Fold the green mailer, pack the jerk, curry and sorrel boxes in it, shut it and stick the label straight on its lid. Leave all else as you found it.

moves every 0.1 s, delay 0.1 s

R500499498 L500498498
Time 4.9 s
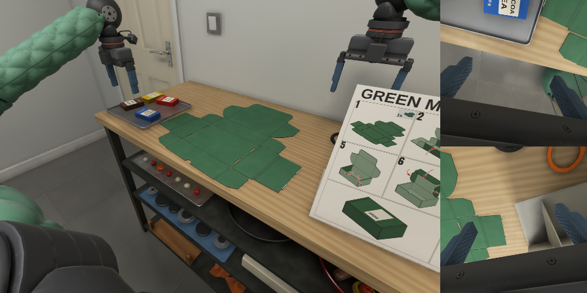C535 R585548374500600500580500440110e653513268 L418562423500600500580500440110e340560340 E537535

E491502
E467507
E433514
E399521
E376526
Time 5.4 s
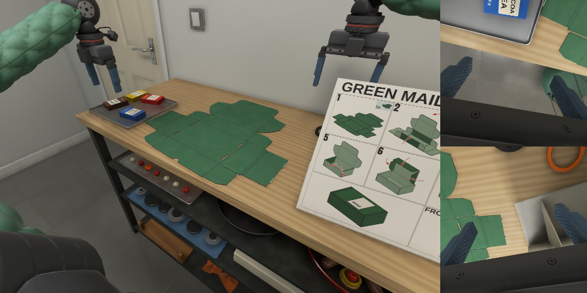C537 R561548386500600500588500453110e645512292 L388561408500600500588500453110e324560314 E528537

E368527
R501498499 L501498499 E377526
E401521
E437513
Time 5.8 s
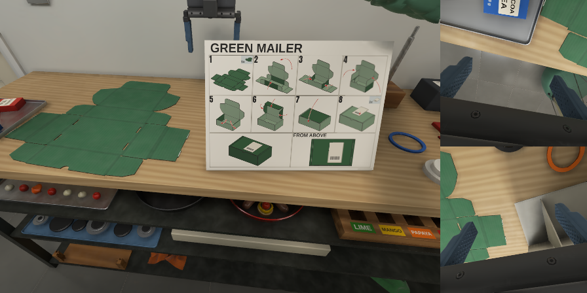C544 R473545397500600500600500504110e593509359 L312559330500600500600500504110e304557216 E497543

hold
hold
hold
hold
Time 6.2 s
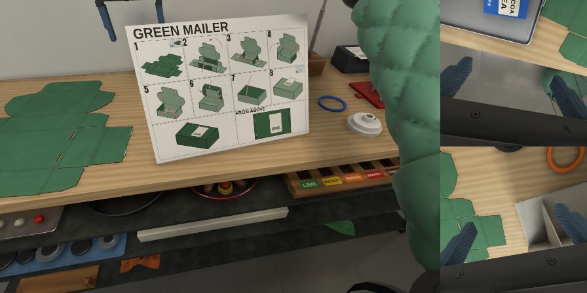C545 R447545392500600500598500520110e571509372 L299558299500600500598500520110e309557186 E488545

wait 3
R501497499 L501497499
R501494499e494498501 L501494499e499494503
R501490499e494494501 L501490499e499489503
R502487499e494491502 L502486499e499485503
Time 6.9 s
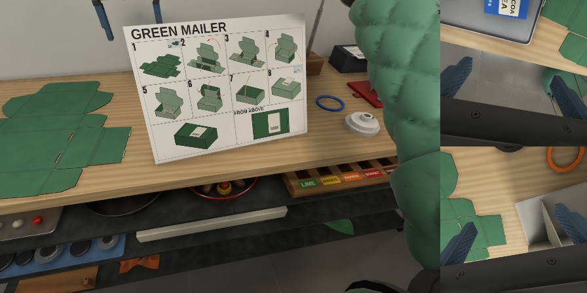C545 R446544391500600500598500520110e571508372 L298558299500600500598500520110e309556185 E488545

R502484499e494488502 L502483499e499483504
R502481499e493485502 L502480499e499480504
R501478499e493482501 L501477499e499477504
R501474499e493480501 L501474499e499476505
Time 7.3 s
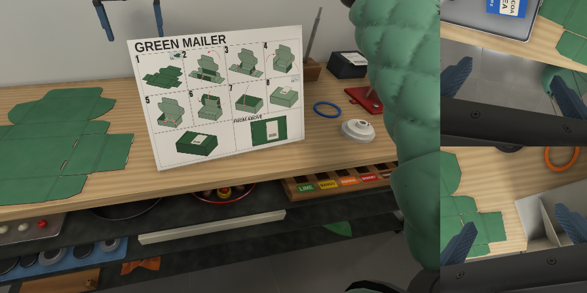C545 R447545391500600500598500520110e571509372 L298558299500600500598500520110e309557185 E488545

R501471499e493478501 L501471499e498475506
R501472499e493478501 L502471499e499474505
R502474499e493479501 L502473499e499473504
R502477499e493481501 L501476499e499476504
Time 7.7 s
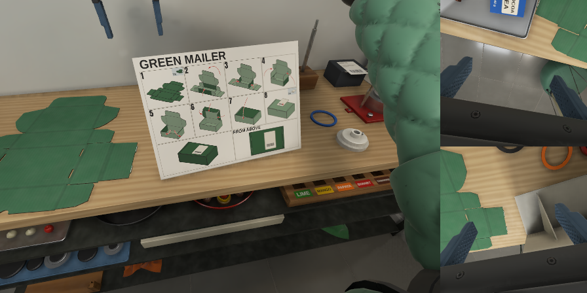C545 R447543391500600500598500520110e571508372 L299556299500600500598500520110e309556186 E488545

R502478499e493483502 L501478500e499477504
R501477499e493482502 L501477500e499477504
R501476499e493480502 L502476499e499475504
R501475499e493479501 L502475499e499474503
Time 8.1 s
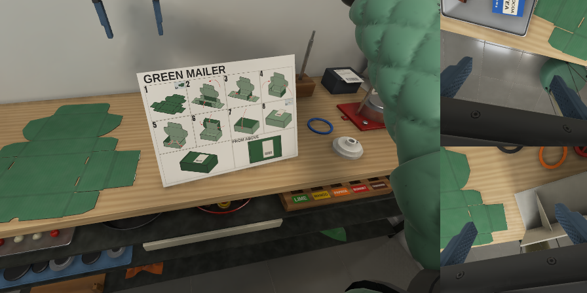C545 R447543391500600500598500520110e571508372 L298556299500600500598500520110e309557186 E488545

R502477498e493481501 L502476499e499475503
R502478498e493483501 L501478499e499478504
R502480499e493484502 L501479499e499479504
R501479500e493482502 L501478499e499477504
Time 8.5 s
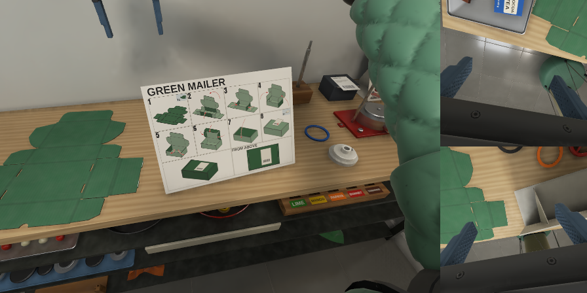C545 R447543391500600500598500520110e571508372 L298556299500600500598500520110e309556186 E488545

R501476499e493480502 L502475499e499475504
R502474499e492479501 L502474499e499474504
R502477499e493481501 L502476499e499476504
R502479499e492483502 L502479499e499478504
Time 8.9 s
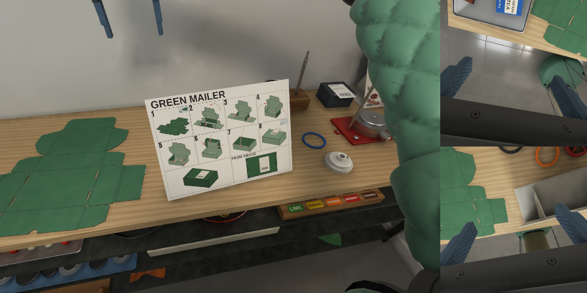C545 R447543391500600500598500520110e571508372 L299556299500600500598500520110e309556185 E488545

R501477499e492482502 L501477499e499477504
R501476499e492480502 L501475499e499474504
R502476499e493480502 L502475499e499474504
R502475499e493480501 L502475499e499474504
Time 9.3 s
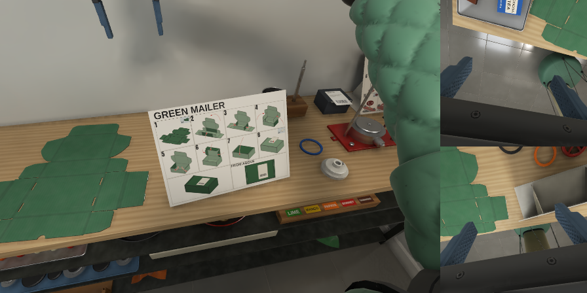C545 R447543391500600500598500520110e571508372 L299556299500600500598500520110e309557185 E488545

R502477499e492481501 L502477499e499476504
R502480498e492484502 L502480499e499479504
R501478499e492482502 L501476499e499477505
R501475499e492480502 L501474499e499474505
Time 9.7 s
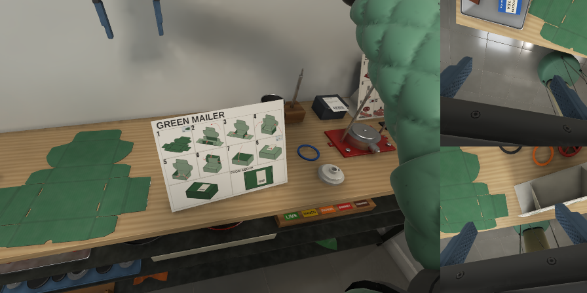C545 R447543391500600500598500520110e571508372 L299556299500600500598500520110e309557185 E488545

R502476499e492480502 L502476499e499474504
R502475498e492479501 L502475499e499474504
R502477499e492481501 L502477499e499476505
R502478499e492482502 L502478499e499477505
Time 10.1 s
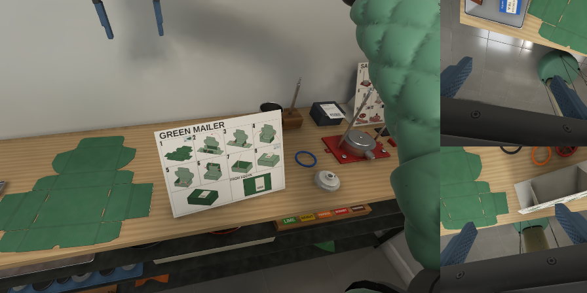C545 R447543391500600500598500520110e571508372 L299556299500600500598500520110e309556185 E488545

R501476499e492481502 L502475499e499475505
R501476499e491480502 L502475499e499474505
R502475499e492479501 L502474499e499473505
R502476499e492481501 L501475499e499475505
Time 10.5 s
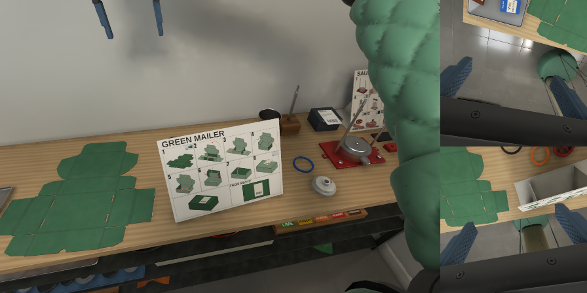C545 R447543391500600500598500520110e571508372 L299556298500600500598500520110e309557185 E488545

R502478498e492483502 L502478499e499477505
R502479498e491482502 L502478499e499476504
R502479499e492482502 L502478499e499476504
R502480499e492483502 L502480498e499476504
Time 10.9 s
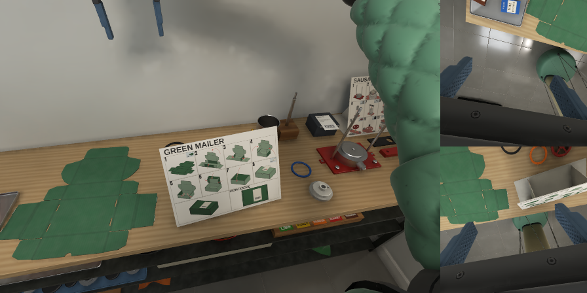C545 R447543391500600500598500520110e572508372 L299557298500600500598500520110e309557185 E488545

R502484499e492486502 L502483498e499479503
R501487499e491489502 L501487499e499483504
R501491499e491494502 L501490499e498489505
R501494499 Le498492506
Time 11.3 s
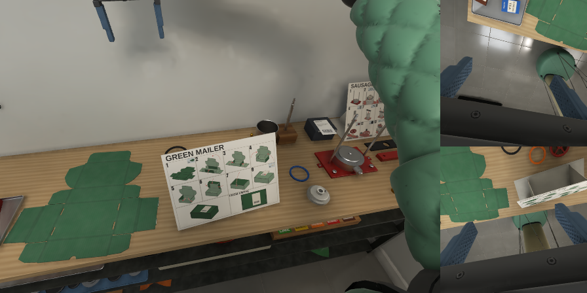C545 R447545391500600500598500520110e572509372 L299558298500600500598500520110e310557184 E488545

L502497499
hold
hold
hold
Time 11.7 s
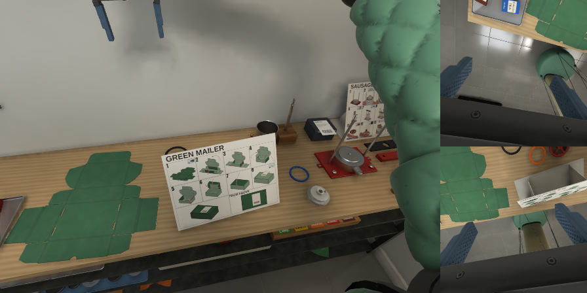C545 R447544391500600500598500520110e572508372 L299558298500600500598500520110e310556184 E488545

hold
B500501500
B499503500
B499507500
R501498498 B499511500
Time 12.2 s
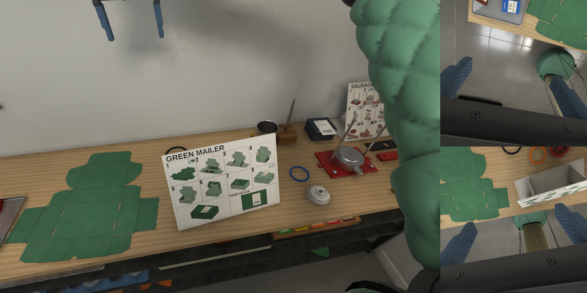C545 R447544391500600500598500520110e571508372 L299557298500600500598500520110e309556184 E488545

B498515500
B497518500
B497521500
B496524500
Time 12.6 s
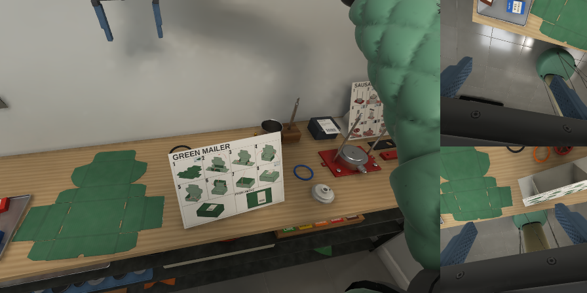C545 R446544391500600500598500520110e571508372 L298558298500600500598500520110e310557184 E488545

B496529500
B495532499
B495534500
B495536500
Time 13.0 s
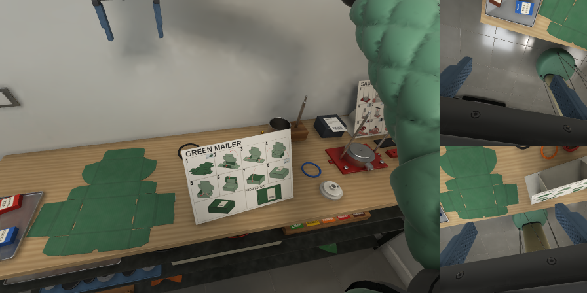C545 R447544391500600500598500520110e571508372 L298558298500600500598500520110e309556184 E488545

B495538500
B494540500
B493544500
B493544499
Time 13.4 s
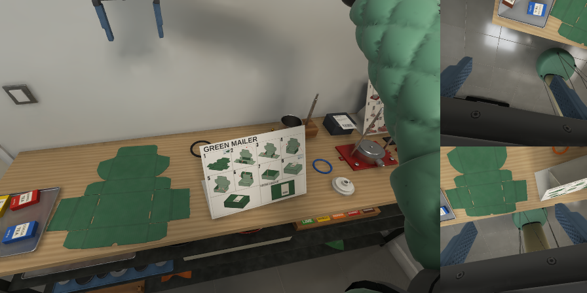C545 R447544391500600500598500520110e571508372 L299558298500600500598500520110e309556184 E488545

B493546500
B493547500
B493548500
B493549499
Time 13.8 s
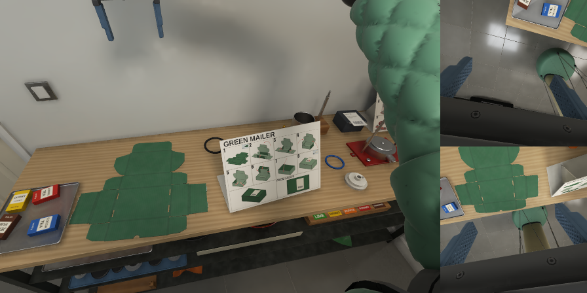C545 R447544391500600500598500520110e571508372 L299558298500600500598500520110e309556184 E488545

B493549500
B493548500
B493548500
B493548500
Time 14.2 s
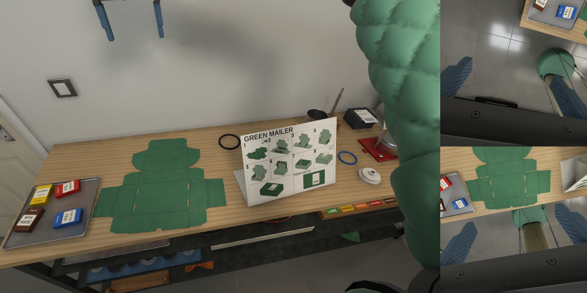C545 R447544391500600500598500520110e572508372 L299558298500600500598500520110e310556184 E488545

B493546500
B493546500
B494544499
B494542500
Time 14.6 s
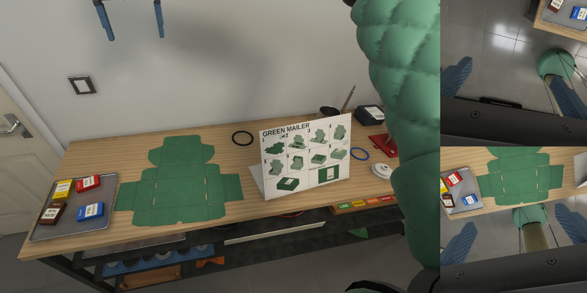C545 R447544391500600500598500520110e572508372 L299558298500600500598500520110e310556184 E488545

B494540500
B494538500
B495535500
B495534500
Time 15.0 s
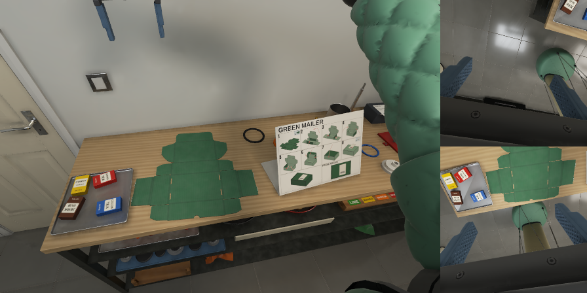C545 R447544391500600500598500520110e573508372 L299558298500600500598500520110e310556184 E488545

B495531499
B496528499
B497524500
B497521500
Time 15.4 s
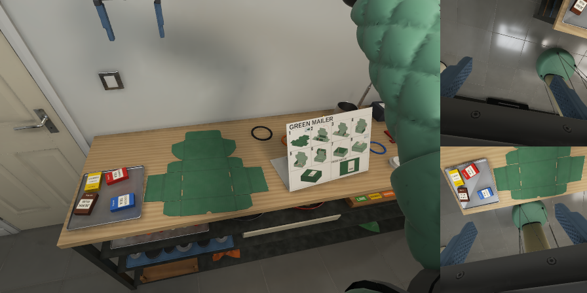C545 R447544391500600500598500520110e573508372 L299558298500600500598500520110e310556185 E488545

B497517500
L503497499 B498514500
B499510500
B499506500
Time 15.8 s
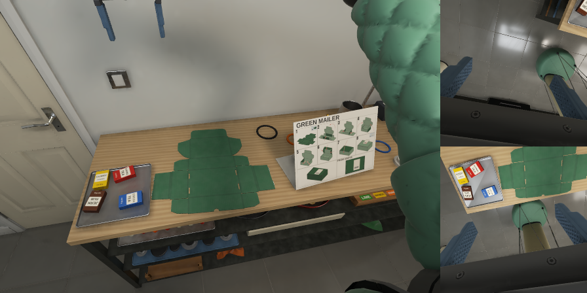C545 R448544391500600500598500520110e573509372 L299558299500600500598500520110e310556184 E488545

B499503500
hold
hold
hold
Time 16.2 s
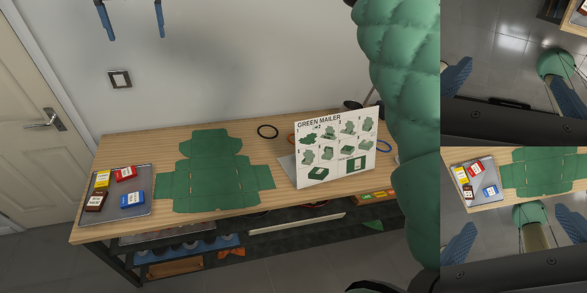C545 R447544391500600500598500520110e572508372 L299557298500600500598500520110e310556184 E488545

hold
R501499498
R500501496499501501500
R498504494497502503500e493505502
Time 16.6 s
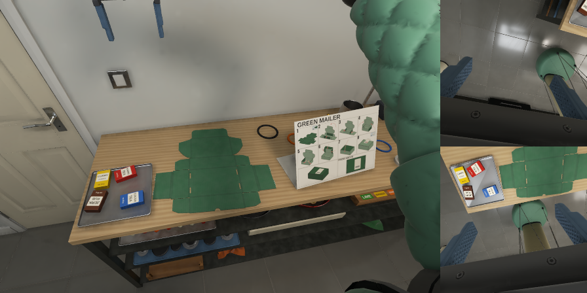C545 R447545390500600499598500520110e572509372 L299558298500600500598500520110e310556184 E488545

R496507492495503504500e494505502
R495509490494504505500e495507503
R493510487492505507500e495510504
R490513484490506508500e497512504
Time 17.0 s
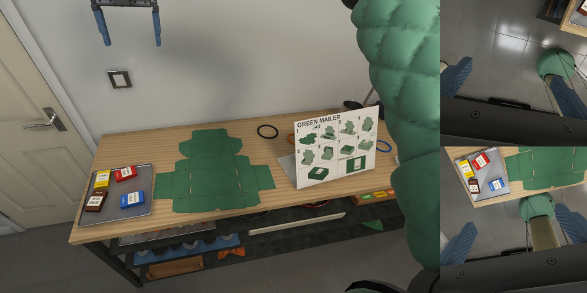C545 R444549387493599491599509514110e573510372 L299558298500600500598500520110e310556184 E488545

R488514482488508509500e496512504
R486514480486510509500e497512504
R485514478484512510500e500513504
R484513476482514511500e501514504
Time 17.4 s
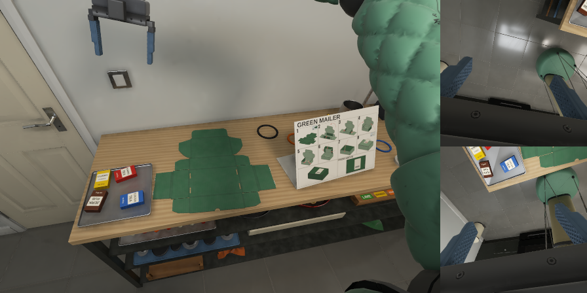C545 R437555379477594474597523497110e576514373 L299558298500600500598500520110e310556184 E488545

R484511476479516511500e502516504
R484509477477518510500e502518504
R482507478475520510500e503518504
R482505481473522509500e503518504
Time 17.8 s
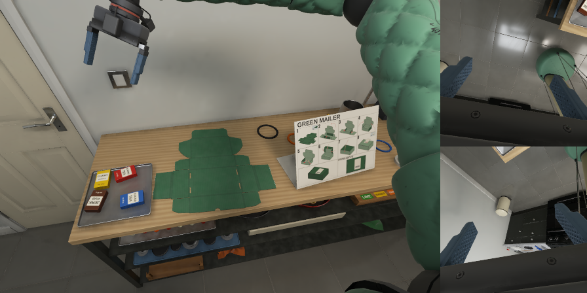C545 R429560370456578455588530464110e580519374 L299557298500600500598500520110e309556184 E488545

R482503485471524507500e504520504
R482503489468526506500e505523504
R483502496466528505500e505524504
R485504504464530503500e507522503
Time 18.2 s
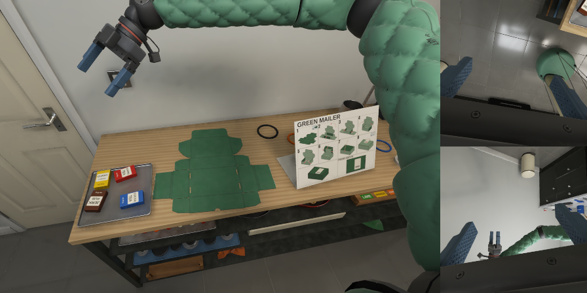C545 R421561366432551448566512426110e585526374 L299557298500600500598500520110e310556184 E488545

R488506511463531502500e507524503
R492510517462531500500e509524502
R496517523462532498500e507525502
R500524529461533497500e508523501
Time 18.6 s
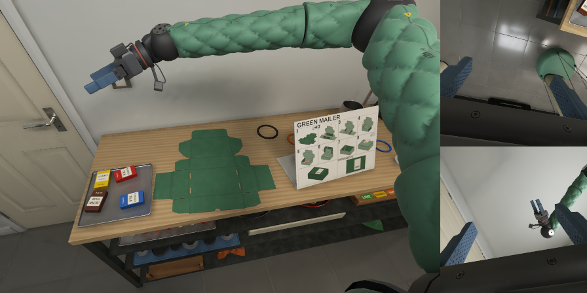C545 R417567373411526463527465410110e591534374 L299558298500600500598500520110e309556184 E488545

R505531532460533496500e507523501
R511541536460534494500
R517549535460534492500
R524557533461535491500
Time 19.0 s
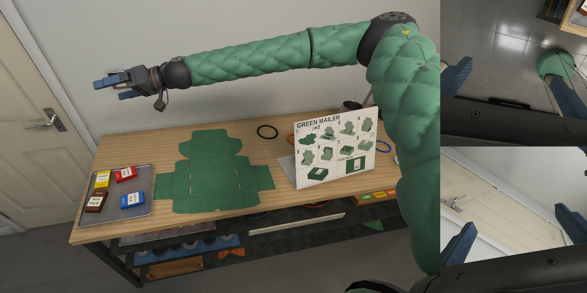C545 R420584387402522496484420442110e597542374 L299558298500600500598500520110e309557184 E488545

R531563528462534489500
R537567522464533488500e507516498 Le498497507
R543571514465533487500e508518498 Le498497507
R549575507466533486500e508518498
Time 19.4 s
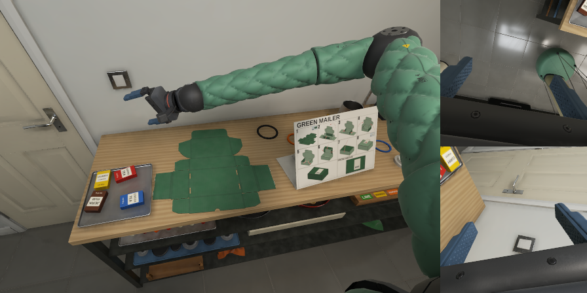C545 R434611397413543525457410505110e603550372 L298558298500600500598500520110e309556184 E488545

R552572499469532485500e505511498 Le498496505
R556571491471530484500
R558567483473529484500
R558560478475527483500
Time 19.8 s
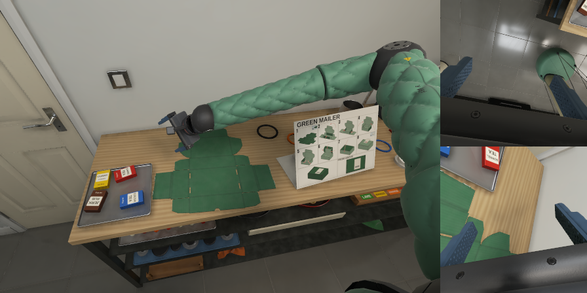C545 R456641395439572533454434560110e608555370 L298558298500600500598500520110e309556184 E488545

R557554473477525483500
R555546470479522483500
R552540468481520483500
R547532468484518484500
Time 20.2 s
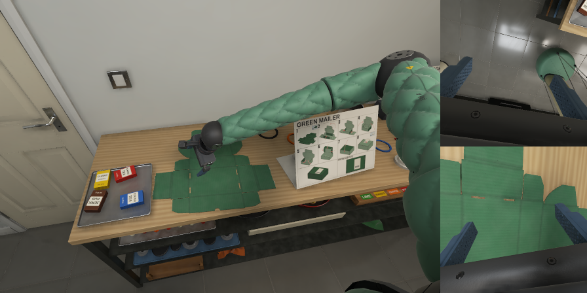C545 R479662383468592523468467589110e612559368 L298558298500600500598500520110e309556184 E488545

R543527469486516485500
R538520472488513487500
R533515475490510489500
R527511478492508490500
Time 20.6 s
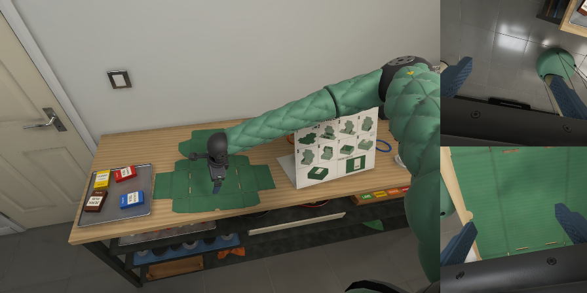C545 R495671371490599510483489598110e615562367 L298558298500600500598500520110e309556184 E488545

R522508481494507492500
R516505486495505494500
R511503491497503496500
R506501496
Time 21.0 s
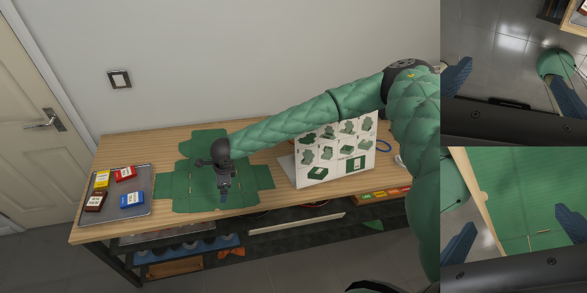C545 R502674365499600503490497599110e615563367 L298558299500600500598500520110e309556184 E488545

hold
hold
R501498499
hold
hold
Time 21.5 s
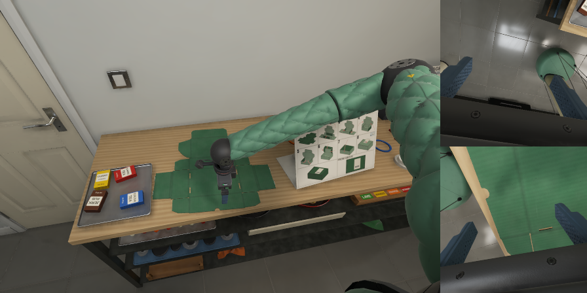C545 R502674365500600503490497599110e615563366 L298558299500600500598500520110e309556184 E488545

hold
R502498498
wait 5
L501499498
L501500498
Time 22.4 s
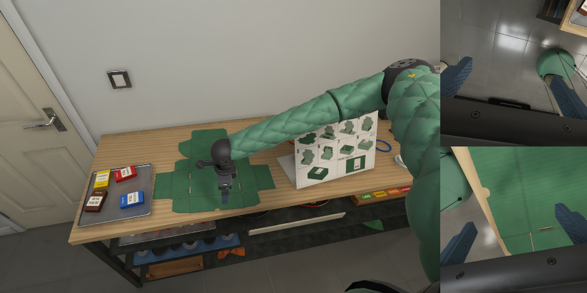C545 R502674364500600503490497599110e616563366 L298558298500600500598500520110e309556184 E488545

L501501498
L501501497501499499500e500503503
L501502497e499504504
L500503497501499499500
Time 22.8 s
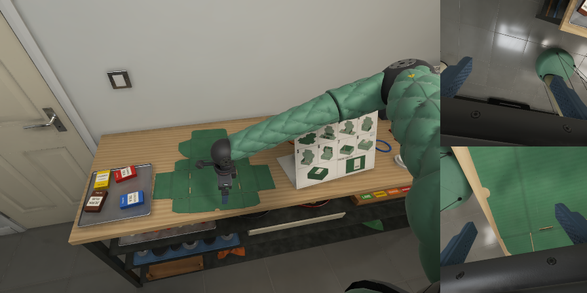C545 R502675364500600503490497599110e616563366 L298559298501600501598499521110e309558183 E488545

L500505496
L500504496501499499500
L500506496501499498500
L499507496501499498500e500506502
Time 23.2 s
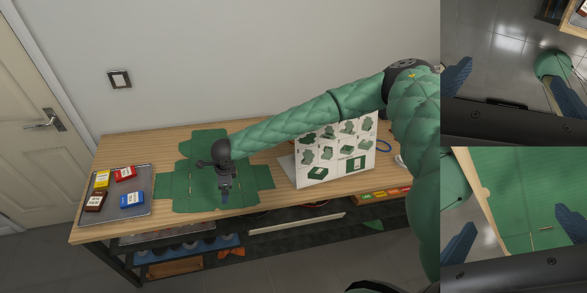C545 R502674364500600503490497599110e616562366 L297562297503600502597497522110e310559181 E488545

L499507496501499498500
L500508496501499498500
L500510495501499498500
L500511496502499497500e501507499
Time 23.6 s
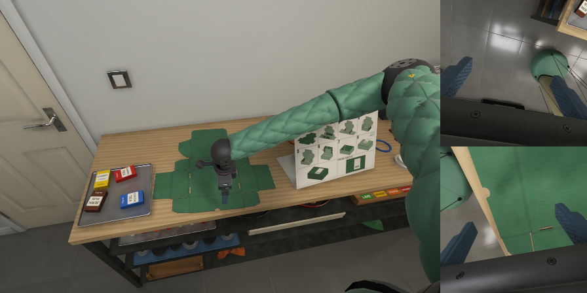C545 R502674364500600503490497599110e616563366 L296566296506600503597493524110e311563179 E488545

L500511496502499497500e501511500
L501513497502499497500e501511501
L501514497502499497500e501509501
L501515497502499497500e501508501
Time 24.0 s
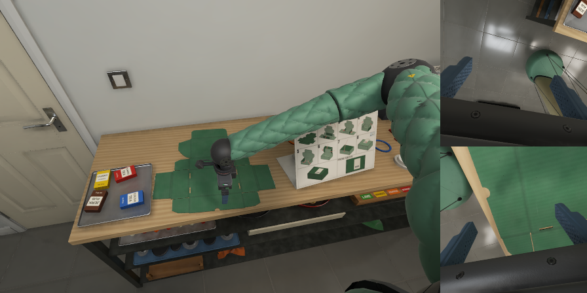C545 R502674364500600503490497599110e616563367 L296572295511599506596488525110e312569178 E488545

L502516498502499496500e501510501
L503517499502499496500e502513500
L503518499502499496500e502514501
L504519501502499496500e502514502
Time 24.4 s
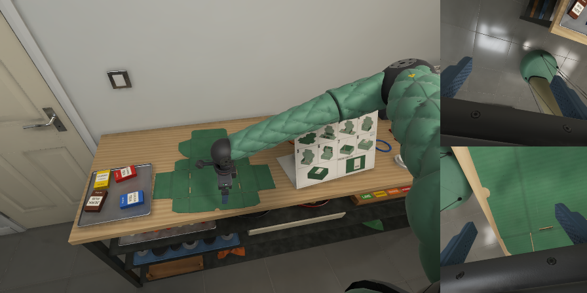C545 R502674364500600503490497599110e616563367 L296580295516598509595482526110e314575176 E488545

L506520502503499495500e502515503
L507520503503499495500e502515504
L508521504503500495500e502515505
L509522506503500495500e503518504
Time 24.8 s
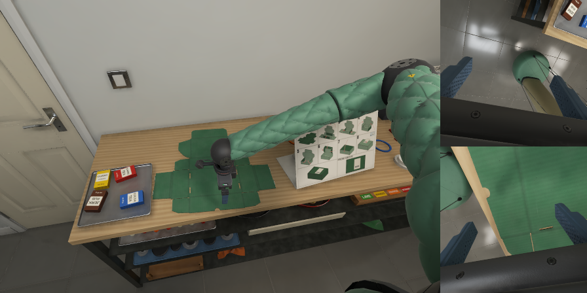C545 R502674364500600503490497599110e616563367 L298589296523597512593475526110e316584176 E488545

L510523507503500495500e503518506
L512524509503500494500e503519507
L514523511504500494500e503519509
L515525513504501494500e503520511
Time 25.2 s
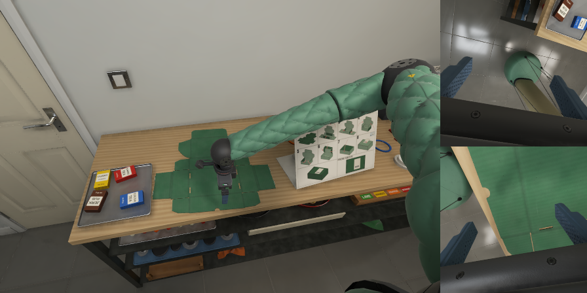C545 R502674364500600503490497599110e616563367 L302600300531594516591466525110e318593177 E488545

L517526515504502494500e503520513
L519526518504502494500e503521515
L521526520504502494500e504522517
L523527523504503494500e504522519
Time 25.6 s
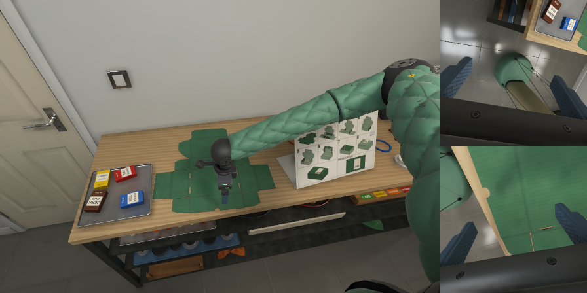C545 R502674364500600503490497599110e616562366 L309611308539590520588457520110e320604182 E488545

L525529525504504494500e504521521
L527529526504504494500e504522523
L530530529505505494500e504522525
L532529531505506495500e504521527
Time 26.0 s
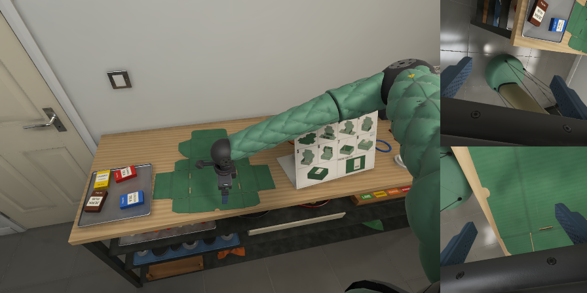C545 R502674364500600503490497599110e616563366 L320624319548585522585448512110e323614189 E488545

L534529533505506495500e505521530
L537527534505506495500e506521531
L540527535505507496500
L542525535505507496500
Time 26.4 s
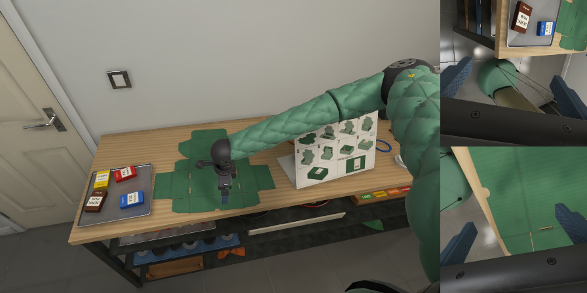C545 R502674364500600503490497599110e615563366 L334637334556580522582442500110e326622200 E488545

L545523536505508496500e507519537
L547521536505508497500e507516538
L549518536506508497500e508516539
L551516535506508497500e509516541
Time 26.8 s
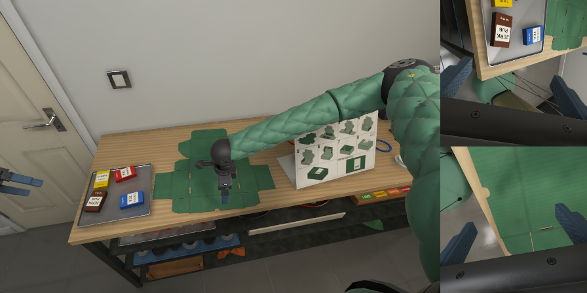C545 R502674364500600503490497599110e615563366 L353647349563575521578439487110e328629213 E488545

L553515535506509497500e510515543
L555513534506509498500e510512544
L556511533506509499500e511510545
R501499499 L558509532506509499500e511509546
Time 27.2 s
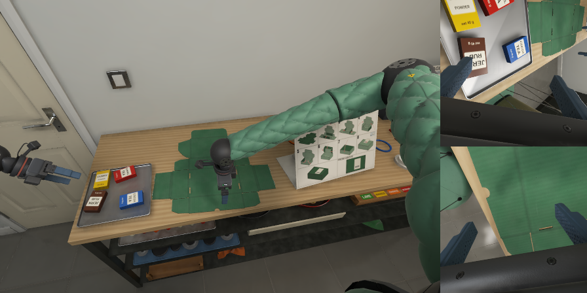C545 R502674364500600503490497599110e615562366 L375653363568572518573438472110e332633228 E488545

L558507531506510499500e512507547
L559506529506510499500e512505548
L557504527505510500500e512502547
L557503525505510501500e512500546
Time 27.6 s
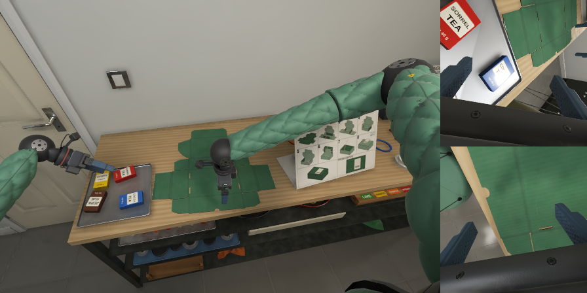C545 R502674364500600503490497599110e615562366 L399657376571570513567440457110e335634245 E488545

L557502523506510501500e513498546
L557502520506510501500e513496545
L555501518506510502500e513495544
L554501516506510502500e514493545
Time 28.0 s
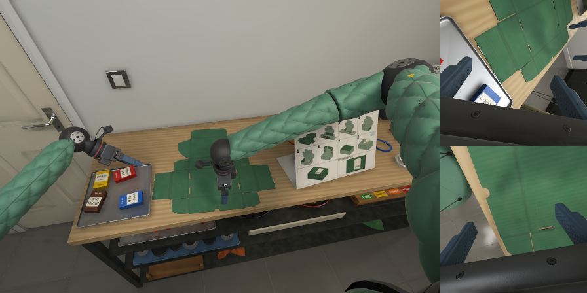C545 R502674363500600503490497599110e615562365 L422658384571570508561445443110e339632261 E488545

L551501514506510503500e514491543
L549501512506509503500e514489542
L546501510506509503500e514487541
L544502508505510503500e514486540
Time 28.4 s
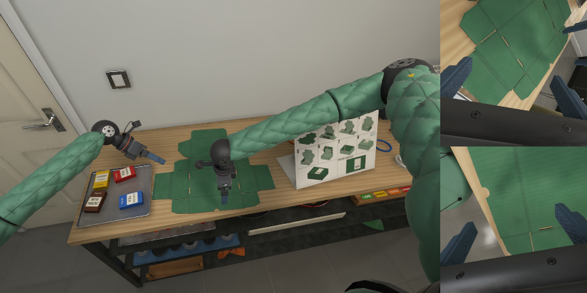C546 R502674363500600503490497599110e614562365 L442660390569572504554452431110e343627277 E488545

L540502507505510504500e514485539
L540503506506509504500e515484539
L536503505506509505500e514483536
L533503504505509505500e515482535
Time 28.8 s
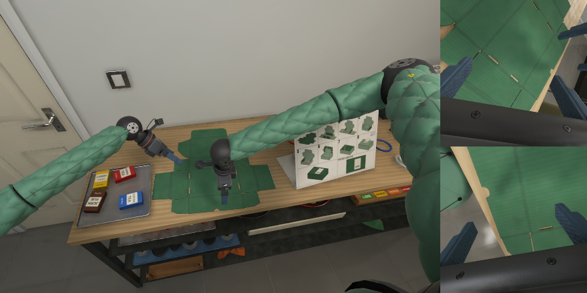C546 R501674363500600503490497599110e614562365 L459662393565576500546461420110e347620291 E488545

L529504503505508505500e514481533
L526505502505508505500e514481531
L524505501505508505500e514481530
L521504502505508505500e514480529
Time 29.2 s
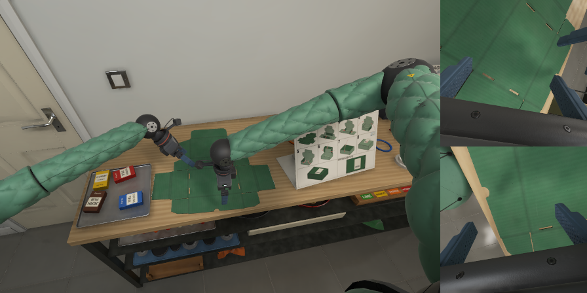C546 R501674363500600503490497599110e614562365 L470664394559581498539470413110e351611302 E488545

L517505501505507505500e513480526
L515505501505507505500e514480525
L512505501504507505500e514481524
L511505501504507506500e514481523
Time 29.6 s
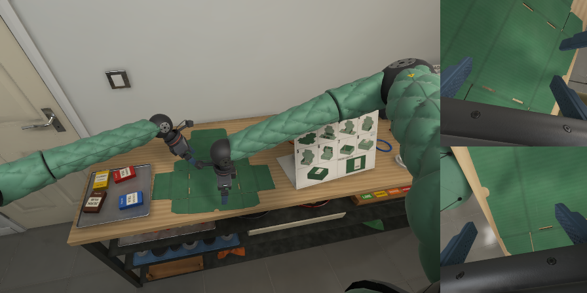C546 R501674363500600503490497599110e614562365 L476667395553585498531478407110e354602311 E488545

L508505501504506506500e513482521
L506505501504506505500e513482519
L504505501504506505500e513483518
L502504501504505505500e512482517
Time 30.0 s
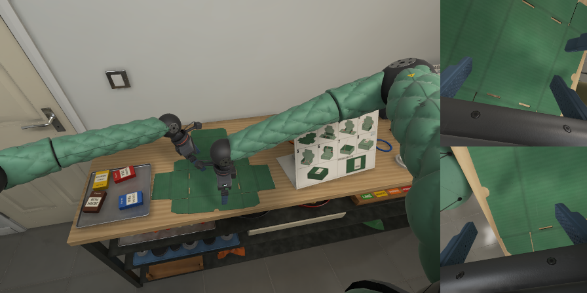C546 R501674363500600503490497599110e614562365 L479670396546589498524486404110e358594318 E488545

L501504501504505505500e511485515
L500504502503505504500e512487514
L499504502503504504500e511489512
L497502502503503504500e510489511
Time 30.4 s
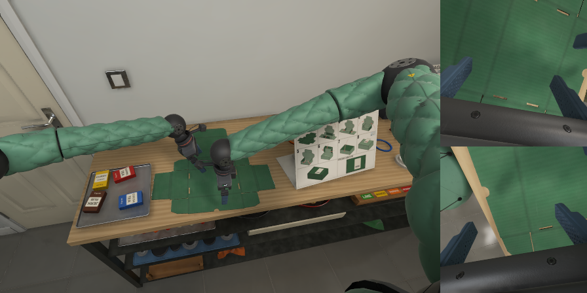C546 R501674363500600503490497599110e614562365 L479672397540592500518492402110e360586323 E488545

L497502501503503504500e510489511
L497502501502504504500e510490510
L497502501502503504500e511492510
L497501501502502503500e509493508
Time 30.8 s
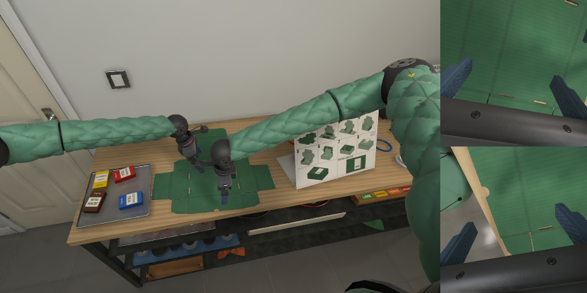C546 R501674363500600503490497599110e614562365 L478674398535594501514496401110e362580326 E488545

L496500501502502502500
L496500501501502502500e507495506
L496500500501502502500e508495507
L498499500501502502500e508497506
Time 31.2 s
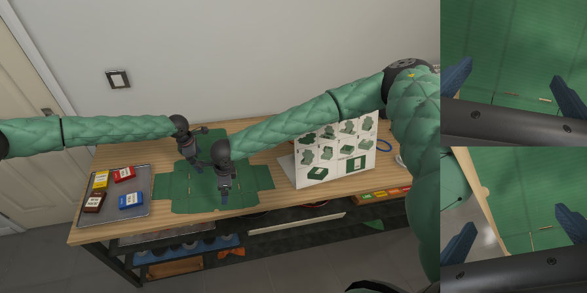C546 R501674363500600503490497599110e614562365 L477674399532595502511499401110e364576328 E488545

L498500499e507502504
L498499500501500501500e505501503
hold
hold
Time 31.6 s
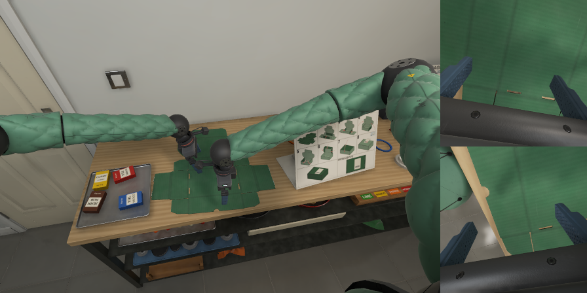C546 R501674363500600503490497599110e614562365 L477675399531595503510500401110e364574329 E488545

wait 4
L499498498
L499497497
hold
hold
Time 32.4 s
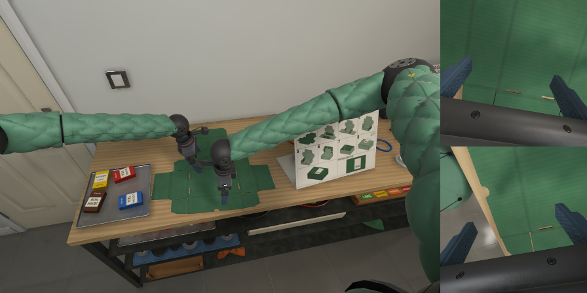C546 R501674363500600503490497599110e614562365 L477674399531595503510500401110e364574329 E488545

hold
R499515498 L499514498500501500493
R499532498 L499529498500501500485
R499542498499500499500 L500537498
R499538500 L500534500e513523502
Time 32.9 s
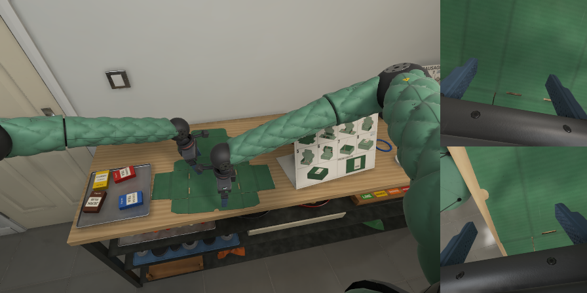C546 R501683363500600502490498599110e612569365 L476682399531595502509500400095e366580329 E488545

R499524499 L499526499e511517502
R499507498 L499514498
L500505498
L500503498
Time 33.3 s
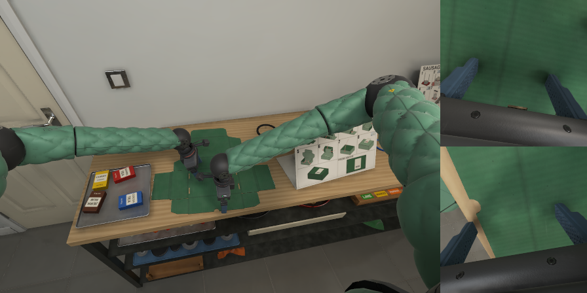C546 R501692362500600501490499599110e610573365 L477692398531595502509500400095e368584328 E488545

L500503499
L500505499
L500507499
L500508499
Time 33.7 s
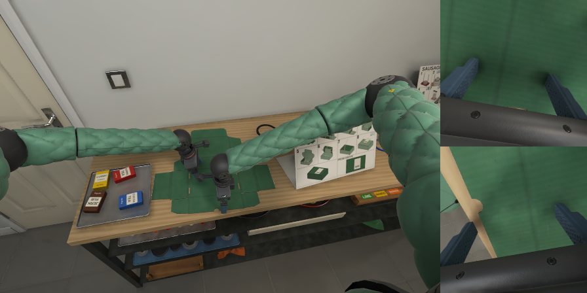C545 R501691363500600502490498599110e610573366 L477693400531595503510500400095e368585330 E488545

L500509499
hold
hold
hold
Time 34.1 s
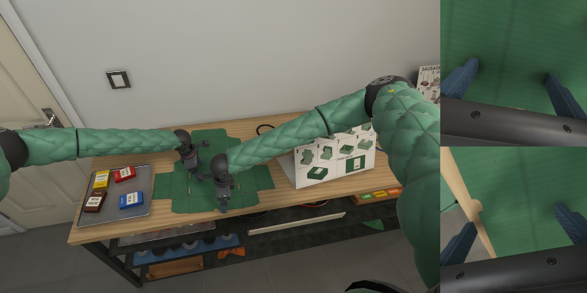C545 R501692364500600502490498599110e610573366 L477693400531595503510500400095e368585330 E488545

hold
R498498500
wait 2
R500499499
hold
R500500499
R501504499500501501500
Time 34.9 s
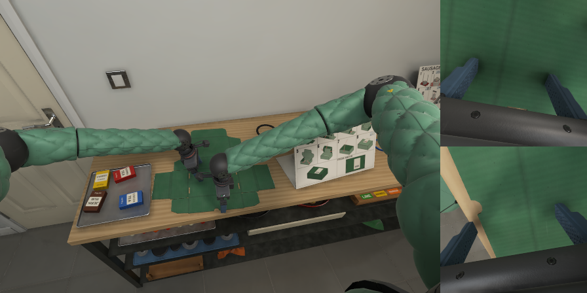C545 R501692364500600502490498599110e609573367 L477693400531595503510500400095e368585330 E488545

R502509499501501501500
hold
R500502500
R499502500500500500482
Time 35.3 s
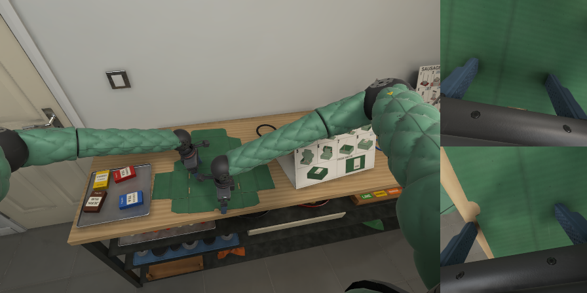C545 R501694364499600502491498600110e610575366 L477693400531595503510500400095e368585330 E488545

hold
hold
hold
hold
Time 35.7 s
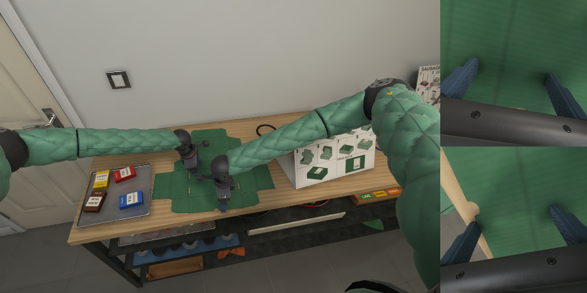C545 R501694364500600503490497600094e610575366 L476693401531595503510500400095e368585330 E488545

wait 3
R500503500499500500497
R499505501
R499506501
R500507501498500500500e494502502
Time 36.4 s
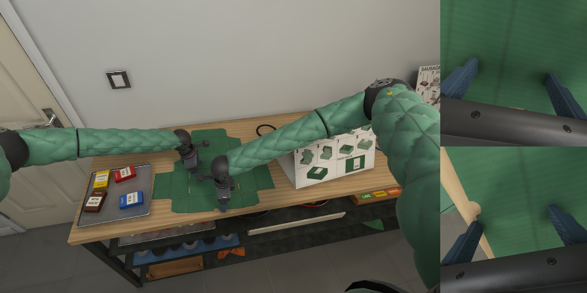C545 R501694364500600503490497600094e610575367 L476693401531595503510500400095e369586331 E488545

R500506501495500500500
R500505501492500499500
R499503501490500499500
R499503502488500499500
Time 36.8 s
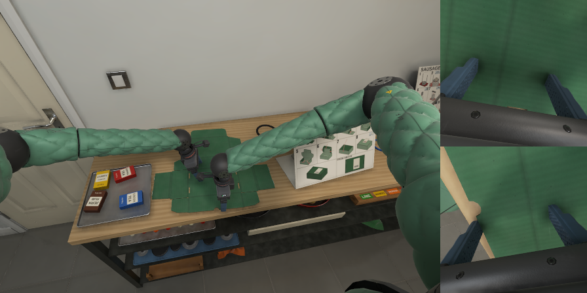C545 R501693365500600496490504599093e609574368 L476693401531595503510500400095e369586331 E488545

R499502502488500499500
R499502502488500499497
R499501502487500499497 L501509498
R499501503486500499500
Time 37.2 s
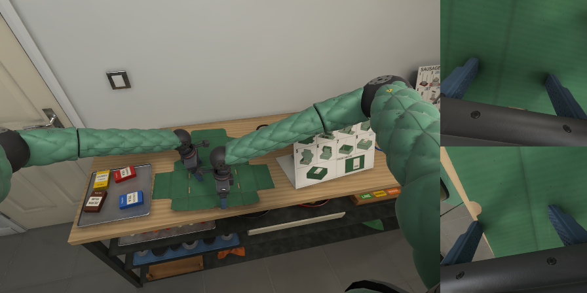C545 R501691365502598481491519598092e608574368 L476693401530595503510500400095e369586331 E488545

R499500503486501499497
R499500504485501499497
R499500505485500499497e488509503
R499500505486500499497
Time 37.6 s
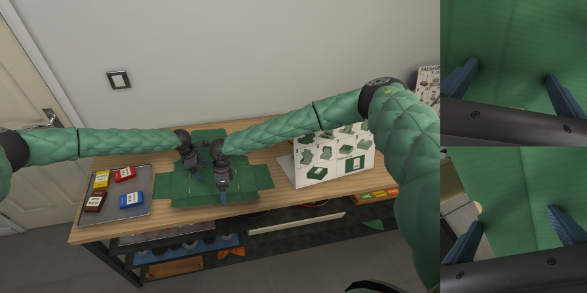C545 R501689366504593464491537593090e607575368 L476693401530595503510500400095e369586331 E488545

R499502505488501499497
R499502503493501500521
R500500500502501500500
R500497496511501501500
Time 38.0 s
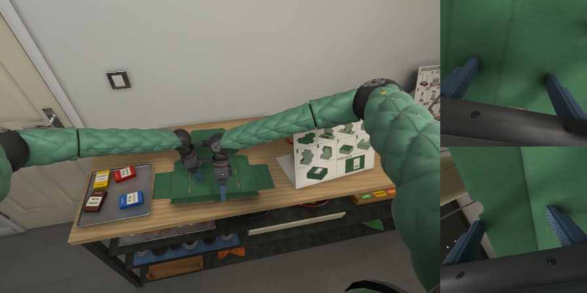C545 R501688366504590456491544589089e606576368 L476693401530595503510500400095e369586331 E488545

R500497496514500502500
R500502498513500502500
R500502497512500502500e499495501
R500502496512500501500
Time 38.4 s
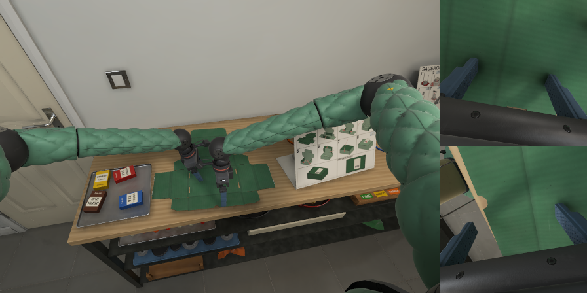C545 R501688364502596473491527596110e609572367 L477693400531595503510500400095e369585330 E488545

R500504497513500501500
R500505498514500501500
R501506498515500501500
R500506498514500502500
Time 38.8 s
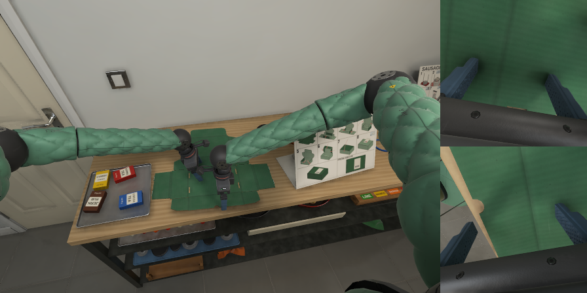C545 R501690364501600493491507599110e609571367 L477693400531595503510500400095e369585330 E488545

R499507498511500502500
R500506499508500501500
R499503499
hold
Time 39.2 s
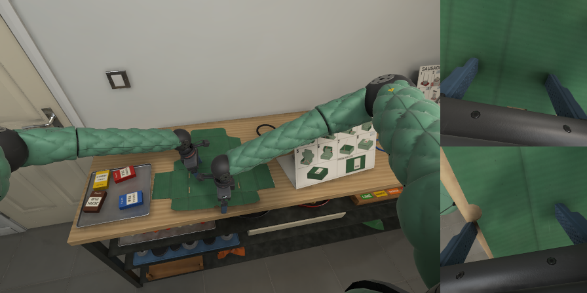C545 R501693364499600505491495599110e610573366 L476693400530595503510500400095e368585330 E488545

hold
R500500499
hold
hold
hold
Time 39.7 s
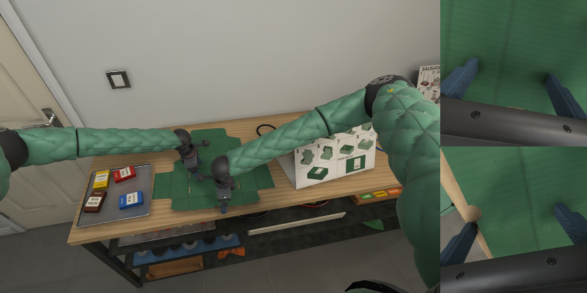C545 R501693364499600505491495599110e610573366 L476693400530595503510500400095e369585330 E488545

R500500499
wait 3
R500498501
R499498504501500500500e494497503
R499498507501499500500
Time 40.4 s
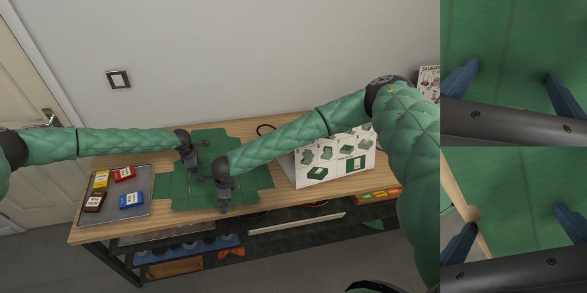C545 R501693364499600505491495599110e609572366 L477693400530595503510500400095e369585330 E488545

R499497507
R499491506
R499485506
R498479509
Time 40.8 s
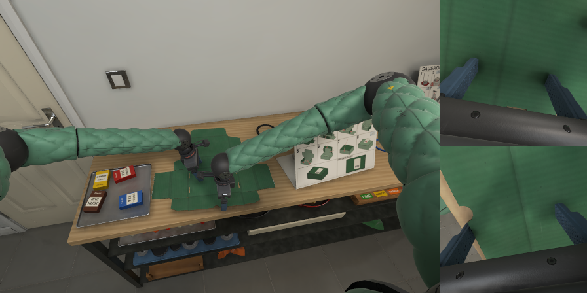C545 R501691367499600505490495599110e610570367 L477692400530595503510500400095e369585330 E488545

R498477514
R497480520
R497484526
R496489530e492492504
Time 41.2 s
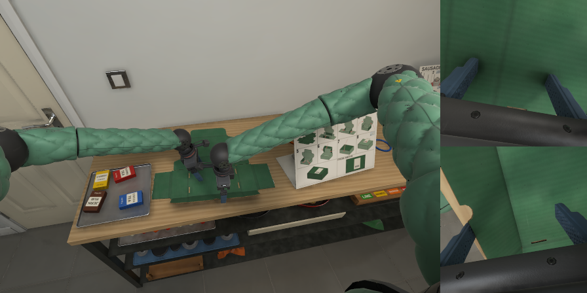C545 R500682373499600504489496599110e610565367 L476693401530595503510500400095e369585330 E488545

R496494532
R496498531
R497502529
R497508527
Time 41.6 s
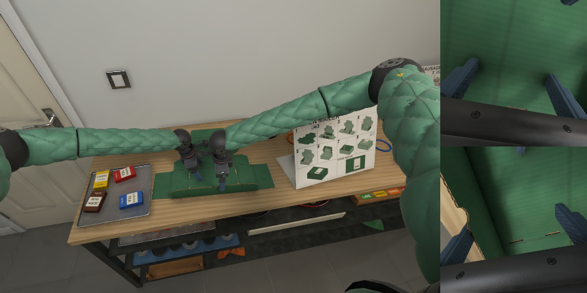C545 R499680385499600504489495599110e608563368 L477693401531595503510500400095e369585330 E488545

R497510525
R498499518e489501504
R499482512e494491503
R500470511e498484502
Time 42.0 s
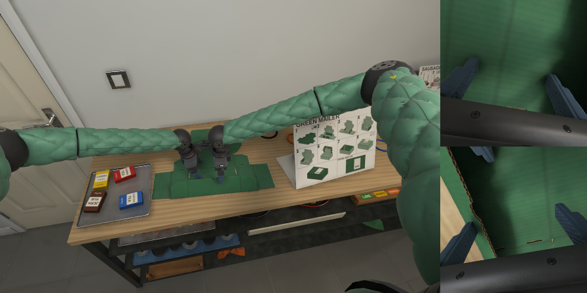C545 R498682393499600505490495599110e606562369 L477693400530595503510500400095e369585330 E488545

R501467515500500499500e500487501
R502470527499500499500e496490502
R503475540498500500500e493493503
R501483547497500500500e487498505
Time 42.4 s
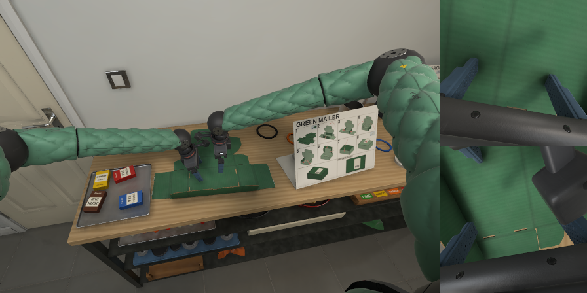C545 R499670402500600504490496599110e607556369 L477693400531595503510500400095e369585330 E488545

R498489549e478505508
R493500547498500499500e470509510
R489510546
R486517545
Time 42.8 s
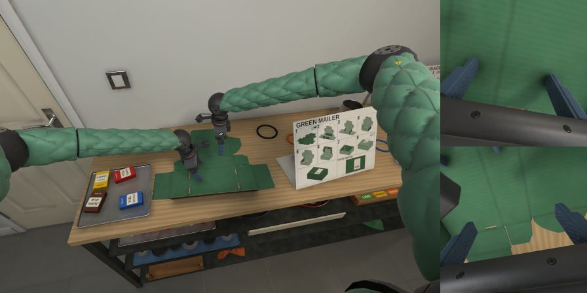C545 R497668423500600500490500599110e598558372 L476693400530595503510500400095e369585330 E488545

R485520544500500500500
R485523543e454527508
R484523543e448529508
R484522543e447531505
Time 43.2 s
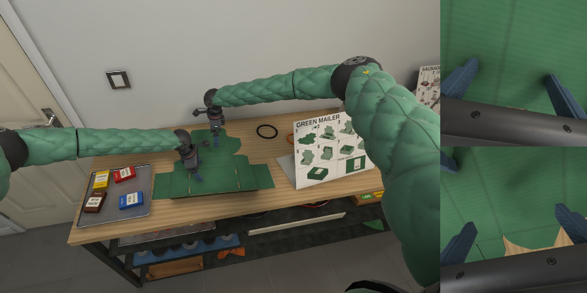C546 R492677441500600498489502599110e583567375 L477693400531595503510500400095e369585329 E488545

R484523543500500500500e443536501
R484523543e435539499
R486521539e432538496
R491513523
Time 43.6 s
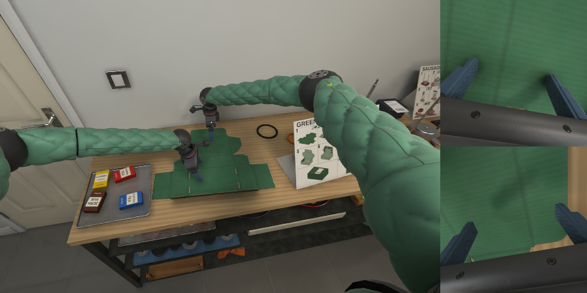C546 R485686459500600497489503599110e562579375 L477693400531595503510500400095e369585329 E488545

R497504508
R501499500
hold
R501500499
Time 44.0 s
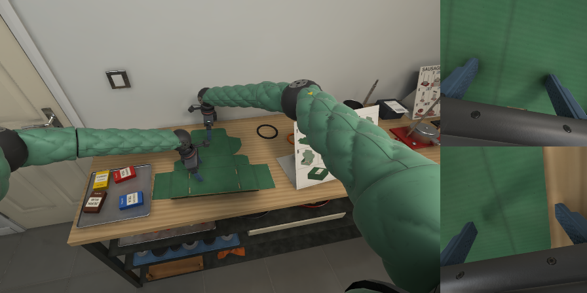C546 R484689464500600498489502599110e559581375 L477693400531595503510500400095e369585329 E488545

R500506500
R499511501
R499513501
R500510499
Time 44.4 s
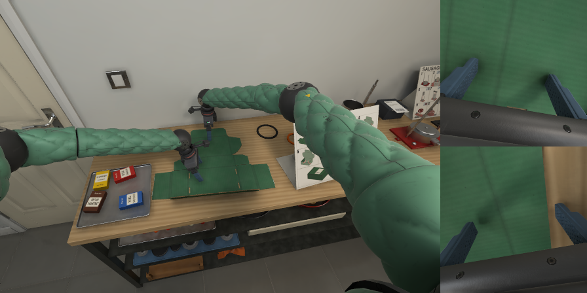C546 R484692465500600498489502599110e556584374 L477693400531595503510500400095e369585329 E488545

R500505498
hold
hold
hold
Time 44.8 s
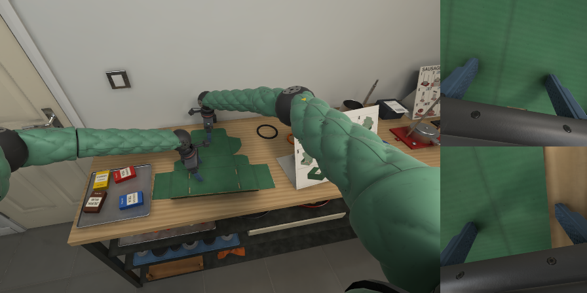C546 R484694465500600498489502599110e555585374 L477693400531595503510500400095e369585329 E488545

hold
R501501499501500500482
hold
hold
R500502498 L501509497500500500500
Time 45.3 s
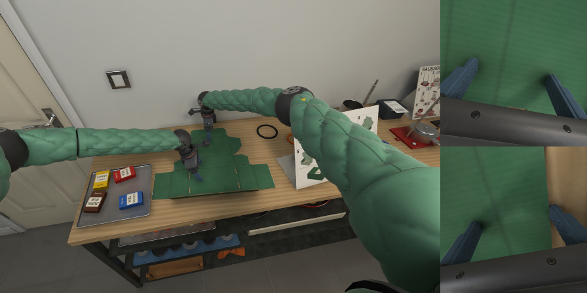C545 R484694465501600498489502599092e554585374 L477693400531595503510500400095e369585329 E488545

hold
hold
R500503498501500500496 L500488496
R500505497 L496471495e492486499
R500506497502500501500 L482469490
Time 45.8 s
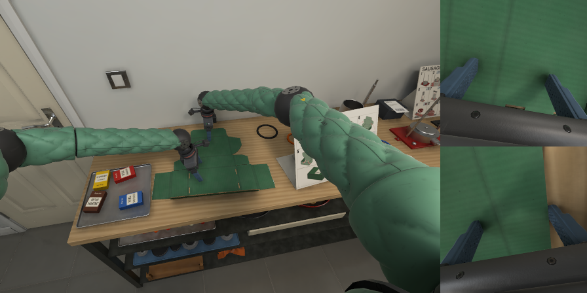C546 R484694465501600497489503599092e554585374 L476688399531595503510500400095e367582328 E488545

R501507497503500501500 L465482482500500500497
R500506497506500500500 L455495476e466498475
R500505497508500500500 L453499476e467498474
R500504497510500501500 L453502476e469500473
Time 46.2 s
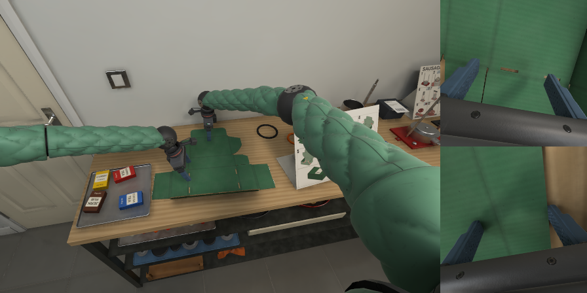C546 R484693465500600502489498599091e558584374 L460683391531595503510500400092e352577319 E488545

R501503497511500502497 L456505478500500500500e472502473
R501503497511500502500 L461513481e478507476
R501502496511500501500e504498500 L470521484e487511484
R501502496512500501497e503496501 L485521491500500500497
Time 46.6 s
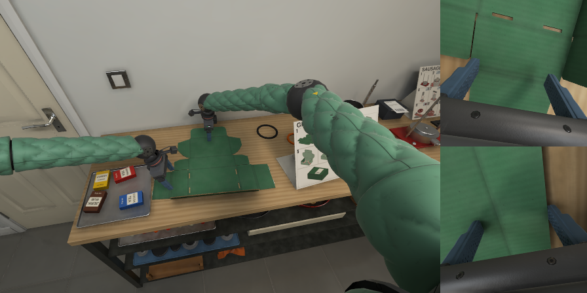C545 R484692465499599514490486598091e564579375 L444689383531595503510500400092e341578308 E488545

R501501495513500502500 L495517496500500500497
R501501495513500502497 L501510499
R502501495514500502497 L502507499
R501501494514500502497 L502509499
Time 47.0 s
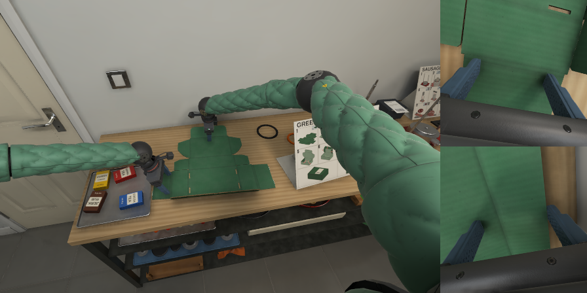C545 R484690464497595530490470595086e570573376 L442693383531595503510500400089e341580308 E488545

R501501495513499502497 L502510499
R500502495510499501500
R500502497507500501528
R500499500499500500500 L502510499
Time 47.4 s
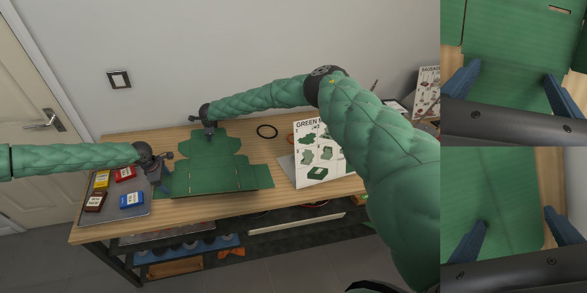C545 R484688464496590543490457590082e573571377 L442693384531595503510500400089e341580309 E488545

R500495503491500499500e484505501
R500499501487500499500e480510501
R500501500488500499500
R501501501489500499500
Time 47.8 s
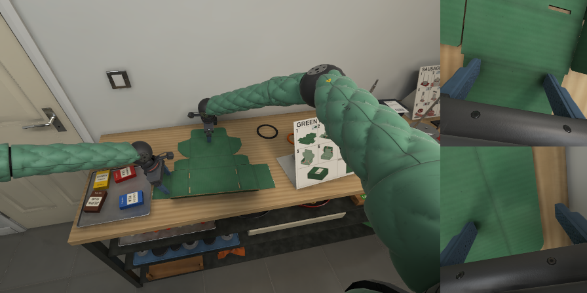C545 R484688465497596529490471595110e570571377 L442692383531595503510500400089e341580308 E488545

R500501501489500499500
R501504500488500499500
R501504501487500499500
R502506500486500498500
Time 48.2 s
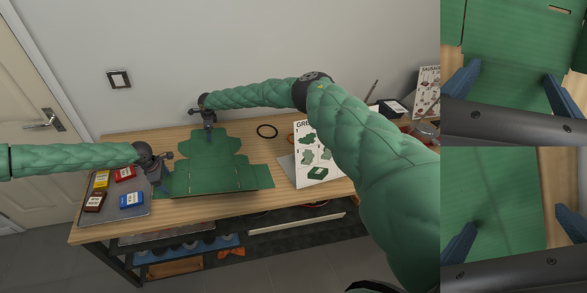C545 R484690465499599512490488599110e564577376 L442693383531595503510500400089e341580308 E488545

R501505499487500498500
R501506498490500499500
R501505498493500499500
hold
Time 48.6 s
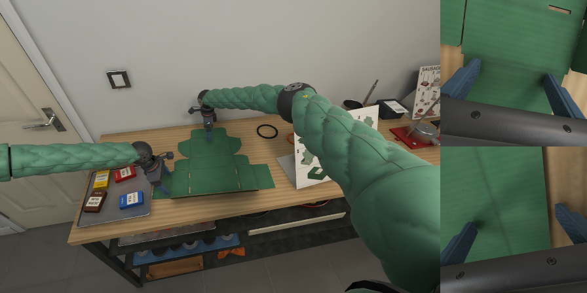C545 R484692465501600496489504599110e554584375 L442693383531595503510500400089e341580308 E488545

R502500499499500500500
hold
hold
R501489500507500501500e503493502
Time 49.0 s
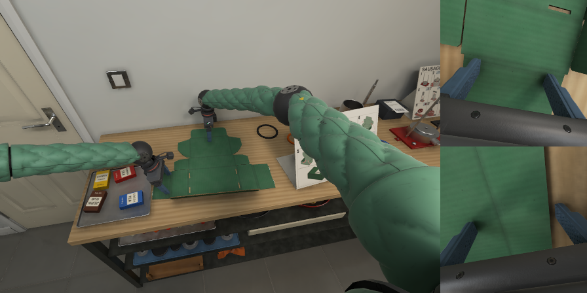C545 R484693465501600495489505599110e554585374 L442693383531595503510500400089e341580308 E488545

R500483500512500501500e515483504
R502491500505500500500e497497500
R501508498495500500500
R499514499493500500500
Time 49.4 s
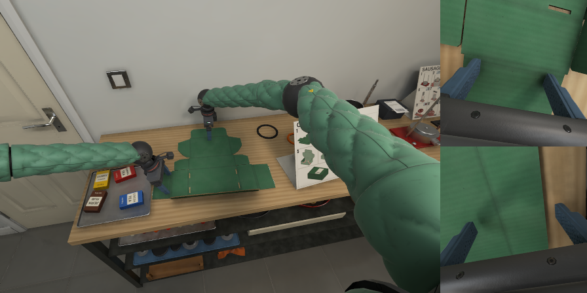C545 R483691466500600501489499599110e557581376 L442693383531595503510500400089e341580308 E488545

R501513499
hold
R503501499
R503501499501500500482
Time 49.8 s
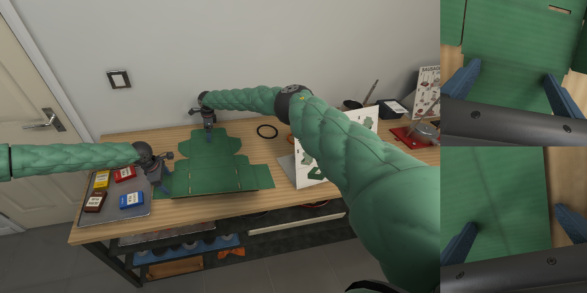C545 R484694465500600498490502599110e554584375 L443693383531595503510500400089e342580308 E488545

hold
hold
hold
hold
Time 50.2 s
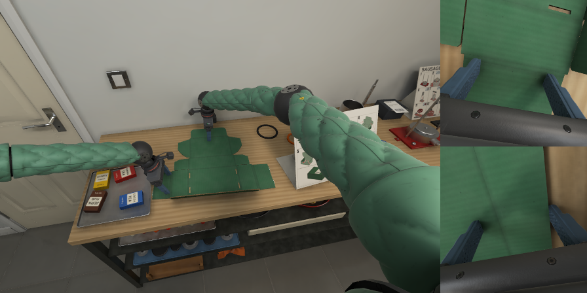C545 R484694465500600498490502599093e554584375 L442693383531595503510500400089e341580308 E488545

hold
R501503499501500500496
R502504498
R501506497502499500500
R501507497
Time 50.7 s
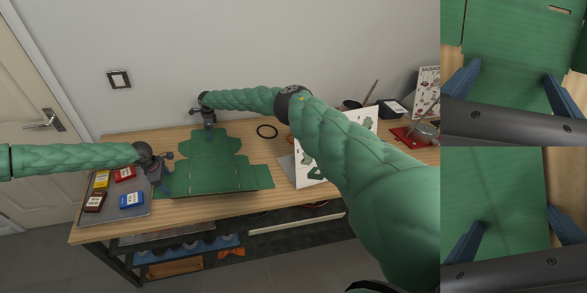C545 R484694466500600498489502599089e554584375 L442693383531595503509500400089e341580308 E488545

R501506497505500501500
R501505497507500501497
R502504497509500501500
R501503497510500501497
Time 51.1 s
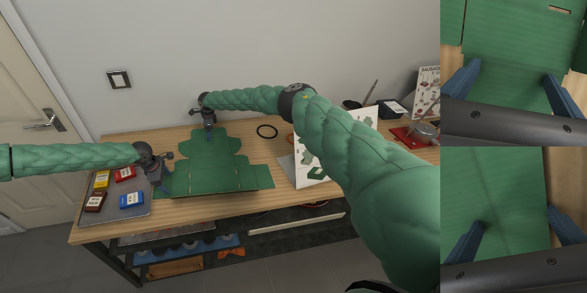C545 R484693466500600505489495599088e558582376 L442693384531595503509500400089e341580309 E488545

R501502497511500501496e508495501
R501502496511500501500
R501502496511500502500
R501501495512500502500
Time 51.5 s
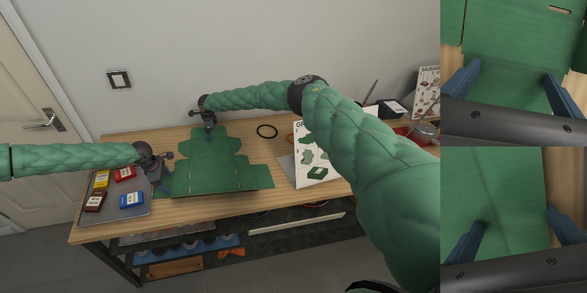C545 R484691466499598518490482598087e564577377 L442693384531595503509500400089e341580309 E488545

R501501495513500502500
R501500495513500502497
R501500494513500502497e503493501
R501501494512499502497
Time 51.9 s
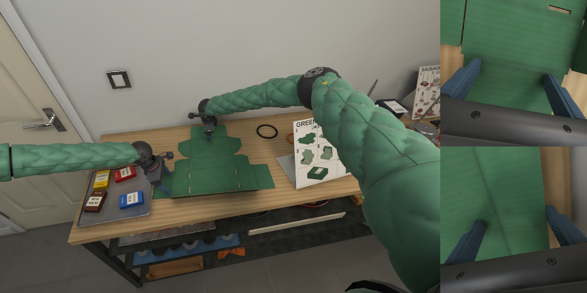C545 R484689465497594535491465593085e569571377 L442693384531595503509500400089e341580309 E488545

R501502494510499501497
R501502495506499501526
R501499498498499500500
R501496501490500499500
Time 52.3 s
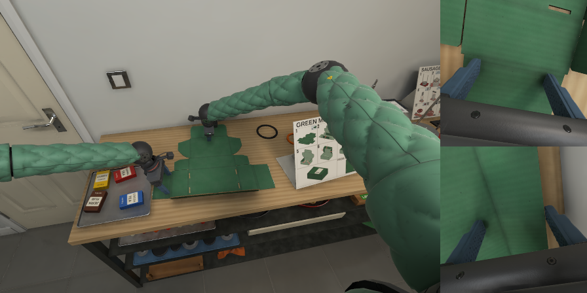C545 R484687465495591542491458590105e571568377 L442693383531595503509500400089e341580309 E488545

R500502497487500498500
R500501500488500499500
R501501500489499499500
R501501501489499499500e478517498
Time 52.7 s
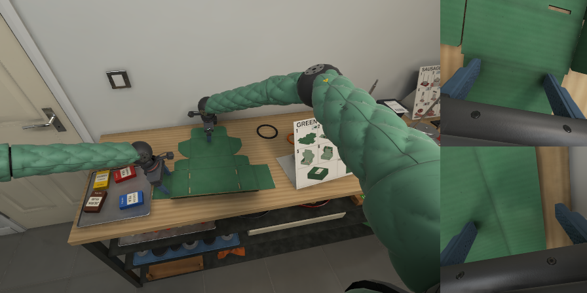C545 R484688465498597525490475596110e568572377 L442693383531595503509500400089e341580308 E488545

R501504500488500499500
R501505501487501498500
R501506500486500498500
R501505500487500499500
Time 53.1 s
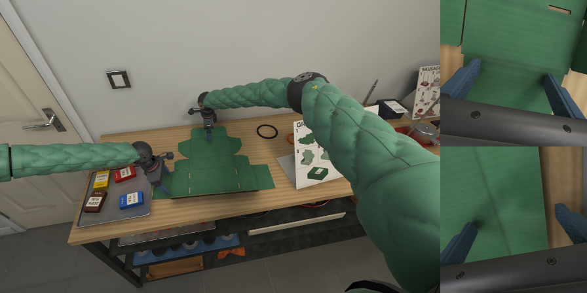C545 R484690465500600506489494599110e559578376 L442693383531595503509500400089e341580308 E488545

R501505499490500499500
R502506498493500499500
hold
hold
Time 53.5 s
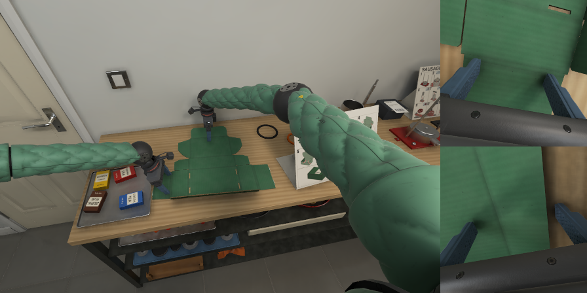C545 R484693465501600495489505599110e553584375 L442693383531595503509500400089e342580308 E488545

hold
hold
R501499499
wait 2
R502498499
hold
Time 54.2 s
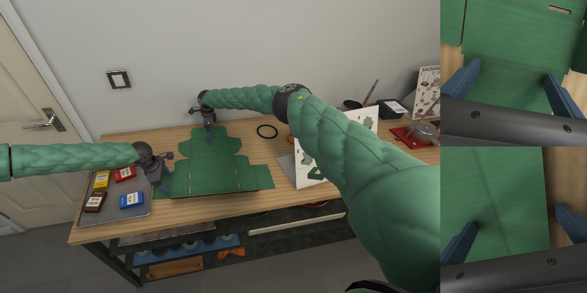C545 R484693465501600495489505599110e553583375 L442693383531595503509500400089e341580308 E488545

hold
hold
R502500493
R504499489499501500500
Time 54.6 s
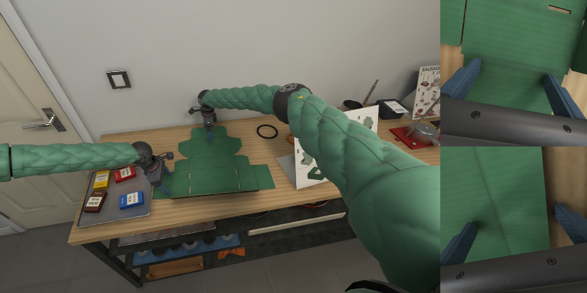C545 R484693464501600496489505599110e554583375 L442693383531595503509500400089e341580308 E488545

R504495490
R503489493
R501484492e499493501
R502481489
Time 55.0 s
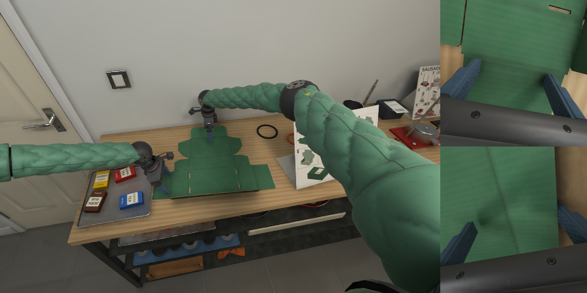C545 R485690461501600495490505599110e559579376 L442693383531595503509500400089e341580308 E488545

R502484486502500501500
R502488484505500501500
R502495488
R501498493
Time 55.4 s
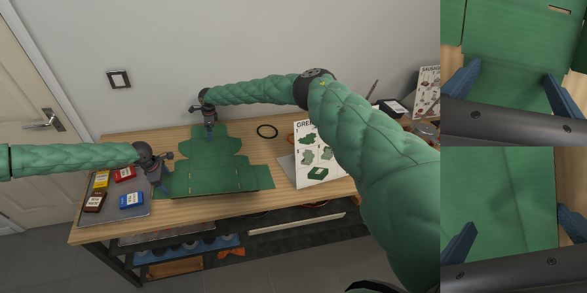C545 R485684457500600500490500600110e567572377 L442693383531595503509500400089e341580308 E488545

hold
R500500497499499500460
R500500497499499500460
R500500497499500500460
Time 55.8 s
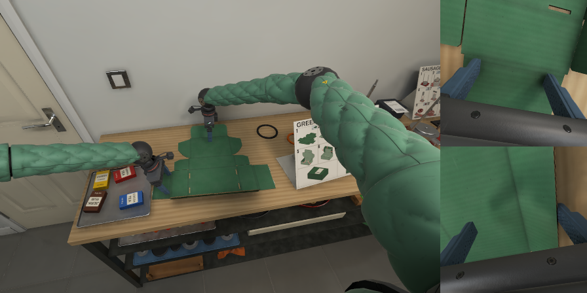C545 R485684457500600500490500599110e568572377 L442693383531595503509500400089e341580308 E488545

hold
R501502496499500500462
hold
hold
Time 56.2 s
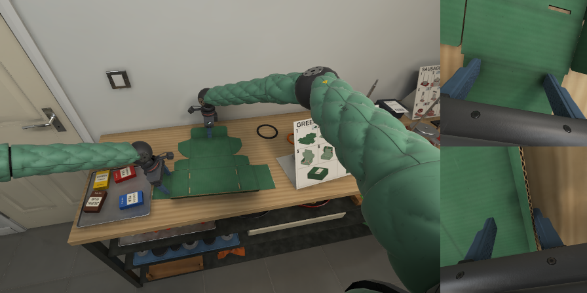C545 R485684457500600500490500599050e568572377 L442693383531595503509500400089e341580308 E488545

hold
R501500502499500500462
R500500510
R500500512500500500471
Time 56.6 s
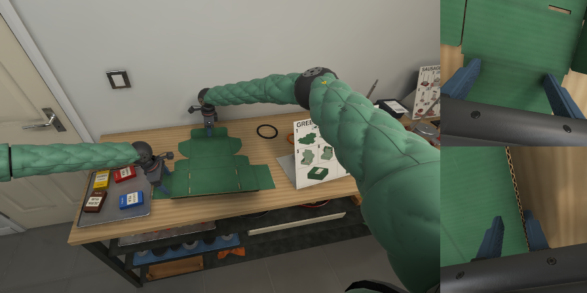C545 R485684459500600500490500599013e565573377 L442693383531595503509500400089e341580308 E488545

R500500506
hold
hold
hold
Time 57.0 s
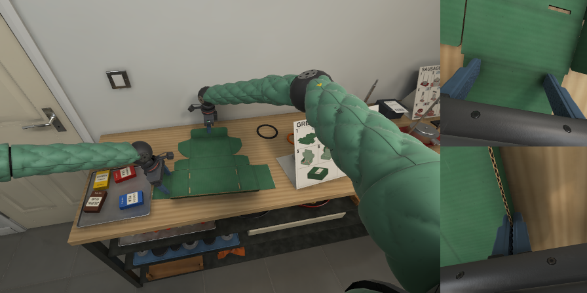C545 R485684460500600499490501599002e564574377 L442693383531595503509500400089e341580308 E488545

hold
R501479498e496491502
R501457496e506476503
R502442490e514468503
R503446484e517470501
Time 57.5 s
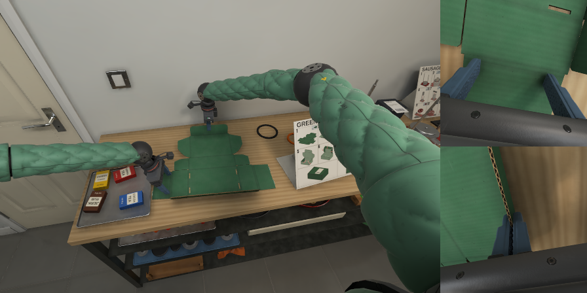C545 R485674459500600499490501599002e570564377 L442693383531595503509500400089e341580308 E488545

R504447479e519471500
R504450474e520472499 Le507511504
R505453469501500501500e522472497 Le507510504
R505456465502500501500e523473496
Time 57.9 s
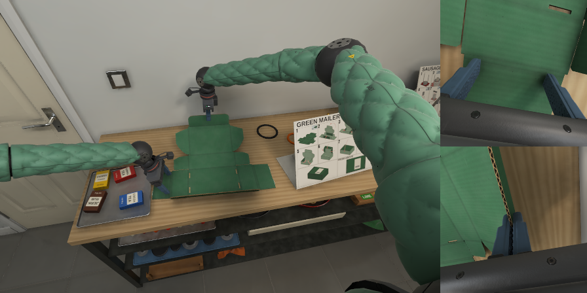C545 R486653450500600501490499599002e582549376 L442693383531595503509500400089e341580308 E488545

R505463461505500501500e525475494
R505467457508500501500e527475492
R506472454510500501500e526475491
R506476452511500502500e523479491
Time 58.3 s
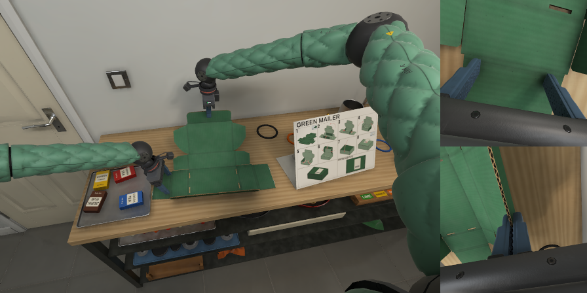C545 R487638434499599511490489599002e595536372 L442693383531595503509500400089e341580308 E488545

R506482452510500501500e521483491
R506486450510500501500e518487492
R506491449510500501500e516490493
R506494447511500501500e511495495
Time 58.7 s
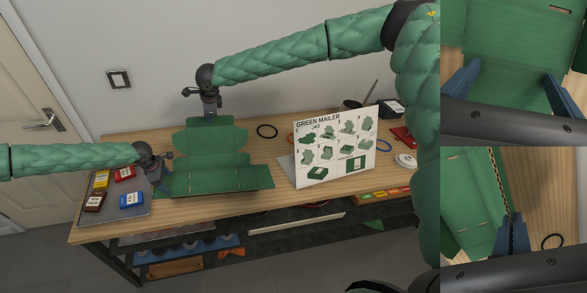C545 R489631414497596527491472596002e604528368 L442693383531595503509500400089e341580308 E488545

R506500448510500501500e508500497
R506504448510499501500e505505499
R506509448510499501500e502510501
R506514448510500501500e497516504
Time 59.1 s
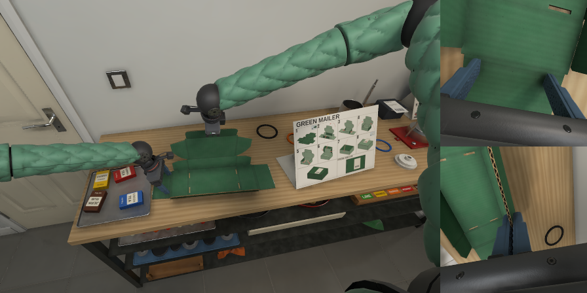C545 R492632393496590543491457590002e608528367 L442693384531595503509500400089e341580308 E488545

R506519451510500501500e492520507
R505522454510499501500e488527508
R505524460509499501500e488527509
R504523466508499501500e486529508
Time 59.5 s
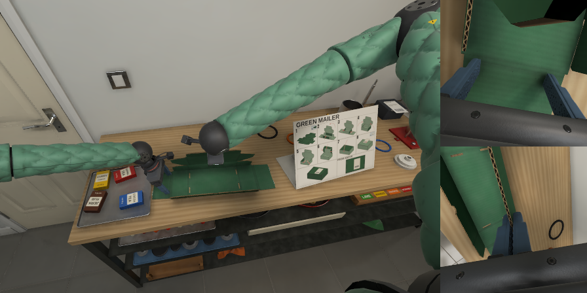C545 R493639374495582557492443582002e603537370 L442692384531595503509500400089e341580309 E488545

R504523471507499501500e486529507
R503523475506500501500e485527507
R503524477506499501500e490534505
R503520482505499501500e502544499
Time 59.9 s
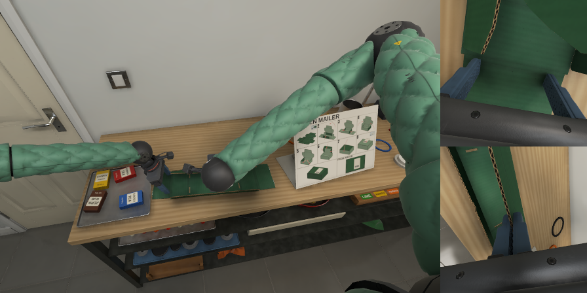C545 R495648362494575566493434575002e597549373 L442693384531595503509500400089e341581309 E488545

R501502501498499500500e519518495
R499479523489500499500e526479491 Le506508504
R497467538485500499500e528458490
R496468542484500499500e524459490
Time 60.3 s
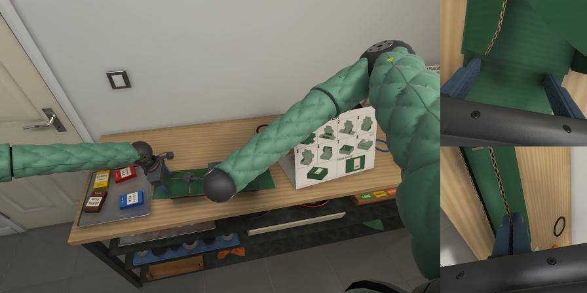C545 R494646364494579561492439579002e605547371 L442693384531595503509500400089e341580309 E488545

R496472545485500499500
R496475547484500499500
R496480548484501499500
R496484550484501498500
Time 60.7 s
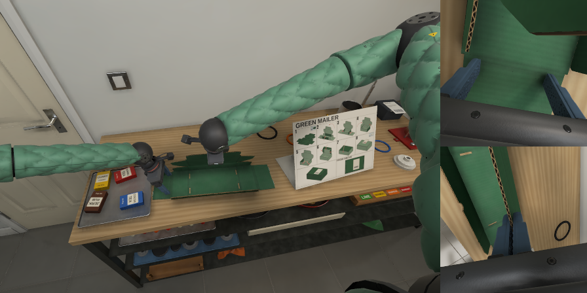C545 R492636382495590543490457590002e611536368 L442694384531595503510500400089e341581310 E488545

R495488552484501498500e492492502
R495492552484501498500e486497505
R496497551485500498500e483504507
R496501551485500498500e478511510
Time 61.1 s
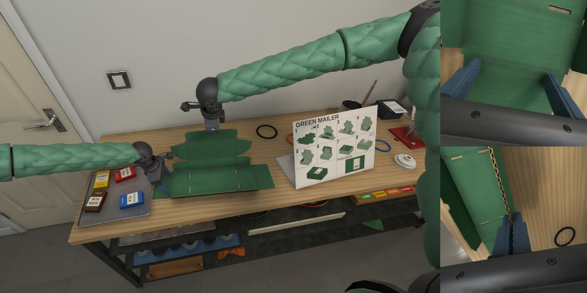C545 R490630402497598522490478597002e607533369 L442693384531595503510500400089e341580309 E488545

R496506551485501498500e473516512
R496510549485501498500e466519514
R496514548484501498500e461526515
R497516544485500498500e459527514
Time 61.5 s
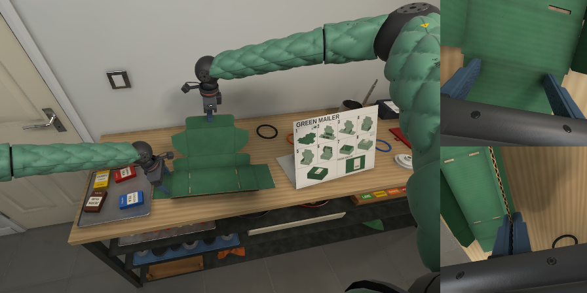C545 R488632423500600501490499599002e597539373 L442693384531595503510500400089e341580309 E488545

R498512528490500499500
hold
R502501499
hold
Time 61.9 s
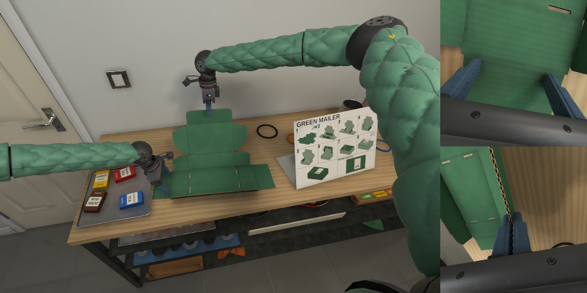C545 R487635432501599490490510599002e591542374 L442693383531595503510500400089e341580308 E488545

hold
R502502499499500500523 L502490499500499501500
R503499499499500500538 L506473499500499501503
R507483498500500500500 L521470502500500504500e512485517
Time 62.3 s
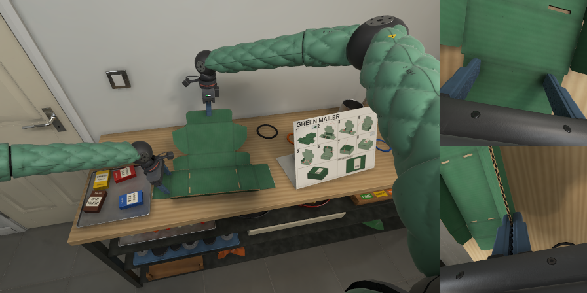C546 R488636432501599489490511599002e592542374 L442690383531595503510500401089e341578308 E488545

R513467495501500500534 L537482501500500507500e529490532
R525475485503500501500 L549492502499500509500e543497542
R536495474503501502500 L551499502499500510500e548502542
R541509470503501502500 L549501504499500510500e552504541
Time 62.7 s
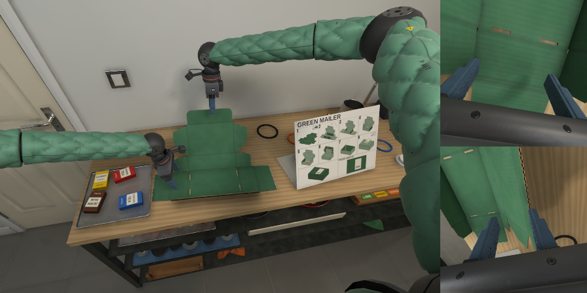C546 R495628427500600492490508599042e604537369 L458684383522598502510500401092e354574320 E488545

R541510469503500502503 L550502504499500510500e554503539
R539513470503500502500 L548503504499500510500
R538515470503500501508 L547504504499501509503
R535520472503500501500 L539512503500500508500
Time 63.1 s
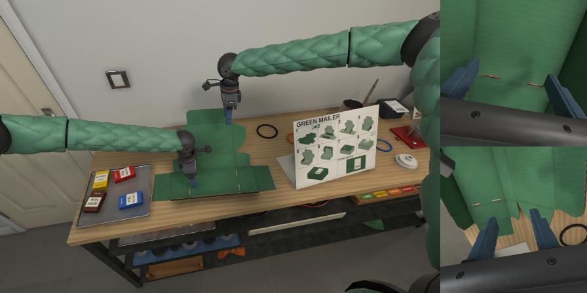C546 R510633415497600497490503599053e622539360 L477685385507600500510500401092e374574335 E488545

R534526474504500502513e529513484 L530520501500500506500
R530533479504500502500 L516521499e531516511
R526537483505500502515 L505516500500500501500
R523542486505500502500 L498509500
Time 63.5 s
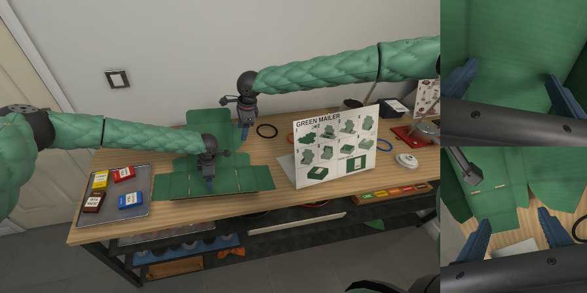C546 R524645406494600502490497599076e634543353 L487693386500600500510500400095e385578340 E488545

R522544489504500502514 L498507498
R522545490504500502500 L498509498
R521544490505501502515e509522493 L499511498
R522545490505501502500
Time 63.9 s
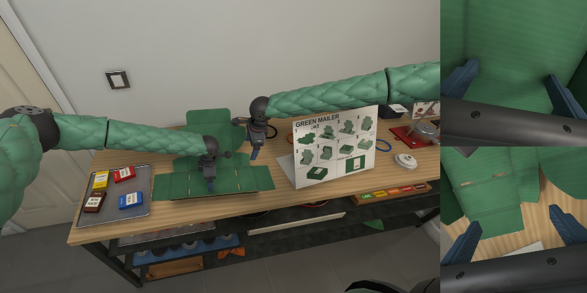C545 R533664402491599509490490599105e641553349 L487693388500600500510500400095e386579341 E488545

R520541491504500501500
R513525494502500501500
R505509497
R499499500501500500500
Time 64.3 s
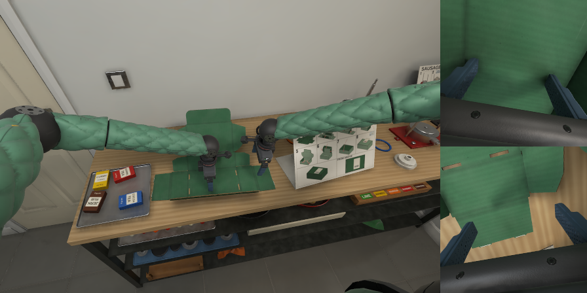C545 R540678400489599513491486599110e644559346 L487693388500600500510500400095e385579341 E488545

hold
hold
hold
hold
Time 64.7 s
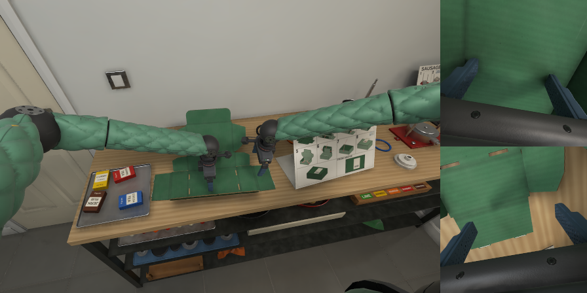C545 R540678400490598514491485598110e644559346 L487693388500600500510500400095e386579341 E488545

R499498499
R498498499
hold
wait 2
R500512504497500499500
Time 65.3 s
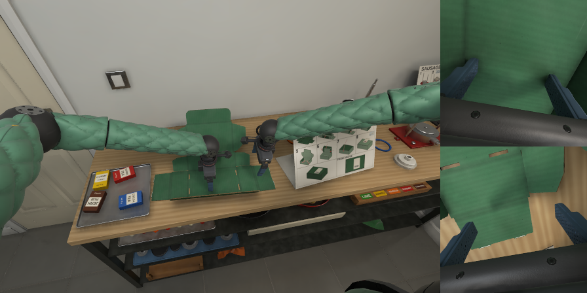C545 R540678400490598514491485598110e644559347 L487693388500600500510500400095e386579341 E488545

R500524511495500498500
R499524521e474512519
R495515528e478508516
R489507518500501505500e485509510
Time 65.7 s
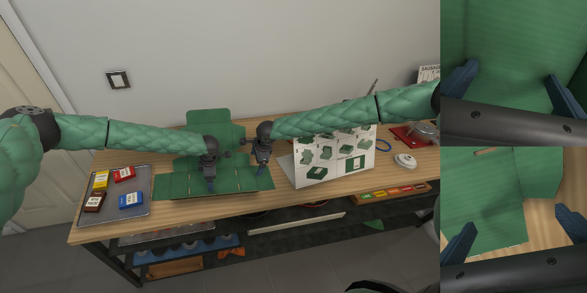C545 R539687408491599509491490599110e637562352 L487693388500600500510500400095e386579341 E488545

R481503503499501510500
R479501496499500513500
R479499493499500513496
R484492481499500514500
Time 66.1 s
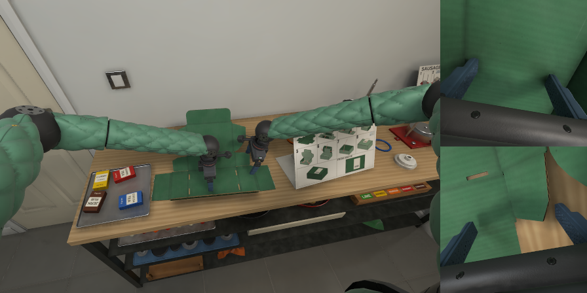C545 R532688408476597508493490599110e637566351 L487693388500600500510500400095e386579341 E488545

R489484469498500514482
R491486460497499513500e520504483
R487494459495498510500
R477500465496498506500
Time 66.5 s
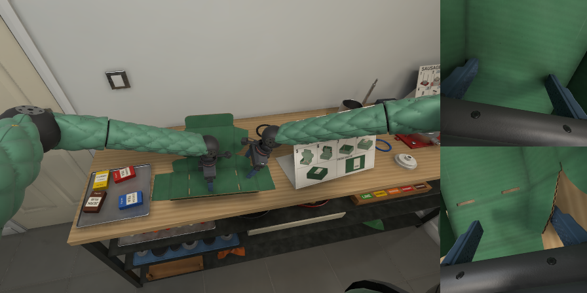C545 R527684395459591504494493600092e645567344 L487693388500600500510500400095e385579341 E488545

R469504474497498502500
R462507487
R461509500499499500497e466510525
R467512510500500500500
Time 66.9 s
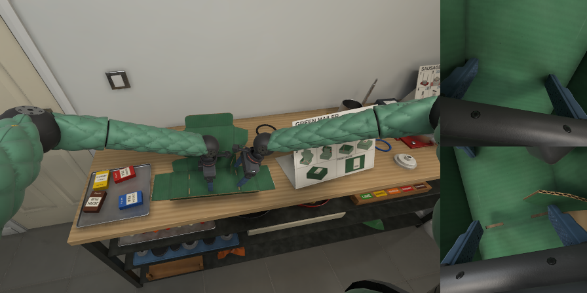C545 R513687389457590501493496600092e637571350 L487693388500600500510500400095e385579341 E488545

R476513515500500500497
R487508510
R498501502500500500494
R515490490 L499511498
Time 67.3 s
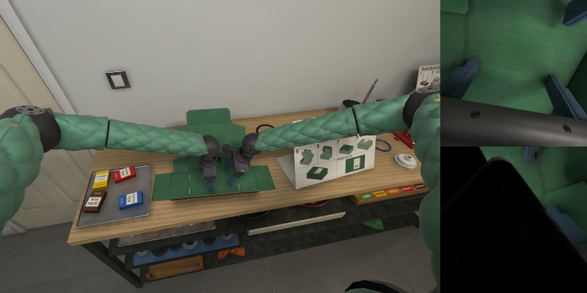C545 R508690393457590501493496600083e632574354 L488693388500600500510500401095e386579341 E488545

R531483483501500500465
R544485486501500499500e535488476
R547493493500500498464e528490479
R541496502501500492500e515490489
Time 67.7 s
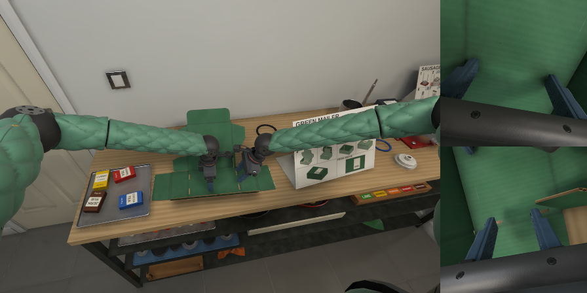C545 R523685389458591502493495600027e644569345 L487693388500600500510500400095e386579341 E488545

R536496502502500487481e507487496
R533497490506502488500
R533498475509503495494
R528501459508503503500
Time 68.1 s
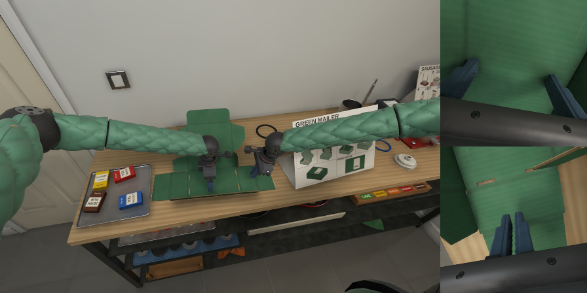C545 R539685384471595509494488599000e653565337 L487694388500600500510500401095e386579341 E488545

R519502452504502509500
R511504449501501512500e529507464
R502506451499500513500e521506472
R483509469499500509500e500512497
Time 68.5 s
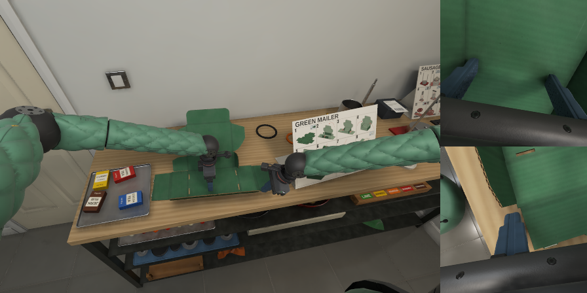C545 R543686365457589513498485599000e665568322 L487693388500600500510500400095e385579342 E488545

R466511489e482518520
R467502512500499501500e476509529
R479490526
R487483533
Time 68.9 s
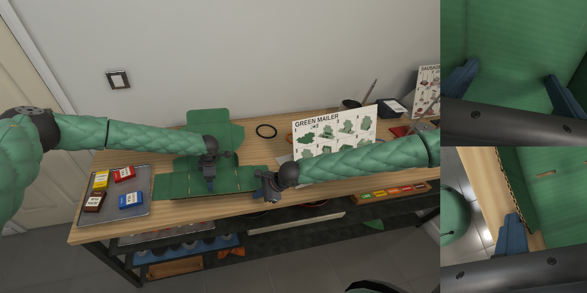C545 R533687368454588513498485599000e660571329 L487693388500600500510500401095e385579341 E488545

R485487531
R477492527
R469497521
R464503510e470508528
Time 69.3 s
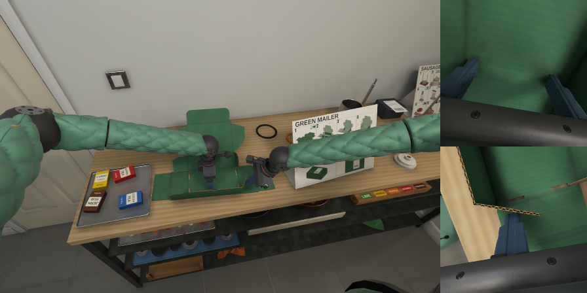C545 R524684379454588512498485599000e651570338 L487693388500600500510500400095e385579341 E488545

R463507498e470513525
R467509487e476516518
R476510481
R486506485
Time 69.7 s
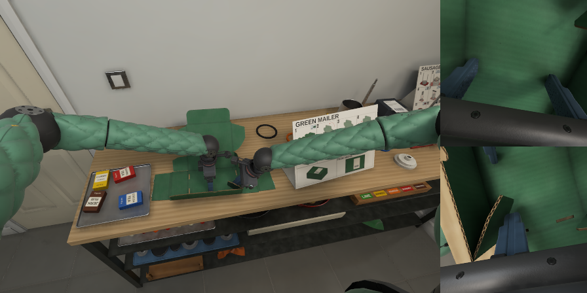C545 R512688376454588512498485599000e643576345 L487694388500600500510500400095e386579341 E488545

R495502493
hold
hold
hold
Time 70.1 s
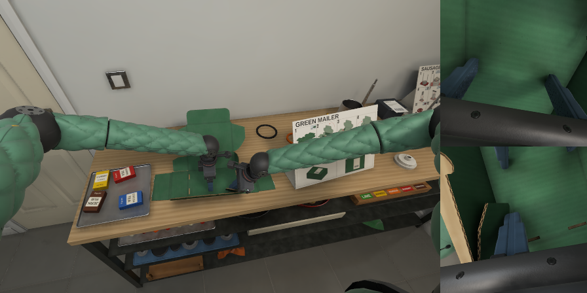C545 R510689374454588513498485599000e642578345 L487694388500600500510500400095e386579341 E488545

hold
hold
R499500498
hold
hold
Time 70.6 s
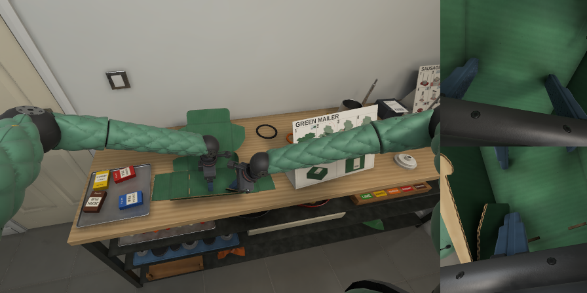C545 R510689374454588513498485599000e642578345 L487694388500600500510500400095e386579341 E488545

R499499499
hold
R507496506
R522491517
R536489525500500499500
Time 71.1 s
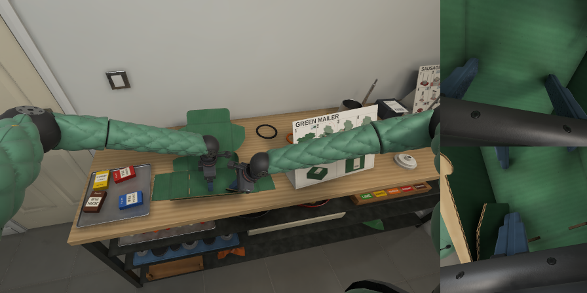C545 R512688376454588513498485599000e645575343 L487694388500600500510500400095e386579341 E488545

R543491524500500498500e516478490
R539489520500500494511e511478494
R533484515500500488500e504478500
R517473511498499485540 L498500498
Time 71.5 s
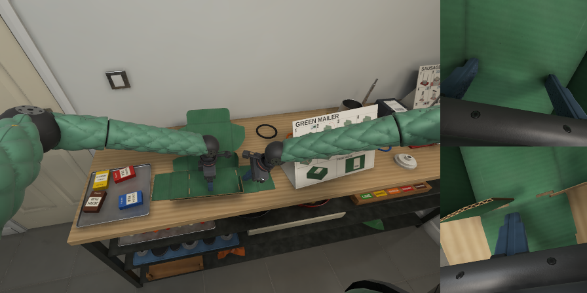C545 R529684386459590513497485599000e651565339 L487693388500600500510500400095e385579341 E488545

R499462507496499485500 L497480498
R481458504495499486523 L488466499501500496504e482484495
R467465500495499486500 L473464499503500491500e461484484
R456477497495498486504 L458475498505499487507e446494472
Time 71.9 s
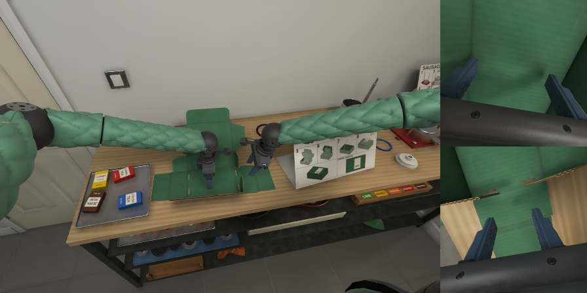C546 R527670388477597507494491599054e642556346 L484685387503600501510500400095e375573336 E488545

R451489495496498486500 L451486498505499486500e442504464
R451502495497499487511 L450490500505499485504e446509461
R455515496497500489500 L452492500505500485500e449508459
R463528497498500493517 L453493500505500485504e453510457
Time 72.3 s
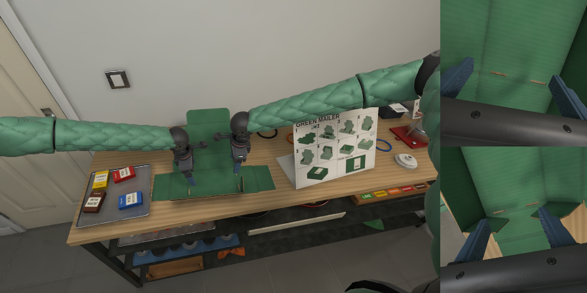C546 R509668387496600501491499600070e618554364 L466679388523597508512505401106e352573320 E488545

R472537497 L454492501506500485500e456511455
R479544496500500500508 L463492500505499488500e467510463
R485547497 L483495498
R491541498e475528506
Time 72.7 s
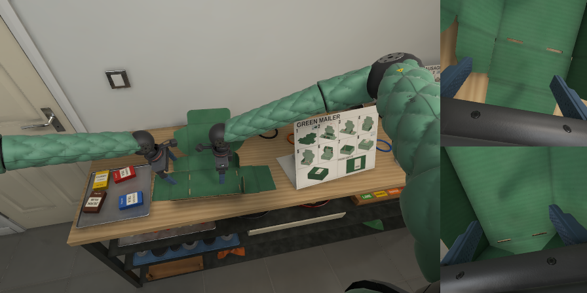C546 R498684386500600499491501600095e605565369 L449677388541590515514510401110e338575305 E488545

R497528499e482519504
R500515499e489513502
R501507499 L500499499500500500500
R504507499
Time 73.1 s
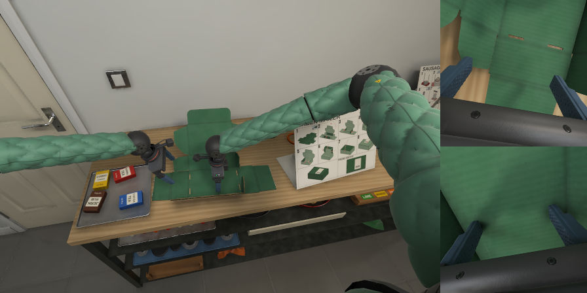C546 R496693386500600500491500600094e601569370 L449677388541590515514510401110e338576305 E488545

R509507499
R515507500
R519507501
R520507501
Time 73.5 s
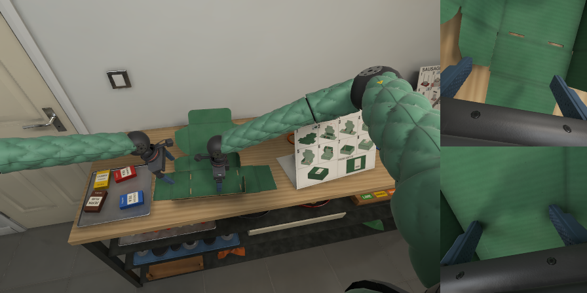C545 R499693387499600500491500600095e605569369 L449677389541590515514510401110e339576306 E488545

R521507500
R516509499500500499500
R507510498
R502511498
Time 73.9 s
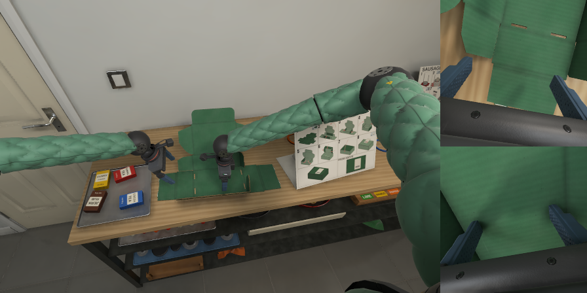C545 R503693388499600500491500600095e607568368 L449677389541590515514510401110e338576306 E488545

hold
hold
R503511498
hold
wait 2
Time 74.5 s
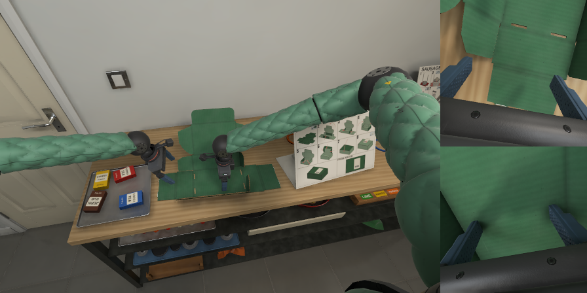C545 R503693388500600500491500600095e607569369 L449677389541590515514510401110e338576306 E488545

L502499500
hold
hold
hold
L497513506497500500500
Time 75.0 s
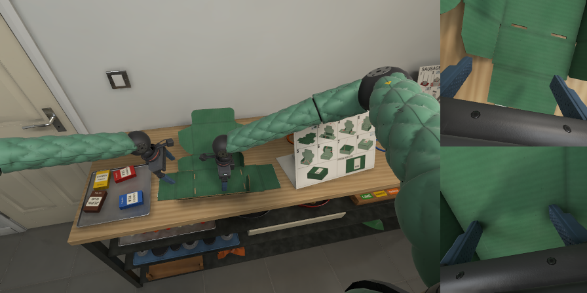C545 R503693388500600500491500600095e606569369 L449677389541590515514510401110e338576306 E488545

L494526514495500499500
L494527526496500499500e521519517
L499518532
L516510524
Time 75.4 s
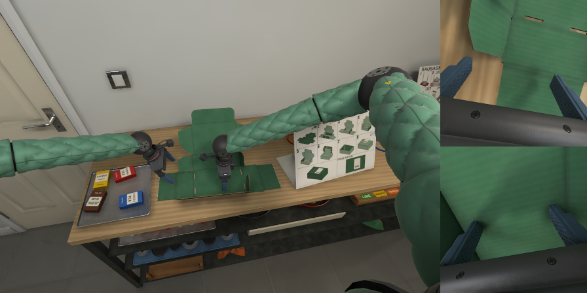C545 R503693388500600500491500600095e607569369 L447686399542590510513505401110e345582311 E488545

L532506506500500500496
L532492488
L521482475500500501489e500490503
L514483467e495489499
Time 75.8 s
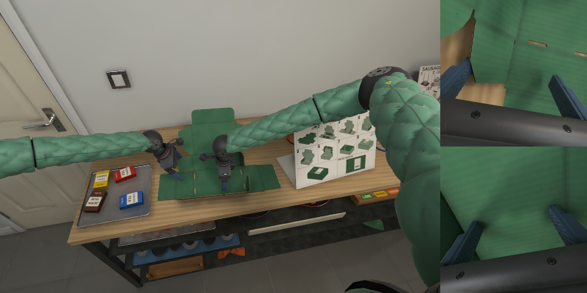C545 R502693388500600500491500600095e606568368 L457685396541590510514505401095e348582315 E488545

L519492464500500500495e498497499
L525500468e504503503
L532503476
L537505490
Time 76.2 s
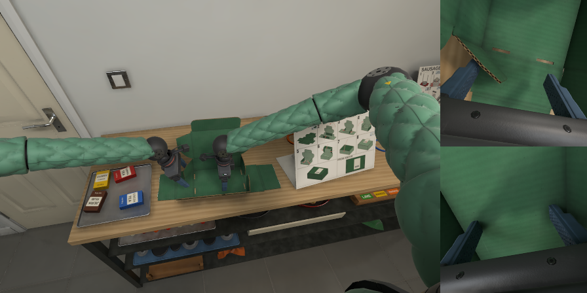C545 R503694388500600500491500600095e607569369 L467684384541590511514505401090e349581316 E488545

L539506503
L532510515
L525514518e529513519
L512510512
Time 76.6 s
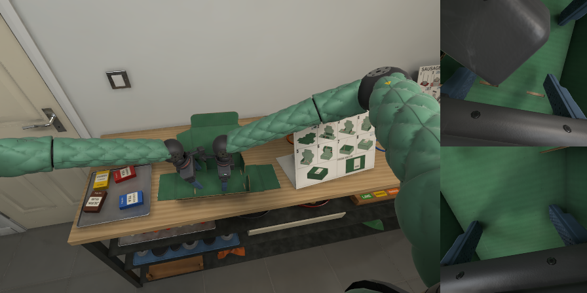C545 R502694388500600500491500600095e606569369 L479688388541591510514504401090e359585323 E488545

L503502503500500500492
L486490491
L472483482500500500460
L461487479500500500462
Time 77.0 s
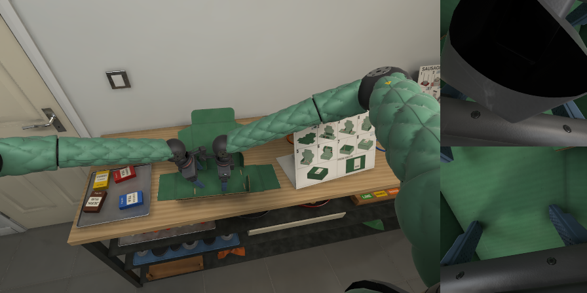C545 R502694388500600500491500600095e606569368 L475686386541591510514505401065e354583320 E488545

L457496480500500500460e469494474
L454499485501500499471e470494473
L456497488503499499479e471494472
L464498479506497499500
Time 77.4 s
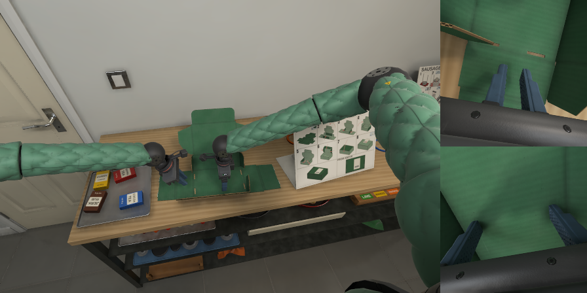C545 R503694388500600500491500600095e606569369 L457685380542590512514507401003e341580308 E488545

L476499466508496499495
L488501456506497499500
L497503452504498499500
L503504451
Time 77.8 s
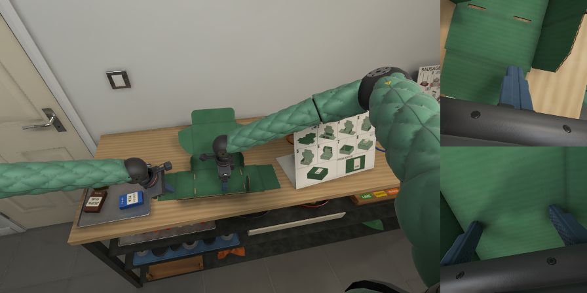C545 R503694388500600500491500600095e607569369 L450685364543588522519515403000e330583293 E488545

L509505455e493512484
L523509474e508515505
L534512497e521518523
L528502518
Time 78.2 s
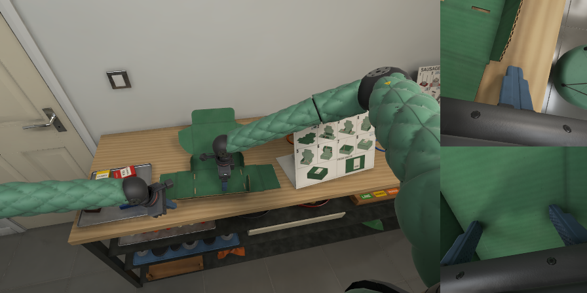C545 R503694389500600500491500600095e607569370 L458689354543588522519515403000e331589293 E488545

L515489530
L506483536
L508487535
L517492533
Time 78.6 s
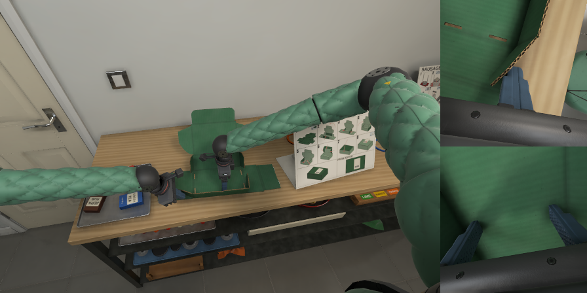C545 R503694388500600500491500600095e606569369 L463685367543588522519515403000e337586301 E488545

L525497528e526501530
L533503518e529507529
L536507507e528513524
L535510494
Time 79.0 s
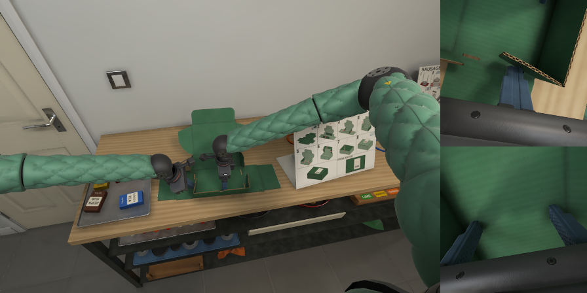C545 R502694388500600500491500600095e606569369 L475686375543588522519515403000e347589312 E488545

L528510486
L516506488
hold
hold
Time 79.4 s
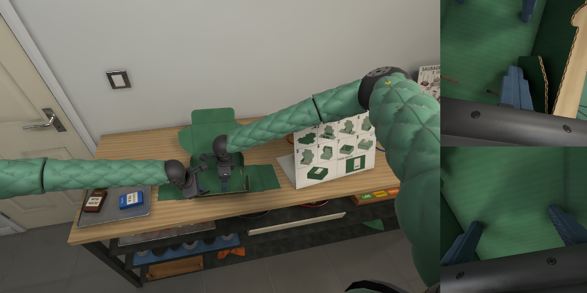C545 R502693388500600500491500600095e606569369 L482689371543588522519515403000e351593314 E488545

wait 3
L500500499
hold
hold
L500500499
hold
hold
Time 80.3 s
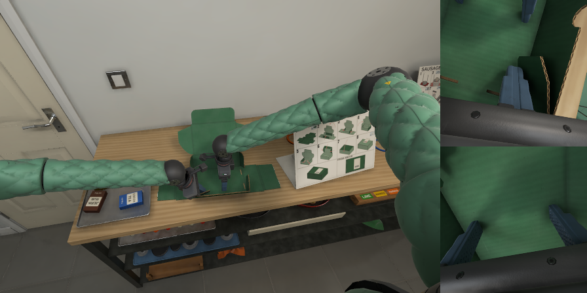C545 R502693388500600500491500600095e606569369 L482689371543588522519515403000e351594313 E488545

hold
L482493507
L463488515
L449488518e476473487
R502508498 L450492514500500501512
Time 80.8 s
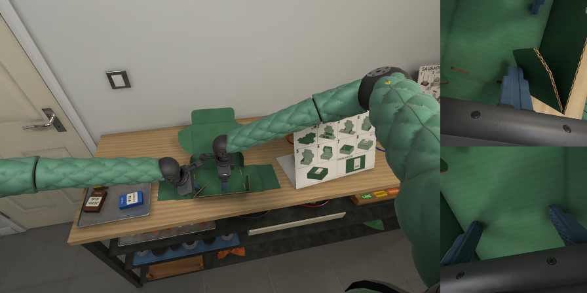C545 R502693388500600500491500600095e606569369 L472686375543588522519515403000e344587309 E488545

R502492498e499496501 L454490510497501505500
R503472498e504486500 L462485505495501510528
R503454500e509476499 L473481503493501514500
R506448500500500501504e513474497 L482480501492502516516
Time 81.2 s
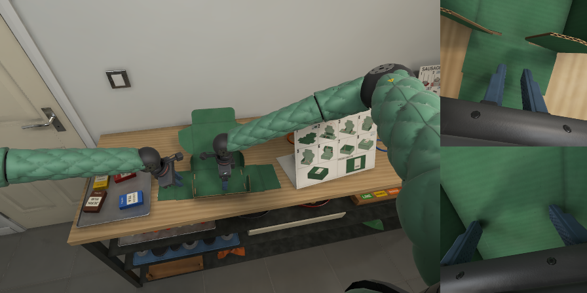C546 R503687387500600500491500600095e610562367 L455682378535592518517512402028e340576306 E488545

R514453502499499503500e521480492 L488480501492502517500
R523461506497499506508e531485486 L488480501492502518516
R533474512496499508500 L489481502491502518500
R539487515496499509505 L489483503491498516512
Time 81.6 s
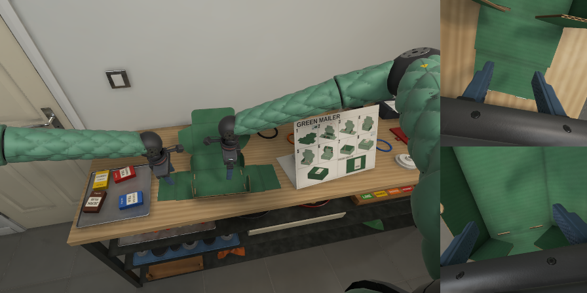C546 R510669389494600497490502599104e624554361 L448674379512599506512505401060e346564316 E488545

R542494516496499510500 L493489502494479510500
R539496515496499510500e534508477 L497495500497459504513e507505506
R524498509497499506500 L498500498499448501500e502510501
L498499498500445500512
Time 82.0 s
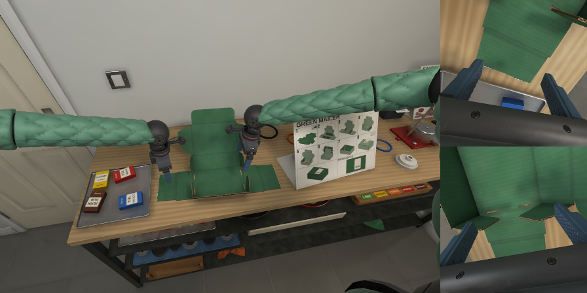C546 R525667396481598491488506599109e638556350 L445670380500600499548500412085e347563318 E488545

R498498498500500500500 L498499499501445500500e502513500
L499500499501446500513
L500500499500445500500e503513501
L501502498500449499500
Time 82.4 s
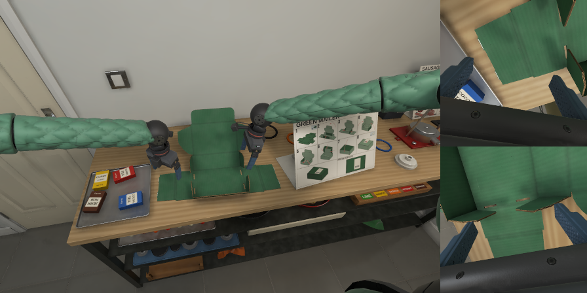C546 R526667396480598491488507599109e639556350 L445671380500600500596500473110e347567316 E488545

L499516499500467499500
L496533498500487499500e506523501
L495542498e508524502
L495540498501501498500e508525501
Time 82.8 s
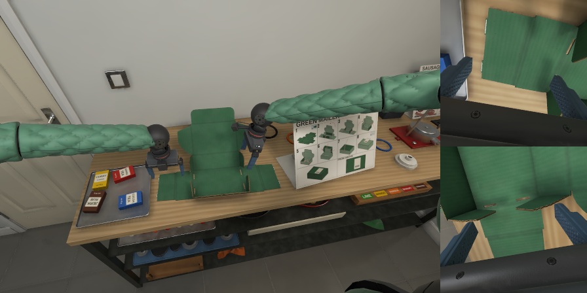C546 R526666396480598491488507599109e639556350 L444679380501600500599499512110e347574316 E488545

L496525498
L498509498
L500499499500500500500
hold
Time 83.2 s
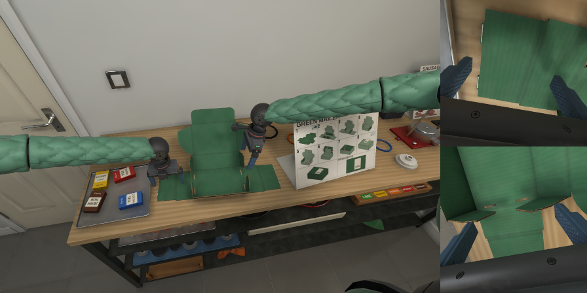C546 R527667396480598491488507599109e639556350 L444689380503600500599497511110e348578315 E488545

hold
hold
hold
hold
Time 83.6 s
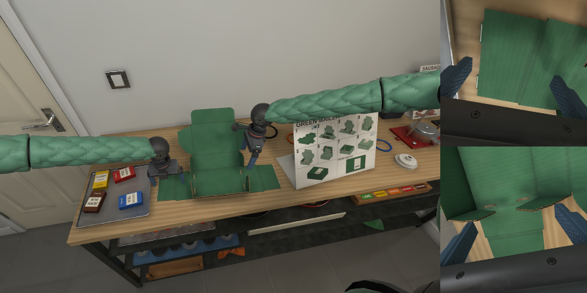C546 R526667396480598491488507599109e639556350 L443689380502600500599498511110e348578315 E488545

hold
L499498498
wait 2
L499499499
R500503497 L499503499
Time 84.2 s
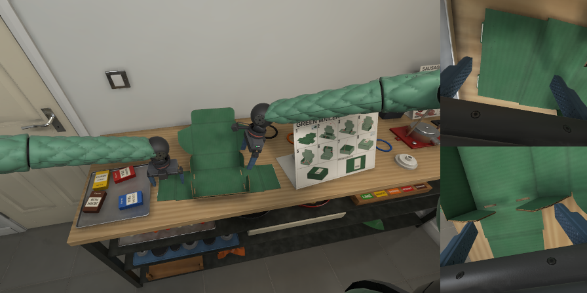C546 R526667396480598491488507599109e639556350 L443688380502600500599498511110e348578315 E488545

R500510493 L499509499
R500513492499499500500 L500513499
R500510494497499499500 L500513499
R500506494 L499508499
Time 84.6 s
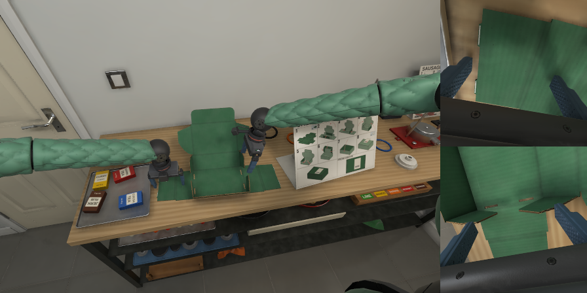C546 R527671394480597489487509599109e639558350 L444693380502600500599498511110e349581315 E488545

R500503491 L499503499
R501503487
R501504485502500500500 L499502499
R501505488504501500500
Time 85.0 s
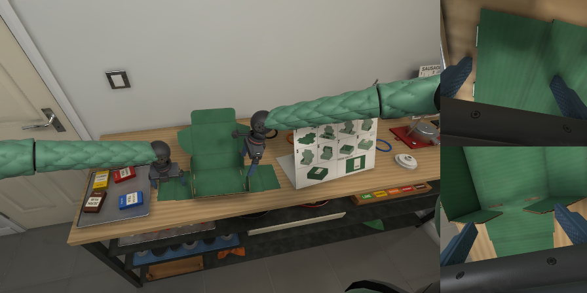C545 R527672391480598490487507599109e640559350 L444694381502600500599498511110e349582316 E488545

R501505494505502501500e500502500
R500505497505501501500
R499505498503501500500
R499504498500500499491
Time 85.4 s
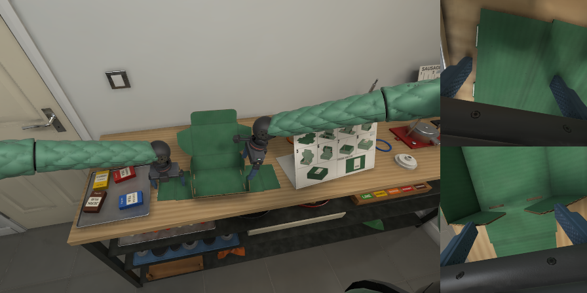C545 R527674390479598497488500599108e641559349 L443694381502600500599498511110e349582316 E488545

R499506498
R499507499500500500476
R500508499
R500507500501500500480
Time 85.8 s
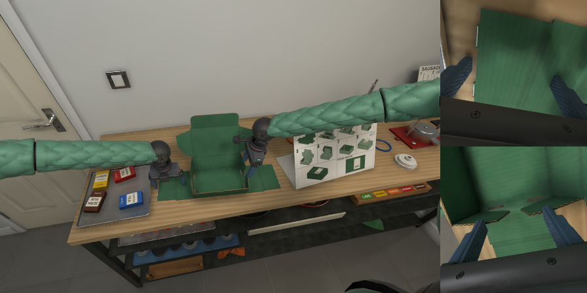C545 R527675390479598497488500599078e641560349 L444694381502600500599498511110e349582316 E488545

R500508499
R499507499501501499500
R499508498501501499500
R500509498
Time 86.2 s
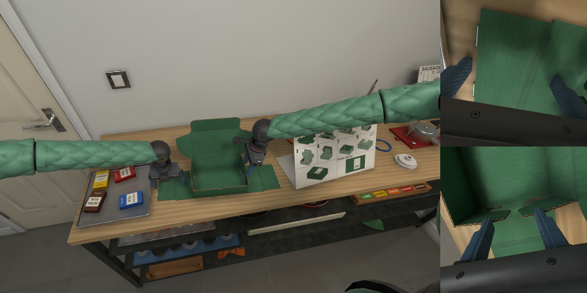C545 R527676391479598499489499599058e641560349 L443694381502600500599498511110e349582316 E488545

R500510498
R500512498
R500514498500500499500
hold
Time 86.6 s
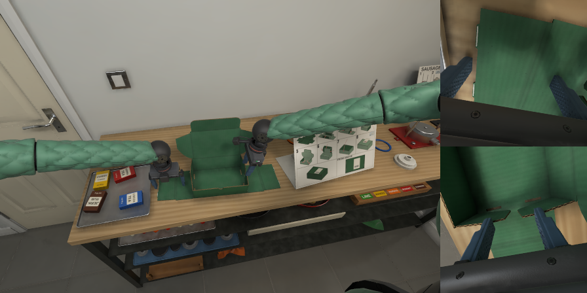C545 R527676391478598500489498599056e641561350 L443694382502600500599498511110e349582317 E488545

hold
L499502498
L499502498500500500482
hold
hold
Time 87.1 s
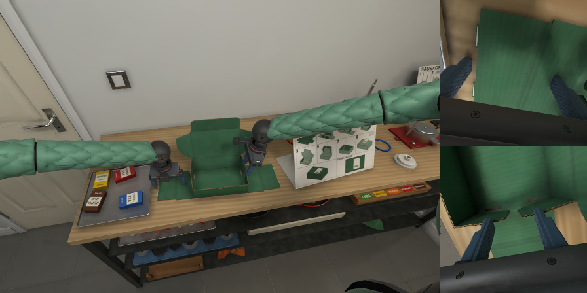C545 R527676391478598500489498599056e641561350 L444694382503600500599497511100e349582317 E488545

hold
R500514497 L500502498
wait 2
L501503498500500501497
L501505498
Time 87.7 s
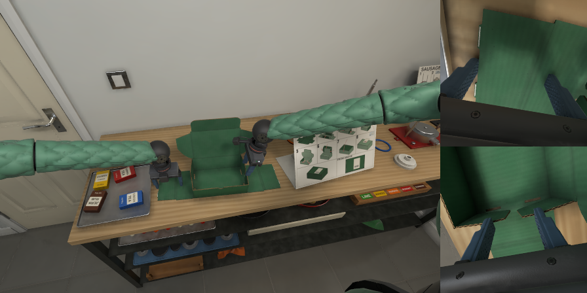C545 R527676391479598500489498599056e641561350 L443694382503600501599497511093e349582317 E488545

L501506498
L501507498500500502500
L501506498499500505500
L501505498499500508500e516498515
L502503498499500510500
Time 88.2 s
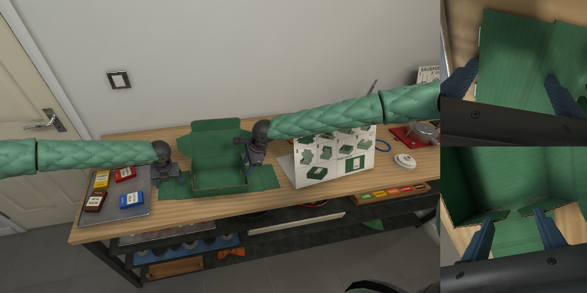C545 R527676392479598500489498599056e641561350 L443693382499600500599501511093e351581319 E488545

L502502498498500512500
L502502498498500512500
L503502498498500512497
L503501498499500513500
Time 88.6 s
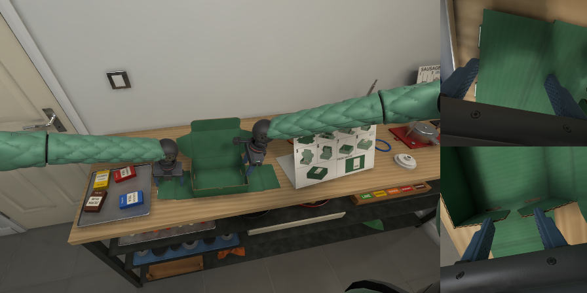C545 R527676392479598500489498599056e641561350 L443692382485599498598515511092e357578325 E488545

L504501498499500514497
L504501499498500514497
L505500499498500514497e532497522
L505500499498500515497
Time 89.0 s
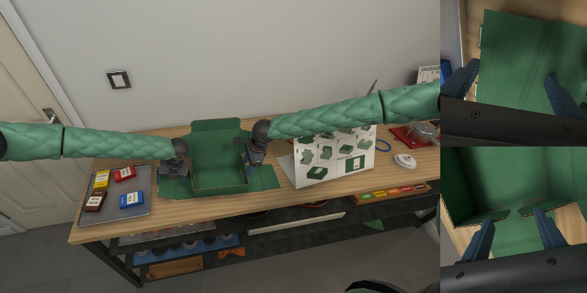C545 R527676392479598500489498599056e641561350 L444689382467594497594533511091e366576332 E488545

L506501499498500514497
L505502499498500511497
L504503499499500506521
L500501498500500497500
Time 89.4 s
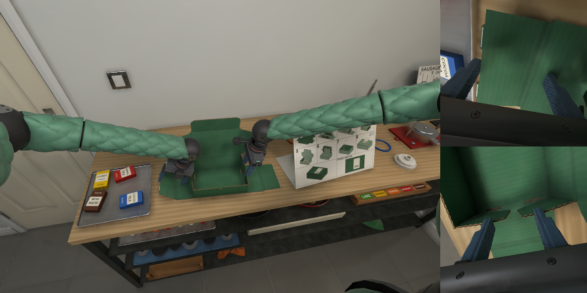C545 R527676392478598500489498599056e641561350 L445687382452588495587548510088e374574337 E488545

L497497498501500488500
L498498497502500485500
L498494498502500485500e472500482
L498492498502500486500e475499483
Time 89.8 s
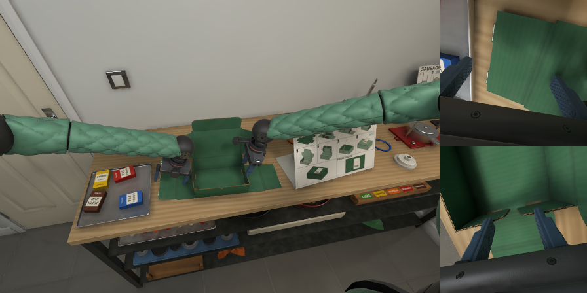C545 R527676391478598500489498599056e641561349 L444686381469595496594531511110e364573330 E488545

L497492498502500486500
L497493498502500486500
L497494499502500487500
L498496499501500492500
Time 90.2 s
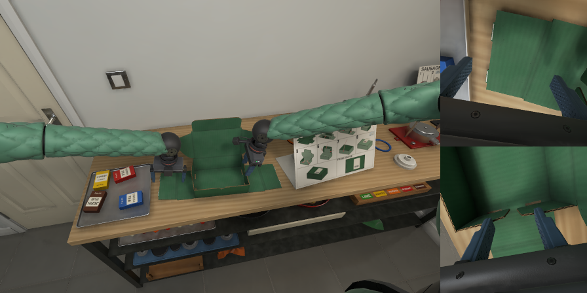C545 R527676391478598500489498599056e641561349 L444683381487599499599513511110e353574322 E488545

hold
hold
hold
hold
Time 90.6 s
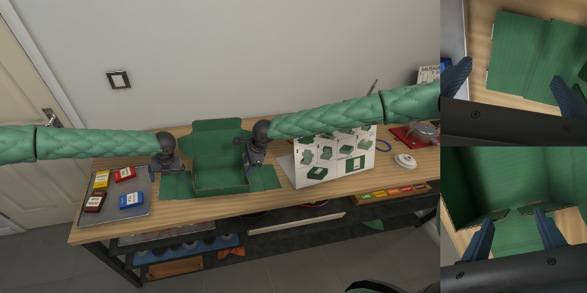C545 R527676391478598500489498599056e641561349 L443683381490599499599510511110e352574321 E488545

L500499499500500500460
L499499499500500500460
L499499499500500500460
L499500499500500500460
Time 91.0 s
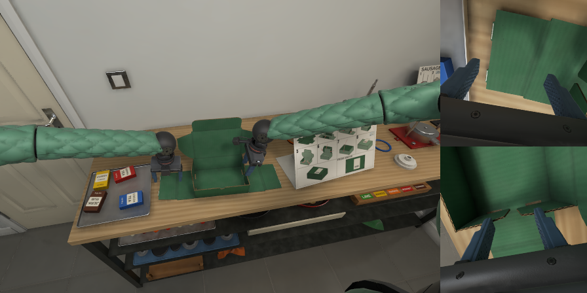C545 R527676391478598500489498599056e641561349 L443683381490599499599510511070e352574321 E488545

L500500499500500500470
hold
L497499499500500499475
L483502498501500496500
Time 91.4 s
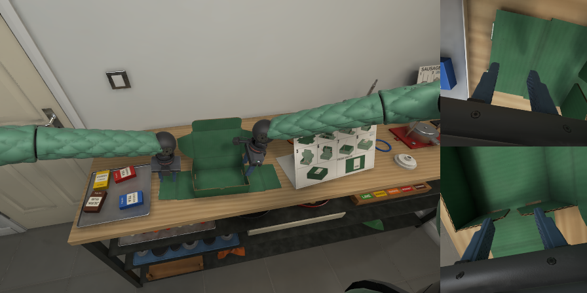C545 R527676391478598500489498599056e641561349 L443683381490600499599510511019e351574321 E488545

L468506496501500493481e476504477
L464512494501500493500e475505475
L471516495501500494500
L483522497
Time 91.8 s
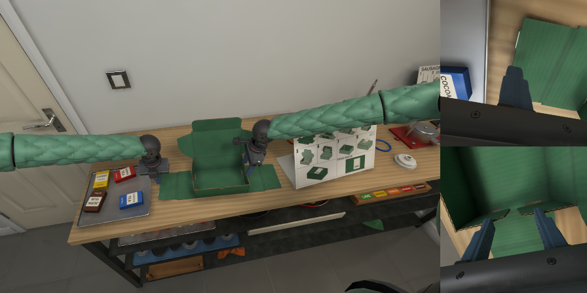C545 R527676391478598500489498599056e642561350 L431687380499600500599501511000e342576311 E488545

L492523499500500499500
L502514500
L507505500
L507494500500500499500
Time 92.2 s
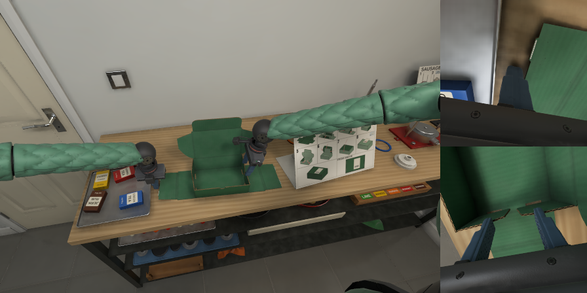C545 R527676391478598500489498599056e641561349 L430694380500600500599500511000e342580310 E488545

L505489500500500498500
L504485500501500495500e497496498
L507484500501500492500
L513484501502500488500
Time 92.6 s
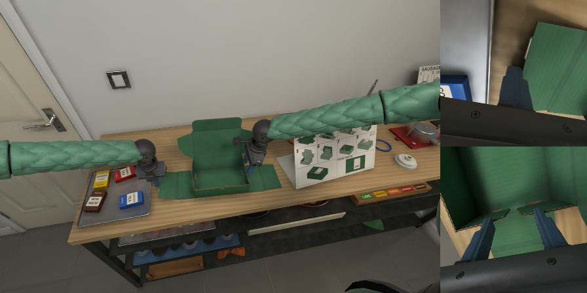C545 R527676391478598500489498599056e641561350 L432689380507600501599493511000e340578309 E488545

L520485502502500487500
L527487503501500489500
L533490503501500492500e511507510
L534501503501500491500e511511509
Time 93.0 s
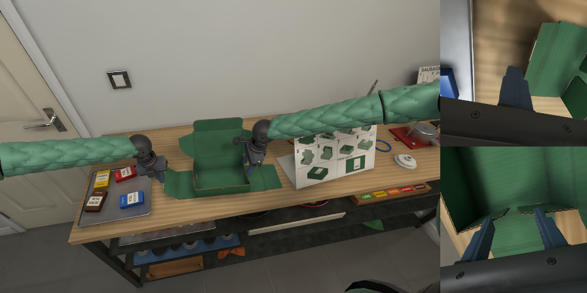C545 R527676391478598500489498599056e642561350 L441684381521598502597479511000e340579308 E488545

L529503503502500489519e506517501
L521496501502500487500e499517493
L517486500502500485540e495512490
L519485501502500483528
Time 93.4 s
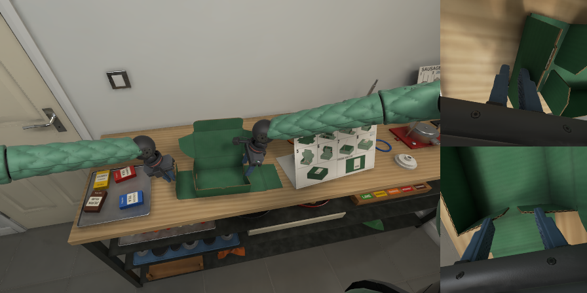C545 R527676391478598500489498599056e642561350 L450681382538593504592462511036e339584305 E488545

R503514498499500498494 L520489501502500483517
R504515497 L526491502502500484500
R504516497499500498486 L532492503502500485503
R503516497498500499500 L536495503e515516510
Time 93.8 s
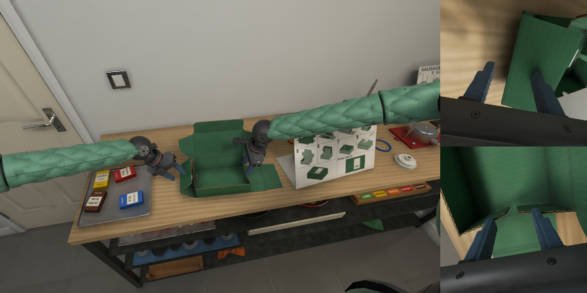C545 R527677391478598500489498599040e642561350 L460677383557582507581442509055e338591301 E488545

R503513497 L535497503e519507519
R503513497 L534497503500500501500e522502524
R503513497499500498500 L531498503500500503500
L519498502
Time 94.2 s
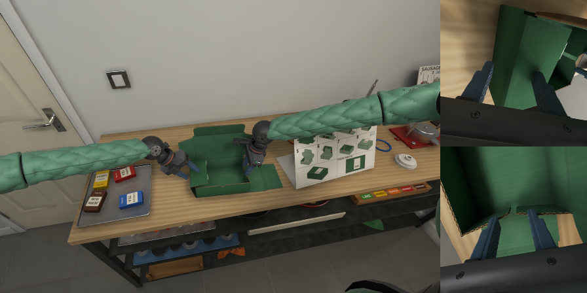C545 R527678391478597499489499599039e641562350 L473676384558581507580441509055e345592309 E488545

L507499500
hold
hold
hold
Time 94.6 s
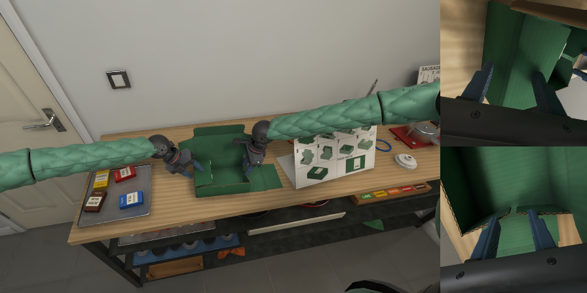C545 R527678391478597498489499599039e641562350 L475676385558581507581442509055e346591310 E488545

L501502500503499507497
L502504501505497514500
L503503502507495517500
L502503502507495517493
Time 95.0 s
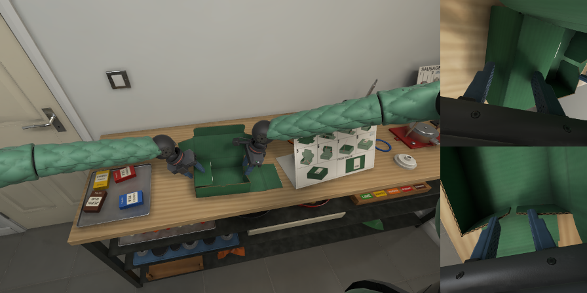C545 R527678391478597498489499599039e641562350 L476677385545588514588454510053e350587315 E488545

L501504502508496517500e519490520
L500505502508497516495e520491520
L499506502508497516500
L498507502508497516494
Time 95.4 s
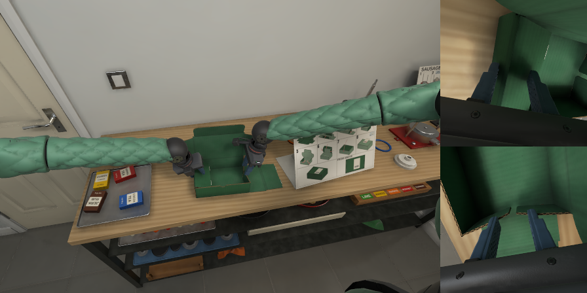C545 R527678391478597498489499599039e641562350 L475679387522594527596474510041e356583322 E488545

L497507502509498516500
L497508503510498515490
L495510504512498514490
L495512504513499511490
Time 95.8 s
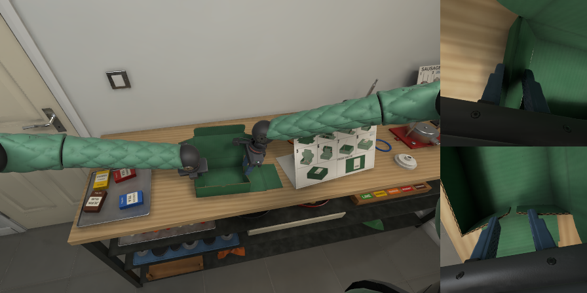C545 R527678391478597498489499599040e641562350 L474682388501591541599494511026e363584328 E488545

L493516503510500507500e510511503
L493519502506500503500e506512500
L494517500502500501500
L495509499500500501491
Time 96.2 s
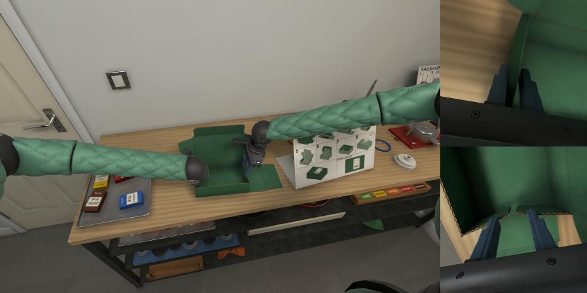C545 R526678391478597498489499599040e640562350 L472688389495586550599499511017e365588328 E488545

hold
hold
hold
L499504500
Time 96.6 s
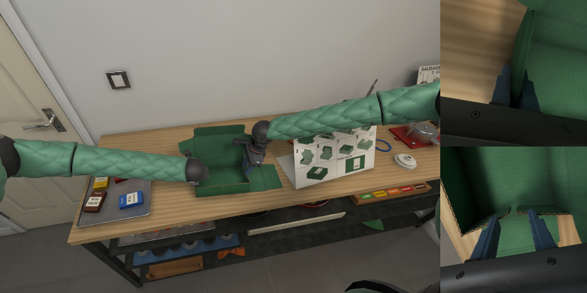C545 R526678391478597498489499599040e640562350 L472688389495586550599500511010e365588328 E488545

L500507500
L500509500
L500511500
L500511501
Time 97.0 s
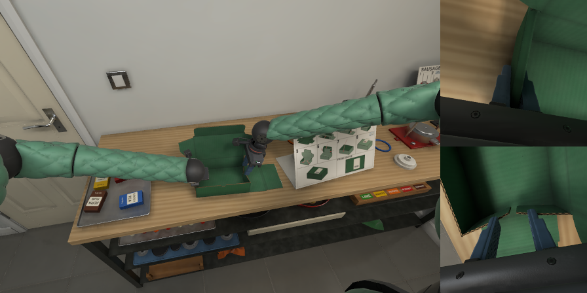C545 R527678391478597498489499599039e640562351 L472689389494586550599500511009e366589328 E488545

L500511501
L500511501
R502509497 L500512501
R502493497e497494503 L500514501
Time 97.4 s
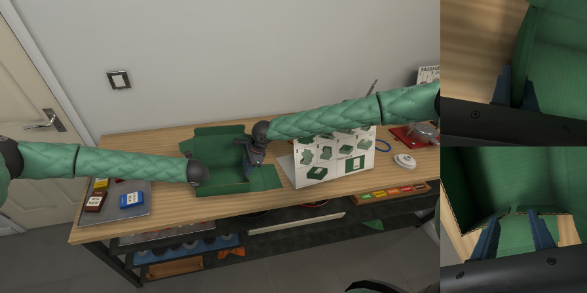C545 R527678392478598499489499599039e640562351 L472690390494586550599501511009e367590329 E488545

R503476496499500497511 L500515502500500499500
R507468494500500494500 L500515502
R512470490502500490517 L499515502
R516484487502499486500 L498517502e507510501
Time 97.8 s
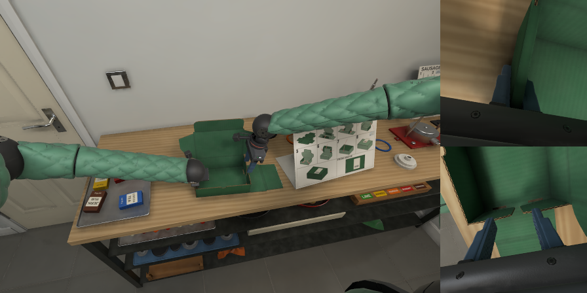C545 R530668389485599499489499599059e642555349 L472691389494587549599500511009e366590328 E488545

R516496486501503485513 L498519502
R510502492500522490500e489499508 L498521503
R504502497499542495513e495504504 L498522503
R501500500499552499500e498508501 L498522504
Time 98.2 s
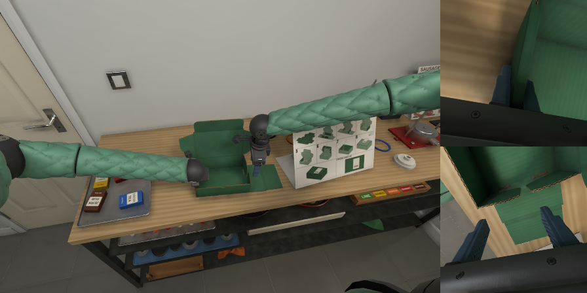C545 R534668386500600500518500598085e640554351 L472692390495588548599500511010e367590329 E488545

R500500500500555500512 L498522504503500500510
R499499500500555500500e501509499
R499499500500554500513
R498499500500555500500e500506500
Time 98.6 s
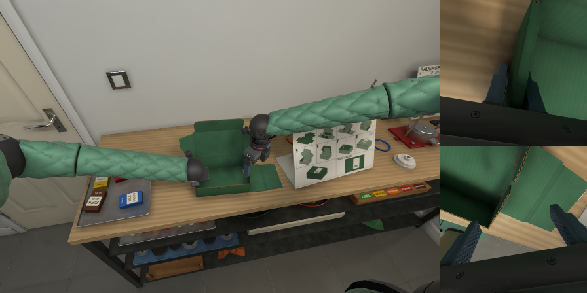C545 R534668386500600500582500557110e641557350 L472692390496588546599500510020e367589329 E488545

R499499500500551500500
R499499499500533500500
L497519505
L497512504
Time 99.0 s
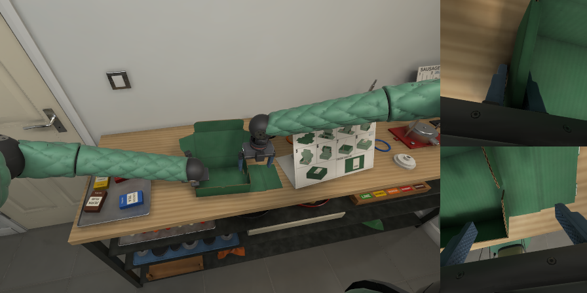C545 R534668386500600500599500511110e642559350 L472692390496589546599499510020e366589329 E488545

L497504502505499502504
R499498499500500500500 L497497501
L498490500505499501500e500500500
L499490499e501498501
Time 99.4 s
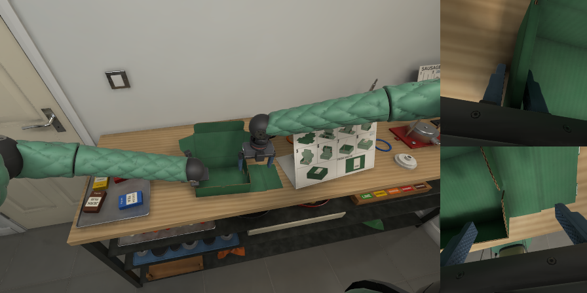C546 R534667385500600500599500511110e642559347 L472690388495588548599500511024e365588326 E488545

hold
L499497496
hold
hold
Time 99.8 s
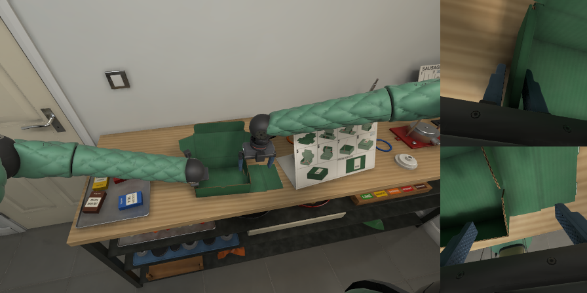C546 R534667384500600500599500511110e643558347 L472689388495587550599500511024e365588326 E488545

hold
hold
hold
L500500500500501500492
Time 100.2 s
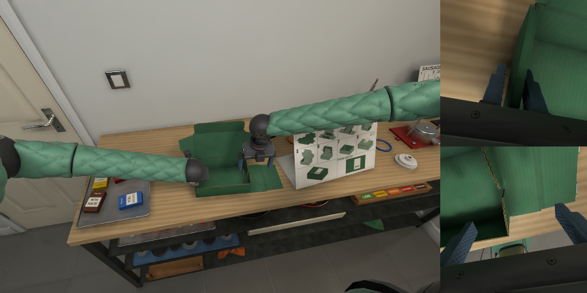C546 R534667384500600500599500511110e643558347 L472689388494587550599500511024e365588326 E488545

L500501501500501500484
L500501501
hold
hold
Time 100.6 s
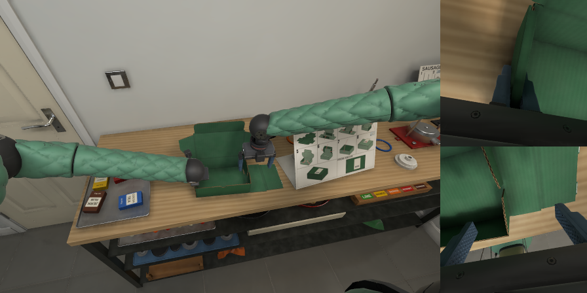C546 R534667384500600500599500511110e643558347 L472690389495587550599500510009e366588327 E488545

L498500498
L492500498
L484500497
R499499499 L479500497e488497493
L479500496e489496494
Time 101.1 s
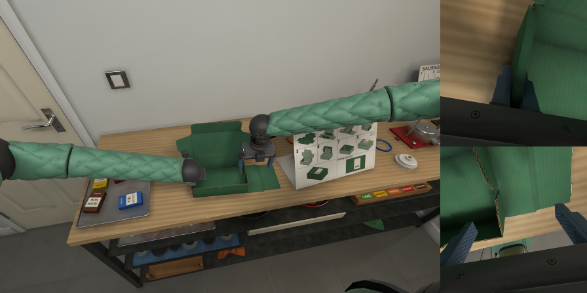C546 R534667384500600500599500511110e643559347 L467690388495587550599500510009e361587324 E488545

L478500497e489496493
L479500497e489498492
L479500497e489497492
L480500496e489498492
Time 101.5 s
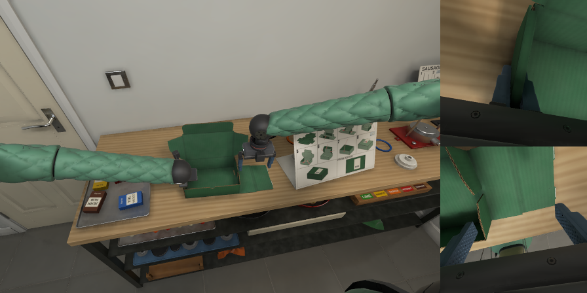C546 R534667384500600500599500511110e643559347 L459690387495587550599500510009e356585320 E488545

L479500497e489497492
L481500497500500500511e491498493
L487500498
hold
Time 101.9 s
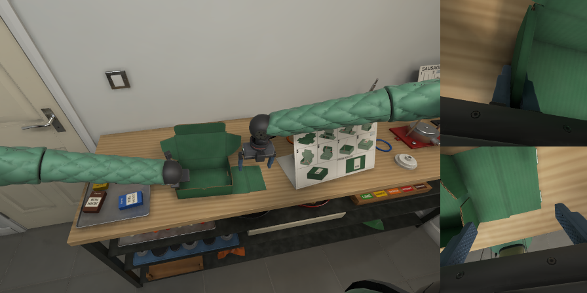C546 R534667384500600500599500511110e643559347 L452690386495587550599500510019e351584316 E488545

hold
R500502500 L500496498499500500506
R500519505 L500482493493500499500
R499538510500501501500e483520512 L501466488487500499500e497471506
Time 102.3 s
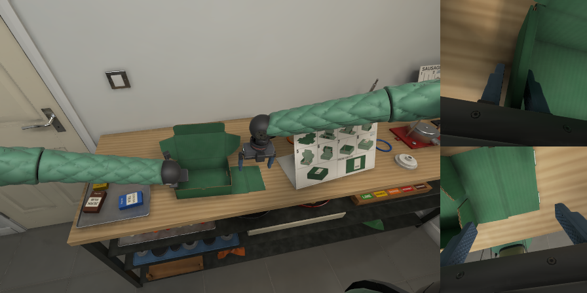C546 R535670385500600500599500511110e642560347 L452688385495588546599500510026e350582317 E488545

R498550513500501502500e479525513 L501457485483500498500e498464508
R498547513e479525512 L500459484483500498500e498467506
R499530508 L492472488488500499500
L485489493
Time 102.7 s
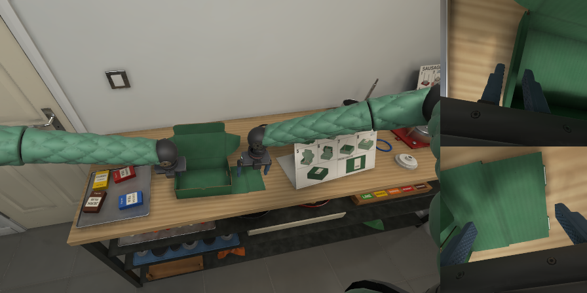C546 R534689390498600499599502510110e636568350 L451673380497596527600500510026e347568317 E488545

L486504496
L494510498
L499510499
L500507500
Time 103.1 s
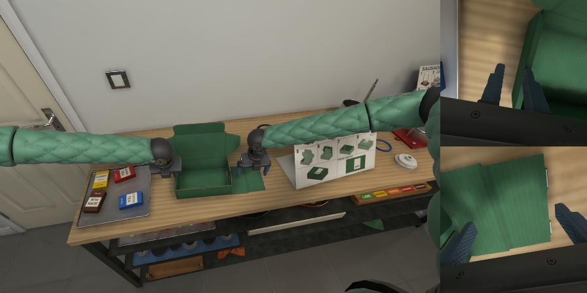C545 R535689391498600500599502510110e637568351 L448675380498596526600500510026e346570316 E488545

L499508500
L499510500
hold
hold
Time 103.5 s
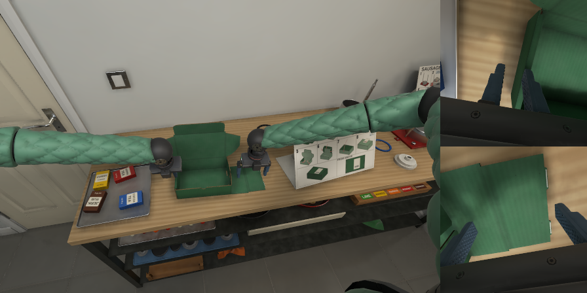C545 R534689391498600500599502510110e636569352 L448675381498596526600499510026e345570316 E488545

hold
hold
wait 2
R500504499
R501510499500501501500
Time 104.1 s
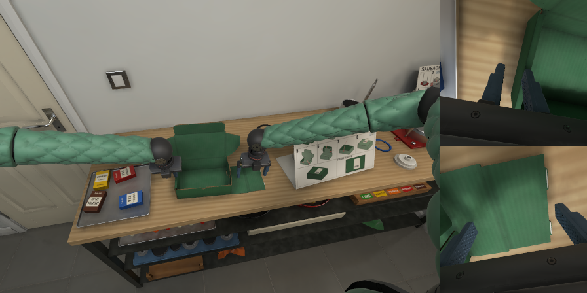C545 R534690392498600500599502510110e636569352 L448675381499597526600499510026e345570316 E488545

R501513498
R500510499
R499505499
hold
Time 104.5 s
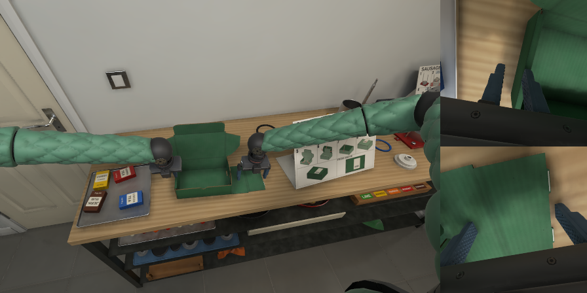C545 R535694392498600500600502509110e636572352 L448675381499597526600499510026e345570316 E488545

R499501499
R499501499500500500482
hold
hold
hold
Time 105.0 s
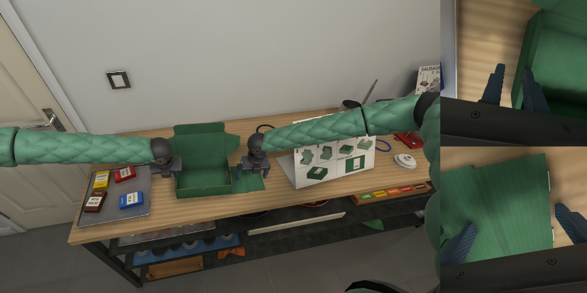C545 R535694392497600500600503509098e636572352 L448675381499597526600499510026e345570317 E488545

hold
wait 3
R497502499500500500497
R497504499500500499500
R497506499
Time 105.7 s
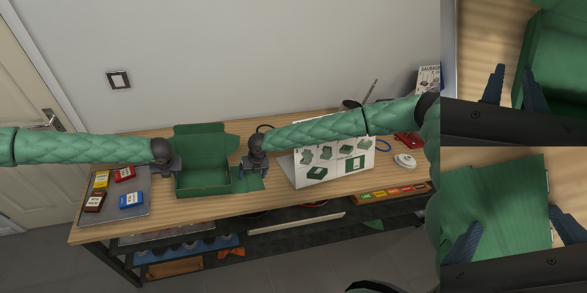C545 R535694392497600500600503509094e636572352 L448675381498597526600499510025e345570317 E488545

R497507499500500498500
R497506498500500495500
R497504498501500492500
R496502499501500490500e477498516
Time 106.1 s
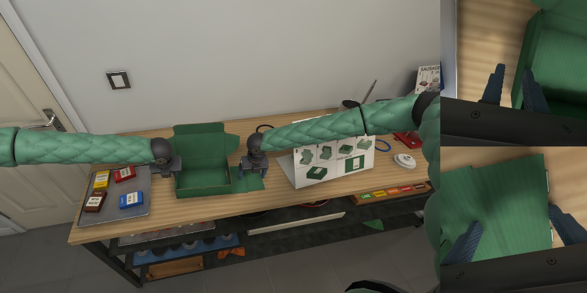C545 R535694392502600500600498509093e633572354 L448675382498597526600499510025e345570317 E488545

R496502499501500489500
R496501499501500488500
R495501498502500487497
R495501498502500487500
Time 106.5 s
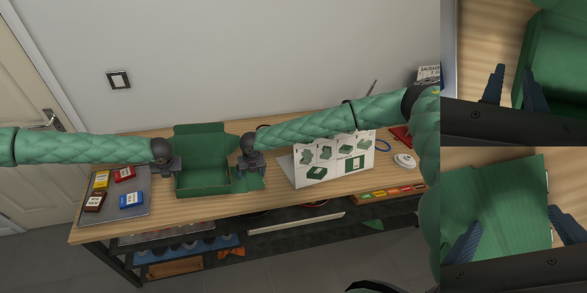C545 R535692392516599502598484509093e627569359 L448675382498597526600499510025e345570317 E488545

R494500498501500487497
R494500498501500487497
R493500498501500486497
R493500498502500486497e462501518
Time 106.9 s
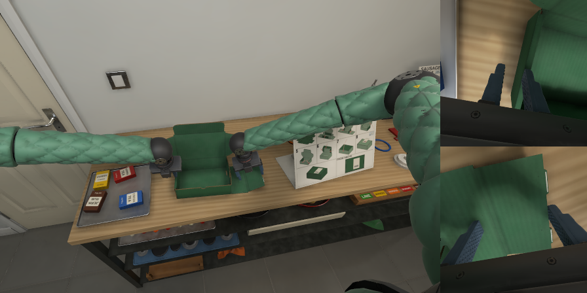C545 R534689392533594503594467509091e617568364 L448675382498597526600499510025e345570317 E488545

R492500498502500486497
R493502498501500489497
R494503498500500494521
R498500499499500504500
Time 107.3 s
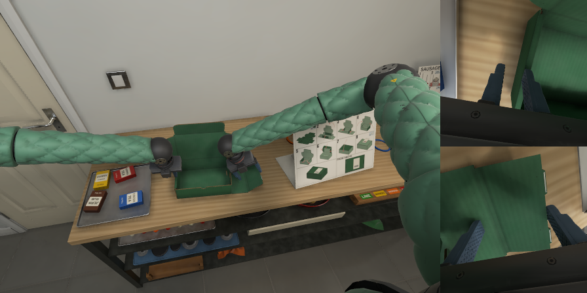C545 R533687392548587504587451508088e607566369 L448675382499597526600499510026e346570317 E488545

R502496499499500513500
R503493499499500516500
R502494498499500515500
R501492499499500514500e527499486
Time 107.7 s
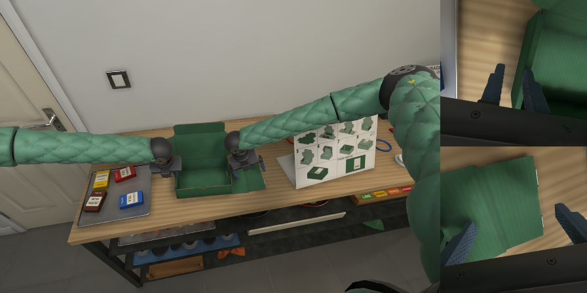C545 R534685391531595503594468509110e620565363 L449675381499597526600499510026e345570316 E488545

R502493498499500514500e525499486
R501493499499500514500e524499486
R501493499499500513500
R501495500499500508500
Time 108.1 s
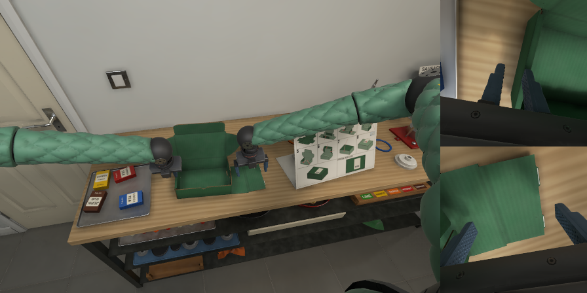C545 R534683391512599502599488509110e631564356 L448675381499597526600499510026e345570316 E488545

hold
hold
hold
hold
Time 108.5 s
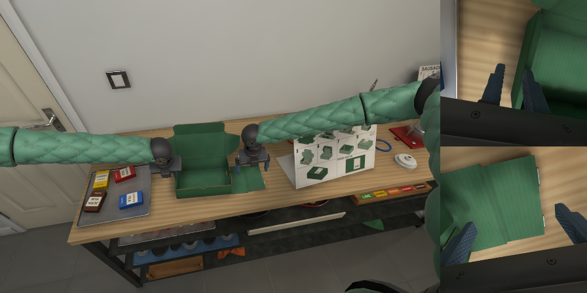C545 R535682391510600501599490509110e633564355 L448675381499597526600499510026e345570316 E488545

hold
R500500498
hold
hold
hold
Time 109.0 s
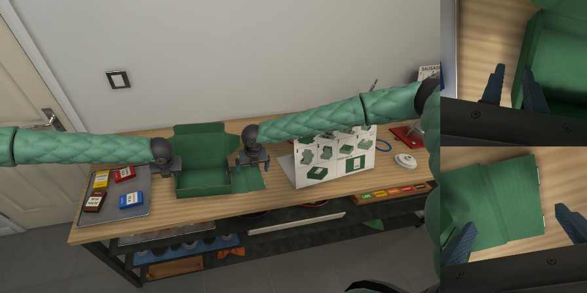C545 R535683391510600501599490509110e633565355 L448675381499597526600499510026e345570316 E488545

R499499499500500500460
R499499499500500500460
R500499499500500500460
R500499499500500500460
R500499499500500500468
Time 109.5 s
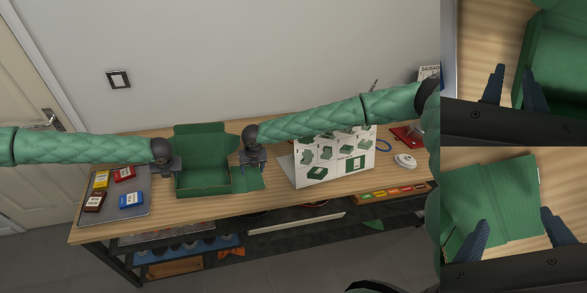C545 R535683391510600501599490509053e633565355 L448675381499597526600499510026e345570316 E488545

R499499499
hold
hold
R509500500500500502476
R526503502500500505500
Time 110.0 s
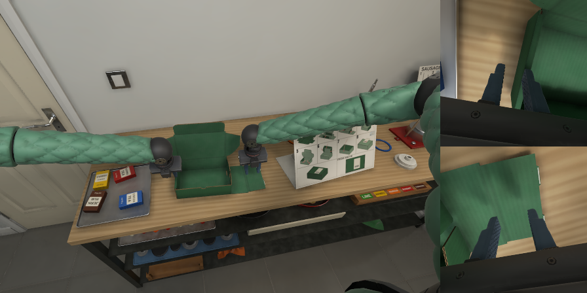C545 R535683391509600501599491509030e634565354 L448675381499597526600499510026e346570316 E488545

R538508503499500506481
R537513503499499506500e525504480
R527518502500500505500e512506489
R514523501
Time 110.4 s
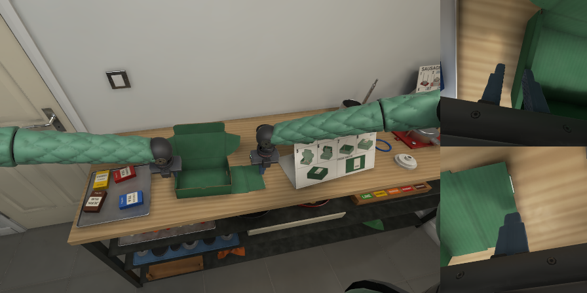C545 R548687393501600500599499510000e645566345 L448675381498597526600499510025e345570316 E488545

R501519499 L498510499
R494510499
R492499499
R494491498500500501500
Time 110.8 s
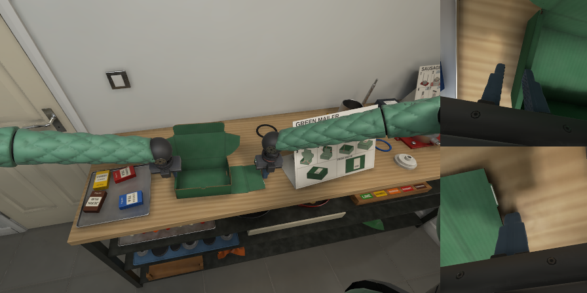C545 R549694393500600500600500509000e644569346 L448675381499597526600499510026e345570316 E488545

R495487498500500504500
R493484498499500507500
R489483498499500510500
R482483497499500513500
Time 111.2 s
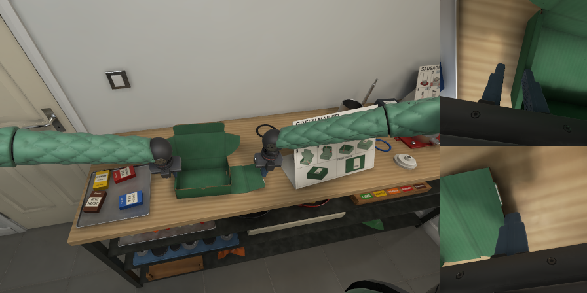C545 R547689392493600499599507509000e647567343 L448675381498597526600499510025e345570316 E488545

R475485496499500512500e500501500
R469488496499500509500e491501508
R466496495499500508500
R470502497499500510500
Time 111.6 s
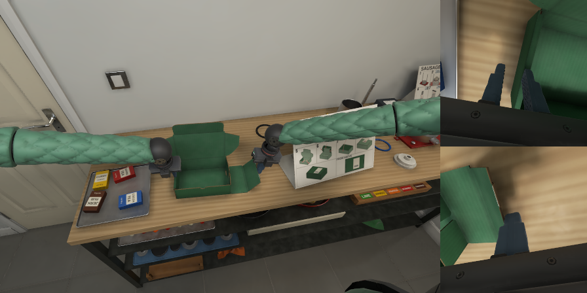C545 R537683392479598498597521509000e646568344 L447675381498596526600499510026e344570316 E488545

R478500497499500513519
R483489497499500514500
R482484497499500516540
R481486496499500517540
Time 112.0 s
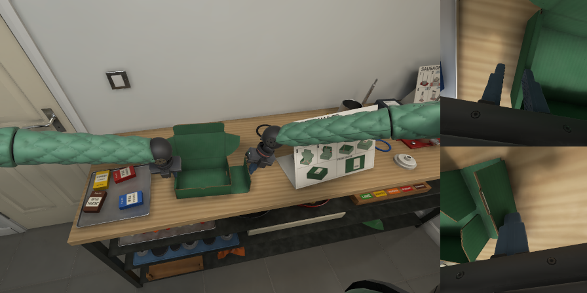C545 R529682391463593496592538509012e649571340 L448675381499597526600499510025e345570316 E488545

R476490496498500517530
R471492496498500515500e494513503
R466493496499500512500
R465495496
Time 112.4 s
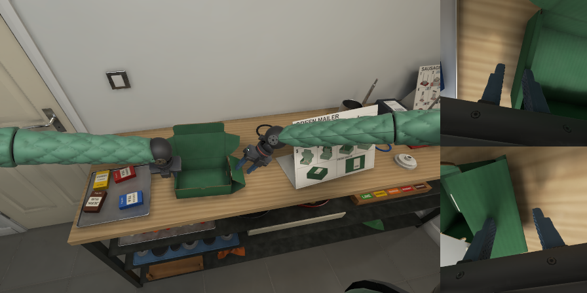C545 R519678390443582494581557508053e649575340 L448675381498596526600499510026e345570316 E488545

R465497496500500500500
R466497495500500497500
R475497496501500497503e479499518
R487498498e487499511
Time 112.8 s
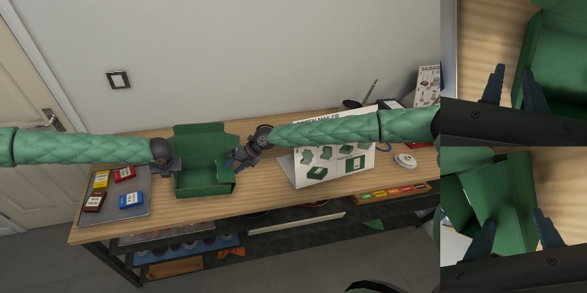C545 R506676388442581494581558508053e641576347 L448675381499597526600499510026e345570316 E488545

R497499499
hold
hold
hold
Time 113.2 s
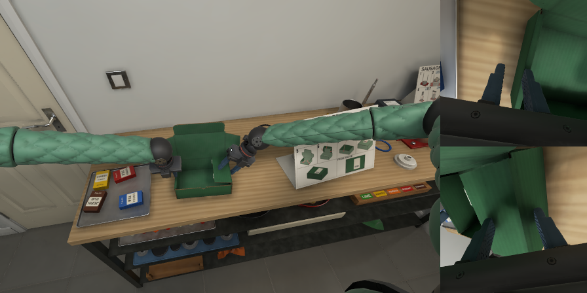C545 R504676388443582495581558508056e641575347 L448675381499597526600499510026e345570316 E488545

hold
R499502499504502494496
R499503500508503488493
R498503501510504485500
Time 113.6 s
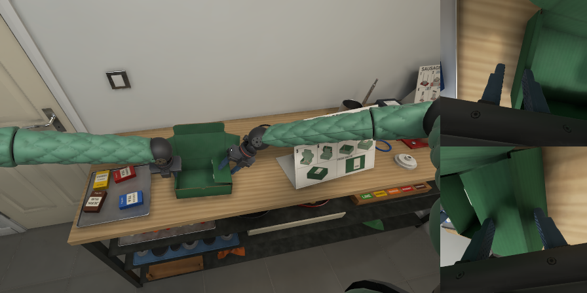C545 R504677388447584498584553509053e638573349 L448675381498597526600499510026e345570316 E488545

R499503501511504485496
R500504502511504485500e478496516
R500505502512504485496
R500505503512503486500
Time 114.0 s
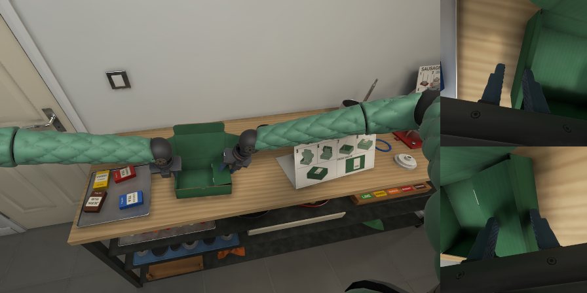C545 R505679389466593515594533510042e632571355 L448675381499596526600499510026e345570316 E488545

R500506503512503487494
R502507503512502487500
R502509504513502488490e476507513
R503510504514502489500
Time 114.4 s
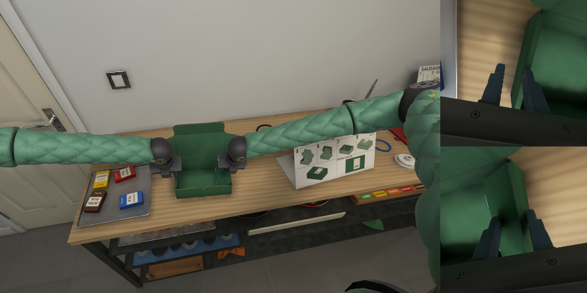C545 R506681391485594532599513510029e625573359 L448675381499597526600499510026e345570316 E488545

R502512505515501491490
R505515503511500494500
R505519502507500498500
R505517501
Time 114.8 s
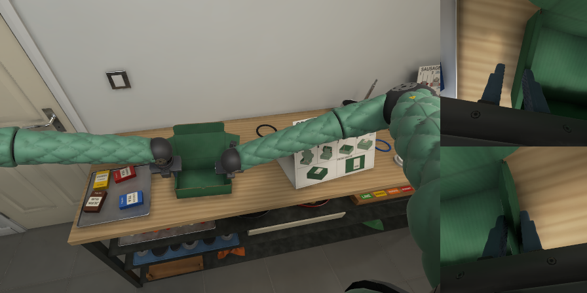C545 R507685393495587548599500510018e621578361 L448675381499596526600499510026e346570317 E488545

R504509500501500500491
hold
hold
hold
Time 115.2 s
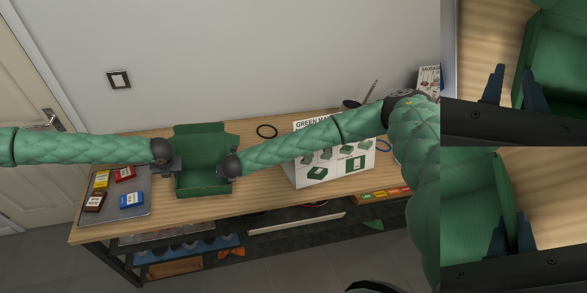C545 R508688393494586550599501510011e621579360 L448675381499596526600499510026e345570316 E488545

R500504500
R500507500
R500509500
R500511500e490504504
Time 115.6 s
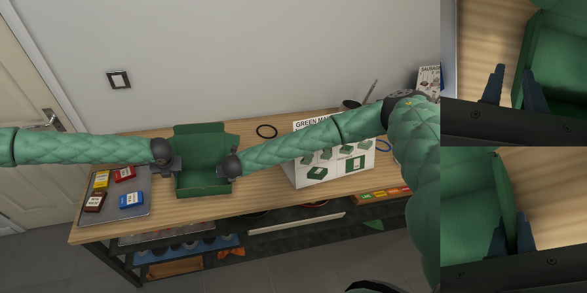C545 R508689393495586551599500510010e621580360 L448675381499596526600499510026e346570317 E488545

R499510500e492502504
R499509500499500500496e494505502
R499510501499500500508
R499511501
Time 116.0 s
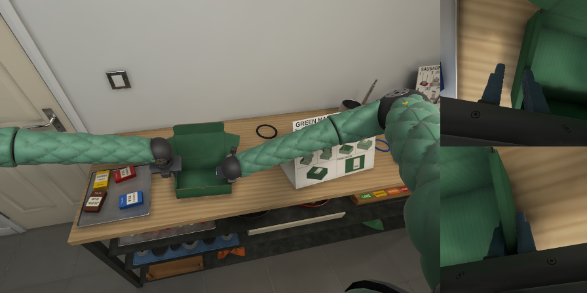C545 R508690394495586550599500510010e619580361 L448675382499596526600499510026e345570317 E488545

R499512502
R499513502
R499514503
R499514503
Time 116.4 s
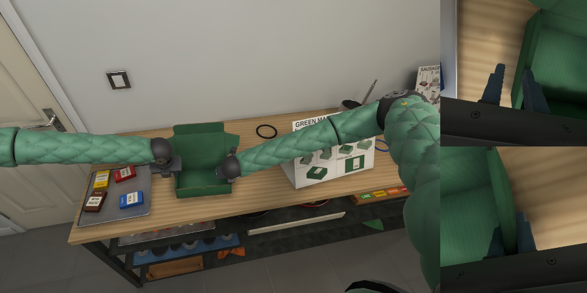C545 R508691394495587549600500510010e619580362 L448675382498596527600499510026e345570317 E488545

R499516504
R499517504 L499510499499500501500
R499519505
R499520506
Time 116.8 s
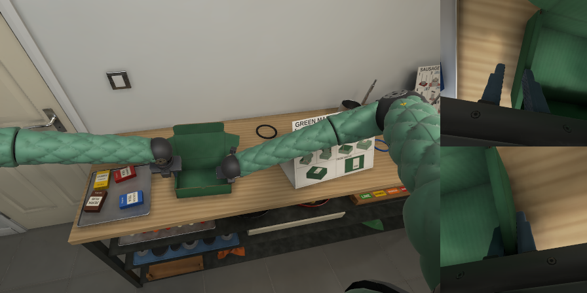C545 R508692394495588547599500510010e619581362 L448675383499596526600499510026e345571318 E488545

R499520506
R499520506504500501510
hold
hold
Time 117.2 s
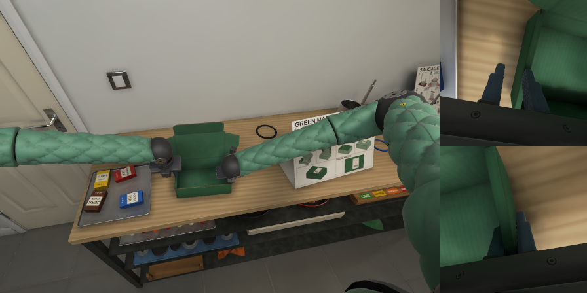C545 R508692395495588547599500510010e618581363 L448675383499596526599499510026e345571319 E488545

hold
hold
R500519507505501499500
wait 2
R500517507
R500511506
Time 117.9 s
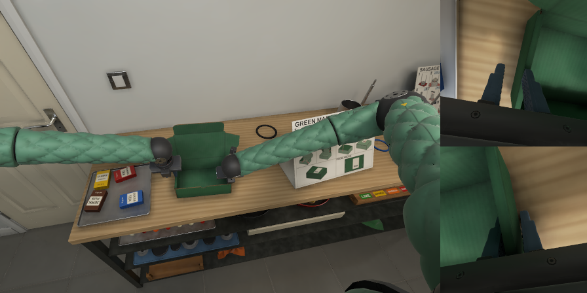C545 R507693395494589546599501511020e619581363 L448675383499596526599498510026e345571319 E488545

R501503504505501499504e495505501
R501495503e498500501
R500489501e499497501
R500490500
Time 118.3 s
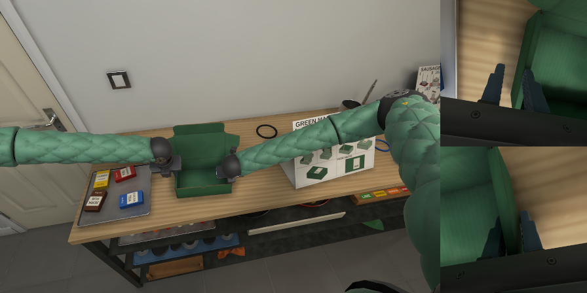C545 R508691394495588548599501510024e620579361 L448675382499597525600498510026e345570317 E488545

hold
hold
hold
hold
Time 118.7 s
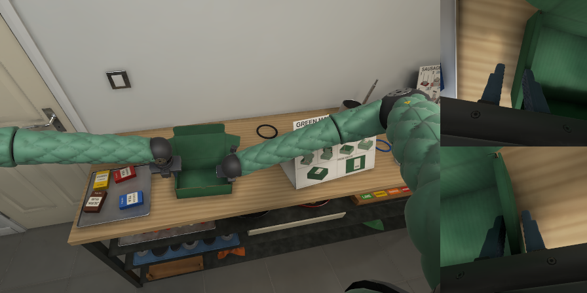C545 R508689393495587549599500510024e620579360 L448675381499597526600498510026e345570316 E488545

R500500499
hold
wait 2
R500478494494500499503
R501456490489500498506e506467504 L499506499
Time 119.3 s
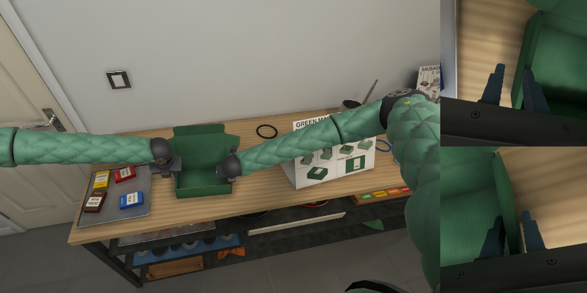C545 R508689393495587549599500510024e621578360 L448675381499597526600498510026e345570316 E488545

R502442489486498498500e509458503 L498488499e503491504
R504448489487495498500e511462499 L494469497500500501507e496480500
R509457492490489498500e515468495 L478466493500500501500e484478487
R514471494495484499500e517476491 L461479487499500501513e473486474
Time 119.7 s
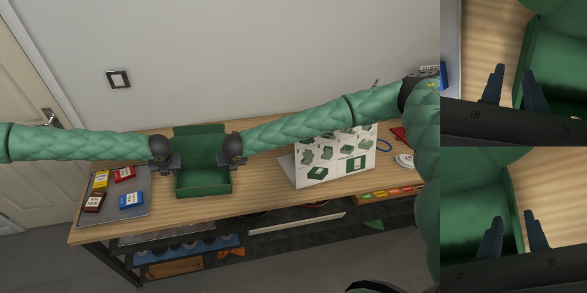C546 R509667388495594533599500515030e627561358 L447667380498597526600499510033e342563312 E488545

R517482497498481499500 L449492485e470493467
R516488499500481499503 L446499485498500500507e470494465
R515491501500481499500 L446503486e473497465
R516492502500480500500 L445503487498499500507e474496464
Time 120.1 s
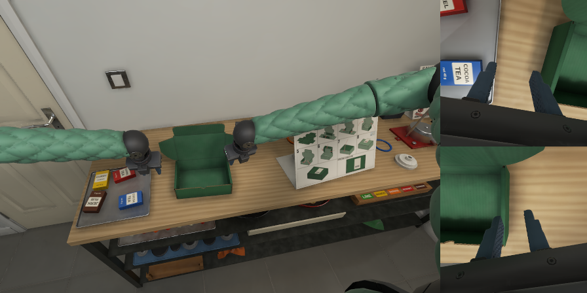C545 R516660388489595528591499540030e637554353 L426664375498597524600500510047e328559297 E488545

R516491503501480500500 L446503486498499500500e476495464
R517492502501481500500 L447502486498500500507
R516491502501481499500 L447501485498500500500
R514492502500481499500 L448502485498500500507e482498465
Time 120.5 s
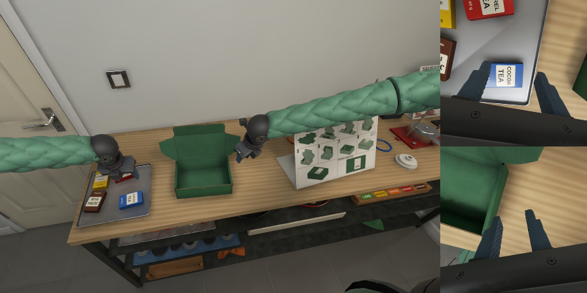C546 R523657389481595525576498565033e645550346 L404665369498598521600500510061e318558279 E488545

R512492504499481499500 L447502486e484497466
R511492507499480499503 L446502486499500500508e486496467
R509493509499480499500 L447502486498500500500e488498469
R507493510499480499500 L450501487498499500500e490498472
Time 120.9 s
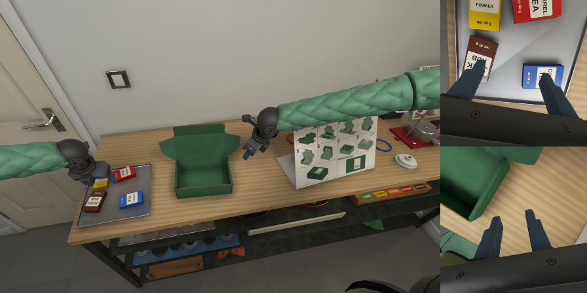C545 R528654392477596518555498583033e649546343 L382667364499598519599500510076e311556263 E488545

R505495512498481498500 L469501491
R502494515498481498500
R500495517498481498500
R499496519497481497503e480496517 L502499500
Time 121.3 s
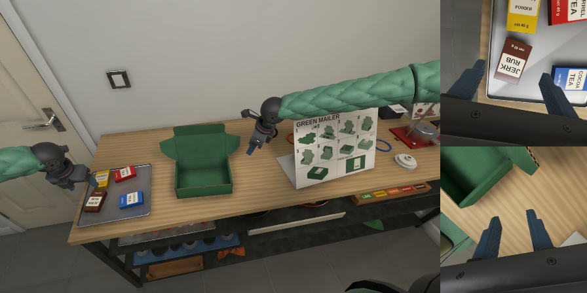C545 R530652398475597509530499595036e647543346 L371667362499598518599499511076e309555258 E488545

R497496520497481497500e475497520
R495495520497481497500
R496496520497481497500
R496495519497482497500
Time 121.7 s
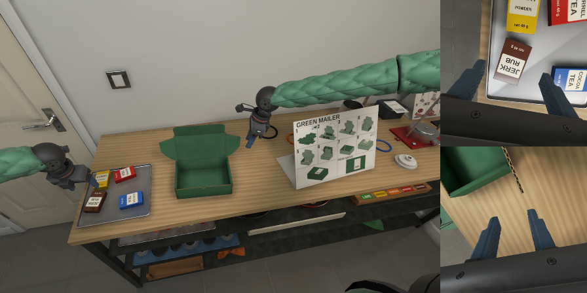C545 R528651406478598497504503600039e639542351 L371667361498598517599500511076e309555257 E488545

R497496512498488498500
R500498504
hold
hold
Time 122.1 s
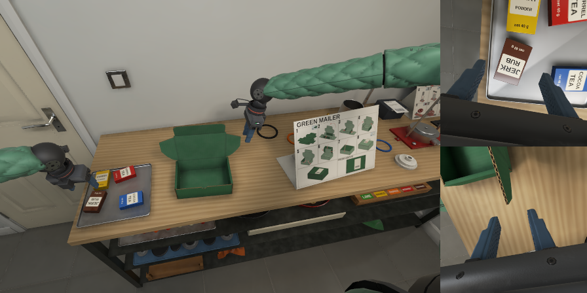C546 R527650411482598492490506599039e636543353 L371667361499598517599500511076e309555257 E488545

hold
hold
hold
R502499500 L502499500
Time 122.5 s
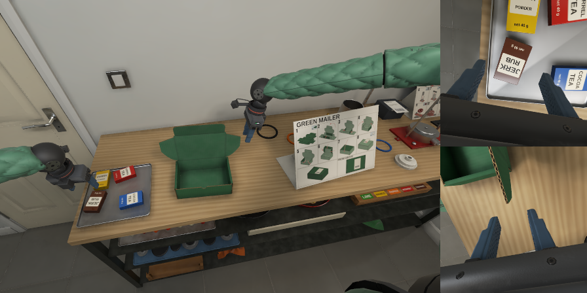C545 R527650411481598492490506599039e636543354 L371667361498598518599500511076e309555257 E488545

hold
L502498499
hold
hold
L502517495500503500500
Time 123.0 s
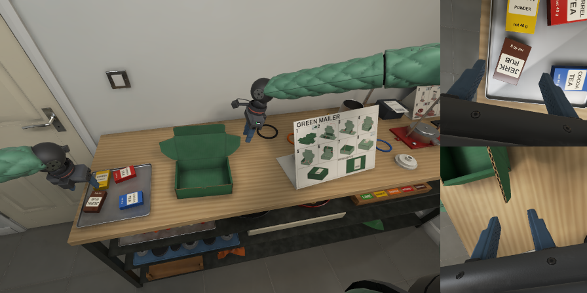C545 R527650411481598492490506599039e636543353 L372667361498598518599500511076e309555257 E488545

L502535492500506500500
L502542490500506500500
L501536493500504501500e507515518
L501529495e507512518
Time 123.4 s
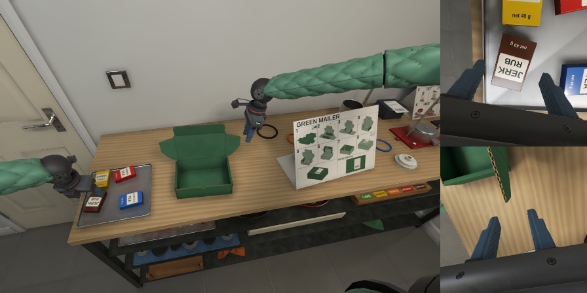C545 R527650411481598492490506599039e636543353 L372682358499599517600500504076e310561260 E488545

L501523498500501500497e507509518
L501513498e505506513
L501505499e504505510
L500499500501500500497
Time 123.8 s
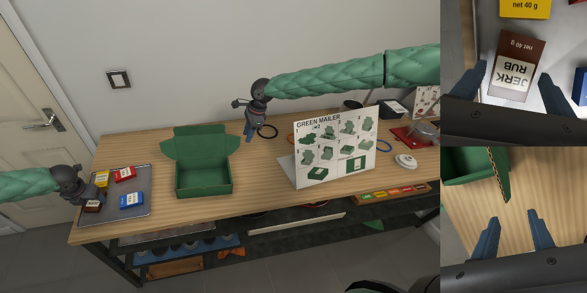C546 R527650411481598492490506599039e636543353 L372690358500599517600500503073e311563263 E488545

hold
L501498499500500501497
L501499499
L501499499500500500497
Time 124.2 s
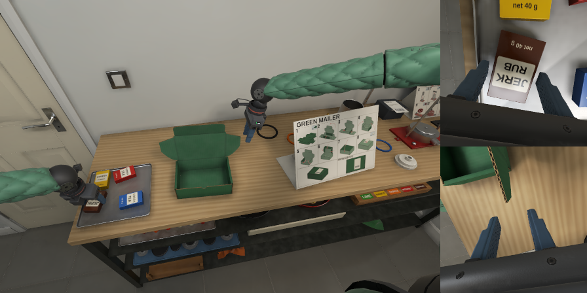C545 R527650411481598492490506599039e636543353 L372689358499598517600500503067e312564263 E488545

hold
L501498499500500500497
hold
L501498499500500500497
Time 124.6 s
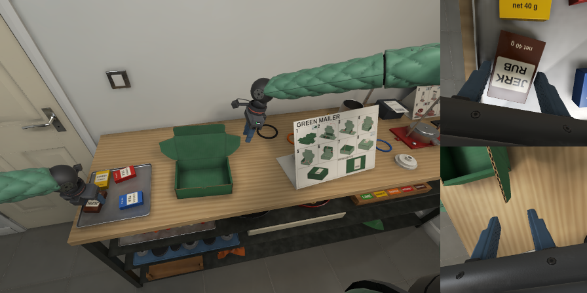C545 R527650411481598492490506599039e636543353 L372689358499598517600500503061e311564263 E488545

hold
L500499499500500500497
hold
L500499499500500500497
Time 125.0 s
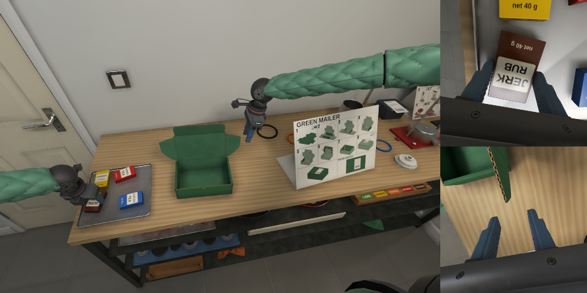C545 R527650411481598492490506599039e636543353 L372689358500599517600500503055e311564263 E488545

hold
hold
L501476499
L503455499
L514447502e499483500
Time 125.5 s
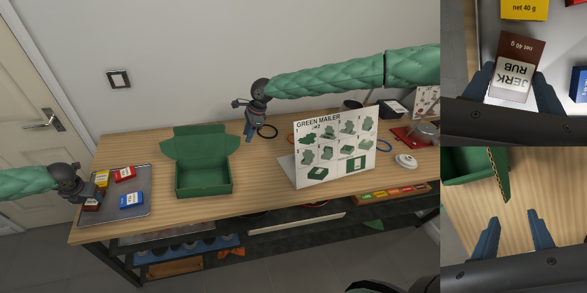C546 R527650411481598492490506599039e636543353 L372681358500598517600500503055e310561259 E488545

L527455504e504487514
L541471508500499500500e511493532
L551487510e516501543
L556495512500499500500e521504551
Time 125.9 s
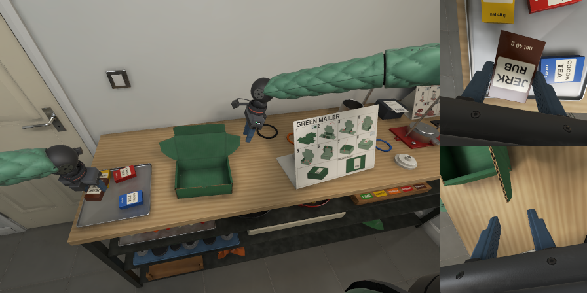C545 R527649411481598492490506599039e636543354 L387668362499598517600500504055e312557267 E488545

L556498512500499500500
L554497511
L556496510500499500500e527507550
L555497509e529508549
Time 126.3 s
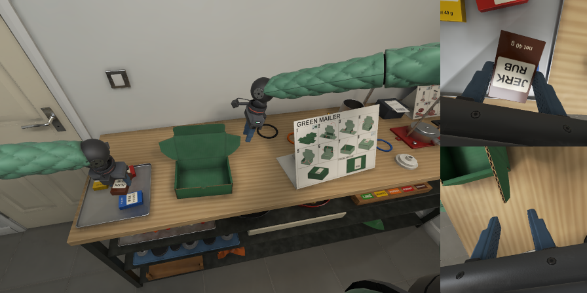C546 R527650411481598492490506599039e636542353 L410668366499599517600500505055e321559285 E488545

L554497510e531507548
L554498511500499500500e533509547
L555497512e535509546
L554497511501499500500e537508544
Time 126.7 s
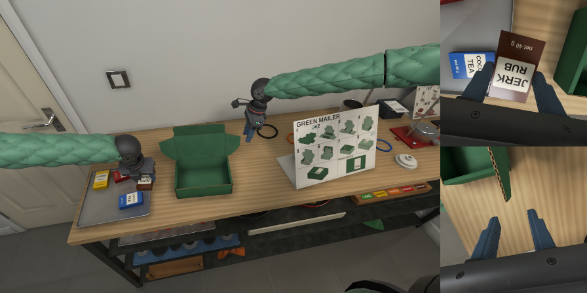C546 R527650411481598492490506599039e635542353 L432667371498599517600500507055e333561303 E488545

L555497510501499499500e539510542
L555497510e540510540
L553497510500499500500e542509539
L553497511500499500500e545510538
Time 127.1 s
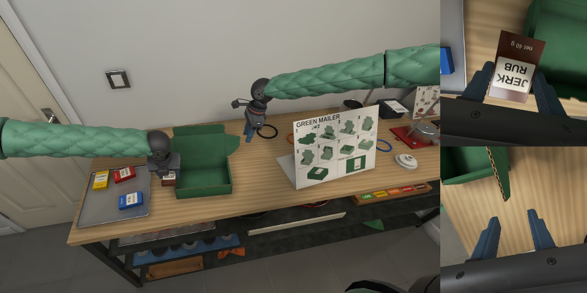C546 R527650410481598492490506599039e635542352 L454667375498599517600500508055e348564318 E488545

L554497511e545511535
L553497510500499500500e545511532
L552497510e546509530
L554497510501499499500e549510529
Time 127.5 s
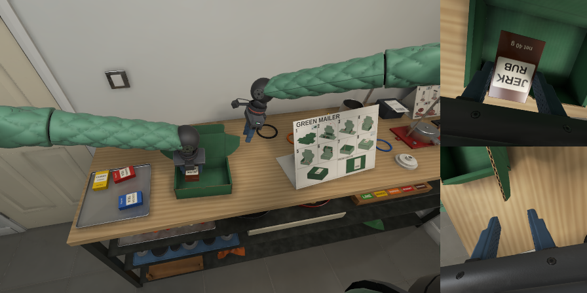C546 R527650410481598492490506599039e635542352 L477666380498599517600501509055e366567332 E488545

L549497510e545510524
R499498498 L531497505
L511498501500499500500
hold
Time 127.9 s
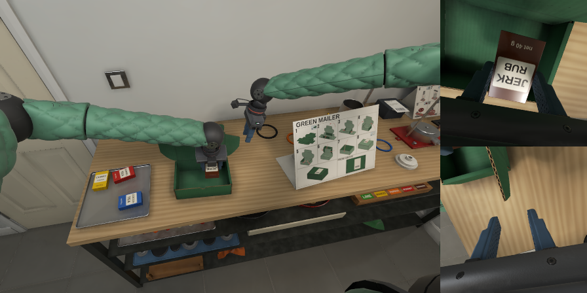C546 R526650410481598492490506599039e634542352 L490666383498599517599500510055e377569338 E488545

hold
hold
hold
L499498499
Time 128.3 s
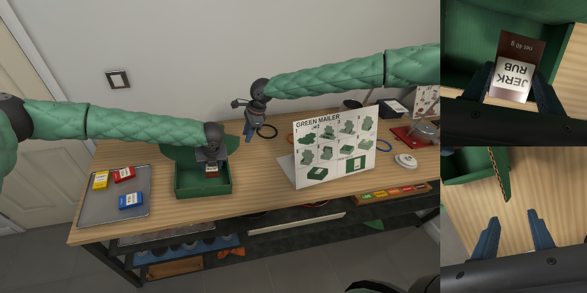C546 R527650410481598492490506599039e635542353 L490666383498599517599500511055e378569338 E488545

hold
L498498498
hold
hold
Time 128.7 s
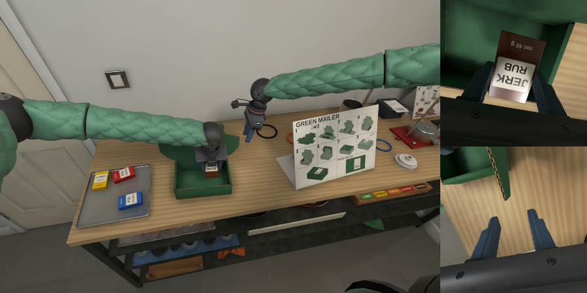C546 R526650410481598492490506599039e634542352 L490666383498599517599500511055e377569338 E488545

hold
L499519500
L499539501e511527501
L499550500e512532500
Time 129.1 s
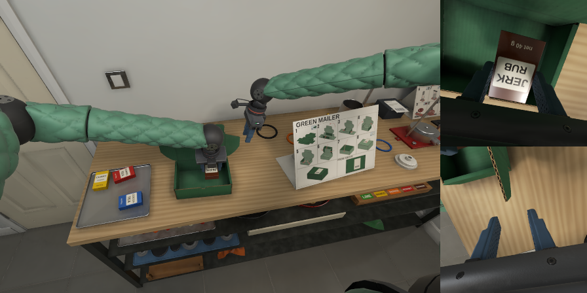C546 R527650410481598492490506599039e635542353 L490674384498599517599500511055e379574338 E488545

L499545501e513529500
L499535499
L498520498
L499508499
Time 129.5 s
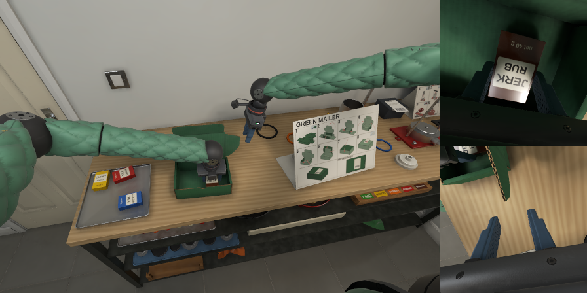C546 R526650410481598492490506599039e634542352 L489689384498599517599500511055e381582337 E488545

hold
hold
hold
L500500498500500500510
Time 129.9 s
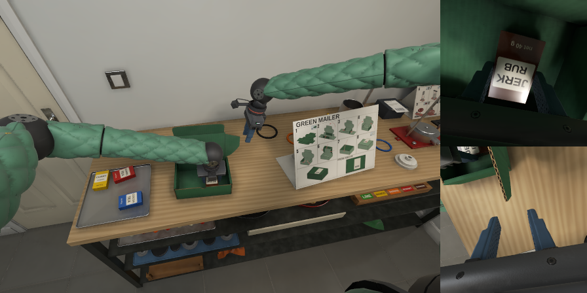C546 R527650410481598492490506599039e635542353 L489690384498598517599500511055e382583337 E488545

hold
hold
hold
L499494498
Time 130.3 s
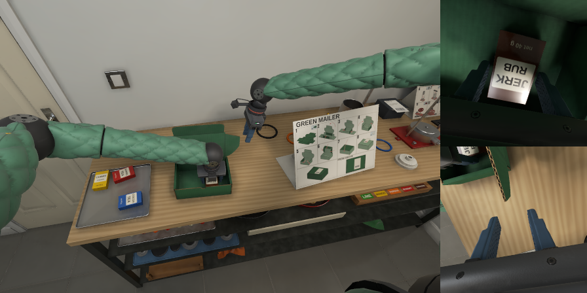C546 R526650410481598492490506599039e634542352 L490690384498598517599500511065e382583337 E488545

L499475497
L498454497e494476503
L492444497e488468501
L483451495e482472496
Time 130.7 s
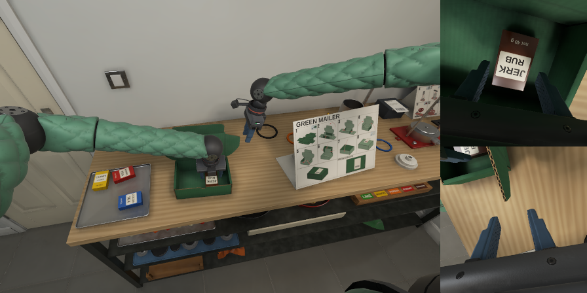C546 R526650410481598492490506599039e635542352 L488676383498598517599500511065e378574337 E488545

L467466493e470481487
L451483492500499500500e462488480
L443494491e459493475
L441495492500499500500e458493472
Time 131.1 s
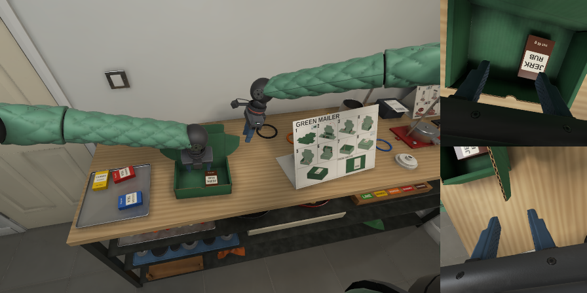C546 R526650410481598492490506599039e634542353 L471666381498598518599500511065e362566329 E488545

L442495491500499500500e461494471
L444495491e463495470
L443495491499499500500e465494469
L443495491499498500503e465493467
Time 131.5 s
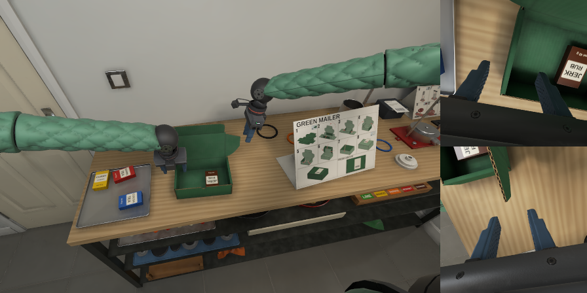C546 R527650410481598492490506599039e635542352 L448665378498598517599500513065e345562315 E488545

L443495492e468493467
L443496493500499500500e470495466
L442498495500499501500e472497466
L441499497500498501500e475498467
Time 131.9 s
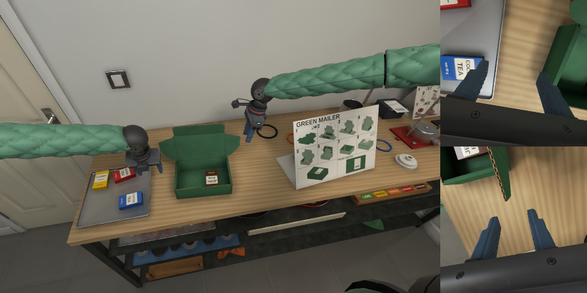C546 R527650411481598492490506599039e635543353 L425664376498599517599500515068e330559299 E488545

L443500499500498500500e479498470
L443500501500498500500e481498471
L443502503500497500500e484499474
L444502505e488499479
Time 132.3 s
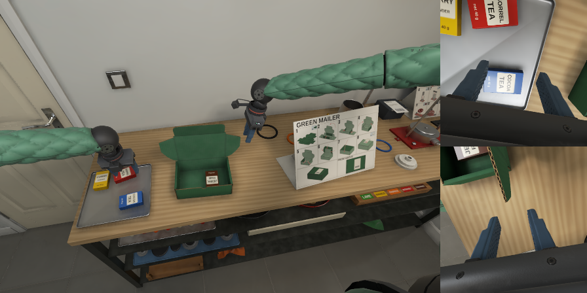C546 R527650411481598492490506599039e636543353 L401665377497599517598500518068e321558285 E488545

L444503505500497501500e490499482
L443502506e492501484
L443503506500497500500e493503485
L448503505500497500500e494503487
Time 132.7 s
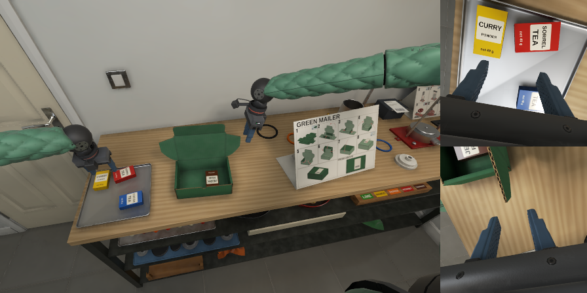C546 R527650411481598492490506599039e636543353 L378666380496599516598500521068e316557275 E488545

L467502502e498502496
Re493502505 L488499500e502504504
L500498500e504502509
Le504501509
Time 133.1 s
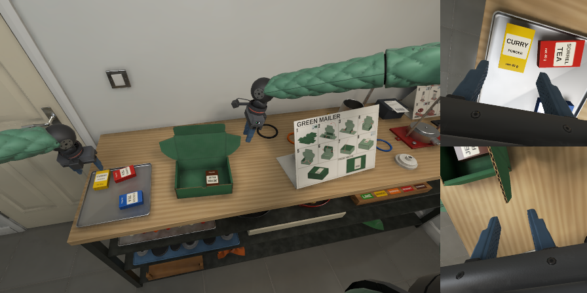C545 R527650411481598492490506599039e636542353 L369667381496599516597500523068e315557272 E488545

hold
L501501499
L502517500501501500500
L502533502
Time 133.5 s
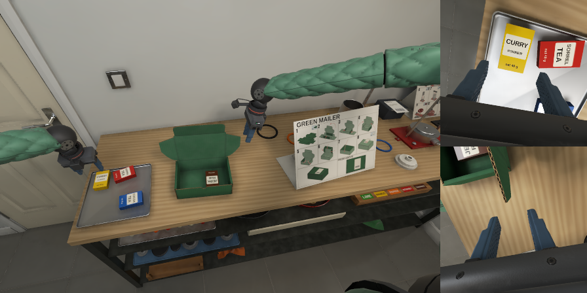C546 R527650411481598492490506599039e636542353 L369670381496598517597500522068e315558273 E488545

L502541502
L502537502e512518522
L501530500
L501522500501501500497
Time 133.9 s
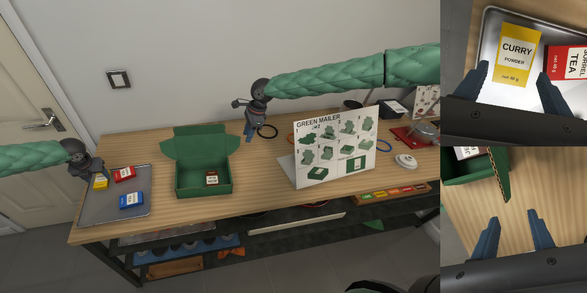C546 R527650411481598492490506599039e636542353 L370685382496598517598500522068e318564278 E488545

L501513499
L501505498
L500499499500500501497
L500498499
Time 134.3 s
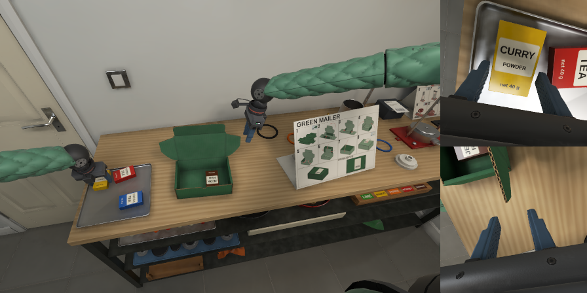C546 R527650411481598492490506599039e636542353 L369689382496598518598500521062e318567279 E488545

L501498500500500500497
hold
L501498499500500500497
hold
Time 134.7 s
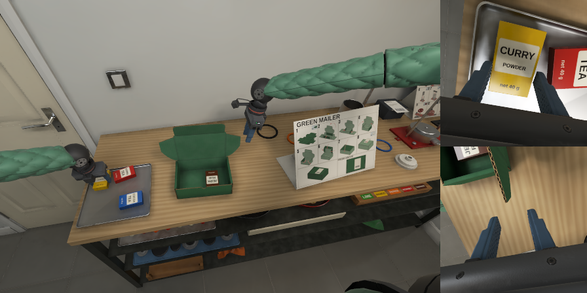C546 R527650411481598492490506599039e636542353 L370689382496598517598500521056e319567279 E488545

L500498498500500500497
hold
hold
hold
hold
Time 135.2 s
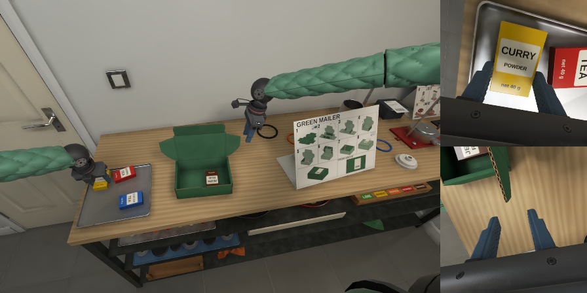C546 R527650411481598492490506599039e636542353 L369689382496598517598500521055e318567279 E488545

L502498499
hold
hold
hold
L501477499
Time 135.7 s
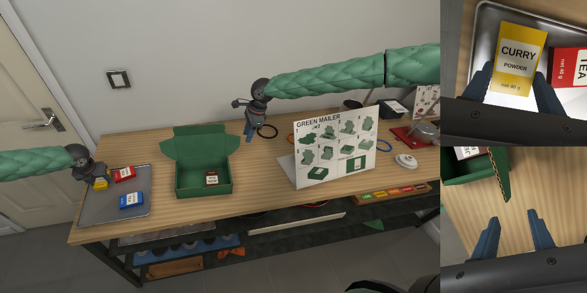C546 R527650411481598492490506599039e636542353 L370689382496598517598500521055e319567279 E488545

L503456499e497482498
L510446498e497479498
L522454494500501500500e500483503
L535468491
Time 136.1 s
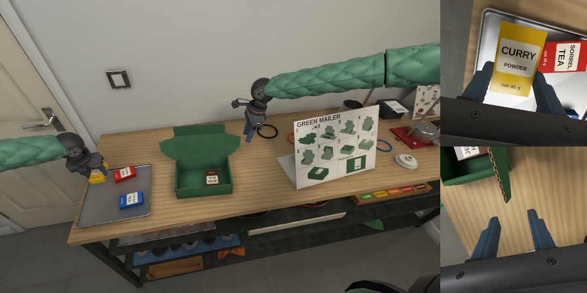C546 R527649411481598492490506599039e636542353 L374671381496598518598500521055e316559275 E488545

L546481489500502500500
L552490489500503500500
L553493488e514502527
L554492488500502500500e516500530
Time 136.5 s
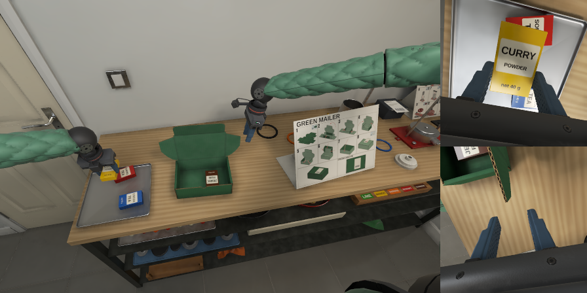C546 R527650411481598492490506599039e636542353 L393666377497598518598500518055e319558281 E488545

L553492488500502500500e518500532
L554494489500502500500
L553495492499502500500
L553496496500502500500
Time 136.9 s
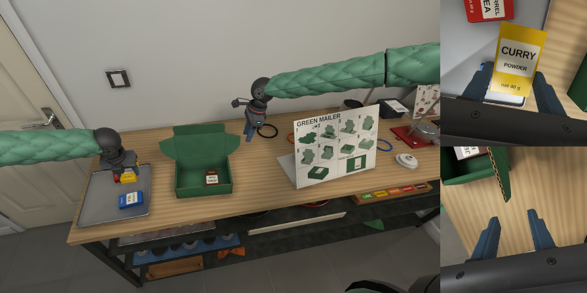C546 R527649411481598492490506599039e636542353 L415663373497598518599500515055e325558292 E488545

L554498498500502500500e529507540
L553499501500502499500e533507541
L553499504e535507541
L553501506e537512540
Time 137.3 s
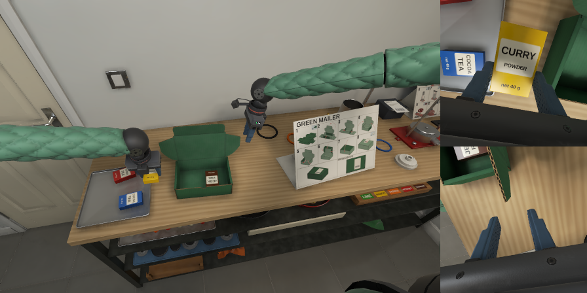C546 R527650411481598492490506599039e635542353 L437664374498598517599500513055e337561307 E488545

L553502506500501500500e540512540
L552502506e540512537
L551501507e541511535
L552501507501501499500e544512534
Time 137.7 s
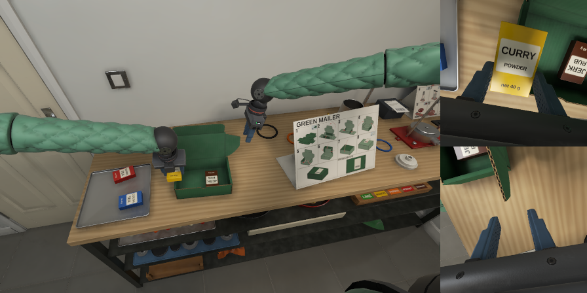C546 R527650410481598492490506599039e635542352 L459665377497598517599500512055e352564321 E488545

L548501507e542511530
L530500504
L510499500500500500500
hold
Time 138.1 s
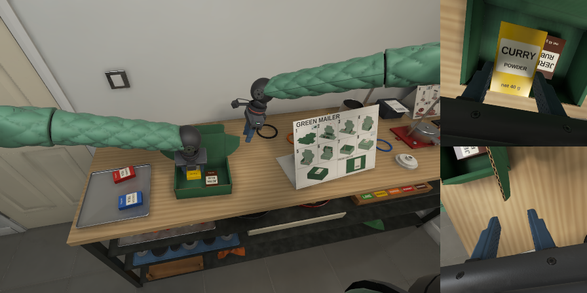C546 R526650410481598492490506599039e634542352 L472666379498598518599500511055e362566329 E488545

hold
hold
hold
hold
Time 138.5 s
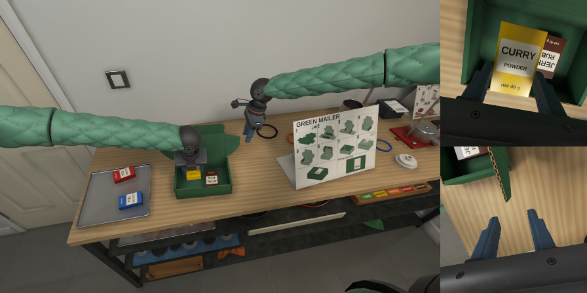C546 R527650410481598492490506599039e635542353 L472666379498598518599500511055e362566329 E488545

L499499499
hold
hold
hold
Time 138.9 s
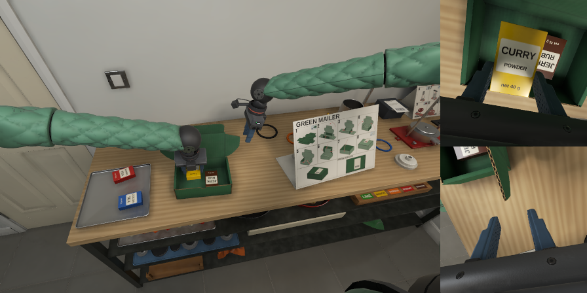C546 R527650410481598492490506599039e635542352 L472666379498598518599500511055e362566329 E488545

L498519500
L497539501
L497551500e512533502
L497546501e512528502
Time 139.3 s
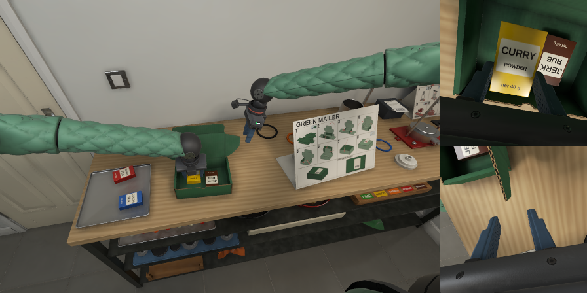C546 R527650410481598492490506599039e635542353 L471679380498598517599500511055e364574329 E488545

L498535499e511522502
L499521498
L500509498501501500500
hold
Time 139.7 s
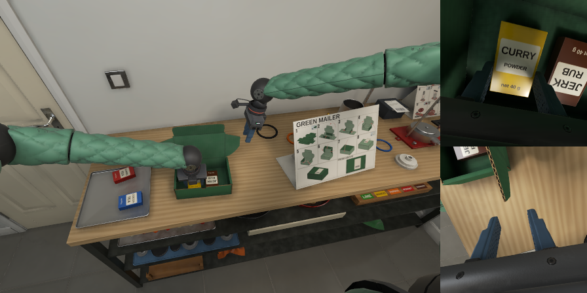C546 R527650410481598492490506599039e635542352 L471690379498598518599500511055e366580329 E488545

hold
hold
L499500499500500500510
hold
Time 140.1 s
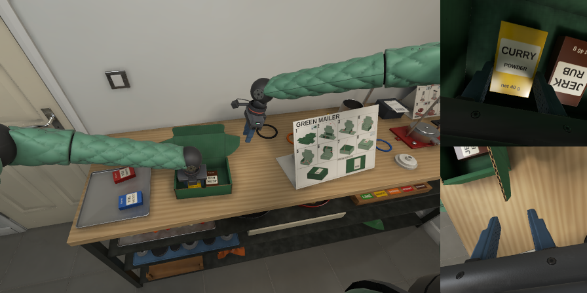C546 R527650410481598492490506599039e635542353 L471690380498598518599500511056e366580329 E488545

hold
hold
L499494498
L499476498
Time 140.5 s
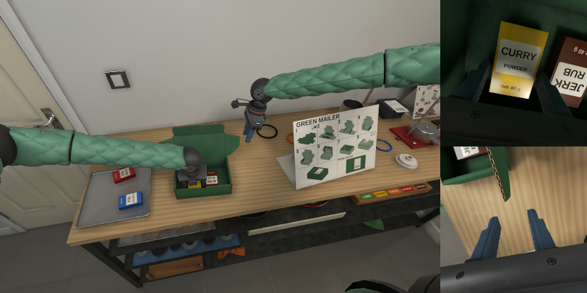C546 R527650410481598492490506599039e635542352 L471690379498598518599500510065e366580329 E488545

L499456497e494479501
L495446497500501500500e490469500
L488449496500503500503e486470496
L471464495499506500500e475476486
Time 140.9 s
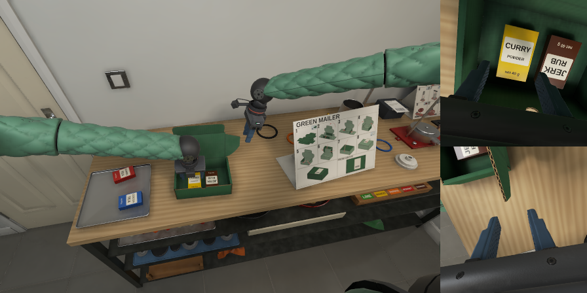C546 R527650410481598492490506599039e635542352 L469671379498598518600500509065e360568327 E488545

L456482494499510500505e467483477
L445491495500512500500e462487470
L445493494500512500500e464489469
L446494494500512500500e466491468
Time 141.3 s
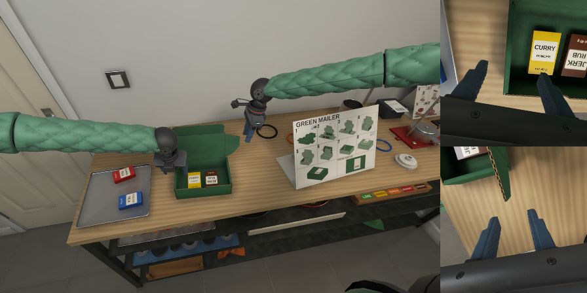C546 R527650410481598492490506599039e635542353 L449666377501598518600500493070e344561315 E488545

L447495494500513500504e469491468
L447495497500515500500e471489468
L449495500500516500500
L451497503500517500500
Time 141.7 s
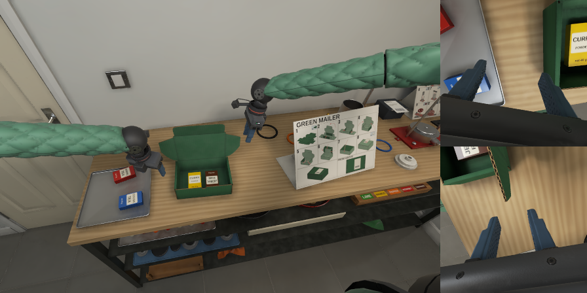C546 R527650411481598492490506599039e635542353 L428664377505598517596500473074e331557300 E488545

L457498506500518500500
L462499509500518501500
L466501511500518501503e495497493
L470501512500519500500e498498497
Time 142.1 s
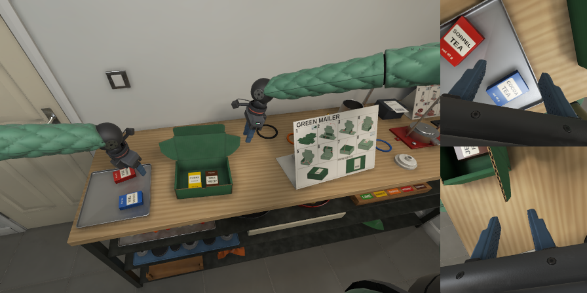C546 R527650411481598492490506599039e636542353 L412664381509598515586500449074e325554292 E488545

L474501513500519500500e500502500
L475501514500519500500e502503503
L476502514500518500500e504504506
L476501514500518500500
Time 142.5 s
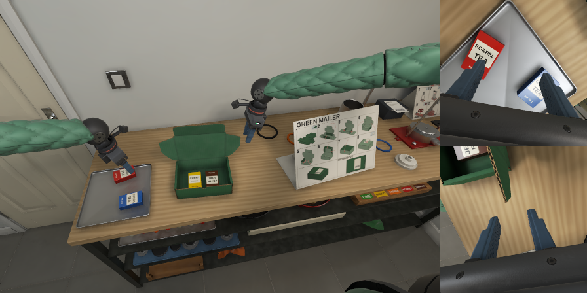C546 R527650411481598492490506599039e636542353 L401666387513598512569499428077e324554290 E488545

L476502514501519501500
L476503513501519501500
L478502512500517500500
L486500508500511500500
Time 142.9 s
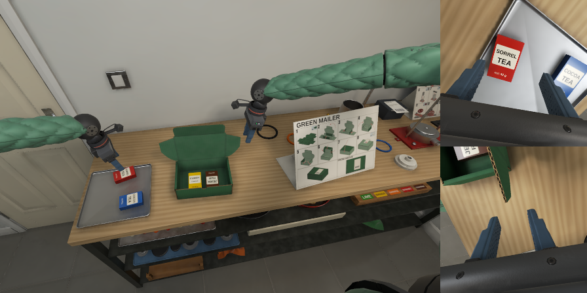C546 R527650411481598492490506599039e636542353 L391667393516598508548500412077e324556290 E488545

hold
hold
hold
hold
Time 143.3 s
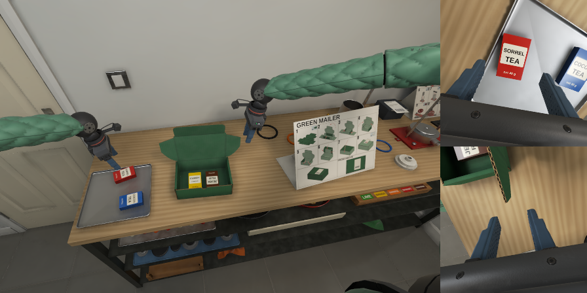C546 R527650410481598492490506599039e636542353 L390667394516598508545500410077e324557290 E488545

hold
L501499499
hold
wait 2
L500517498500499500500e508510512
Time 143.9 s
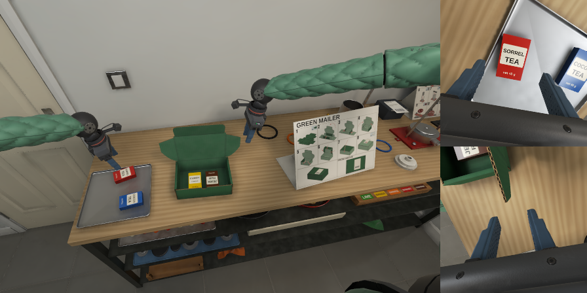C546 R527650411481598492490506599039e636542353 L390668394516598508545500411077e324557290 E488545

L499535497500498500500e510519514
L499542497500497500500e511525514
L499536498e511523513
L500530498e511520513
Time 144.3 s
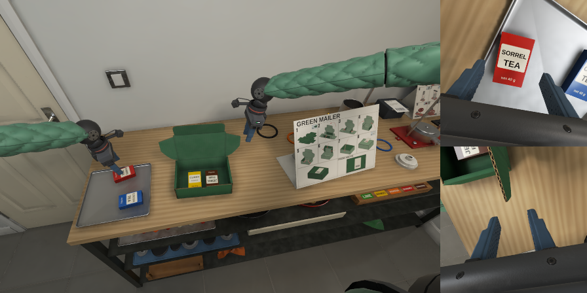C546 R527649411481598492490506599039e636542353 L389680393516598508547500412077e326563293 E488545

L500523498500499500497e511517513
L501513498
L501505499
hold
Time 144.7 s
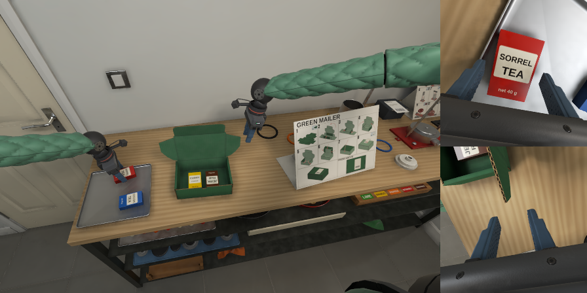C546 R527650410481598492490506599039e636542352 L390690393516598508548500412074e328566294 E488545

L500498499501500500497
L500498499
L500499499500500500497
hold
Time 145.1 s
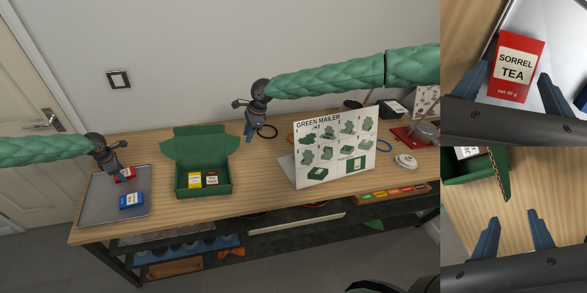C546 R527650411481598492490506599039e636542353 L390690393516598509548500412068e328567294 E488545

L500498499500500500497
hold
L500498499500500500497
hold
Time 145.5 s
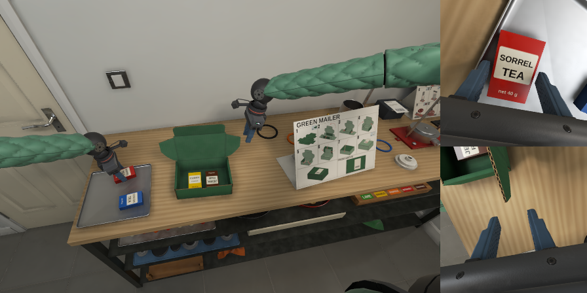C546 R527650410481598492490506599039e636542353 L390690393516598509548500412062e328567294 E488545

L500499499500500500497
hold
L501499499500500500497
hold
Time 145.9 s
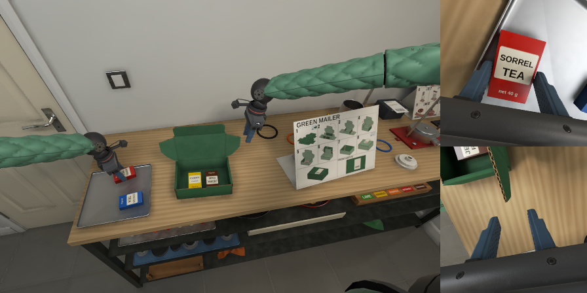C546 R527650411481598492490506599039e636542353 L389690393516598509548500412056e328567294 E488545

L500498498500500500497
L500498498
L500494499
L501475499
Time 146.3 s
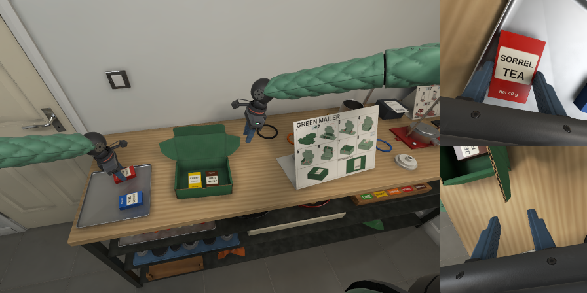C546 R527650410481598492490506599039e636542353 L390690393516598508548500412055e328566294 E488545

L502455498500499501500e496483497
L508449494500494501500e496478497
L515455489500488500500e497479498
L520471485500483500500
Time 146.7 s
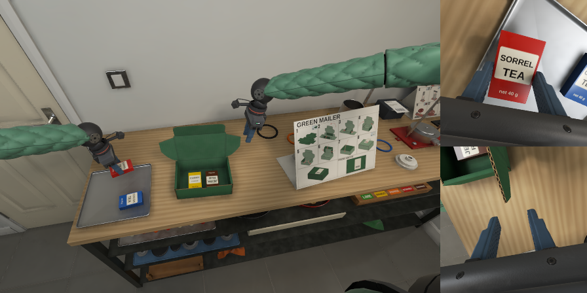C546 R527650410481598492490506599039e636542352 L392674391515598509553500415055e324557290 E488545

L522483484500481500500
L524490485500480500500
L523494485500481500500
L524494484500480499500
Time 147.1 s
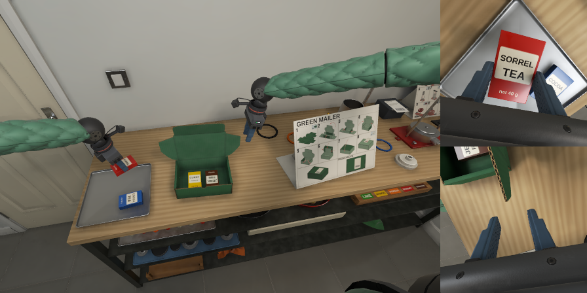C546 R527649411481598492490506599039e636542353 L401666386512598513574501433055e324554290 E488545

L525494484500481499500e507499511
L527494484500480500500
L530494485500481500500
L534496487499481500500
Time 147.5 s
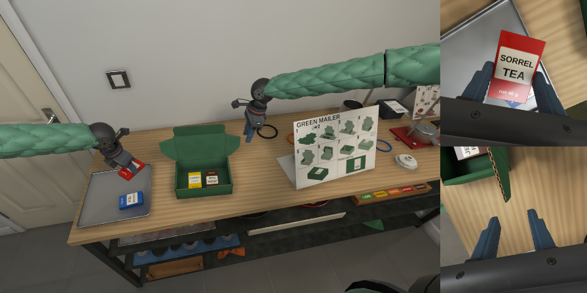C546 R527650411481598492490506599039e636542353 L411665380507598517590501456055e325554292 E488545

L540495489500481500500
L547497492500481500500e523508532
L553498495500483500500e529509538
L556499501500486500500e536510543
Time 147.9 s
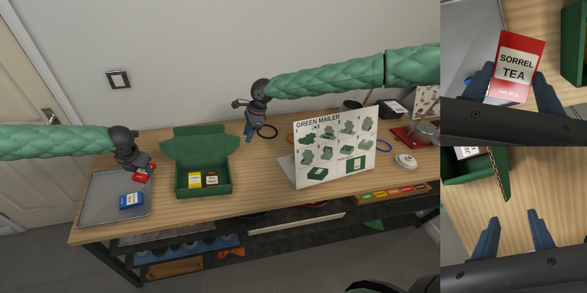C546 R527650411481598492490506599039e636542353 L428664376503598518598500482055e333556304 E488545

L557500505500489500500e539511543
L557501507500491499500e542512542
L557502506500492499500e544514540
L555502506500493500500e545517537
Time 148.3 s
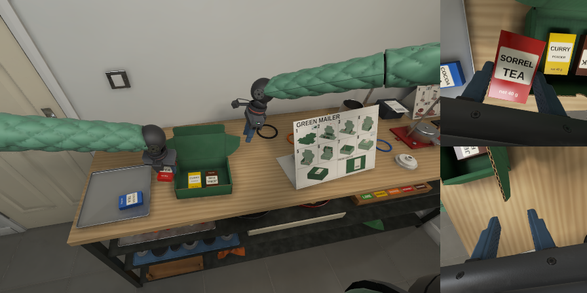C546 R527650410481598492490506599039e635542353 L452665378501598518600500497055e349560319 E488545

L556501507500493500500e548517536
L555502507500493500500e549514534
L551501506501493500500e546514529
L532500503e531510518
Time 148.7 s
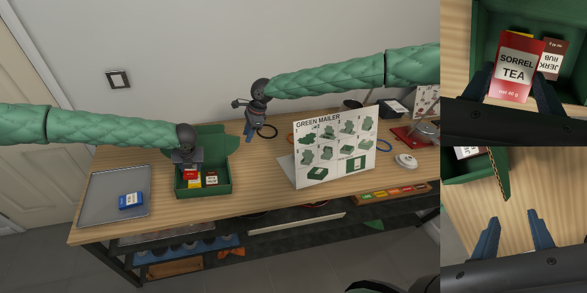C546 R527650410481598492490506599039e635542352 L475666381498598517600501508055e368565333 E488545

L511499500500498499500
hold
hold
L499498498
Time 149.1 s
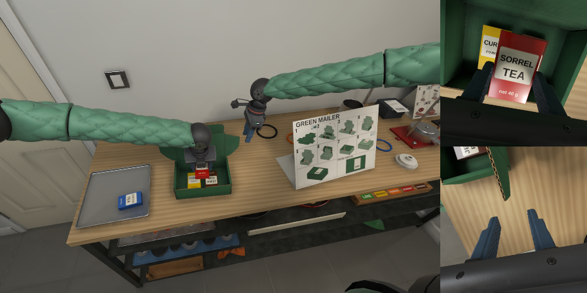C546 R526650410481598492490506599039e634542352 L480666382498598517599500511055e369566334 E488545

hold
L500508500
L500524500
L499535500e510524502
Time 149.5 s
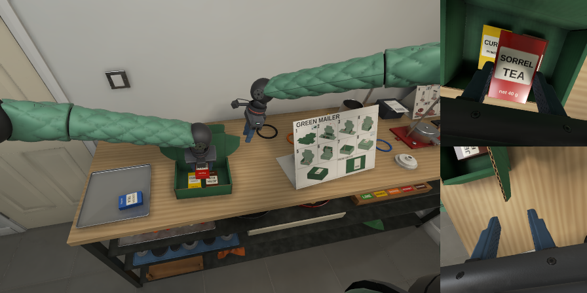C546 R527650410481598492490506599039e635542353 L480669382498599517599500511055e371569334 E488545

L499535500501501500500e512522503
L498528500
L499520499
L499511498
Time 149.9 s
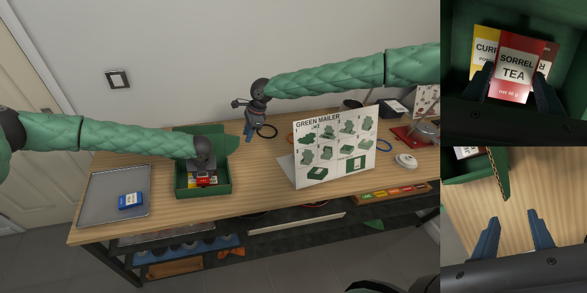C546 R527650410481598492490506599039e634542352 L480682383498598518599500510055e373576334 E488545

L499504498
hold
hold
hold
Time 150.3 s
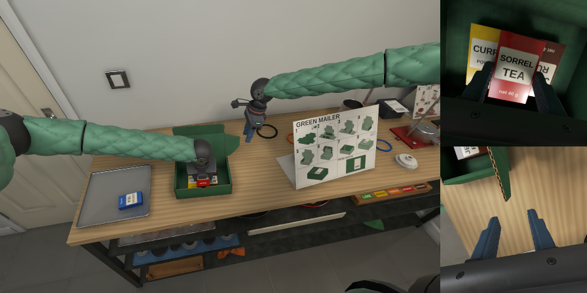C546 R527650410481598492490506599039e634542353 L480684383498598518599500510055e373577334 E488545

L499499499500500500510
hold
hold
hold
hold
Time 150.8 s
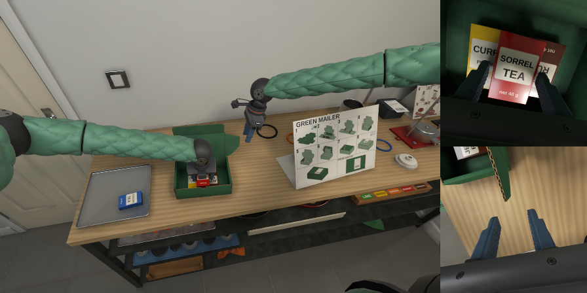C546 R527650410481598492490506599039e635542352 L480684383498598518599500510065e373577334 E488545

hold
L500487498
L499466497e498484502
L493454496500503500497e490474499
L483455496500508500500e482471494
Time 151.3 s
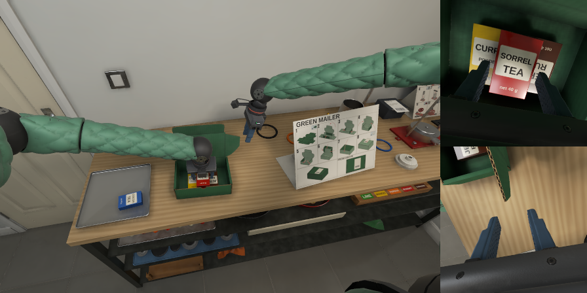C546 R527650410481598492490506599039e635542352 L480676382498598518600500510065e370570333 E488545

L473467495500513500500
L467479496499517499500
L464487496499519499497
L464489496500518499500e473487481
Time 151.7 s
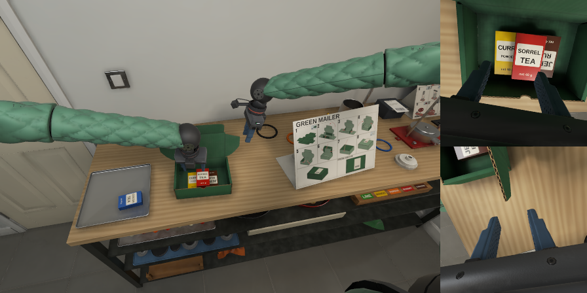C546 R526650410481598492490506599039e634542353 L469664381502598517599499489059e357561326 E488545

L466489496500518500500
L465488497500519500500
L464489495500519500496
L464489495500518499500
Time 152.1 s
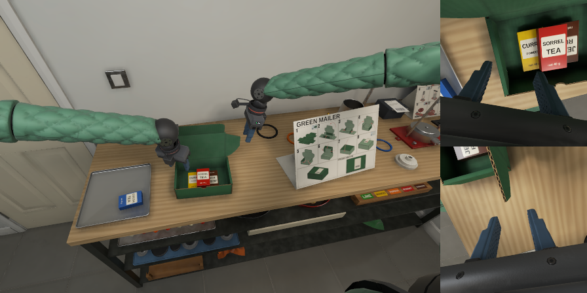C546 R527650410481598492490506599039e635542352 L455660380507598516593499463055e345555317 E488545

Re493503505 L465488496500518499500e479491479
L465489496499519499500e482490481
L467489498499519500495
L471490501500518500500
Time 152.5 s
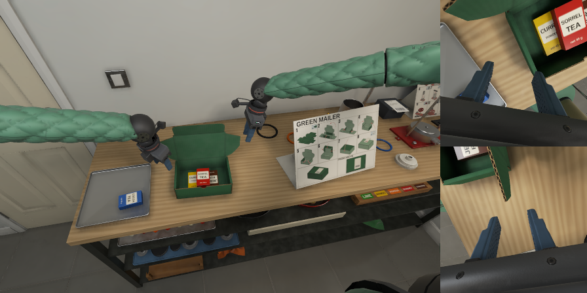C546 R527650411481598492490506599039e635541353 L441656379513598513580498440050e336550307 E488545

L477492504500518499500
L483492507500518499500
L487493511500519500496
Re493503505 L491494514500518500500e507500508
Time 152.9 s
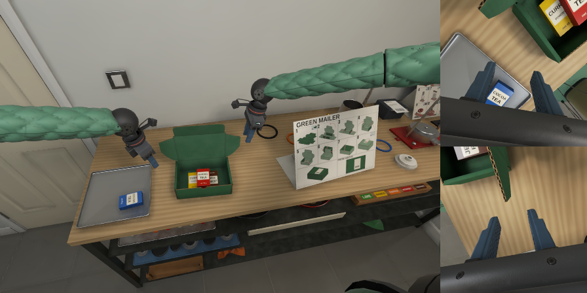C546 R527650411481598492490506599039e635542353 L432653382517598509562497421046e333550302 E488545

L495494517500518499500
L497494519500518499500
L499495519500519500496
L500495520500519500500
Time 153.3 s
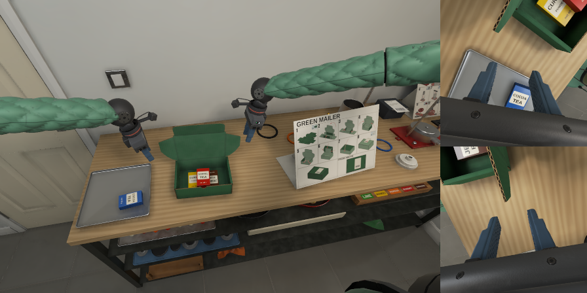C546 R527649411481598492490506599039e635541353 L430651390519598504539496408042e335549305 E488545

L500495520500518499500e516507519
L500495521500518499500e517506519
L500496516500515500500
hold
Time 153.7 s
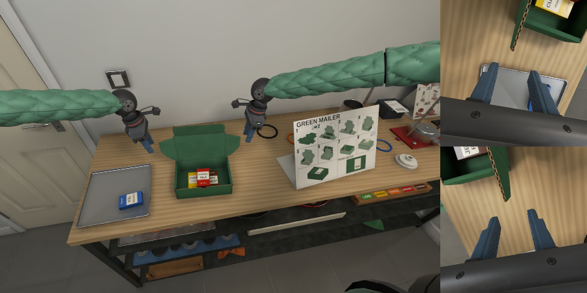C546 R527650410481598492490506599039e635541353 L430650399520598498513496401042e340550311 E488545

L499499500501502500497
hold
hold
hold
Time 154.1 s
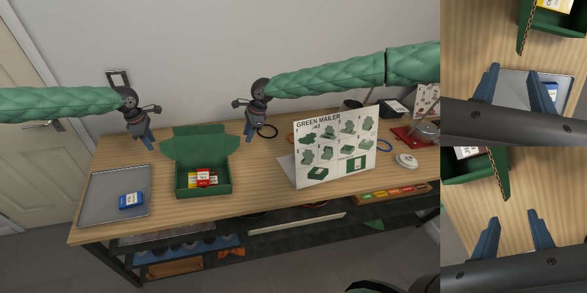C546 R527650410481598492490506599039e635541352 L430650399520598498509496401039e340550311 E488545

hold
hold
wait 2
L498498499
hold
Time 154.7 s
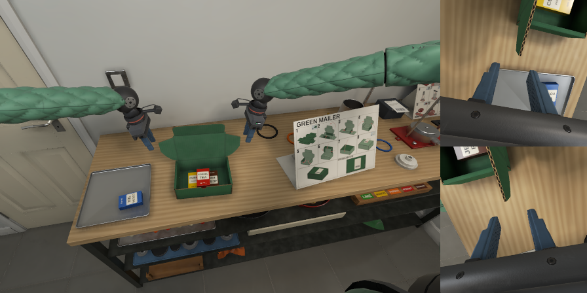C546 R527650410481598492490506599039e635541352 L430650400520598498510496401039e340551311 E488545

hold
hold
R488498496501501500500 L511499499500498500500
R477498494502501500481 L522499499499497500481
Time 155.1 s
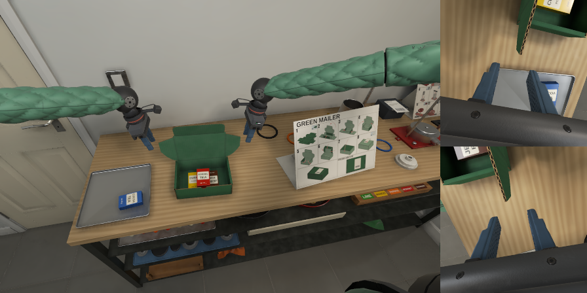C546 R527650410481598492490506599039e634541353 L430650400520598498510496401039e340551311 E488545

R473498494502501500500 L526499500
R479499496 L520499501e518502518
R486499497 L513498500e514502512
hold
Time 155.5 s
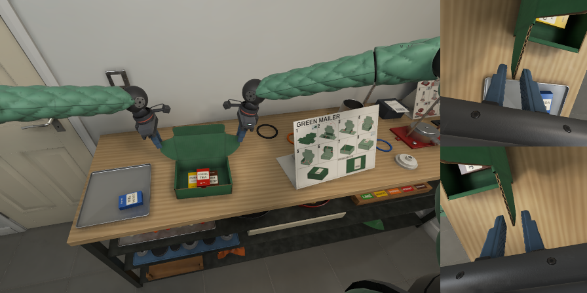C546 R517650409481598494491504600020e629541356 L440650400520598498512495401020e345550316 E488545

hold
R499497498500500500480 L499499498500500500480
hold
L499499499
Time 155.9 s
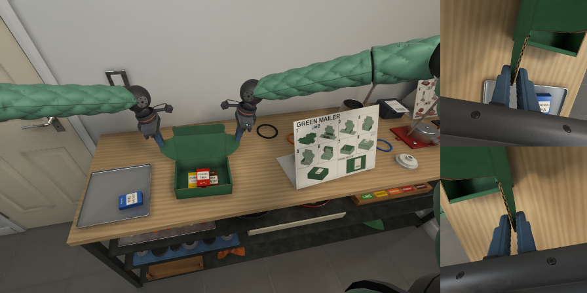C546 R517650409481598494491504600002e629541357 L440649400520598498512495401002e345550316 E488545

hold
R499499497501501500500 L499499498501499500500
R500498491503507501500 L500499492503492501500
R500498485505514501500 L501499486504485501500
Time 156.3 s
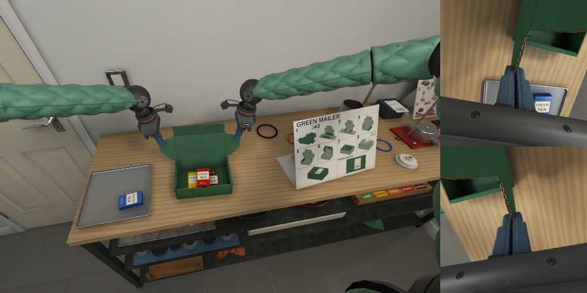C546 R517650408481598495493503600002e630540356 L440649400520598499513496401002e344550315 E488545

R500498484504518501500 L502499484504482501500
R499499486503519501500e498499501 L502499486503481500500
R498499489502519501500 L502500489502481500500
R497499490502519501500 L503500490502482500500e503499503
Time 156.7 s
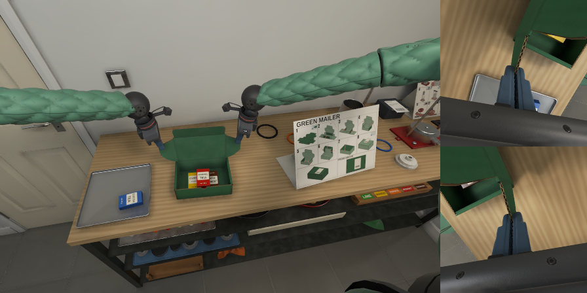C546 R517649403480598506518498598002e632538355 L441649395518598510538502408002e341548313 E488545

R497499489502519501500 L504500489502481500500e503499503
R497499488503519501500 L504500489503481499500e502501502
R497500488503519501500 L505501489503481499500
R496500489502518501500 L505500490502482499500
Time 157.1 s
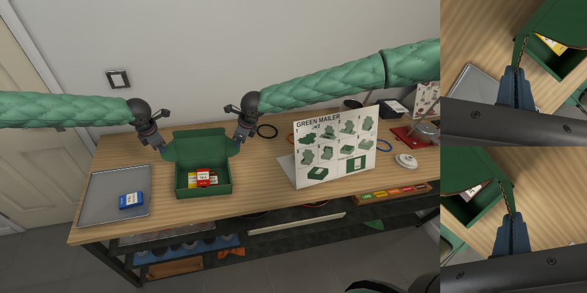C546 R516650399482597515544494590002e633539354 L443650391515597518562505422002e340547311 E488545

R495500489502518502500 L506501490502482499500
R495500490503519502500 L506501491503481499500
R494500490504519502500e492507506 L506501491503481498500e504508506
R494501489504518503500 L506501490504482498500
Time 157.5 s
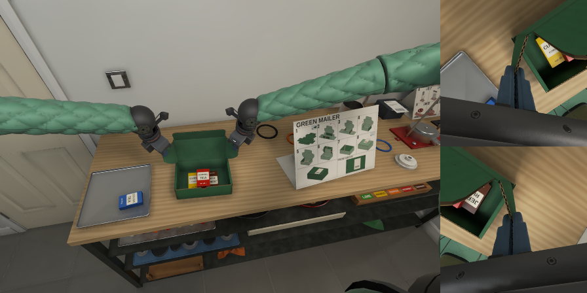C546 R514651395484596523566493575002e633541355 L446651388511596526581507441002e340549312 E488545

R494502489504518503500 L507502490504482498500
R494502489504518503500 L508503491505482498500
R493502490505519503500 L508503492505481497500
R492502490505519504500e488515508 L508503491506481497500e505516505
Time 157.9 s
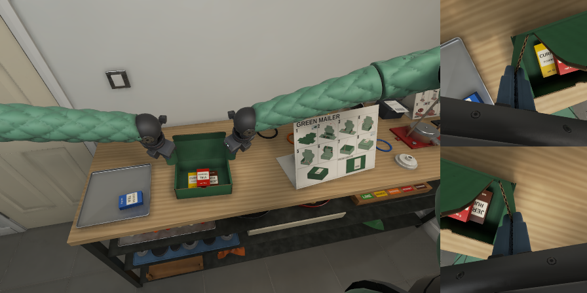C546 R512652392488594533584492554002e631546356 L449652385505594535593508465002e341554312 E488545

R492503491505518504500e488514508 L508503492505482497500e506515506
R492503491505518505500e488516508 L508503492506482496500e507517506
R492503491505518505500 L508504493506482496500e507523505
R492504491506518505500 L508504493507483496500e506524504
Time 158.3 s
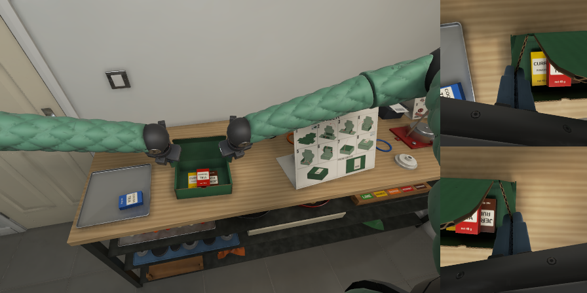C546 R509653388492590542595495530002e628552358 L452653382499590543599505491002e343560314 E488545

R492504492507518506500 L509505494508482495500e508525505
R493505492507517506500 L508505494509483495500e509524505
R495508490511512506500 L507509491512488496500
R497511488515508505500 L504512489516493498500
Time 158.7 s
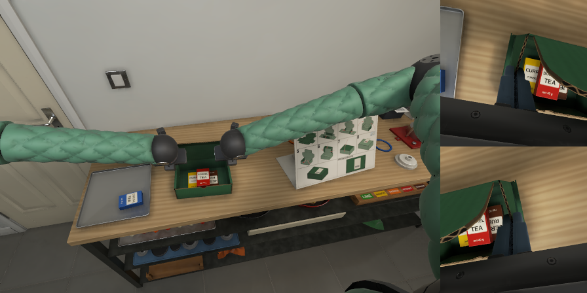C546 R506656386496585553600501505002e624561360 L455655380493585553599498516002e346570315 E488545

R499514487518503504500 L502515487519497500500
R500515488518501502500e489528502 L501515488519499501500e504529496
R501516489519500502500e487528502 L501517489519500502500e505529496
R500516491519500502500e486529502 L500517491519500502500e506530495
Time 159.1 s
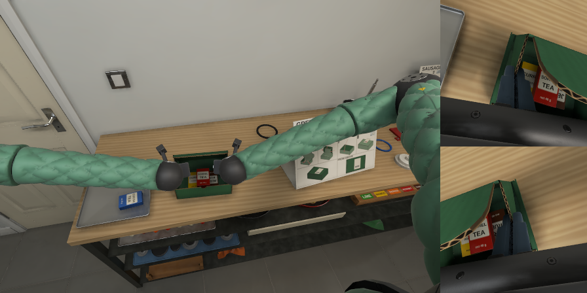C545 R506662381495568573600506502002e621573360 L457661376490568572598494519002e346582313 E488545

R500517492519500502500e485532501 L500518491519500502500e507532494
R500517493519500502500e484531501 L500517492519500502500e509530496
R501514494515500501500e486525500 L500514494515500502500e508524498
R500509496510501501500e489517501 L500510496510500501500e506516499
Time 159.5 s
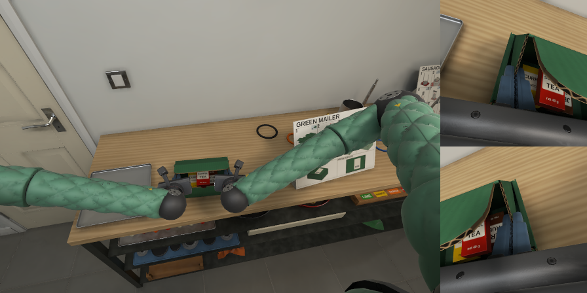C545 R506669379493546588600508504002e616585360 L457669373488546588598492517002e349594311 E488545

R500503498505501501500 L500504498505500500500
L500501498
L500500498500500500500
hold
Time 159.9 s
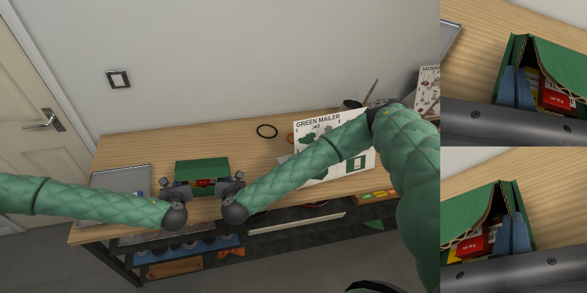C545 R506671378493540591600509504002e615587360 L457671373488540591598491517002e350596311 E488545

hold
R500499499
R499499499
hold
hold
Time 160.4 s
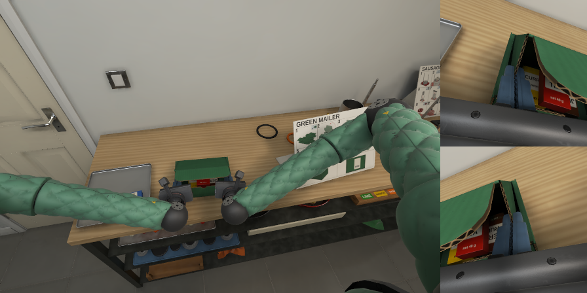C545 R506671378493540591600509504002e615587360 L457671373488540591598491517002e350596311 E488545

R499498499500500499512
hold
hold
hold
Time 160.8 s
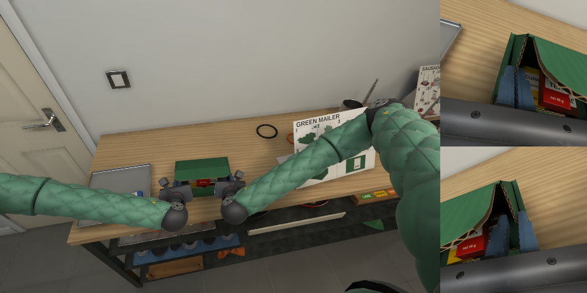C545 R506671378493540591600508504014e614587361 L457671373488540591598491517002e350596311 E488545

R499498498
R503494488498499500500e509505493
R509487475496499500500e524509485
R519484474491498500500
R526486485485498500497 L500499499
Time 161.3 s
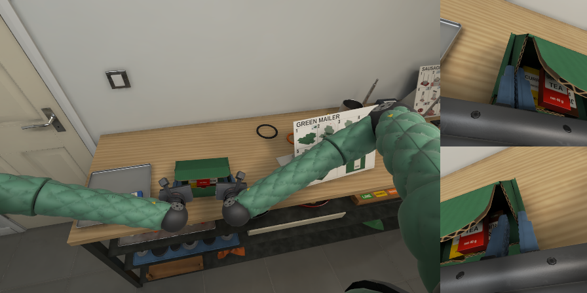C546 R509668372492544589600508505014e623588355 L457671373488540591598491516002e350596311 E488545

R524490498482497499500e538466486
R518493504481497499495e530465489
R509495509480497499500e522467493
R503496511479497499500e513469497
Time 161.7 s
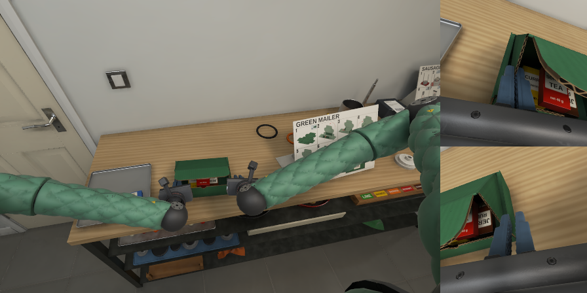C545 R517664372489566575599509506008e636575350 L457671373488540591598491517002e350596311 E488545

R500496511480497499500e508471500
R500495512480497499500e504473501
R499497511480497499500e500476503
R498499510481497499492e496478506
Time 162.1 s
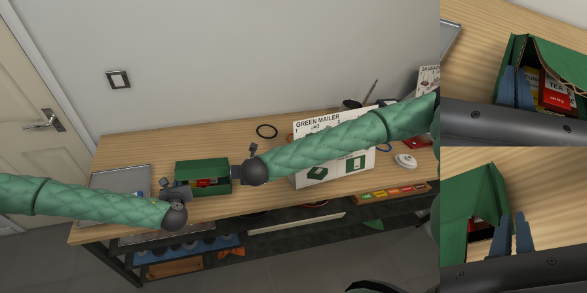C545 R518663377487584553599510508008e639564350 L457671373488540591598491516002e350596311 E488545

R496500511481497499500e491480509
R493502510480497499500e486483512
R490505509480497499500e481486515
R488509509480497499500
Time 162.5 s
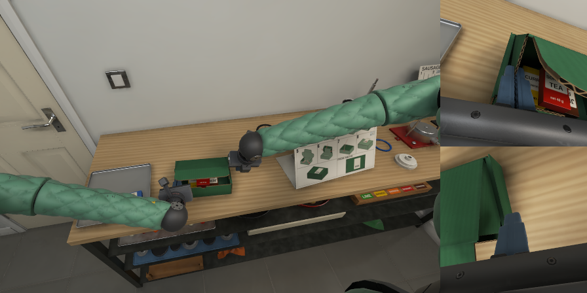C545 R516664382486595527599511510000e635556354 L457671373488540591598491517002e350596311 E488545

R486514508481497500500
R486521506483497500500
R490522503488498500500
R495517500
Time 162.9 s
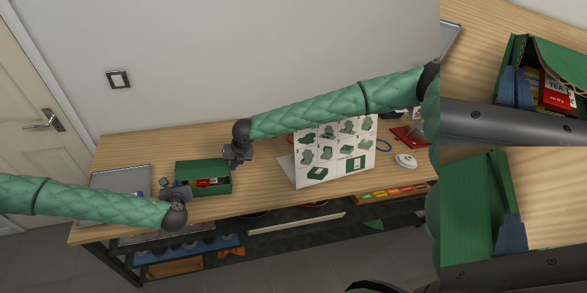C546 R511672385486599501598514511000e627559359 L457671373488540591598491516002e350596311 E488545

R499511498
R500506498
R500505499
R500507499500500499500e491504505
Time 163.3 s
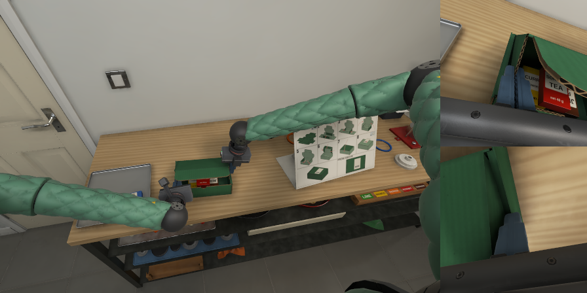C545 R510675386486599499598514511000e626561359 L457671373488540591598491517002e350596311 E488545

R500508499
hold
hold
L499499499500500500512
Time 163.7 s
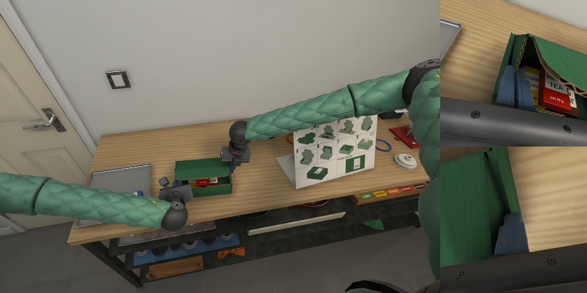C545 R510675386486599498598514511000e625560360 L457671374488540591598491517002e350596312 E488545

hold
hold
hold
L500496494
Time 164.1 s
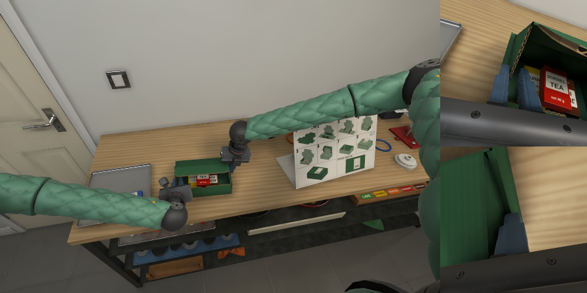C545 R510675386486599498598514511000e625560360 L457671374488540591598492517014e350596312 E488545

L500490480499501501500e496497497
L496484469498503503495e489491493
L486483471496507506500e479477489
L478486480494511509500e473465487
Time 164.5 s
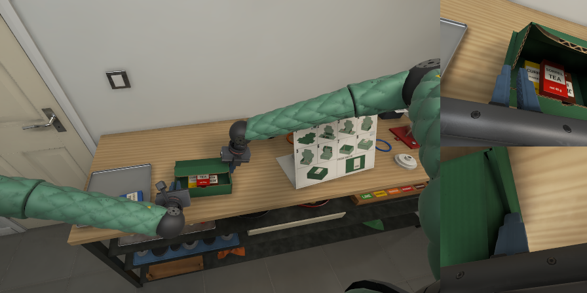C545 R510675386486599498598514511000e625560360 L454666364491543590599496512008e345592309 E488545

L478486488493513511500
L485484492492513511505
L493483496492513512500
L498483498492513512510e491468498
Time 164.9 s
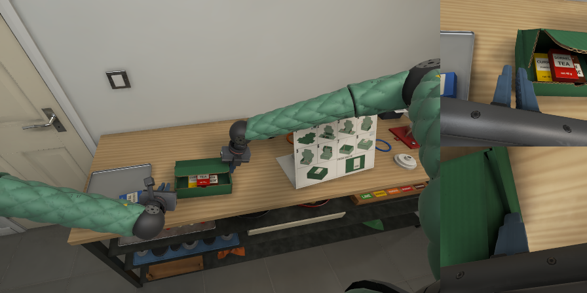C545 R510675387486599498598514511000e626560361 L448660361500551586599513493013e337576305 E488545

L500482499492513512500e492470498
L499482499492513511504e493472496
L500481498492513511500e494469498
L499481498492513511504e495471497
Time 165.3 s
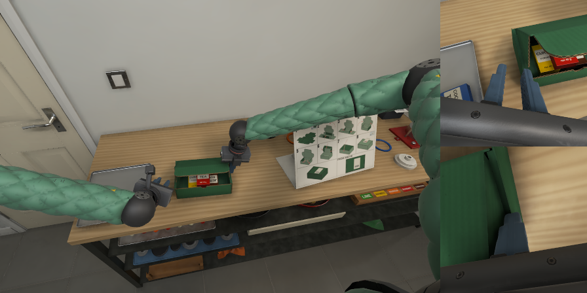C545 R510676387486599498598514511000e625560360 L448654360506561579592527473022e333564304 E488545

L499482498492513512500e497471499
L500483498492513512504e499470501
Re492505504 L501482499493513511500e502468503
L502483499493513511504e503472503
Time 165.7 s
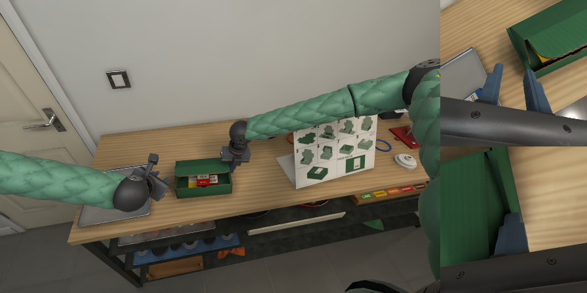C545 R510676387486599498598514511000e625560360 L448647360509570571580537453030e332552303 E488545

L503485499492513512500e507471507
L506486501492512512504e511472512
L511488502492512512500e517471518
L517490503492513512505e526469525
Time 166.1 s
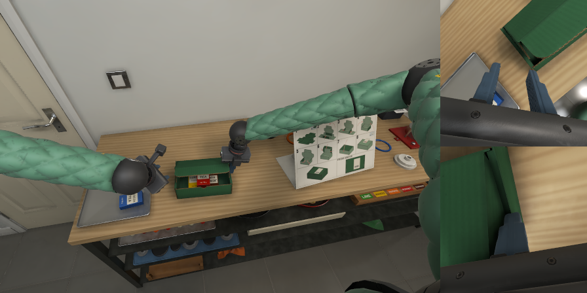C545 R510676387486599498598514511000e625560361 L450641360508579561563543435038e336540307 E488545

L524494505492513512500e535466533
L531497508492513511504e545470538
L536500509492513511500e551473540
L539501510492513512504e558475541
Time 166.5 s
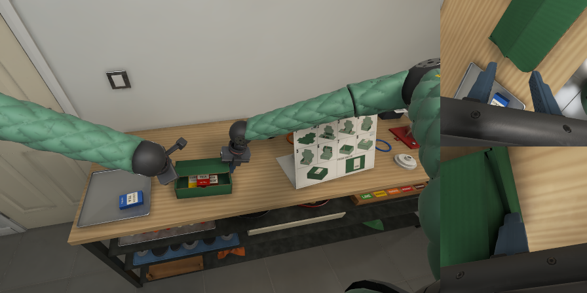C545 R510675386486599498598514511000e625560360 L462640363505586550541544420047e353527322 E488545

L539501510493512512500e557478537
L539502510493512511504e558481533
L539501510492513511500
L533501508493512510500
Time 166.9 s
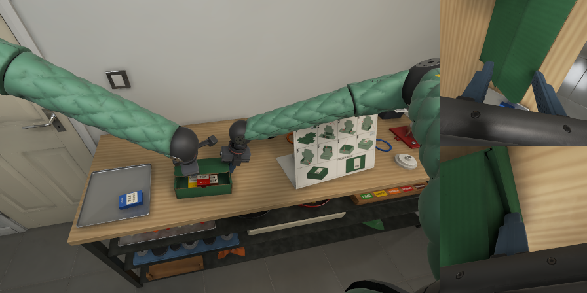C545 R510675386486599498598514511000e625560360 L478641368498592540519540410055e377518335 E488545

L519500504496507506500
hold
hold
hold
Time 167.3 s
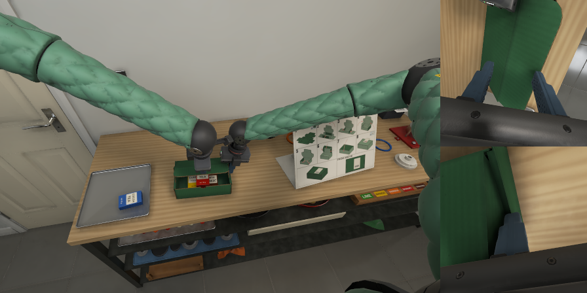C545 R509675386486599498598514511000e624560360 L483641369495593537511537408055e384516338 E488545

hold
L500510499
L500521499500501500500
L499524499e504520507
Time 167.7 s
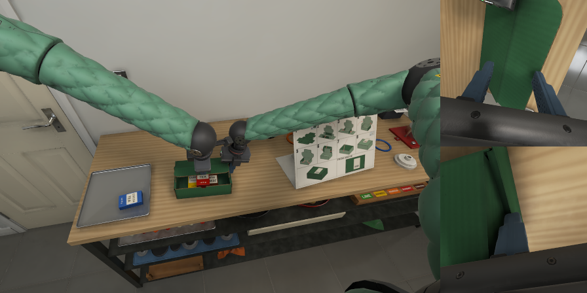C545 R510675386486599498598514511000e625560360 L483645368496593537511537408055e385520339 E488545

L499520503e504517506
L499518505e505516506
L498518506e505516506
L498517507e502518505
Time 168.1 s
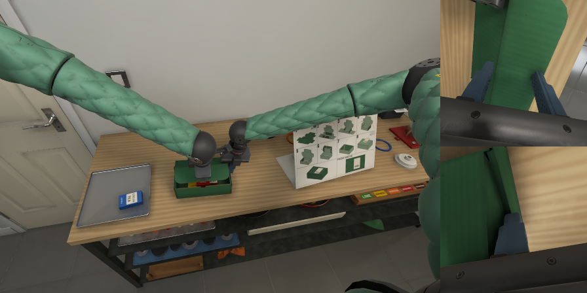C545 R510676386486599498598514511000e625560360 L483654370496593536510537408055e386525341 E488545

L498516509e495527503
L497515511499500500500e487535500
L497514513496500499500
L497513514493500499500
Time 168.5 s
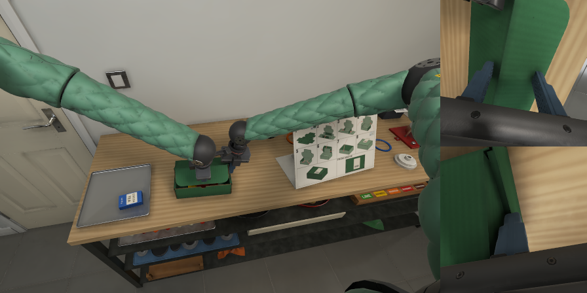C545 R510675386486599498598514511000e625560360 L483660374496594534510534406055e383535342 E488545

L498511515492500499500
L498511512493500499500
L498512508
L498512501506500501500
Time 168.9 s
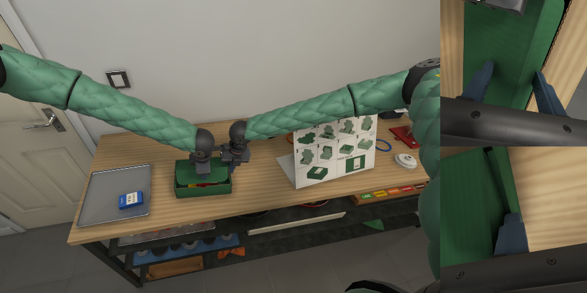C545 R510675386486599499598514511000e625560360 L482665379498597524510525404055e383538342 E488545

L498513496514500502500
L499513491519500502500
Re494506503 L500510490518500502508e494538499
L501507490508499501500e491534498
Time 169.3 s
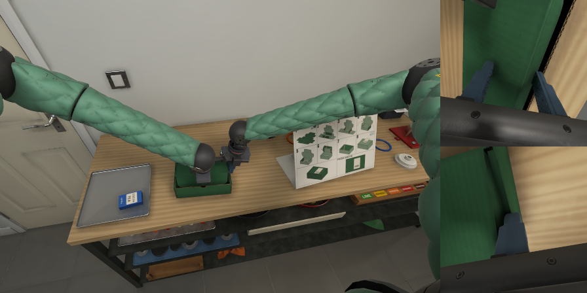C545 R509675386486599499598514511000e624560360 L482669376495589545509545411055e383546343 E488545

Re494505503 L500504491496499499519e494515498
Re494506503 L500501492487500498500e498497499
Re494507503 L501502491484500498500e499495500
L501508493488500498500e503503501
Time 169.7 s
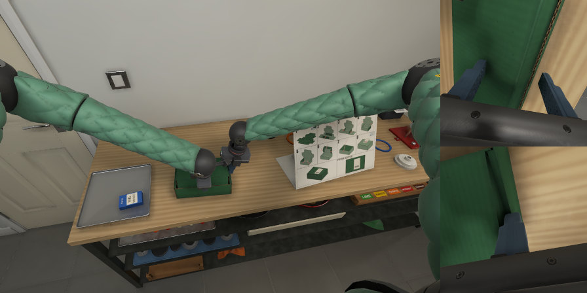C545 R510675386486599499598514511000e625560360 L483671373496594533510533406075e382548342 E488545

L500516494493500499500
L499517495
L499511497
L499508498
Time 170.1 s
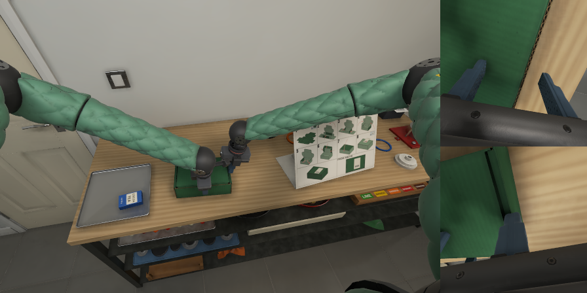C545 R510675386486599499598514511000e625560360 L483677372497596528511528404075e382552342 E488545

L499506499
L499505499
L499504499
hold
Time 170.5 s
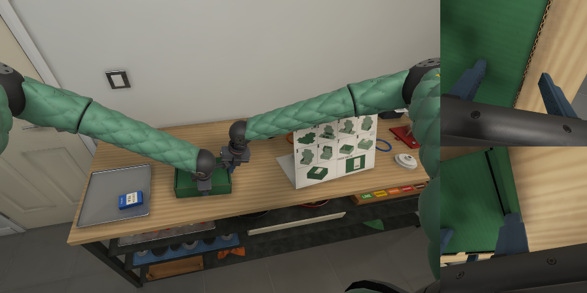C545 R510675386486599499598514511000e625560360 L483678372497596528511528405075e382553343 E488545

hold
R501487498 L499481499
R503467496500500499510 L499459503500501499495e492473496
R513457488501500498508 L501450517506504497500e489469494
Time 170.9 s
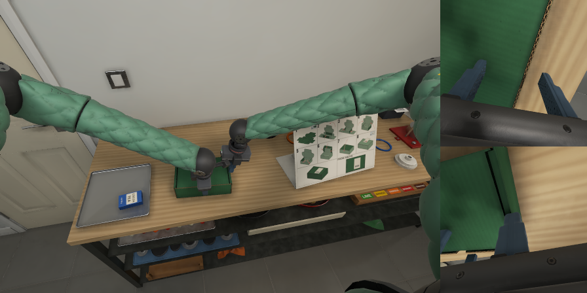C546 R510670385486599498598514511000e627557358 L483671372497596528510528405074e381548340 E488545

R526461478501500497511 L502455530511506495489e487476493
R535470471500500496500 L502464539514507493500e488489493
R539474470500501496512 L502467545515508493494
R539479471500501496500 L502470546516509493500
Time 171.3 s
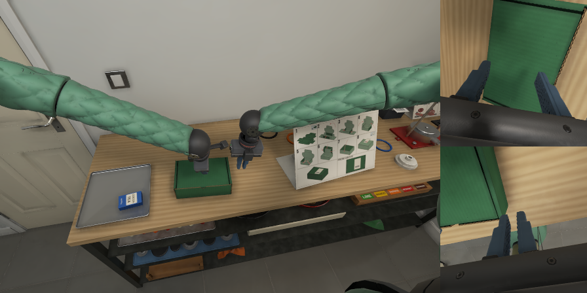C546 R523657376491600499599509510018e640549349 L484656387509589544504544410057e375540338 E488545

R540481472500500495506e531491474 L502470548516509493494
R539480472500500495500e531491472 L502471547516509492500
R540479471500501495506e531493469 L502469547516509492494
R539479470500501496500e531496466 L502468544516509493500
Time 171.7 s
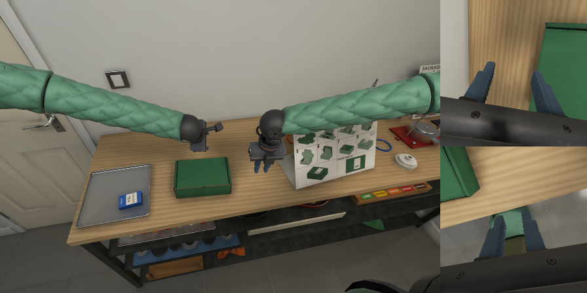C546 R540649364497600500599503510030e655546335 L485644408524576561499563422045e368541334 E488545

R536480472500500496500e529497467 L502468543516509493494
R523487481e517497480 L502468544516509492500
R508494493e503500496 L502469544516508492494
R500499500500500499500e495501505 L501469545516508492500
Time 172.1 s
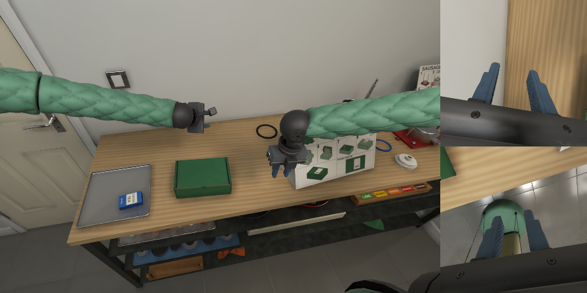C545 R550643357500600500600500510030e663545325 L486630427539558571497578438033e363546332 E488545

R498500501 L501469545516509492495
L502468543516509492500
L503467542517509492494
L503467541517509492500
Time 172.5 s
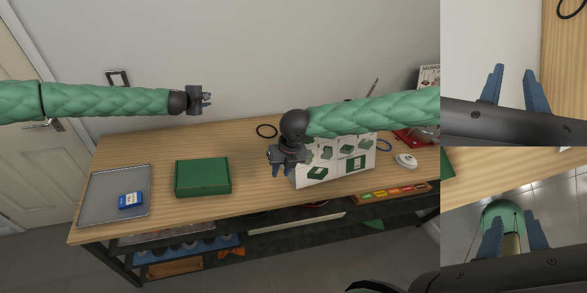C546 R550643357500600500600500510030e664544324 L488618445554536576500590457022e362559329 E488545

L502469538516508493500
L500480523510505495500
L499491509
hold
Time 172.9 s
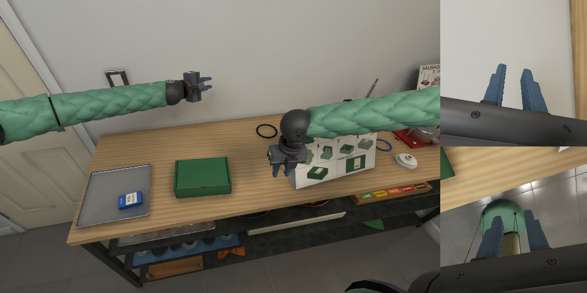C546 R550643357500600500600500510030e664544324 L488609456562522575503595470022e363572329 E488545

hold
hold
hold
hold
L500498498
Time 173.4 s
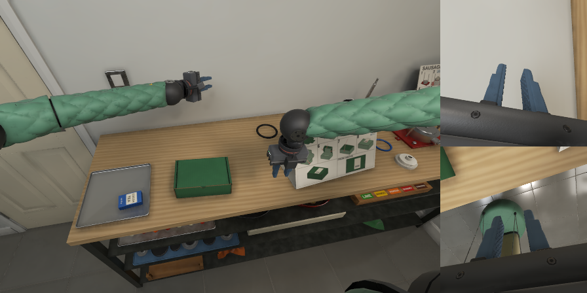C546 R550643357500600500600500510030e664544325 L489609456562521576503596471022e363572329 E488545

hold
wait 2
E491504
E468513
E439524
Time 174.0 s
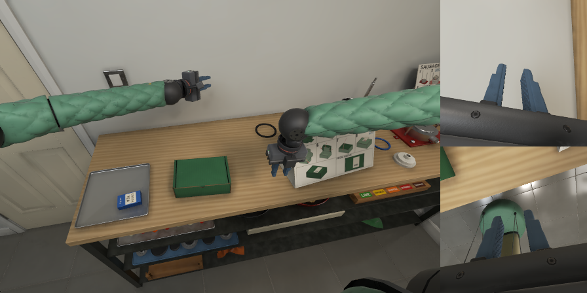C546 R545643359500600500599500513030e660544331 L481609456559521578504596471022e360572324 E486546

E418532
E417532
E439524
hold
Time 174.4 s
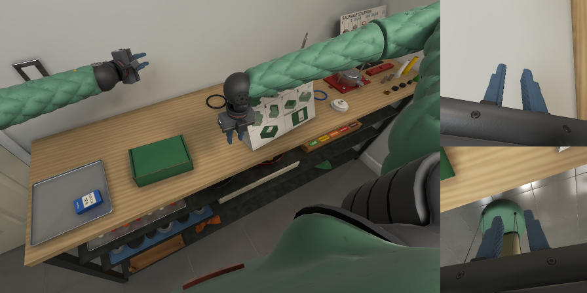C553 R503640369500600500590500543030e621542378 L411607441532521592513596474022e337570278 E468553

hold
hold
hold
hold
hold
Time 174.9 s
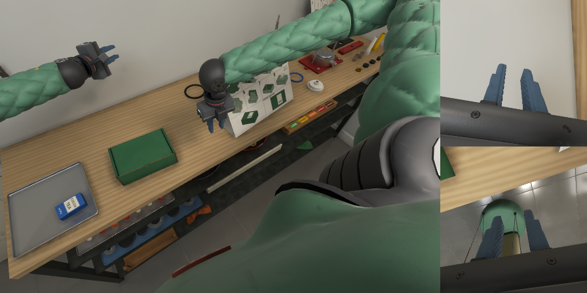C555 R496640369500600500588500548030e613541384 L401606437527521594514596474022e335569271 E465554

R487509489
R473520479
R464526474e442507528
R464525476
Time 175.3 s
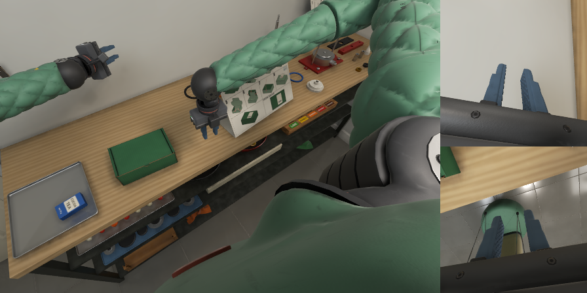C555 R487647363500600500588500548030e599544391 L400606437527521594514596474022e334570271 E465554

R465525475
R467525474
R468524474e444518514
R468524475e445517512
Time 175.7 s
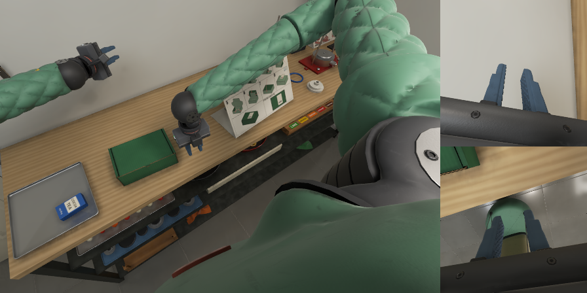C555 R474659354501600500588499548030e578550398 L401607436527521594514596474022e336570270 E465554

R466525474e444519510 L501498498
R465525474e444524506
R465524475e447525503
R469523477e452522501
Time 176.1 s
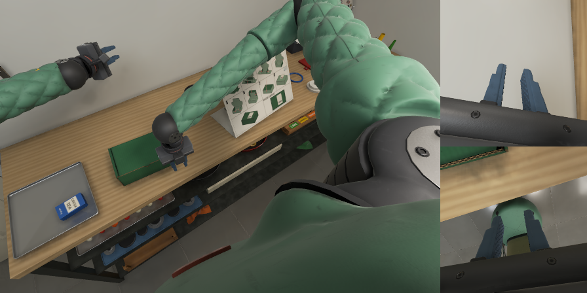C555 R459669344501600500588499548030e556559401 L401607437527521594514596474022e336570271 E465554

R480514484e469514500
Re489507500
hold
hold
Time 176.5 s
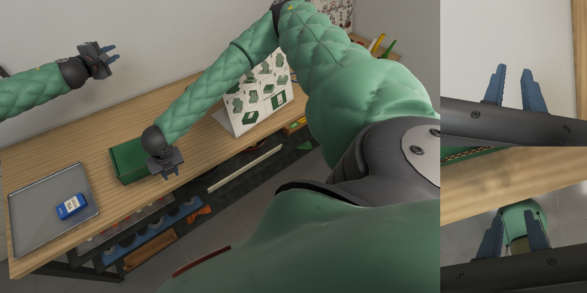C555 R455673340500600500588500548030e549562401 L402606436527521594515596474022e336569271 E465554

hold
hold
hold
B500497500
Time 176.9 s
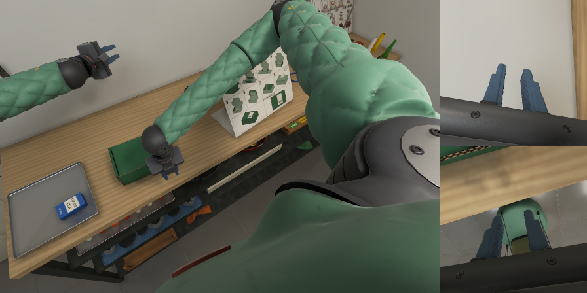C555 R454673340500600500588500548030e549562401 L401606437527521594514596474022e336569271 E465554

B499494500
R501499499 B499490500
B498487500
B498483500
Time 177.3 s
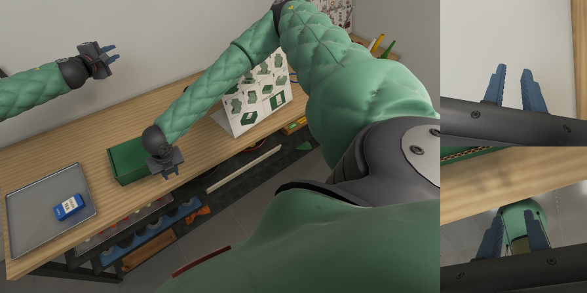C555 R455673341500600500588500548030e550562402 L402606437528521594515596474022e336569271 E465554

B497480500
B497477500
B497474501
B497470501
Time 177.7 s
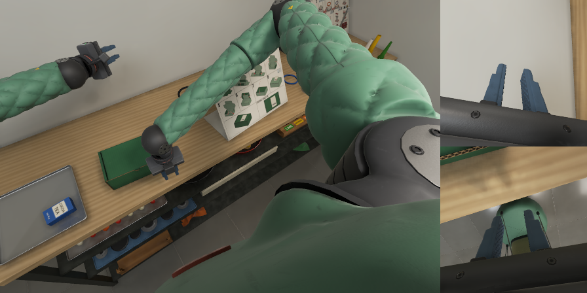C555 R455673341500600500588500548030e549562402 L402606437527521594515596474022e336569271 E465554

B496467501
B496465500
B496462500
B495459500
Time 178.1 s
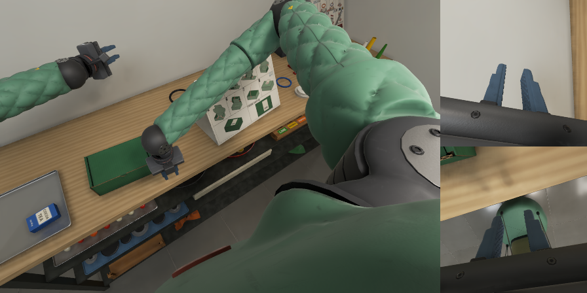C555 R455673340500600500588500548030e549562402 L402606437527521594515596474022e336569271 E465554

B495456501
B495454501
B494452500
B493450500
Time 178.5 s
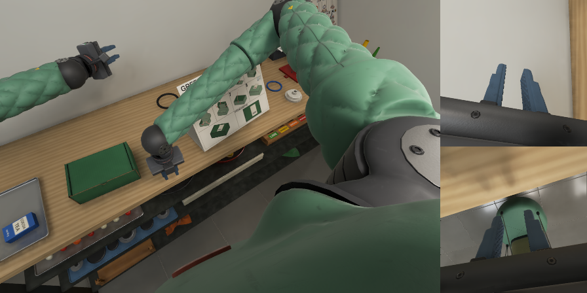C555 R455673340500600500588500548030e549562401 L402606437527521594515596474022e336569271 E465554

B494446500
B494444501
B493443501
B493443501
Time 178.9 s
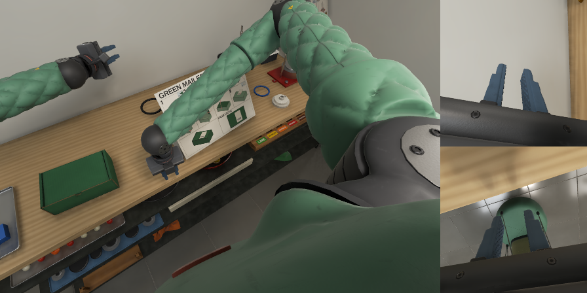C555 R455673340500600500588500548030e549562401 L402606437527521594514596474022e336569271 E465554

B493440500
B493440501
B492438501
B492437501
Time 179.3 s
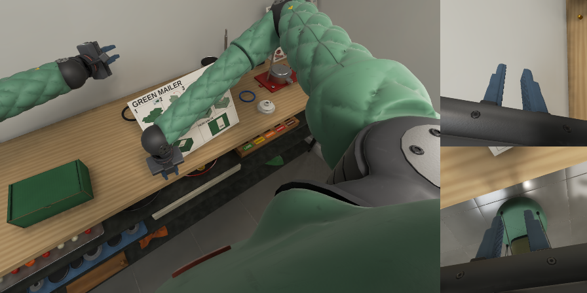C555 R455673340500600500588500548030e549562401 L402606437527521594515596474022e336569271 E465554

B493437500
B493436500
B492437501
B492436501
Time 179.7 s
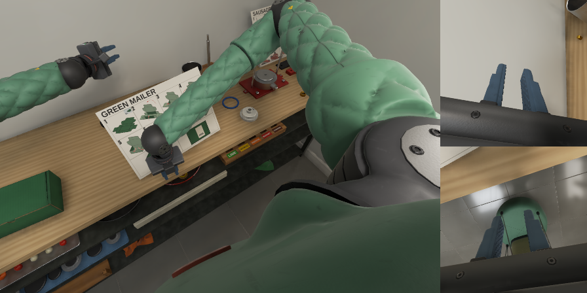C555 R454673340500600500588500548030e549562401 L402606437527521594514596474022e336569271 E465554

B493436501
B493436501
B492435501
B492437501
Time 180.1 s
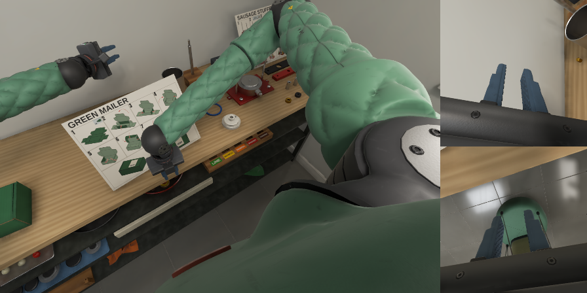C555 R455673340500600500588500548030e549562401 L402606437527521594514596474022e336569271 E465554

B493437500
B493440500
B493441501
B493442501
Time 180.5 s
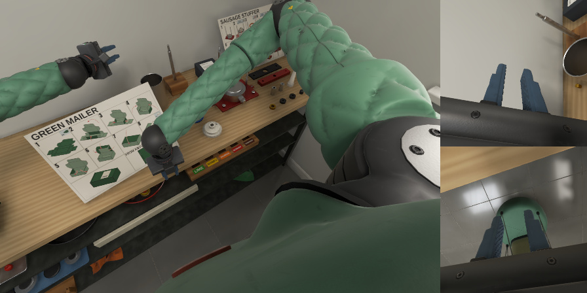C555 R454673340500600500588500548030e548562401 L401606437527521594514596474022e335569270 E465554

B493443501
B493445501
B493445501
B494449500
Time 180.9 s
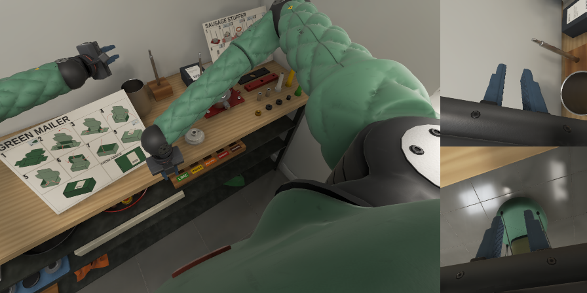C555 R454673340500600500588500548030e549562401 L401606437527521594514596474022e335569271 E465554

B494450500
B495453500
B495456501
B495459501
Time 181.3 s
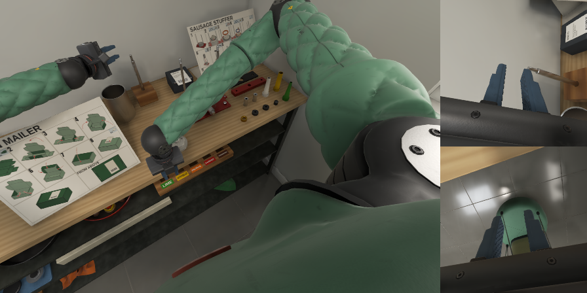C555 R454673340500600500588500548030e548562401 L401606436527521594514596474022e335569270 E465554

B495460501
B496463500
B496467500
B496470500
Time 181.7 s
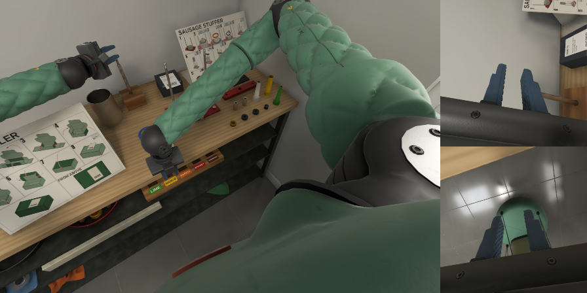C555 R454673340500600500588500548030e548562401 L401606436527521594514596474022e335569271 E465554

B497472501
B497475501
B497479500
B498482500
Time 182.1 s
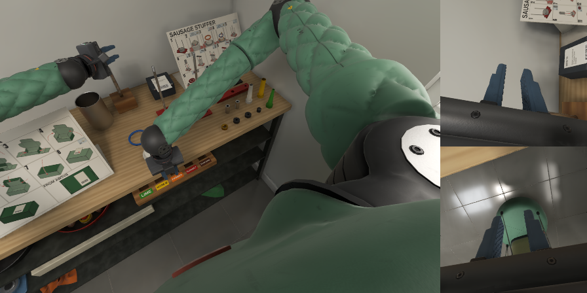C555 R454673340500600500588500548030e548562401 L401606436527521594514596474022e335569270 E465554

B499485500
B499489500
B499493500
B499496500
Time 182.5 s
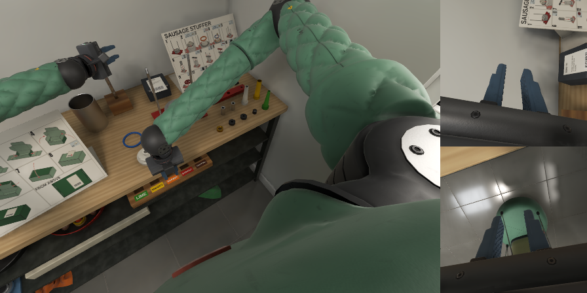C555 R454673340500600500588500548030e548562401 L401606436527521594514596474022e335569270 E465554

hold
hold
hold
hold
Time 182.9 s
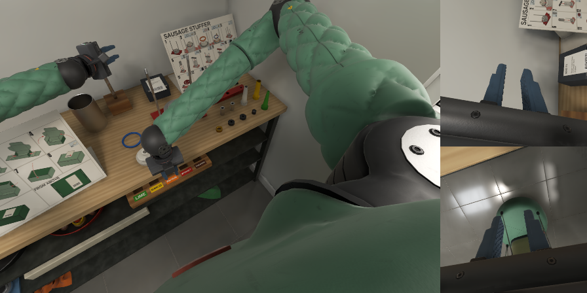C555 R454673340500600500588500548030e549562402 L401606437527521594515596474022e336569271 E465554

hold
L510516505
L519534511
L525546515
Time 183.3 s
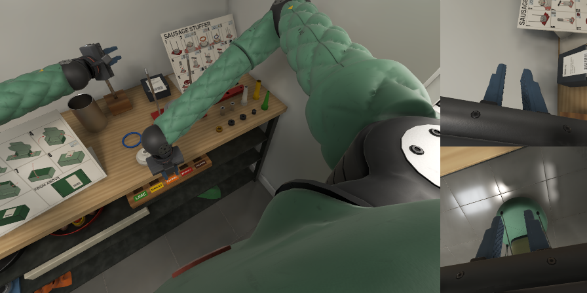C555 R455673341500600500588500548030e549562402 L405613439528521594514596474022e339576274 E465554

L522544515
L520546513
L517546510
L513547506
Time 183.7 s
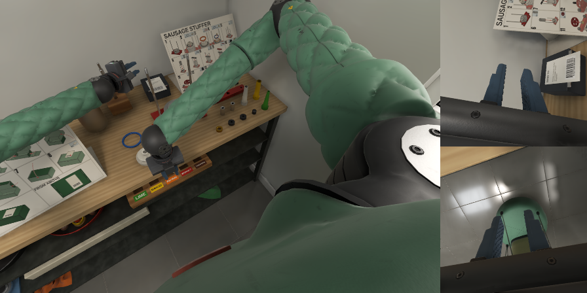C555 R454673340500600500588500548030e549562401 L414633445528521594514596474022e350595279 E465554

L510550504
L507551502
L504548501
L502531499
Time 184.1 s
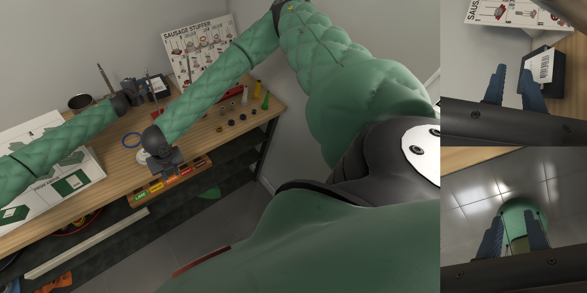C555 R454673340500600500588500548030e548562401 L417654447528521594514595474022e361614278 E465554

hold
hold
hold
hold
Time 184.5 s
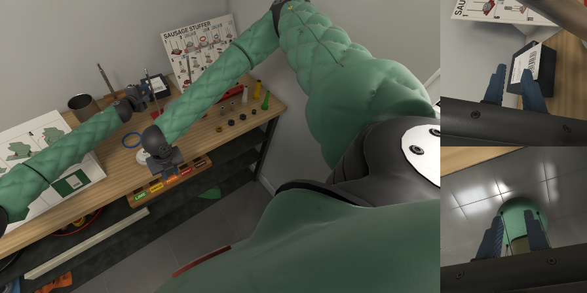C555 R454673340500600500588500548030e548562401 L417657447527521594514596474022e362617278 E465554

hold
L499498500
hold
L500497499
hold
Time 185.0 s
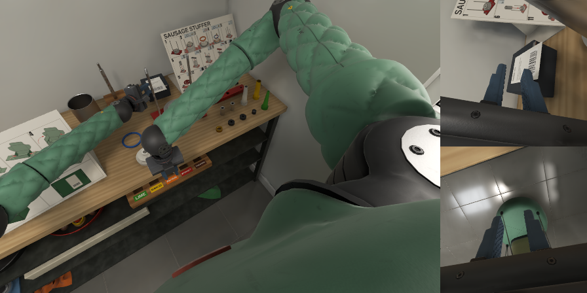C555 R454673340500600500588500548030e548562401 L417657448527521594514596474022e363617278 E465554

hold
hold
L499511499500501500500
L498525500500501500504
L499533500
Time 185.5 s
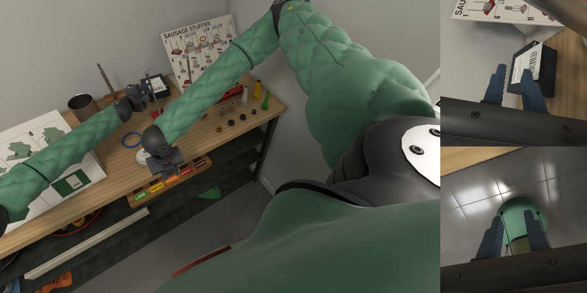C555 R454673340500600500588500548030e548562401 L417660448528521594514595474022e365620278 E465554

L499529502501501500500
L502519506
L503507510
L505498514
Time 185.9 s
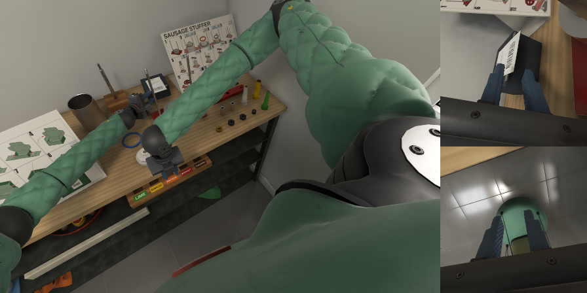C555 R454673340500600500588500548030e548562401 L417671450529521593514596474026e374627279 E465554

L504499514500499501493
L505499514
L503499513500500500500
L502498508
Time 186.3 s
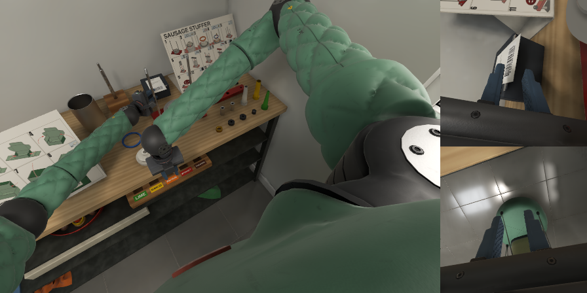C555 R454673340500600500588500548030e548562401 L419672457529521593513596475019e380627285 E465554

L500498502500500500493
hold
L500497498500500500496
hold
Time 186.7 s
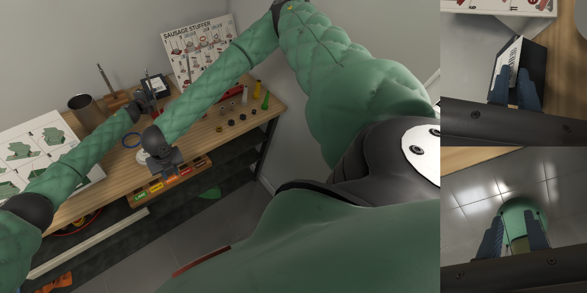C555 R454673340500600500588500548030e548562401 L419672458529521593513596474007e380626286 E465554

L500497498500500500497
hold
L500503498499500500497
hold
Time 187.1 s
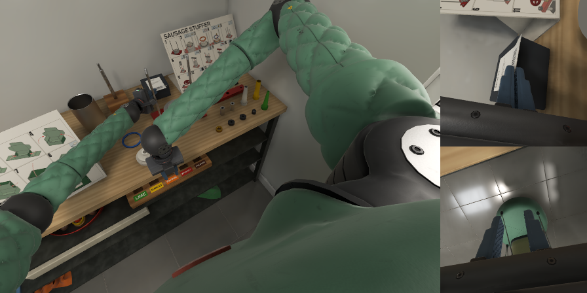C555 R454673340500600500588500548030e548562402 L419670459529520594513596475001e380626286 E465554

L501502498499500500500
L500492499502500501500
L500478499505500503500
L499460498508500506500
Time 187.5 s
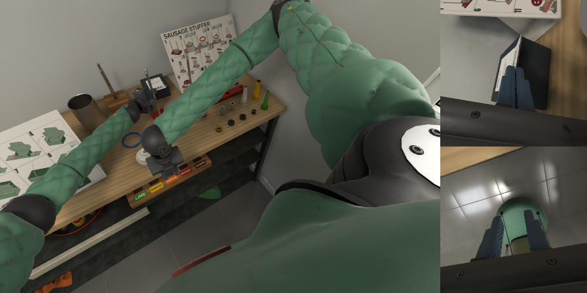C555 R454673340500600500588500548030e548562401 L419669458529518594512597478000e381628284 E465554

L498450496510500506500
L497444493509500505500
L496442491
L495439492503500501500
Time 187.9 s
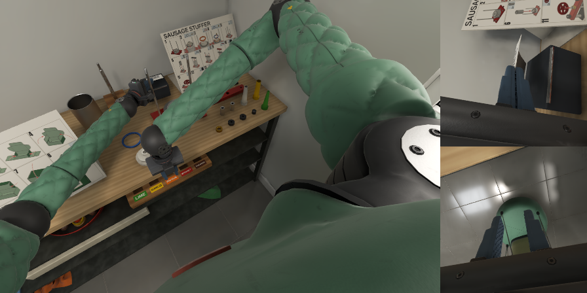C555 R454673340500600500588500548030e548562401 L418649457528509596505599490000e373625281 E465554

L495441492
L497443491
L496442492
L496440491
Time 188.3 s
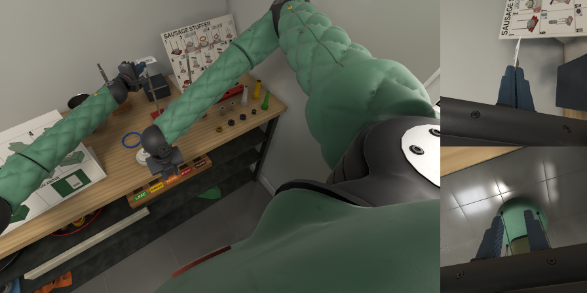C555 R454673340500600500588500548030e548562401 L417626454527507596505600491000e359608281 E465554

L497446491
L498464493
hold
hold
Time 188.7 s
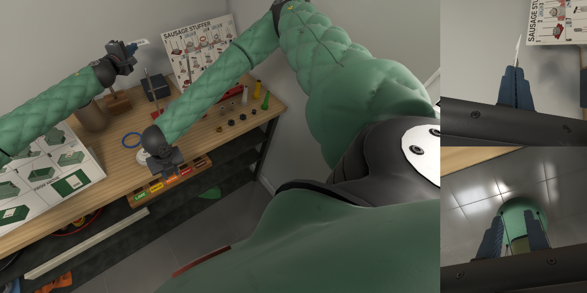C555 R454673340500600500588500548030e549562401 L416608452528507596504600491000e352594282 E465554

hold
hold
hold
hold
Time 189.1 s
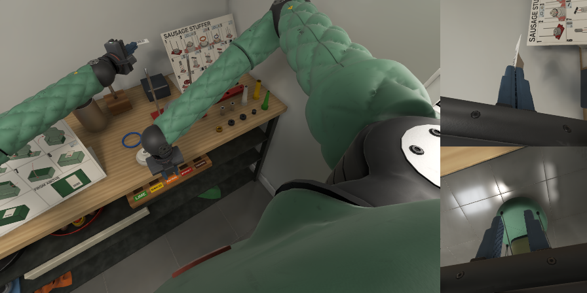C555 R454673340500600500588500548030e549562401 L416608452528507596505600491000e352594282 E465554

hold
B500501500
B501505500
B501511500
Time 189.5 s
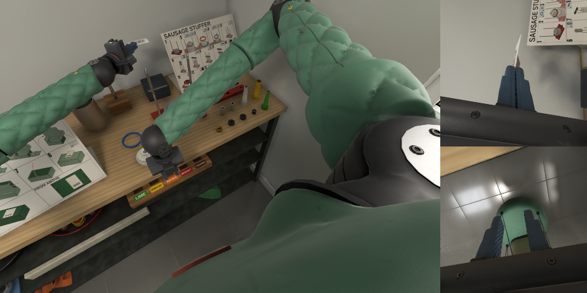C555 R454673340500600500588500548030e548562401 L416608452528507596504600491000e351595281 E465554

B502518500
B503524500
B504529500
B504535500
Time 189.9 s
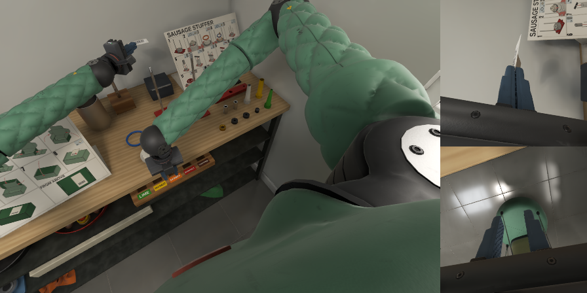C555 R453673340500600500588500548030e545562400 L415608451528507596504600491000e349595280 E465554

B504540500
B505546500
B506551500
B507554500
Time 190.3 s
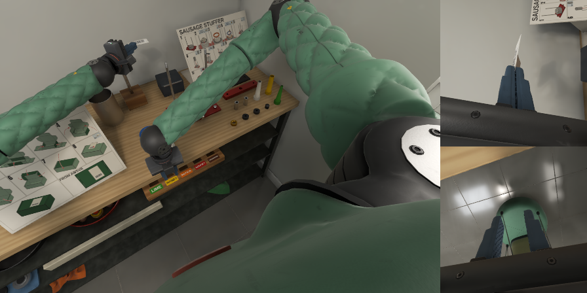C555 R454673340500600500588500548030e545562399 L415608451528507596504600491000e348595280 E465554

B507557501
B507562501
B507564500
B508568500
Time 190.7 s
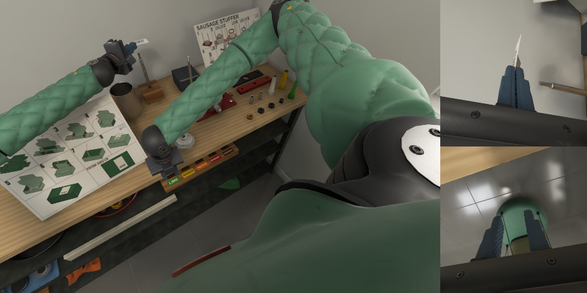C555 R454673340500600500588500548030e545562399 L415609452528507596504600491000e348595279 E465554

B508567501
B508570501
B508571500
B508572500
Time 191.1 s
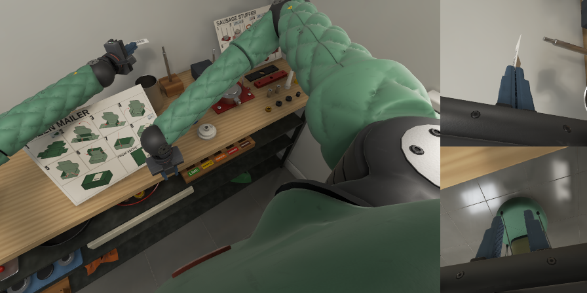C555 R454673340500600500588500548030e545562399 L415608452528507596504600491000e348595280 E465554

B508569501
B508569501
B508569500
B508565500
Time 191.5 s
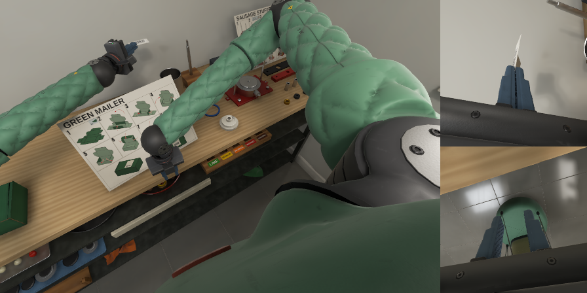C555 R455673340500600500588500548030e546562400 L416608452528507596505600491000e350595280 E465554

B507564501
B507561501
B506556500
B506552500
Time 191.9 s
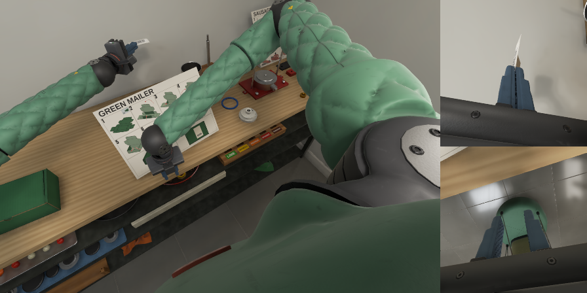C555 R455673340500600500588500548030e547562400 L416608452528507596505600491000e350594281 E465554

B506549500
B505543500
B504539500
B504533500
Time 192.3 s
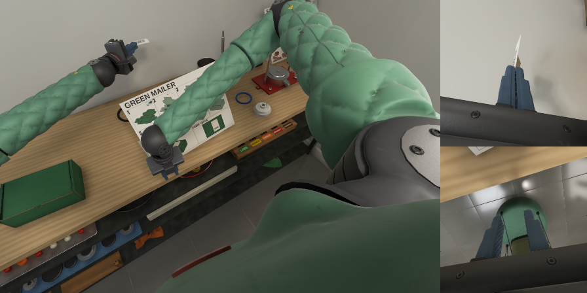C555 R455673340500600500588500548030e548562401 L416608452528507596505600491000e351594281 E465554

B504527500
B503522501
B502516500
B501509500
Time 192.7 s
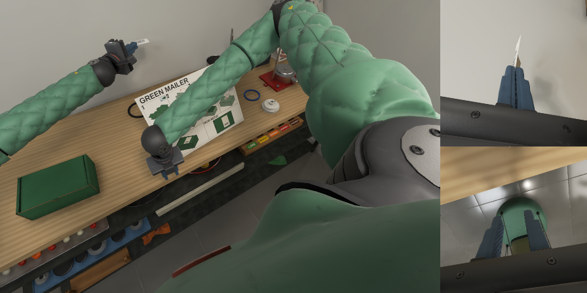C555 R455673340500600500588500548030e549562401 L416608452528507596505600491000e352594282 E465554

hold
hold
hold
hold
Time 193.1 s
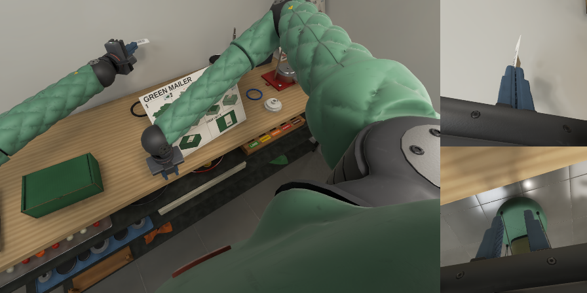C555 R455673340500600500588500548030e549562401 L416608452528507596504600491000e352594282 E465554

hold
hold
hold
hold
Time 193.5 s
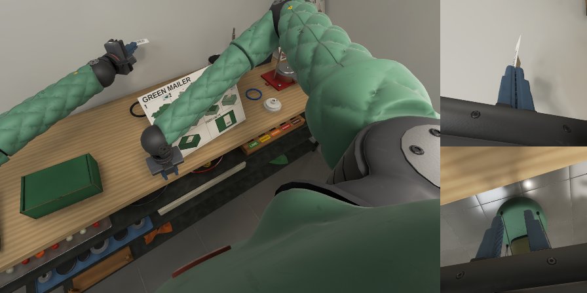C555 R454673340500600500588500548030e548562401 L416608452528507596505600491000e352595282 E465554

hold
L490501478
L478504458
L469506446
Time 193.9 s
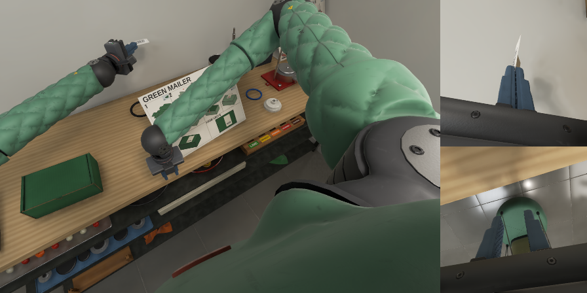C555 R454673340500600500588500548030e548562401 L413609446528508596504599491000e346596273 E465554

R498498497 L472504447501501500500
L472506448
L473507449
L474506450
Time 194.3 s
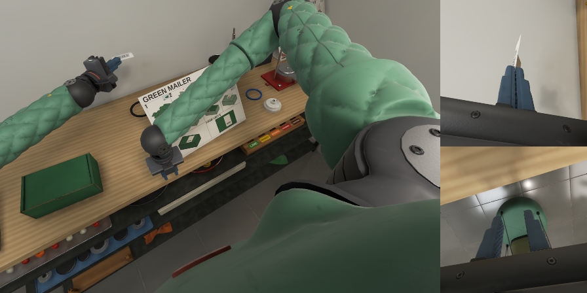C555 R454672341500600500588500548030e549562402 L402612426528507596504600492000e336599255 E465554

L473506450
L474505451
L473506449500501500500
L473506448
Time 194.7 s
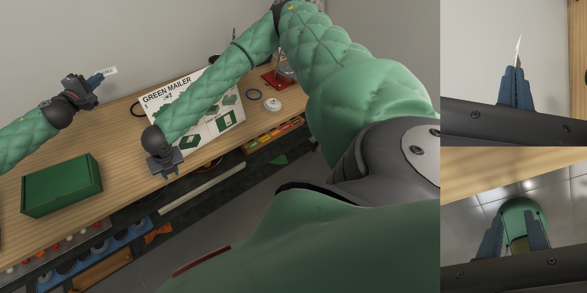C555 R454673341500600500588500548030e549562402 L390615406528507596504600491000e328601232 E465554

R497498499 L473506449501501500500
R479493500 L474507449
R459487501500501500500 L475506451
R446483502e452494498 L473507450
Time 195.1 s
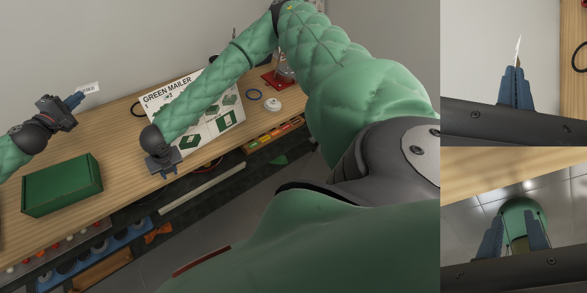C555 R449671341500600500588500548030e542561402 L379618385529507596504600492000e324604209 E465554

R445483502500501500500e451493496 L474509451
R445482503e454494495 L476511451500501500500
R446483503500501501500e455496493 L478514450
R447483503 L481519451
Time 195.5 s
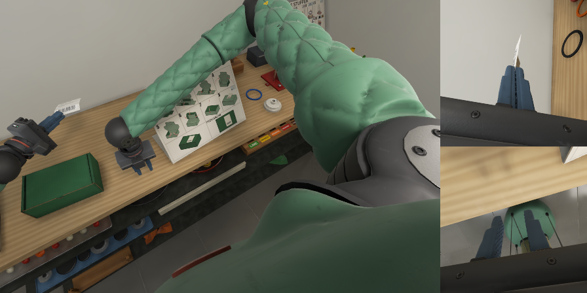C555 R426664343501600500589499546030e524558400 L368623365529507595504600492000e326605187 E465554

R449484505500501501500 L485524454
R450487508 L489530458501500500500
R449489511e460503488 L491534461
R449491513e458503486 L493539464
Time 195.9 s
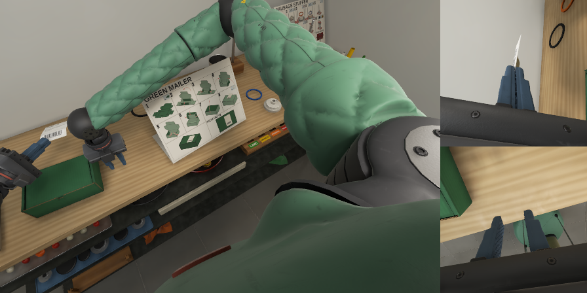C554 R404659346500600500589500545030e508557397 L362634347530506595504600492000e334614168 E465554

R448492516e459503485 L495542464
R449494518e461507484 L498543465
R451494518e462509483 L498541466
R468495511e472507487 L499527478
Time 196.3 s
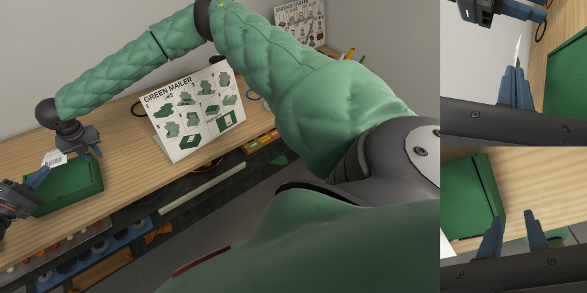C554 R383657353500600500589500545030e494558392 L359652332530506595504600492000e345623154 E465554

L501510491
hold
R503499501
R502499500500501500500
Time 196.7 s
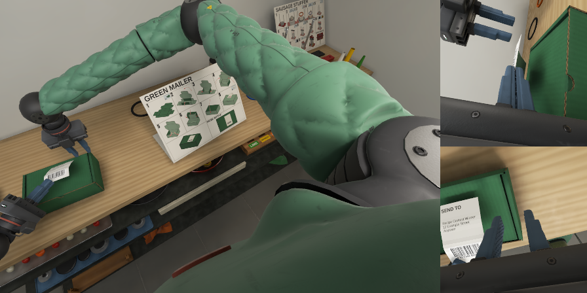C554 R377656355500600500589500545030e492558391 L359657329530506595504600492000e347625153 E465554

hold
hold
L501499500
R502498500
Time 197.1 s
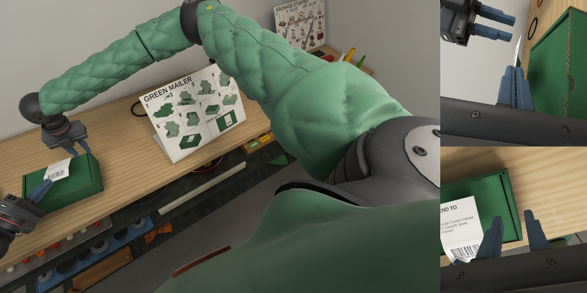C554 R376656355500600500589500545030e491558391 L359657328530506595504600492000e347625153 E465554

hold
hold
hold
R483504497 L502512498500501500500
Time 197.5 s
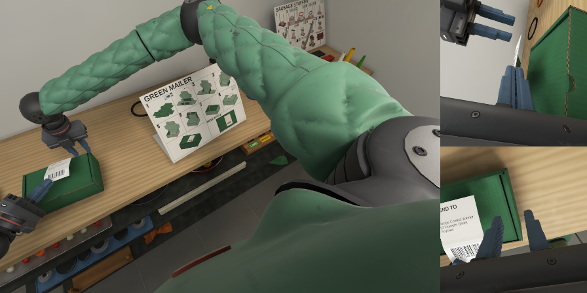C554 R377656355500600500589500545030e491558391 L359657329530506595504600492000e347625153 E465554

R465509494 L502525497499502500500
R455514490e454520472 L502528497497502499500
R458516491e456519471 L501519498496501498500
R464522490e461522471 L502510499496500499500
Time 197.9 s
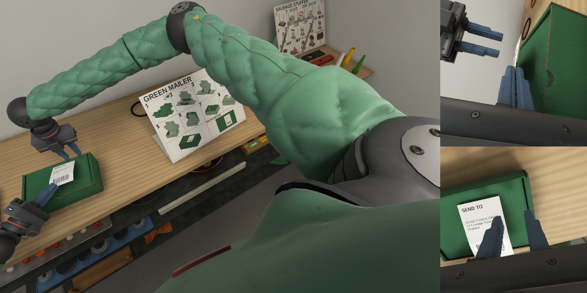C554 R363661353501600500589500545030e477564382 L359666328532508594505599490000e348627154 E465554

R473528489e466528472
R486524492e477524479
R497518497
R502509501
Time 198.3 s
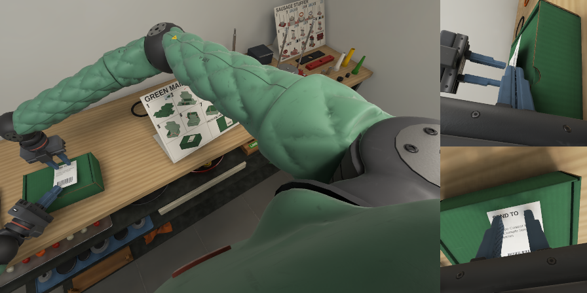C554 R353671350501600500590500545030e470571376 L360668328532510594506599487000e348626155 E465554

R502505500 L502498500500500500512
L501497499
L502495498
L503495491
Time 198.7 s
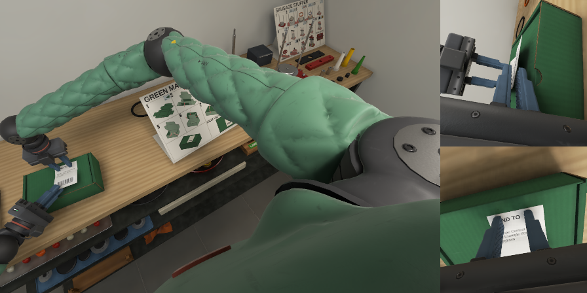C554 R352672350500600500589500545030e469572376 L359668328532511594506599487012e347626155 E465554

R502504499 L506496484
R503498496 L508496480
R505493491 L506496478
R509493484 L490491472497500498500
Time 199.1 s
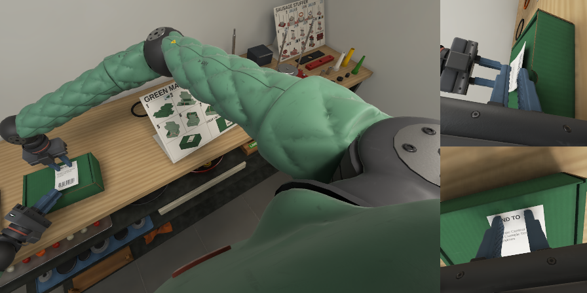C554 R353672349500600500589500545030e469571376 L361667322532511594506599487012e348623148 E465554

R512496481 L472487464494500497508
R510502486e496504496 L460482462492500496500
R505506495 L460483463491500496533
R502506499 L458479468489500495500
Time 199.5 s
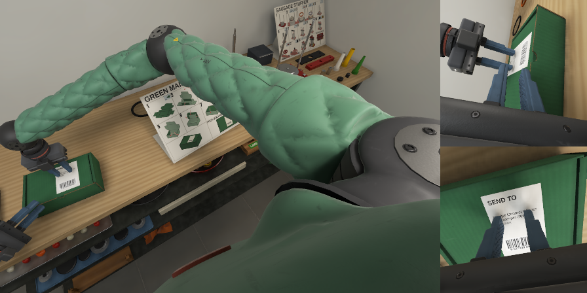C554 R356672344500600500589500545030e470571377 L350662308532517593510597478030e341603138 E465554

L456478471488500494529
R503498497 L456477472487501494500
R505493493 L461479474488501494500
R508493486 L474484482492500496500
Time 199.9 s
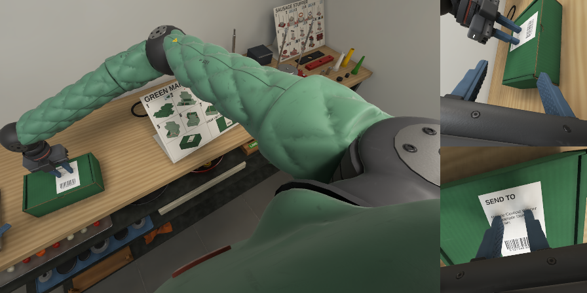C554 R357672343500600500589500545030e471571377 L331654296535530589518591462070e333577135 E465554

R511496482 L492493492
R509502486
R505506494 L503498499
R502507499
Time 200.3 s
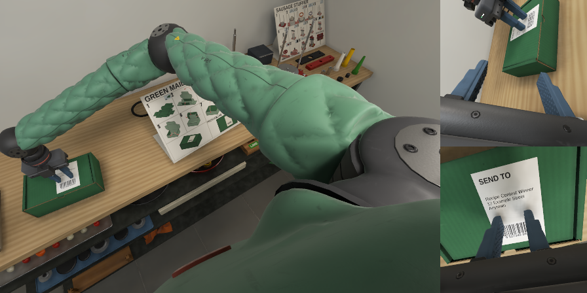C554 R360672337500600500589500545030e472571378 L327651293535534587520588458070e333574135 E465554

R501504500e492506493 L501499500
R503498497e493501495
R505493493
R508493486
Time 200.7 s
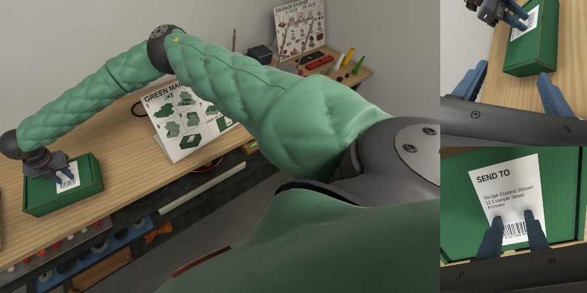C554 R360672337500600500589500545030e471570378 L327651293535534587520588458070e333574135 E465554

R511496482
R509502485
R505506494
R502507499
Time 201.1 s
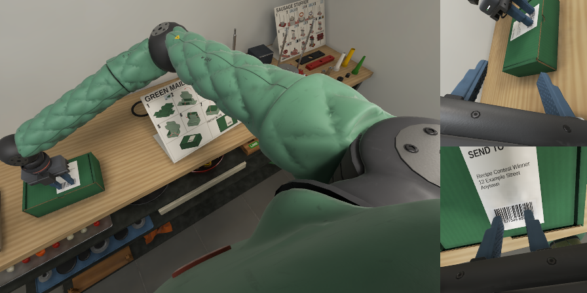C554 R363672331500600500589500545030e472571378 L327651293535534587520588458070e333574135 E465554

R501505500
hold
hold
R502482500e496491499
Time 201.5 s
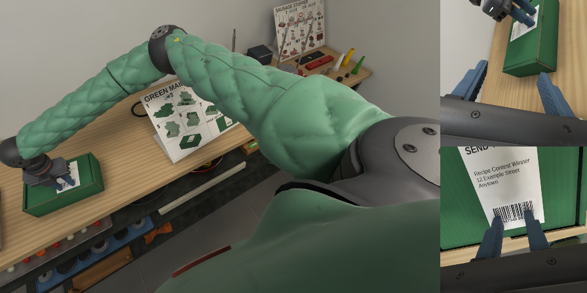C554 R362673331500600500589500545030e471571378 L326651293535534587520588458070e333575135 E465554

R505460501500500500514e502479505
R515445502e511471512
R530450502500500500532e519473516
R541454504e528474520
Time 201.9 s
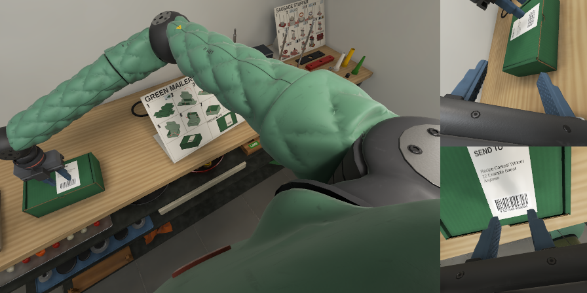C554 R367658331500600501589500545054e479559383 L327652293535534587520588458070e334574135 E465554

R546461505499500500518e530479519
R547464506e532479518
R544467505
R529478503
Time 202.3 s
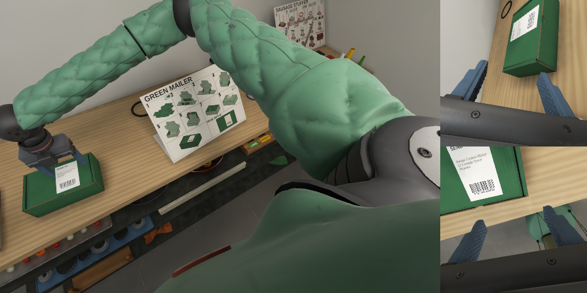C554 R384642333499600500589501545080e493549392 L327651293535534587520588458070e333574135 E465554

hold
R502499500
hold
hold
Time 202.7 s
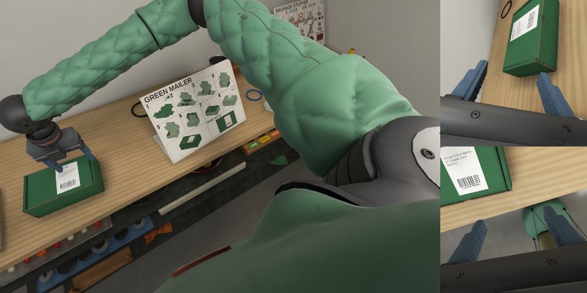C554 R389639334500600500589500545080e495548393 L326652293535534587520588458070e333575135 E465554

hold
R504498500
R505498500
hold
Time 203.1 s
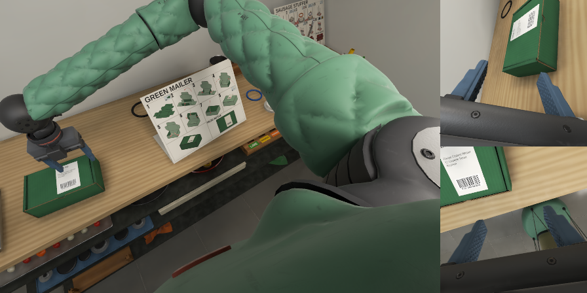C554 R389639334500600500589500545080e496548394 L327652293535534587520588458070e333575135 E465554

hold
hold
hold
hold
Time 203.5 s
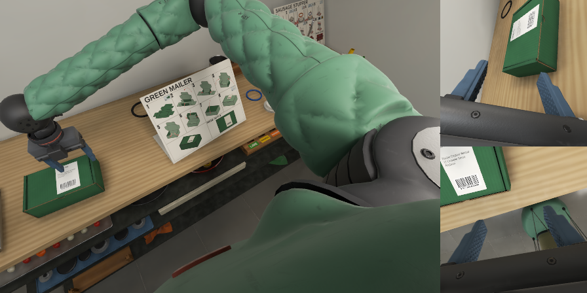C554 R390639334500600500589500545080e496548394 L327652293535534587520588458070e333575135 E465554

R502498500
hold
hold
hold
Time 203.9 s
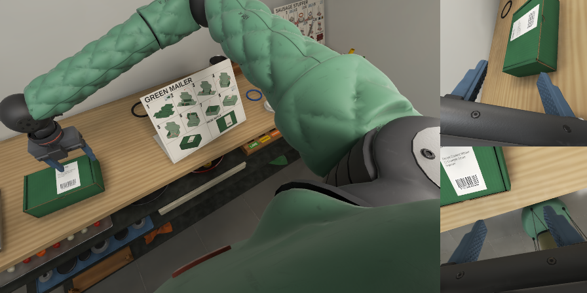C554 R390639334500600500589500545080e496548394 L327652293535534587520588458070e333575135 E465554

hold
hold
hold
hold
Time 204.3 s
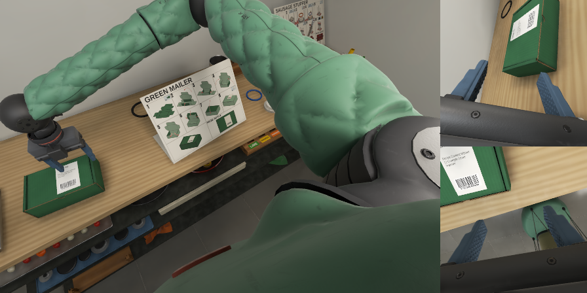C554 R390639334500600500589500545080e496548394 L327652293535534587520588458070e333575135 E465554

hold
hold
hold
hold
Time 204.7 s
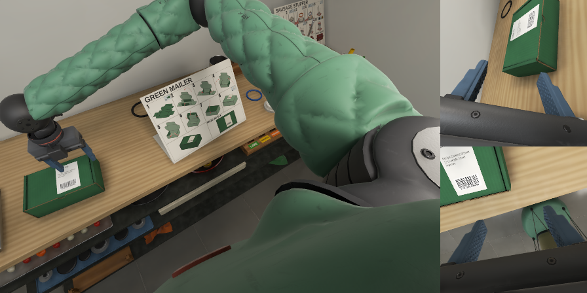C554 R390639334500600500589500545080e496548394 L327652293535534587520588458070e333575135 E465554

done
